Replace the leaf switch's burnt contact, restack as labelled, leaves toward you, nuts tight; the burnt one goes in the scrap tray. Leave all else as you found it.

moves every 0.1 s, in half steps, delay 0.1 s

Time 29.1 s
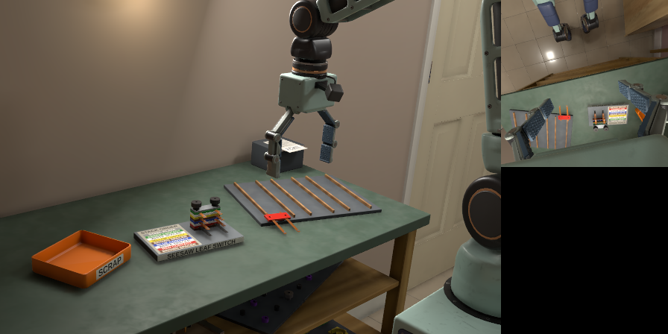C520 R528600523500600501427500431138e585497464

hold
B505499499
B517497498
B533494496
B546492493
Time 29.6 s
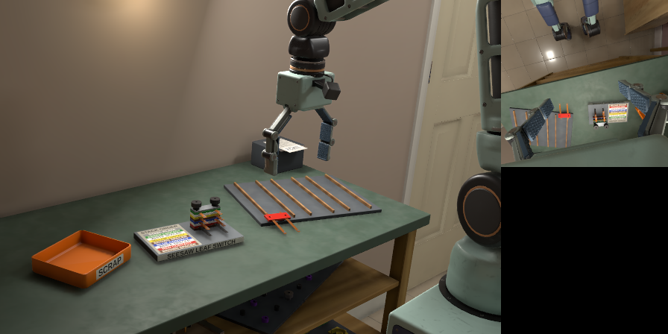C520 R526600527500600501427500432138e583497467

B551490492
B549491493
B541492495
B527495496
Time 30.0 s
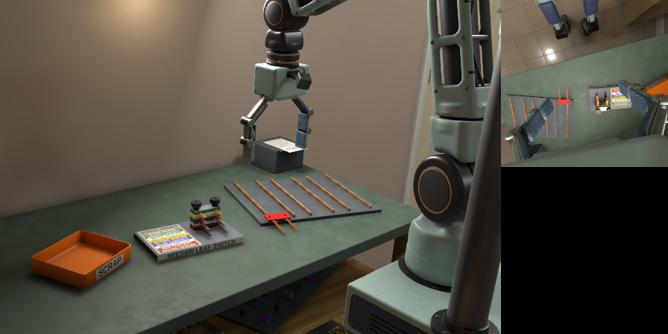C520 R516600547500600501426500433138e573497485

hold
hold
hold
hold
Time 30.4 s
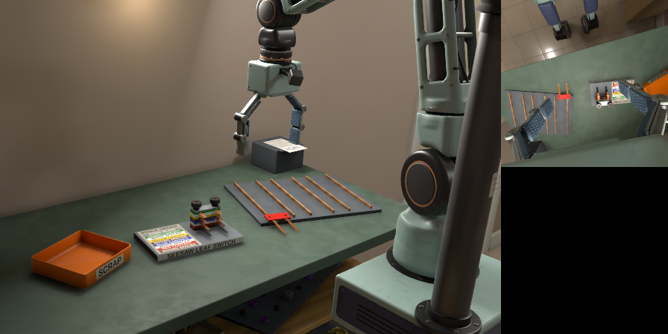C520 R515600551500600501425500433138e569497491

hold
hold
R488504505500508500460
R472512515500520500460
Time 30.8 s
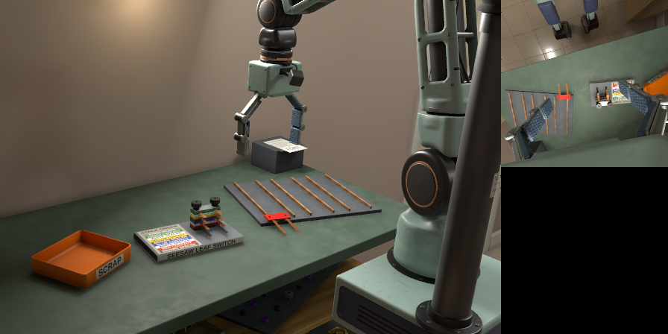C520 R514600551500600501425500434138e569497491

R447520529500544500460
R427528541500570500460
R415532546500590500460
R415534546500598500460
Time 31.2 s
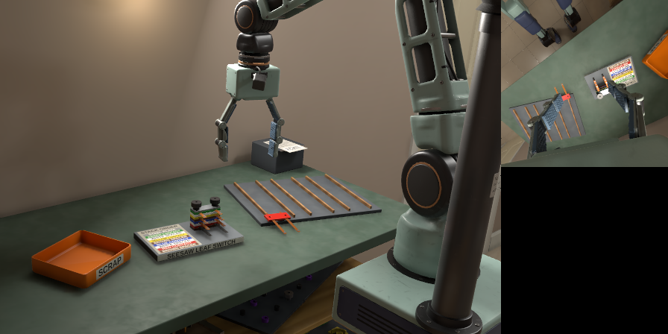C520 R502605558500600500405500469095e562501500

R416532545502592501460
R420530543502582501463
R439524533502556501500
R462514521502530501500
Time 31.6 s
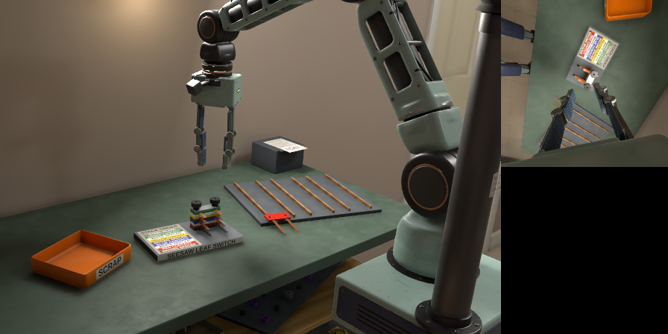C520 R484612567501600499405501532037e546511512

R481504510502512501500
R495500503502504501500
hold
hold
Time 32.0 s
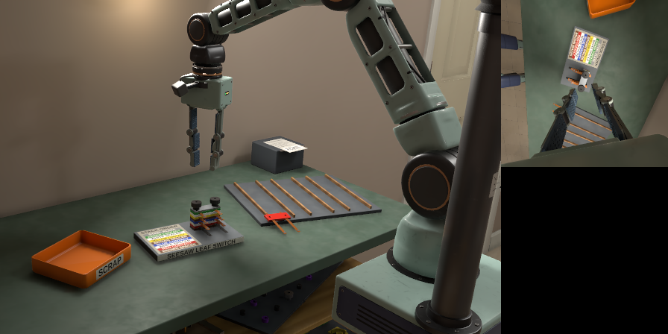C520 R480613569500600500409500541036e542515514

hold
hold
hold
R502508501500514500500
R506518502500532500500
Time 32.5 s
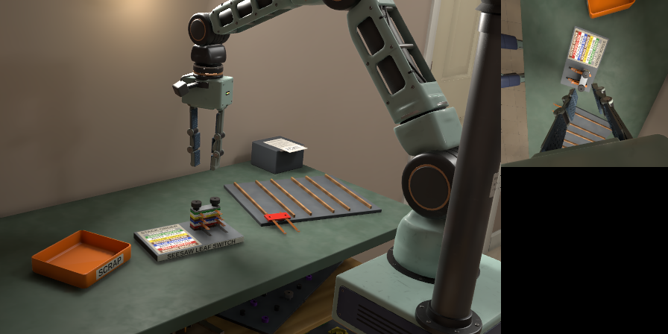C520 R481613569500600500409500542036e542514514

R511528506500560500500
R513532506500584500500
R513532506500596500500
R511530506500600500500
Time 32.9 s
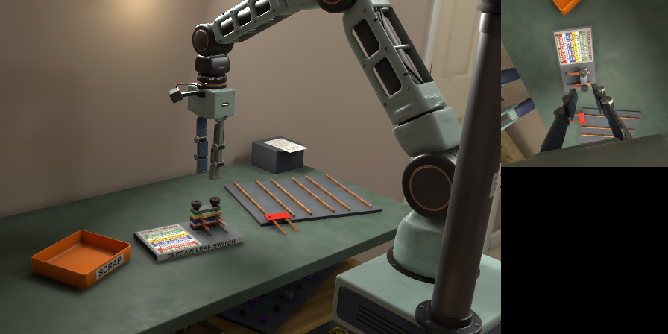C520 R483620570500600500449500586036e539515513

R511530506501602498500
R512530507501604498500
R512532507502600501500e485506496
R513532506502592501500e487508497
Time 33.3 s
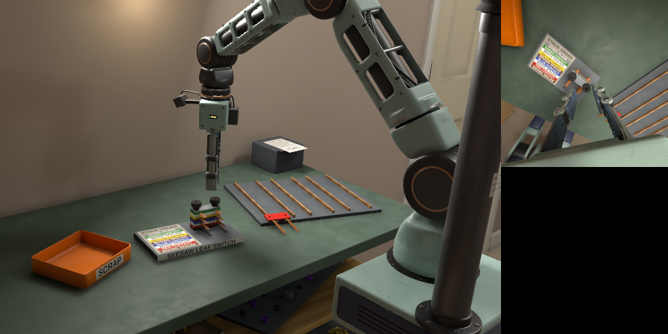C520 R485626572500600500514500599036e535517511

R512528505500570500500e487508497
R507520504500546500500
R506510502501522498500
hold
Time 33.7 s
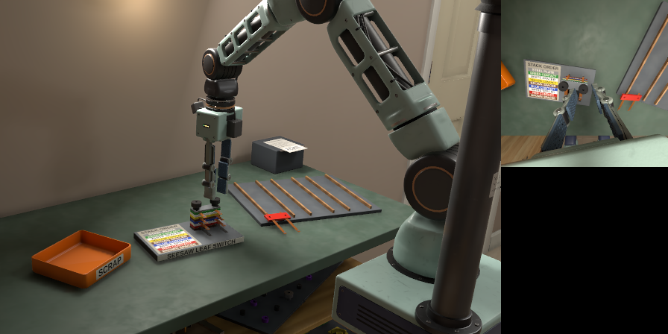C520 R488631573500600500558500581036e532519510

R498500499
hold
hold
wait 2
R496502499
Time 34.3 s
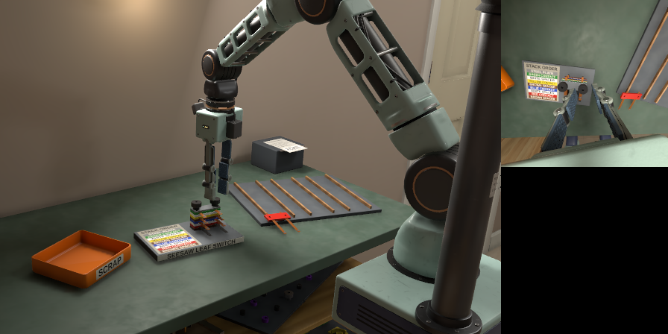C520 R488631573500600500558500582036e532519510

R494506498
R495514496
R498522499
R500518500
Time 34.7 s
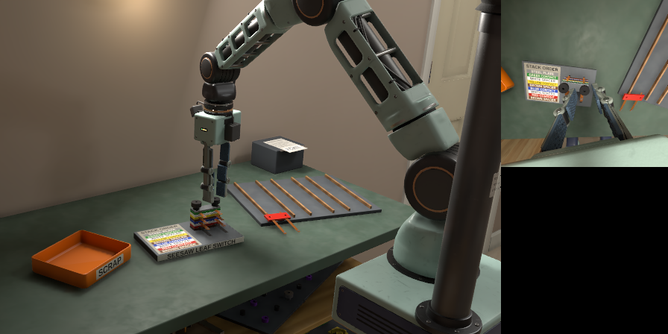C520 R487633572500600500558500582036e531519510

R500510500
R500504500
hold
hold
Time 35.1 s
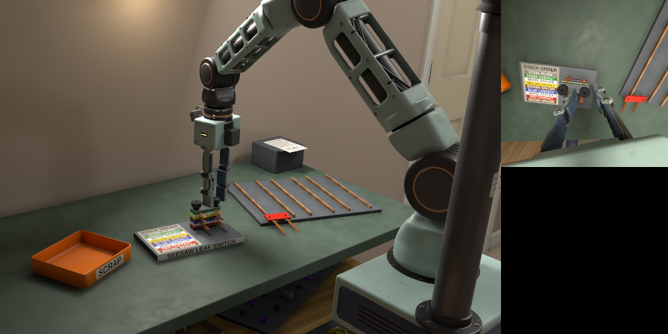C520 R487636572500600500558500582036e530520511

hold
R500500500499500502479
hold
hold
hold
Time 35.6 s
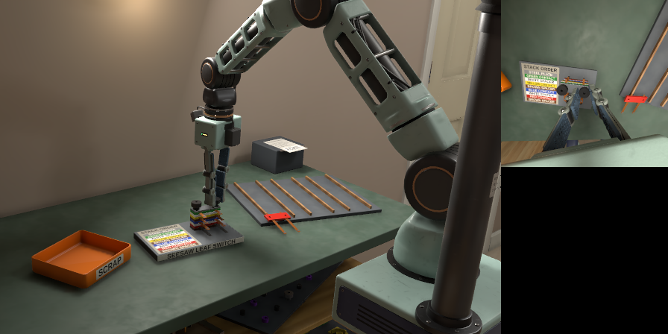C520 R487636572499600500558501582021e531520512

hold
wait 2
R500500500500500500490
hold
hold
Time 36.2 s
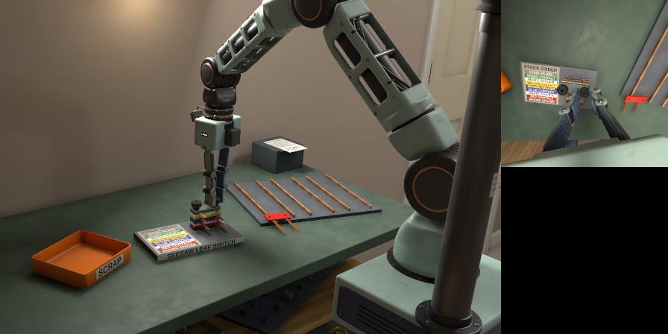C520 R487636572499600500558501582020e531520512

hold
hold
R500500500500470500500
R500500500500444500500
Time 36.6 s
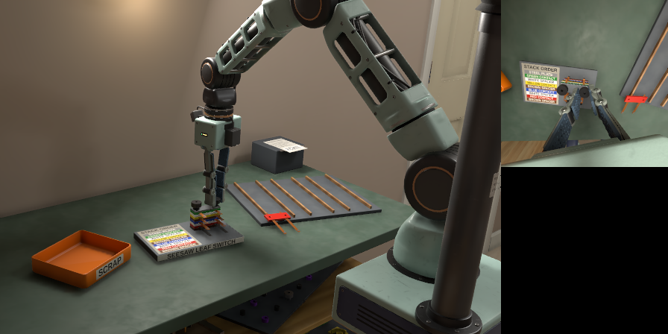C520 R487636572499600500558500582020e531520512

R500500500500456500500
hold
hold
hold
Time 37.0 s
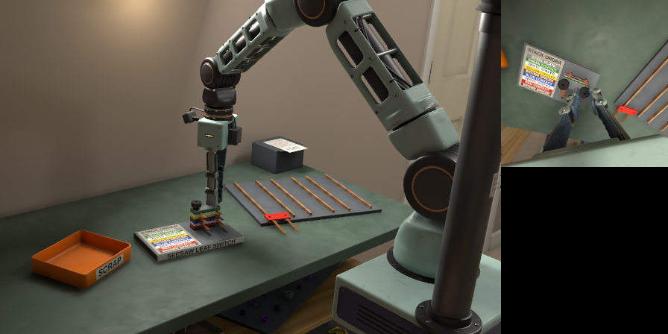C520 R487636572499600500533500594020e532520513

hold
R500500500500460500500
R500500500500420500500
R500500500500400500500
R500500500500394500500
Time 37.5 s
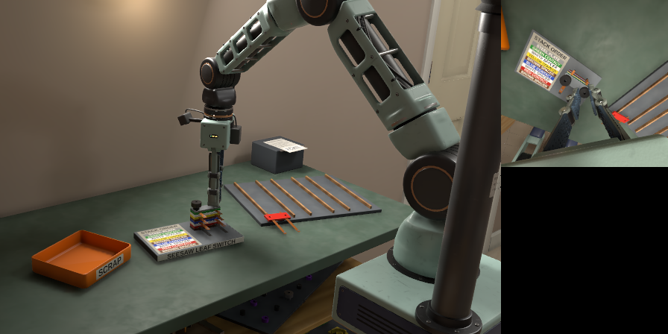C520 R487636572500600500504500600020e534520514

R500500500500390500500
R500500500500390500500e529498524
R500500500499390502500
R500500500499388502500
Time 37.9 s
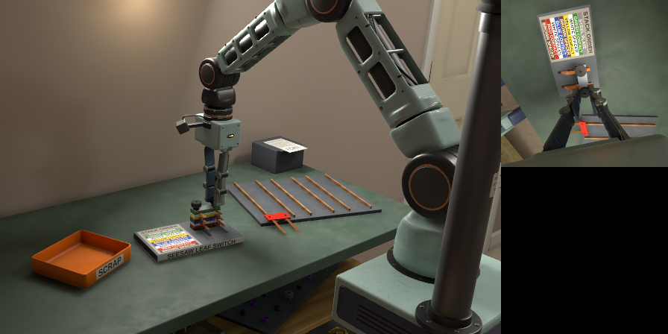C520 R487636572500600500423500563020e540520520

R500500500499390502500
R500500500499390502500
R499500502499388502500
R499500502499390502500
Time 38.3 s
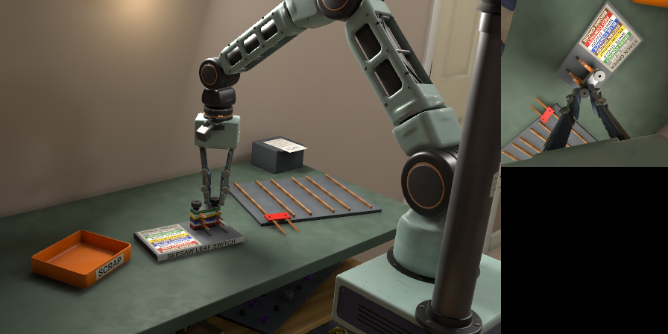C520 R487635572500600501400500496020e544520524

R499500502499388502500
R499500502499388502500
R497500500499390502500e528512529
R497500500497388500500
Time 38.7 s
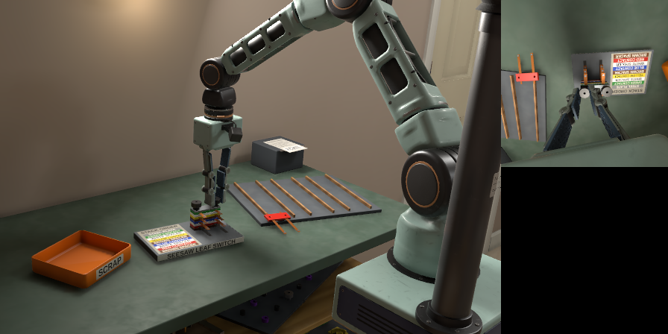C520 R487635572500600501436501423020e549521528

R497500500497390500500
R497500500499390502500
R498500499499388502500
R498500499497390500500
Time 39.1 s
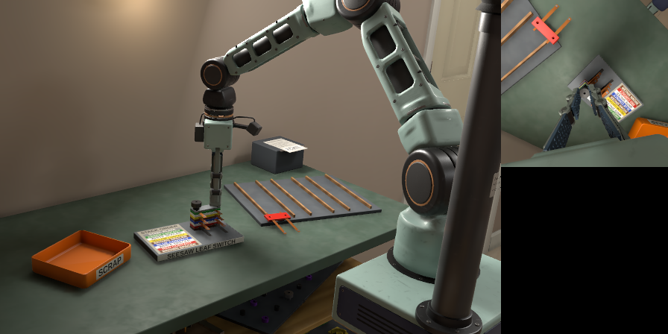C520 R487635572500600501525501403020e555525535

R497500497497390500500
R497500497497388500500e525524529
R497500497497388500500
R497500497498388499500
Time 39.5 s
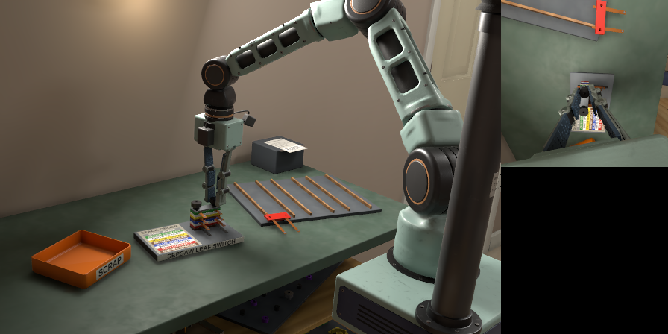C520 R487635573499600501583501445020e559528539

R497500497498388499500
R498500496498392499500e522528526
R498500496498404499500
R498500496498422499500
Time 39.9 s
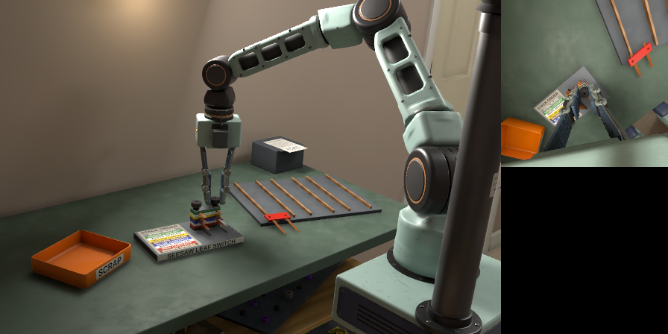C520 R487635573499600501597500524020e564533544

R500500497498440499500
R500500497500458500500
R500500497500478500500
hold
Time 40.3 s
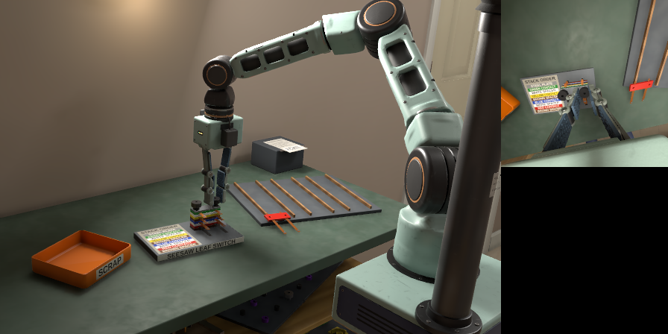C520 R487635573499600501575500566020e566536547

hold
R500500497498500499513
R500500497498508499500
R500500497500548500500
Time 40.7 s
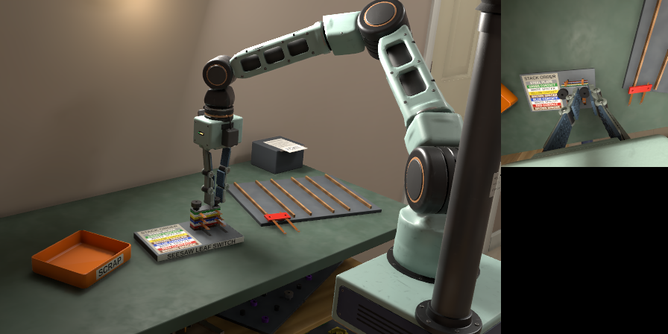C520 R487635573499600500573500568022e566536547

R500500500500588500500
R502500501500606500500
R502500501500610500500e483478480
R500500500500612500500
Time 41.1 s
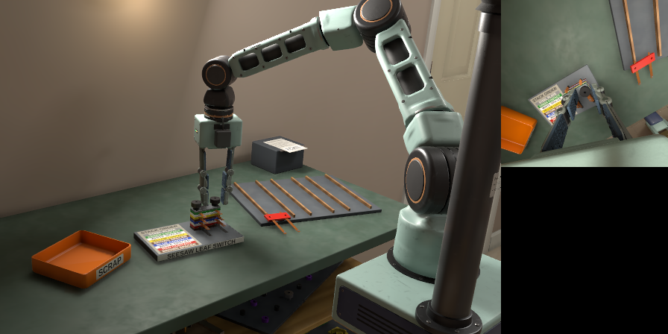C520 R487635572499600500598501520033e563532544

R500500500500612500500
R500500500500612497500
R500500500498610499500
R499500502500610500500e481486479
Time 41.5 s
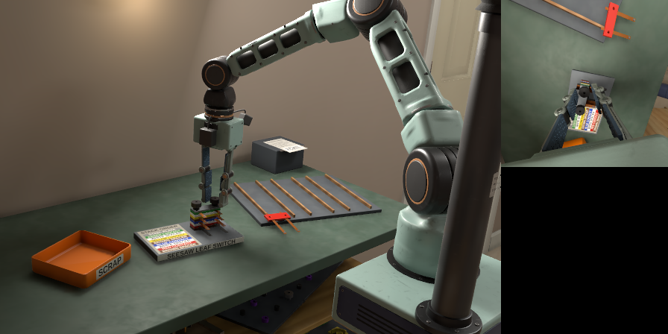C520 R487635572500600500580501440033e558527539

R502498501501610498500
R500498500501612498500
R498500499500610500500
R500500500500612500500
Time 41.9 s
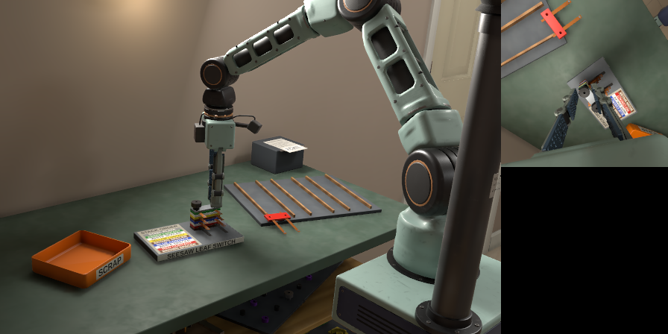C520 R487635572500600501499501400033e552523532

R502500501500612500500
R500500500500612500500e481492482
R500500500500610500500
R502500501500610500500
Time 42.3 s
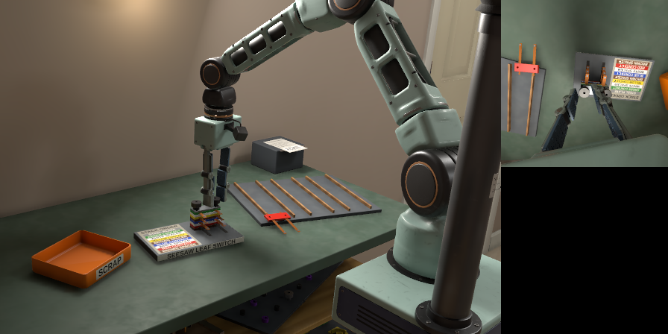C520 R487635572500600500432500427033e549522528

R500500500500610500500
R500500500500610500500
R500500500500610500500
R500500500498612499500
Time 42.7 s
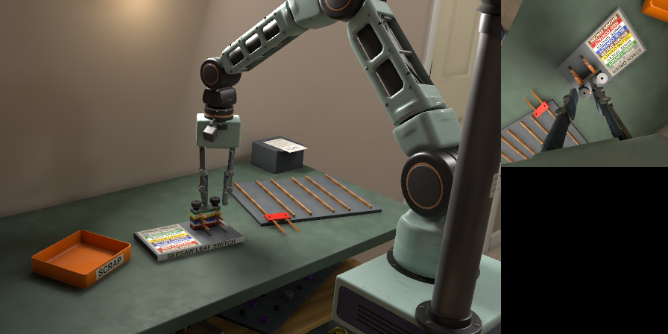C520 R487635572499600500401499512033e543520522

R500500500498610499500
R500500500501612498500e480498481
R500500500501610498500
R500500500500610500500
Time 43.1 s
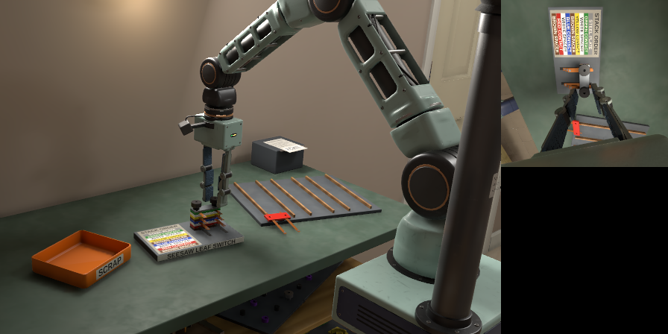C520 R487635572500600500434500575033e539520519

R500500500500610500500
R500500500501612498500
R500500500501610498500
R499500502500596500500
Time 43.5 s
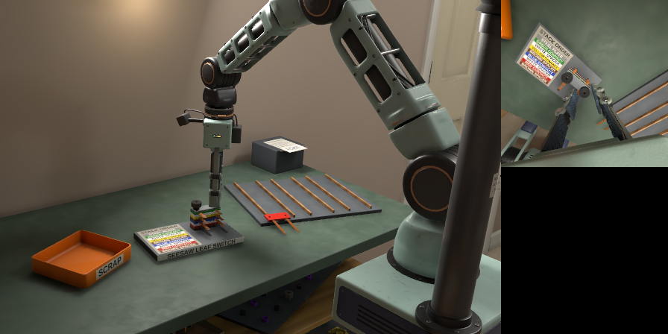C520 R487635572500600500512500599033e534520514

R500500500500580500500
R500500500500558500500
R498500499500540500500e484502484
R500500500500522500500
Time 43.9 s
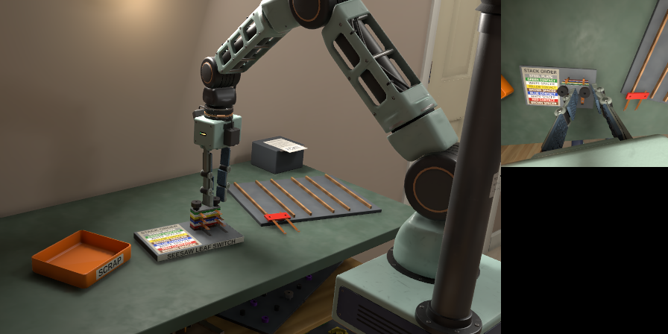C520 R487635572499600500566500575033e530521510

hold
hold
R500500500500498500482
R500500500500492500500e491502490
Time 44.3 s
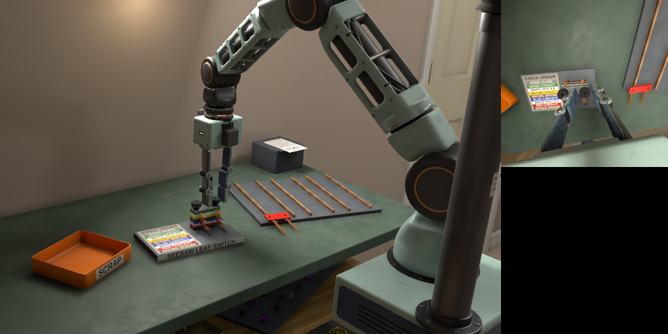C520 R487635572499600500573501568033e528521509

R500498500500454500500e495502493
R500500500500412500500
R500500500500392500500
R500500500500390500500
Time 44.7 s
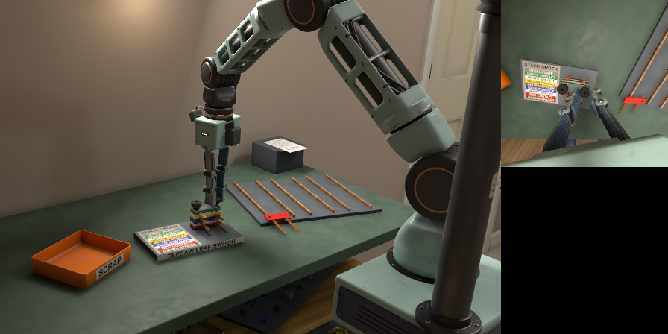C520 R487635572499600500546500589021e528521509

R500498500500390500500
R502498501500390500490
R502498501500390500500
R502498501500388500500
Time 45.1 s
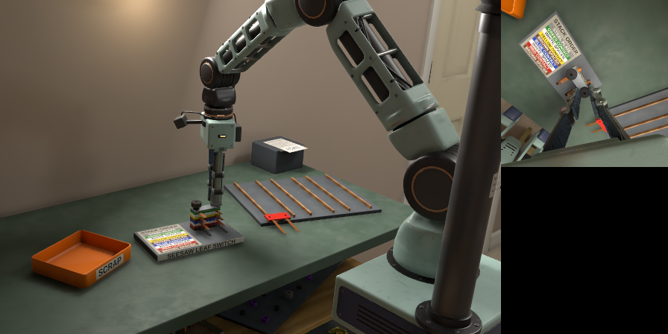C520 R487635572500600500466500594020e533520513

R502498501500388500500
R500498503499388502500
R500498503499390502500
R500498503500390500500
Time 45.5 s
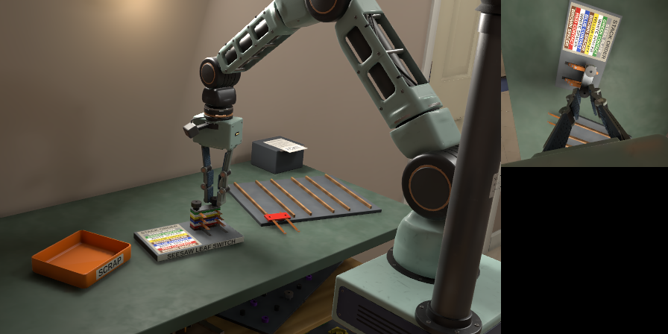C520 R487635572500600500407500536020e538519518

R499498502500390500500e527502527
R499498502500390500500
R499498502500390500500
R499498502500390500500
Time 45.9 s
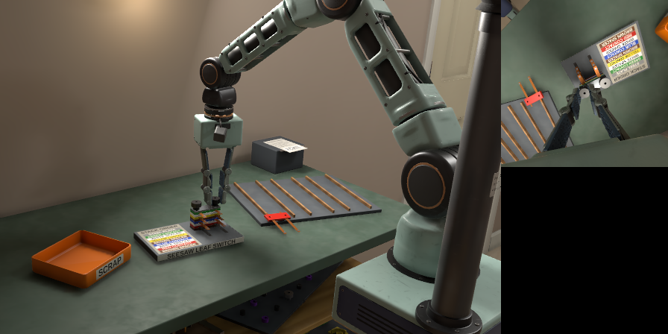C520 R487635572500600501410500455020e544520523

R499498502500388500500
R499498502500388500500
R499496502500390500500
R499496502499390502500
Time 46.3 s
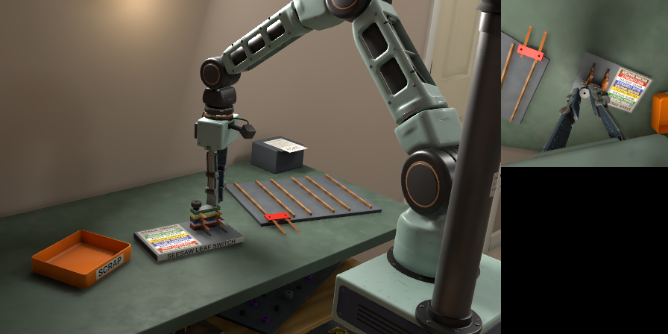C520 R487635572500600501473501404020e548521528

R497496500499388502500
R497496500500388500500
R497496500500390500500
R497496500500390500500e525520529
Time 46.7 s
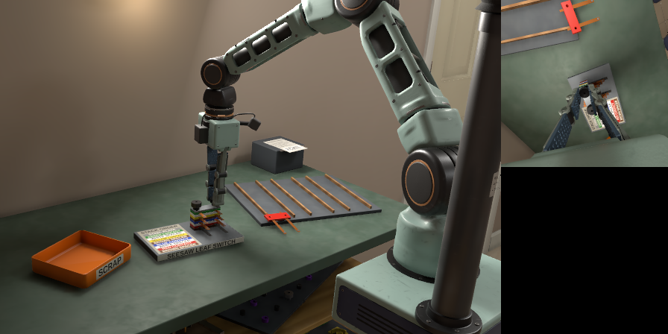C520 R487635573500600501562501422020e554524534

R497496500500388500500
R497496500500390500500
R498496499498390499500
R498494499498392499500
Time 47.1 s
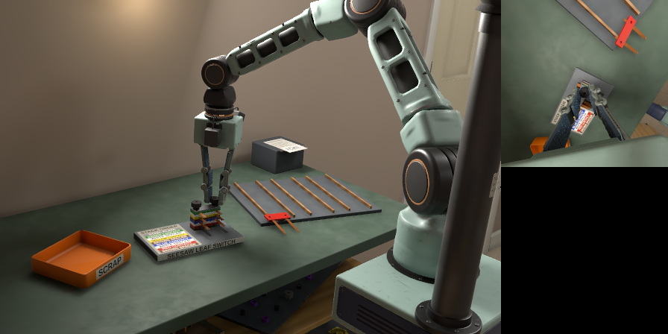C520 R487635573499600501599501483020e558527538

R498494499500404500500
R498494499500420500500e519524524
R498494499500440500500
R500494500500458500500
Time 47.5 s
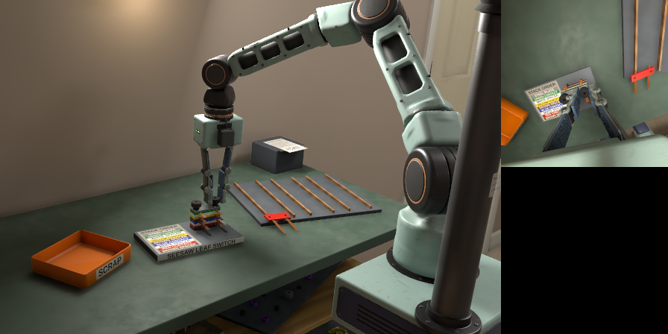C520 R487635573499600501585500552020e563532543

R500494500500478500500
hold
hold
R500498500500500500513
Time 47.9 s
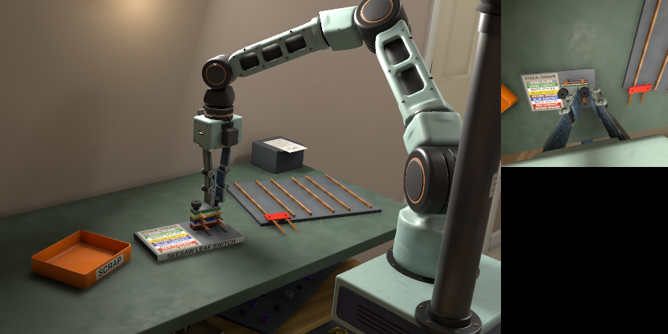C520 R487635573499600501573500568020e564533545

R500500500500508500500
R500502500500548500500
R501504498498588499500
R501502498498608499500
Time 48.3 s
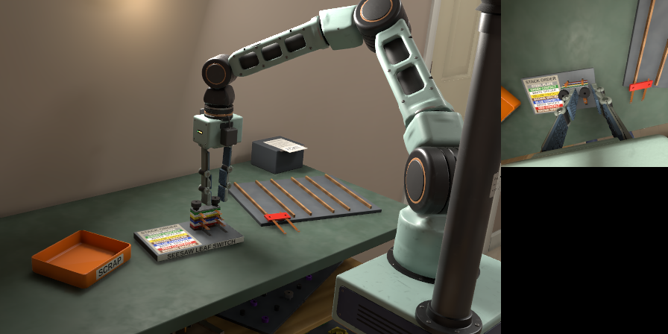C520 R487635573499600501582500557033e563532544

R501500498500610500500e483480480
R500500500500610500500
R500500500500612500500
R498500499500610500500
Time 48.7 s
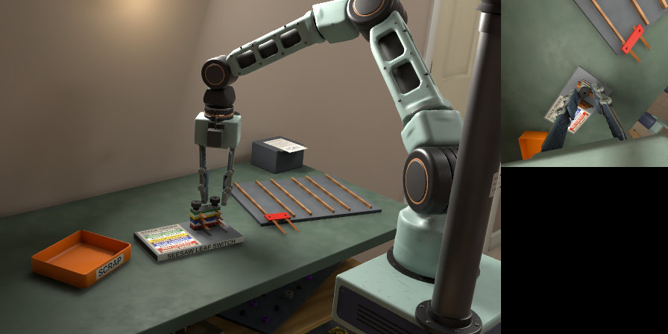C520 R487635573499600500598501478033e559528539

R501500498501612498500
R502500501500612497500
R500500500498610499500
R500500500500610500500
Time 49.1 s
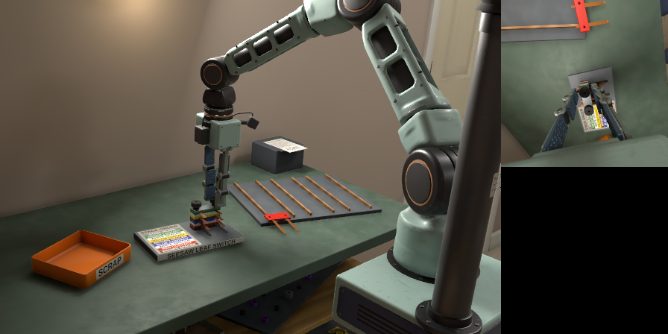C520 R487635572500600500549500413033e553524533

R500500500500610500500e483490480
R500500500500612500500
R500498500501612498500
R500498497501610498500
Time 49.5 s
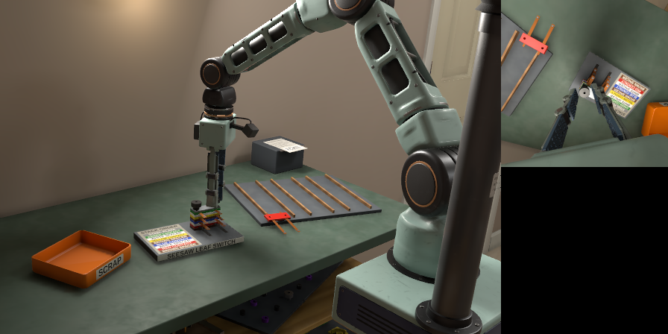C520 R487635573499600500468500405033e549522529

R500500500500610500500
R502500501500610500500
R500500500500610500500
R498500499500610500500
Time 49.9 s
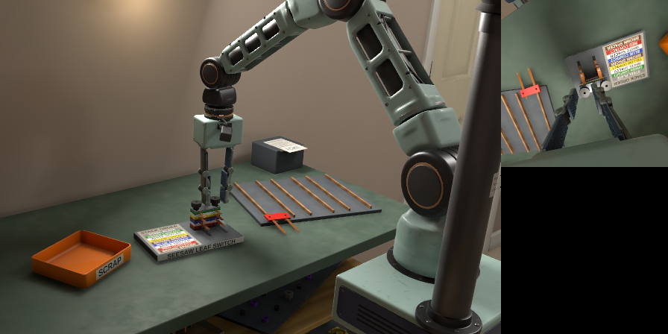C520 R487635573500600500408500461033e544520523

R500500500500610500500e483498483
R500500500500612500500
R500500500500612500500
R500500500501612498500
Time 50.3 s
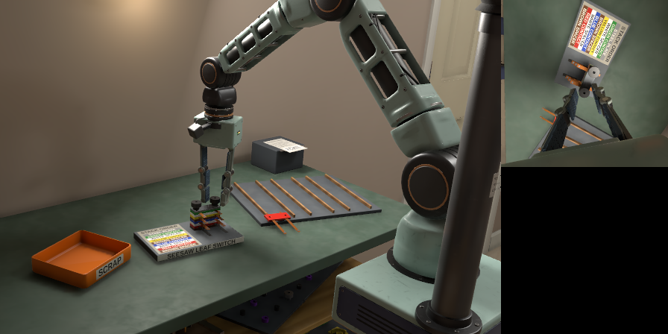C520 R487635572499600500414499551033e538519518

R500500500501610498500
R500500500500610500500
R500500500500612500500
R500500500500610500500
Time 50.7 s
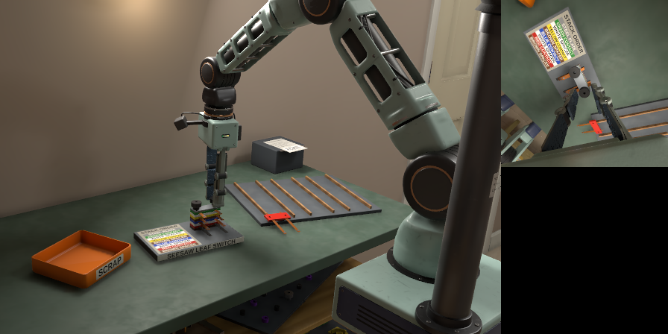C520 R487635572499600500470500596033e534520514

R500500500500608500500
R500500500500596500500
R500500500500580500500e486504489
R500500500500560500500
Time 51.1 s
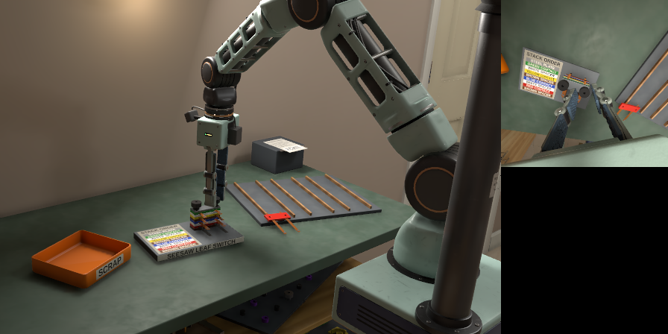C520 R487635572499600500553500585033e528521509

R500500500500542500500
R500500500501522498500
hold
hold
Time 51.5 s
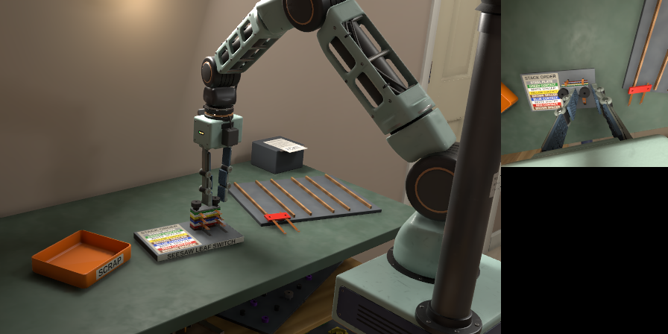C520 R487635572499600500573500568033e527521508

hold
R502500501500498500482
R500500500500490500500
R500500500500454500500
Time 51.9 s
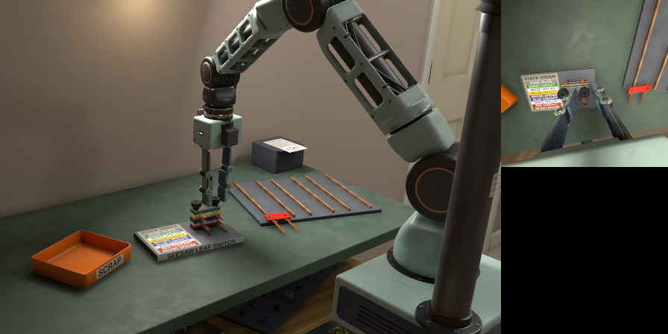C520 R487635572500600501572500569032e527521508

R500500500500412500500
R500498500500392500500
R500498500498390499500
R500498500498388499500
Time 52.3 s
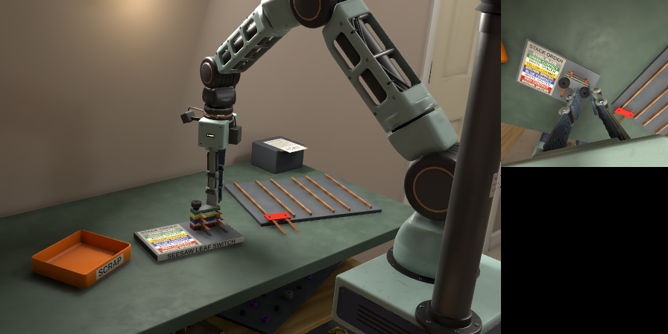C520 R487635572500600501516499599021e530520510

R502498501499390502490
R502498501499390502500
R502498501497390500500
R502498501498390499500
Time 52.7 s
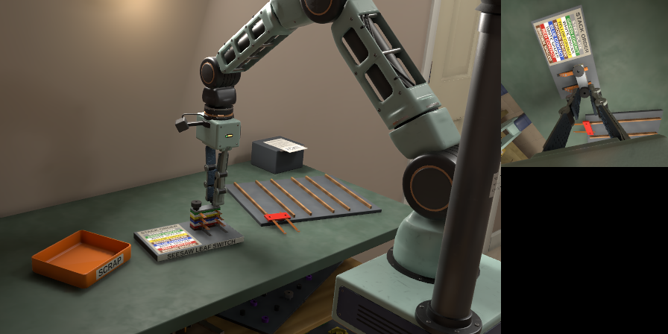C520 R487635572499600500438499578021e535519515

R502498501500390500500
R500498503500390500500
R500498503500390500500
R499498502500388500500
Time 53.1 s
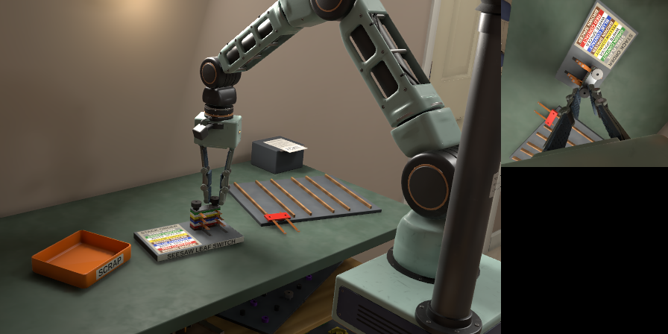C520 R487635572499600500400499496020e541519521

R499498502500388500500
R499498502500388500500
R499498502500390500500
R499496502500388500500
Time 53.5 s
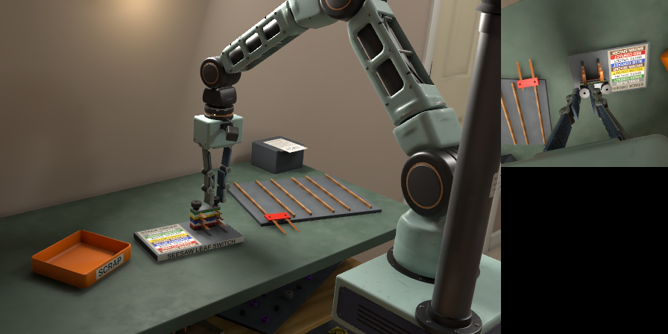C520 R487635572500600500436500423020e546520525

R499496502500388500500
R499496502500390500500
R499496502502390501500e526510525
R497496500502388501500
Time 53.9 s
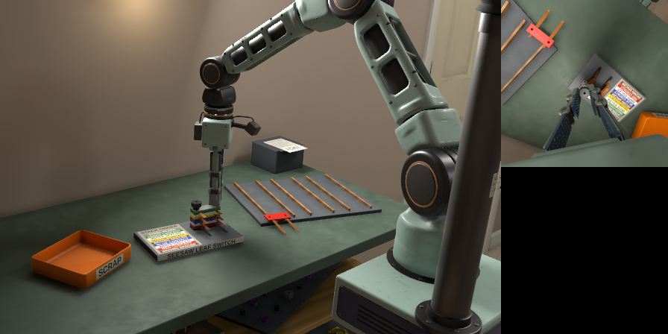C520 R487635572500600500504500400020e549522529

R497496500499388502500
R497496500499390502500
R498496499500390503500
R498496499500388503500
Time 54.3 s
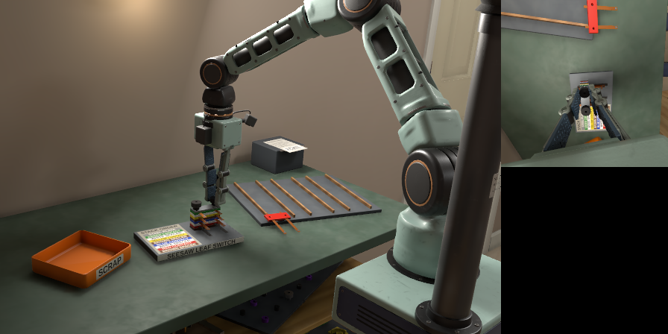C520 R487635573500600501583500444020e556525535

R498496499499388502500
R498494499499388502500
R498494499499390502500e530522527
R500494500499404502500
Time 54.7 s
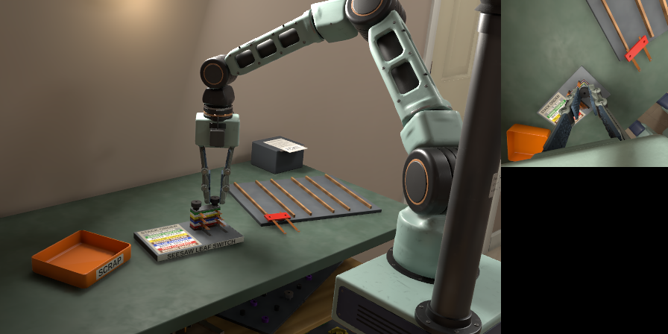C520 R487635573500600501599500514020e559528539

R500494500499420502500
R500494500499440502500
R500494500499458502500
R500494500499478502500
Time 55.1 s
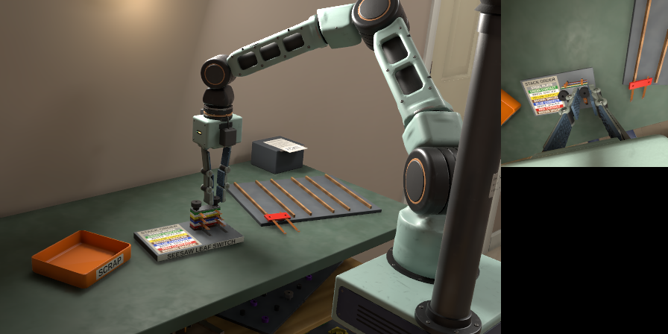C520 R487635573500600501575499566020e563532543

hold
hold
R500498500499502502512
R500500500499510502500
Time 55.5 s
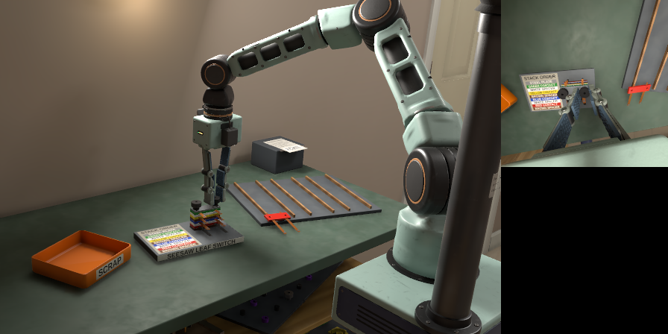C520 R487635573500600501573499568020e563532544

R500502500497548500500
R501504498497588500500
R501502498500606500500
R501500498500610500500
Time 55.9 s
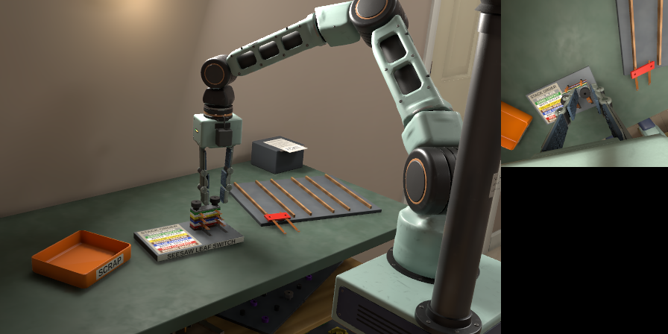C520 R487635573500600500596500529033e561531542

R501500498500612500500
R500500500500612500500
R500500500500610500500e481486482
R500500500500610500500
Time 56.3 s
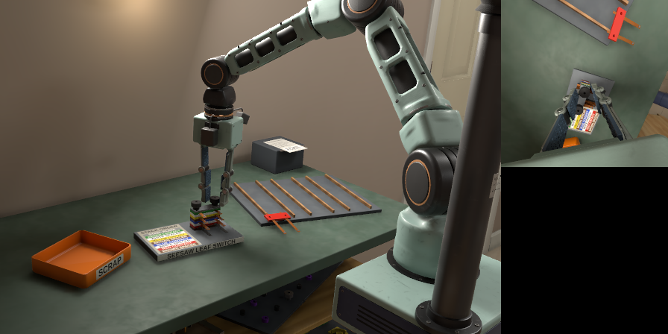C520 R486635573499600501580501440033e556525535

R503500500498610499500
R500500500498612499500
R499498502500612500500
R500500500501610498500
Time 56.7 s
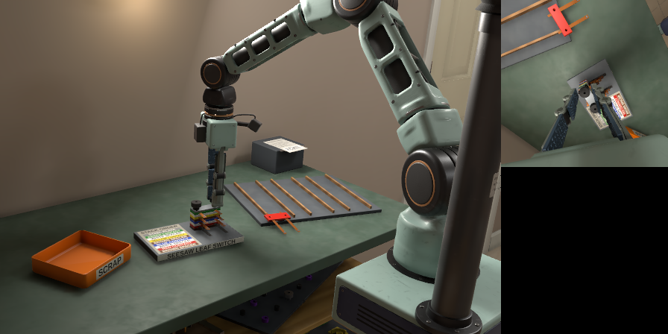C520 R487635573499600500519500402033e552523532

R501500498501610498500
R498500499500612500500
R500500500500612500500
R500498500500610500500
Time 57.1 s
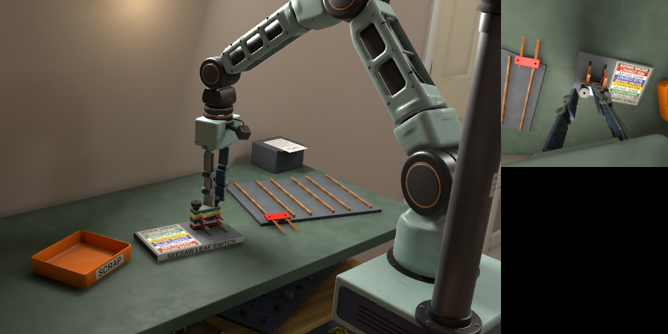C520 R487635572500600500440500420033e546521526

R500498500500610500500
R500500500500610500500e482498485
R500500500500610500500
R500500500500612500500
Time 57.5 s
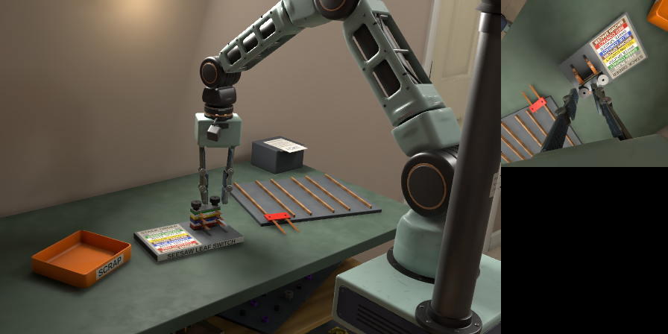C520 R487635572499600500400499491033e542520521

R500500500500610500500
R500500500500610500500
R500500500500610500500
R500500500500612500500
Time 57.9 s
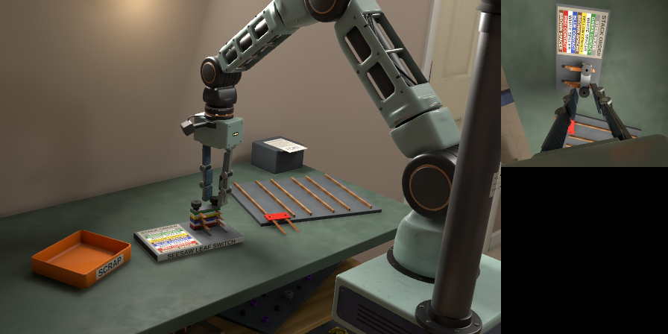C520 R487635572499600500426499568033e537519517

R500500500498610499500
R500500500498612499500
R500500500501610498500
R501500498501608498500
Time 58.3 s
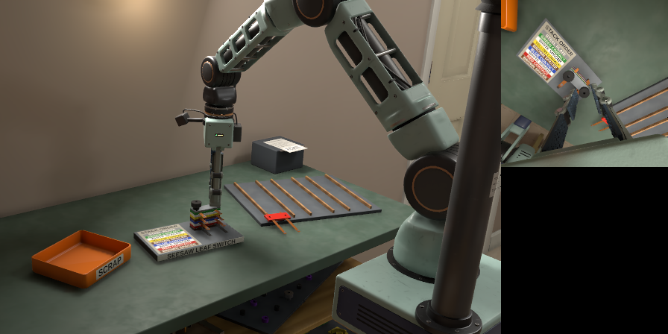C520 R487635572499600500501500600033e532520512

R500500500500596500500e484504484
R500500500500580500500
R500500500500558500500
R500500500500540500500
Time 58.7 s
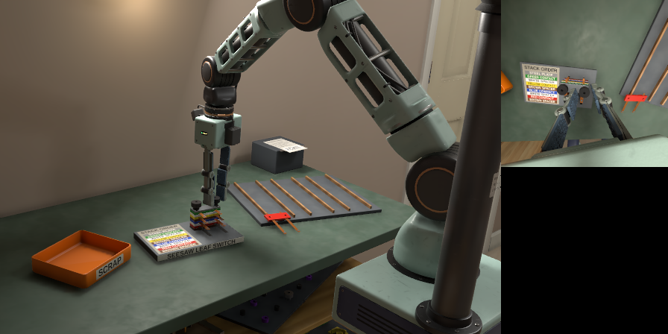C520 R487635572499600500563501578033e528521508

R500500500501522498500
hold
R500500500500500500500
hold
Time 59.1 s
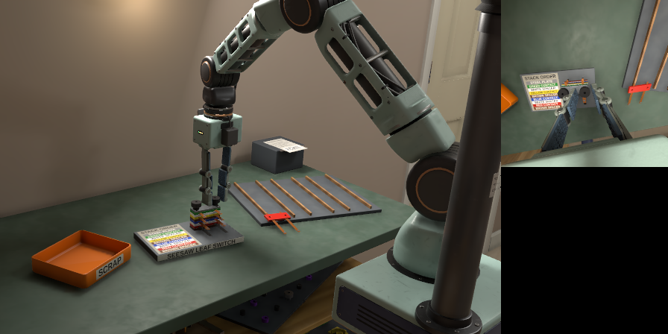C520 R487635572500600500573500568033e526521507

R500500500500500500482
hold
R500500500500490500500
R500500500500452500500
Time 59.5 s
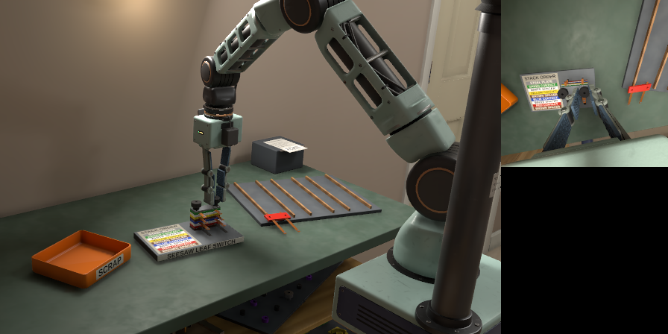C520 R487635572500600500573500568021e526521507

R500500500500412500500
R500500500500394500500
R500500500500388500490
R500500500500390500500
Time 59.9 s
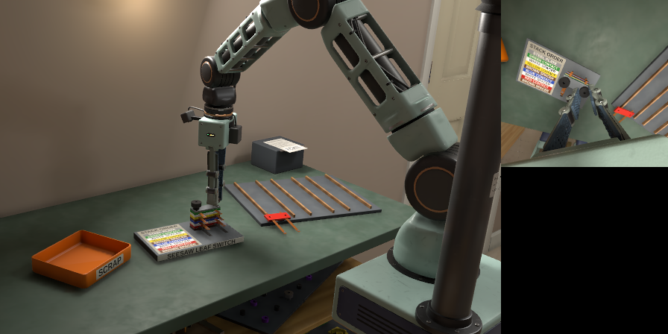C520 R487635572500600501516499599021e529520510

R500500500499390502500
R500500500497388500500
R500500500498388499500
R500500500498390499500
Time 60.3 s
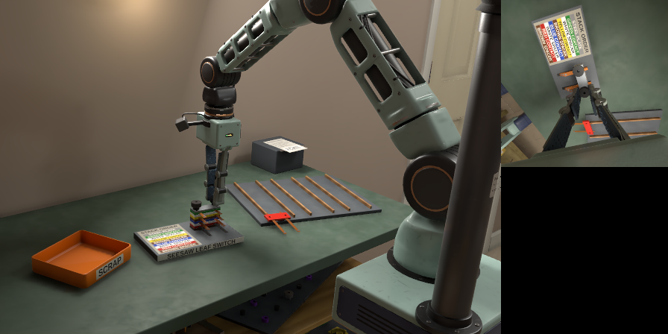C520 R487635572499600501438499578020e535519514

R500500500498390499500e528500529
R500498500498390499500
R500498500498390499500
R500498500498388499500
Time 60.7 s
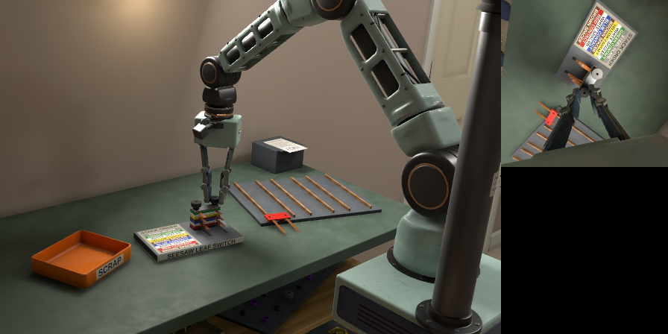C520 R487635572499600501400499506020e540519520

R500498500498390499500
R500498500500390500500
R500498500500388500500
R500498500500388500500
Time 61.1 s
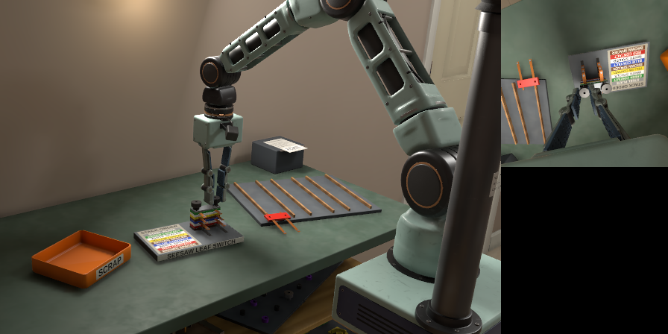C520 R487635572500600500428500430020e545520524

R500498500500388500500
R500498500500388500500
R500498500500390500500
R500498500499390502500
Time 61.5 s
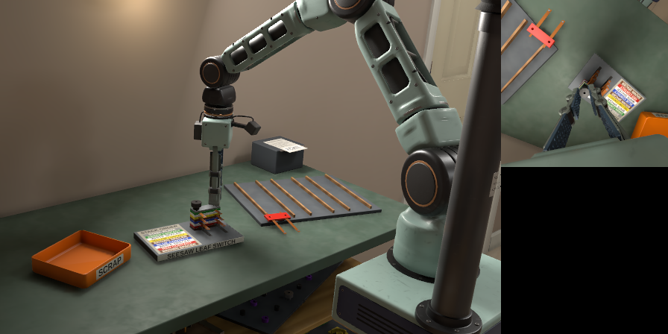C520 R487635572500600501504501400020e549521529

R500496500499388502500
R500496500500388500500e527516527
R500496500500390500500
R500496500499390502500
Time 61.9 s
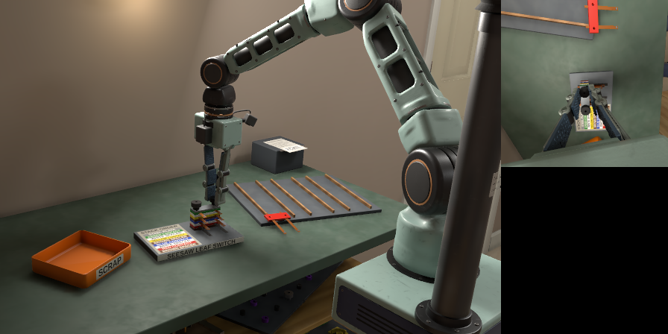C520 R487635573500600501577501436020e555524534

R500496500499390502500
R500496500500388500500
R500496500500392500500
R500498500499406502500
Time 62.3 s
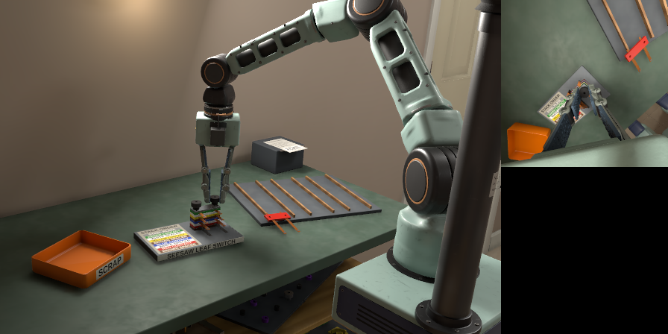C520 R487634573500600501599500515020e559528539

R500502500499422502500
R500500500500440500500
R500500500500458500500
R498502499500478500500
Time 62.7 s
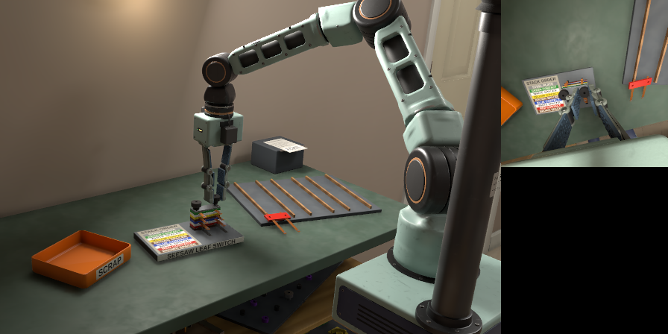C520 R487634573499600500577500563020e563531543

hold
hold
hold
R500496500
hold
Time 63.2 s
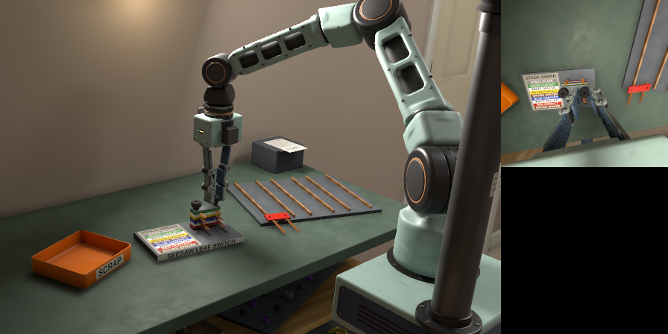C520 R487634573499600501573500568020e563532543

R500494500
hold
hold
hold
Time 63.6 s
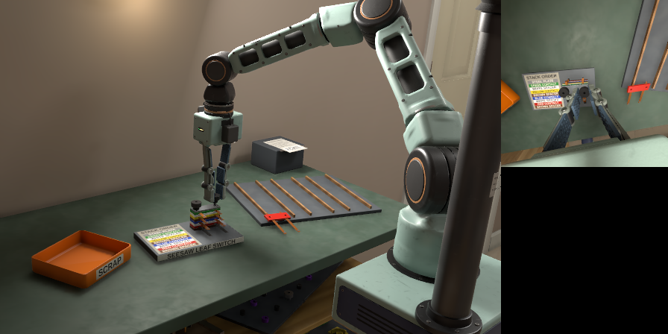C520 R487633573499600501573500568020e563531543

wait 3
R505482507500506500500
R515468520500516500500
R534470549500542500500e520496501
R552486575498568499500
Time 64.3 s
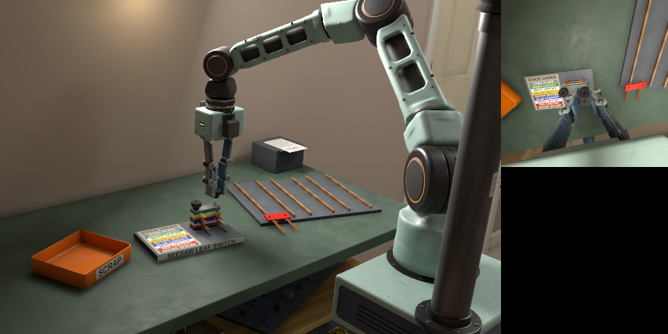C520 R488630575499600501577500564020e564530542

R559494588498588499500
R559498588500598500500
R558500584501602498500
R557504581501602498500
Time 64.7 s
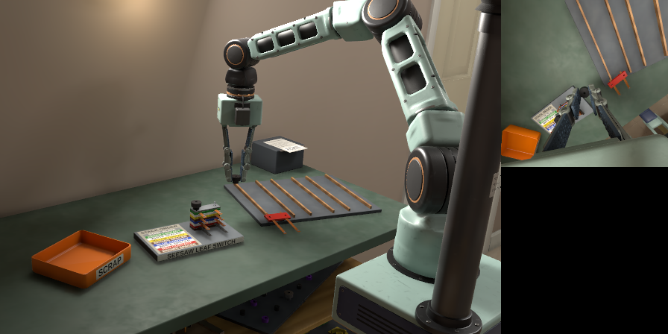C520 R500627592499600500600501508020e568531544

R556512580501602498500
R554524579501602498500
R546552567503596500500
R534578549503584500500
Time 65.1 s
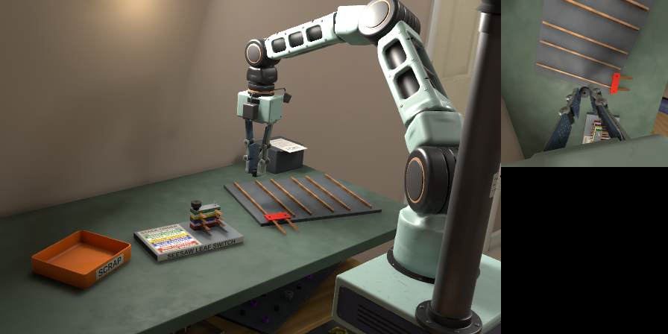C520 R512630610500600500577500436020e567535547

R517574527501558498500
R507556511501536498500e496528515
R502526501503516500500
hold
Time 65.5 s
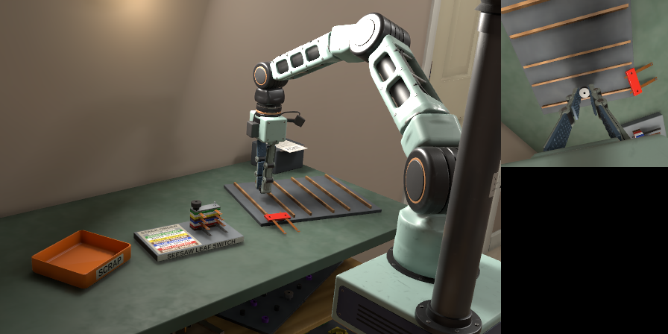C520 R517646617500600500537500407020e565543551

R500498500
hold
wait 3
R501506498
R501512498
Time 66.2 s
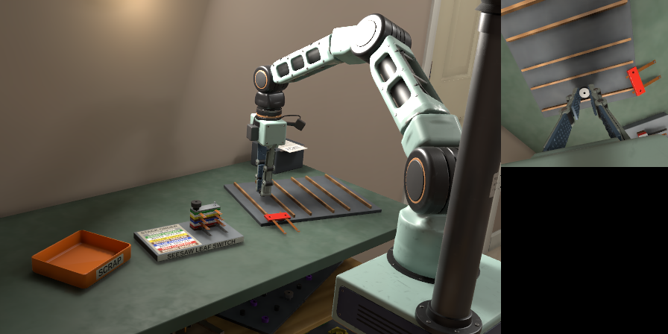C520 R517646617500600501537501407020e565543551

R501518498
R500520500
R500516500
R502508501
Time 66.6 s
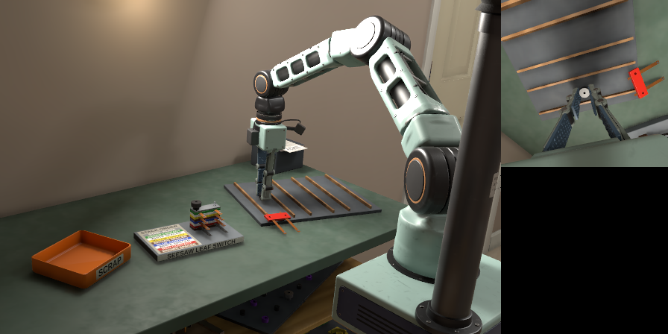C520 R517649617500600501537501407020e565545552

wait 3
R500504500
R500502500
hold
hold
R502502501500500500515
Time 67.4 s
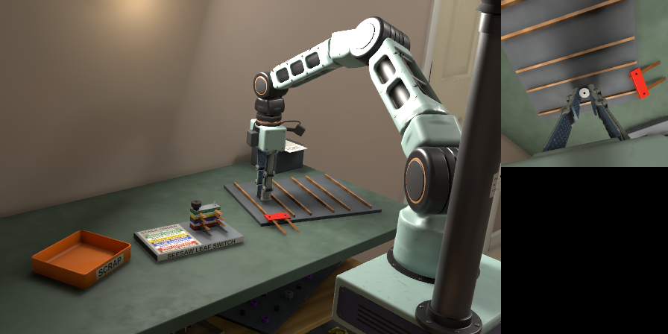C520 R517649617500600501537501407020e565545552

hold
R500500500
hold
R500498500
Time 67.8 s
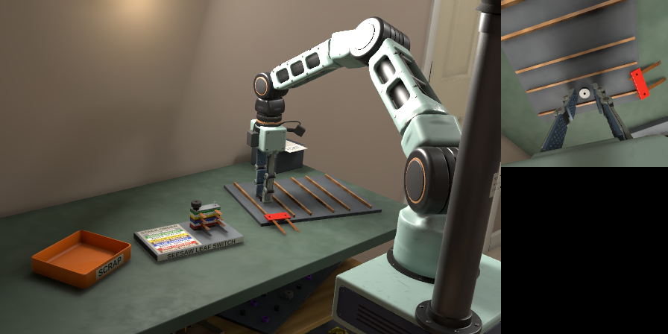C520 R517649617500600501537501407035e565545552

hold
R500488500500504500500
R500468500500510500500
R495446496500534500500
R489430488500570500500
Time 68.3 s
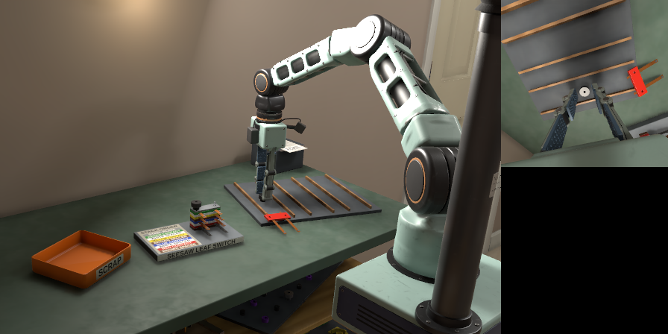C520 R517646617500600501534501406035e565543551

R481430476500594500500
R473444467500602500500
R468464460500604500500
R466480456500604500500
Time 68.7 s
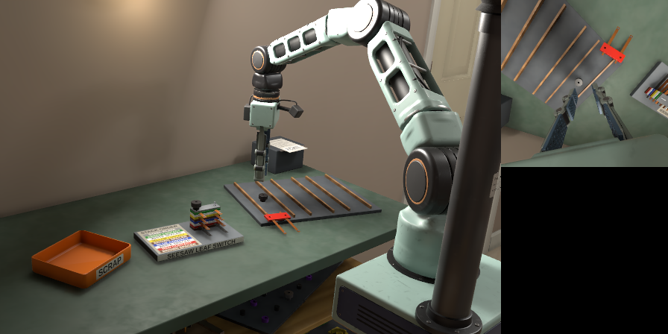C520 R512631611500600501462501407035e559531542

R463490457500604500500
R465496458499604502500
R466500459499602502500
R466500459500604500500e469486472
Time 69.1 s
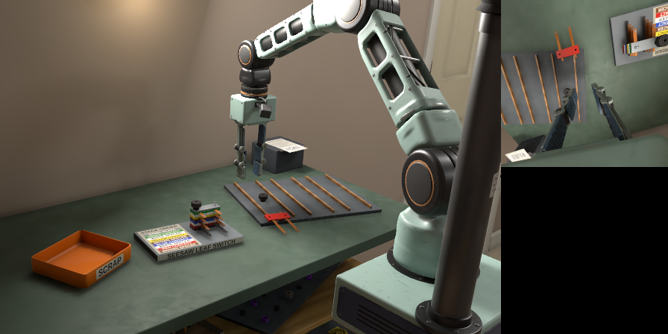C520 R505629602500600501408500461035e551526534

R466500459498604499500
R468500460500602500500
R466500459500602500500
R466500459500604500500
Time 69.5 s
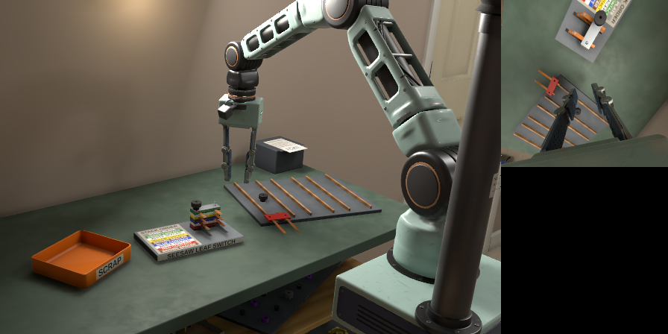C520 R498629594500600501404500528035e546524529

R466500459499604502500
R466500456502602501500
R463500454500602500500
R461500452500604500500
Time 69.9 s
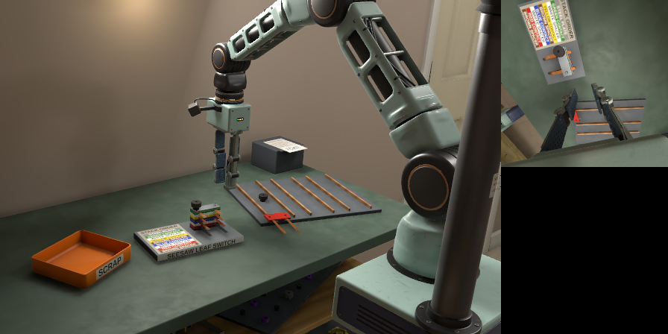C520 R491630584500600501451499587035e538521521

R458500450500604500500
R455500445500602500500
R457504446500590500500e471498463
R463508454500568500500
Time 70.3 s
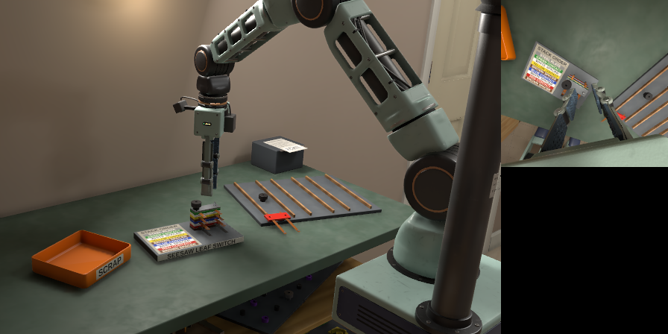C520 R482630573500600501527500596035e530520511

R476508472500540500500
R489504488500518500500
hold
hold
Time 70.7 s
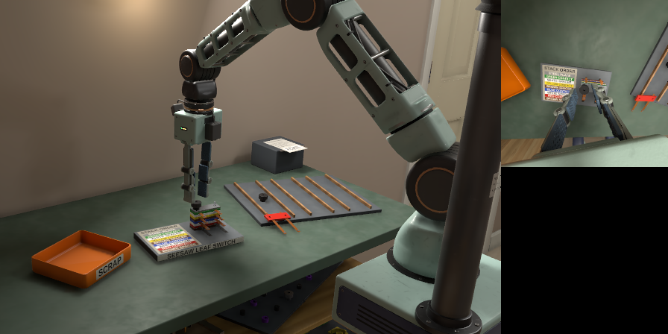C520 R476631566500600501558499582035e527521506

hold
R500500500
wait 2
R500512500
R500522497
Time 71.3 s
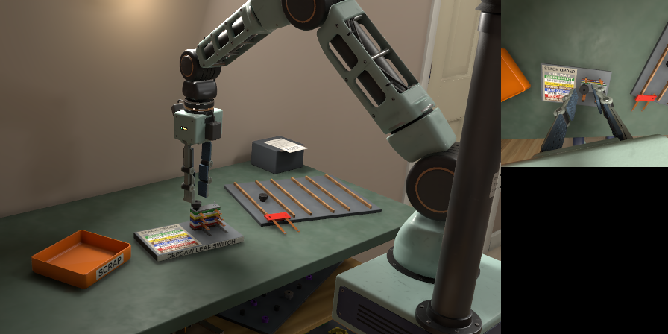C520 R477631566500600501558500582035e527521506

R500522497
R500516497499498502500
R500510500
R502504501500500500500
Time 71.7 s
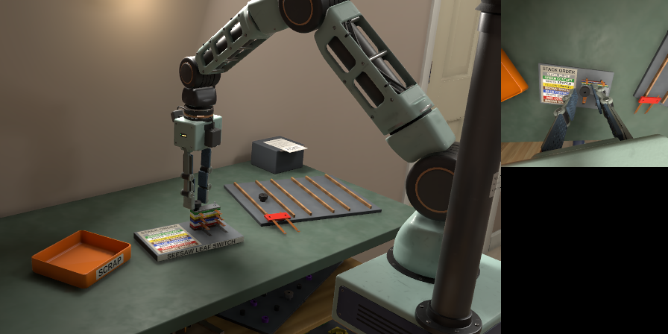C520 R476635566499600500557500582035e526522507

hold
hold
hold
R500500500500500500479
hold
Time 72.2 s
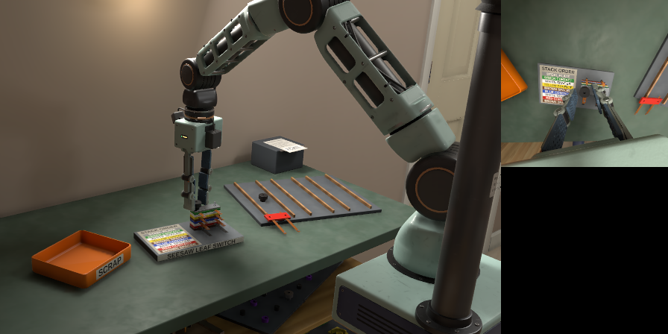C520 R477635566499600500557500582035e526522507

hold
hold
hold
hold
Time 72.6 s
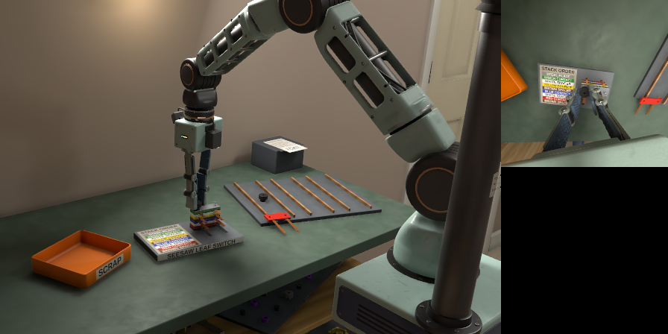C520 R477635566499600500557500582021e526522507

hold
R500500500500500500490
hold
hold
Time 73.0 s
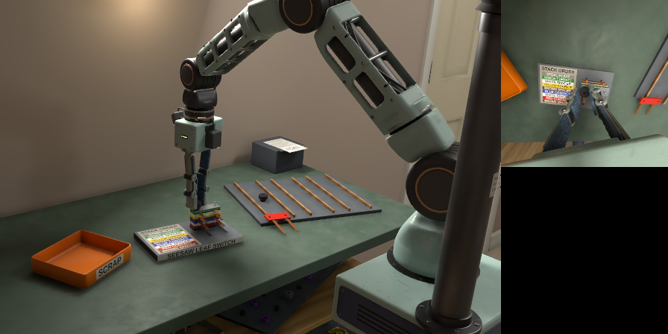C520 R477635566499600500557500582020e526522507

hold
hold
R500500500500470500500
R500500500500444500500
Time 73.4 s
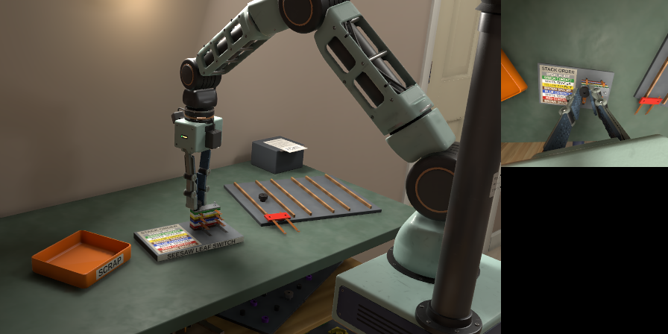C520 R477635566499600500555500583020e526522507

R500500500500456500500
hold
hold
hold
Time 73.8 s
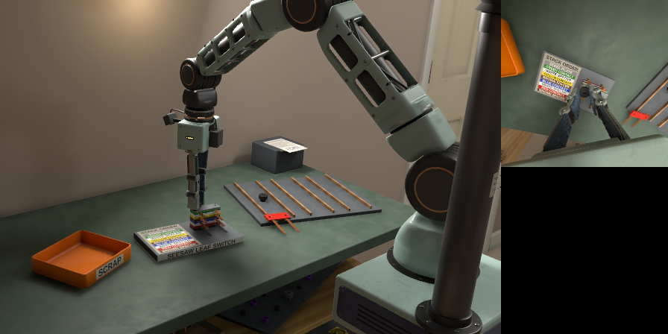C520 R477635566499600500533500594020e527522509

hold
R500500500500478500500
R500500500500452500500
R500500500500424500500
R500500500500404500500
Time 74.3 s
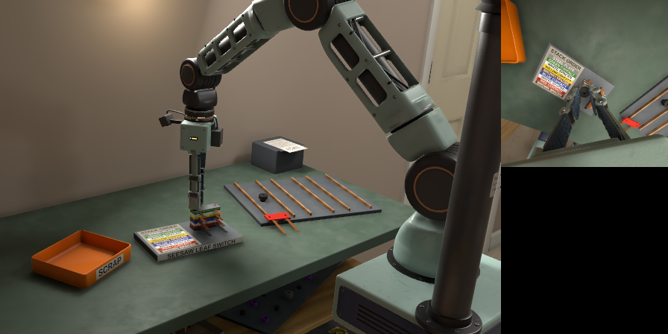C520 R477635566499600500508500600020e528522510

R500500500500396500500
R500500500500394500500
R500500500500392500500
R500500500500392500500
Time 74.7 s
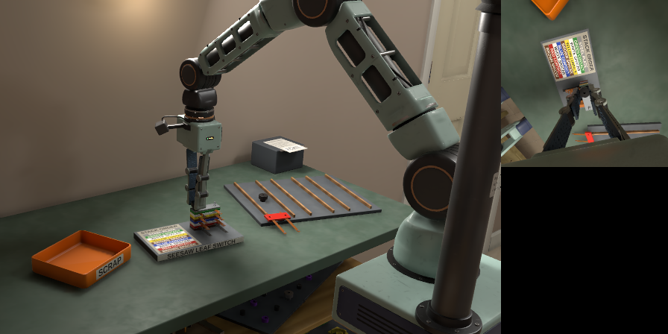C520 R477635566499600500435500576020e532521514

R500500500500394500500e524502528
R500500500500392500500
R500500500500392500500
R500500500500394500500
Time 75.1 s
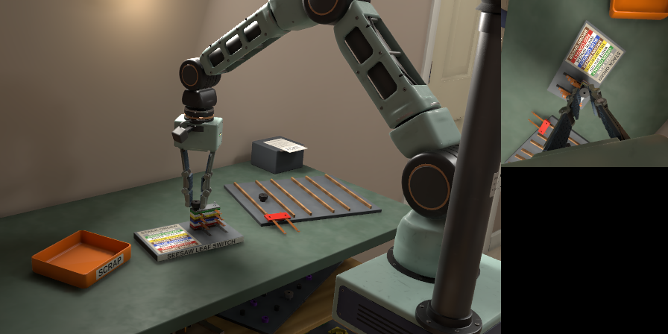C520 R477635566500600500400500506020e537521520

R500500500500394500500
R500500500500392500500
R500500500500392500500
R500502500500394500500
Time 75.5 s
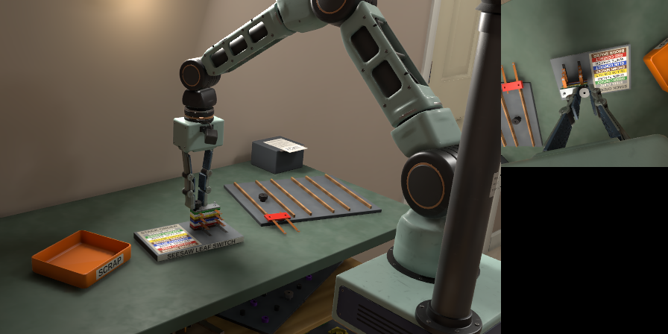C520 R477635566500600501427500432020e541522524

R500502500500392500500
R500502500500392500500e524514530
R500502500500394500500
R500502500500394500500
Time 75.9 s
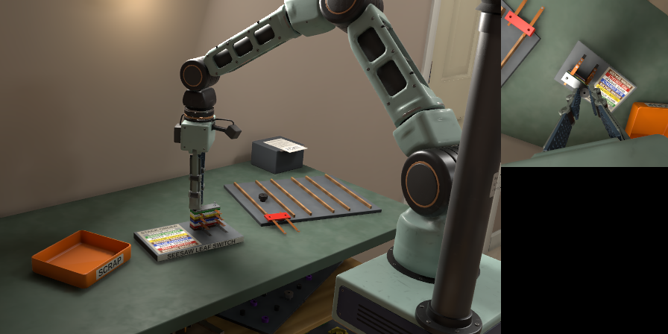C520 R477635566500600501499501400020e545524530

R500502500500394500500
R500502500500394500500
R500502500500392500500
R500502500500392500500
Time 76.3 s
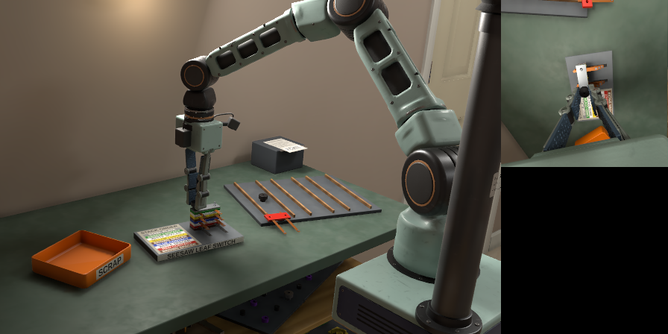C520 R477635566500600501578501438020e550528536

R500502500499392502500
R500502500500394500500
R500502500500392500500e521526528
R500502500499394502500
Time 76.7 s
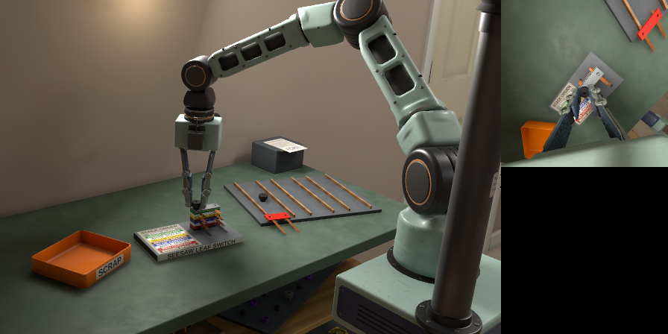C520 R477635566500600501600500503020e553531540

R500502500499406502500
R498502499500422500500
R498502499499440502500
R500502500499458502500
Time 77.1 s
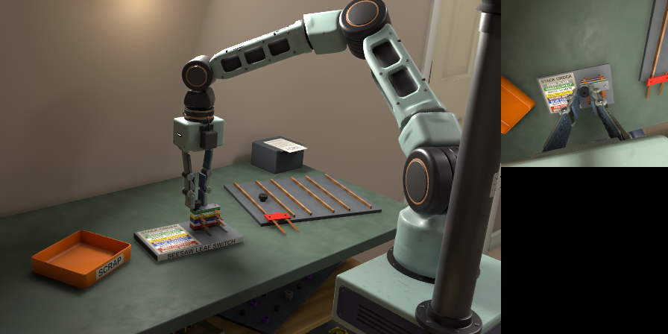C520 R477635566499600501577500564020e556536544

R500502500500478500500
hold
hold
R498502499499500502513
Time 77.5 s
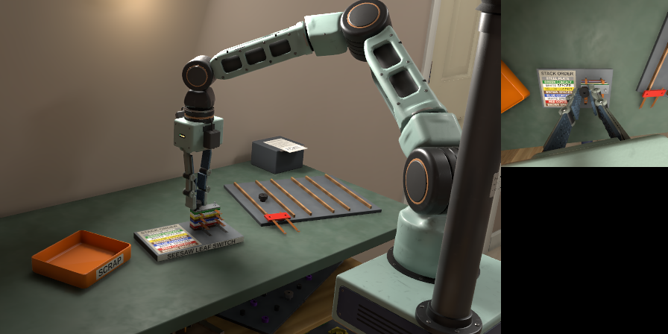C520 R477635566500600501567500574020e557537545

R500502500499508502500
R500500500500548500500
R500498500500588497500
R498498499498608499500e484480482
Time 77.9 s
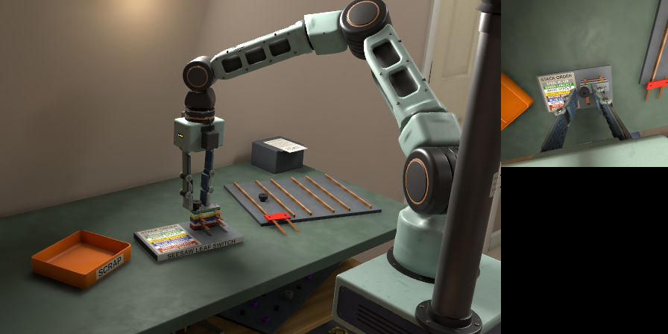C520 R477635566500600500588500548033e556535543

R499500502500612500500
R502500501500612500500
R498500499500612500500
R500500500501610498500
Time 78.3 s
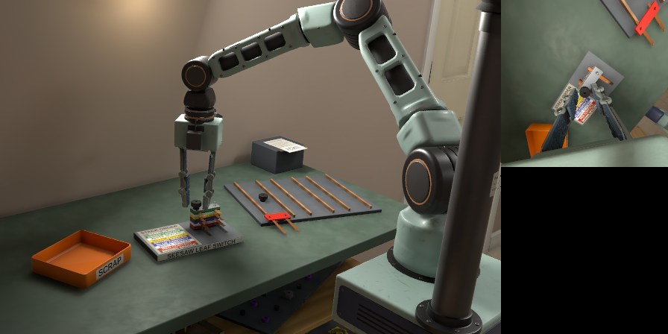C520 R476635566499600500597501476033e553531540

R500500500501610498500e482484478
R500498500500610500500
R500500500500610500500
R500500500500610500500
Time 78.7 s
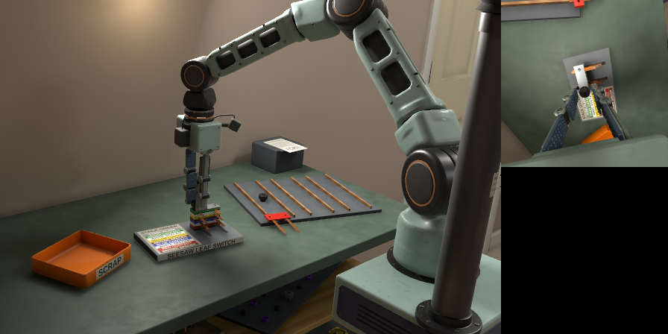C520 R476635566499600500548501412033e549527535

R498500499500612500500
R500498500500612500500
R500500500500612500500
R500500500500610500500
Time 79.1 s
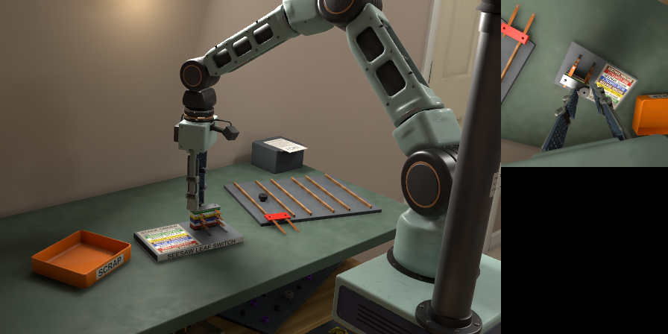C520 R476635566499600501466500406033e544524529

R501500498498610499500
R500500500500610500500e484496482
R500500500500612500500
R500500500500610500500
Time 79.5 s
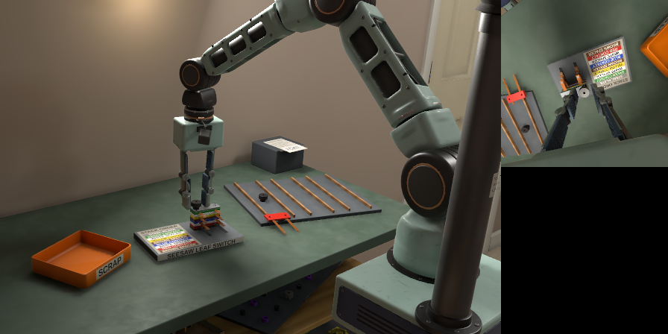C520 R476635566499600500408500462033e540522524

R500500500500610500500
R500500500500610500500
R500500500500610500500
R500498500500612500500
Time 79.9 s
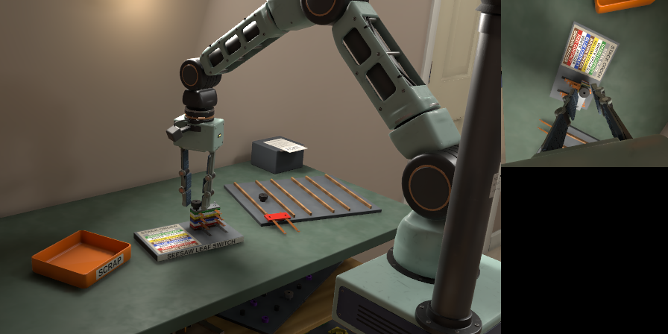C520 R476635566499600500415499552033e535521517

R500500500500612500500
R500500500500610500500
R500500500500610500500e481502482
R500500500498610499500
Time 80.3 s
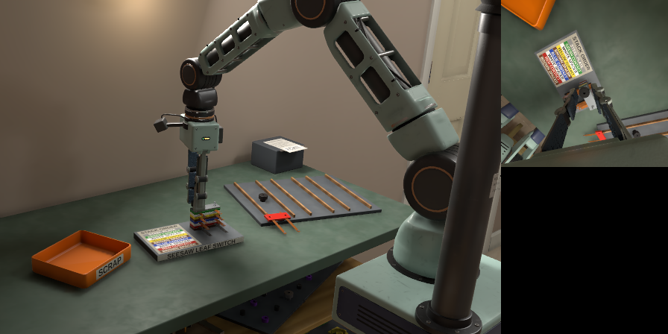C520 R476635566499600500482499598033e530521512

R500500500498608499500
R500500500501594498500
R500500500501580498500
R500500500500560500500
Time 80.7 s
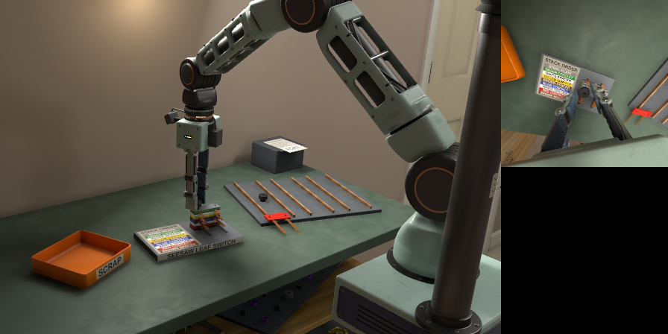C520 R476635566500600500545500589033e527522509

R500500500500542500500
R501500498500522500500
hold
hold
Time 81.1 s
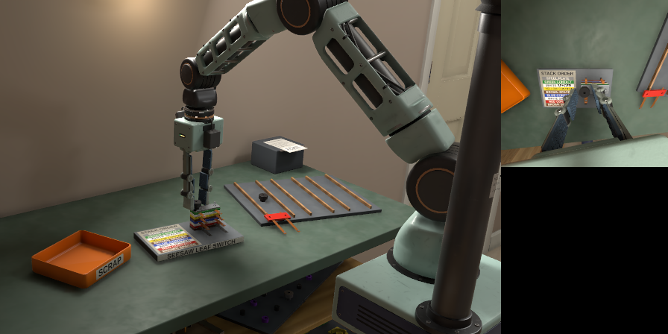C520 R477635566499600500567500574033e525522506

R500500500500498500482e494502492
R500500500500492500500e489502488
R500500500500454500500e498500499
R500500500500412500500
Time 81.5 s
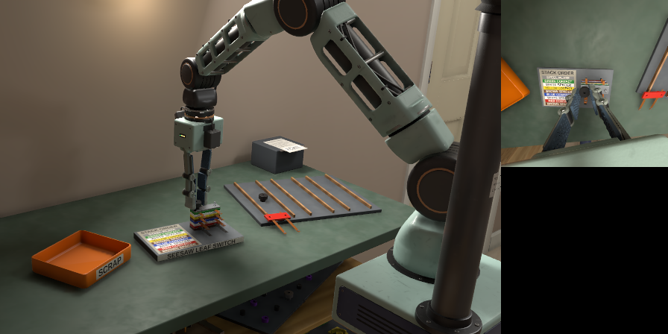C520 R477635566499600500562500579021e524523505

R500500500500392500500
R500500500500388500500
R500500500500390500500
R500500500500390500490
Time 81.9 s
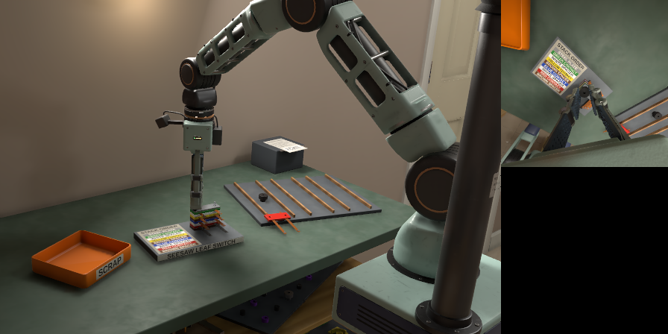C520 R477635566500600500487500599020e527522509

R500500500500388500500
R500498500499388502500
R500498500499390502500
R500498500500390500500
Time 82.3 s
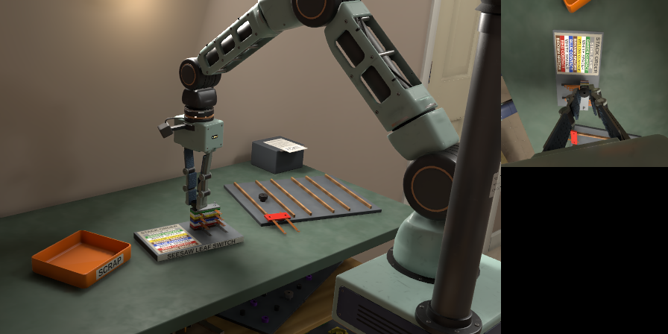C520 R477635566500600500412499548020e533521514

R500498500500390500500
R500498500500390500500
R500498500500388500500
R500498500500388500500
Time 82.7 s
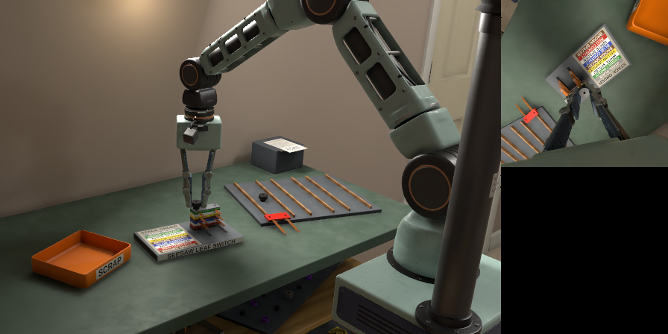C520 R477635566499600501403500476020e536521518

R500498500500390500500e524506530
R500498500500388500500
R500498500500390500500
R500498500500390500500
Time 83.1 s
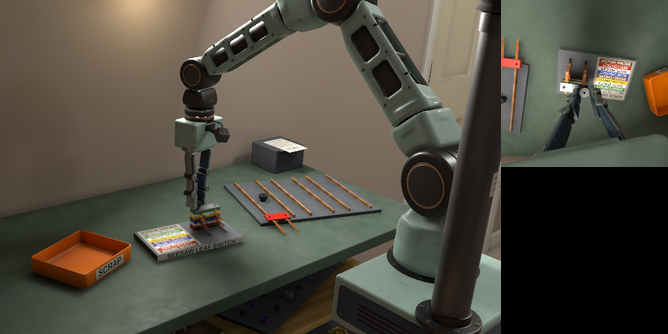C520 R477635566499600501462500408020e542522525

R500496500500390500500
R500496500500390500500
R500496500500388500500
R500496500500390500500
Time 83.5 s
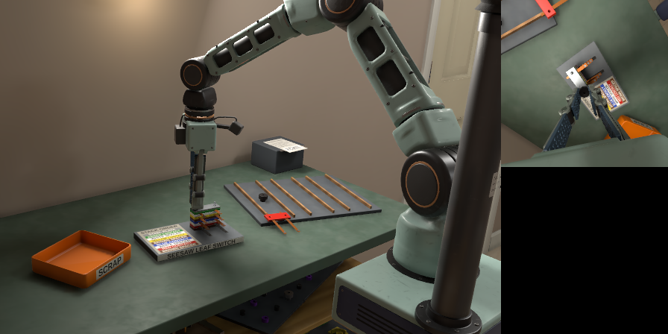C520 R477635566499600501533501406020e545524529

R500496500500390500500
R500496500500388500500
R500496500500390500500
R500496500500388500500e523522529
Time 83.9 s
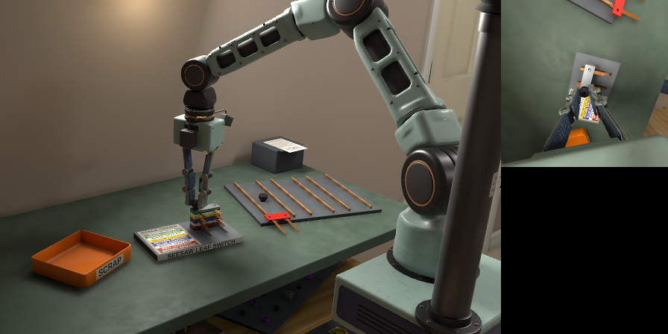C520 R477635566499600501592501461020e549527534

R500496500500388500500
R500494500500392500500
R500494500500404500500
R500494500500422500500e516522524
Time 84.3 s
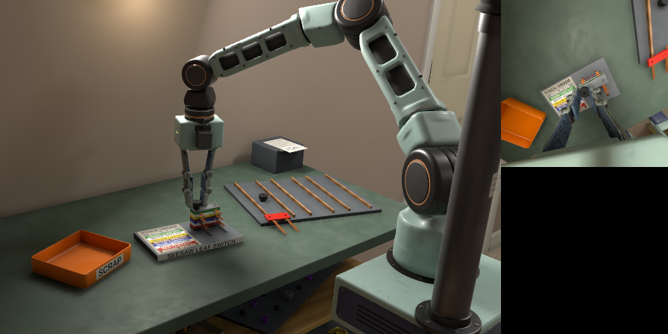C520 R477635566499600500591500541020e554531540

R500494500500440500500
R500494500500458500500
R500494500500478500500
hold
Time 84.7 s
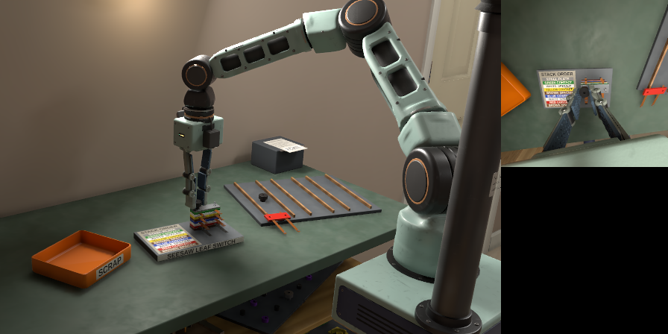C520 R477635566500600500568500574020e556535544

hold
R500498500500500500513
R500500500500508500500
R500502500500548500500
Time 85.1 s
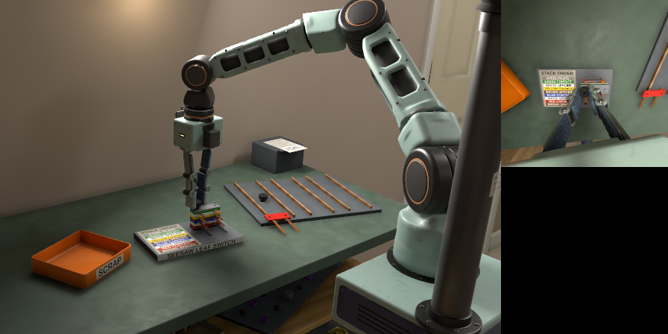C520 R476635566500600500567500574023e556535544

R501504498500588500500
R501502498500606500500
R501500498500610500500e487482479
R500500500500612500500
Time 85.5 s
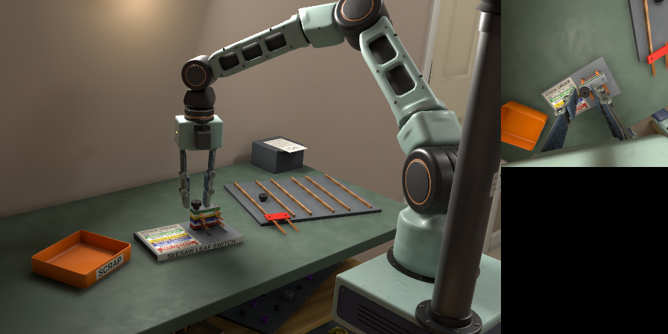C520 R477635566499600500598501518033e554532540

R500500500500610500500
R500500500500610500500
R501500498498612499500
R500500500498612499500
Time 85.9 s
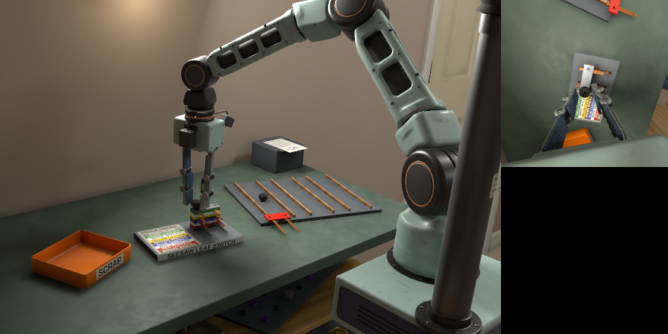C520 R477635566499600500579501439033e550528535

R500500500500610500500
R500500500500610500500
R500500500501610498500e483490480
R499500502501612498500
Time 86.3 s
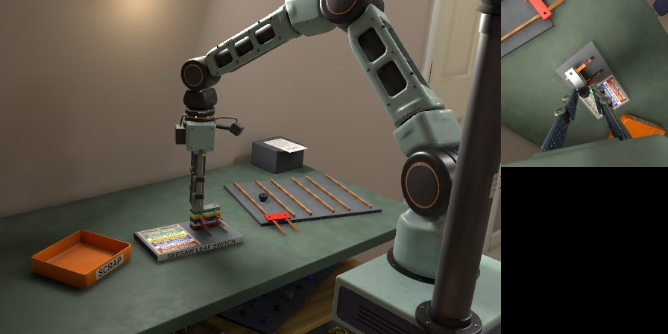C520 R477635566499600500508500400033e546524530

R500500500500612500500
R500500500500610500500
R500500500500612500500
R500498500500612500500
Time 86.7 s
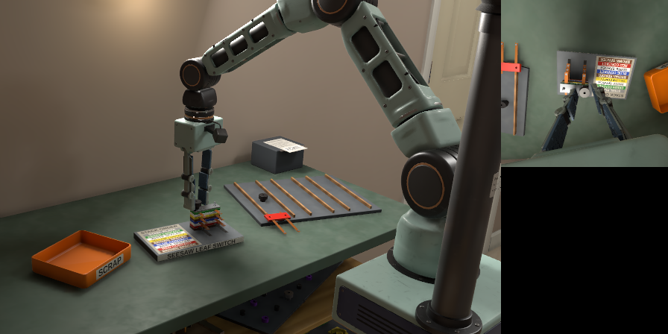C520 R476635566500600500431500428033e541523525

R501498498500610500500
R500500500500608500500
R500500500500610500500
R500500500500612500500
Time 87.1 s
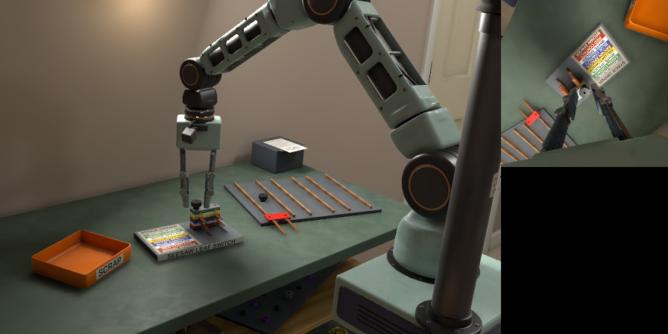C520 R476635566499600500401499513033e535521518

R500500500500612500500
R500500500500610500500
R500500500500610500500e481500482
R500500500500610500500
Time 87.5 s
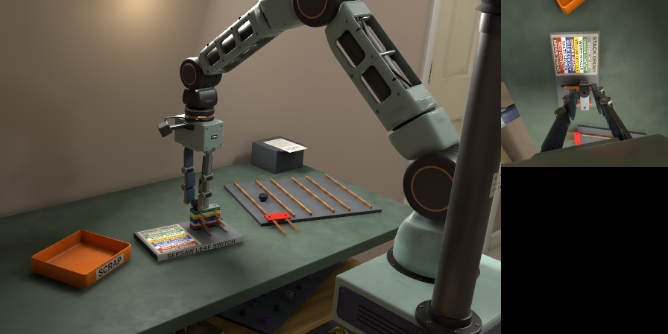C520 R476635566499600500435499576033e532521514

R500500500500610500500
R498500499500612500500
R500500500500610500500
R500500500500596500500
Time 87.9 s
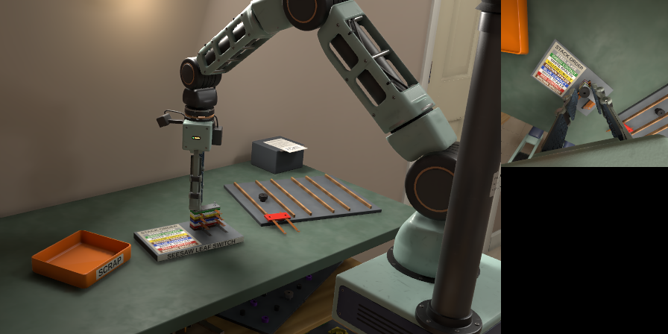C520 R476635566499600500513500599033e527521509

R500500500500578500500
R500500500500558500500
R500500500500542500500
R500500500500522500500
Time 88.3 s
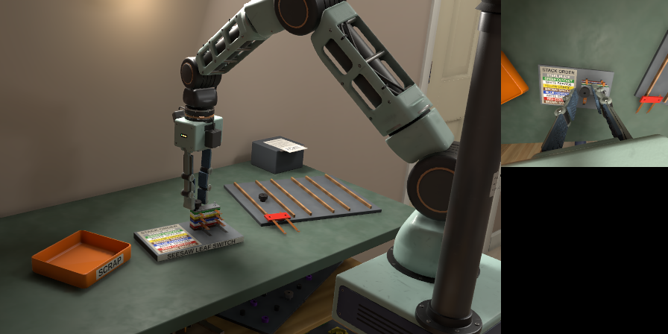C520 R476635566499600500562500578033e524522505

hold
hold
R500500500500498500482
R500500500500490500500
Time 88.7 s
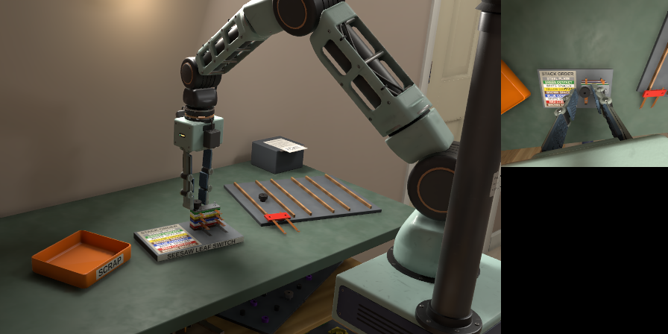C520 R476635566499600500567501574033e523523505

R500500500500452500500
R500500500500412500500
R500500500500394500500
R500498500500390500500
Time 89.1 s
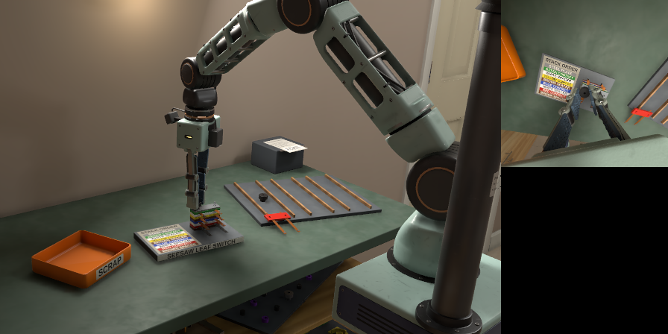C520 R476635566499600500529500596021e525522507

R500498500500388500500
R500498500500388500490
R500498500500390500500
R502498501500388500500
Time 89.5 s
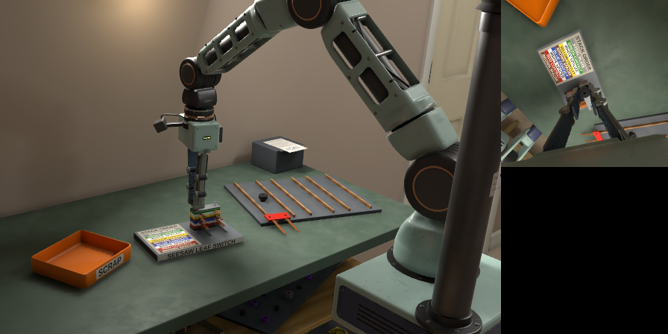C520 R476635566499600500448500585020e530521511

R502498501500388500500
R502498501500388500500
R500498500500388500500
R499498502500390500500
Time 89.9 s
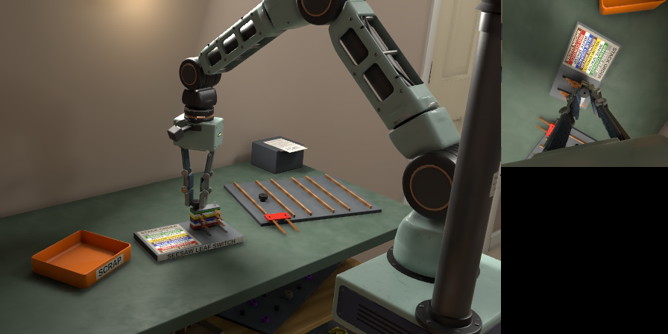C520 R476635566500600500402500518020e534521516

R499498502500390500500
R499498502500390500500
R499498502500390500500
R499496502500388500500
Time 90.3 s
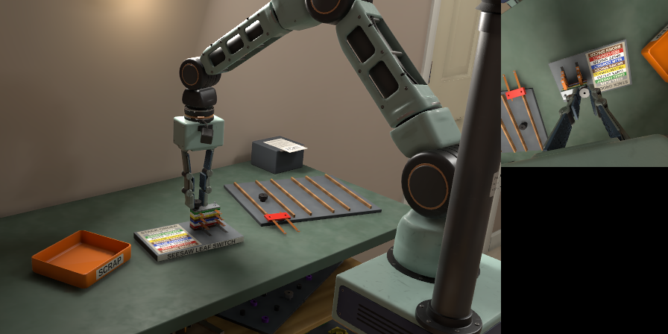C520 R477635566500600500420500439020e538521521

R499496502499388502500e527508530
R499496502499390502500
R499496502499390502500
R499496502499390502500
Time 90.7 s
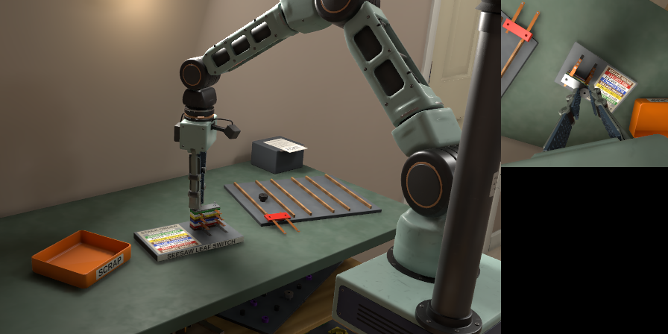C520 R477635566500600501492501400020e543523526

R499496502499390502500
R497496500499388502500
R498496499500388500500
R498496499500388500500
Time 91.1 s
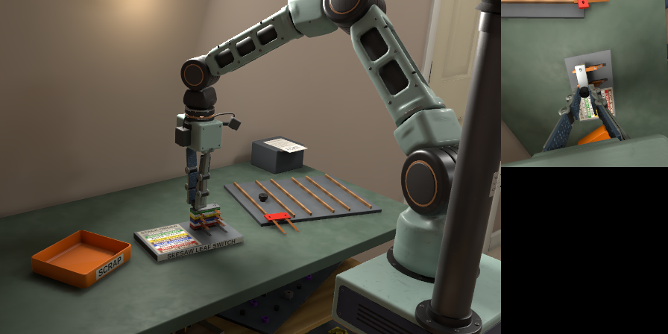C520 R477635566499600501576501435020e548526533

R498494499500388500500e524522530
R498494499500388500500
R500494500500390500500
R500494500500392500500
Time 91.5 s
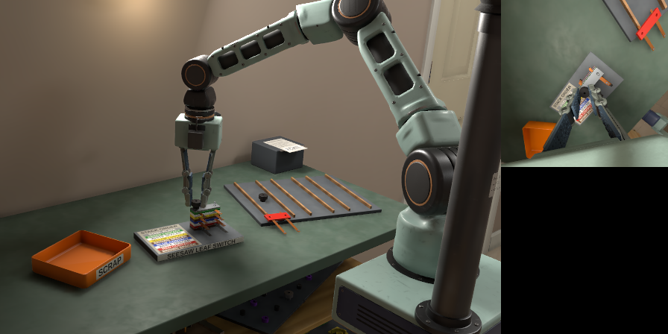C520 R477635566499600501600501502020e552529538

R500494500500404500500
R500494500500420500500
R500494500500440500500
R500494500500458500500
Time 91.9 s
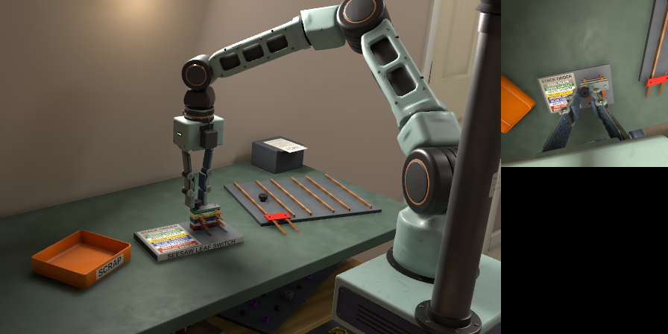C520 R476635566499600501577500564020e555533542

R500494500500478500500
hold
hold
R500498500499500502512
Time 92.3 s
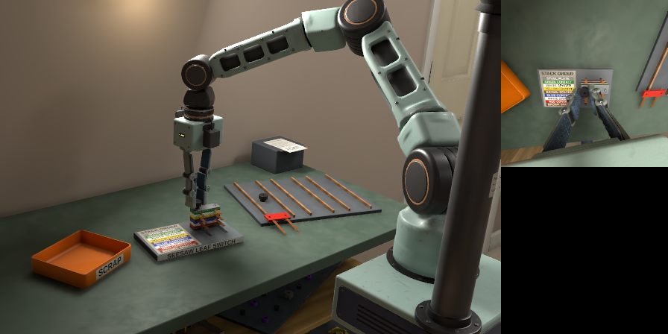C520 R476635566500600501567500574020e556534543

R501500498499508502500
R501502498498548499500
R501504498498588499500
R501502498500606500500
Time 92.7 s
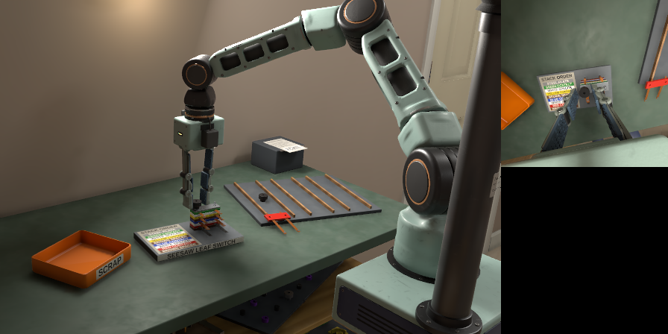C520 R476635566499600500588501548032e554532541

R503500500500612500500
R500500500500610500500e483484480
R498500499498612499500
R500500500498612499500
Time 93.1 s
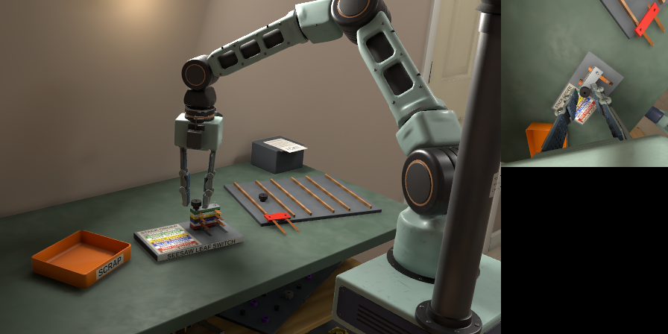C520 R477635566499600500597501477032e552529537

R500500500500610500500
R500500500501610498500
R500500500501610498500
R500500500500612500500
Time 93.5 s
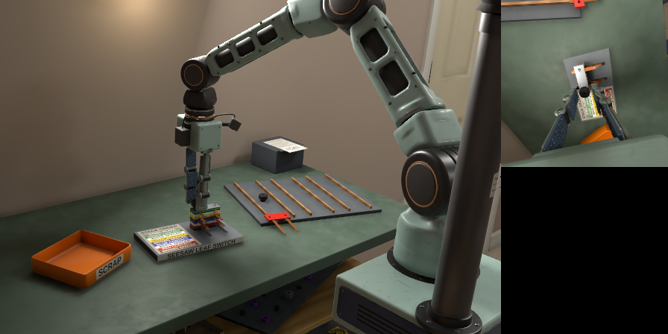C520 R476635566499600501548501412032e547525532

R501500498500612500500
R500498500500612500500
R500500500500610500500
R500500500500610500500e484496482
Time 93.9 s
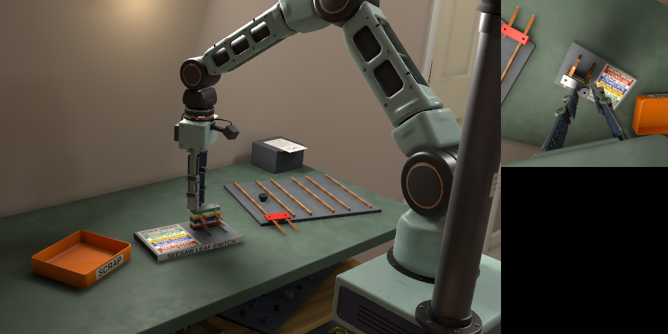C520 R477635566499600501457500410032e541522524

R500500500500610500500
R500500500500612500500
R500500500500612500500
R500500500500610500500
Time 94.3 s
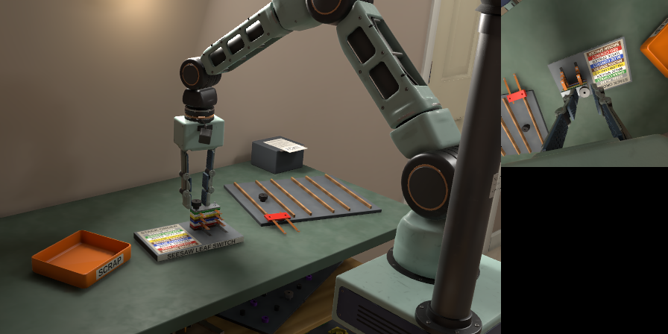C520 R477635566499600501408500462032e538522521

R500498500500610500500
R500498500500612500500
R500500500500612500500
R500500500500610500500
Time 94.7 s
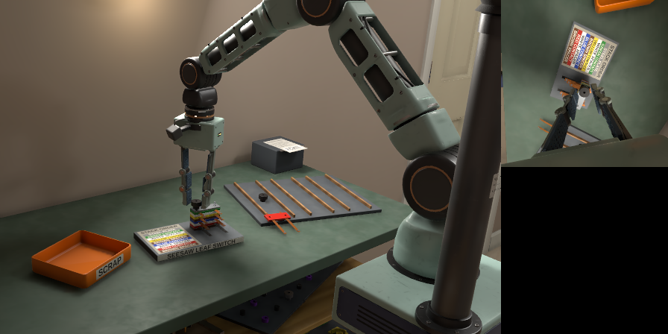C520 R477635566499600500410499544032e534521516

R500500500500610500500
R498500499500610500500
R498500499500612500500
R500500500500610500500e483502483
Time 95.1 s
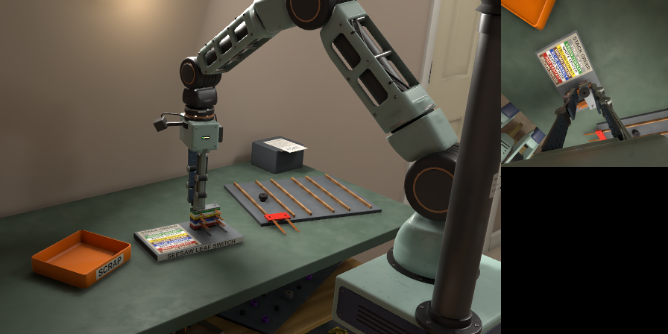C520 R476635566499600500482500598032e528522509

R502500501500608500500
R502500501500594500500
R498502499500578500500
R500500500500560500500
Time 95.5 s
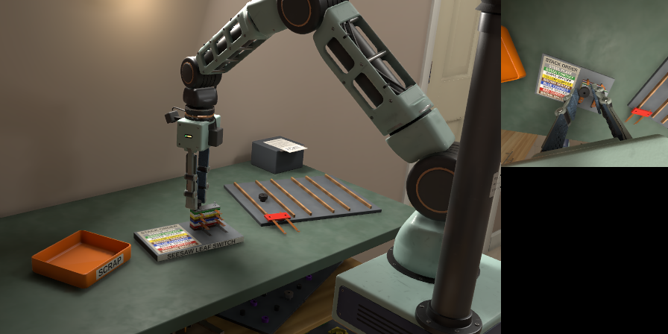C520 R476635566499600500545500589032e525522506

R500500500500542500500
R500500500500522500500
hold
hold
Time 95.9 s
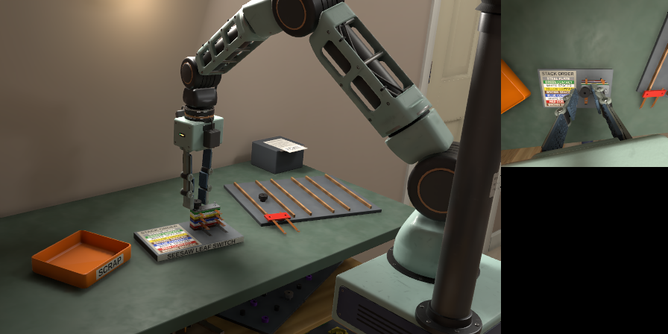C520 R476635566499600500567501574032e523523504

hold
R500500500500500500483
R500500500500492500500
R501498498500454500500
R500498500500414500500
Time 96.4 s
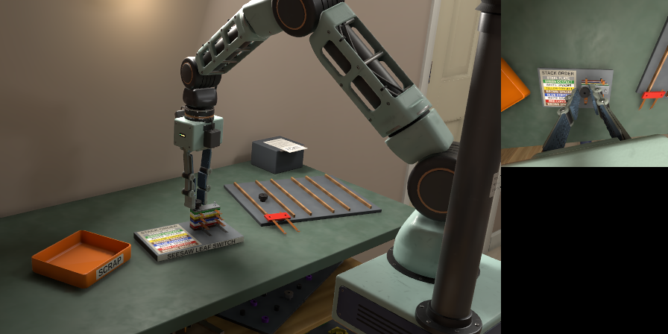C520 R476635566499600500556500583021e524523505

R500496500500394500500
R500496500500392500500
R500494500500392500500
R502494501500400500490
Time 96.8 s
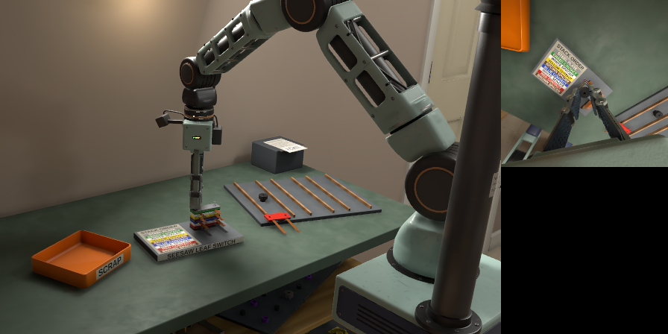C520 R476635566499600500479500598021e528521509

R502494501500438500500
hold
hold
hold
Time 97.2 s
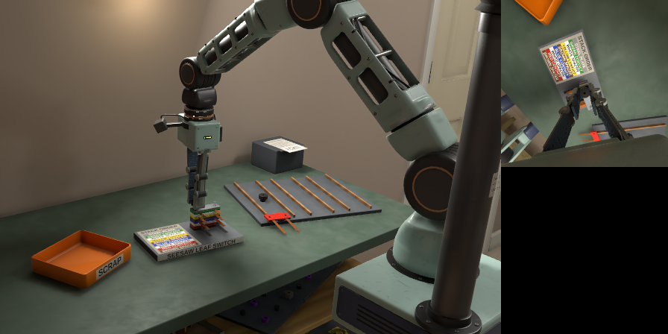C520 R476635566499600500453500588020e529521511

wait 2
R502494501500456500500
R502494501500410500500
R502494501500394500500
R502494501500394500500
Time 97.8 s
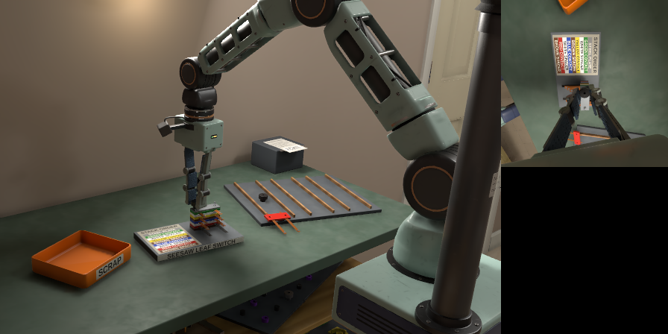C520 R476635566499600500420499561020e531521513

R500494503500392500500e527500527
R500494503500400500500
R500494503500436500500
hold
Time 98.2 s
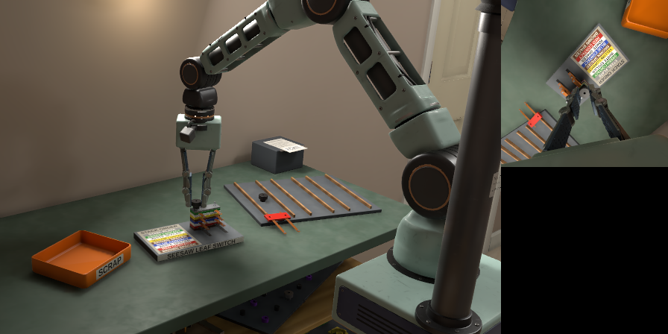C520 R477635566499600500401499487020e537521519

hold
hold
R499494502500456500500
R499494502500410500500
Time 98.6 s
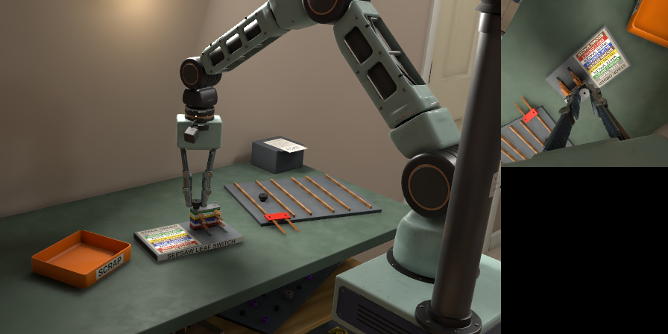C520 R477635566499600500402499482020e537521519

R499494502500394500500
R499494502502392501500
R499494502502394501500
R499494502502400501500
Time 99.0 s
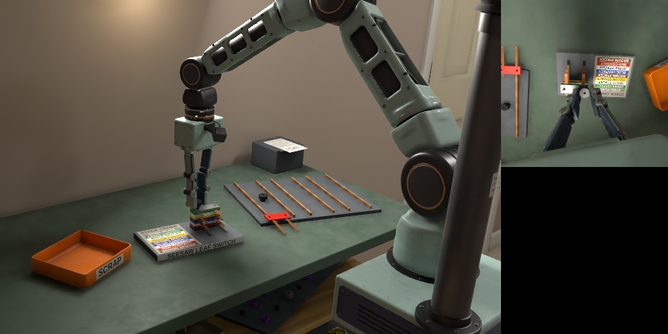C520 R477635566500600500453500412020e541522524

R499494502502436501500
hold
hold
hold
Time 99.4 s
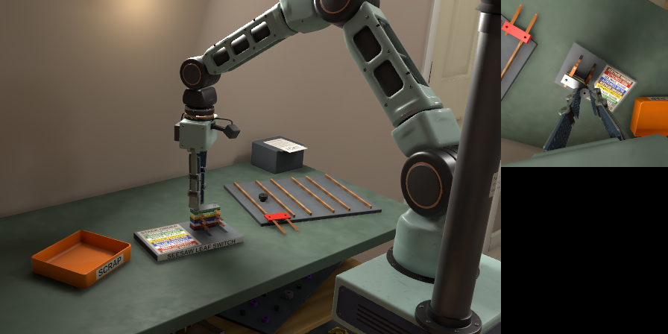C520 R477635566500600500479500402020e543523526

R497494500502456501500
R497494500502410501500
R497494500502394501500
R497494500500394503500
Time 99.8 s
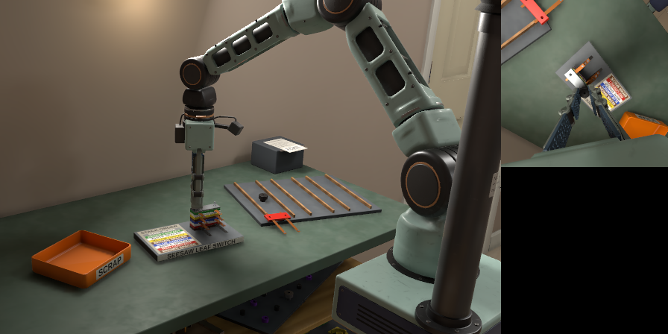C520 R477635566500600500522500402020e544524528

R498494499500392503500e527512527
R498494499500398503500
R498494499500436503500
hold
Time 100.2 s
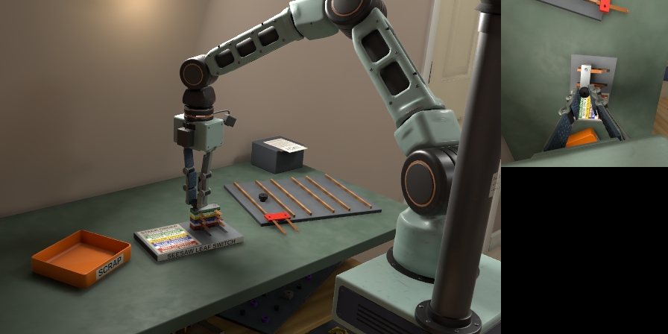C520 R477635566500600500583500444020e549527534

hold
hold
R498494499500478503500
R498494499500452503500
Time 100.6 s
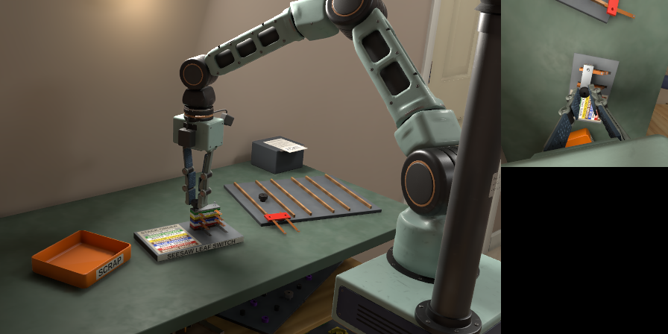C520 R477635566501600501586500449020e549527534

R498494499500428503500
R498494499497408503500
R498494499497398503500
R500494497497398503500
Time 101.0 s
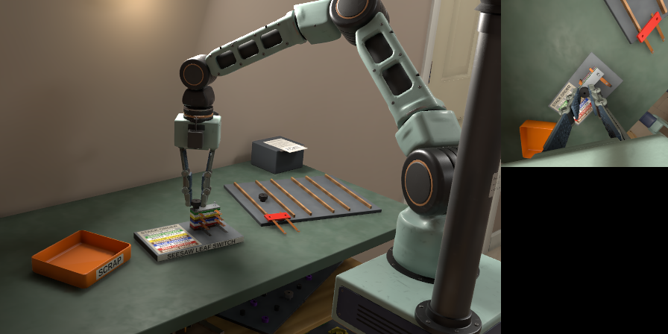C520 R476634566500600500600500505020e551529537

R501500498500408503500
R501502498500424500500
R501502498500442500500
R500502500500458500500
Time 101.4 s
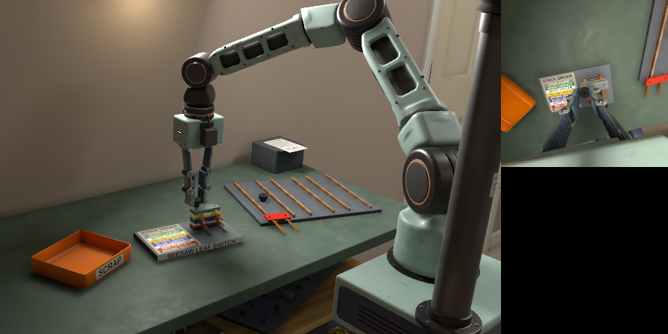C520 R476634566499600501574500567020e555533542

R500502500497478500500e508512512
hold
R500500500500500500500
hold
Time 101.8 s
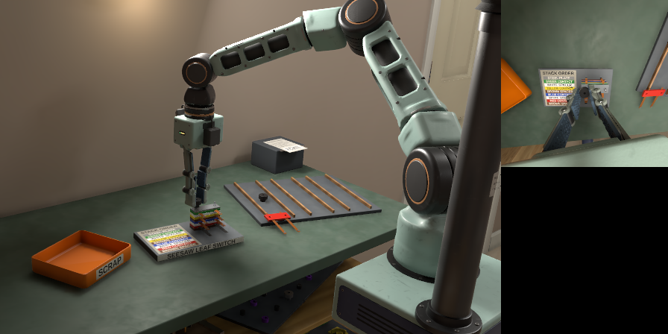C520 R476634566499600500567501574020e556534543

hold
R503498500
R501496498
R500494500
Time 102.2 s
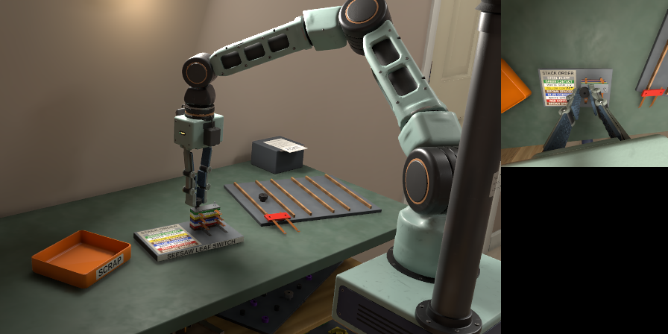C520 R477634566499600500567500574020e556534543

R500494500
hold
hold
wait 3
R502488501500502500500
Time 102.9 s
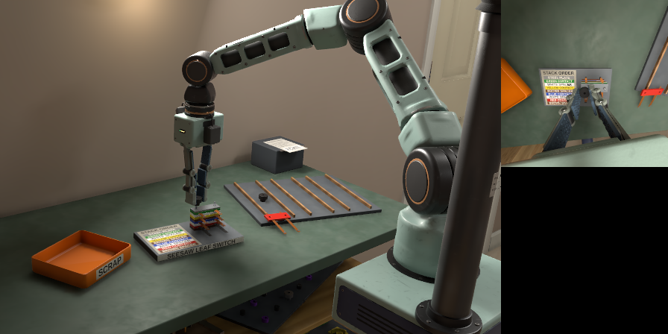C520 R477633566499600500567500574020e556533543

R509474508500506500500
R534472528500522500500
R561480548500540500500
R578490562499558502500
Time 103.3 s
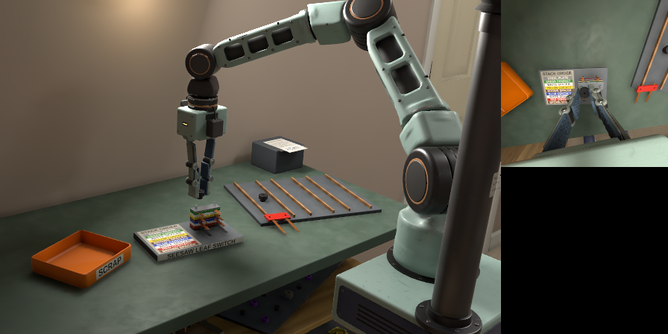C520 R480629569499600501573500569020e559531542

R584496567498570499500
R584500567498578499500
R584500567498584499500
R584500567501588498500e533494498
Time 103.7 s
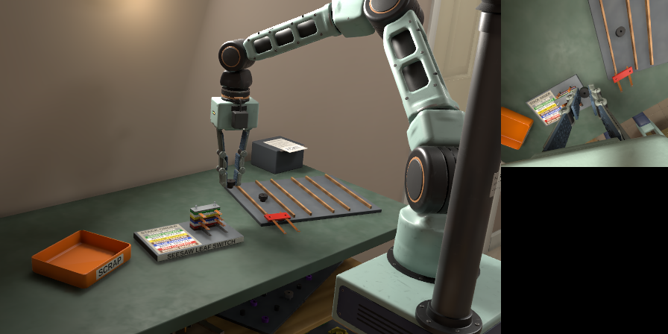C520 R497627583499600500597501525020e568527541

R585500570501590498500
R585500570501590498500
R584504567500588500500
R581518565500584500500
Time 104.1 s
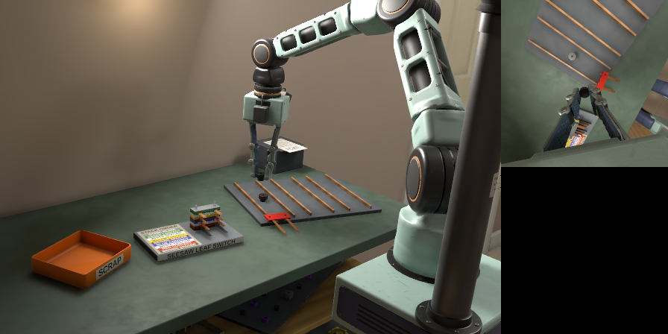C520 R516627598499600500591501459020e575526541

R575538560501578498500
R554562545500566497500
R535576529501552498500
R517564514500534500500
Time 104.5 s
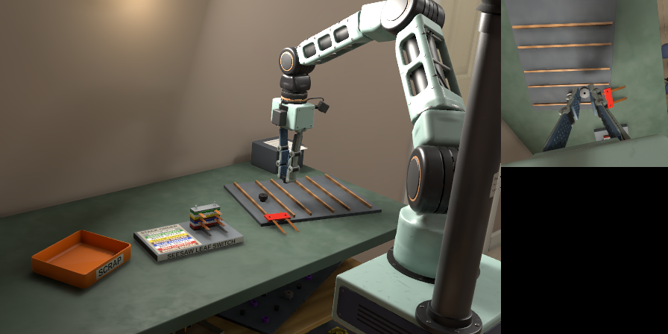C520 R532635611499600500553500415020e577531545

R506540502500518500500
R500518500503508500500
hold
R498500499500500500500
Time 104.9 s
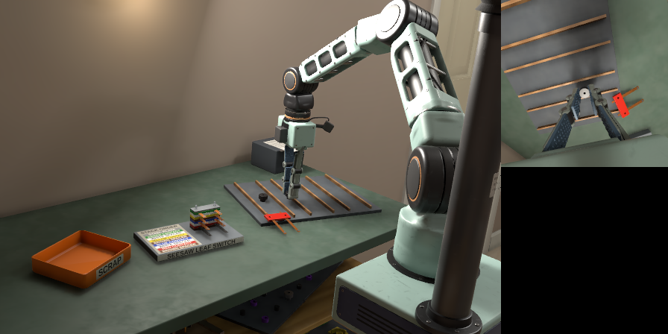C520 R534645613499600500537501407020e576535547

hold
R500500500
hold
hold
hold
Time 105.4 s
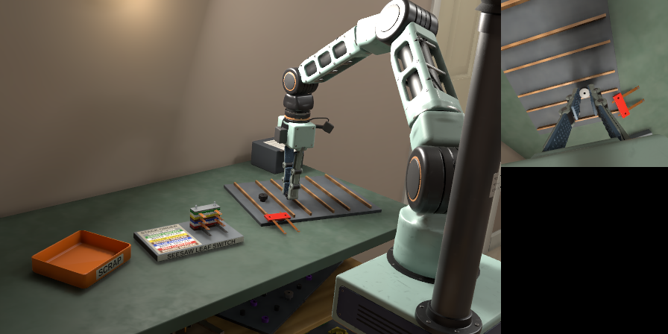C520 R534645613499600500537501407020e576535547

R500504500
R501510498
R501516498
R500518500
R500514500
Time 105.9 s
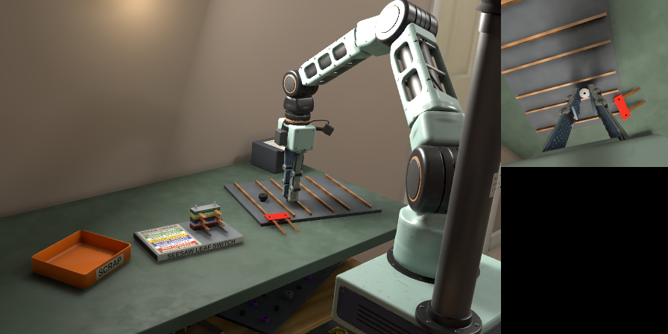C520 R534647613499600500537501407020e576535548

hold
R501502498
hold
hold
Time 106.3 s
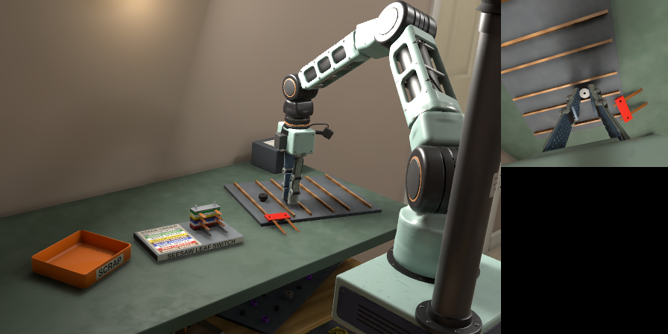C520 R534649613499600500537501407020e576536548

hold
R500500500500500500540
R500500500500500500540
R500500500500500500540
R500500500500500500540
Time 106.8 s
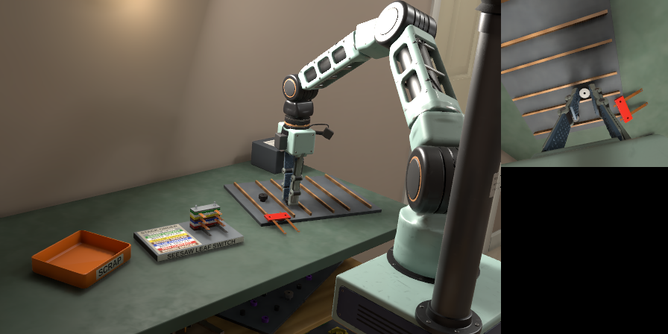C520 R534649613499600500537501407029e576536548

R500500500500500500539
hold
hold
hold
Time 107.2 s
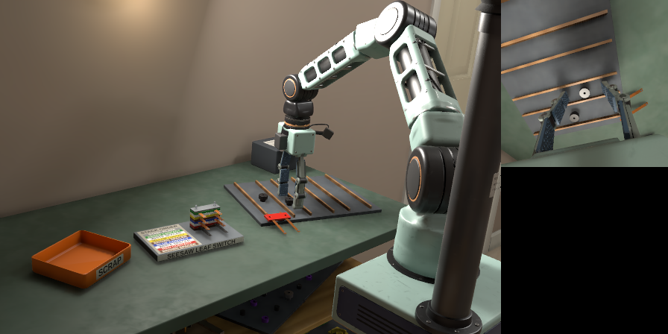C520 R534649613499600500537501407081e576536548

hold
R500498500
R500490500
R500474500
R492450494500510500500
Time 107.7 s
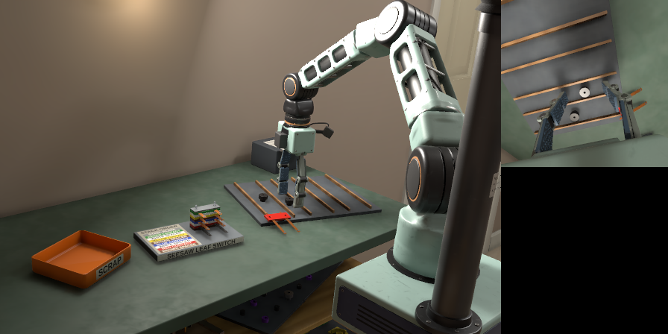C520 R534648613499600500537501407081e576536548

R479424485500526500500
R459426468500540500500
R437448448500552500500
R423476436498560499500
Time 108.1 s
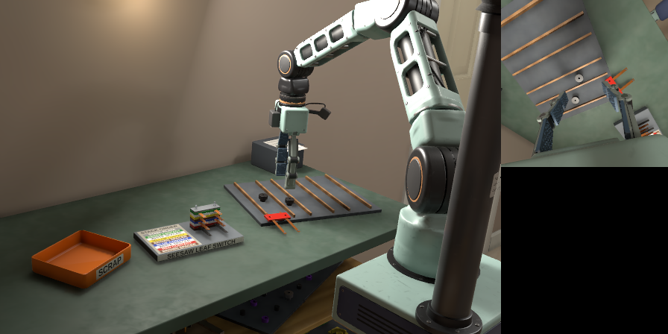C520 R528633607499600501515501401081e573528542

R414490431498566499500e449478471
R416498433498570499500
R416500433500570500500
R414500431500570500500
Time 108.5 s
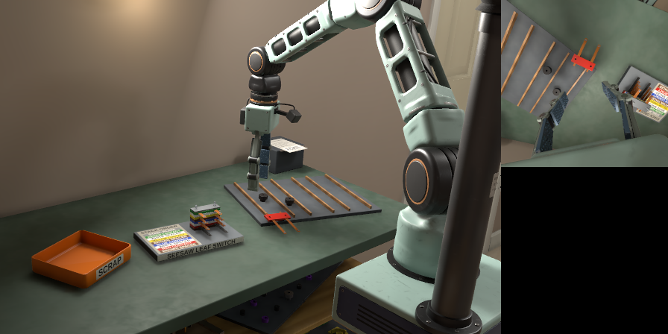C520 R510631593500600501465501406081e562522534

R415502430500568500500
R416502433500562500500
R418502432500554500500
R431504443499540502500
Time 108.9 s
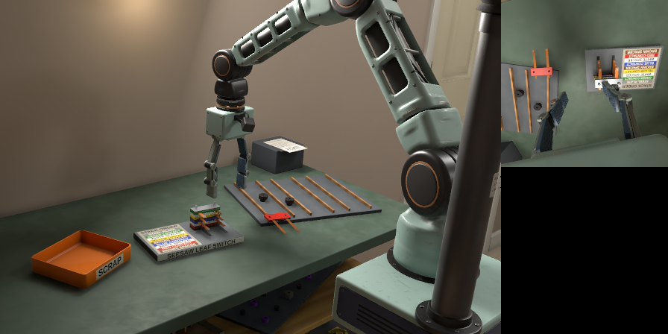C520 R491632577500600501426501433081e550519527

R451506459499524502500
R474506481500512500500
R488504493
hold
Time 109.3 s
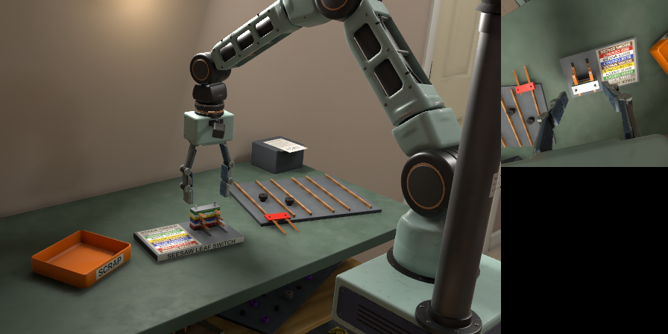C520 R482633569500600501416501447081e542520522

R500500500499500502500
hold
hold
hold
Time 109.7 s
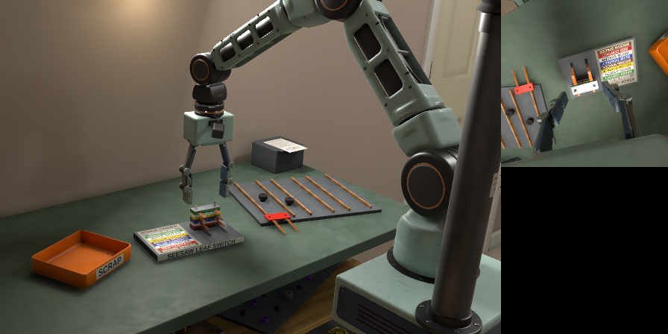C520 R482633569500600500415500447081e542520523

hold
R500508500
R501518498
R501534498
R500542500
R500546500
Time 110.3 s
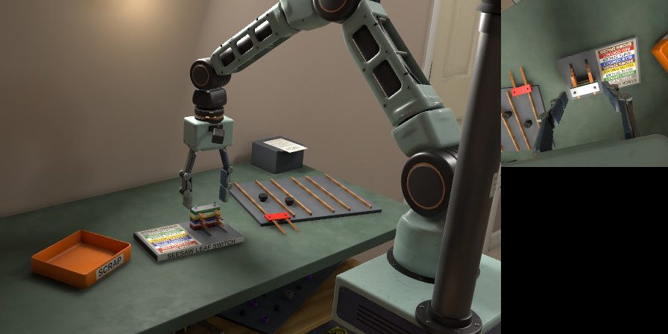C520 R482638569500600500415500447081e541523524

R500542500
R500528500
R500516500
R500506500
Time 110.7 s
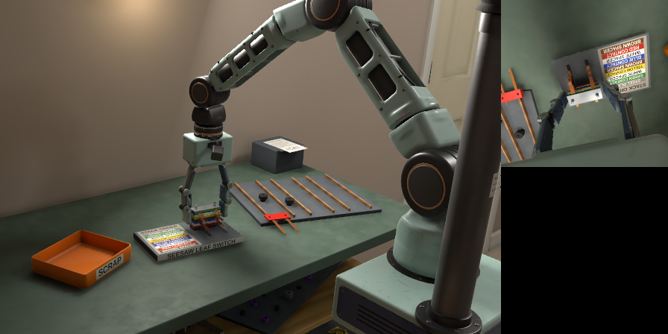C520 R482645569500600500416500446081e539525526

hold
hold
hold
R500500500500500500474
hold
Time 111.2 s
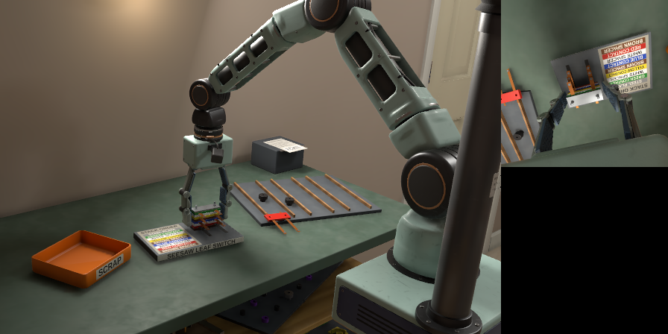C520 R482646569500600500416500446081e539525526

hold
hold
R500500500
hold
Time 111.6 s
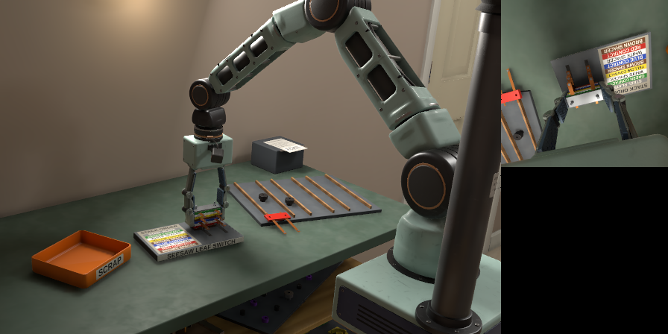C520 R482646569500600500416500446066e539525526

hold
hold
R500498500
R500496500
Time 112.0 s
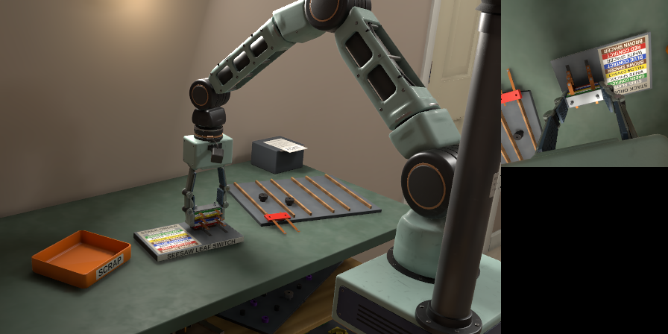C520 R482646569500600500416500446065e539525526

R500490500
R500480500
R500470500
R500462500
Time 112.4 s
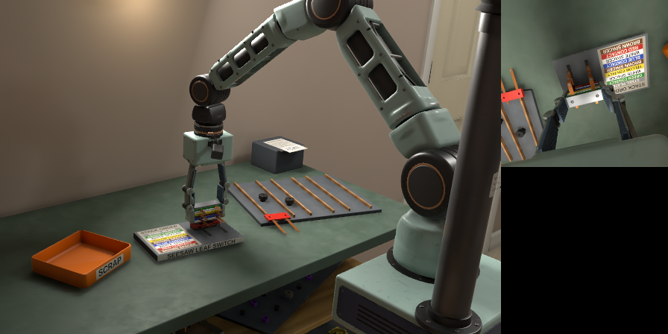C520 R482643569500600500416500447065e539524525

R500460500
R499460502
R500468500
R500480500
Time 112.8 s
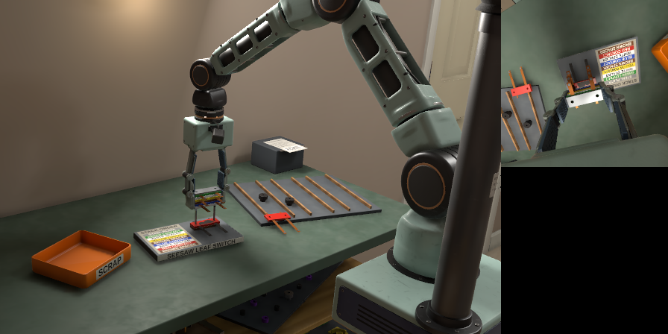C520 R482634569500600500416500446065e542520523

R500488500
hold
hold
hold
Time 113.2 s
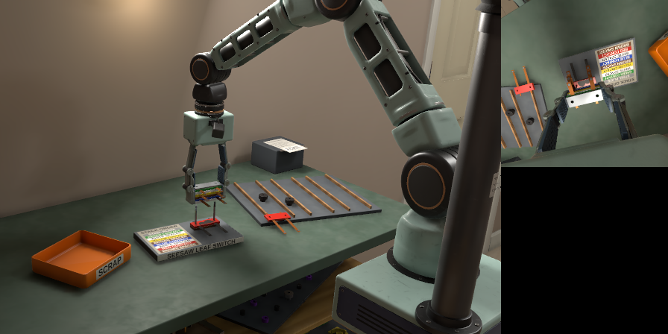C520 R482633569500600500416500446065e542520522

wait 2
R511496506
R527494515
R551494529499502502500
R574496543499504502500e544490516
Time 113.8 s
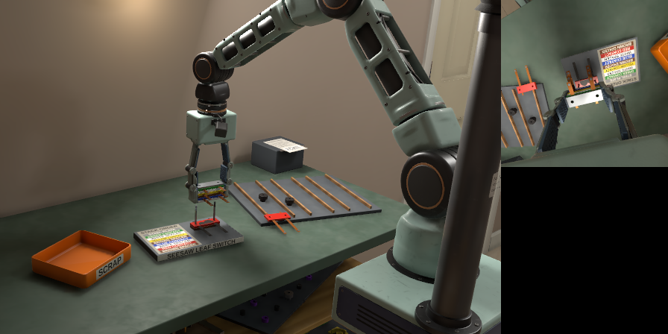C520 R484632571500600501416500446065e544519522

R588498550500506500500e548490517
R593498551500506500500
R596500554501506498500
R596500554501506498500
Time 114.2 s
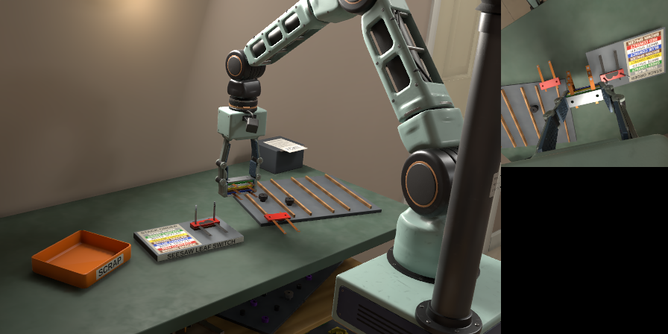C520 R502632581499600500414499450065e554517526

R596500554501508498500
R595498555500508500500
R595498555500506500500
R596500554501506498500
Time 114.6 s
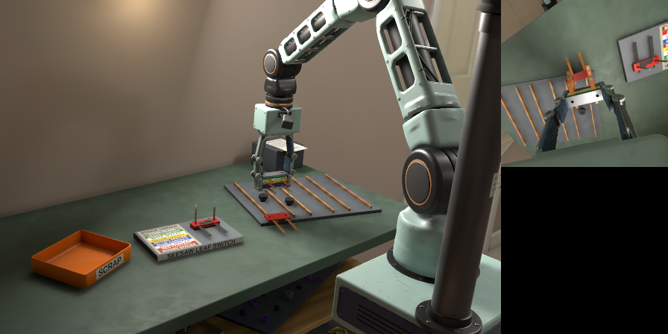C520 R523632593499600501411500454065e562517529

R594500552503508500500
R593500554503508500500
R594504552500506500500
R590514551500506500500
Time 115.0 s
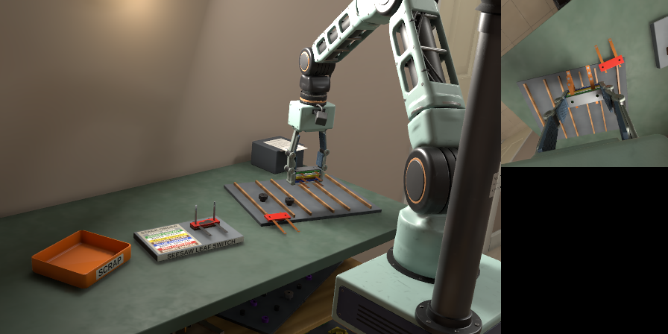C520 R546632607499600502409500460065e573520534

R579534545
R560550534503504500500
R533548520
R511534506
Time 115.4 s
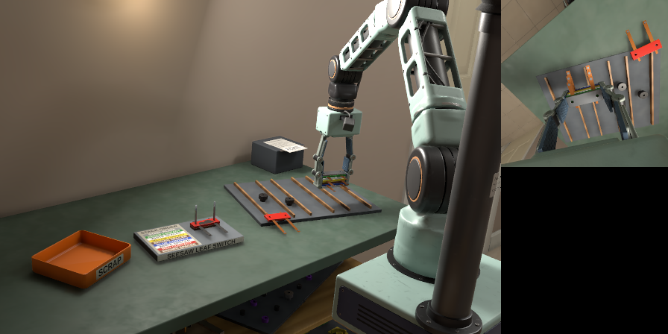C520 R562640616499600502407499463065e578526541

R500518500
R498506499
hold
hold
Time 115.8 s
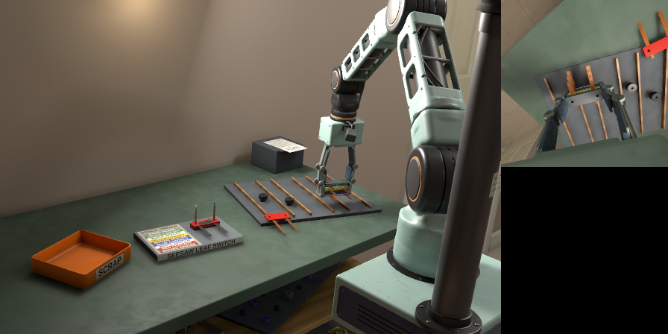C520 R562644616499600502407500463065e578527542

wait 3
R501506498
R501512498
R501520498
R498522499498500499500
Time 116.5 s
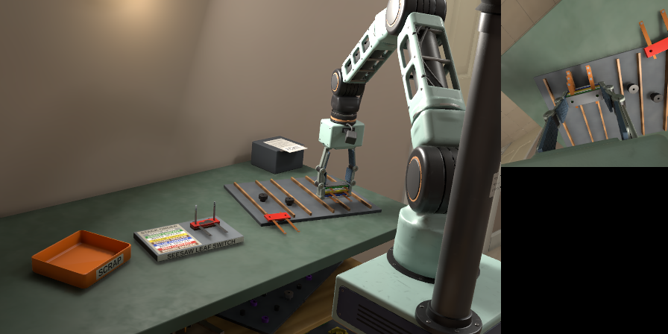C520 R562645616499600502407500463065e578528542

R498518499
R500508500e505504504
Re507500501
R500500500
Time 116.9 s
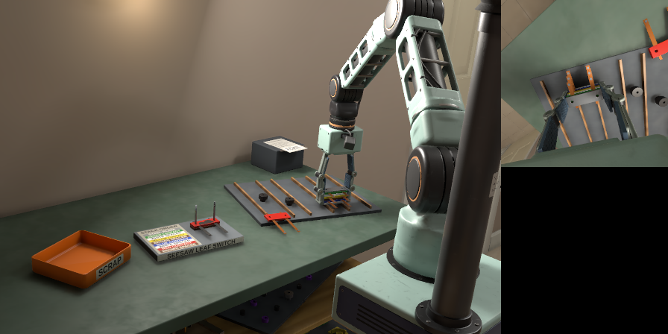C520 R562649616500600502407500463065e578529544

hold
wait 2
R500500500500502500514
hold
hold
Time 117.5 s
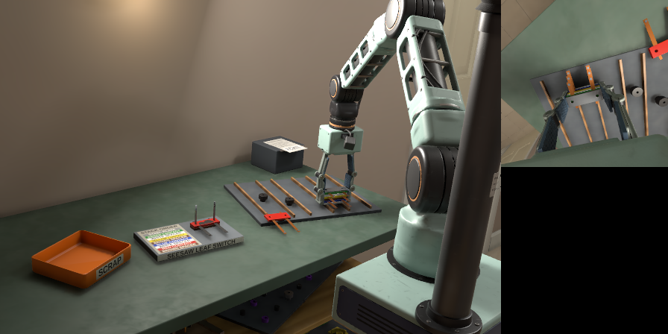C520 R562649616500600502407500463067e578530544

hold
hold
hold
R500488500
R500468500
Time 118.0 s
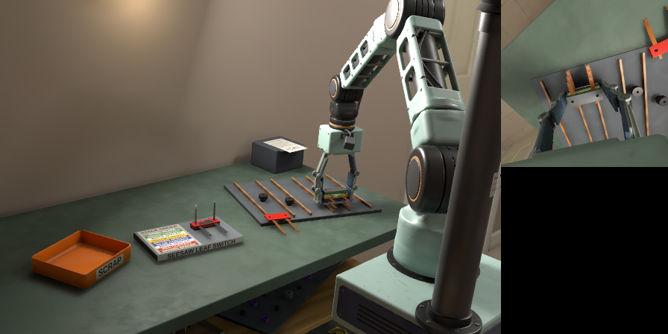C520 R562649616500600502407500463079e578529544

R493444496500502500500
R481422489500510500500
R455428476500520500500
R429456460500530500500
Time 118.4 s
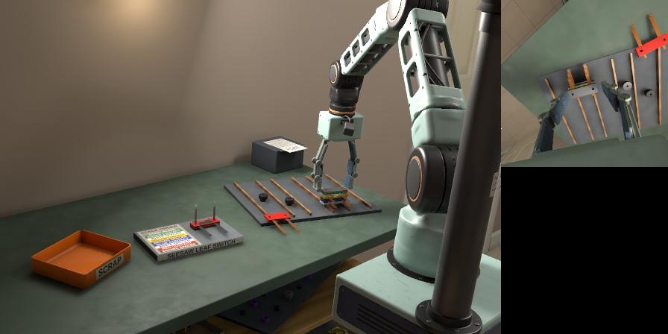C520 R559635614500600502405500468079e576522537

R410482449498540499500
R406496448498546499500
R404500446499548502500
R405500445499552502500
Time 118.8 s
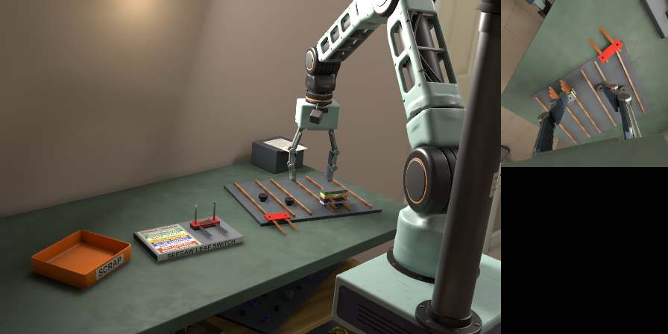C520 R543631604500600502400500494079e567518531

R405500445499556502500
R404500446500556500500
R406500448500554500500e454498474
R404500446499554502500
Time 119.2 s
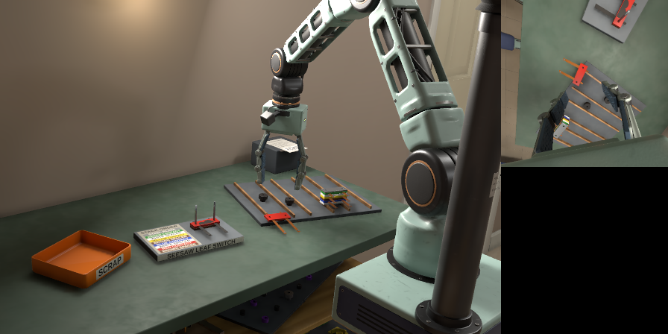C520 R522632592500600502406499534079e555516525

R407500446499552502500
R403500445499552502500
R403500445500546500500
R408502447500540500500
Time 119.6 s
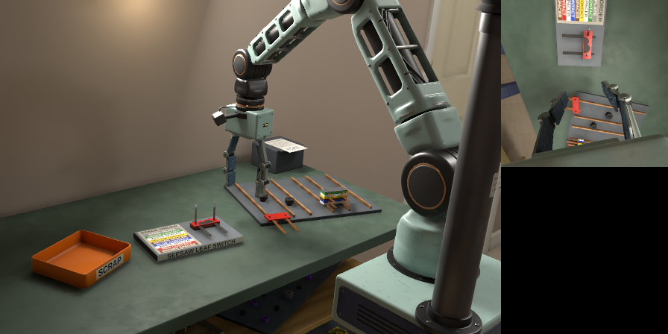C520 R501631580500600501427499568079e545516519

R417504452499532502500
R440506466499520502500
R464506481500512500500
R485504493
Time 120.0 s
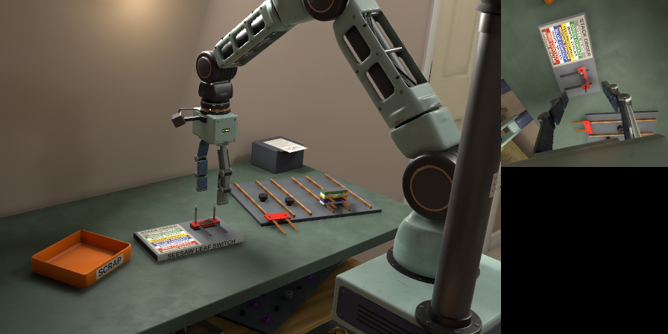C520 R484632570500600501445499583079e535519514

hold
hold
hold
hold
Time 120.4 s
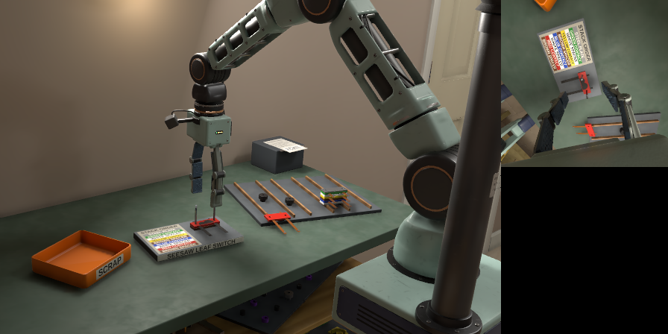C520 R482633569500600501447499585079e534519513

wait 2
R500510500500500500460
R498522499500500500460
R498538499500498500460
R498546499500498500469
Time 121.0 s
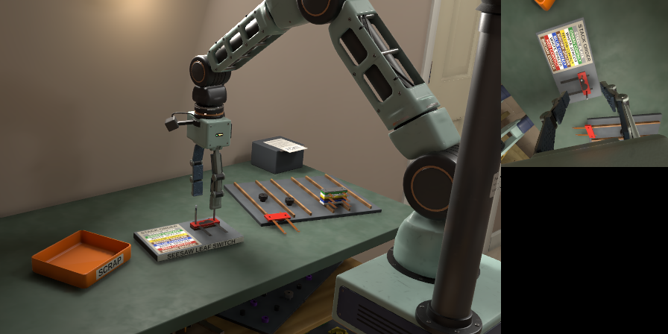C520 R482635569500600501447499585068e533520514

R500548500
R500544500
R501532498
R500518500
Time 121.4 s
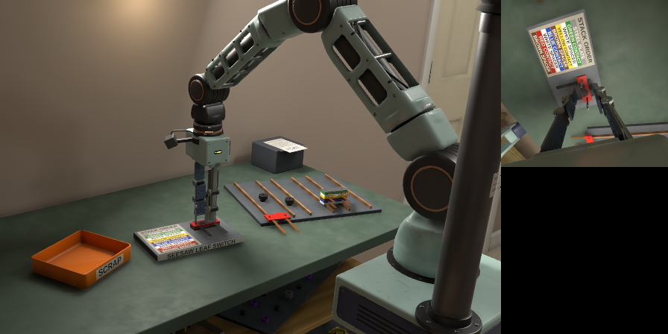C520 R481646569500600501446500584037e530525517

R500506500
hold
hold
R500500500500500500474
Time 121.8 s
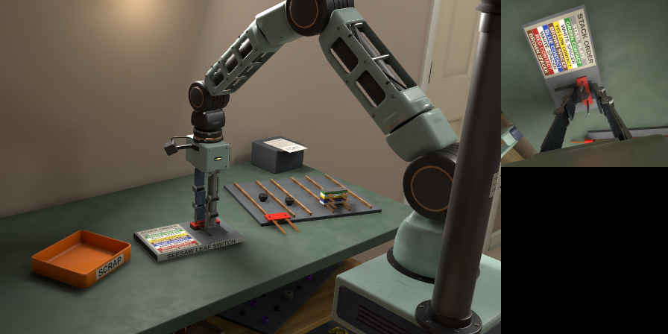C520 R481647569500600501446499584037e530525517

hold
hold
hold
hold
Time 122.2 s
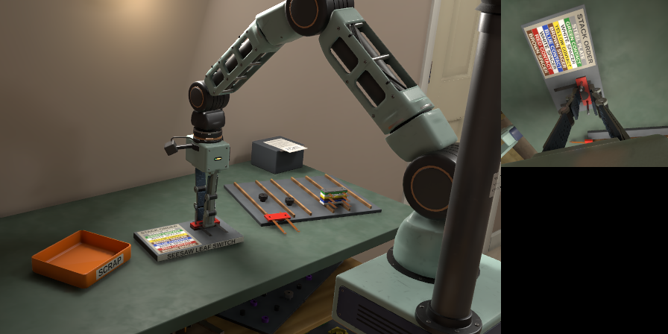C520 R481647569500600501446499584021e530525517

hold
hold
R500496500
R500492500
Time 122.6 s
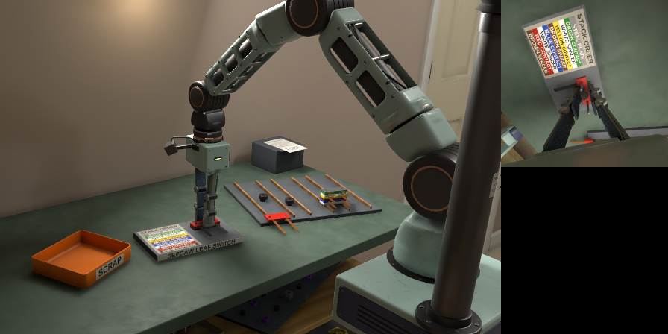C520 R481647569500600501446499584021e530525517

R500482500
R500472500
R500464500
R500460500
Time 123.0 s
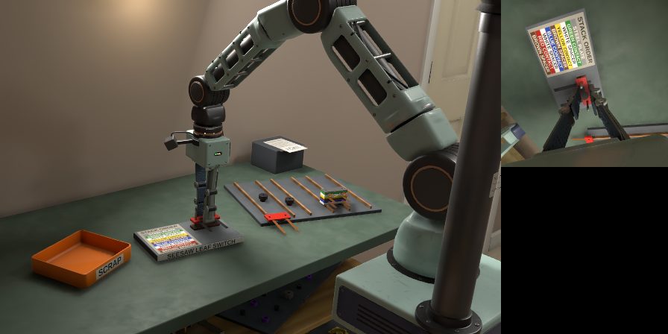C520 R481644569500600501446499584021e531524516

R500458500
R500462500
R500472500
R500484500
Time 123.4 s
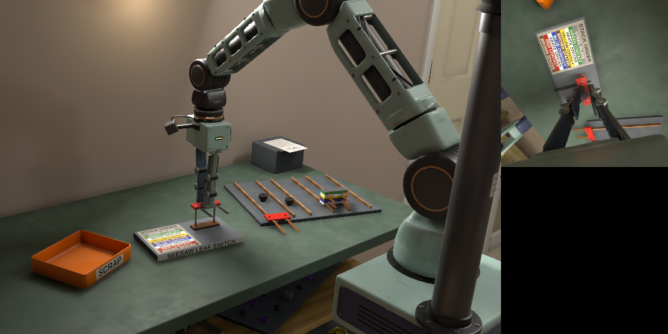C520 R481634569500600501446499584021e533520513

R500492500
hold
hold
hold
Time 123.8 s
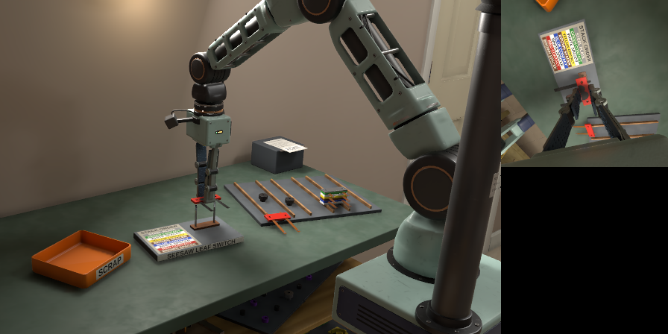C520 R482632569500600501446500584021e534519513

hold
R496488499
R488476493499498502500
R465470476500492500500
R438472459500488500500
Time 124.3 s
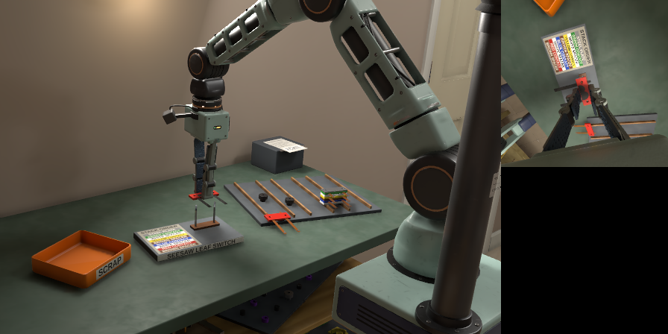C520 R480629568499600500445499584021e534519512

R420484446500484500500
R412494440502480501500e469516487
R408500439502478501500
R409500440500478503500
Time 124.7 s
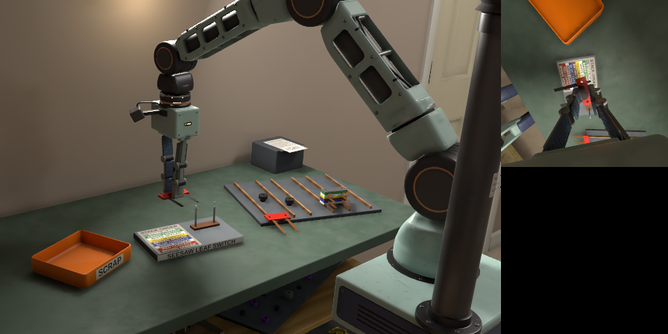C520 R460626554499600501433499574021e526522508

R408502439500476503500
R409500440500476503500
R409502440502476501500
R409504440502476501500
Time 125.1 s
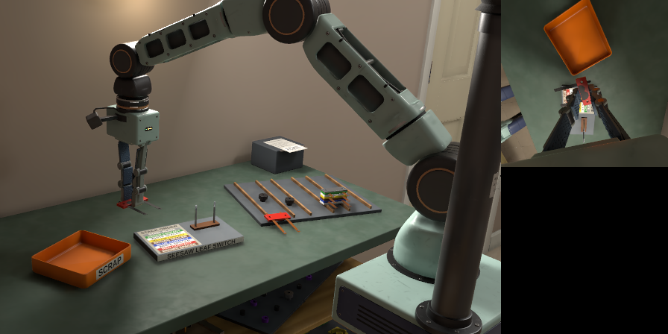C520 R442626542498600501422498563021e519527505

R411514442500476503500
R417530447500480503500
R435554456500482503500
R457570470502486501500
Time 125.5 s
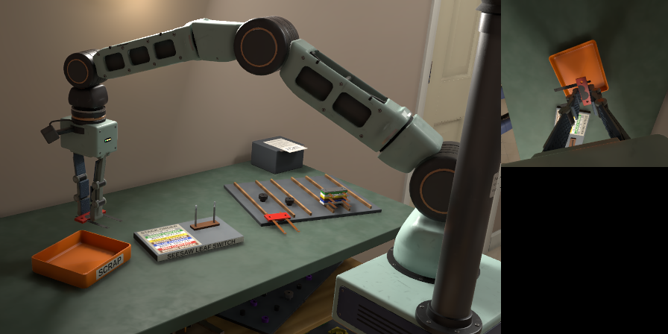C520 R424630530498600501413497549021e507540501

R479560488500492503500
R493538496500496503500
R500518500
hold
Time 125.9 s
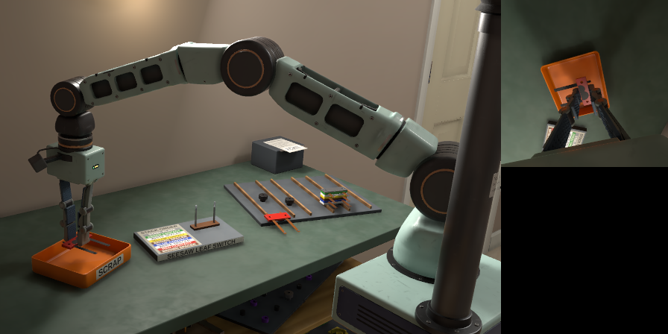C520 R420642527497600502410496544021e502549500

hold
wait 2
R500508500
R500516500
R500530500
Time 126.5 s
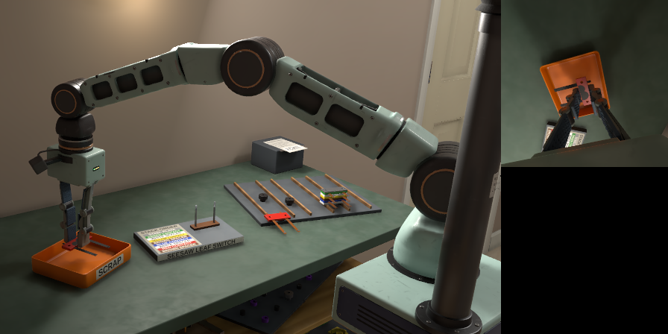C520 R420643527497600502410496544021e502550500

R500540500
R500538500
R500524500
R500512500
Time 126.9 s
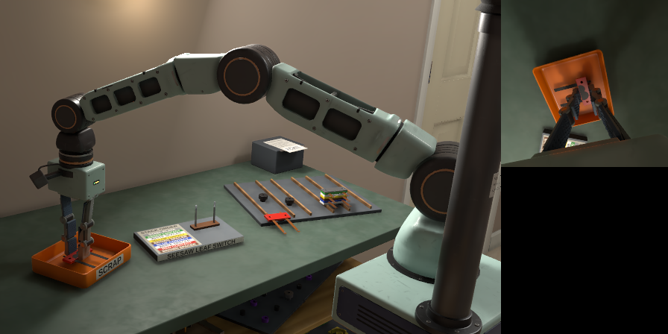C520 R419650527497600502410496544021e501553500

R500508500
hold
hold
hold
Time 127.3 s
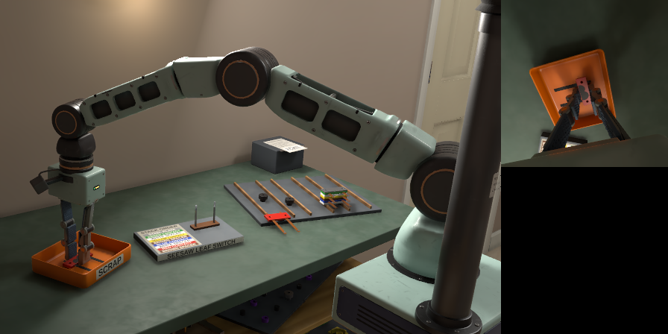C520 R420652527497600502410496544021e501553500

R500500500501500498516
hold
hold
hold
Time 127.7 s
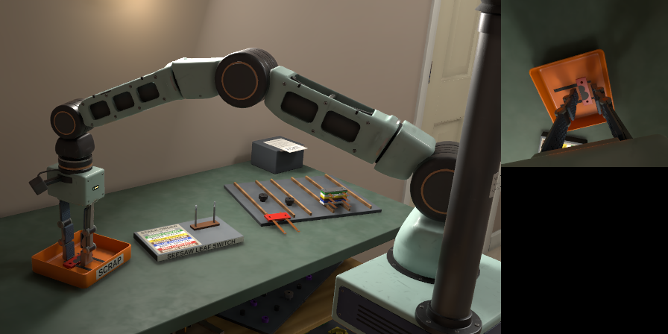C520 R420652527497600502410497544037e500554500

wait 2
R500490500
R500470500
R502442501
R505414504499502502500
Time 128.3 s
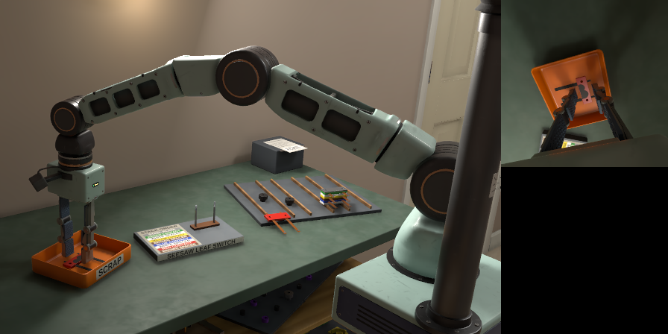C520 R420649527497600502410497544037e501552500

R521404512500506503500
R545410524502508501500
R569436536502508501500
R585468547500510503500
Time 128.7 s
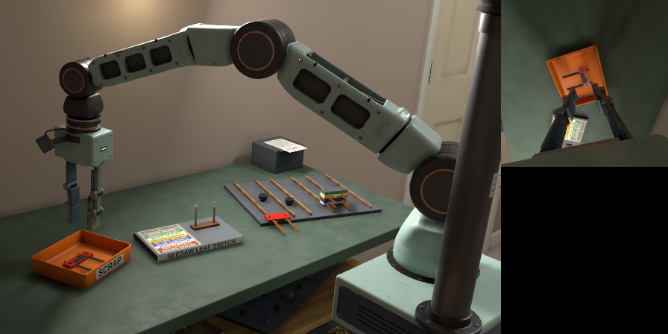C520 R424630530496600503412495547037e508539500

R596490554500512503500
R597498552502512504500e567438516
R596500551503512503500
R596500551503514503500
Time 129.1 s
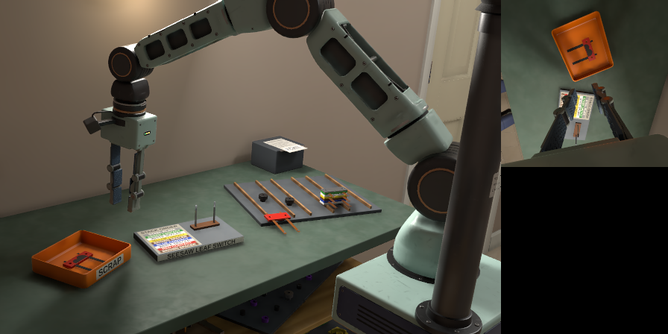C520 R444626541493600505416491554037e522523502

R596500554502514504500
R599498553502514504500
R599498553502514504500
R596500551502516504500
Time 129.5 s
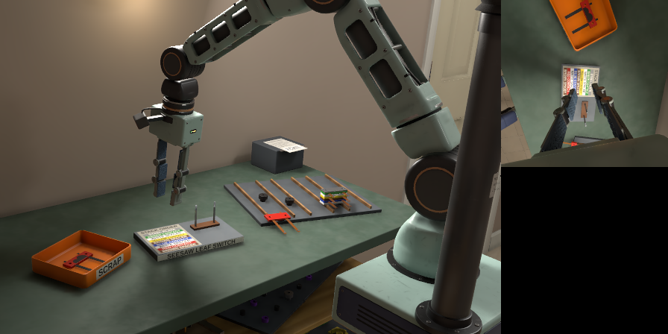C520 R465626553490599507422487562037e535514504

R594500552502516504500
R594500552501514506500
R597500552501514506500
R596500551502514504500
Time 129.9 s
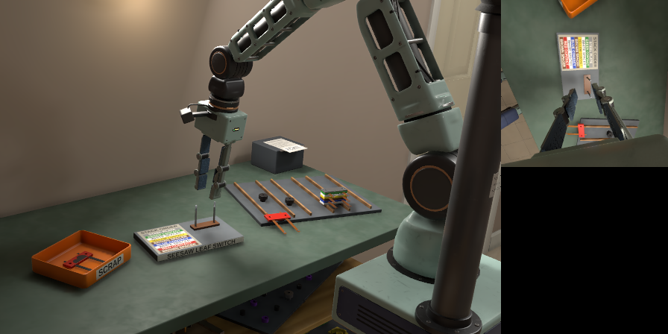C520 R489626566485598510432483571037e549507506

R596500551502512504500
R597500552502512504500
R596506551501512506500
R591516550501510506500
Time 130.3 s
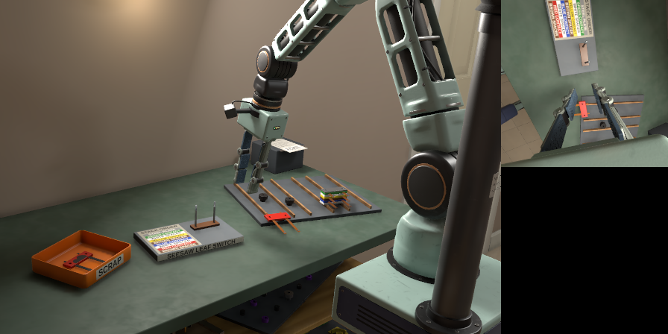C520 R507626576483598512439480576037e556505507

R582540545500510503500
R564568535500510503500
R539578522502508501500
R518564510502504501500
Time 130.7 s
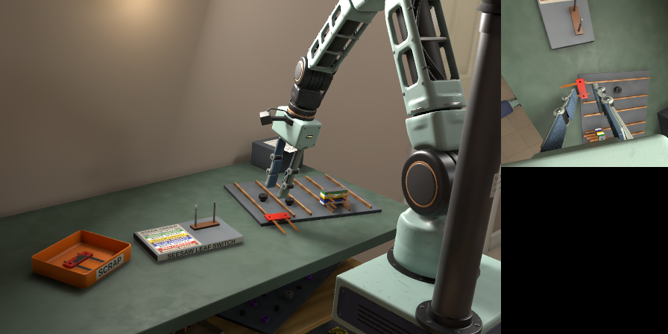C520 R524635585480597514445477581037e562508516

R504538501
R501516498500502500500
hold
hold
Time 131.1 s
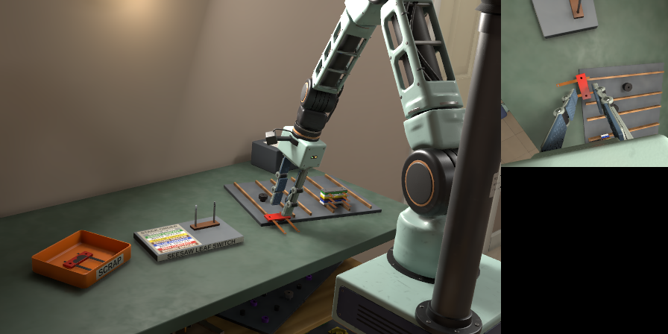C520 R527644586480597514448477582037e562512522

hold
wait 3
R497504500500500503500
R496512499499500504500
R496520499
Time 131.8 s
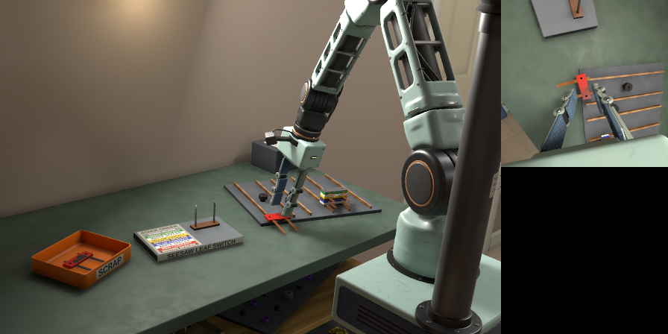C520 R527644587479597515448476582037e562512522

R494522501
R496516502
R497510503
hold
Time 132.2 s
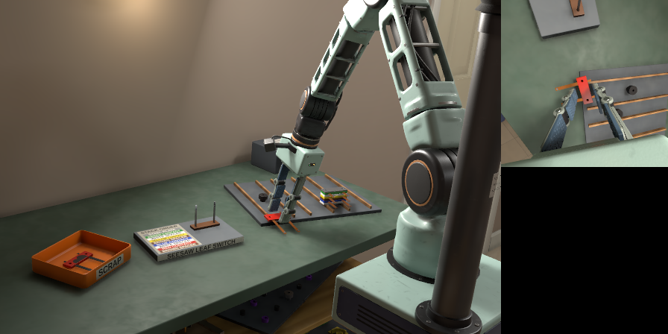C520 R526649587478597514448477582037e562514525

hold
hold
R500500500500500500474
hold
hold
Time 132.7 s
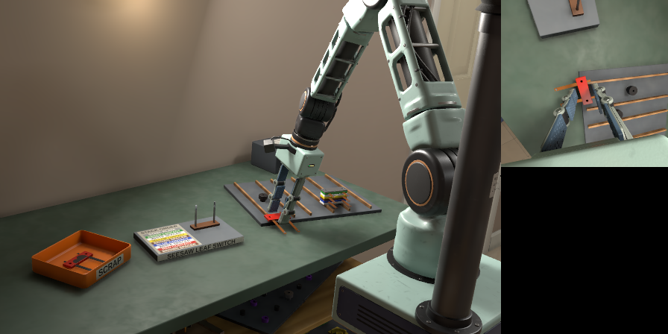C520 R525649587478597514448476582034e562514525

hold
hold
hold
hold
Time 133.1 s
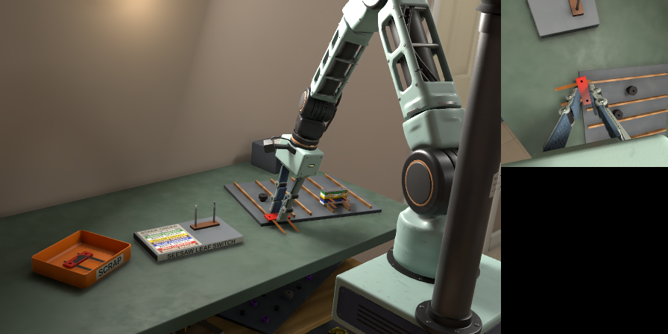C520 R525649587478597514448476582021e562514525

R500494500
R500486500e509492495
R498464499498500499500
R493444496498500496500
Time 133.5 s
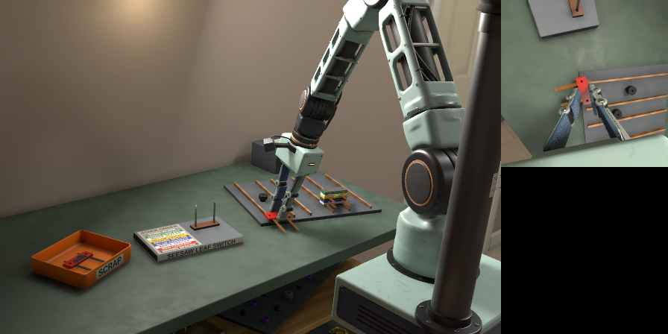C520 R526647587479597514448477582021e563512523

R472428490495500491500
R447426482493500486500
R422448472491502482500
R406476463490502481500
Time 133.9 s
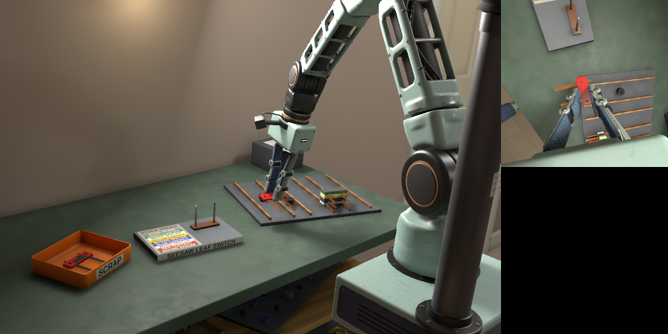C520 R520633585484598511447482583021e558509516

R400494461490500481500
R399500463491500482500
R397502461491500482500
R403506464492500485500
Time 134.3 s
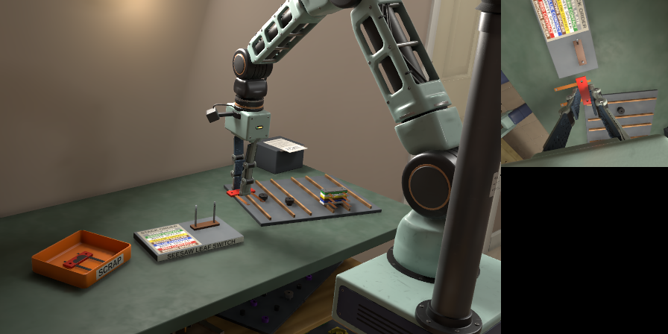C520 R499630576498600504446496584021e542514513

R423510470495500491500
R451512480498502496500
R478508489
hold
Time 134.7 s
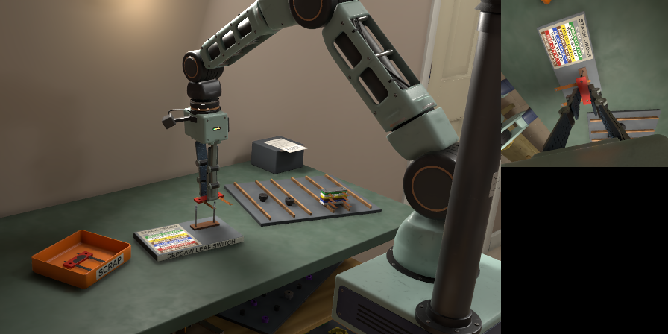C520 R482632570507600500447504585021e530522513

R500500500
hold
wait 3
R500502503
R500504503
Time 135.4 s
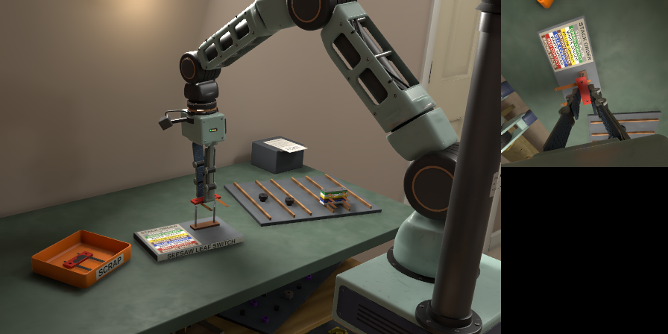C520 R481632569507600500447504585021e530522513

R500504500
R500504497
R498506496
R500510497
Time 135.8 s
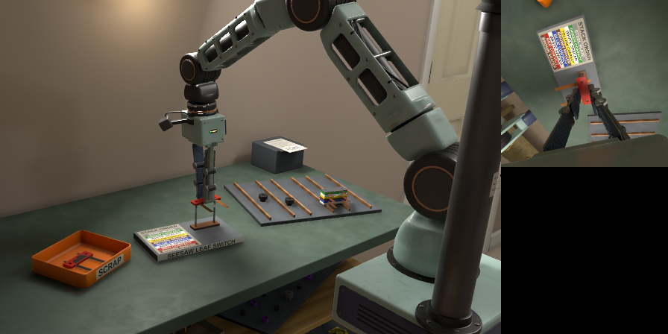C520 R481633569507600500447504585021e529522513

R500510500
R500510500
hold
hold
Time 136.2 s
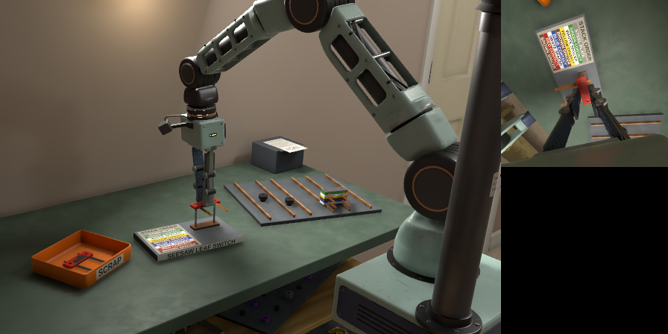C520 R481635569507600500447504585021e529523513

hold
R499504502
R499508502
R497514500
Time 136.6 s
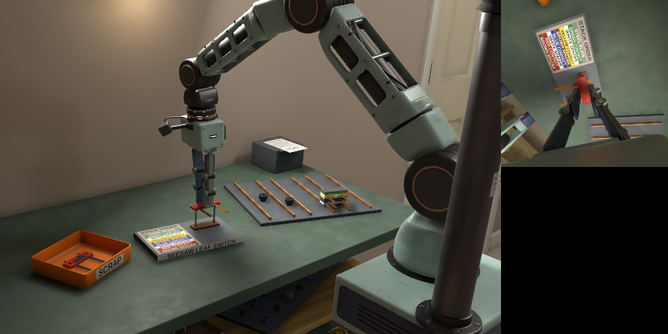C520 R481636569507600500447504585021e529523514

R497518500
R497516500
R497508500
hold
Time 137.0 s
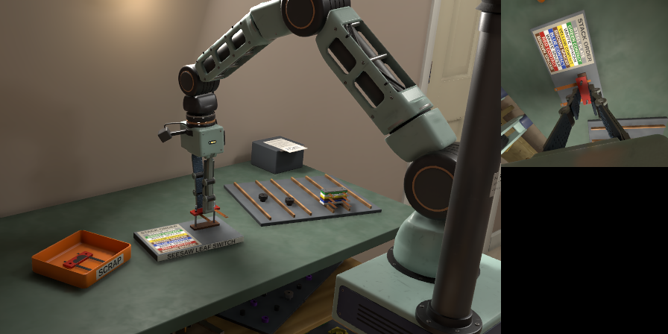C520 R481639569507600499447504585021e527525514

hold
R500504500502500507500
R504510498502500510500
R504516498502500510500
R503524500501500506500
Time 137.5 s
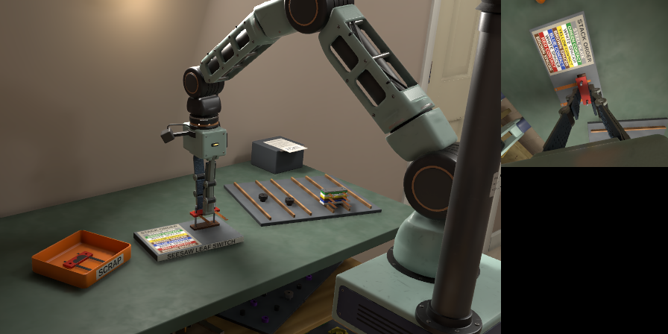C520 R481640569503600500447501585021e529523514

R502528501
R502526501
R500520500
R500510500
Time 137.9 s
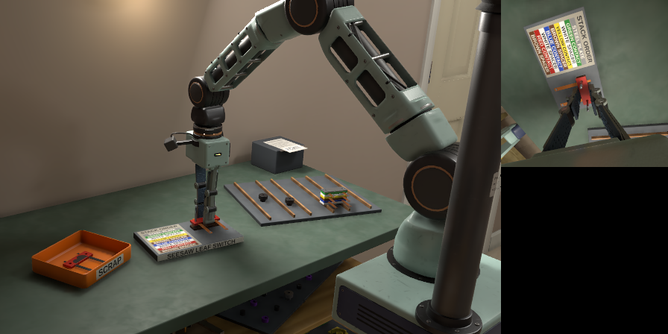C520 R482646569500600501447500585021e529525516

hold
R500502500
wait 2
R500502500500500500540
R500502500500500500540
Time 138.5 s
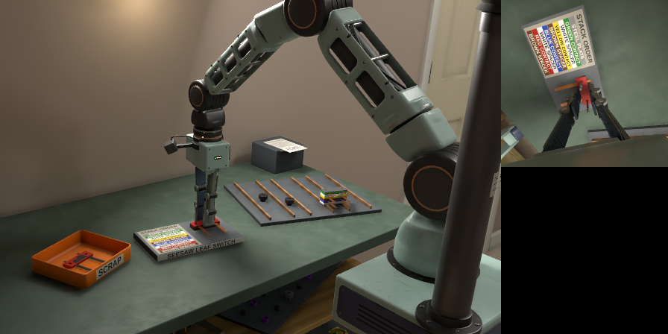C520 R481647569500600501447500585021e529525516

R500502500500500500540
R500500500500498500540
R500500500500500500539
hold
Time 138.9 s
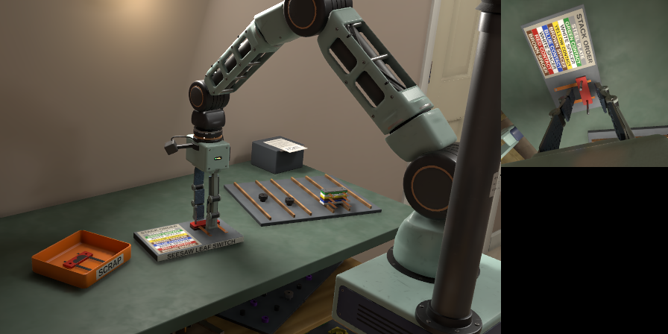C520 R482647569500600500446500584063e529525517

hold
hold
hold
R500498500
R500492500
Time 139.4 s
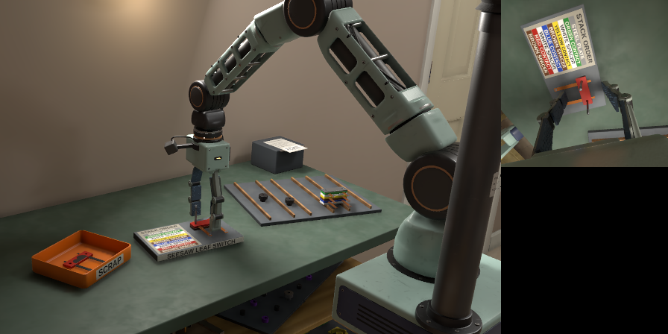C520 R482647569500600500447500585081e529525516

R500480500
R500458500e518480491
R500430500e526470485
R519426511500492500500
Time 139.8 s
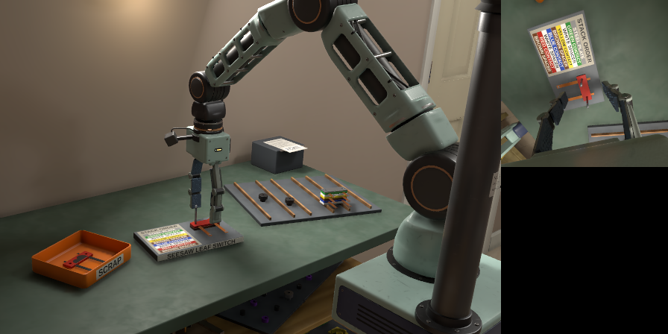C520 R482638569500600501447499585081e532521514

R554446529500480500500
R581474546500470500500
R593490554500462500500
R594500552498458499500
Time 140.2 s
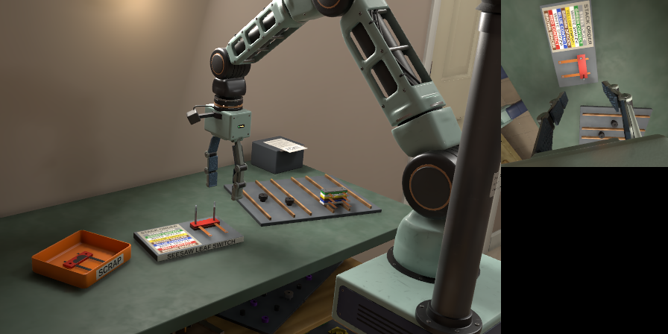C520 R494630576499600501433499574081e539517515

R596502554498452499500
R596502554498448499500
R594502552500446500500
R595502555500446500500
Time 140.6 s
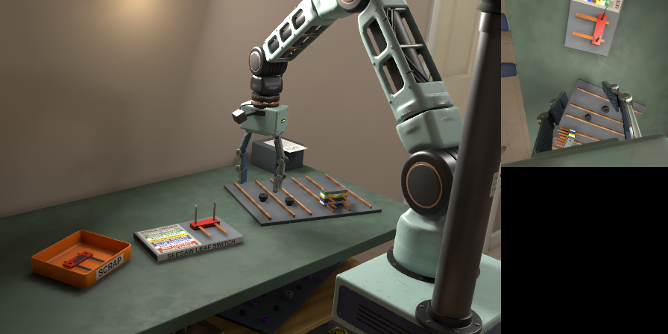C520 R515631588500600500411500545081e550515522

R595500555500444500500
R596502554500444500500
R596502554500446500500
R595502555500450500500
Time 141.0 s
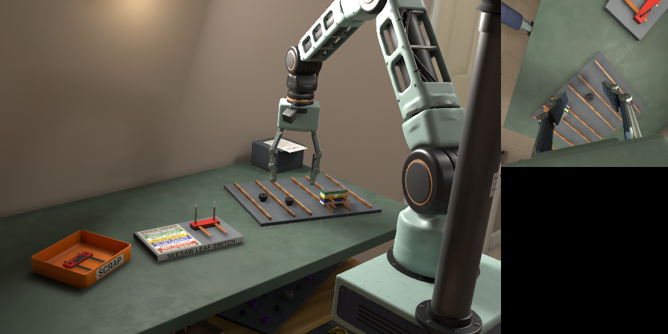C520 R536631600499600500400499505081e561517529

R596504554500452500500
R591512550500458500500
R581520546500466500500
R562528535501476498500
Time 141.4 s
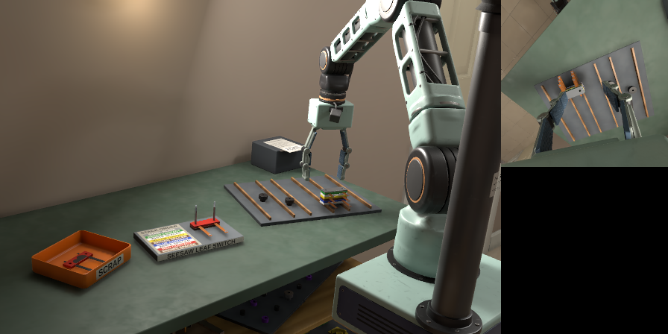C520 R556632612499600500404499472081e572521536

R533530520501486498500e523520519
R511520506
R502510501501498498500
R498502499
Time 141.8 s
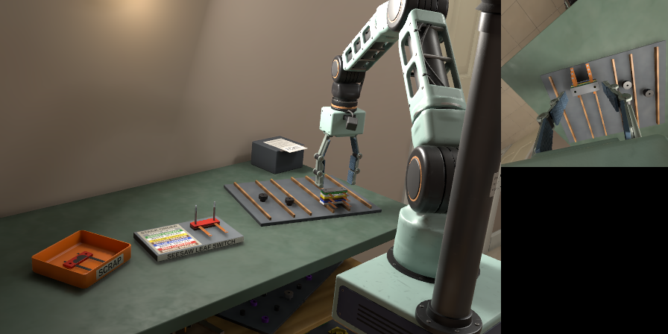C520 R562638616500600500407500463081e578526541

R498500499500500500500
hold
hold
R500500500
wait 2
R500506500
R500514500
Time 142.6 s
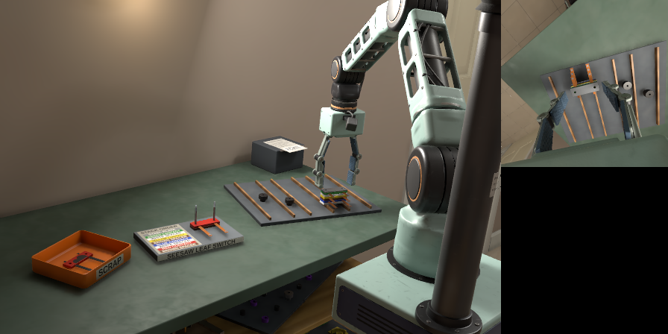C520 R562638616500600500407500463081e578526541

R500526500500502500500
R500532500
R499528502
R500518500
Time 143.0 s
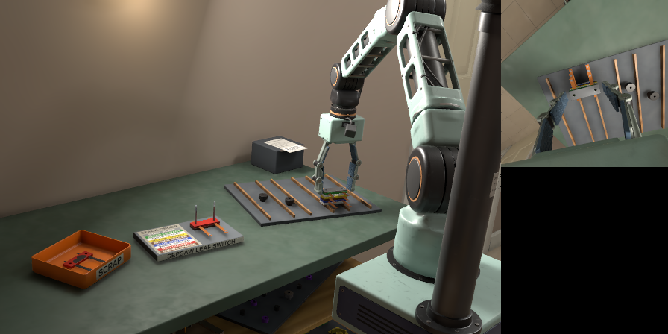C520 R562643616500600500407500464081e577528542

R500508500
hold
hold
R500508500
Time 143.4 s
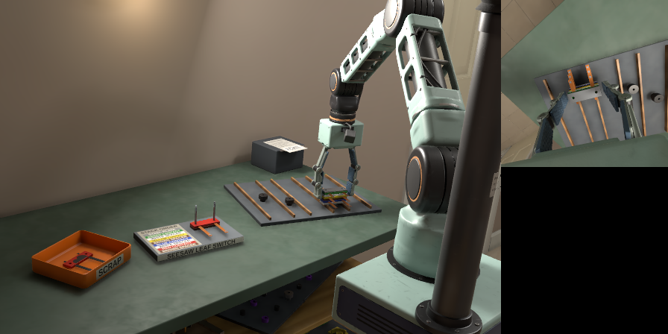C520 R562645616500600500407500463081e577529543

R500518500
R500520500
R500514500
hold
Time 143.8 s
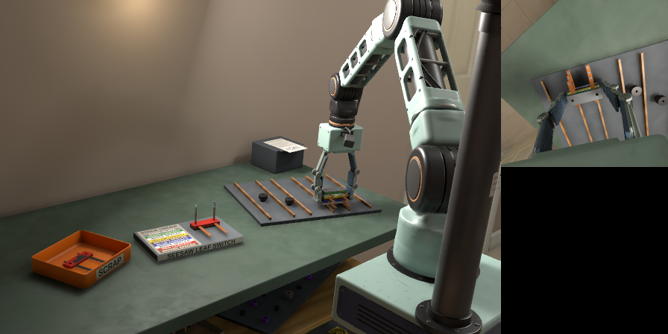C520 R562648616500600500407500463081e577530544

R500502500
hold
hold
R500500500500500500474
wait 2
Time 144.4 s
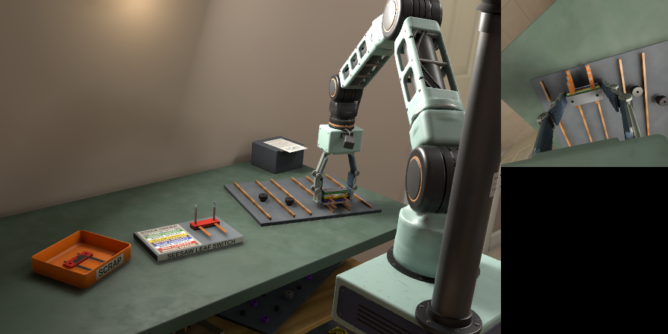C520 R562649616500600500407500463079e577530544

hold
hold
hold
hold
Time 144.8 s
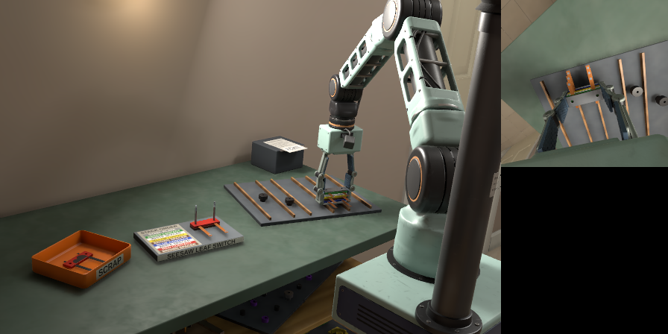C520 R562649616500600500407500463065e577530544

hold
R500498500
R500494500
R500480500
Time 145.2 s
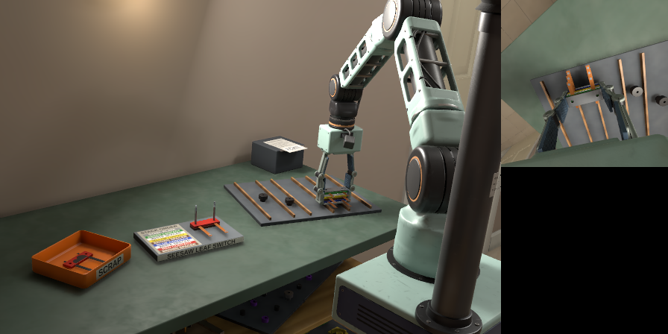C520 R562649616500600500407500463065e577530544

R498462499
R487442494500498500500
R466424482500496500500
R442430467500496500500
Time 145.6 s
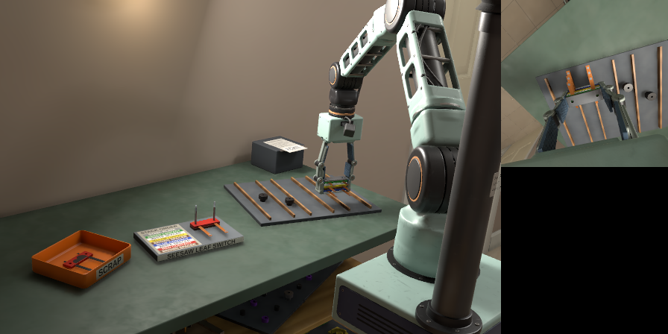C520 R559637614500600500407500462065e576524539

R423458455498494499500
R410484449498494499500
R406494448500494500500
R403498445499494502500
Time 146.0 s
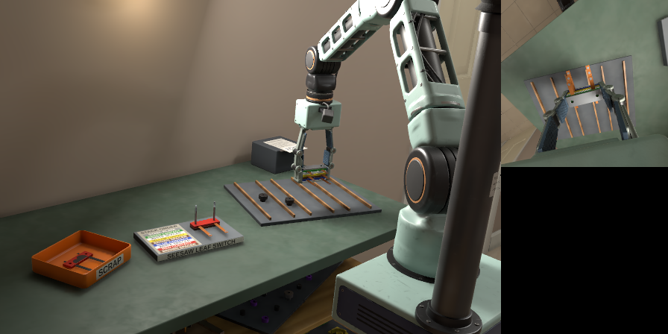C520 R543631605500600500409500459065e570519533

R404500446499494502500
R406500448500492500500
R405498445500492500500
R405498445500494500500
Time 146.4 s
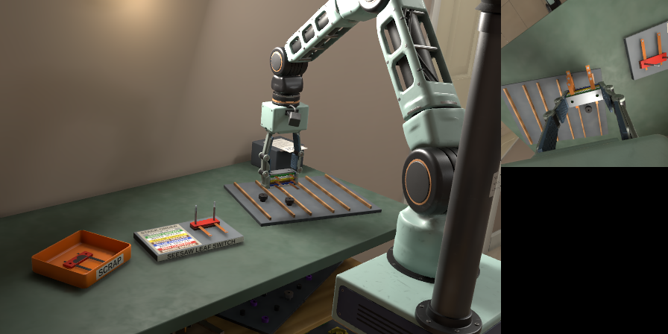C520 R522631593500600500411500454065e562516528

R404500446500494500500
R404500446499492502500
R405500445499494502500
R408502447500494500500e462510489
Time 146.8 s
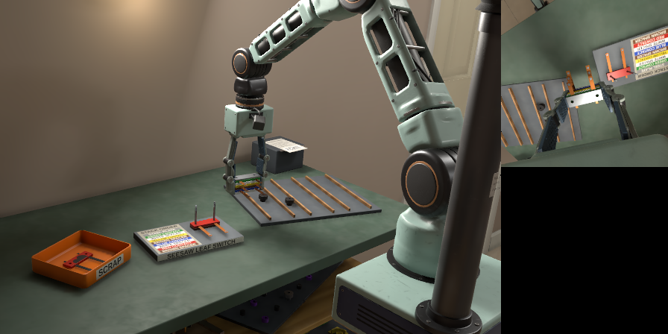C520 R501631580500600500414500449065e552516524

R409502450502494501500e461512491
R424506457e464514493
R449510471
R473508485
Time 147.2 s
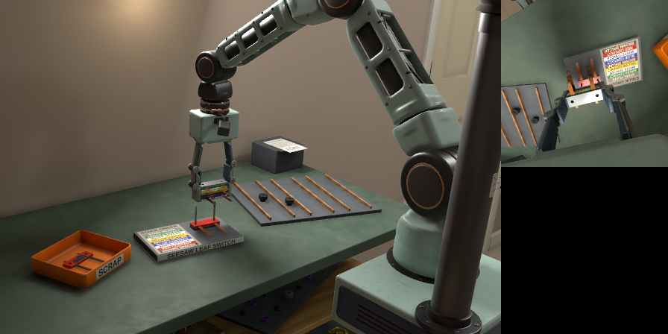C520 R483632570500600501415501447065e544519522

R491504495
hold
hold
hold
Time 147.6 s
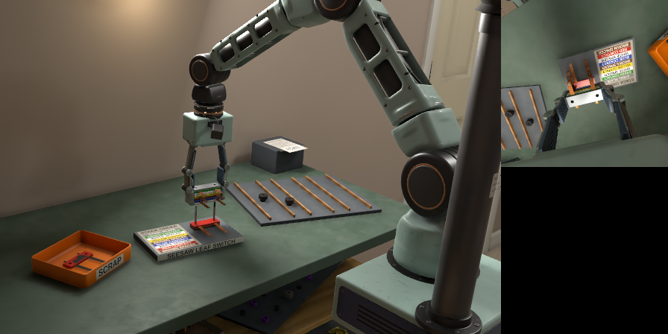C520 R481633569499600501415500447065e542520522

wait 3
R499500502502500501500
R499502502
R502504501502500501500
R504504501
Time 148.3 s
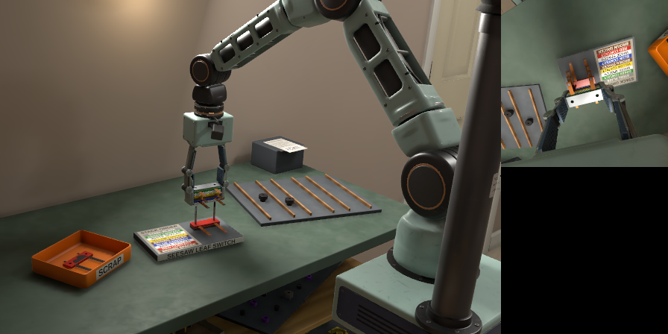C520 R481633569499600501415500447065e542520522

R503504500
R500508500
R500510500
R500508500
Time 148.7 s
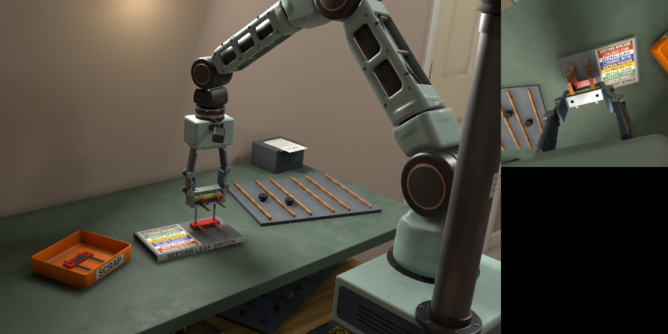C520 R482635569499600502415500447065e542520522

R500504500
hold
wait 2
R500502500
R500508500
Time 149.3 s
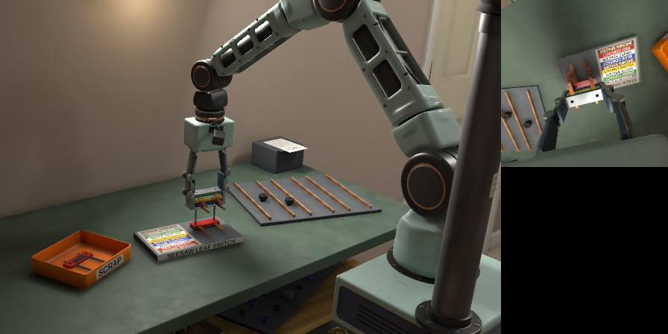C520 R482636569499600502415500447065e542521522

R500514500
R500518500
R500514500
R500516500
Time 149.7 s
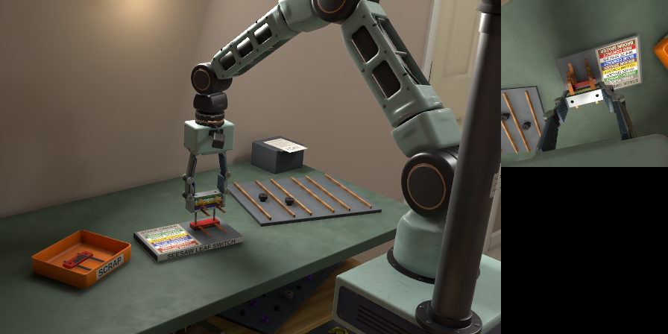C520 R482638569498600502415499447065e541521523

hold
hold
R500506500
R500496500
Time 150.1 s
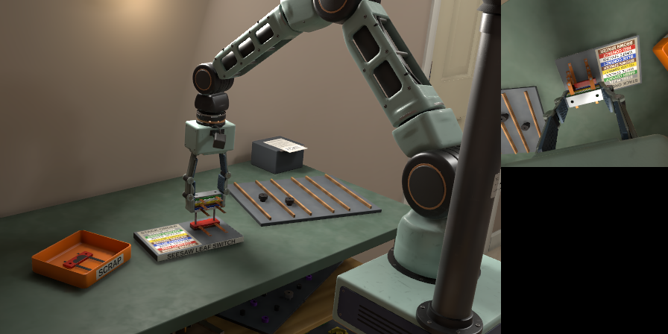C520 R482638569498600501415499447065e541521523

R500494500
R499496502
R499504502
R499510502
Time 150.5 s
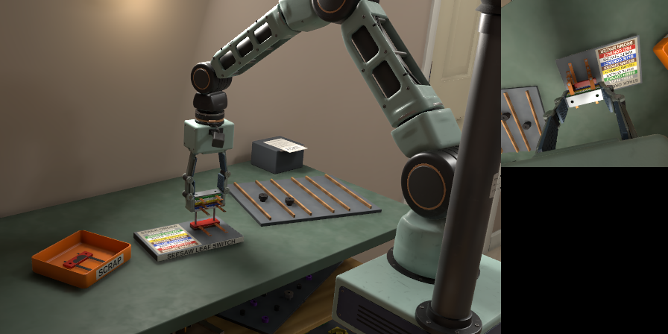C520 R482638569499600501415500447065e541521523

R500512500
R500516500
hold
hold
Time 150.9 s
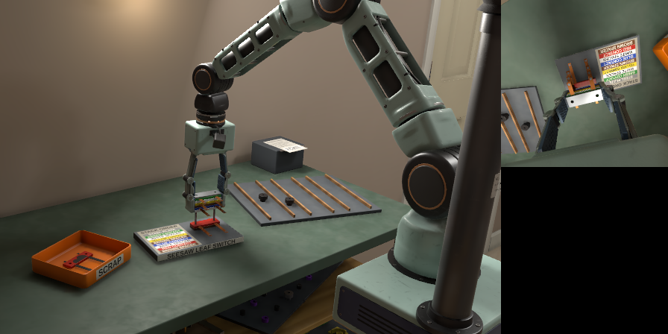C520 R482638569497600501415498447065e541521523

R500506500
R502496501
R502494501501500498500
hold
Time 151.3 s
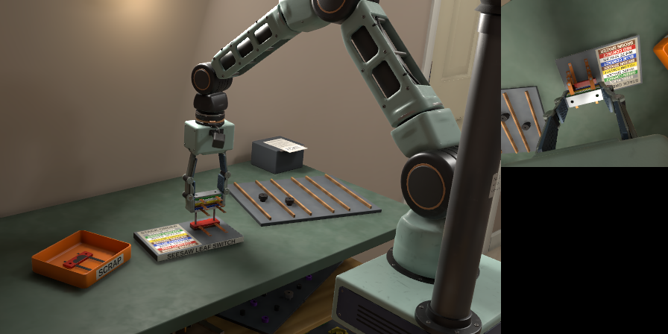C520 R482637569499600502415500447065e541521523

R502504501
R502510501
R502512501
R502516501
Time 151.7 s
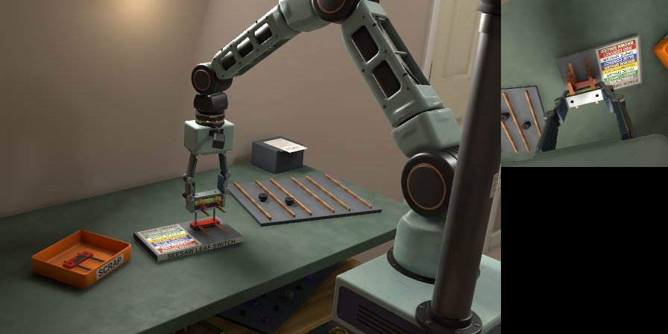C520 R482638569498600502415500447065e541521523

hold
hold
R500506500
R500496500
R501494498
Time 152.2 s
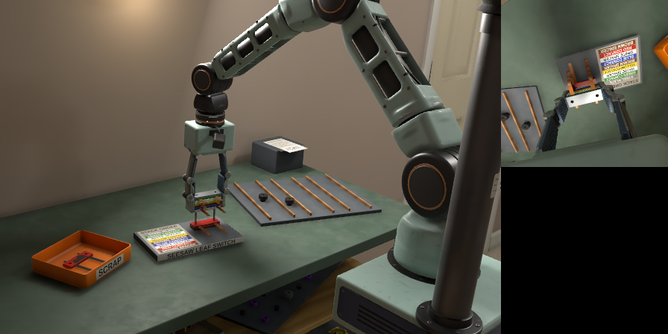C520 R482638569498600502415500447065e541521523

R500496500
R500504500
R500510500
R500512500
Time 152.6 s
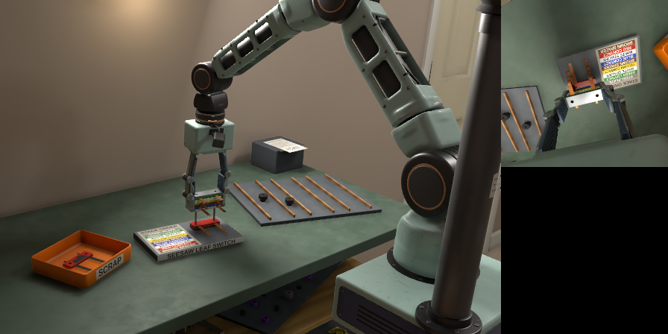C520 R482638569498600502415499447065e541521523

R500516500
hold
hold
R500506500
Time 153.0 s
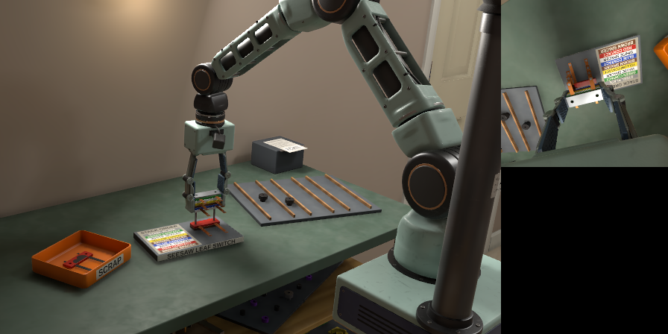C520 R482638569498600502415499447065e541521523

R502496501
R500494503
hold
R500502503
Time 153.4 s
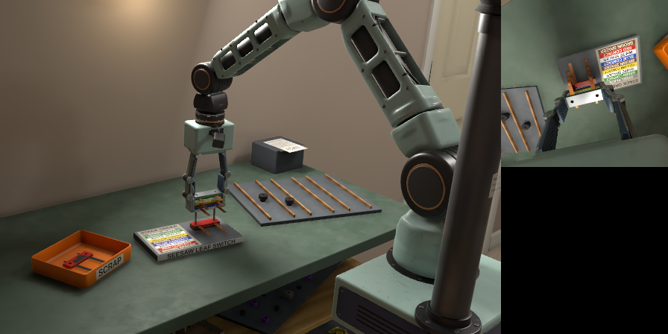C520 R482637569499600501415500447065e541521523

R500510503
R500514503
R500516503
hold
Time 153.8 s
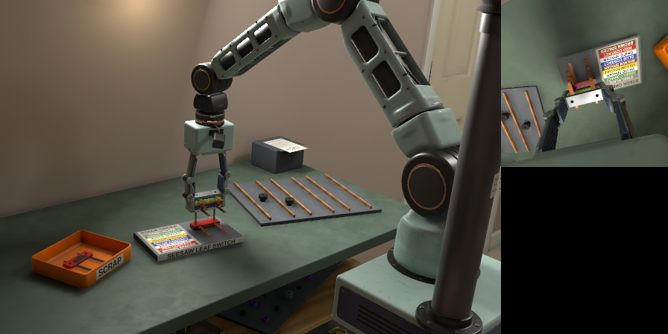C520 R482638569498600502415500447065e541521523

hold
R500506500
R500496500
R500494500
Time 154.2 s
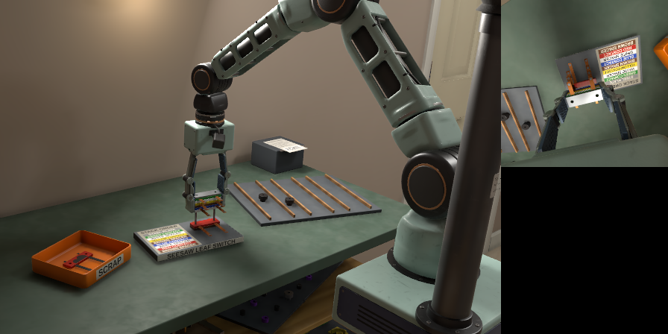C520 R482638569499600502415500447065e541521523

hold
R499504502
R499510502
R499512502
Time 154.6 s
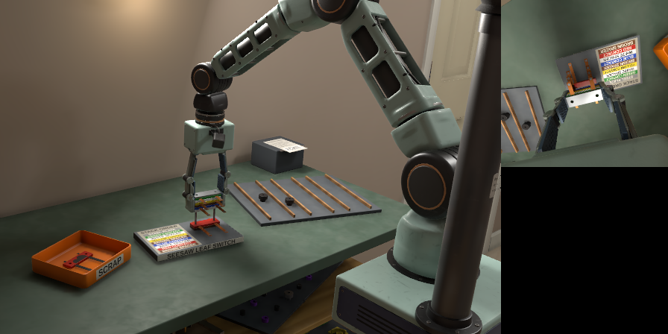C520 R482638569498600501415499447065e541521523

R500516500
hold
hold
R500514500
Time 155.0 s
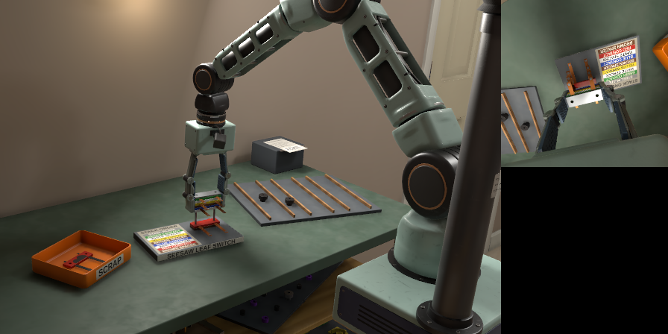C520 R482638569497600501415498447065e541521523

R500508500
R500500500
R500490500
R500480500
R500474500
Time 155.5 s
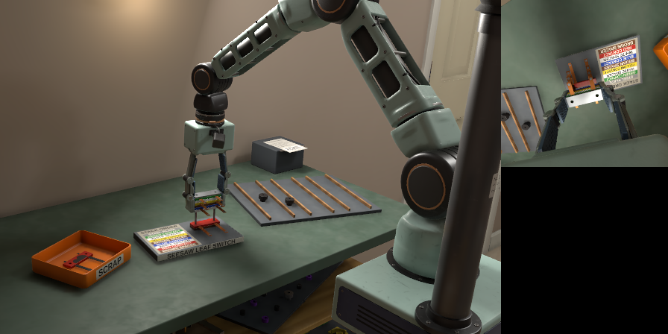C520 R482637569498600502415500447065e541521522

R500480500
R500488500
hold
hold
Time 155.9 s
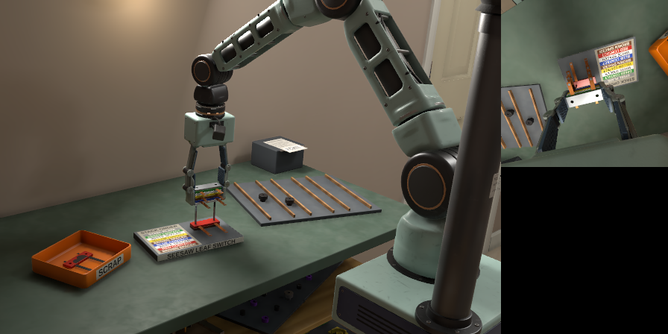C520 R482633569498600502415500447065e542519521

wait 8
R500502500
R502504501
R500504500
R500504497
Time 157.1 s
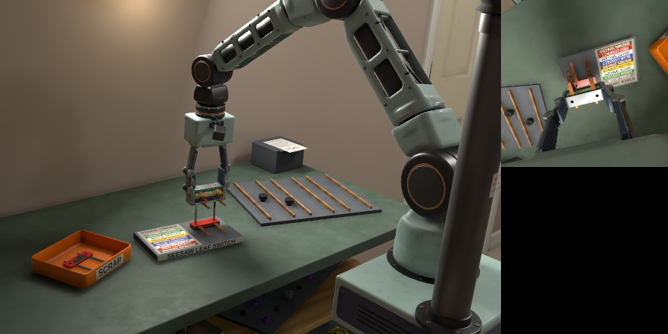C520 R482634569498600502415500447065e542520521

R500506497
R500508500
R500508500
R500508500
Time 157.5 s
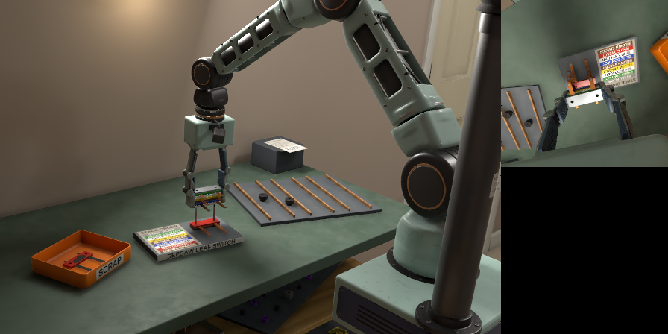C520 R482635569498600502415500447065e542520521

hold
R500502500
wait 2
R500502500
R500508500
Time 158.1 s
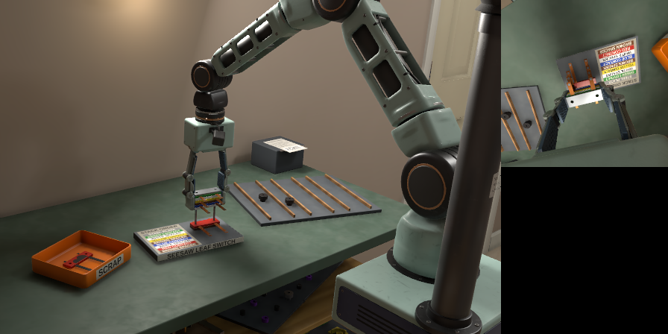C520 R482636569498600502415500447065e541520522

R501514498
R500518500
R500514500
R500508500
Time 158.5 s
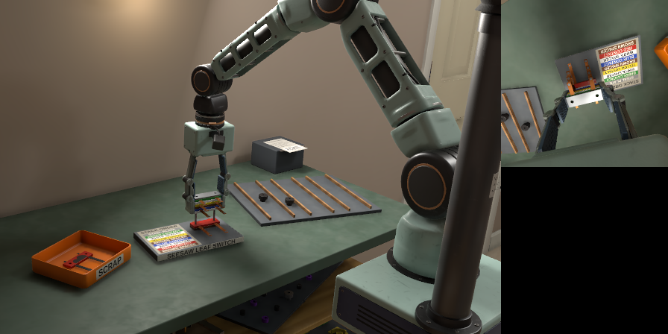C520 R482639569498600502415500447065e540522523

hold
hold
hold
R501506498
R501512498
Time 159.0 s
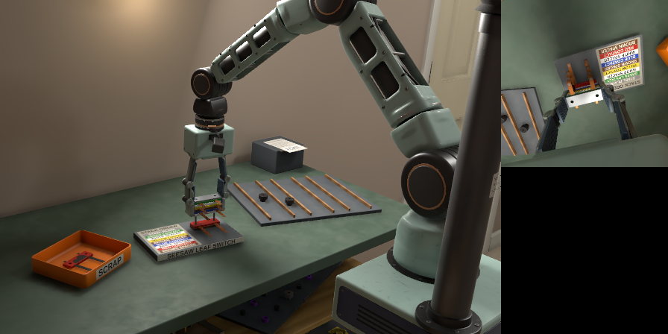C520 R482640569498600502415500447065e540522523

R501514498
R500510500
R500506500
hold
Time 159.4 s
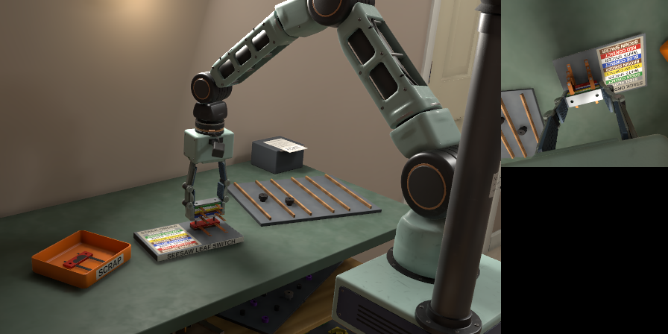C520 R482643569498600502415500447065e539523524

hold
hold
R500502500
R500506500
R500512500
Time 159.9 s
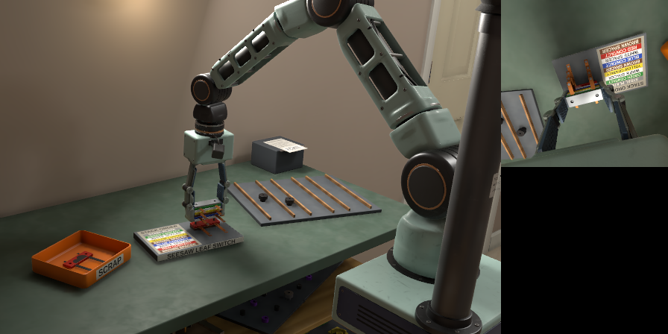C520 R482643569498600502415500447065e539523524

R500514500
R500512500
R500506500
R500502500
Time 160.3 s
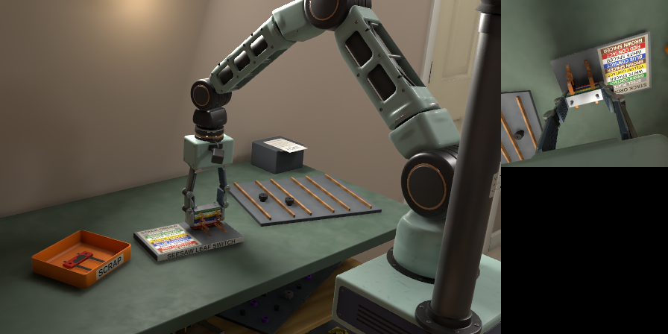C520 R482646569498600502415500447065e538524525

hold
hold
R500502500500498500513
hold
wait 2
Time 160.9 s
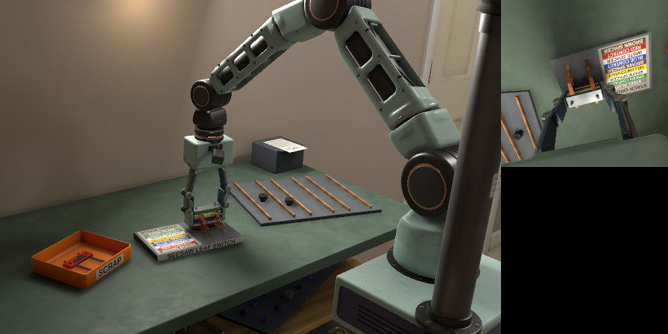C520 R482646569498600502416500446075e538525525

hold
hold
R500490500
R500476500
R502454504
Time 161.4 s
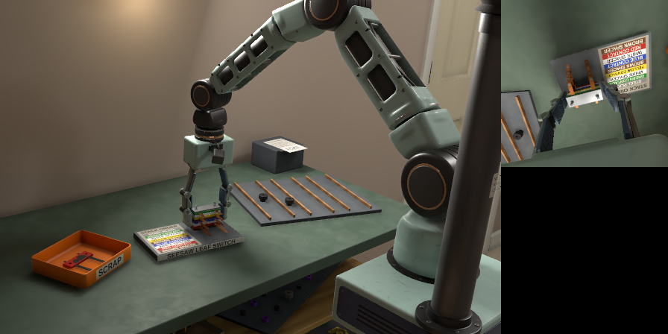C520 R482646569498600502416500446078e539524525

R505428507500496500500
R526428522500486500500
R558454546500470500500
R579482565498454499500e557496532
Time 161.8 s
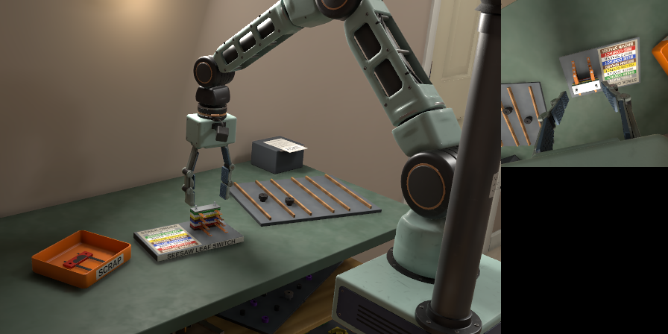C520 R486631572498600502420500440078e546518523

R586496572498444499500
R585500570498440499500
R586500569501434498500
R584502567501432498500
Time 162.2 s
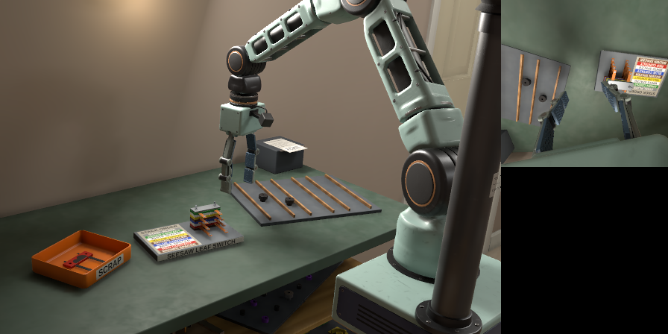C520 R502630586498600501447500415078e556519529

R585502570501430498500
R585506570500432497500
R583512566500436497500
R572530560500442500500
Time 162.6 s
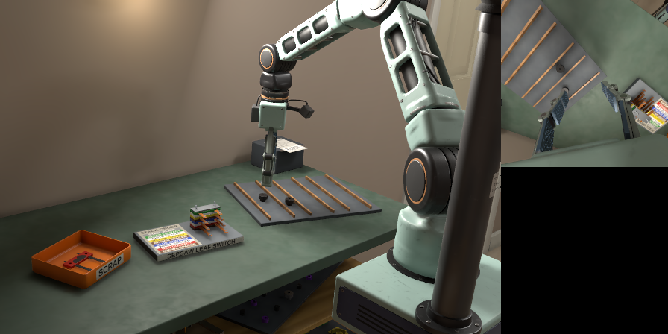C520 R520631601499600501496501400078e567523537

R558556549500450500500
R538566532501462498500
R517554514501476498500
R505530504503490500500
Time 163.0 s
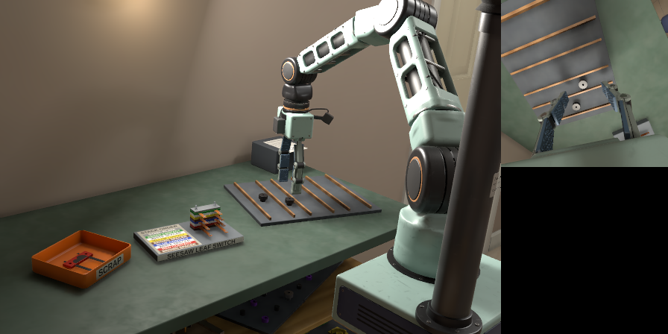C520 R533641612500600500533500405078e574532545

hold
R498502499500500500500
R498500499
hold
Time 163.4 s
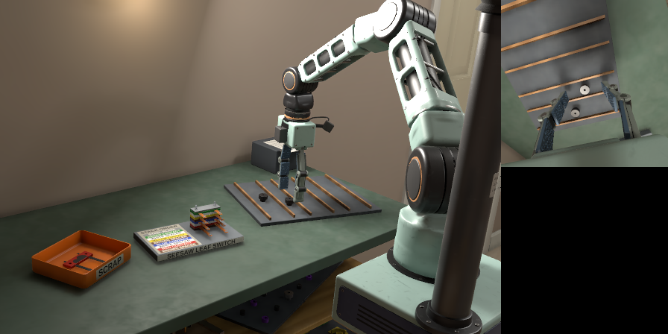C520 R534645613500600501537501407078e574534547

hold
hold
hold
R500510500500500500460
R500520500502500501460
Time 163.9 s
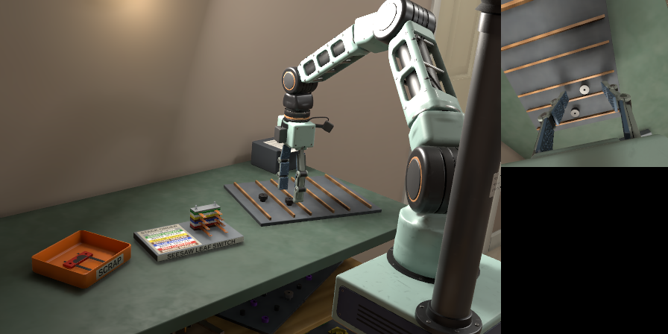C520 R534645613500600501537501407078e574534547

R500522500500500500460
R500516500500500500463
R500508500
hold
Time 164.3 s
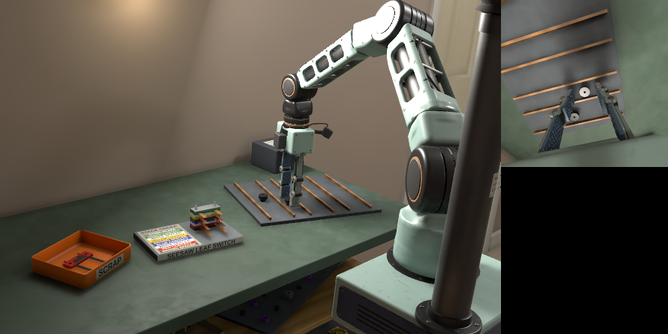C520 R533649613500600501537501407040e574535548

hold
hold
R500500500500500500479
hold
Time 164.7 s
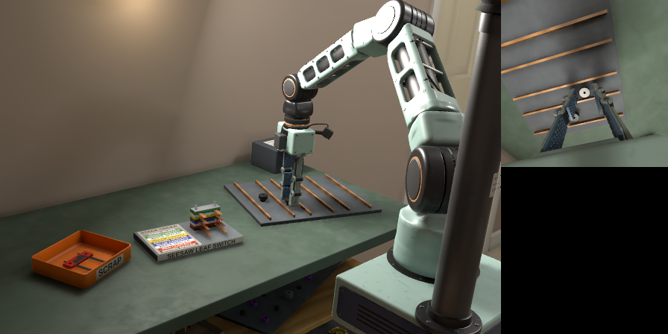C520 R534649613499600501537501407034e574535548

hold
hold
hold
hold
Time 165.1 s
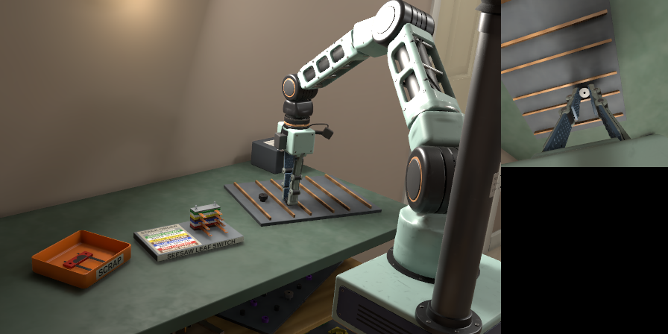C520 R534649613499600501537501407021e574535548

R500498500500500500490
R500488500500498500500
R498470499500494500500
R491444495500480500500
R480424486500462500500
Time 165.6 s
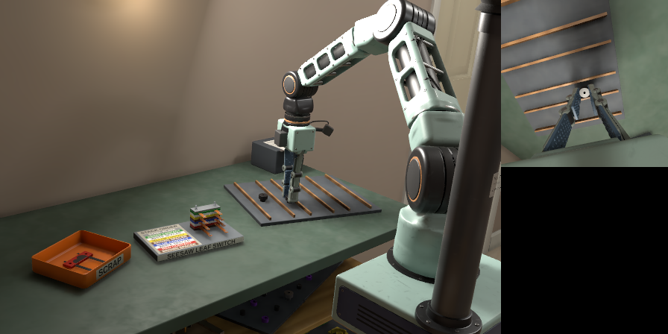C520 R534646612499600501539501408020e575534547

R459426468500444500500e506470477
R440444450498432499500
R425468440498422499500
R417490434498414499500
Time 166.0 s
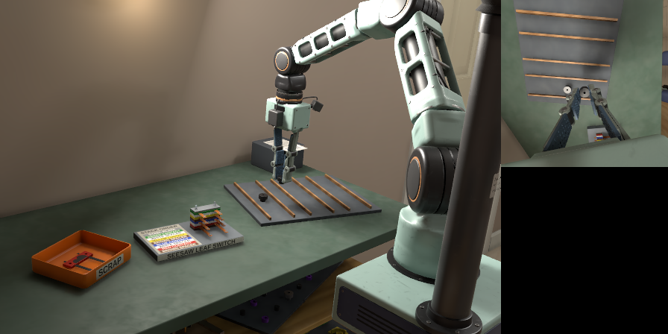C520 R525631606500600501571501430020e575527542

R414500431500410500500
R414500431499408502500
R414500431499408502500
R414500431499410502500
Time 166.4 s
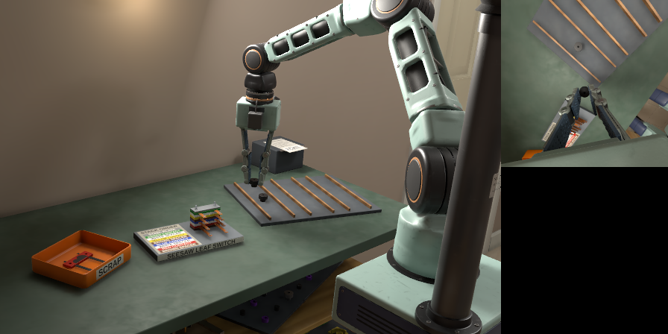C520 R505630589500600501600500499020e569527540

R414502431500414500500
R417502434500422500500
R420502436499434502500e462520508
R429504444499448502500e464520506
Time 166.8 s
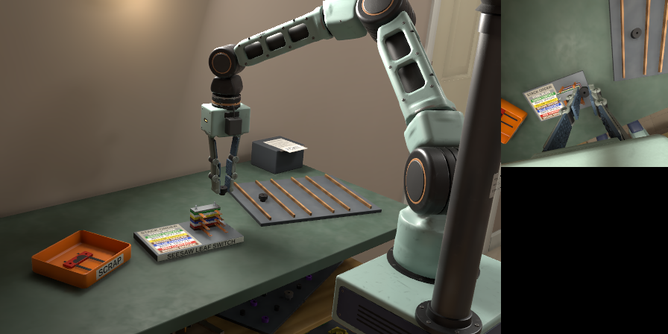C520 R486630574500600501582499557020e561530541

R448506459499466502500e469516503
R469508474500482500500e480510502
R488504490
hold
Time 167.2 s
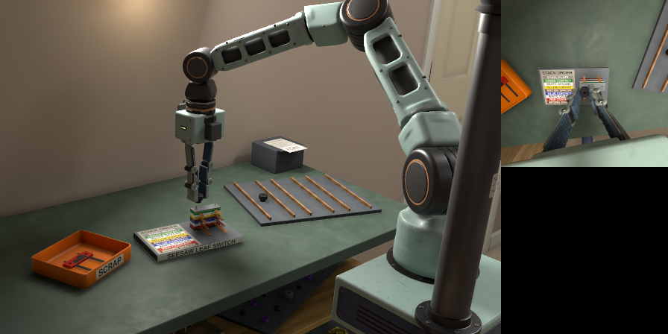C520 R477631566500600501567499574020e556532542

R500500500
hold
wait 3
R500502500
hold
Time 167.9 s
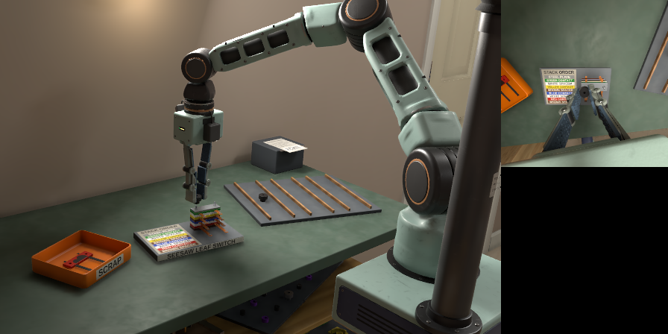C520 R477631566500600501567500574020e556532542

R499504502
R497504503
R499506502
R500510500
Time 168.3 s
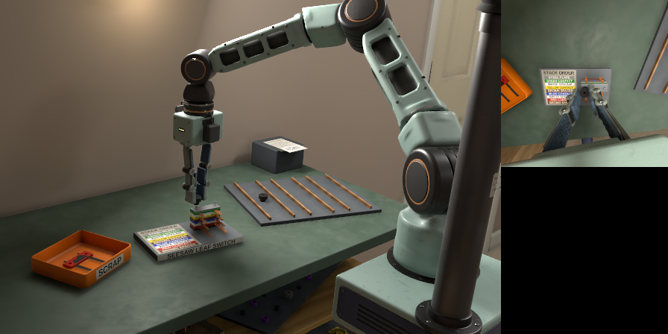C520 R476632566500600501567500574020e555533542

R500512500
R500514500
hold
hold
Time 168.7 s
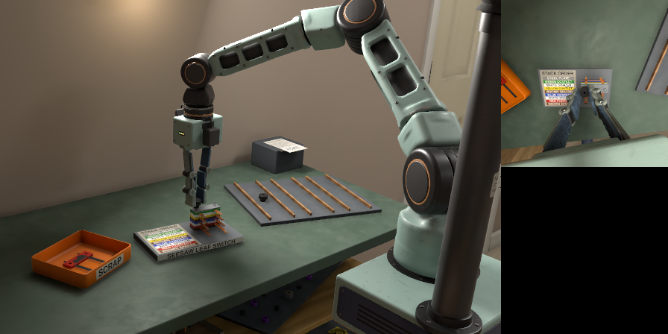C520 R476634566500600500567500574020e555534542

hold
hold
R499502502500522500500
R499502502500548500500
R499502502502574501500
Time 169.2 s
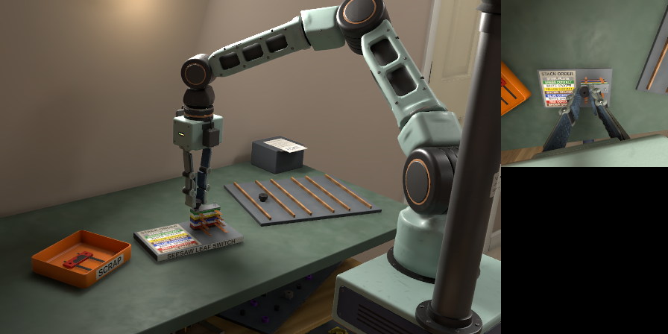C520 R476634566500600500572500570020e555533542

R497502500502596501500
R497502500500606500500
R497502500500610500500
R497502500501610498500
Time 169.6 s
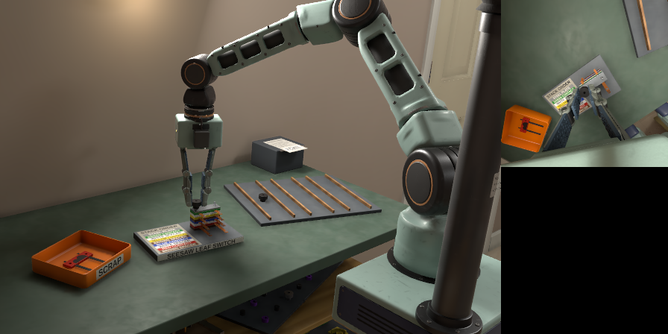C520 R477634566500600500599500512020e552530538

R497502500501608498500e482486478
R497502500501608498500
R497502500501608498500
R497502500501608498500
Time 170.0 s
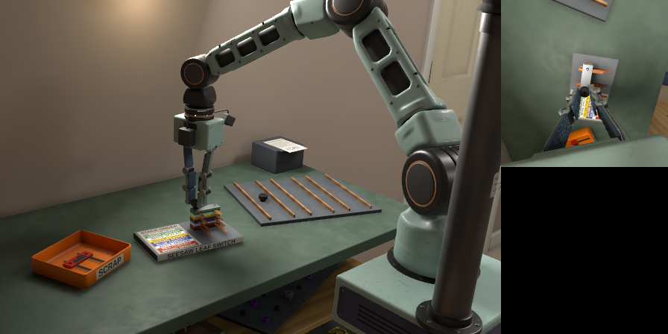C520 R477634566499600500577501436020e548526533

R497502500501606498500
R497502500501608498500
R497502500500608500500
R497502500500608500500
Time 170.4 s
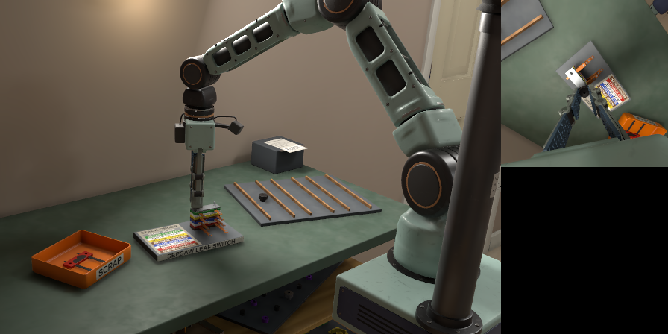C520 R477634566500600501506501400020e543523527

R499502502500608500500
R499502502500608500500
R499502502500608500500
R499502502500608500500e481498482
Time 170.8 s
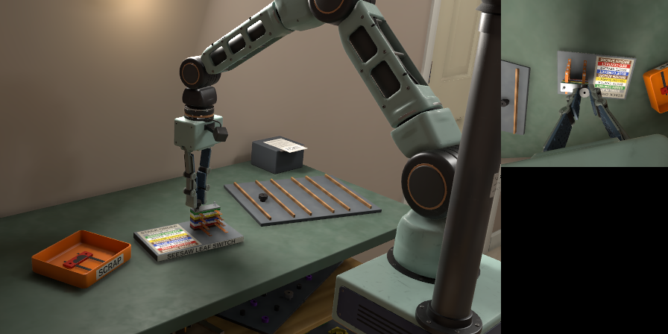C520 R477634566500600501432500427020e539522522

R499502502500606500500
R499502502500608500500
R499502502500608500500
R499502502502606501500
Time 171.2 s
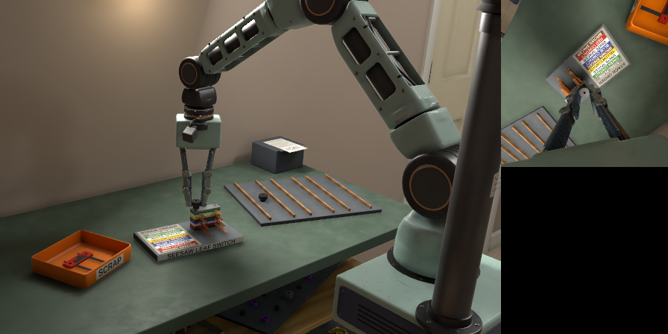C520 R476634566500600500400500499020e535521517

R499502502502608501500
R499502502503608500500
R499502502503606500500
R499502502502606501500
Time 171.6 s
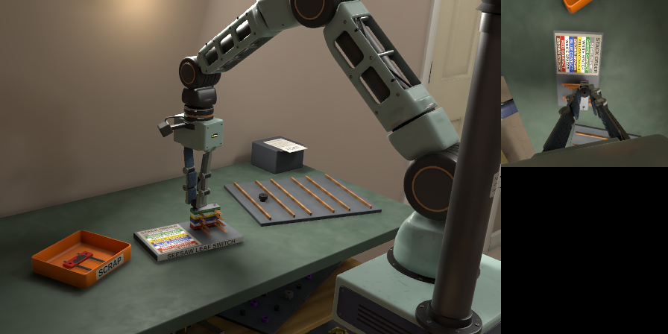C520 R476635566500600500430500572020e530521512

R499502502502608501500e484502482
R499502502503608500500
R499502502503606500500
R499500502503594500500
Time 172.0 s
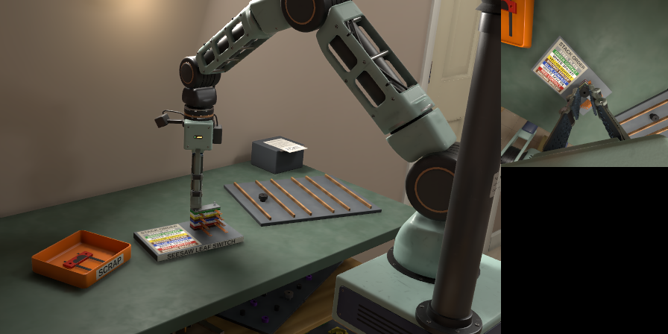C520 R476635566500600500513500599020e525522507

R499500502503578500500
R499500502503560500500
R499500502503542500500
R499500502503522500500
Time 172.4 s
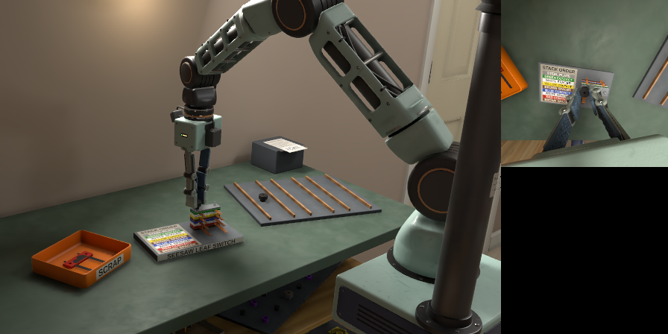C520 R476635566500600500559500580020e523523504

hold
hold
R500500500503498500512
R500500500503490500500
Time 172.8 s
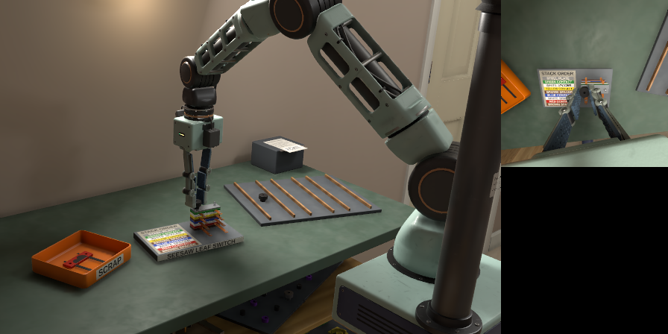C520 R476635566500600500567500574020e522523503

R500502500501452498500
R500502500500412500500
R500500500500392500500
R503498500500388500500
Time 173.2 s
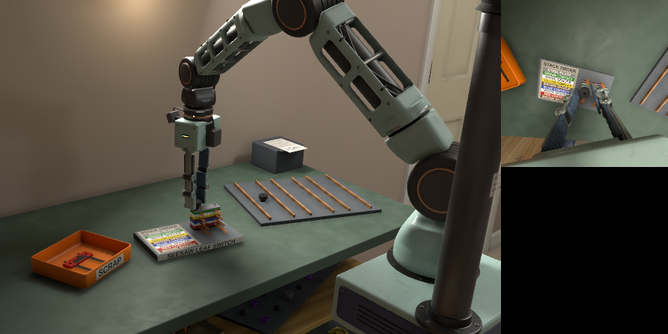C520 R476635566500600501528500596032e525522506

R500500500500390500500
R500502500498390499500
R500500500498390499500
R500500500500390500500
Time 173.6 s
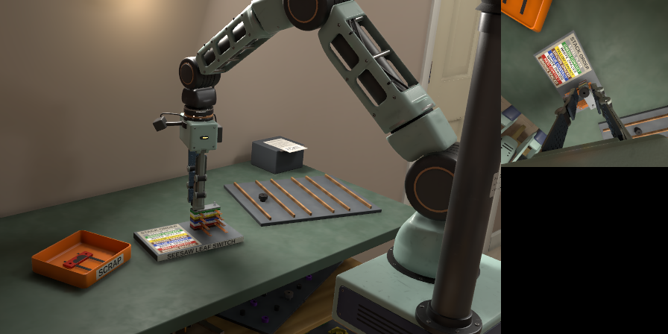C520 R476635566500600500447500585032e529521511

R500500500500388500500
R500500500500388500500e527500527
R500500500498390499500
R502500501498390499500
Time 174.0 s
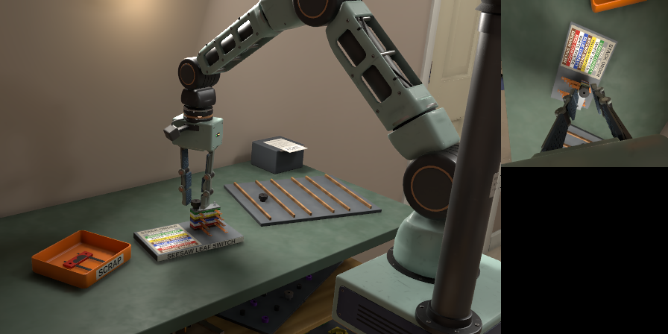C520 R476635566500600501402500518032e534521517

R500500500499390502500
R500500500499390502500
R500500500500388500500
R500500500498388499500
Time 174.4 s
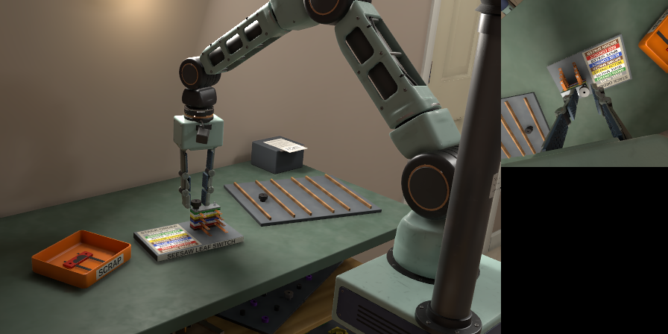C520 R476635566499600501415500448032e538522520

R501500498498390499500
R500500500500390500500
R500500500500390500500
R500500500500390500500
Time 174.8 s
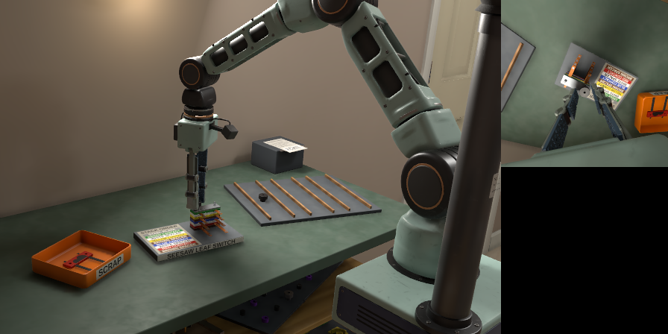C520 R476634566500600501492501400032e543523527

R500500500500388500500
R500502500500390500500e524514530
R500502500498390499500
R500500500498388499500
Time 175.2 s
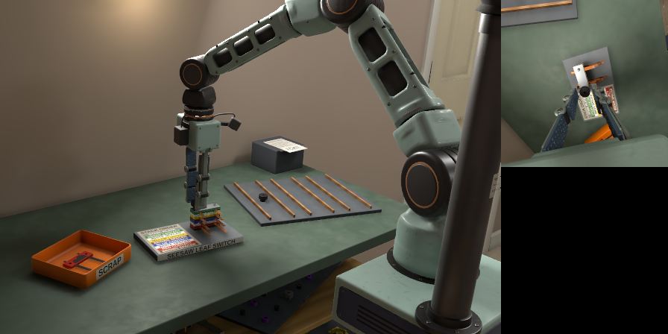C520 R476635566500600501561501421032e547525531

R498500499500390500500
R500500500500388500500
R502500501500390500500
R500500500499392502500
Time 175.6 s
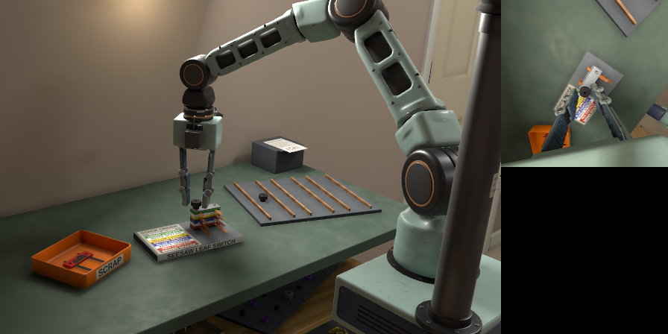C520 R476635566500600501600500493032e551529536

R500500500499404502500
R500500500500422500500
R500500500500440500500
R498500499500458500500
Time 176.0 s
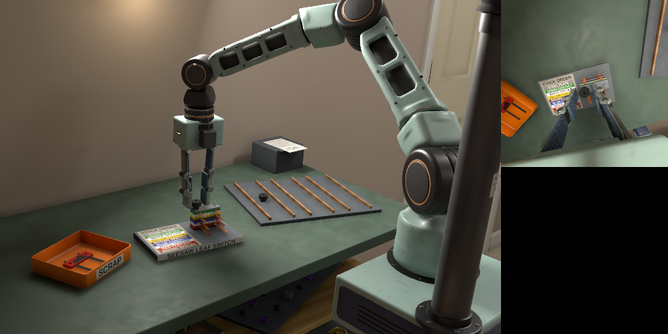C520 R477634566500600501580500560032e554532541

R500502500500478500500
hold
hold
hold
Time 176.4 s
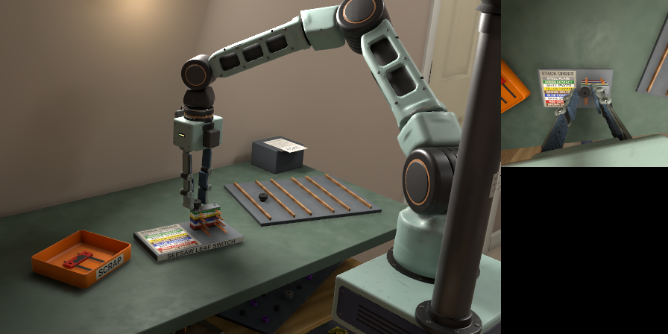C520 R476635566499600501567500575032e555533542

R500500500500502500483
R500498500500508500500
R500498500500546500500e497494495
R500500500500588500500
R500500500500608500500
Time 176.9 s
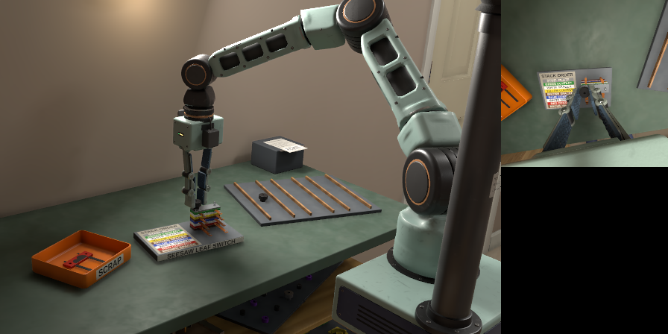C520 R476634566499600501577500564021e555533541

R500500500500610500500
R500500500500612500500
R500500500500610500490
R498500499500612500500
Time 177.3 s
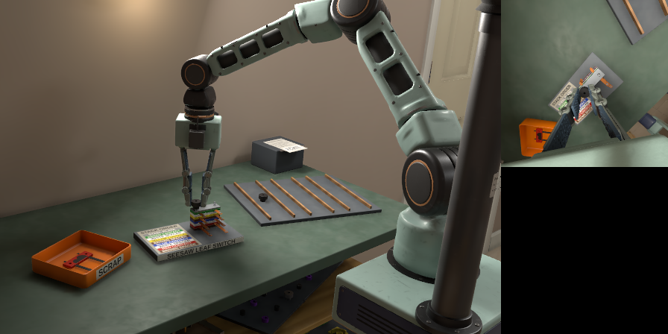C520 R477635566499600501599501487020e551528536

R498500499500610500500
R498500499500610500500
R498500499500612500500e481490479
R497500500500610500500
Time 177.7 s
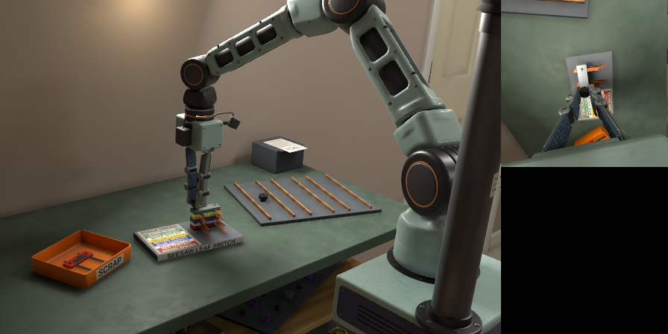C520 R477635566499600501556501417020e546525530

R497500500500610500500
R497500500500610500500
R497500500500612500500
R499500502500612500500
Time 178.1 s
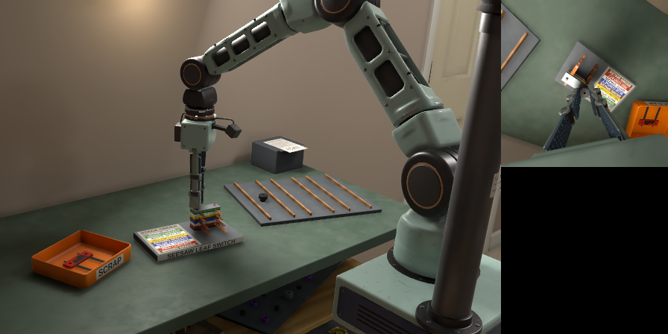C520 R477635566500600501477500403020e542523525

R499500502500612500500
R499500502500612500500
R499500502500610500500
R499500502500610500500
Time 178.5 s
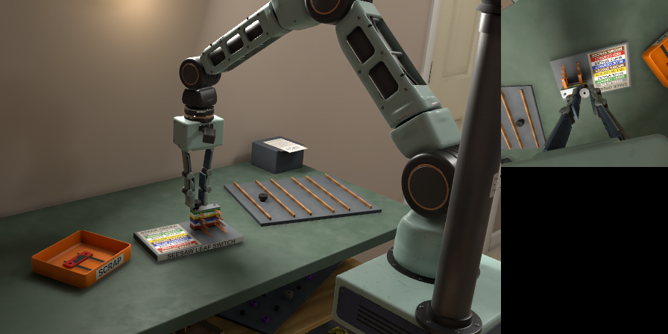C520 R477635566500600500408500462020e536521518

R499500502500610500500e484498482
R500500503500612500500
R500500503502612501500
R500500503503610500500
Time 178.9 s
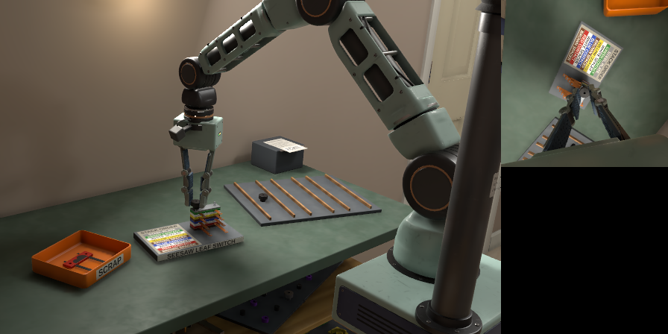C520 R476635566500600500406500533020e533521515

R500500503503610500500
R500500503503612500500
R502500501503612500500
R502500501503610500500
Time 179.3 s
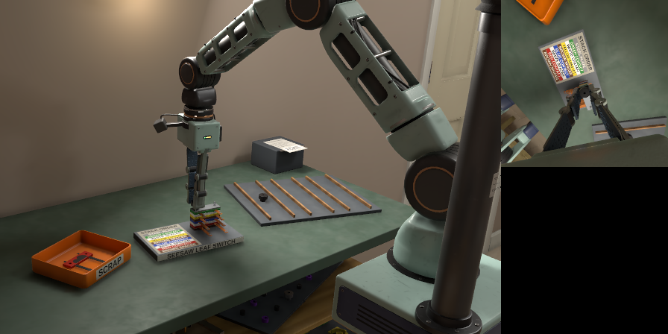C520 R476635566500600500472500596020e527522509

R502498501503608500500
R502498501503596500500
R500498500503580500500e489502485
R500498500503558500500
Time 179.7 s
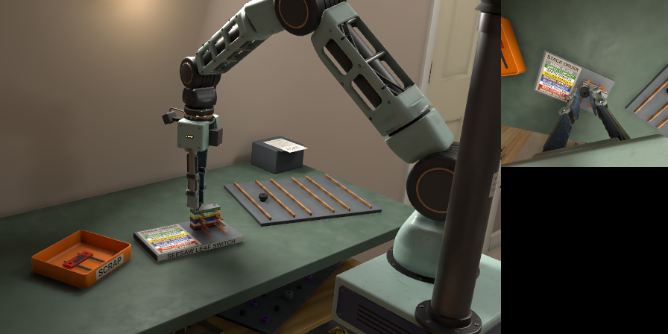C520 R476635566499600500545501589020e523523505

R500498500501540498500
R500498500501522498500
hold
hold
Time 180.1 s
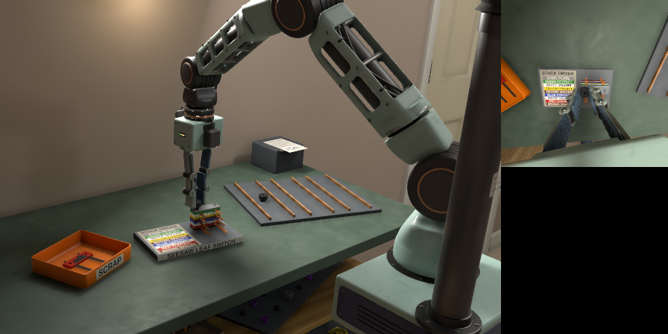C520 R476635566499600500567501575020e523523504

hold
hold
R501498498
R501496498
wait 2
R501496498501500498513
R501496498501492498500
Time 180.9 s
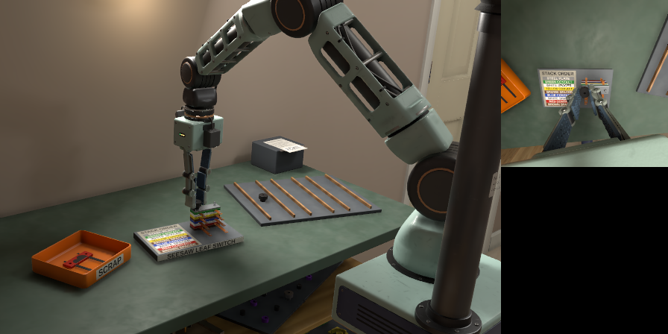C520 R476635566499600500566501575020e523523504

R501498498503454500500
R498502499501412498500
R502500501501394498500
R500500500500390500500
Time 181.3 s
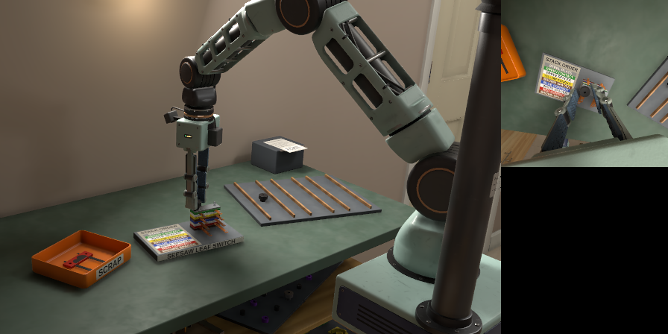C520 R476634566500600501528499596033e524522505

R501500498498388499500
R500502500498388499500
R499500502500390500500
R502500501500390500500
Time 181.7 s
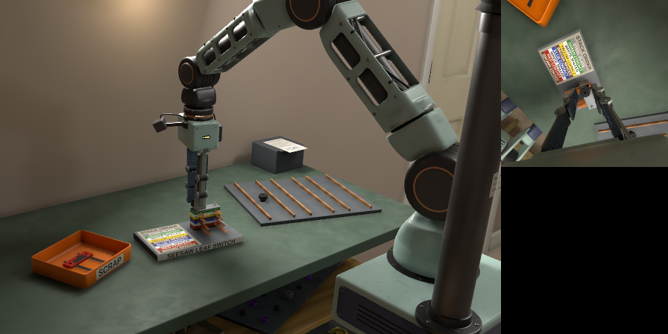C520 R476635566500600501447500585033e529521510

R501500498500390500500
R500500500498390499500
R500500500498390499500
R500500500498388499500
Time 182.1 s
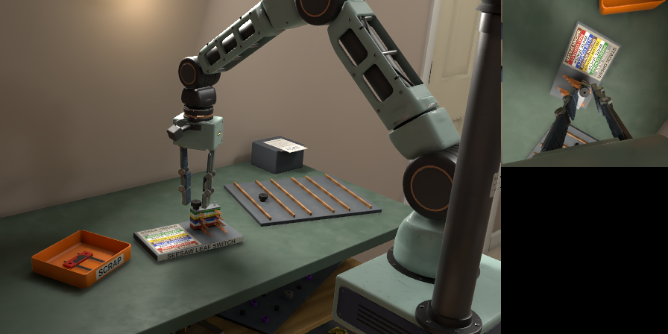C520 R476634566500600501402500518033e533521515

R500500500499390502500
R500500500499390502500
R502502501500390500500
R500500500500390500500e523508529
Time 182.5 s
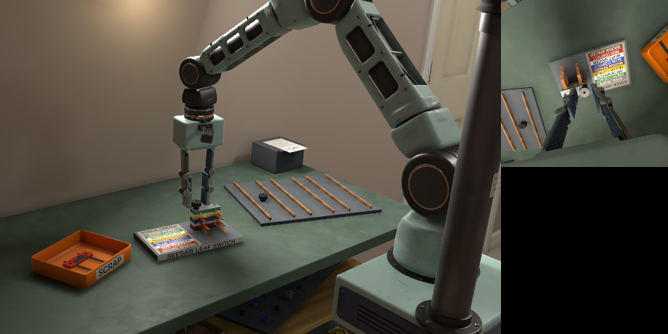C520 R476634566500600501421500439033e538521520

R500500500498390499500
R500500500500390500500
R500502500500390500500
R500500500500388500500
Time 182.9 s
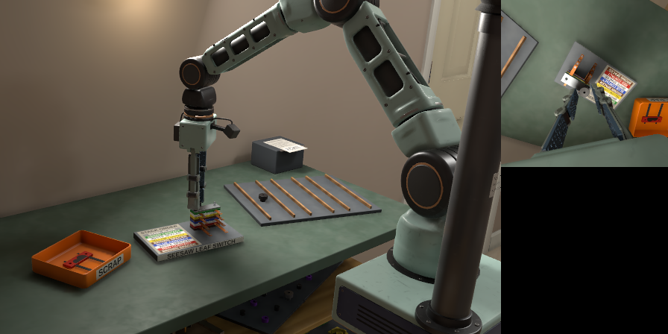C520 R476634566499600501492501400033e542523526

R500500500498388499500
R500500500498388499500
R500500500500388500500
R500500500500390500500
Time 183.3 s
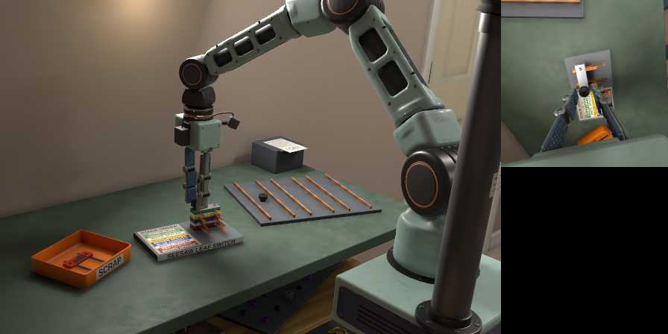C520 R476634566500600501577501436033e547526532

R500500500500390500500e523518529
R500500500500388500500
R500502500499390502500
R500500500498392499500
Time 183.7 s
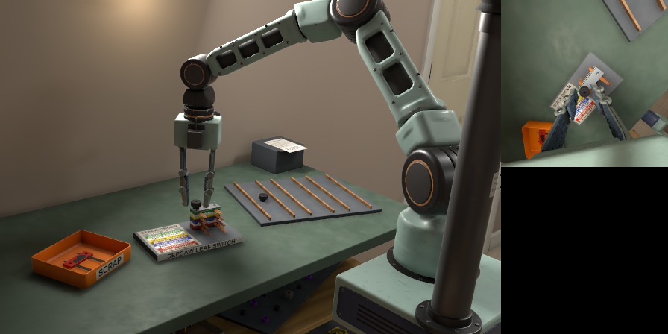C520 R477634566500600501600500503033e551528537

R500500500500406500500
R498500499500422500500
R500500500500440500500
R500500500500458500500
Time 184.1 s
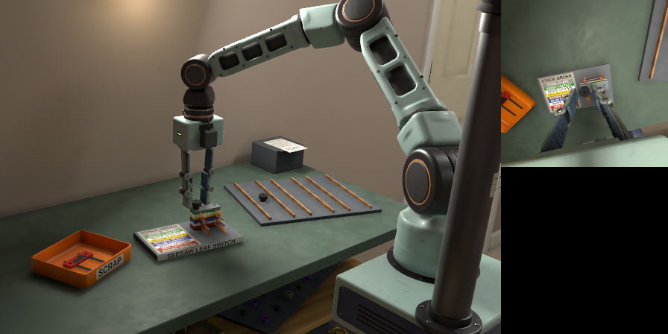C520 R476634566500600501577499564033e554532541

R500502500500478500500
hold
R500500500
hold
hold
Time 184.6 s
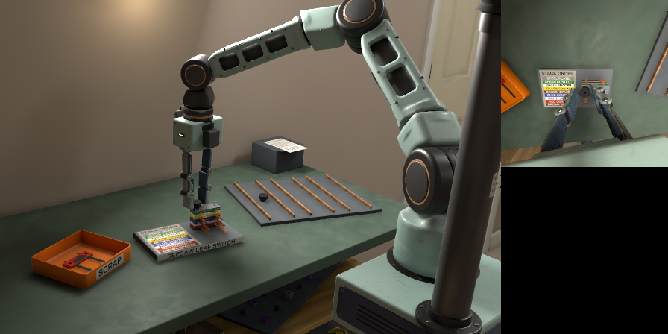C520 R476634566500600501567499575033e555533542

hold
R500502500
R502502501
hold
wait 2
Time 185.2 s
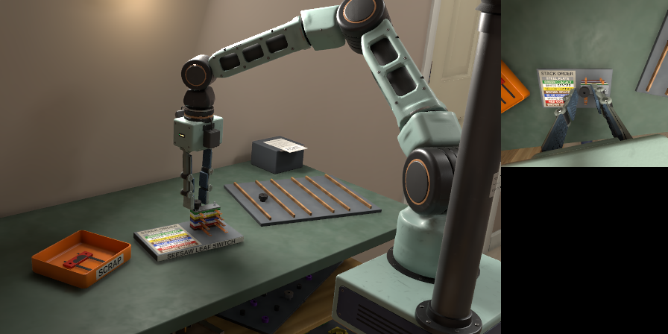C520 R477635566500600501567499574033e555533542

R500500500500500500482
R500500500500508500500
R500500500500548500500
R498500499500588500500
R500500500500606500500e487484481
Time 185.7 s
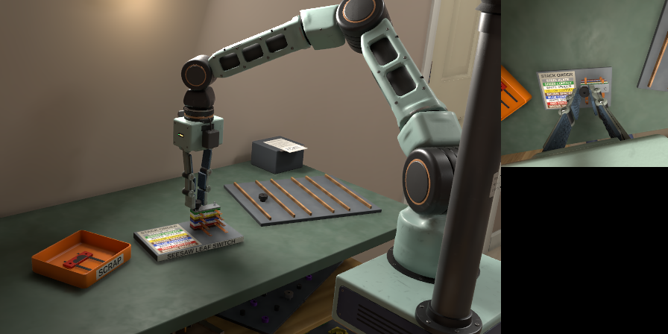C520 R477635566500600501577500564021e554532541

R500500500500610500500
R500500500500612500500
R500500500500612500490
R500500500500610500500
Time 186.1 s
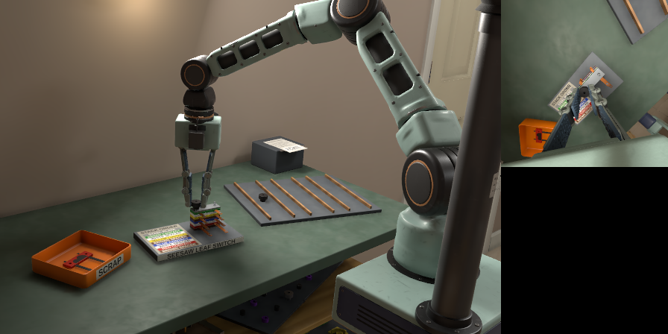C520 R477635566500600501599500487020e551529536

R500500500501610498500
R500500500501612498500
R500500500501610498500
R500500500501612498500
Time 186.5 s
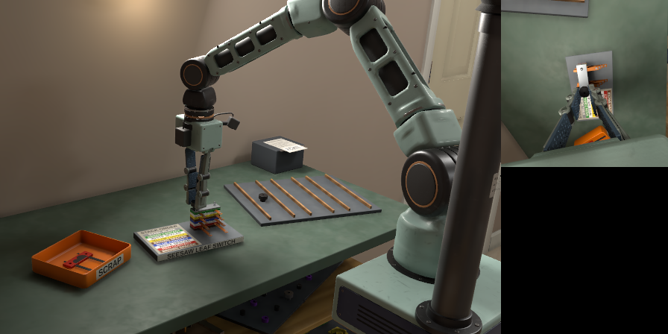C520 R476635566500600500557501418020e546525531

R500500500501612498500
R500500500501610498500
R500500500501610498500e484492479
R500500500501612498500
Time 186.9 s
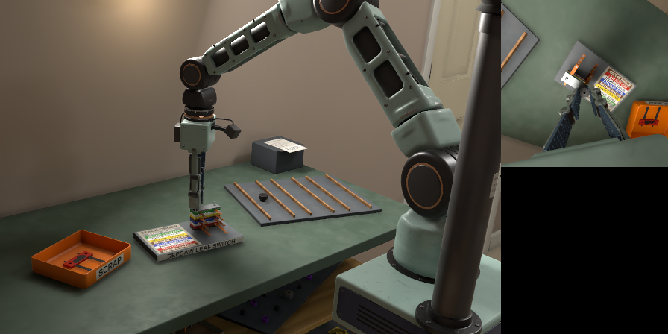C520 R476635566499600500477500403020e542523525

R500500500501612498500
R500500500501610498500
R500500500501610498500
R500498500501612498500
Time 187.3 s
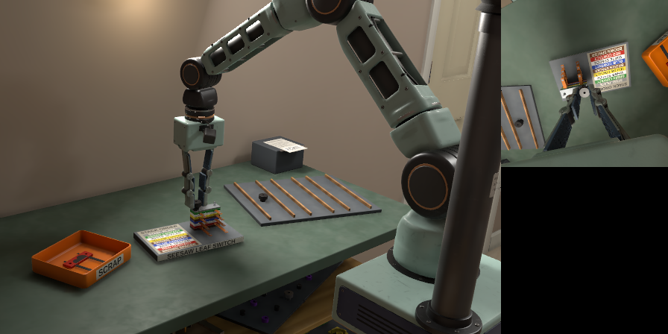C520 R476635566499600500412499452020e538521520

R500498500501610498500
R500498500500612497500
R500498500500610497500
R500498500500610497500
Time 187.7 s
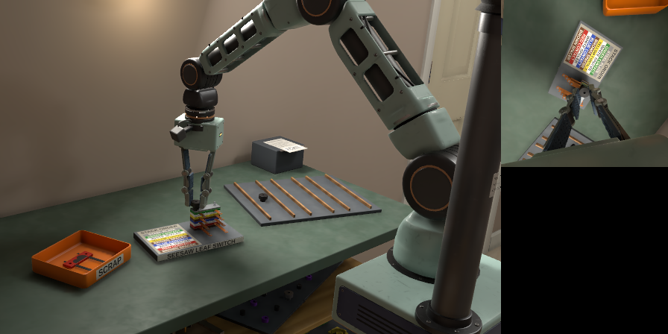C520 R476635566499600501406499533020e533521515

R500498500498610499500
R500498500500612500500
R500498500500612500500e481504482
R500498500500612500500
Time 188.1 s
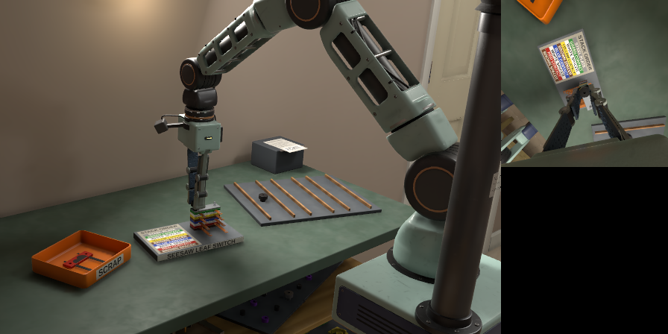C520 R476635566499600501461499592020e528521509

R500498500500608500500
R499498502500596500500
R499498502500578500500
R499498502500558500500
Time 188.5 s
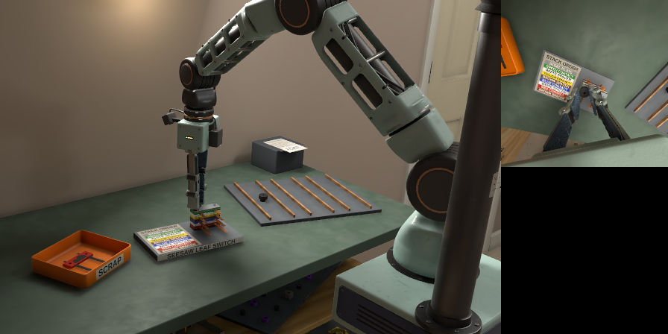C520 R476635566500600501539499592020e524523505

R499498502500540500500
R499498502500522500500
hold
hold
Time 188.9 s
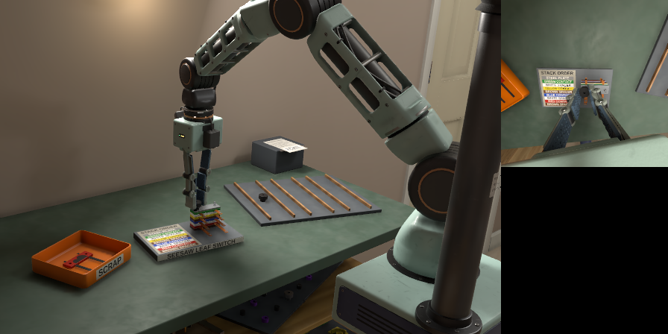C520 R476635566500600500567500574020e522524503

R500498500502498501513
R500498500502490501500
R500498500500452500500
R502502501500412497500
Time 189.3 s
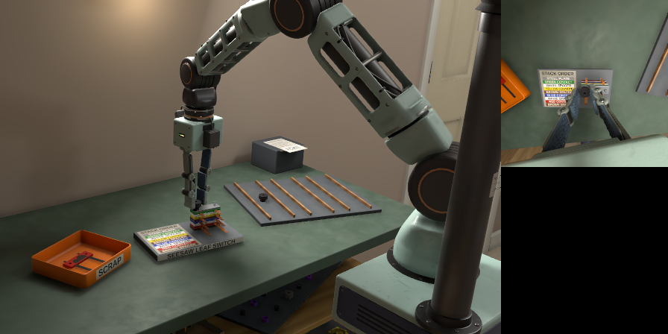C520 R476635566499600501565500576029e522523503

R502502501500392500500
R500500500500388500500
R501498498500390500500
R500500500498390499500
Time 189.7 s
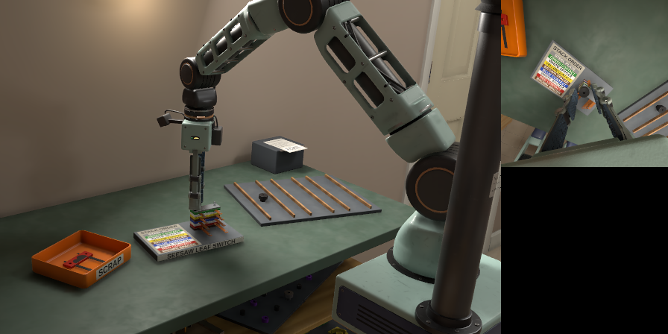C520 R476635566500600501496499600033e526522508

R500502500498390499500
R500502500500390500500
R500500500500390500500
R500498500498390499500e525500529
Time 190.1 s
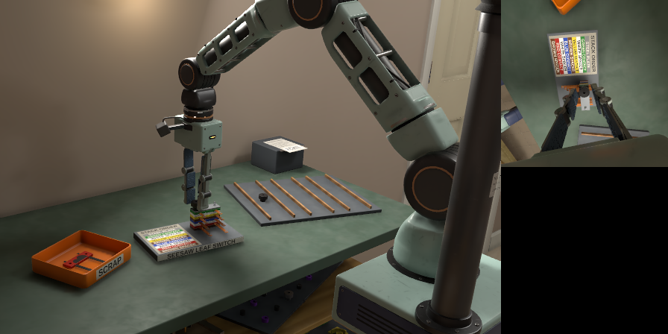C520 R476635566500600501424499565033e530521512

R500500500498390499500
R502500501499390502500
R500500500499390502500
R500500500500390500500
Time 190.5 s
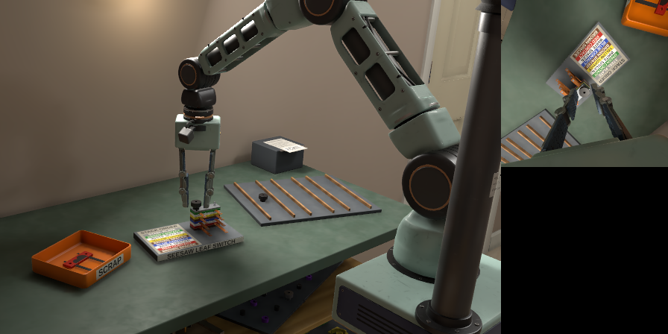C520 R476635566500600501401500486033e536521518

R500502500498390499500
R501502498498390499500
R500500500500388500500
R500500500500390500500
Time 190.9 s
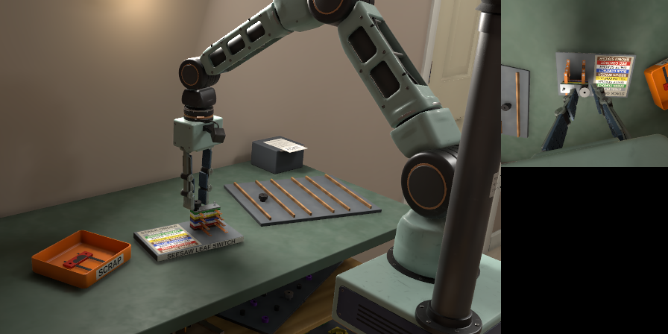C520 R477635566500600501444500417033e540522523

R500500500500388500500
R500500500500390500500
R501500498498390499500
R500500500498388499500
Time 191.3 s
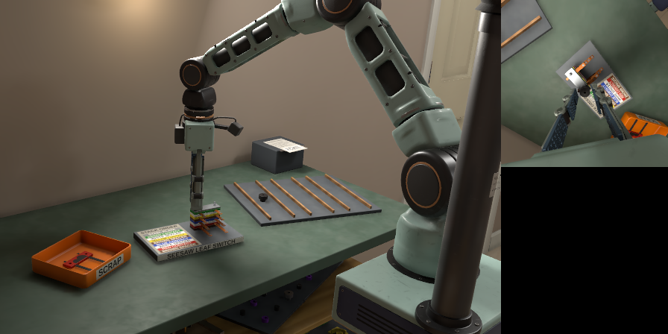C520 R477635566500600501523501403033e544524528

R499500502500390500500e524516530
R500500500500390500500
R500500500500390500500
R498502499500388500500
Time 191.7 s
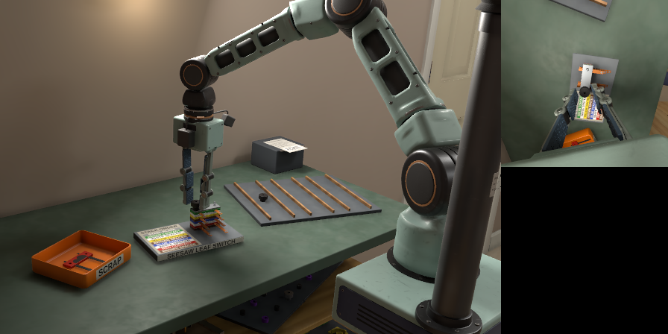C520 R477635566500600501588501452033e549527534

R500502500499390502500
R501500498498392499500
R501500498498404499500
R498500499500420500500
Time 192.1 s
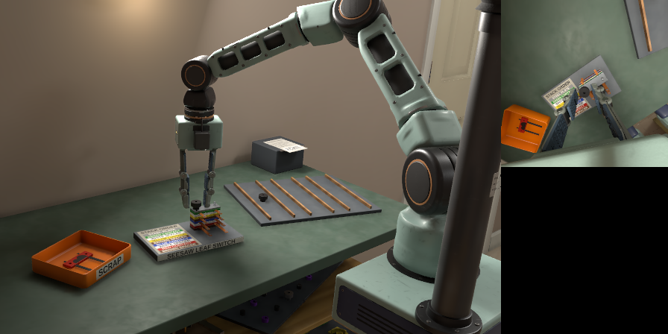C520 R477635566500600501594500533033e553531539

R500500503500440500500
R500500500500460500500
R500502500500478500500
R500500500
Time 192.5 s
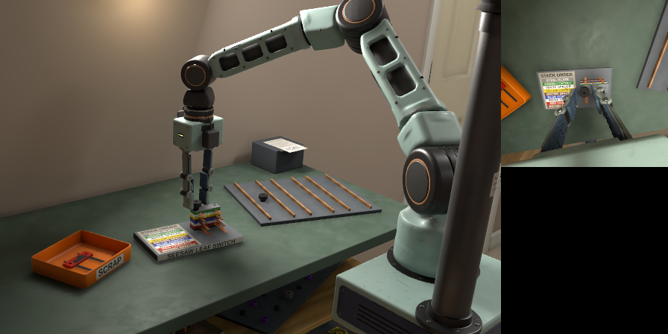C520 R476635566500600501568499574033e555533542

hold
hold
R500500500500502500482
hold
hold
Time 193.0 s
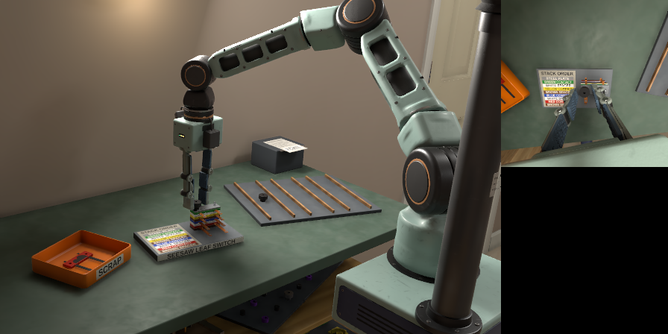C520 R477635566500600501567499574033e555533542

hold
hold
hold
hold
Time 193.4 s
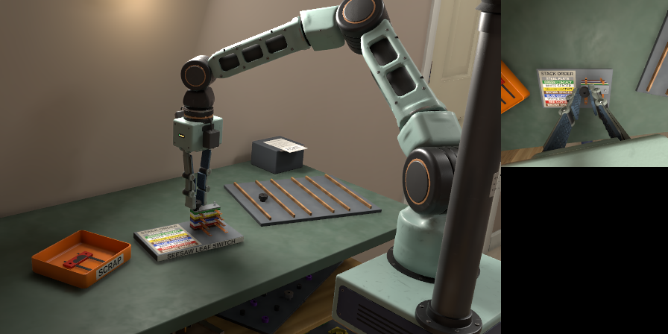C520 R476635566500600501567499574021e555533542

R500500500500500500490
hold
hold
hold
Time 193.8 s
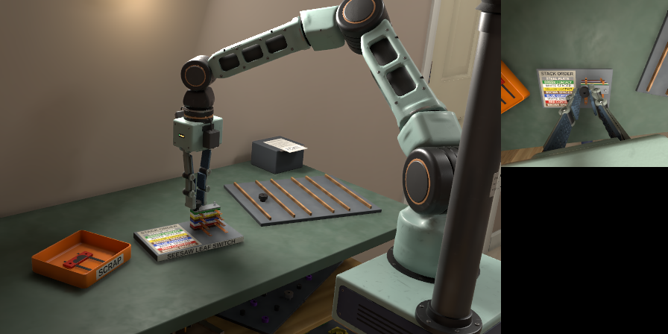C520 R476635566500600501567499574020e555533542

hold
R500500500500540500500
R500500500500582500500e490488487
R500500500500602500500
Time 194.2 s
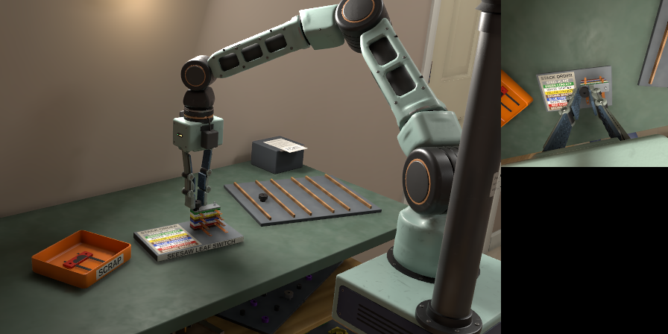C520 R476635566500600501581500559020e554533541

R500502500500608500500
R500502500500610500500
R500502500500612500500
R500502500500612500500
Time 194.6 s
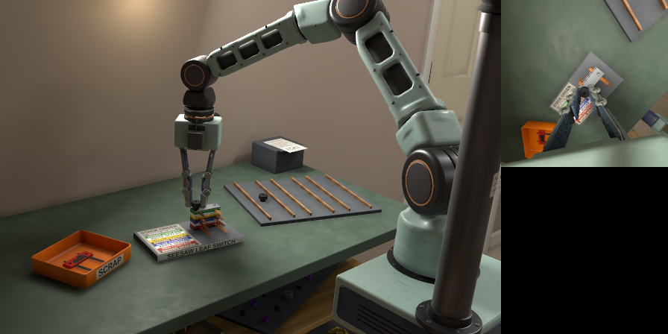C520 R477635566500600500598500482020e551529537

R500502500501610498500
R500504500501612498500
R500504500501612498500
R500504500501610498500
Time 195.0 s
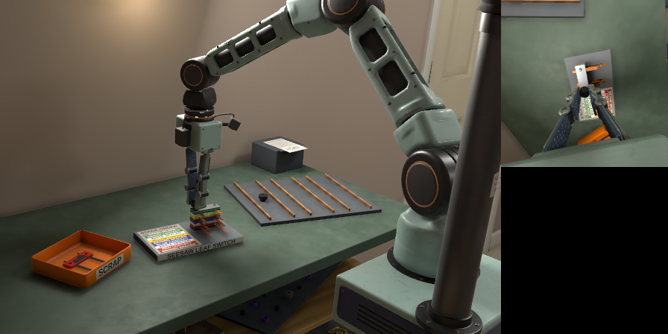C520 R477635566499600500552500415020e546525531

R500504500501610498500e481492479
R500504500501612498500
R500506500501610498500
R500506500501612498500
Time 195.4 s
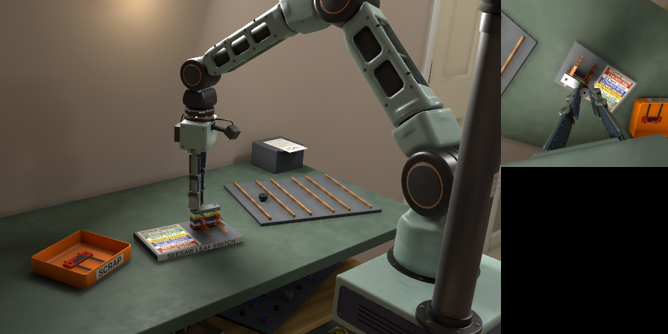C520 R477635566499600500462500408020e541523525

R500506500501608498500
R500506500501594498500
R500506500501578498500
R500506500501560498500
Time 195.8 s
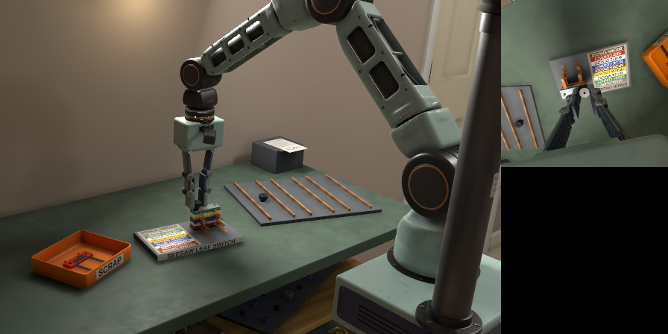C520 R477635566499600500411499455020e537521520

R500506500501542498500
R500506500501522498500
hold
hold
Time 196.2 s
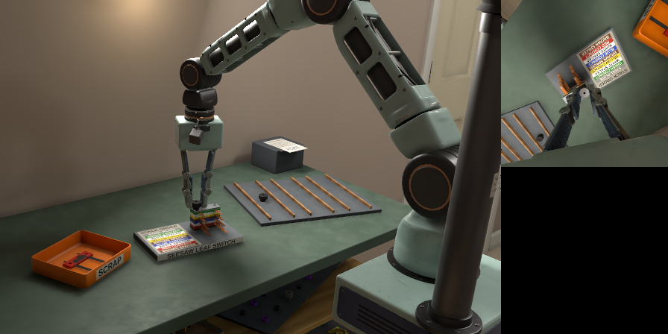C520 R476635566499600501403499474020e536521519

hold
hold
R500506500500532500500
R500506500500566500500
R500506500500580500500
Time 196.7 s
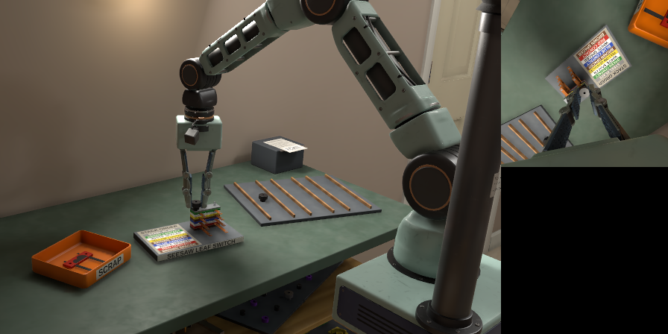C520 R476635566499600501400499491020e535521518

R500506500500576500500
R500506500500546500500
R500506500500516500500
hold
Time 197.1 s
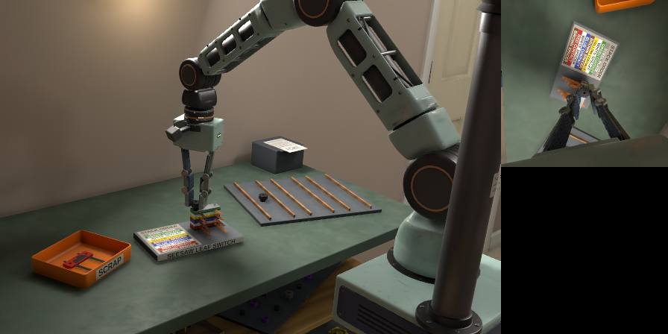C520 R476635566500600501406499535020e532521514

hold
hold
R502506501500526500500
R502506501500556500500
R502506501500568500500e491502492
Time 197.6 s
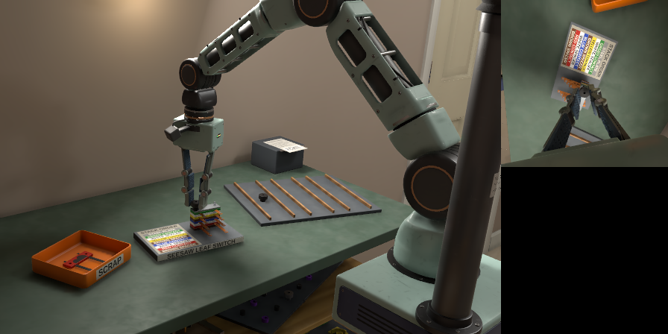C520 R476635566500600501409499542020e532521514

R500506500500564500500
R500506500500540500500
hold
hold
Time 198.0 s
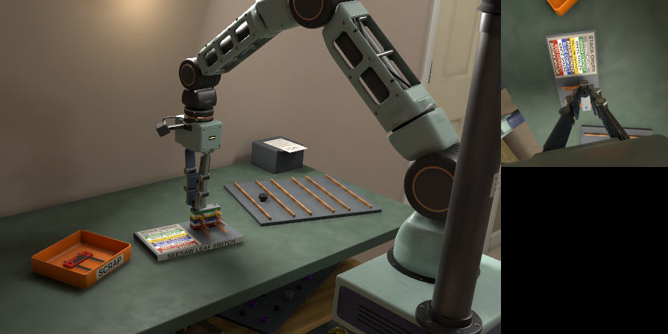C520 R476635566500600501435499576020e530521512

R502506501500500500500
hold
hold
R502506501500528500500
R502506501500556500500
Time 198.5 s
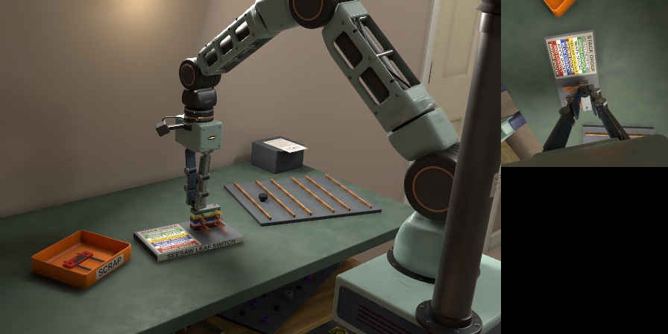C520 R476635566500600501438499579020e530521512

R502506501500568500500
R502506501500564500500
R502506501500540500500
R502506501500516500500
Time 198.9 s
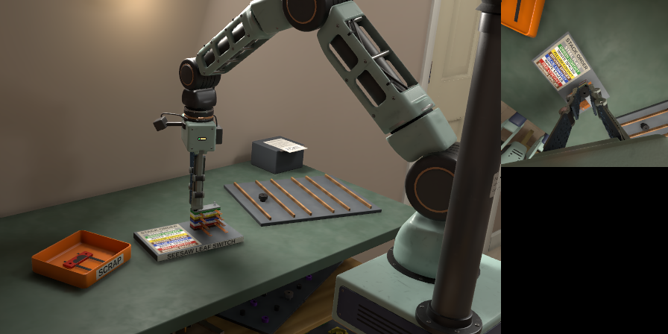C520 R476635566500600501479499598020e527522509

hold
hold
hold
R502506501500528500500
R502506501500558500500
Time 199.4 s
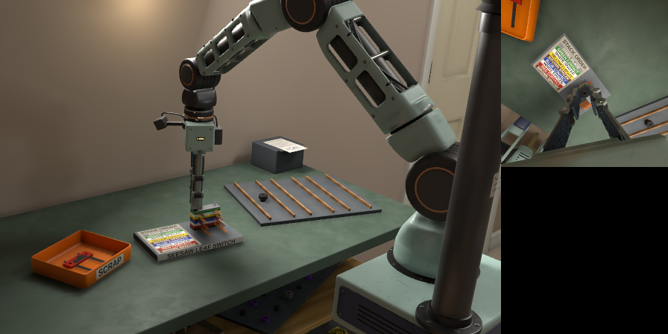C520 R476635566500600501483499599020e527522509

R502506501500568500500
R500506500500566500500
R500506500500542500500
hold
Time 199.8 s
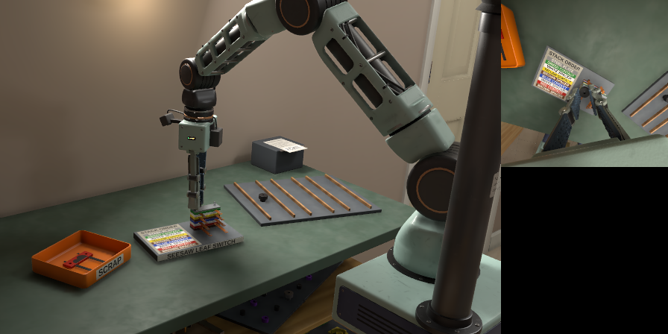C520 R476635566500600501527499596020e524523506

hold
R500506500500502500500
hold
hold
R500506500500530500500
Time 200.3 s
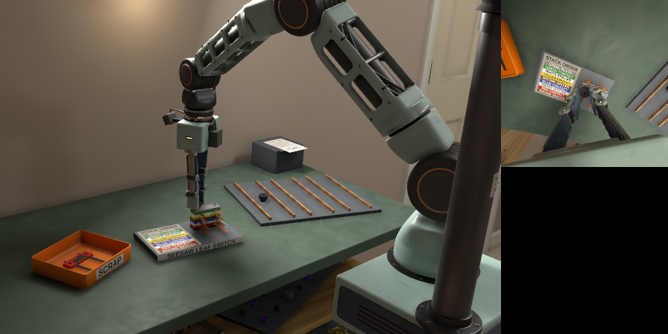C520 R476635566500600501534499594020e524523505

R500506500500560500500
R501506498500572500500
R501506498500566500500e478510479
R500506500500544500500
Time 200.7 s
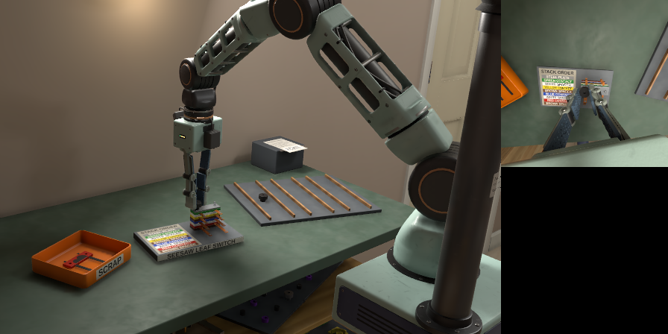C520 R476635566500600501571500571020e520524502

hold
hold
hold
hold
R500502500500502500513e495502493
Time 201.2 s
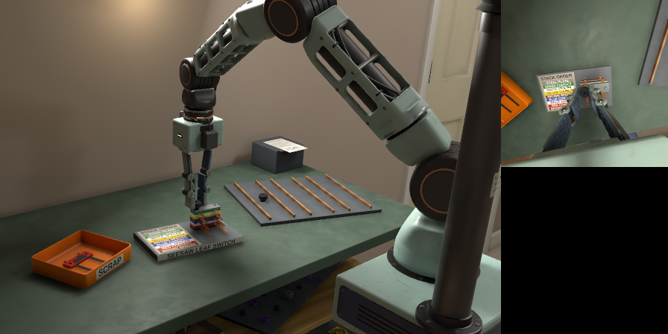C520 R476635566500600501576500565020e520525501

R500498500500498500500e493502489
R501498498500474500500e498500493
R501500498500444500500
R500500500500416500500
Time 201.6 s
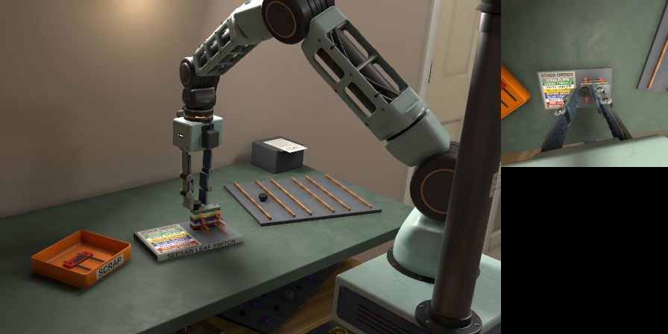C520 R476635566500600501566499575033e519525500

R500500500498398499500
R500500500498390499500
R500502500500388500500
R502500501500390500500
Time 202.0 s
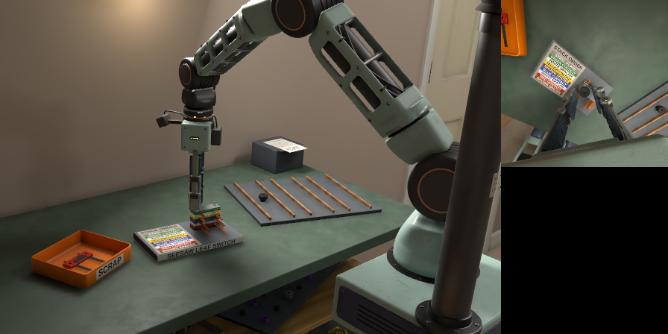C520 R476635566500600501496499600033e523523504

R502500501498388499500
R500500500498388499500
R500500500500392500500
R500500500500406500500
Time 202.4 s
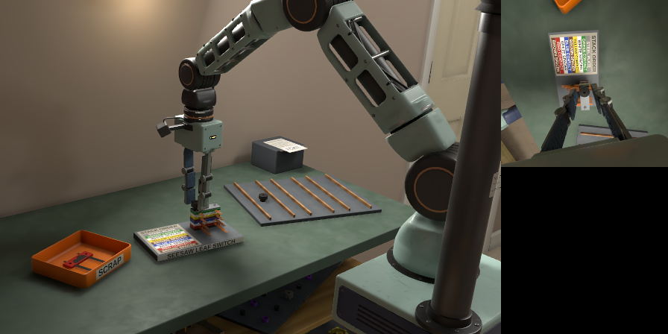C520 R477635566500600501423499564033e527522509

R500500500498420499500
R500500500498440499500
R500500500500458500500
R500500500499478502500
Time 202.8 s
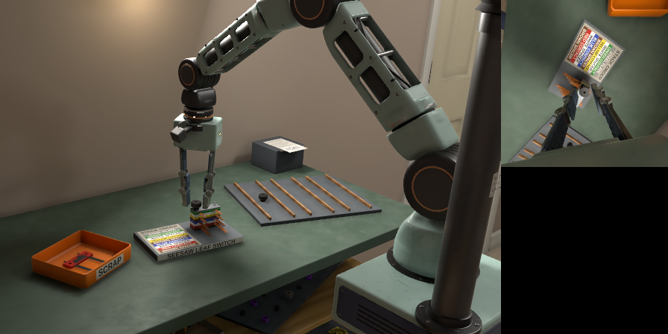C520 R476635566500600501401500511033e531521513

hold
hold
hold
R500500500500500500482
hold
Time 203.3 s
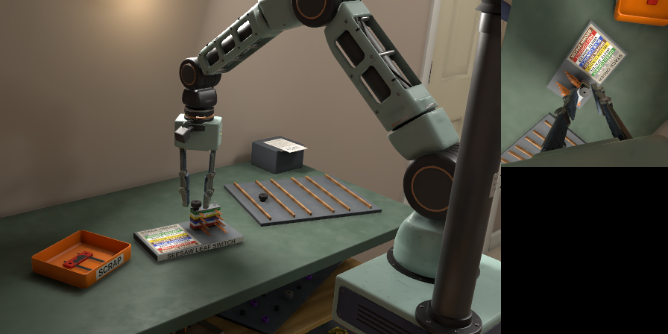C520 R477635566500600500400500508033e531521513

hold
hold
hold
hold
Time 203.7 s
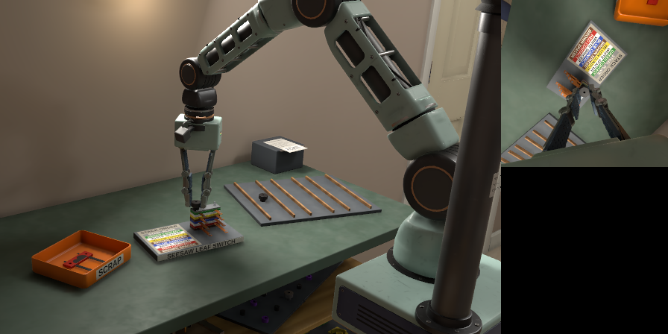C520 R476635566500600500400500508021e531521513

hold
R501500498500502500490
hold
hold
hold
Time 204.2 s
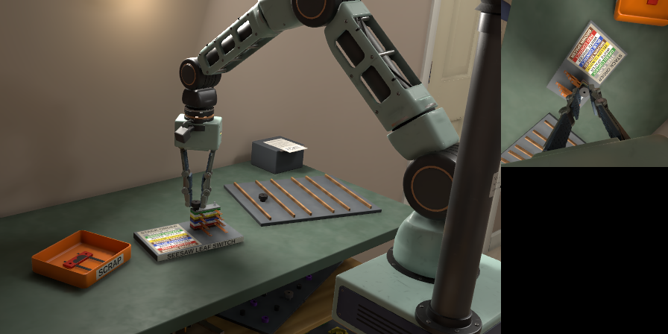C520 R476635566500600500400500508020e531521513

hold
R501502498500530500500
R501504498500558500500
R500506500500572500500
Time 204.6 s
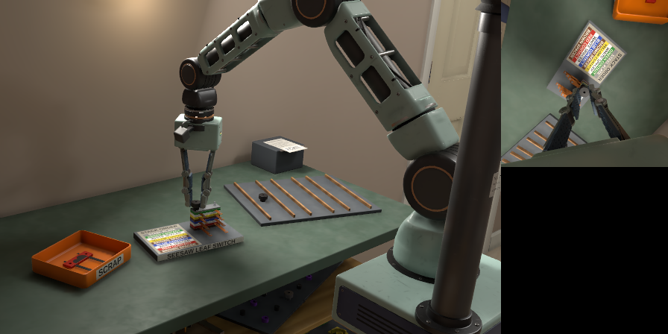C520 R477635566500600500402499521020e530521512

R500508500500570500500
R500508500500548500500
R500508500500522500500
hold
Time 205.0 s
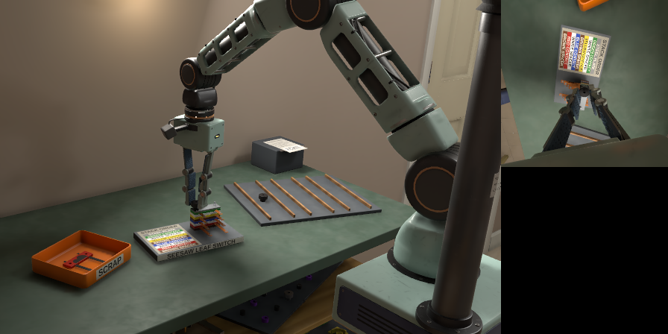C520 R477635566499600500416499554020e529521510

hold
R500508500500508500500
hold
hold
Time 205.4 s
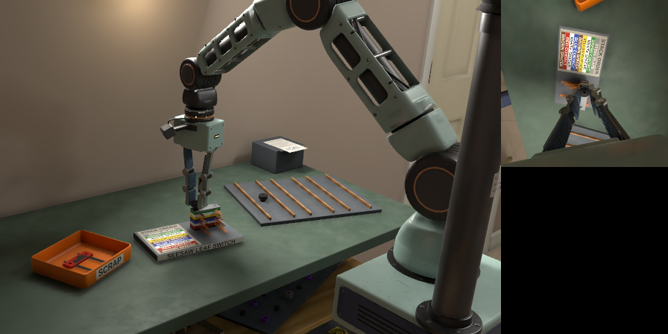C520 R477635566500600500416499555020e529521510

R500508500500536500500
R500508500500564500500
R500508500500576500500
R500508500500572500500
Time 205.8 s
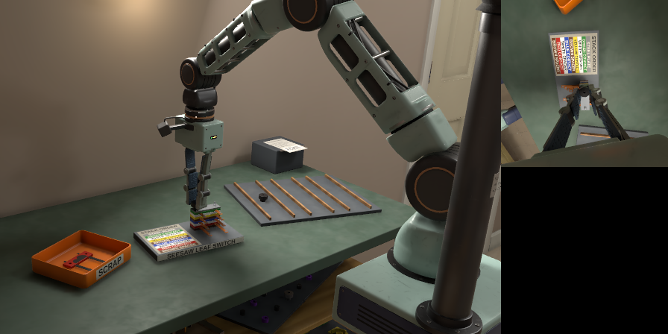C520 R477635566499600500434499575020e527522509

R500508500501550498500
hold
hold
hold
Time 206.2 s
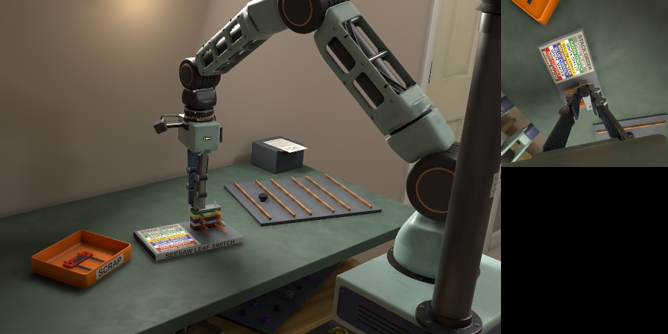C520 R477635566500600501455499589021e525522507

hold
R500504500500508500515
R500500500
hold
R500496500
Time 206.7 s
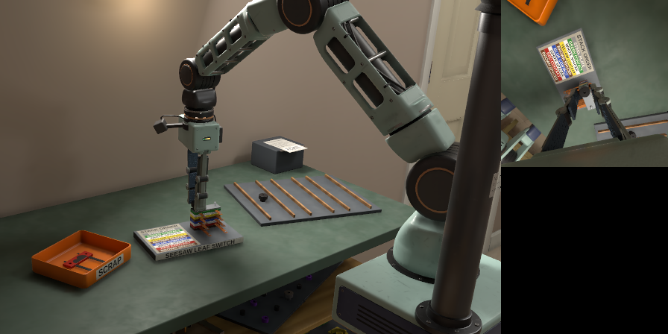C520 R477635566500600501457499590035e525522507

R500484500500500500500
R503472505500494500500
R523470529500466500500
R545476555497434500500
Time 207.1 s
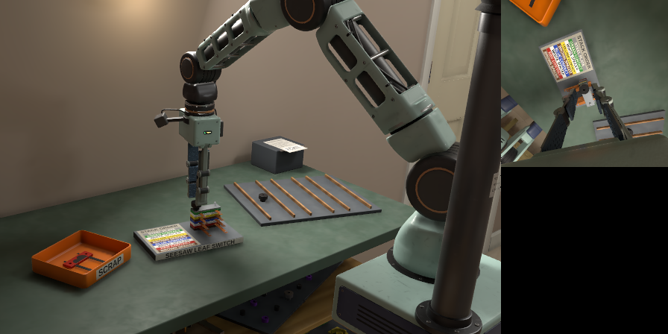C520 R477631567500600501453499588036e526521506

R555486569497412500500
R556498570500400500500
R550504562500398500500
R548504561500396500500
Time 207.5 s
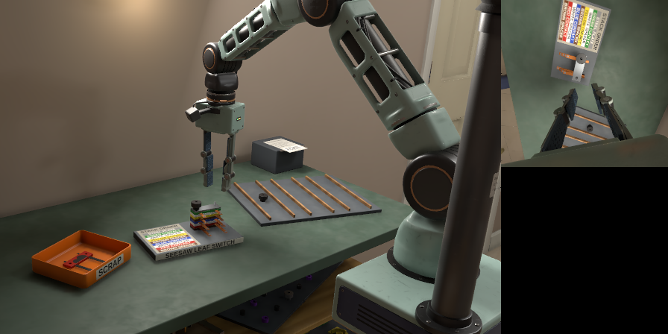C520 R490629583500600501405500531036e536521519

R545502558500396500500
R545502555500396500500
R545504553500394500500
R545504553500396500500
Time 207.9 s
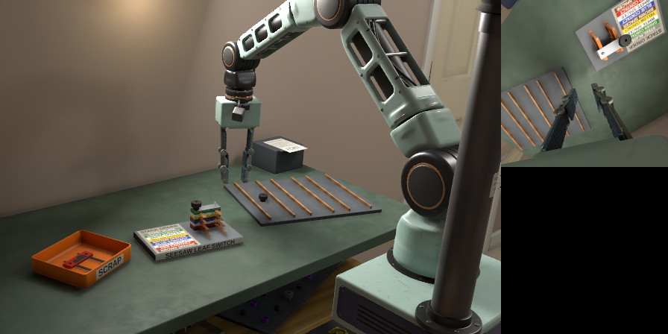C520 R499629594500600500407500463036e542523526

R543504554500396500500
R545506558500396500500
R547512560500396500500
R548524558500396500500
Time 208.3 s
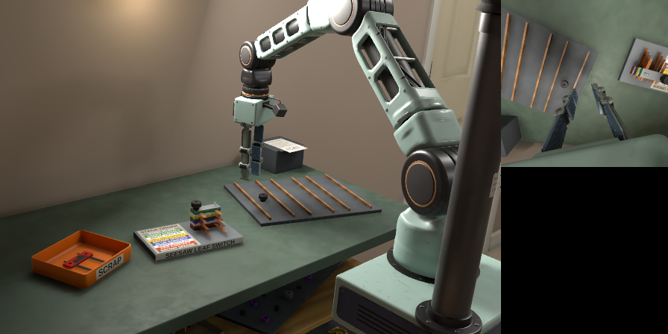C520 R510631608500600500469500405036e553530538

R542548550500402500500
R532564540500414500500
R518558522502438501500
R506540508502464501500
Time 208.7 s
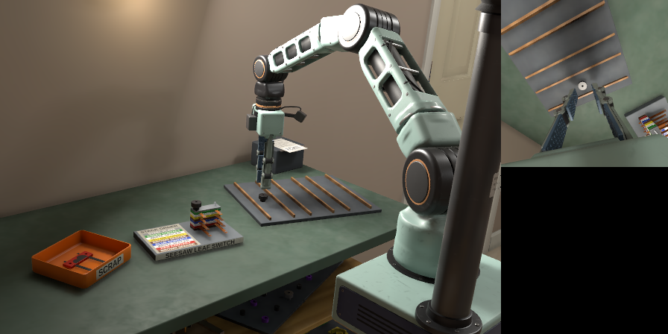C520 R517641616500600499527499404036e558538546

R502518501503484500500
hold
R500500500500500500500
hold
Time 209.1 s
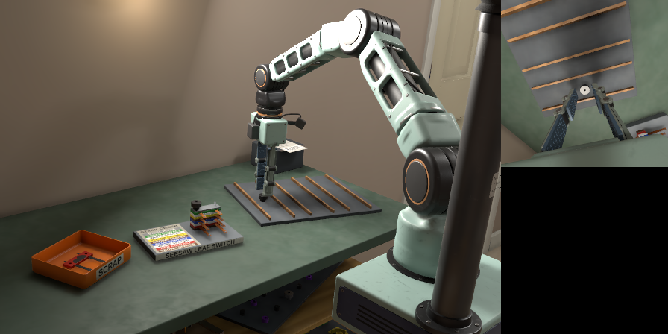C520 R517645617500600501537501407036e559540548

hold
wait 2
R498510499
R498520499
R500522500
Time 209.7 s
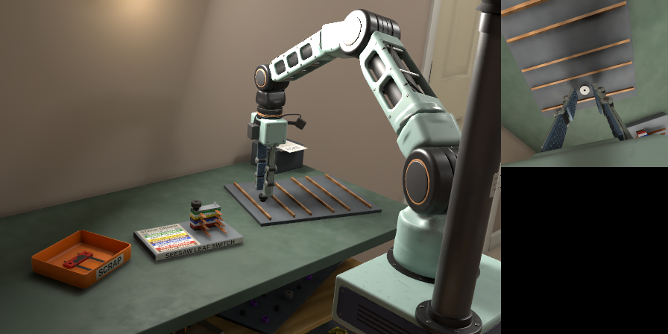C520 R517645617500600500537500407036e559541548

R502514501
R500508500
hold
hold
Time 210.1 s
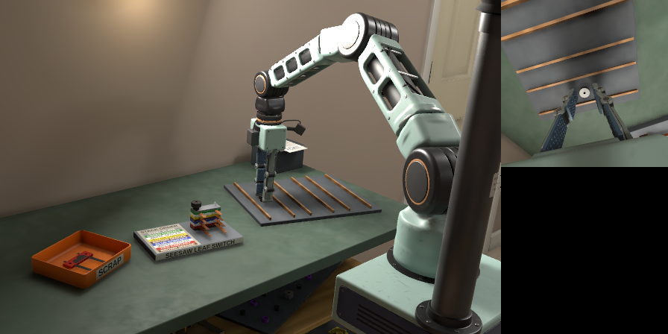C520 R517649617500600500537500407036e558542549

hold
R500498500500500500479
hold
R500500500
hold
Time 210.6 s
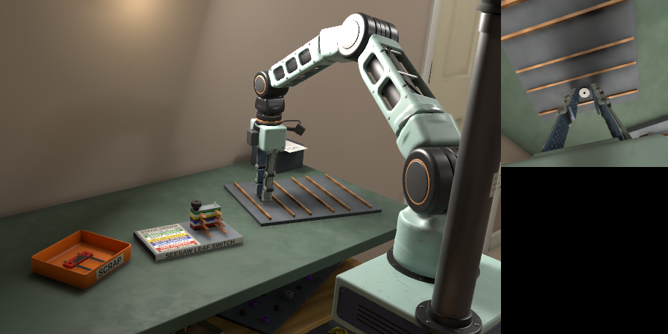C520 R517649617500600500537500407024e558542549

hold
hold
hold
R500500500500500500490
R500488500500496500500
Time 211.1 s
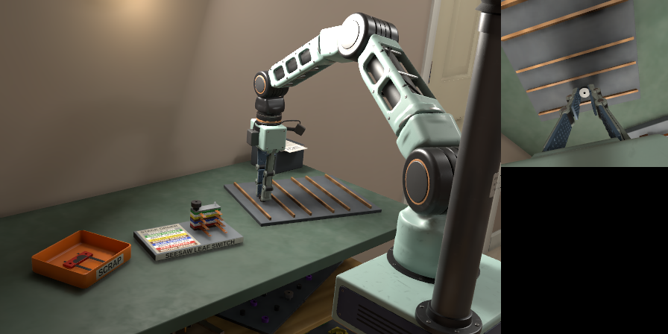C520 R517649617500600500537500407021e558542549

R500468500500490500500
R496440492500472500500
R485416480500446500500
R470418457500422500500
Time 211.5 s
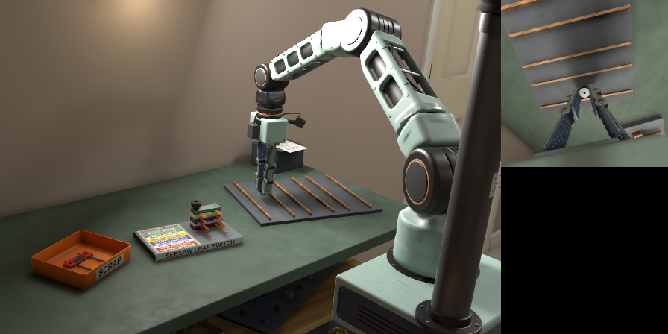C520 R516640616500600501551501414020e560536546

R457440436500408500500
R447468423498400499500
R444488420498398499500
R443498419497398500500
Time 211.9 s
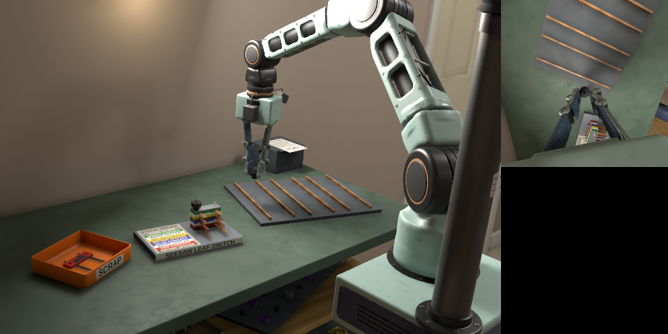C520 R508629603500600501591501459020e562528540

R442500416499398502500
R441502412499400502500
R439504411499408502500
R447510423498426499500
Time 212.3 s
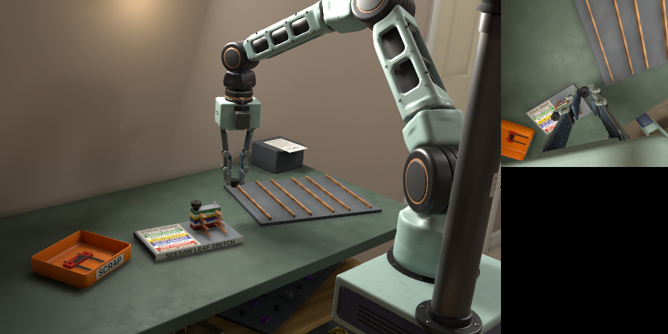C520 R496629585500600501594500534020e561525537

R462516442498452499500
R478516467499474502500
R492508488499490502500
hold
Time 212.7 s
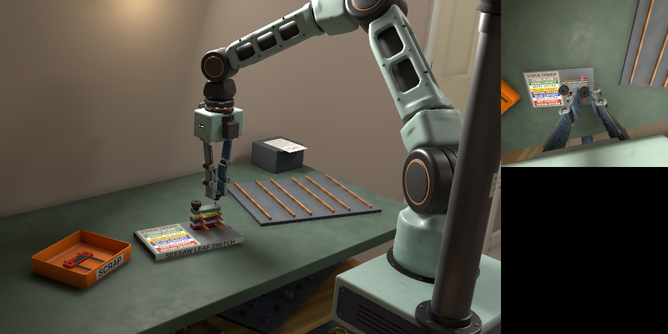C520 R487632572500600501573499568020e558525536

hold
hold
hold
R500500500
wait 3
R500502500
R500502503
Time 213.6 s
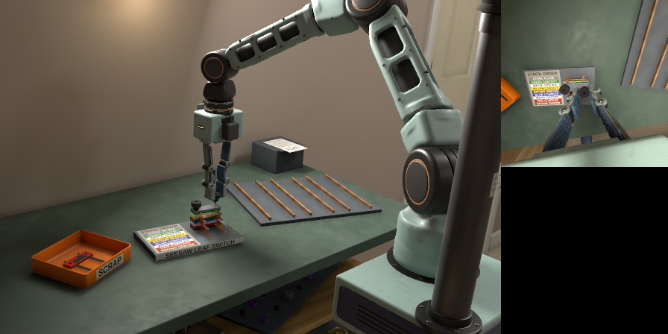C520 R487632572500600500573500569020e558525536

R501504506
R500508503
R500510500
R500512500e504508508
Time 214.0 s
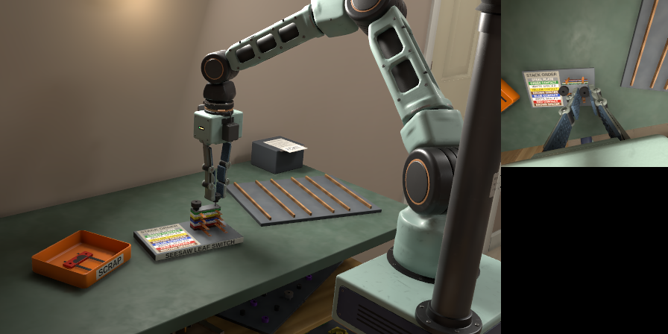C520 R487633572500600500573500569020e558526537

R500512500
hold
hold
R500504500500522500500
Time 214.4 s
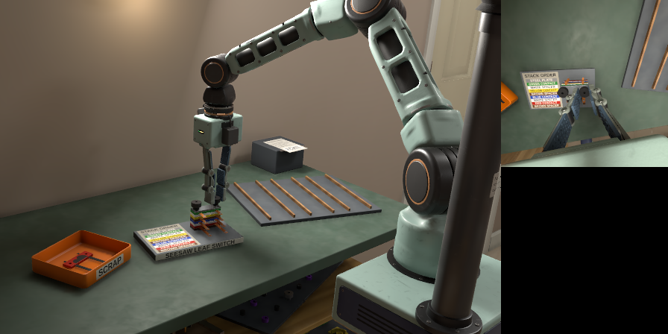C520 R487634572500600500573500569020e558527538

R500504500500548500500
R500504500500576500500
R500504500500598500500
R500504500500606500500
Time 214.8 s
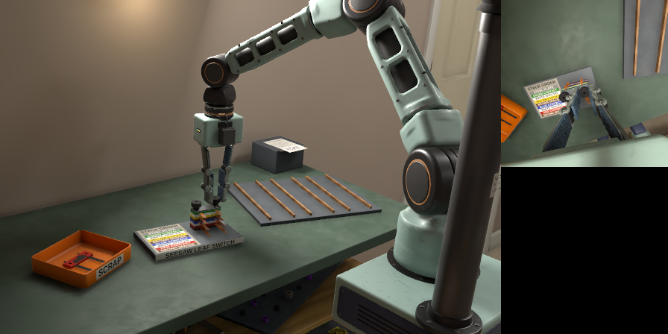C520 R487634572500600500595500532020e555524535

R500504500501608498500
R500504500501610498500
R500504500500610500500
R500504500500608500500
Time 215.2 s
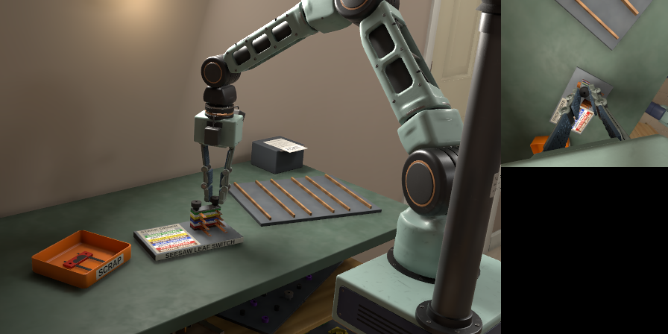C520 R487634572499600501589501454020e550522529

R500504500501608498500
R500504500500610500500
R500504500500608500500
R500504500500608497500
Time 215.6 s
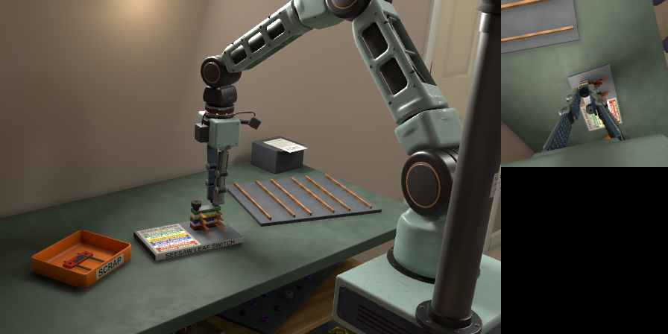C520 R487634572499600501538501407020e547520526

R500504500500610500500
R500504500500610500500
R500504500498608499500
R500504500500610500500
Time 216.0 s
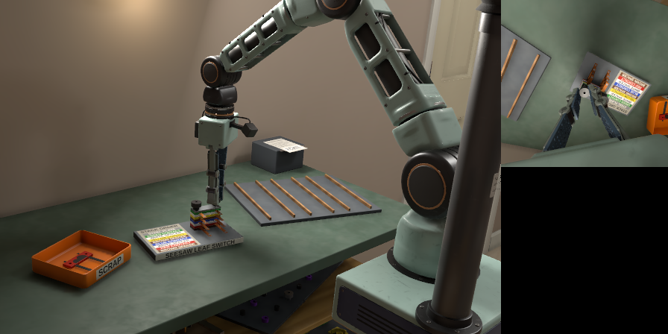C520 R487634572499600501459500409020e542519521

R500504500500608500500
R500504500500608500500
R500504500500610500500
R500504500500610500500
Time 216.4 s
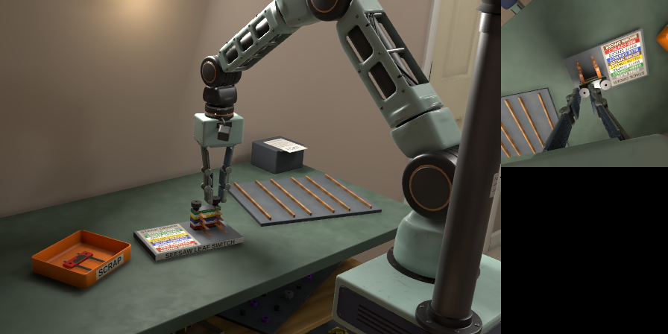C520 R487635572499600501406500466020e537519516

R500504500500610500500
R500504500500608500500
R500504500500608500500
R500504500500610500500
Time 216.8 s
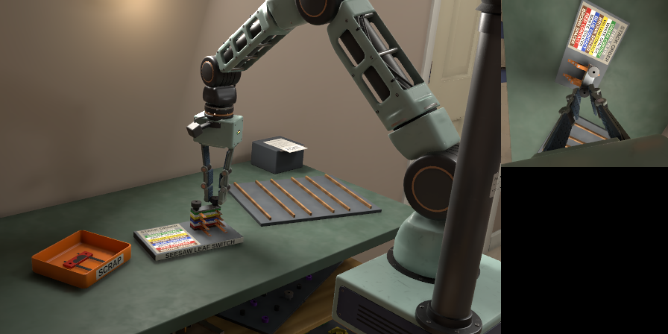C520 R487635572500600500411499545020e532520512

R502504501500608500500
R500504500500608500500
R500502500500610500500
R500502500500610500500
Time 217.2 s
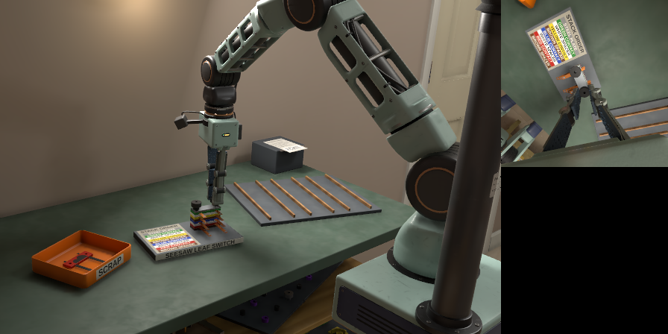C520 R487635572500600500471500596020e527521507

R500502500501606498500
R500502500501594498500
R500502500501580498500
R501502498501560498500
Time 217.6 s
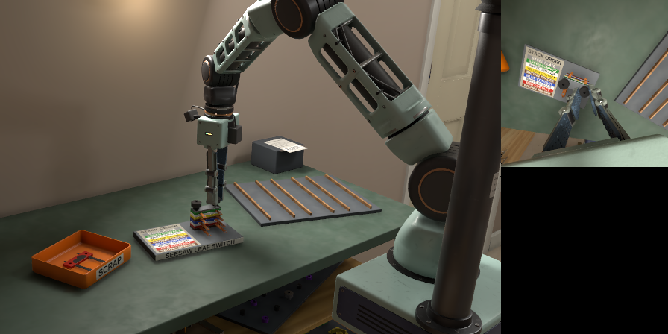C520 R487635572500600500546500589020e522523503

R501502498500544500500
R501502498501524498500
hold
hold
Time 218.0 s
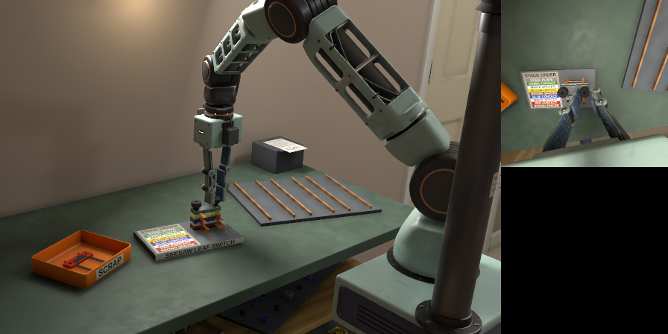C520 R487635572500600500573500569020e520525501

R501502498501498498512
R501502498500490500500
R500500500500452500500
R500500503500412500500
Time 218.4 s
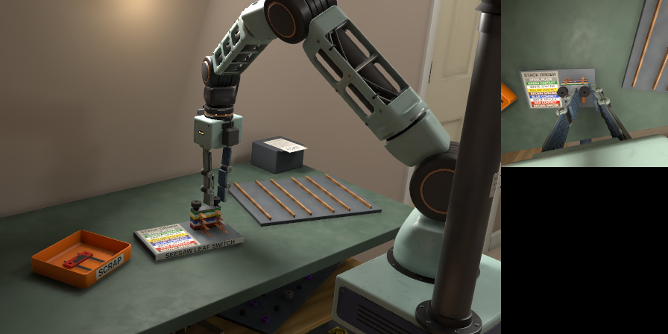C520 R487635572500600500568500574032e521524502

R499500502500394500500
R500500500500390500500
R500500500500390500500
R500498500500388500500
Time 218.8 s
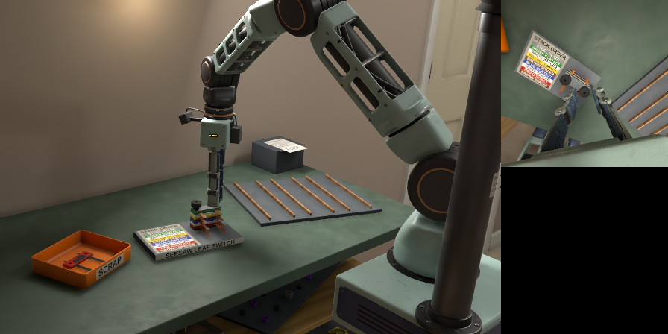C520 R487635572500600500495500600032e526522506

R500500500500388500500
R500500500499390502500
R500500500499390502500
R500500500500390500500
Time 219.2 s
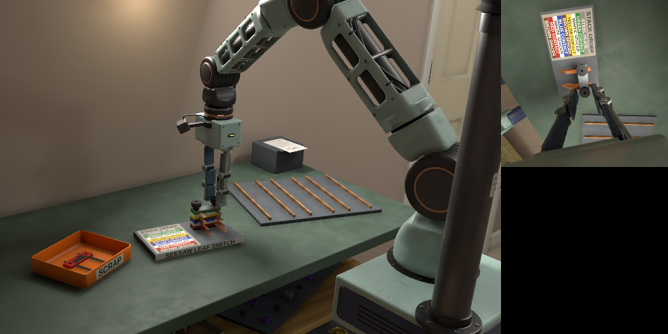C520 R487635572500600501430500571032e530520510

R500500500498388499500
R500500500498390499500
R502500501500390500500
R500500500499388502500
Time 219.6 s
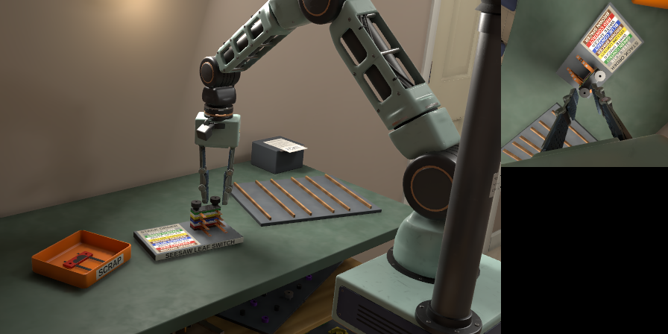C520 R487635572500600500400500495032e535519515

R500500500499388502500
R500500500500390500500
R500500500500388500500
R500500500498390499500
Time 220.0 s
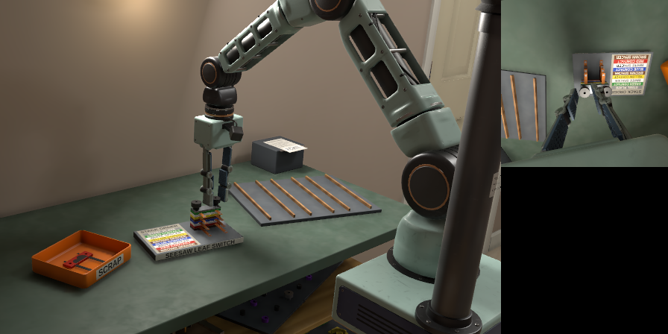C520 R487635572500600501437500423032e540519519

R500500500498390499500
R500500500500390500500
R500500500499390502500
R500500500499388502500
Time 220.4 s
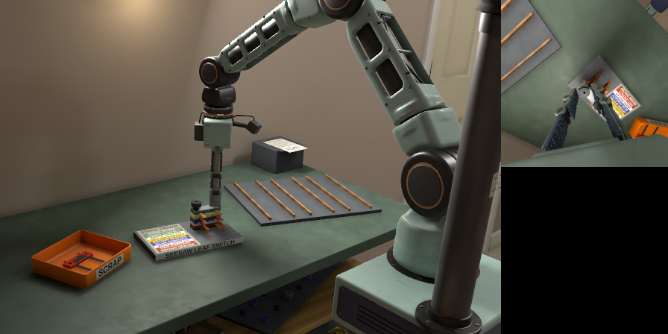C520 R487635572500600501515501401032e545520524

R500500500500388500500
R500500500500390500500
R500500500500390500500
R500500500500388500500
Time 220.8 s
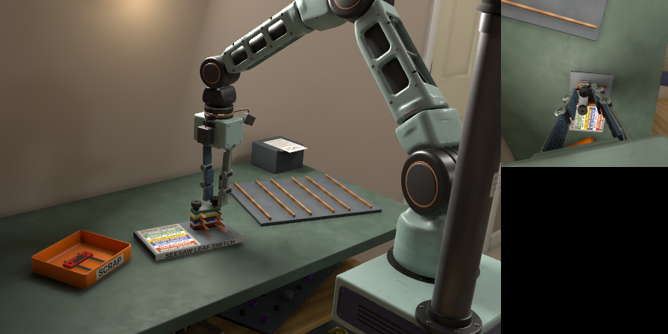C520 R487635572500600501583500445032e550521529

R500500500500388500500
R500500500499392502500
R500502500497406500500
R500500500500422500500
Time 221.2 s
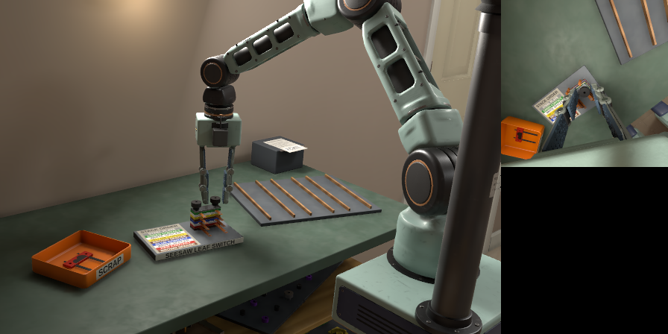C520 R487635572500600501597500525032e555524534

R498500499500440500500
R500500500500458500500
R499500502500478500500
R500500500
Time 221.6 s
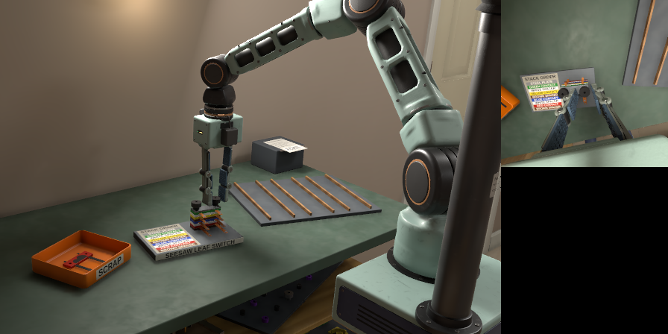C520 R487635572500600501575500566032e557526537

hold
hold
hold
R500500500500500500483
R500500500500508500500
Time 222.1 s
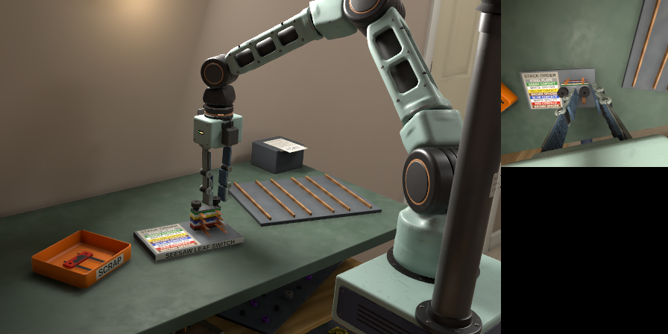C520 R487635572500600501573500568032e557526537

R500500500500548500500
R500500500500588500500e487490487
R500500500500608500500
R500500500500610500500
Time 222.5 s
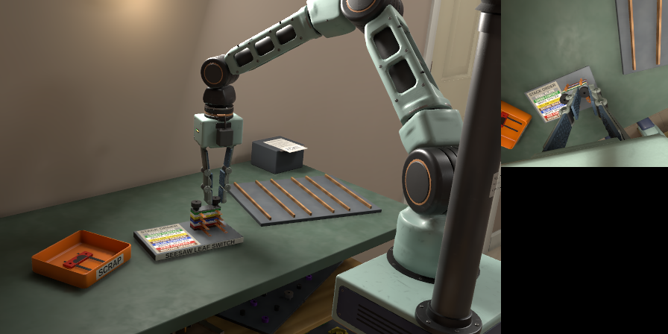C520 R487635572500600500595500530021e556525536

R500500500501610498500
R500500500501610498490
R500500500501612498500
R500500500501612498500
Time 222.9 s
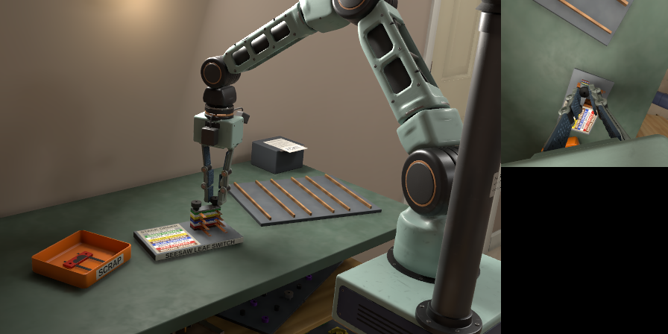C520 R487635572500600500586501450020e551522531

R500500500501612498500
R500500500501610498500
R500498500501610498500
R500498500501610498500
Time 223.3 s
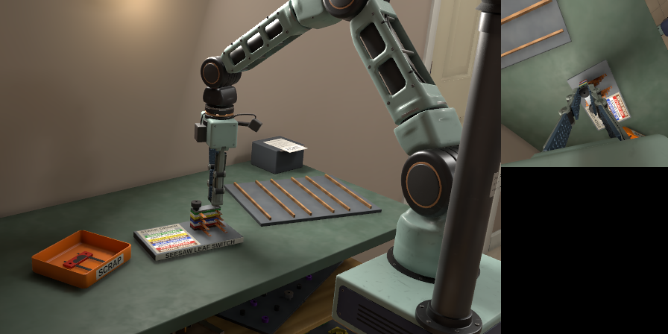C520 R487635572499600500520500402020e546520525

R500498500501612498500
R500498500501612498500
R500498500501612498500
R500498500501610498500
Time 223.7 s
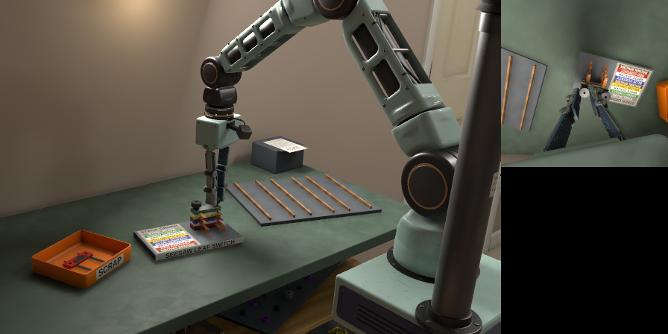C520 R487635572499600500440500420020e541519520

R500498500501610498500
R500498500501610498500
R500498500500610500500
R500498500500610500500
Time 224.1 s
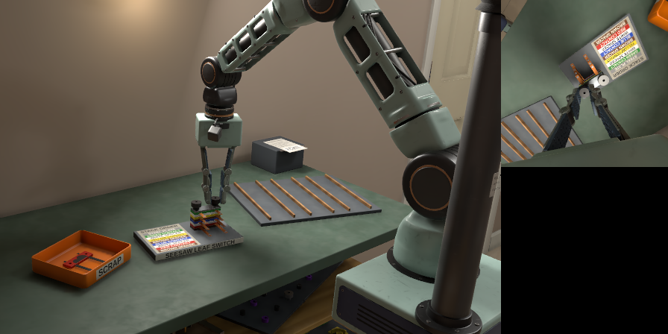C520 R487635572499600500400499490020e536519516

R500498500500610500500
R500498500500612500500
R500498500500610500500
R500498500500610500500
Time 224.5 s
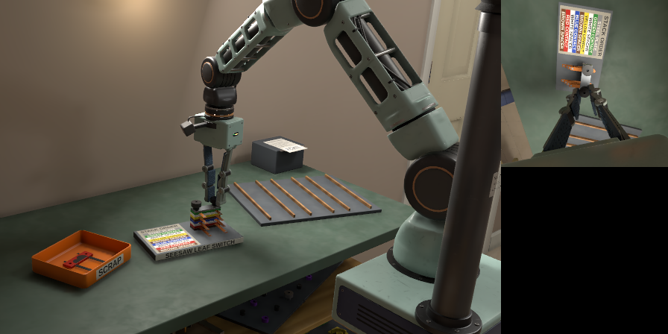C520 R487635572499600500433499575020e530520510

R500498500500612500500
R500498500500612500500
R500498500500612500500
R500498500500608500500
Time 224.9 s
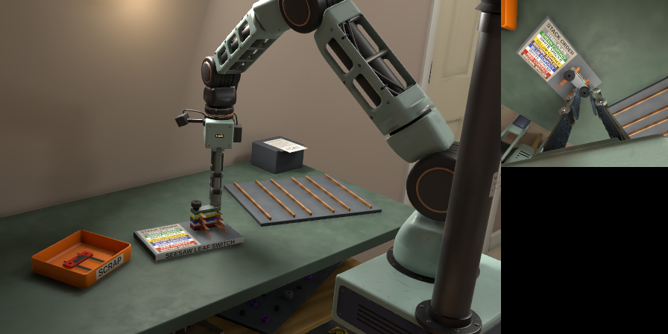C520 R487635572500600500501500600020e526521506

R500498500500594500500
R500496500500578500500
R500496500500560500500
R500496500500542500500
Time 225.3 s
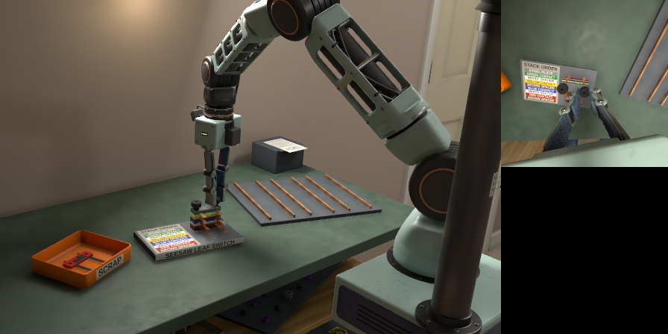C520 R487635572500600500562500578020e521524502

R500496500500522500500
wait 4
R500494500
R500492500
hold
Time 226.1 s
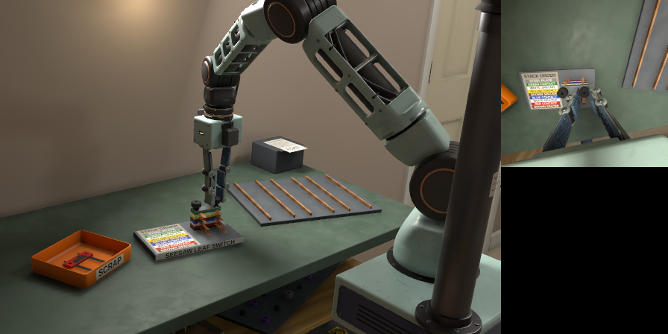C520 R487635572500600500573500568020e520524501

hold
R500492500500500500513
R500492500500492500500
R500494500500452500500
R501502498498412499500
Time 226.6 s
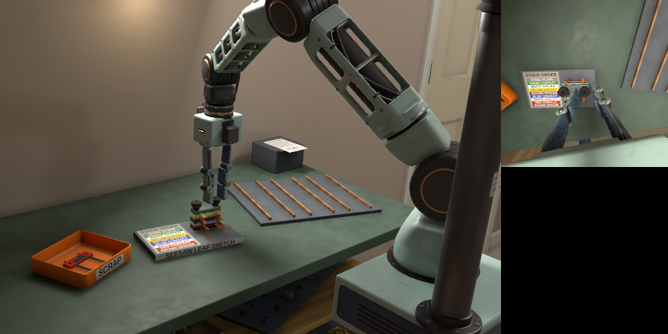C520 R487634572500600501568500573034e520524501

R501502498498392499500
R501502498500390500500
R500502500500388500500
R500500500500390500500
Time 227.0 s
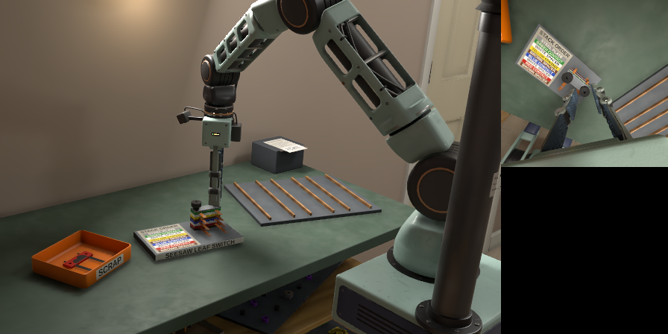C520 R487634572500600501495499600033e525522505

R500500500500390500500
R500500500498390499500
R500500500498390499500
R500502500497390500500
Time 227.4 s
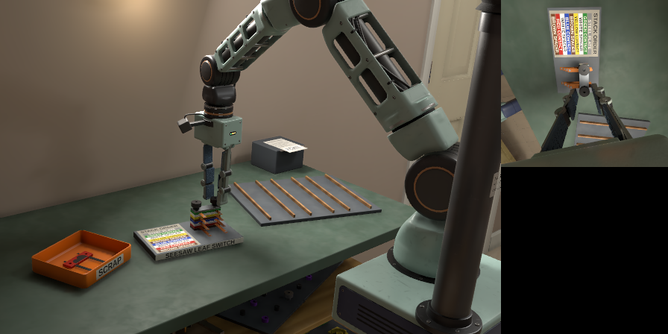C520 R487634572500600501423500564033e530520510

R501500498499388502500
R500500500500388500500
R500500500500390500500
R500500500498388499500
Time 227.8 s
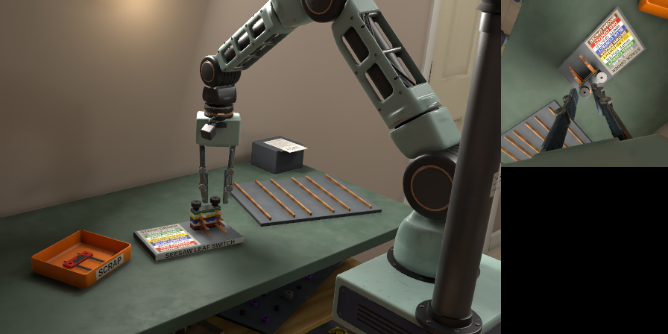C520 R487634572500600501401500484033e535519514

R502500501498390499500
R500500500499390502500
R500500500499388502500
R500500500500390500500
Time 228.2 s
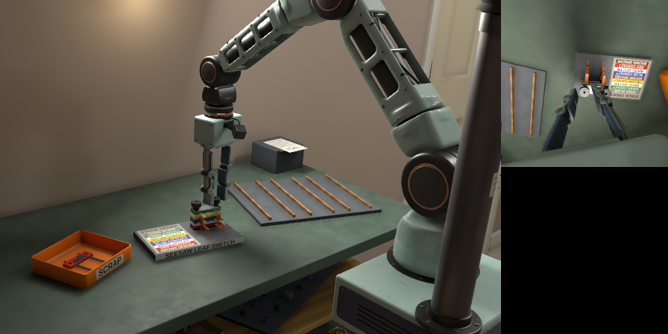C520 R487634572500600500445500417033e540519519

R500500500500388500500
R500500500500390500500
R500500500500390500500
R500502500498390499500
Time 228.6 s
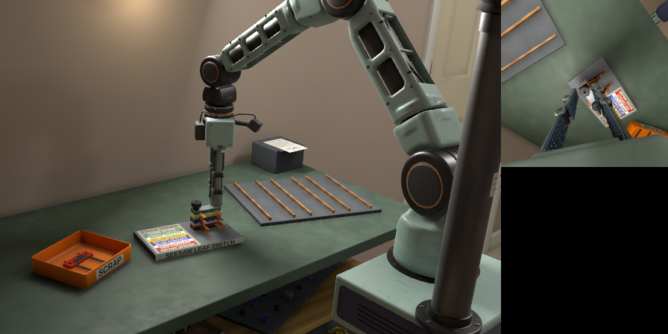C520 R487634572500600501526501403033e545519524

R500502500498390499500
R500500500499390502500
R500498500499388502500
R500500500500390500500
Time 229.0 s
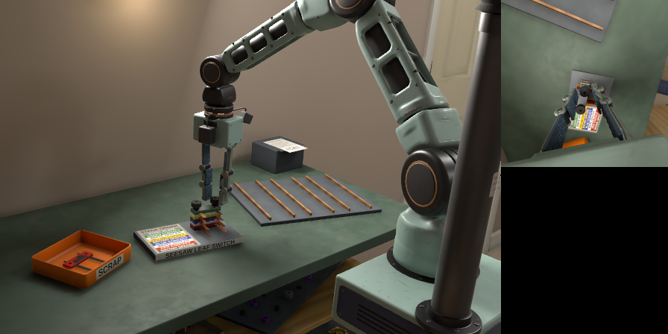C520 R487634572500600500593500464033e551522530

R500502500500388500500
R500500500500390500500
R500500500499406502500
R500500500499422502500
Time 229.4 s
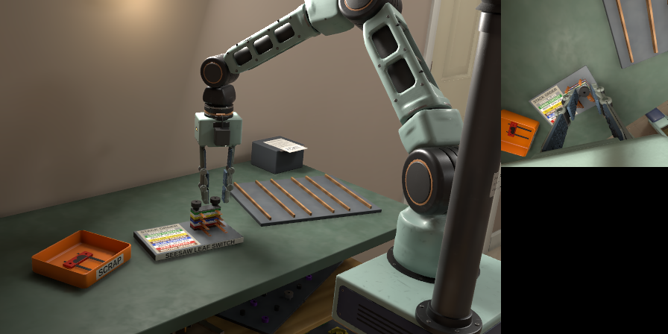C520 R487634572500600501594500534033e555524534

R500500500500440500500
R500500500500458500500
R498500499500478500500
R500500500
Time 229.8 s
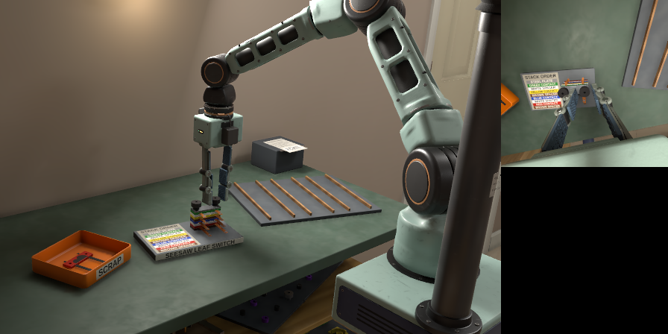C520 R487634572500600501573500568033e557526537

hold
hold
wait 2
R500504500
hold
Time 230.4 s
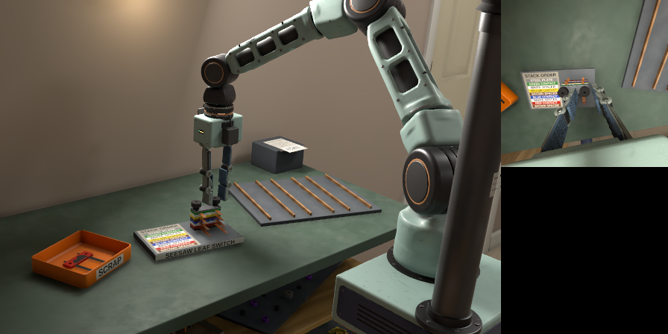C520 R487635572500600501573500568033e557526537

hold
hold
R500500500500500500482
R500500500500508500500
R500500500500548500500
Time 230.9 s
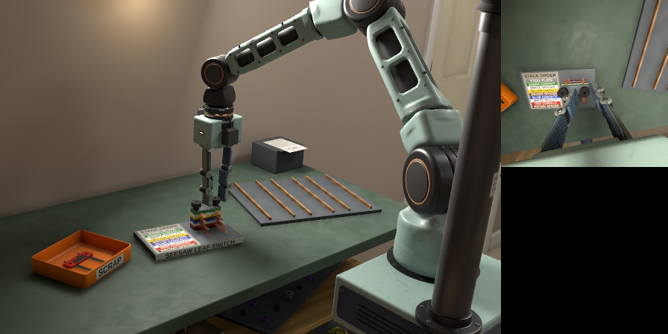C520 R487635572500600501573500568029e557526537

R500500500500588500500
R500500500500606500500
R500500500500610500500
R500500500501612498500
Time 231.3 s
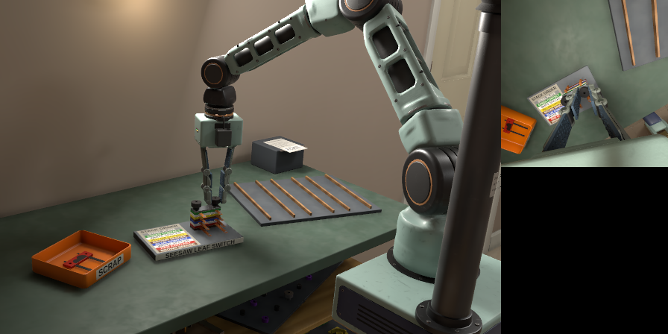C520 R487635572500600500598500521021e554524534

R500500500501612498490
R500500500501610498500e480492481
R500500500501612498500
R500500500501612498500
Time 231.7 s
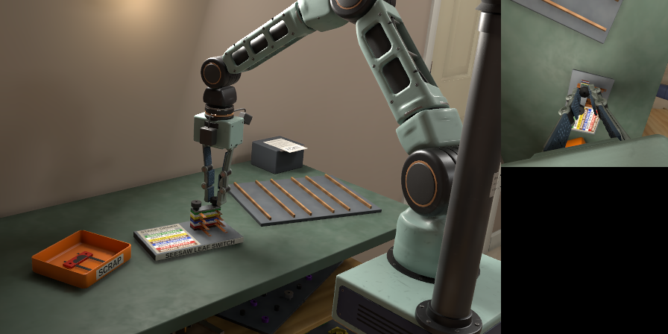C520 R487635572499600501581501441020e550521529

R500500500501610498500
R500500500500610500500
R500500500500612500500
R500500500501610498500
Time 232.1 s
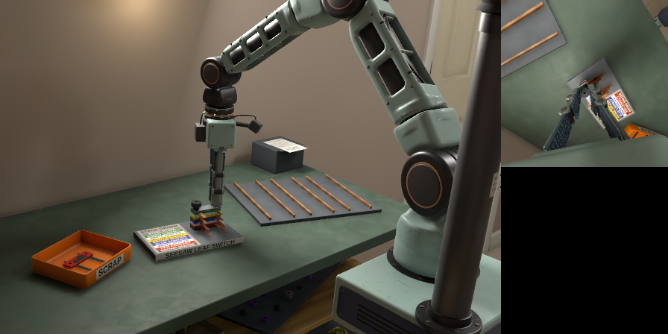C520 R487635572499600500510501400020e545520524

R500500500501612498500
R500498500500612500500
R500498500500610500500
R500498500501610498500
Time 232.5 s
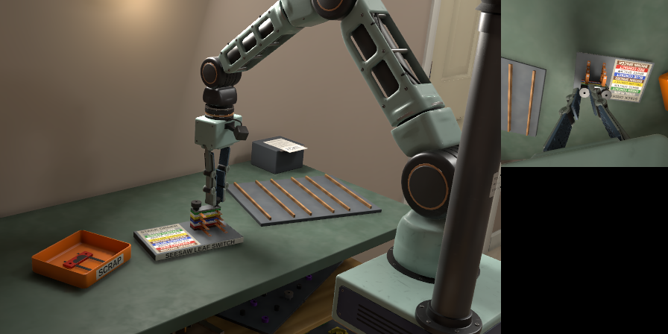C520 R487635572499600500432500426020e540519519

R500498500501612498500
R500498500500612500500
R500498500500610500500
R500498500501610498500
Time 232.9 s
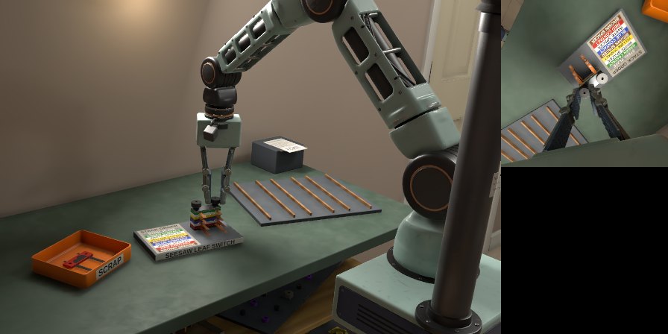C520 R487635572499600500401499511020e534519513

R500498500501610498500
R500498500500612500500
R500498500500610500500
R500498500500610500500
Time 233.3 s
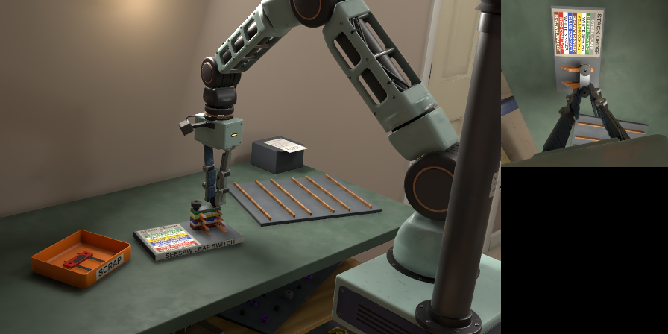C520 R487635572499600500434499575020e530520510

R500498500500612500500
R500498500500612500500
R500498500500608500500
R500498500500596500500
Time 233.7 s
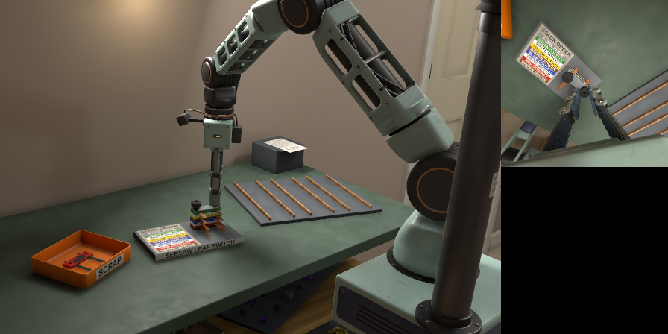C520 R487635572499600501521500598020e523523504

R500498500500580500500
R500496500500560500500
R500496500500540500500
R500496500500522500500
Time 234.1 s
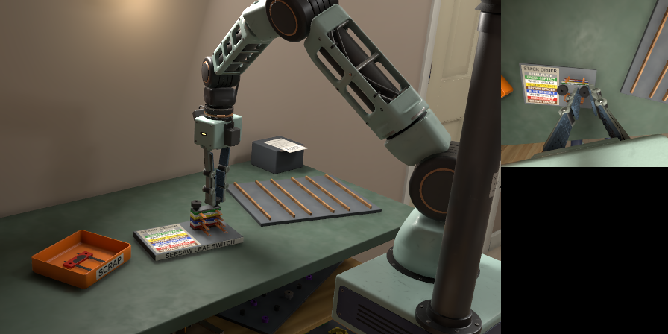C520 R487635572500600500566500575020e520524502

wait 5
R500494500
hold
hold
R500492500500500500512
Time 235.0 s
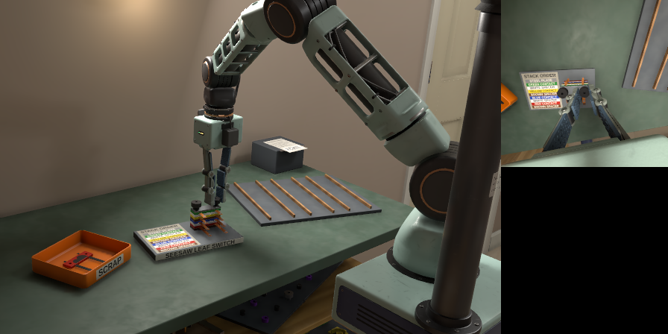C520 R487635572500600500573500568020e520525501

R500492500500492500500
R501494498500452500500
R503502497501412498500
R500502500500392500500
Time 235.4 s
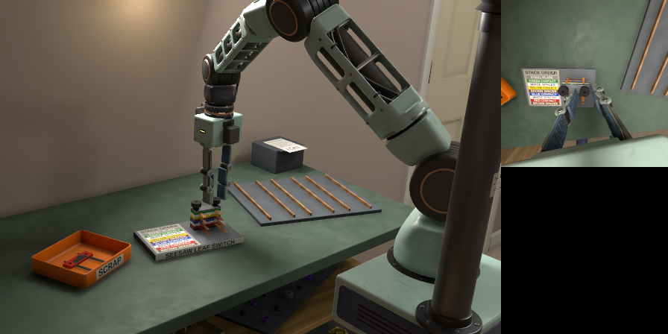C520 R487634572499600500562500579032e521524502

R500502500498388499500
R500500500498388499500
R500500500500390500500
R500500500500390500500
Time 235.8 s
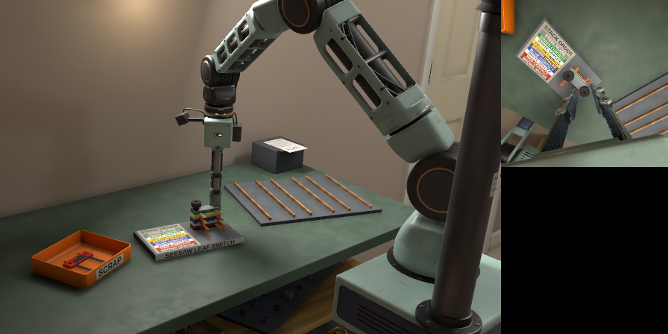C520 R487635572500600500485500599032e526521506

R500500500500388500500
R500500500497388500500
R501500498497390500500
R500502500500388500500
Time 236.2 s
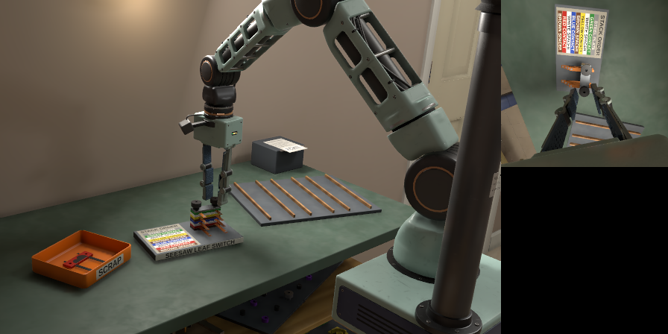C520 R487634572500600500416500555032e531520511

R500500500500388500500
R500500500500388500500
R500500500500392500500
R500500500500390500500
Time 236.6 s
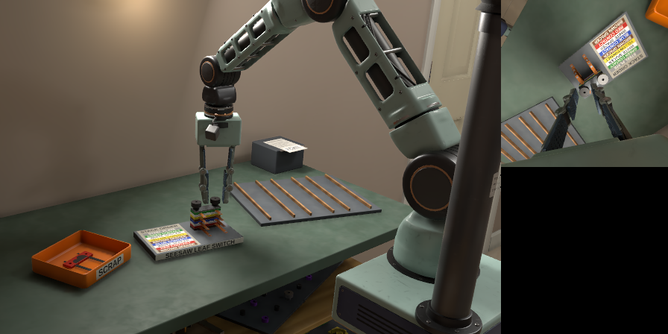C520 R487634572500600501403500474032e536519516

R500500500498388499500
R500500500498390499500
R500500500499390502500
R500500500499388502500
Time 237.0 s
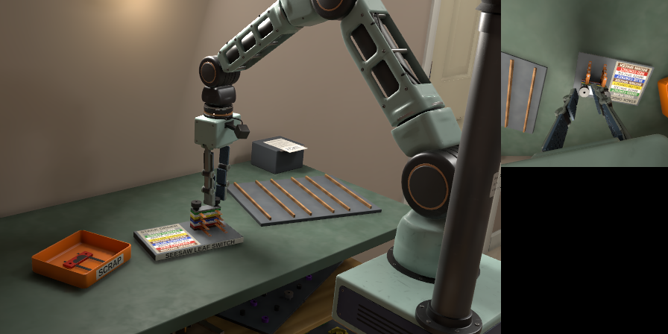C520 R487634572500600501454501411032e541519520

R500500500500388500500
R500500500500390500500
R500502500498390499500
R500502500498390499500
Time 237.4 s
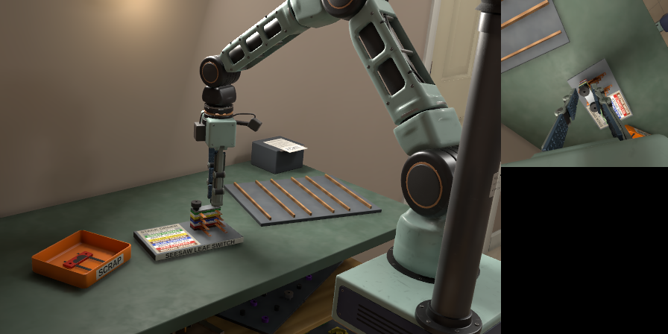C520 R487634572500600501536501407032e546520525

R500500500500388500500
R500498500499388502500
R500500500499390502500
R500502500500390500500
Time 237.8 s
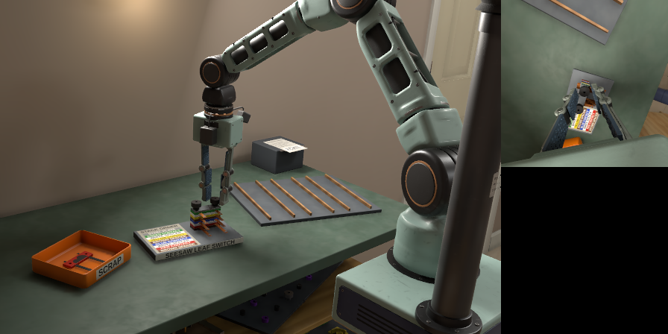C520 R487634572500600500596500474032e552523531

R500500500500392500500
R500500500500404500500
R502500501499420502500
R500500500499440502500
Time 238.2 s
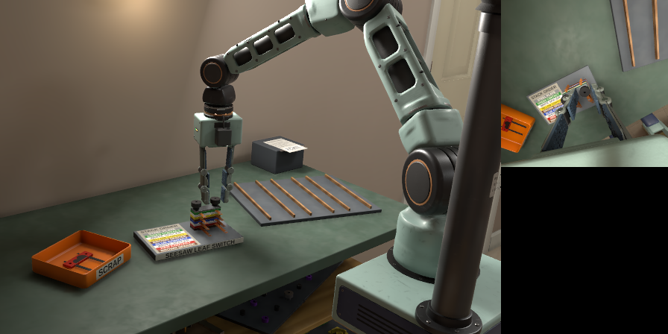C520 R487634572500600501591500541032e555525535

R500500500500460500500
R498500499500480500500
R500500500500492500500
hold
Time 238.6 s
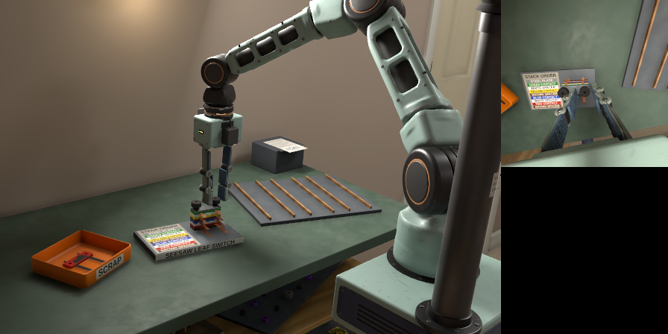C520 R487634572500600501573500568032e557526537

R500500500
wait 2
R500502500
R500504500
hold
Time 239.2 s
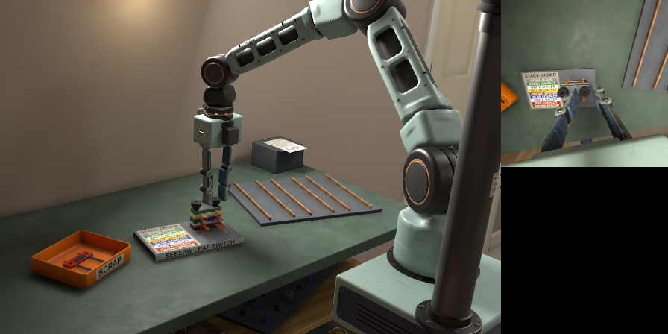C520 R487635572500600501573500569032e557526537

hold
hold
R500500500500502500483
R500500500500510500500
R500500500500546500500
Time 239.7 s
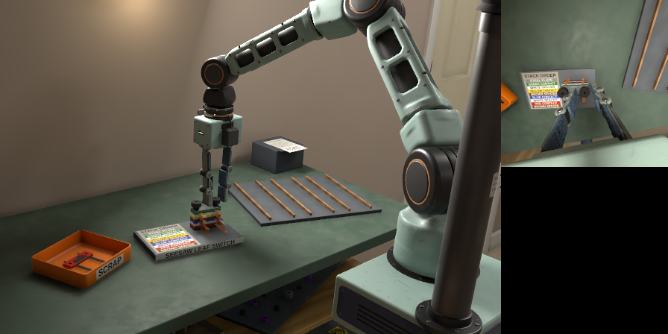C520 R487635572500600501573500568031e557526537

R500500500500586500500
R498500499500606500500
R498500499500612500500
R498500499501612498500
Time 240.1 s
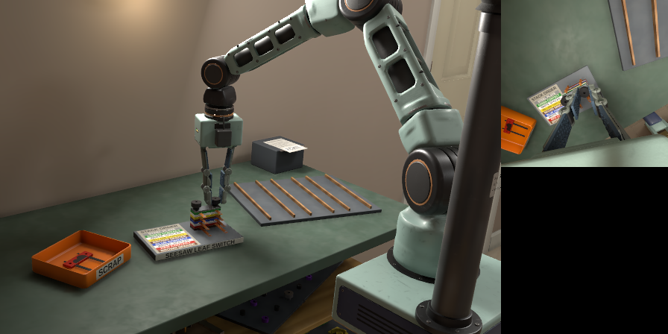C520 R487635572500600500598500520021e554524534

R498500499501612498490
R500500500500610500500
R500500500500610500500
R498500499500612500500
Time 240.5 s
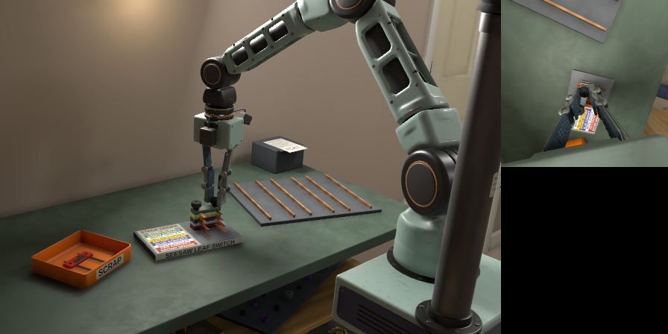C520 R487635572499600501581501441021e549521528

R498500499501610498500
R498500499501612498500
R500500500500610500500
R500500500500610500500
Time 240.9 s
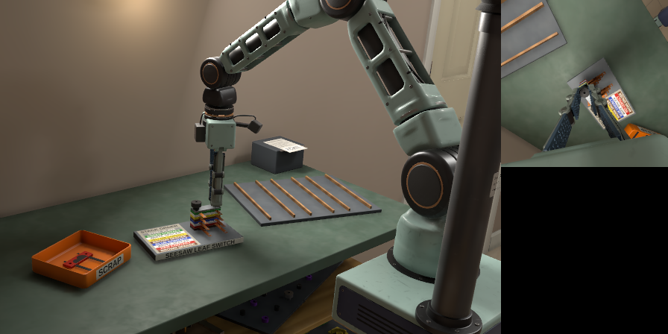C520 R487635572500600500499500400020e543519522

R500500500500612500500
R500500500500610500500
R500500500500612500500
R500500500500610500500
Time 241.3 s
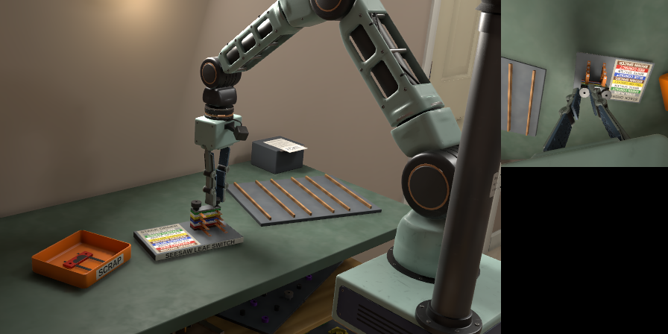C520 R487635572500600500426500433020e538519517

R500500500500612500500e483502483
R500500500500612500500
R500498500500610500500
R500498500501612498500
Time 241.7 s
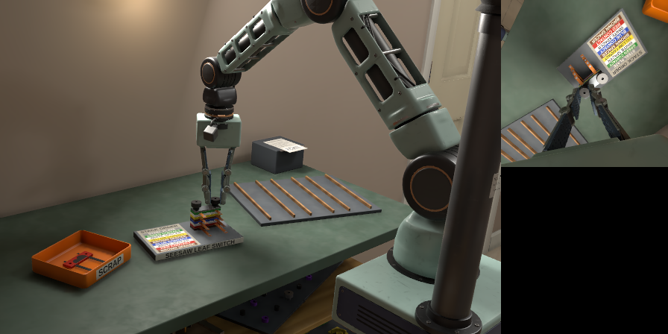C520 R487635572500600500400500500020e535519514

R500498500501610498500
R500498500501610498500
R500498500500610500500
R500498500500610500500
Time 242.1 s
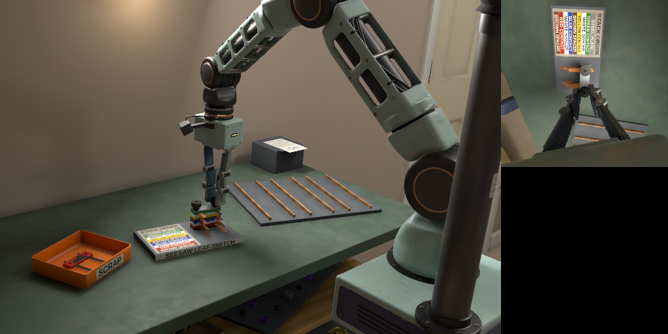C520 R487635572500600500433500575020e530520510

R500498500501612498500
R500498500501610498500
R500498500500608500500
R500498500500596500500
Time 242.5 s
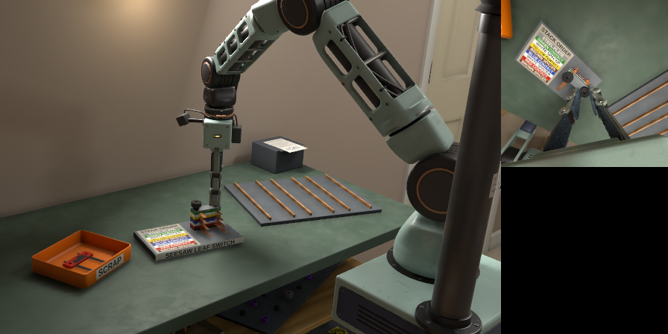C520 R487635572500600500510500599020e524522505

R500498500500582500500
R500498500501562498500
R500498500501544498500
R500498500501526498500
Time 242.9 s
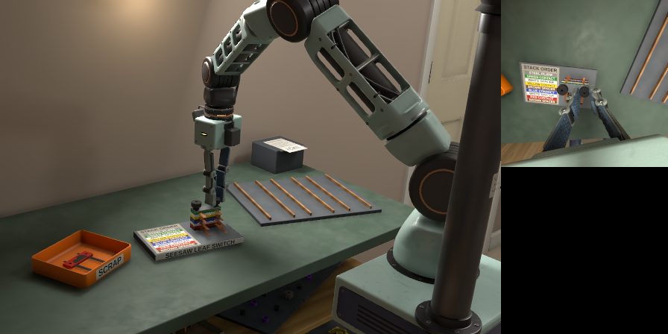C520 R487635572500600500567500574020e520525501

hold
hold
R500498500501504498512
R500498500501498498500
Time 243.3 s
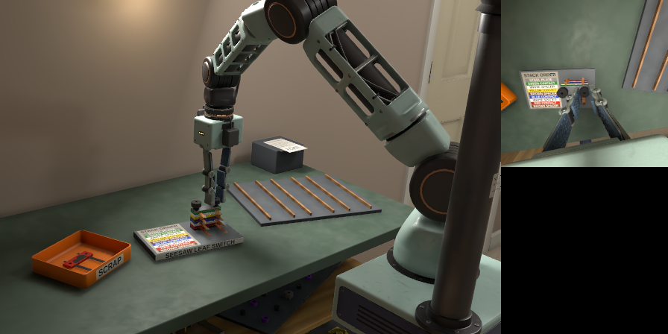C520 R487635572500600500572500570020e520525501

R500498500501472498500
R501500498500444500500
R501500498500416500500
R500500500500398500500
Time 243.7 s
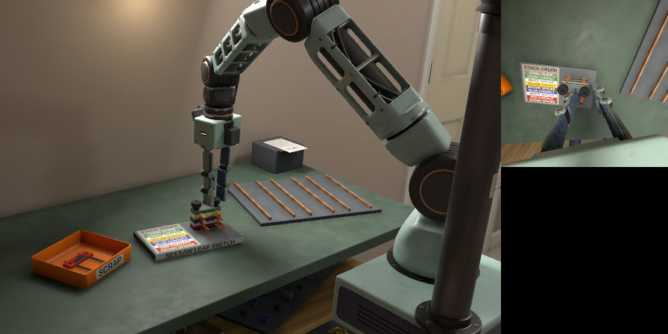C520 R487635572500600500556500583033e521524502

R500502500498390499500
R500500500498390499500
R500500500500390500500
R500500500500388500500
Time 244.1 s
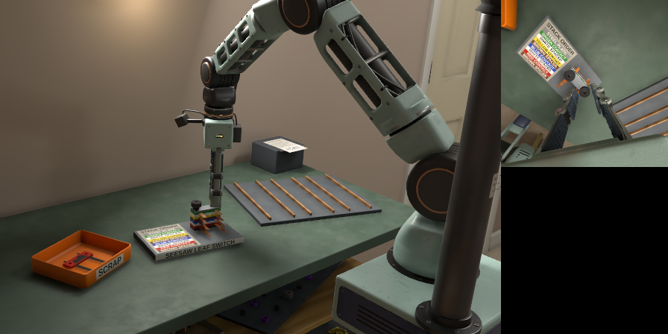C520 R487635572500600500480500598032e526522507

R500500500500390500500
R500500500499392502500
R503500500498406499500
R502500501498422499500
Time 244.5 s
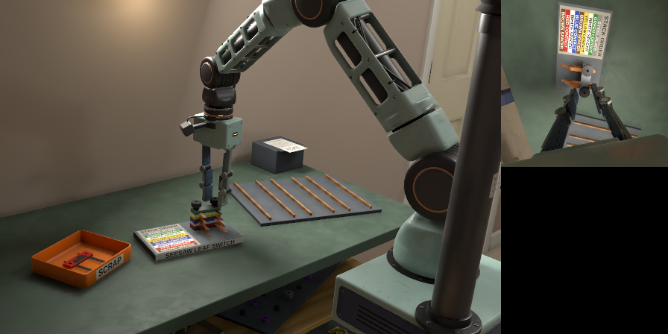C520 R487635572500600501414499551032e532520511

R500500500500440500500
R500500500500458500500
R498500499500478500500
hold
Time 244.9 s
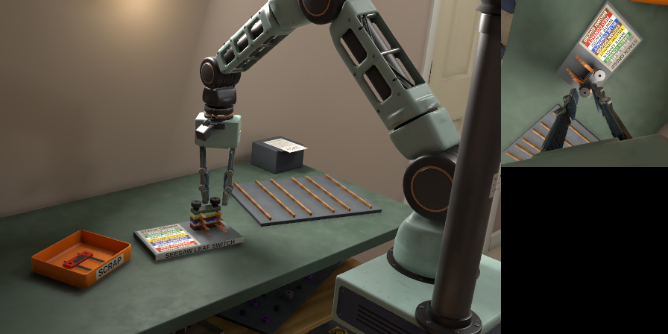C520 R487635572500600501400500506033e534519514

hold
hold
R500500500500500500482
hold
hold
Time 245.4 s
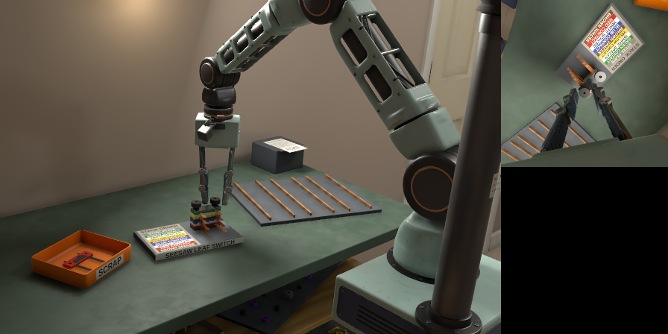C520 R487635572500600501400500503029e534519514

hold
hold
hold
hold
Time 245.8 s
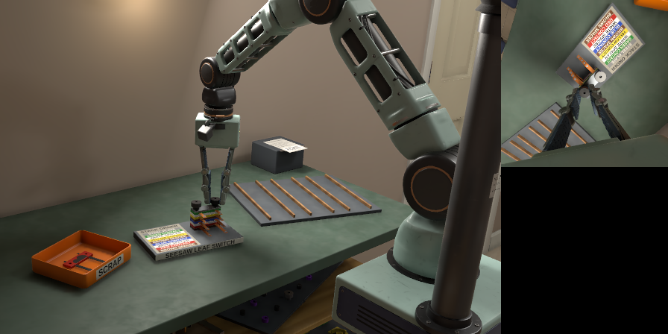C520 R487635572500600501400500503021e534519514

R500500500500500500490
hold
hold
hold
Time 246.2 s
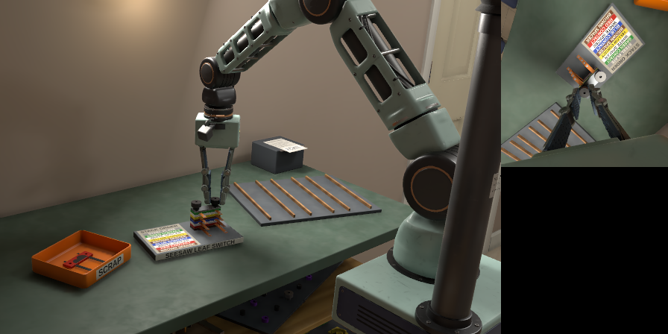C520 R487635572500600501400500503020e534519514

hold
R500502500500544500500
R500502500500588500500
R500504500500608500500
R500506500500610500500
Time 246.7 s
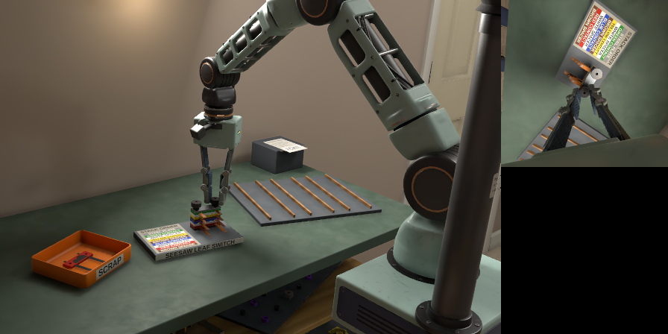C520 R487635572500600500405500532020e532520512

R500506500502610501500
R500508500502604501500
R500508500500568500500
R501508498501530498500
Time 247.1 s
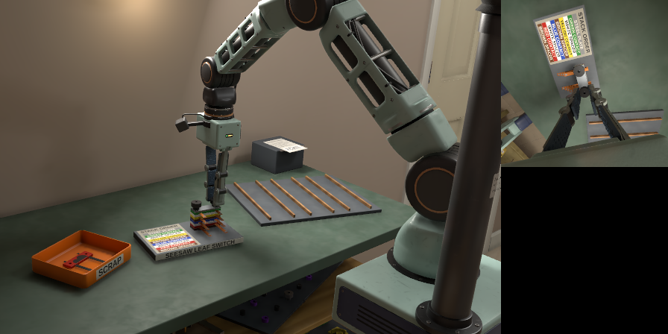C520 R487635572499600500454500589021e528521509

hold
hold
R500508500500506500500
hold
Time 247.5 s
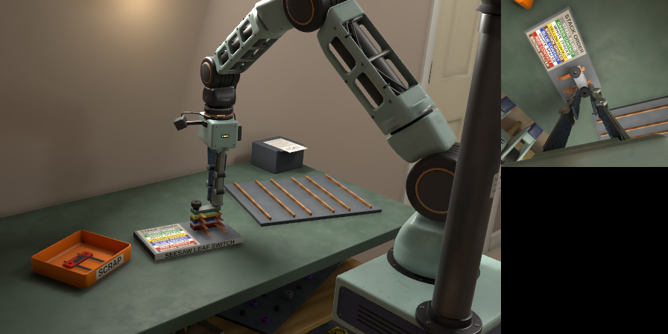C520 R487635572500600500463500593020e527521508

hold
R500508500500528500500
R500508500500550500500
R503506500500560500500
R503506500500560500500
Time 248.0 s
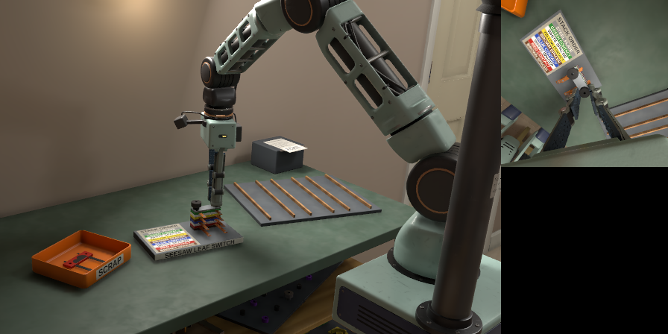C520 R487635572500600500484500599022e526522506

R501506498500538500500
hold
hold
hold
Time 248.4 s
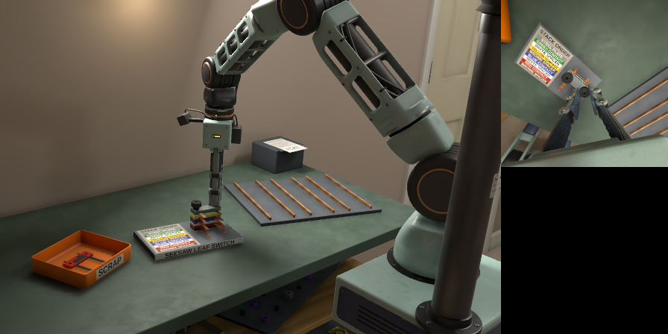C520 R487635572499600501505499600021e525522505

hold
R500506500498528499500
R500506500500550500500
R501506498500558500500
R501506498501554498500
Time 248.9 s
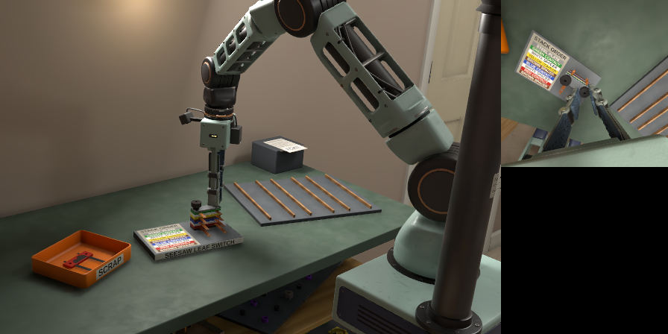C520 R487635572499600500523500597021e523523504

R501506498501536498500
hold
hold
hold
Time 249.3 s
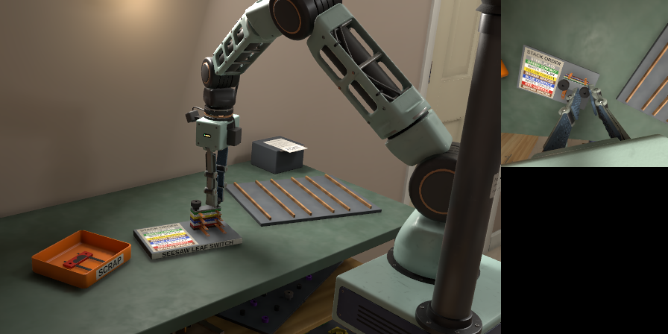C520 R487636572500600501544499590020e522524503

hold
R500502500498506499516
R500500500
R500500500500504500500
R500494500
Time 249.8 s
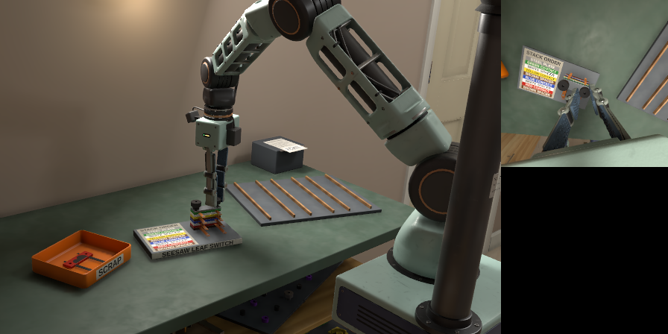C520 R487636572500600500546500589028e522524503

R502482501500498500500
R500468500500488500500
R500462500500452500500
R501462498500416500500
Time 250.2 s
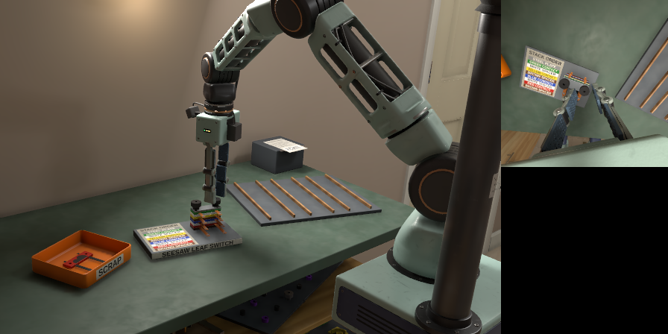C520 R487631572500600501539500592037e524521502

R500466500500400500500
R498470499498398499500
R498474496498396499500
R498476496497396500500
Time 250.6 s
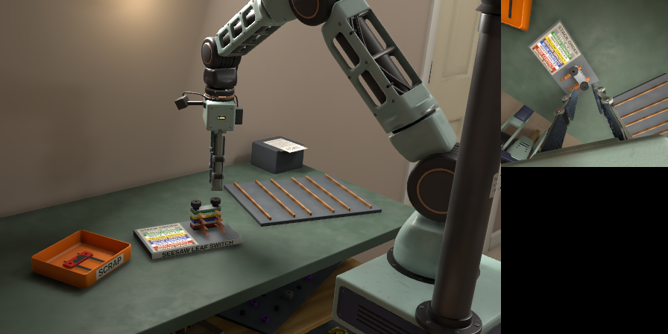C520 R487624571500600501466500594037e531517505

R498476496499396502500
R498476496500396500500
R498476493498398499500
R495476491498396499500
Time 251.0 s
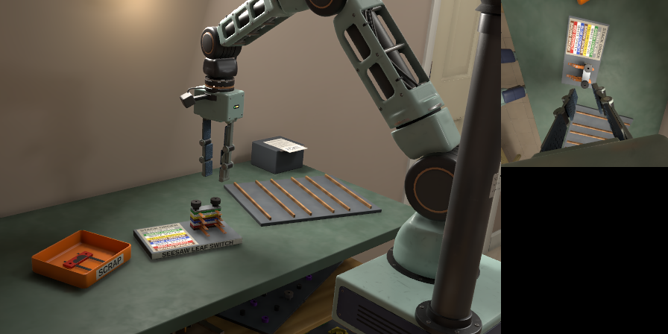C520 R487619571500600501414500551037e535514506

R491484482499398502500
R490490474499402502500
R492498475500422500500
R493500481500448500500
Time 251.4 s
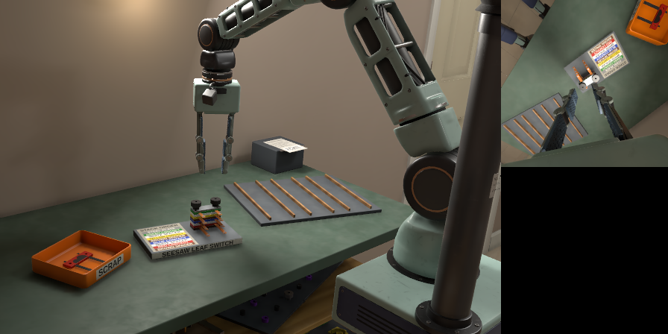C520 R485615566500600500404500471037e541512507

R493500489498474499500
hold
hold
hold
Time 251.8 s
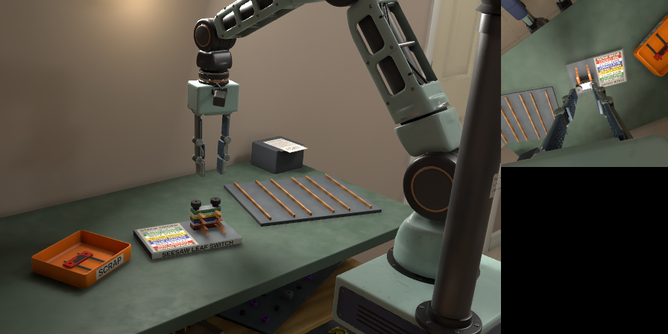C520 R484615564500600500411500454037e541512507

hold
hold
hold
hold
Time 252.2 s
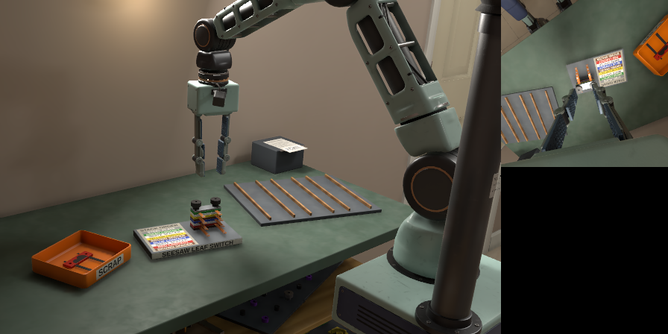C520 R484615564500600500411500455037e541512507

hold
hold
hold
hold
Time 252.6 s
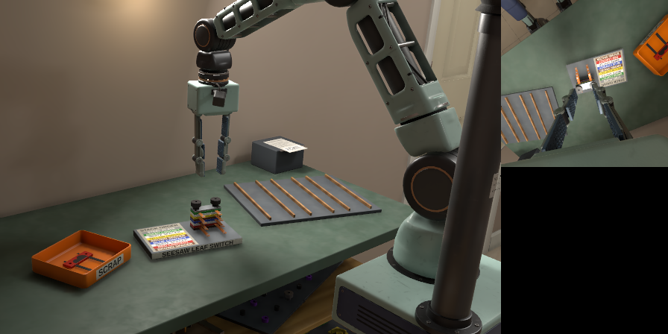C520 R484615564500600500411500455037e541512507

done
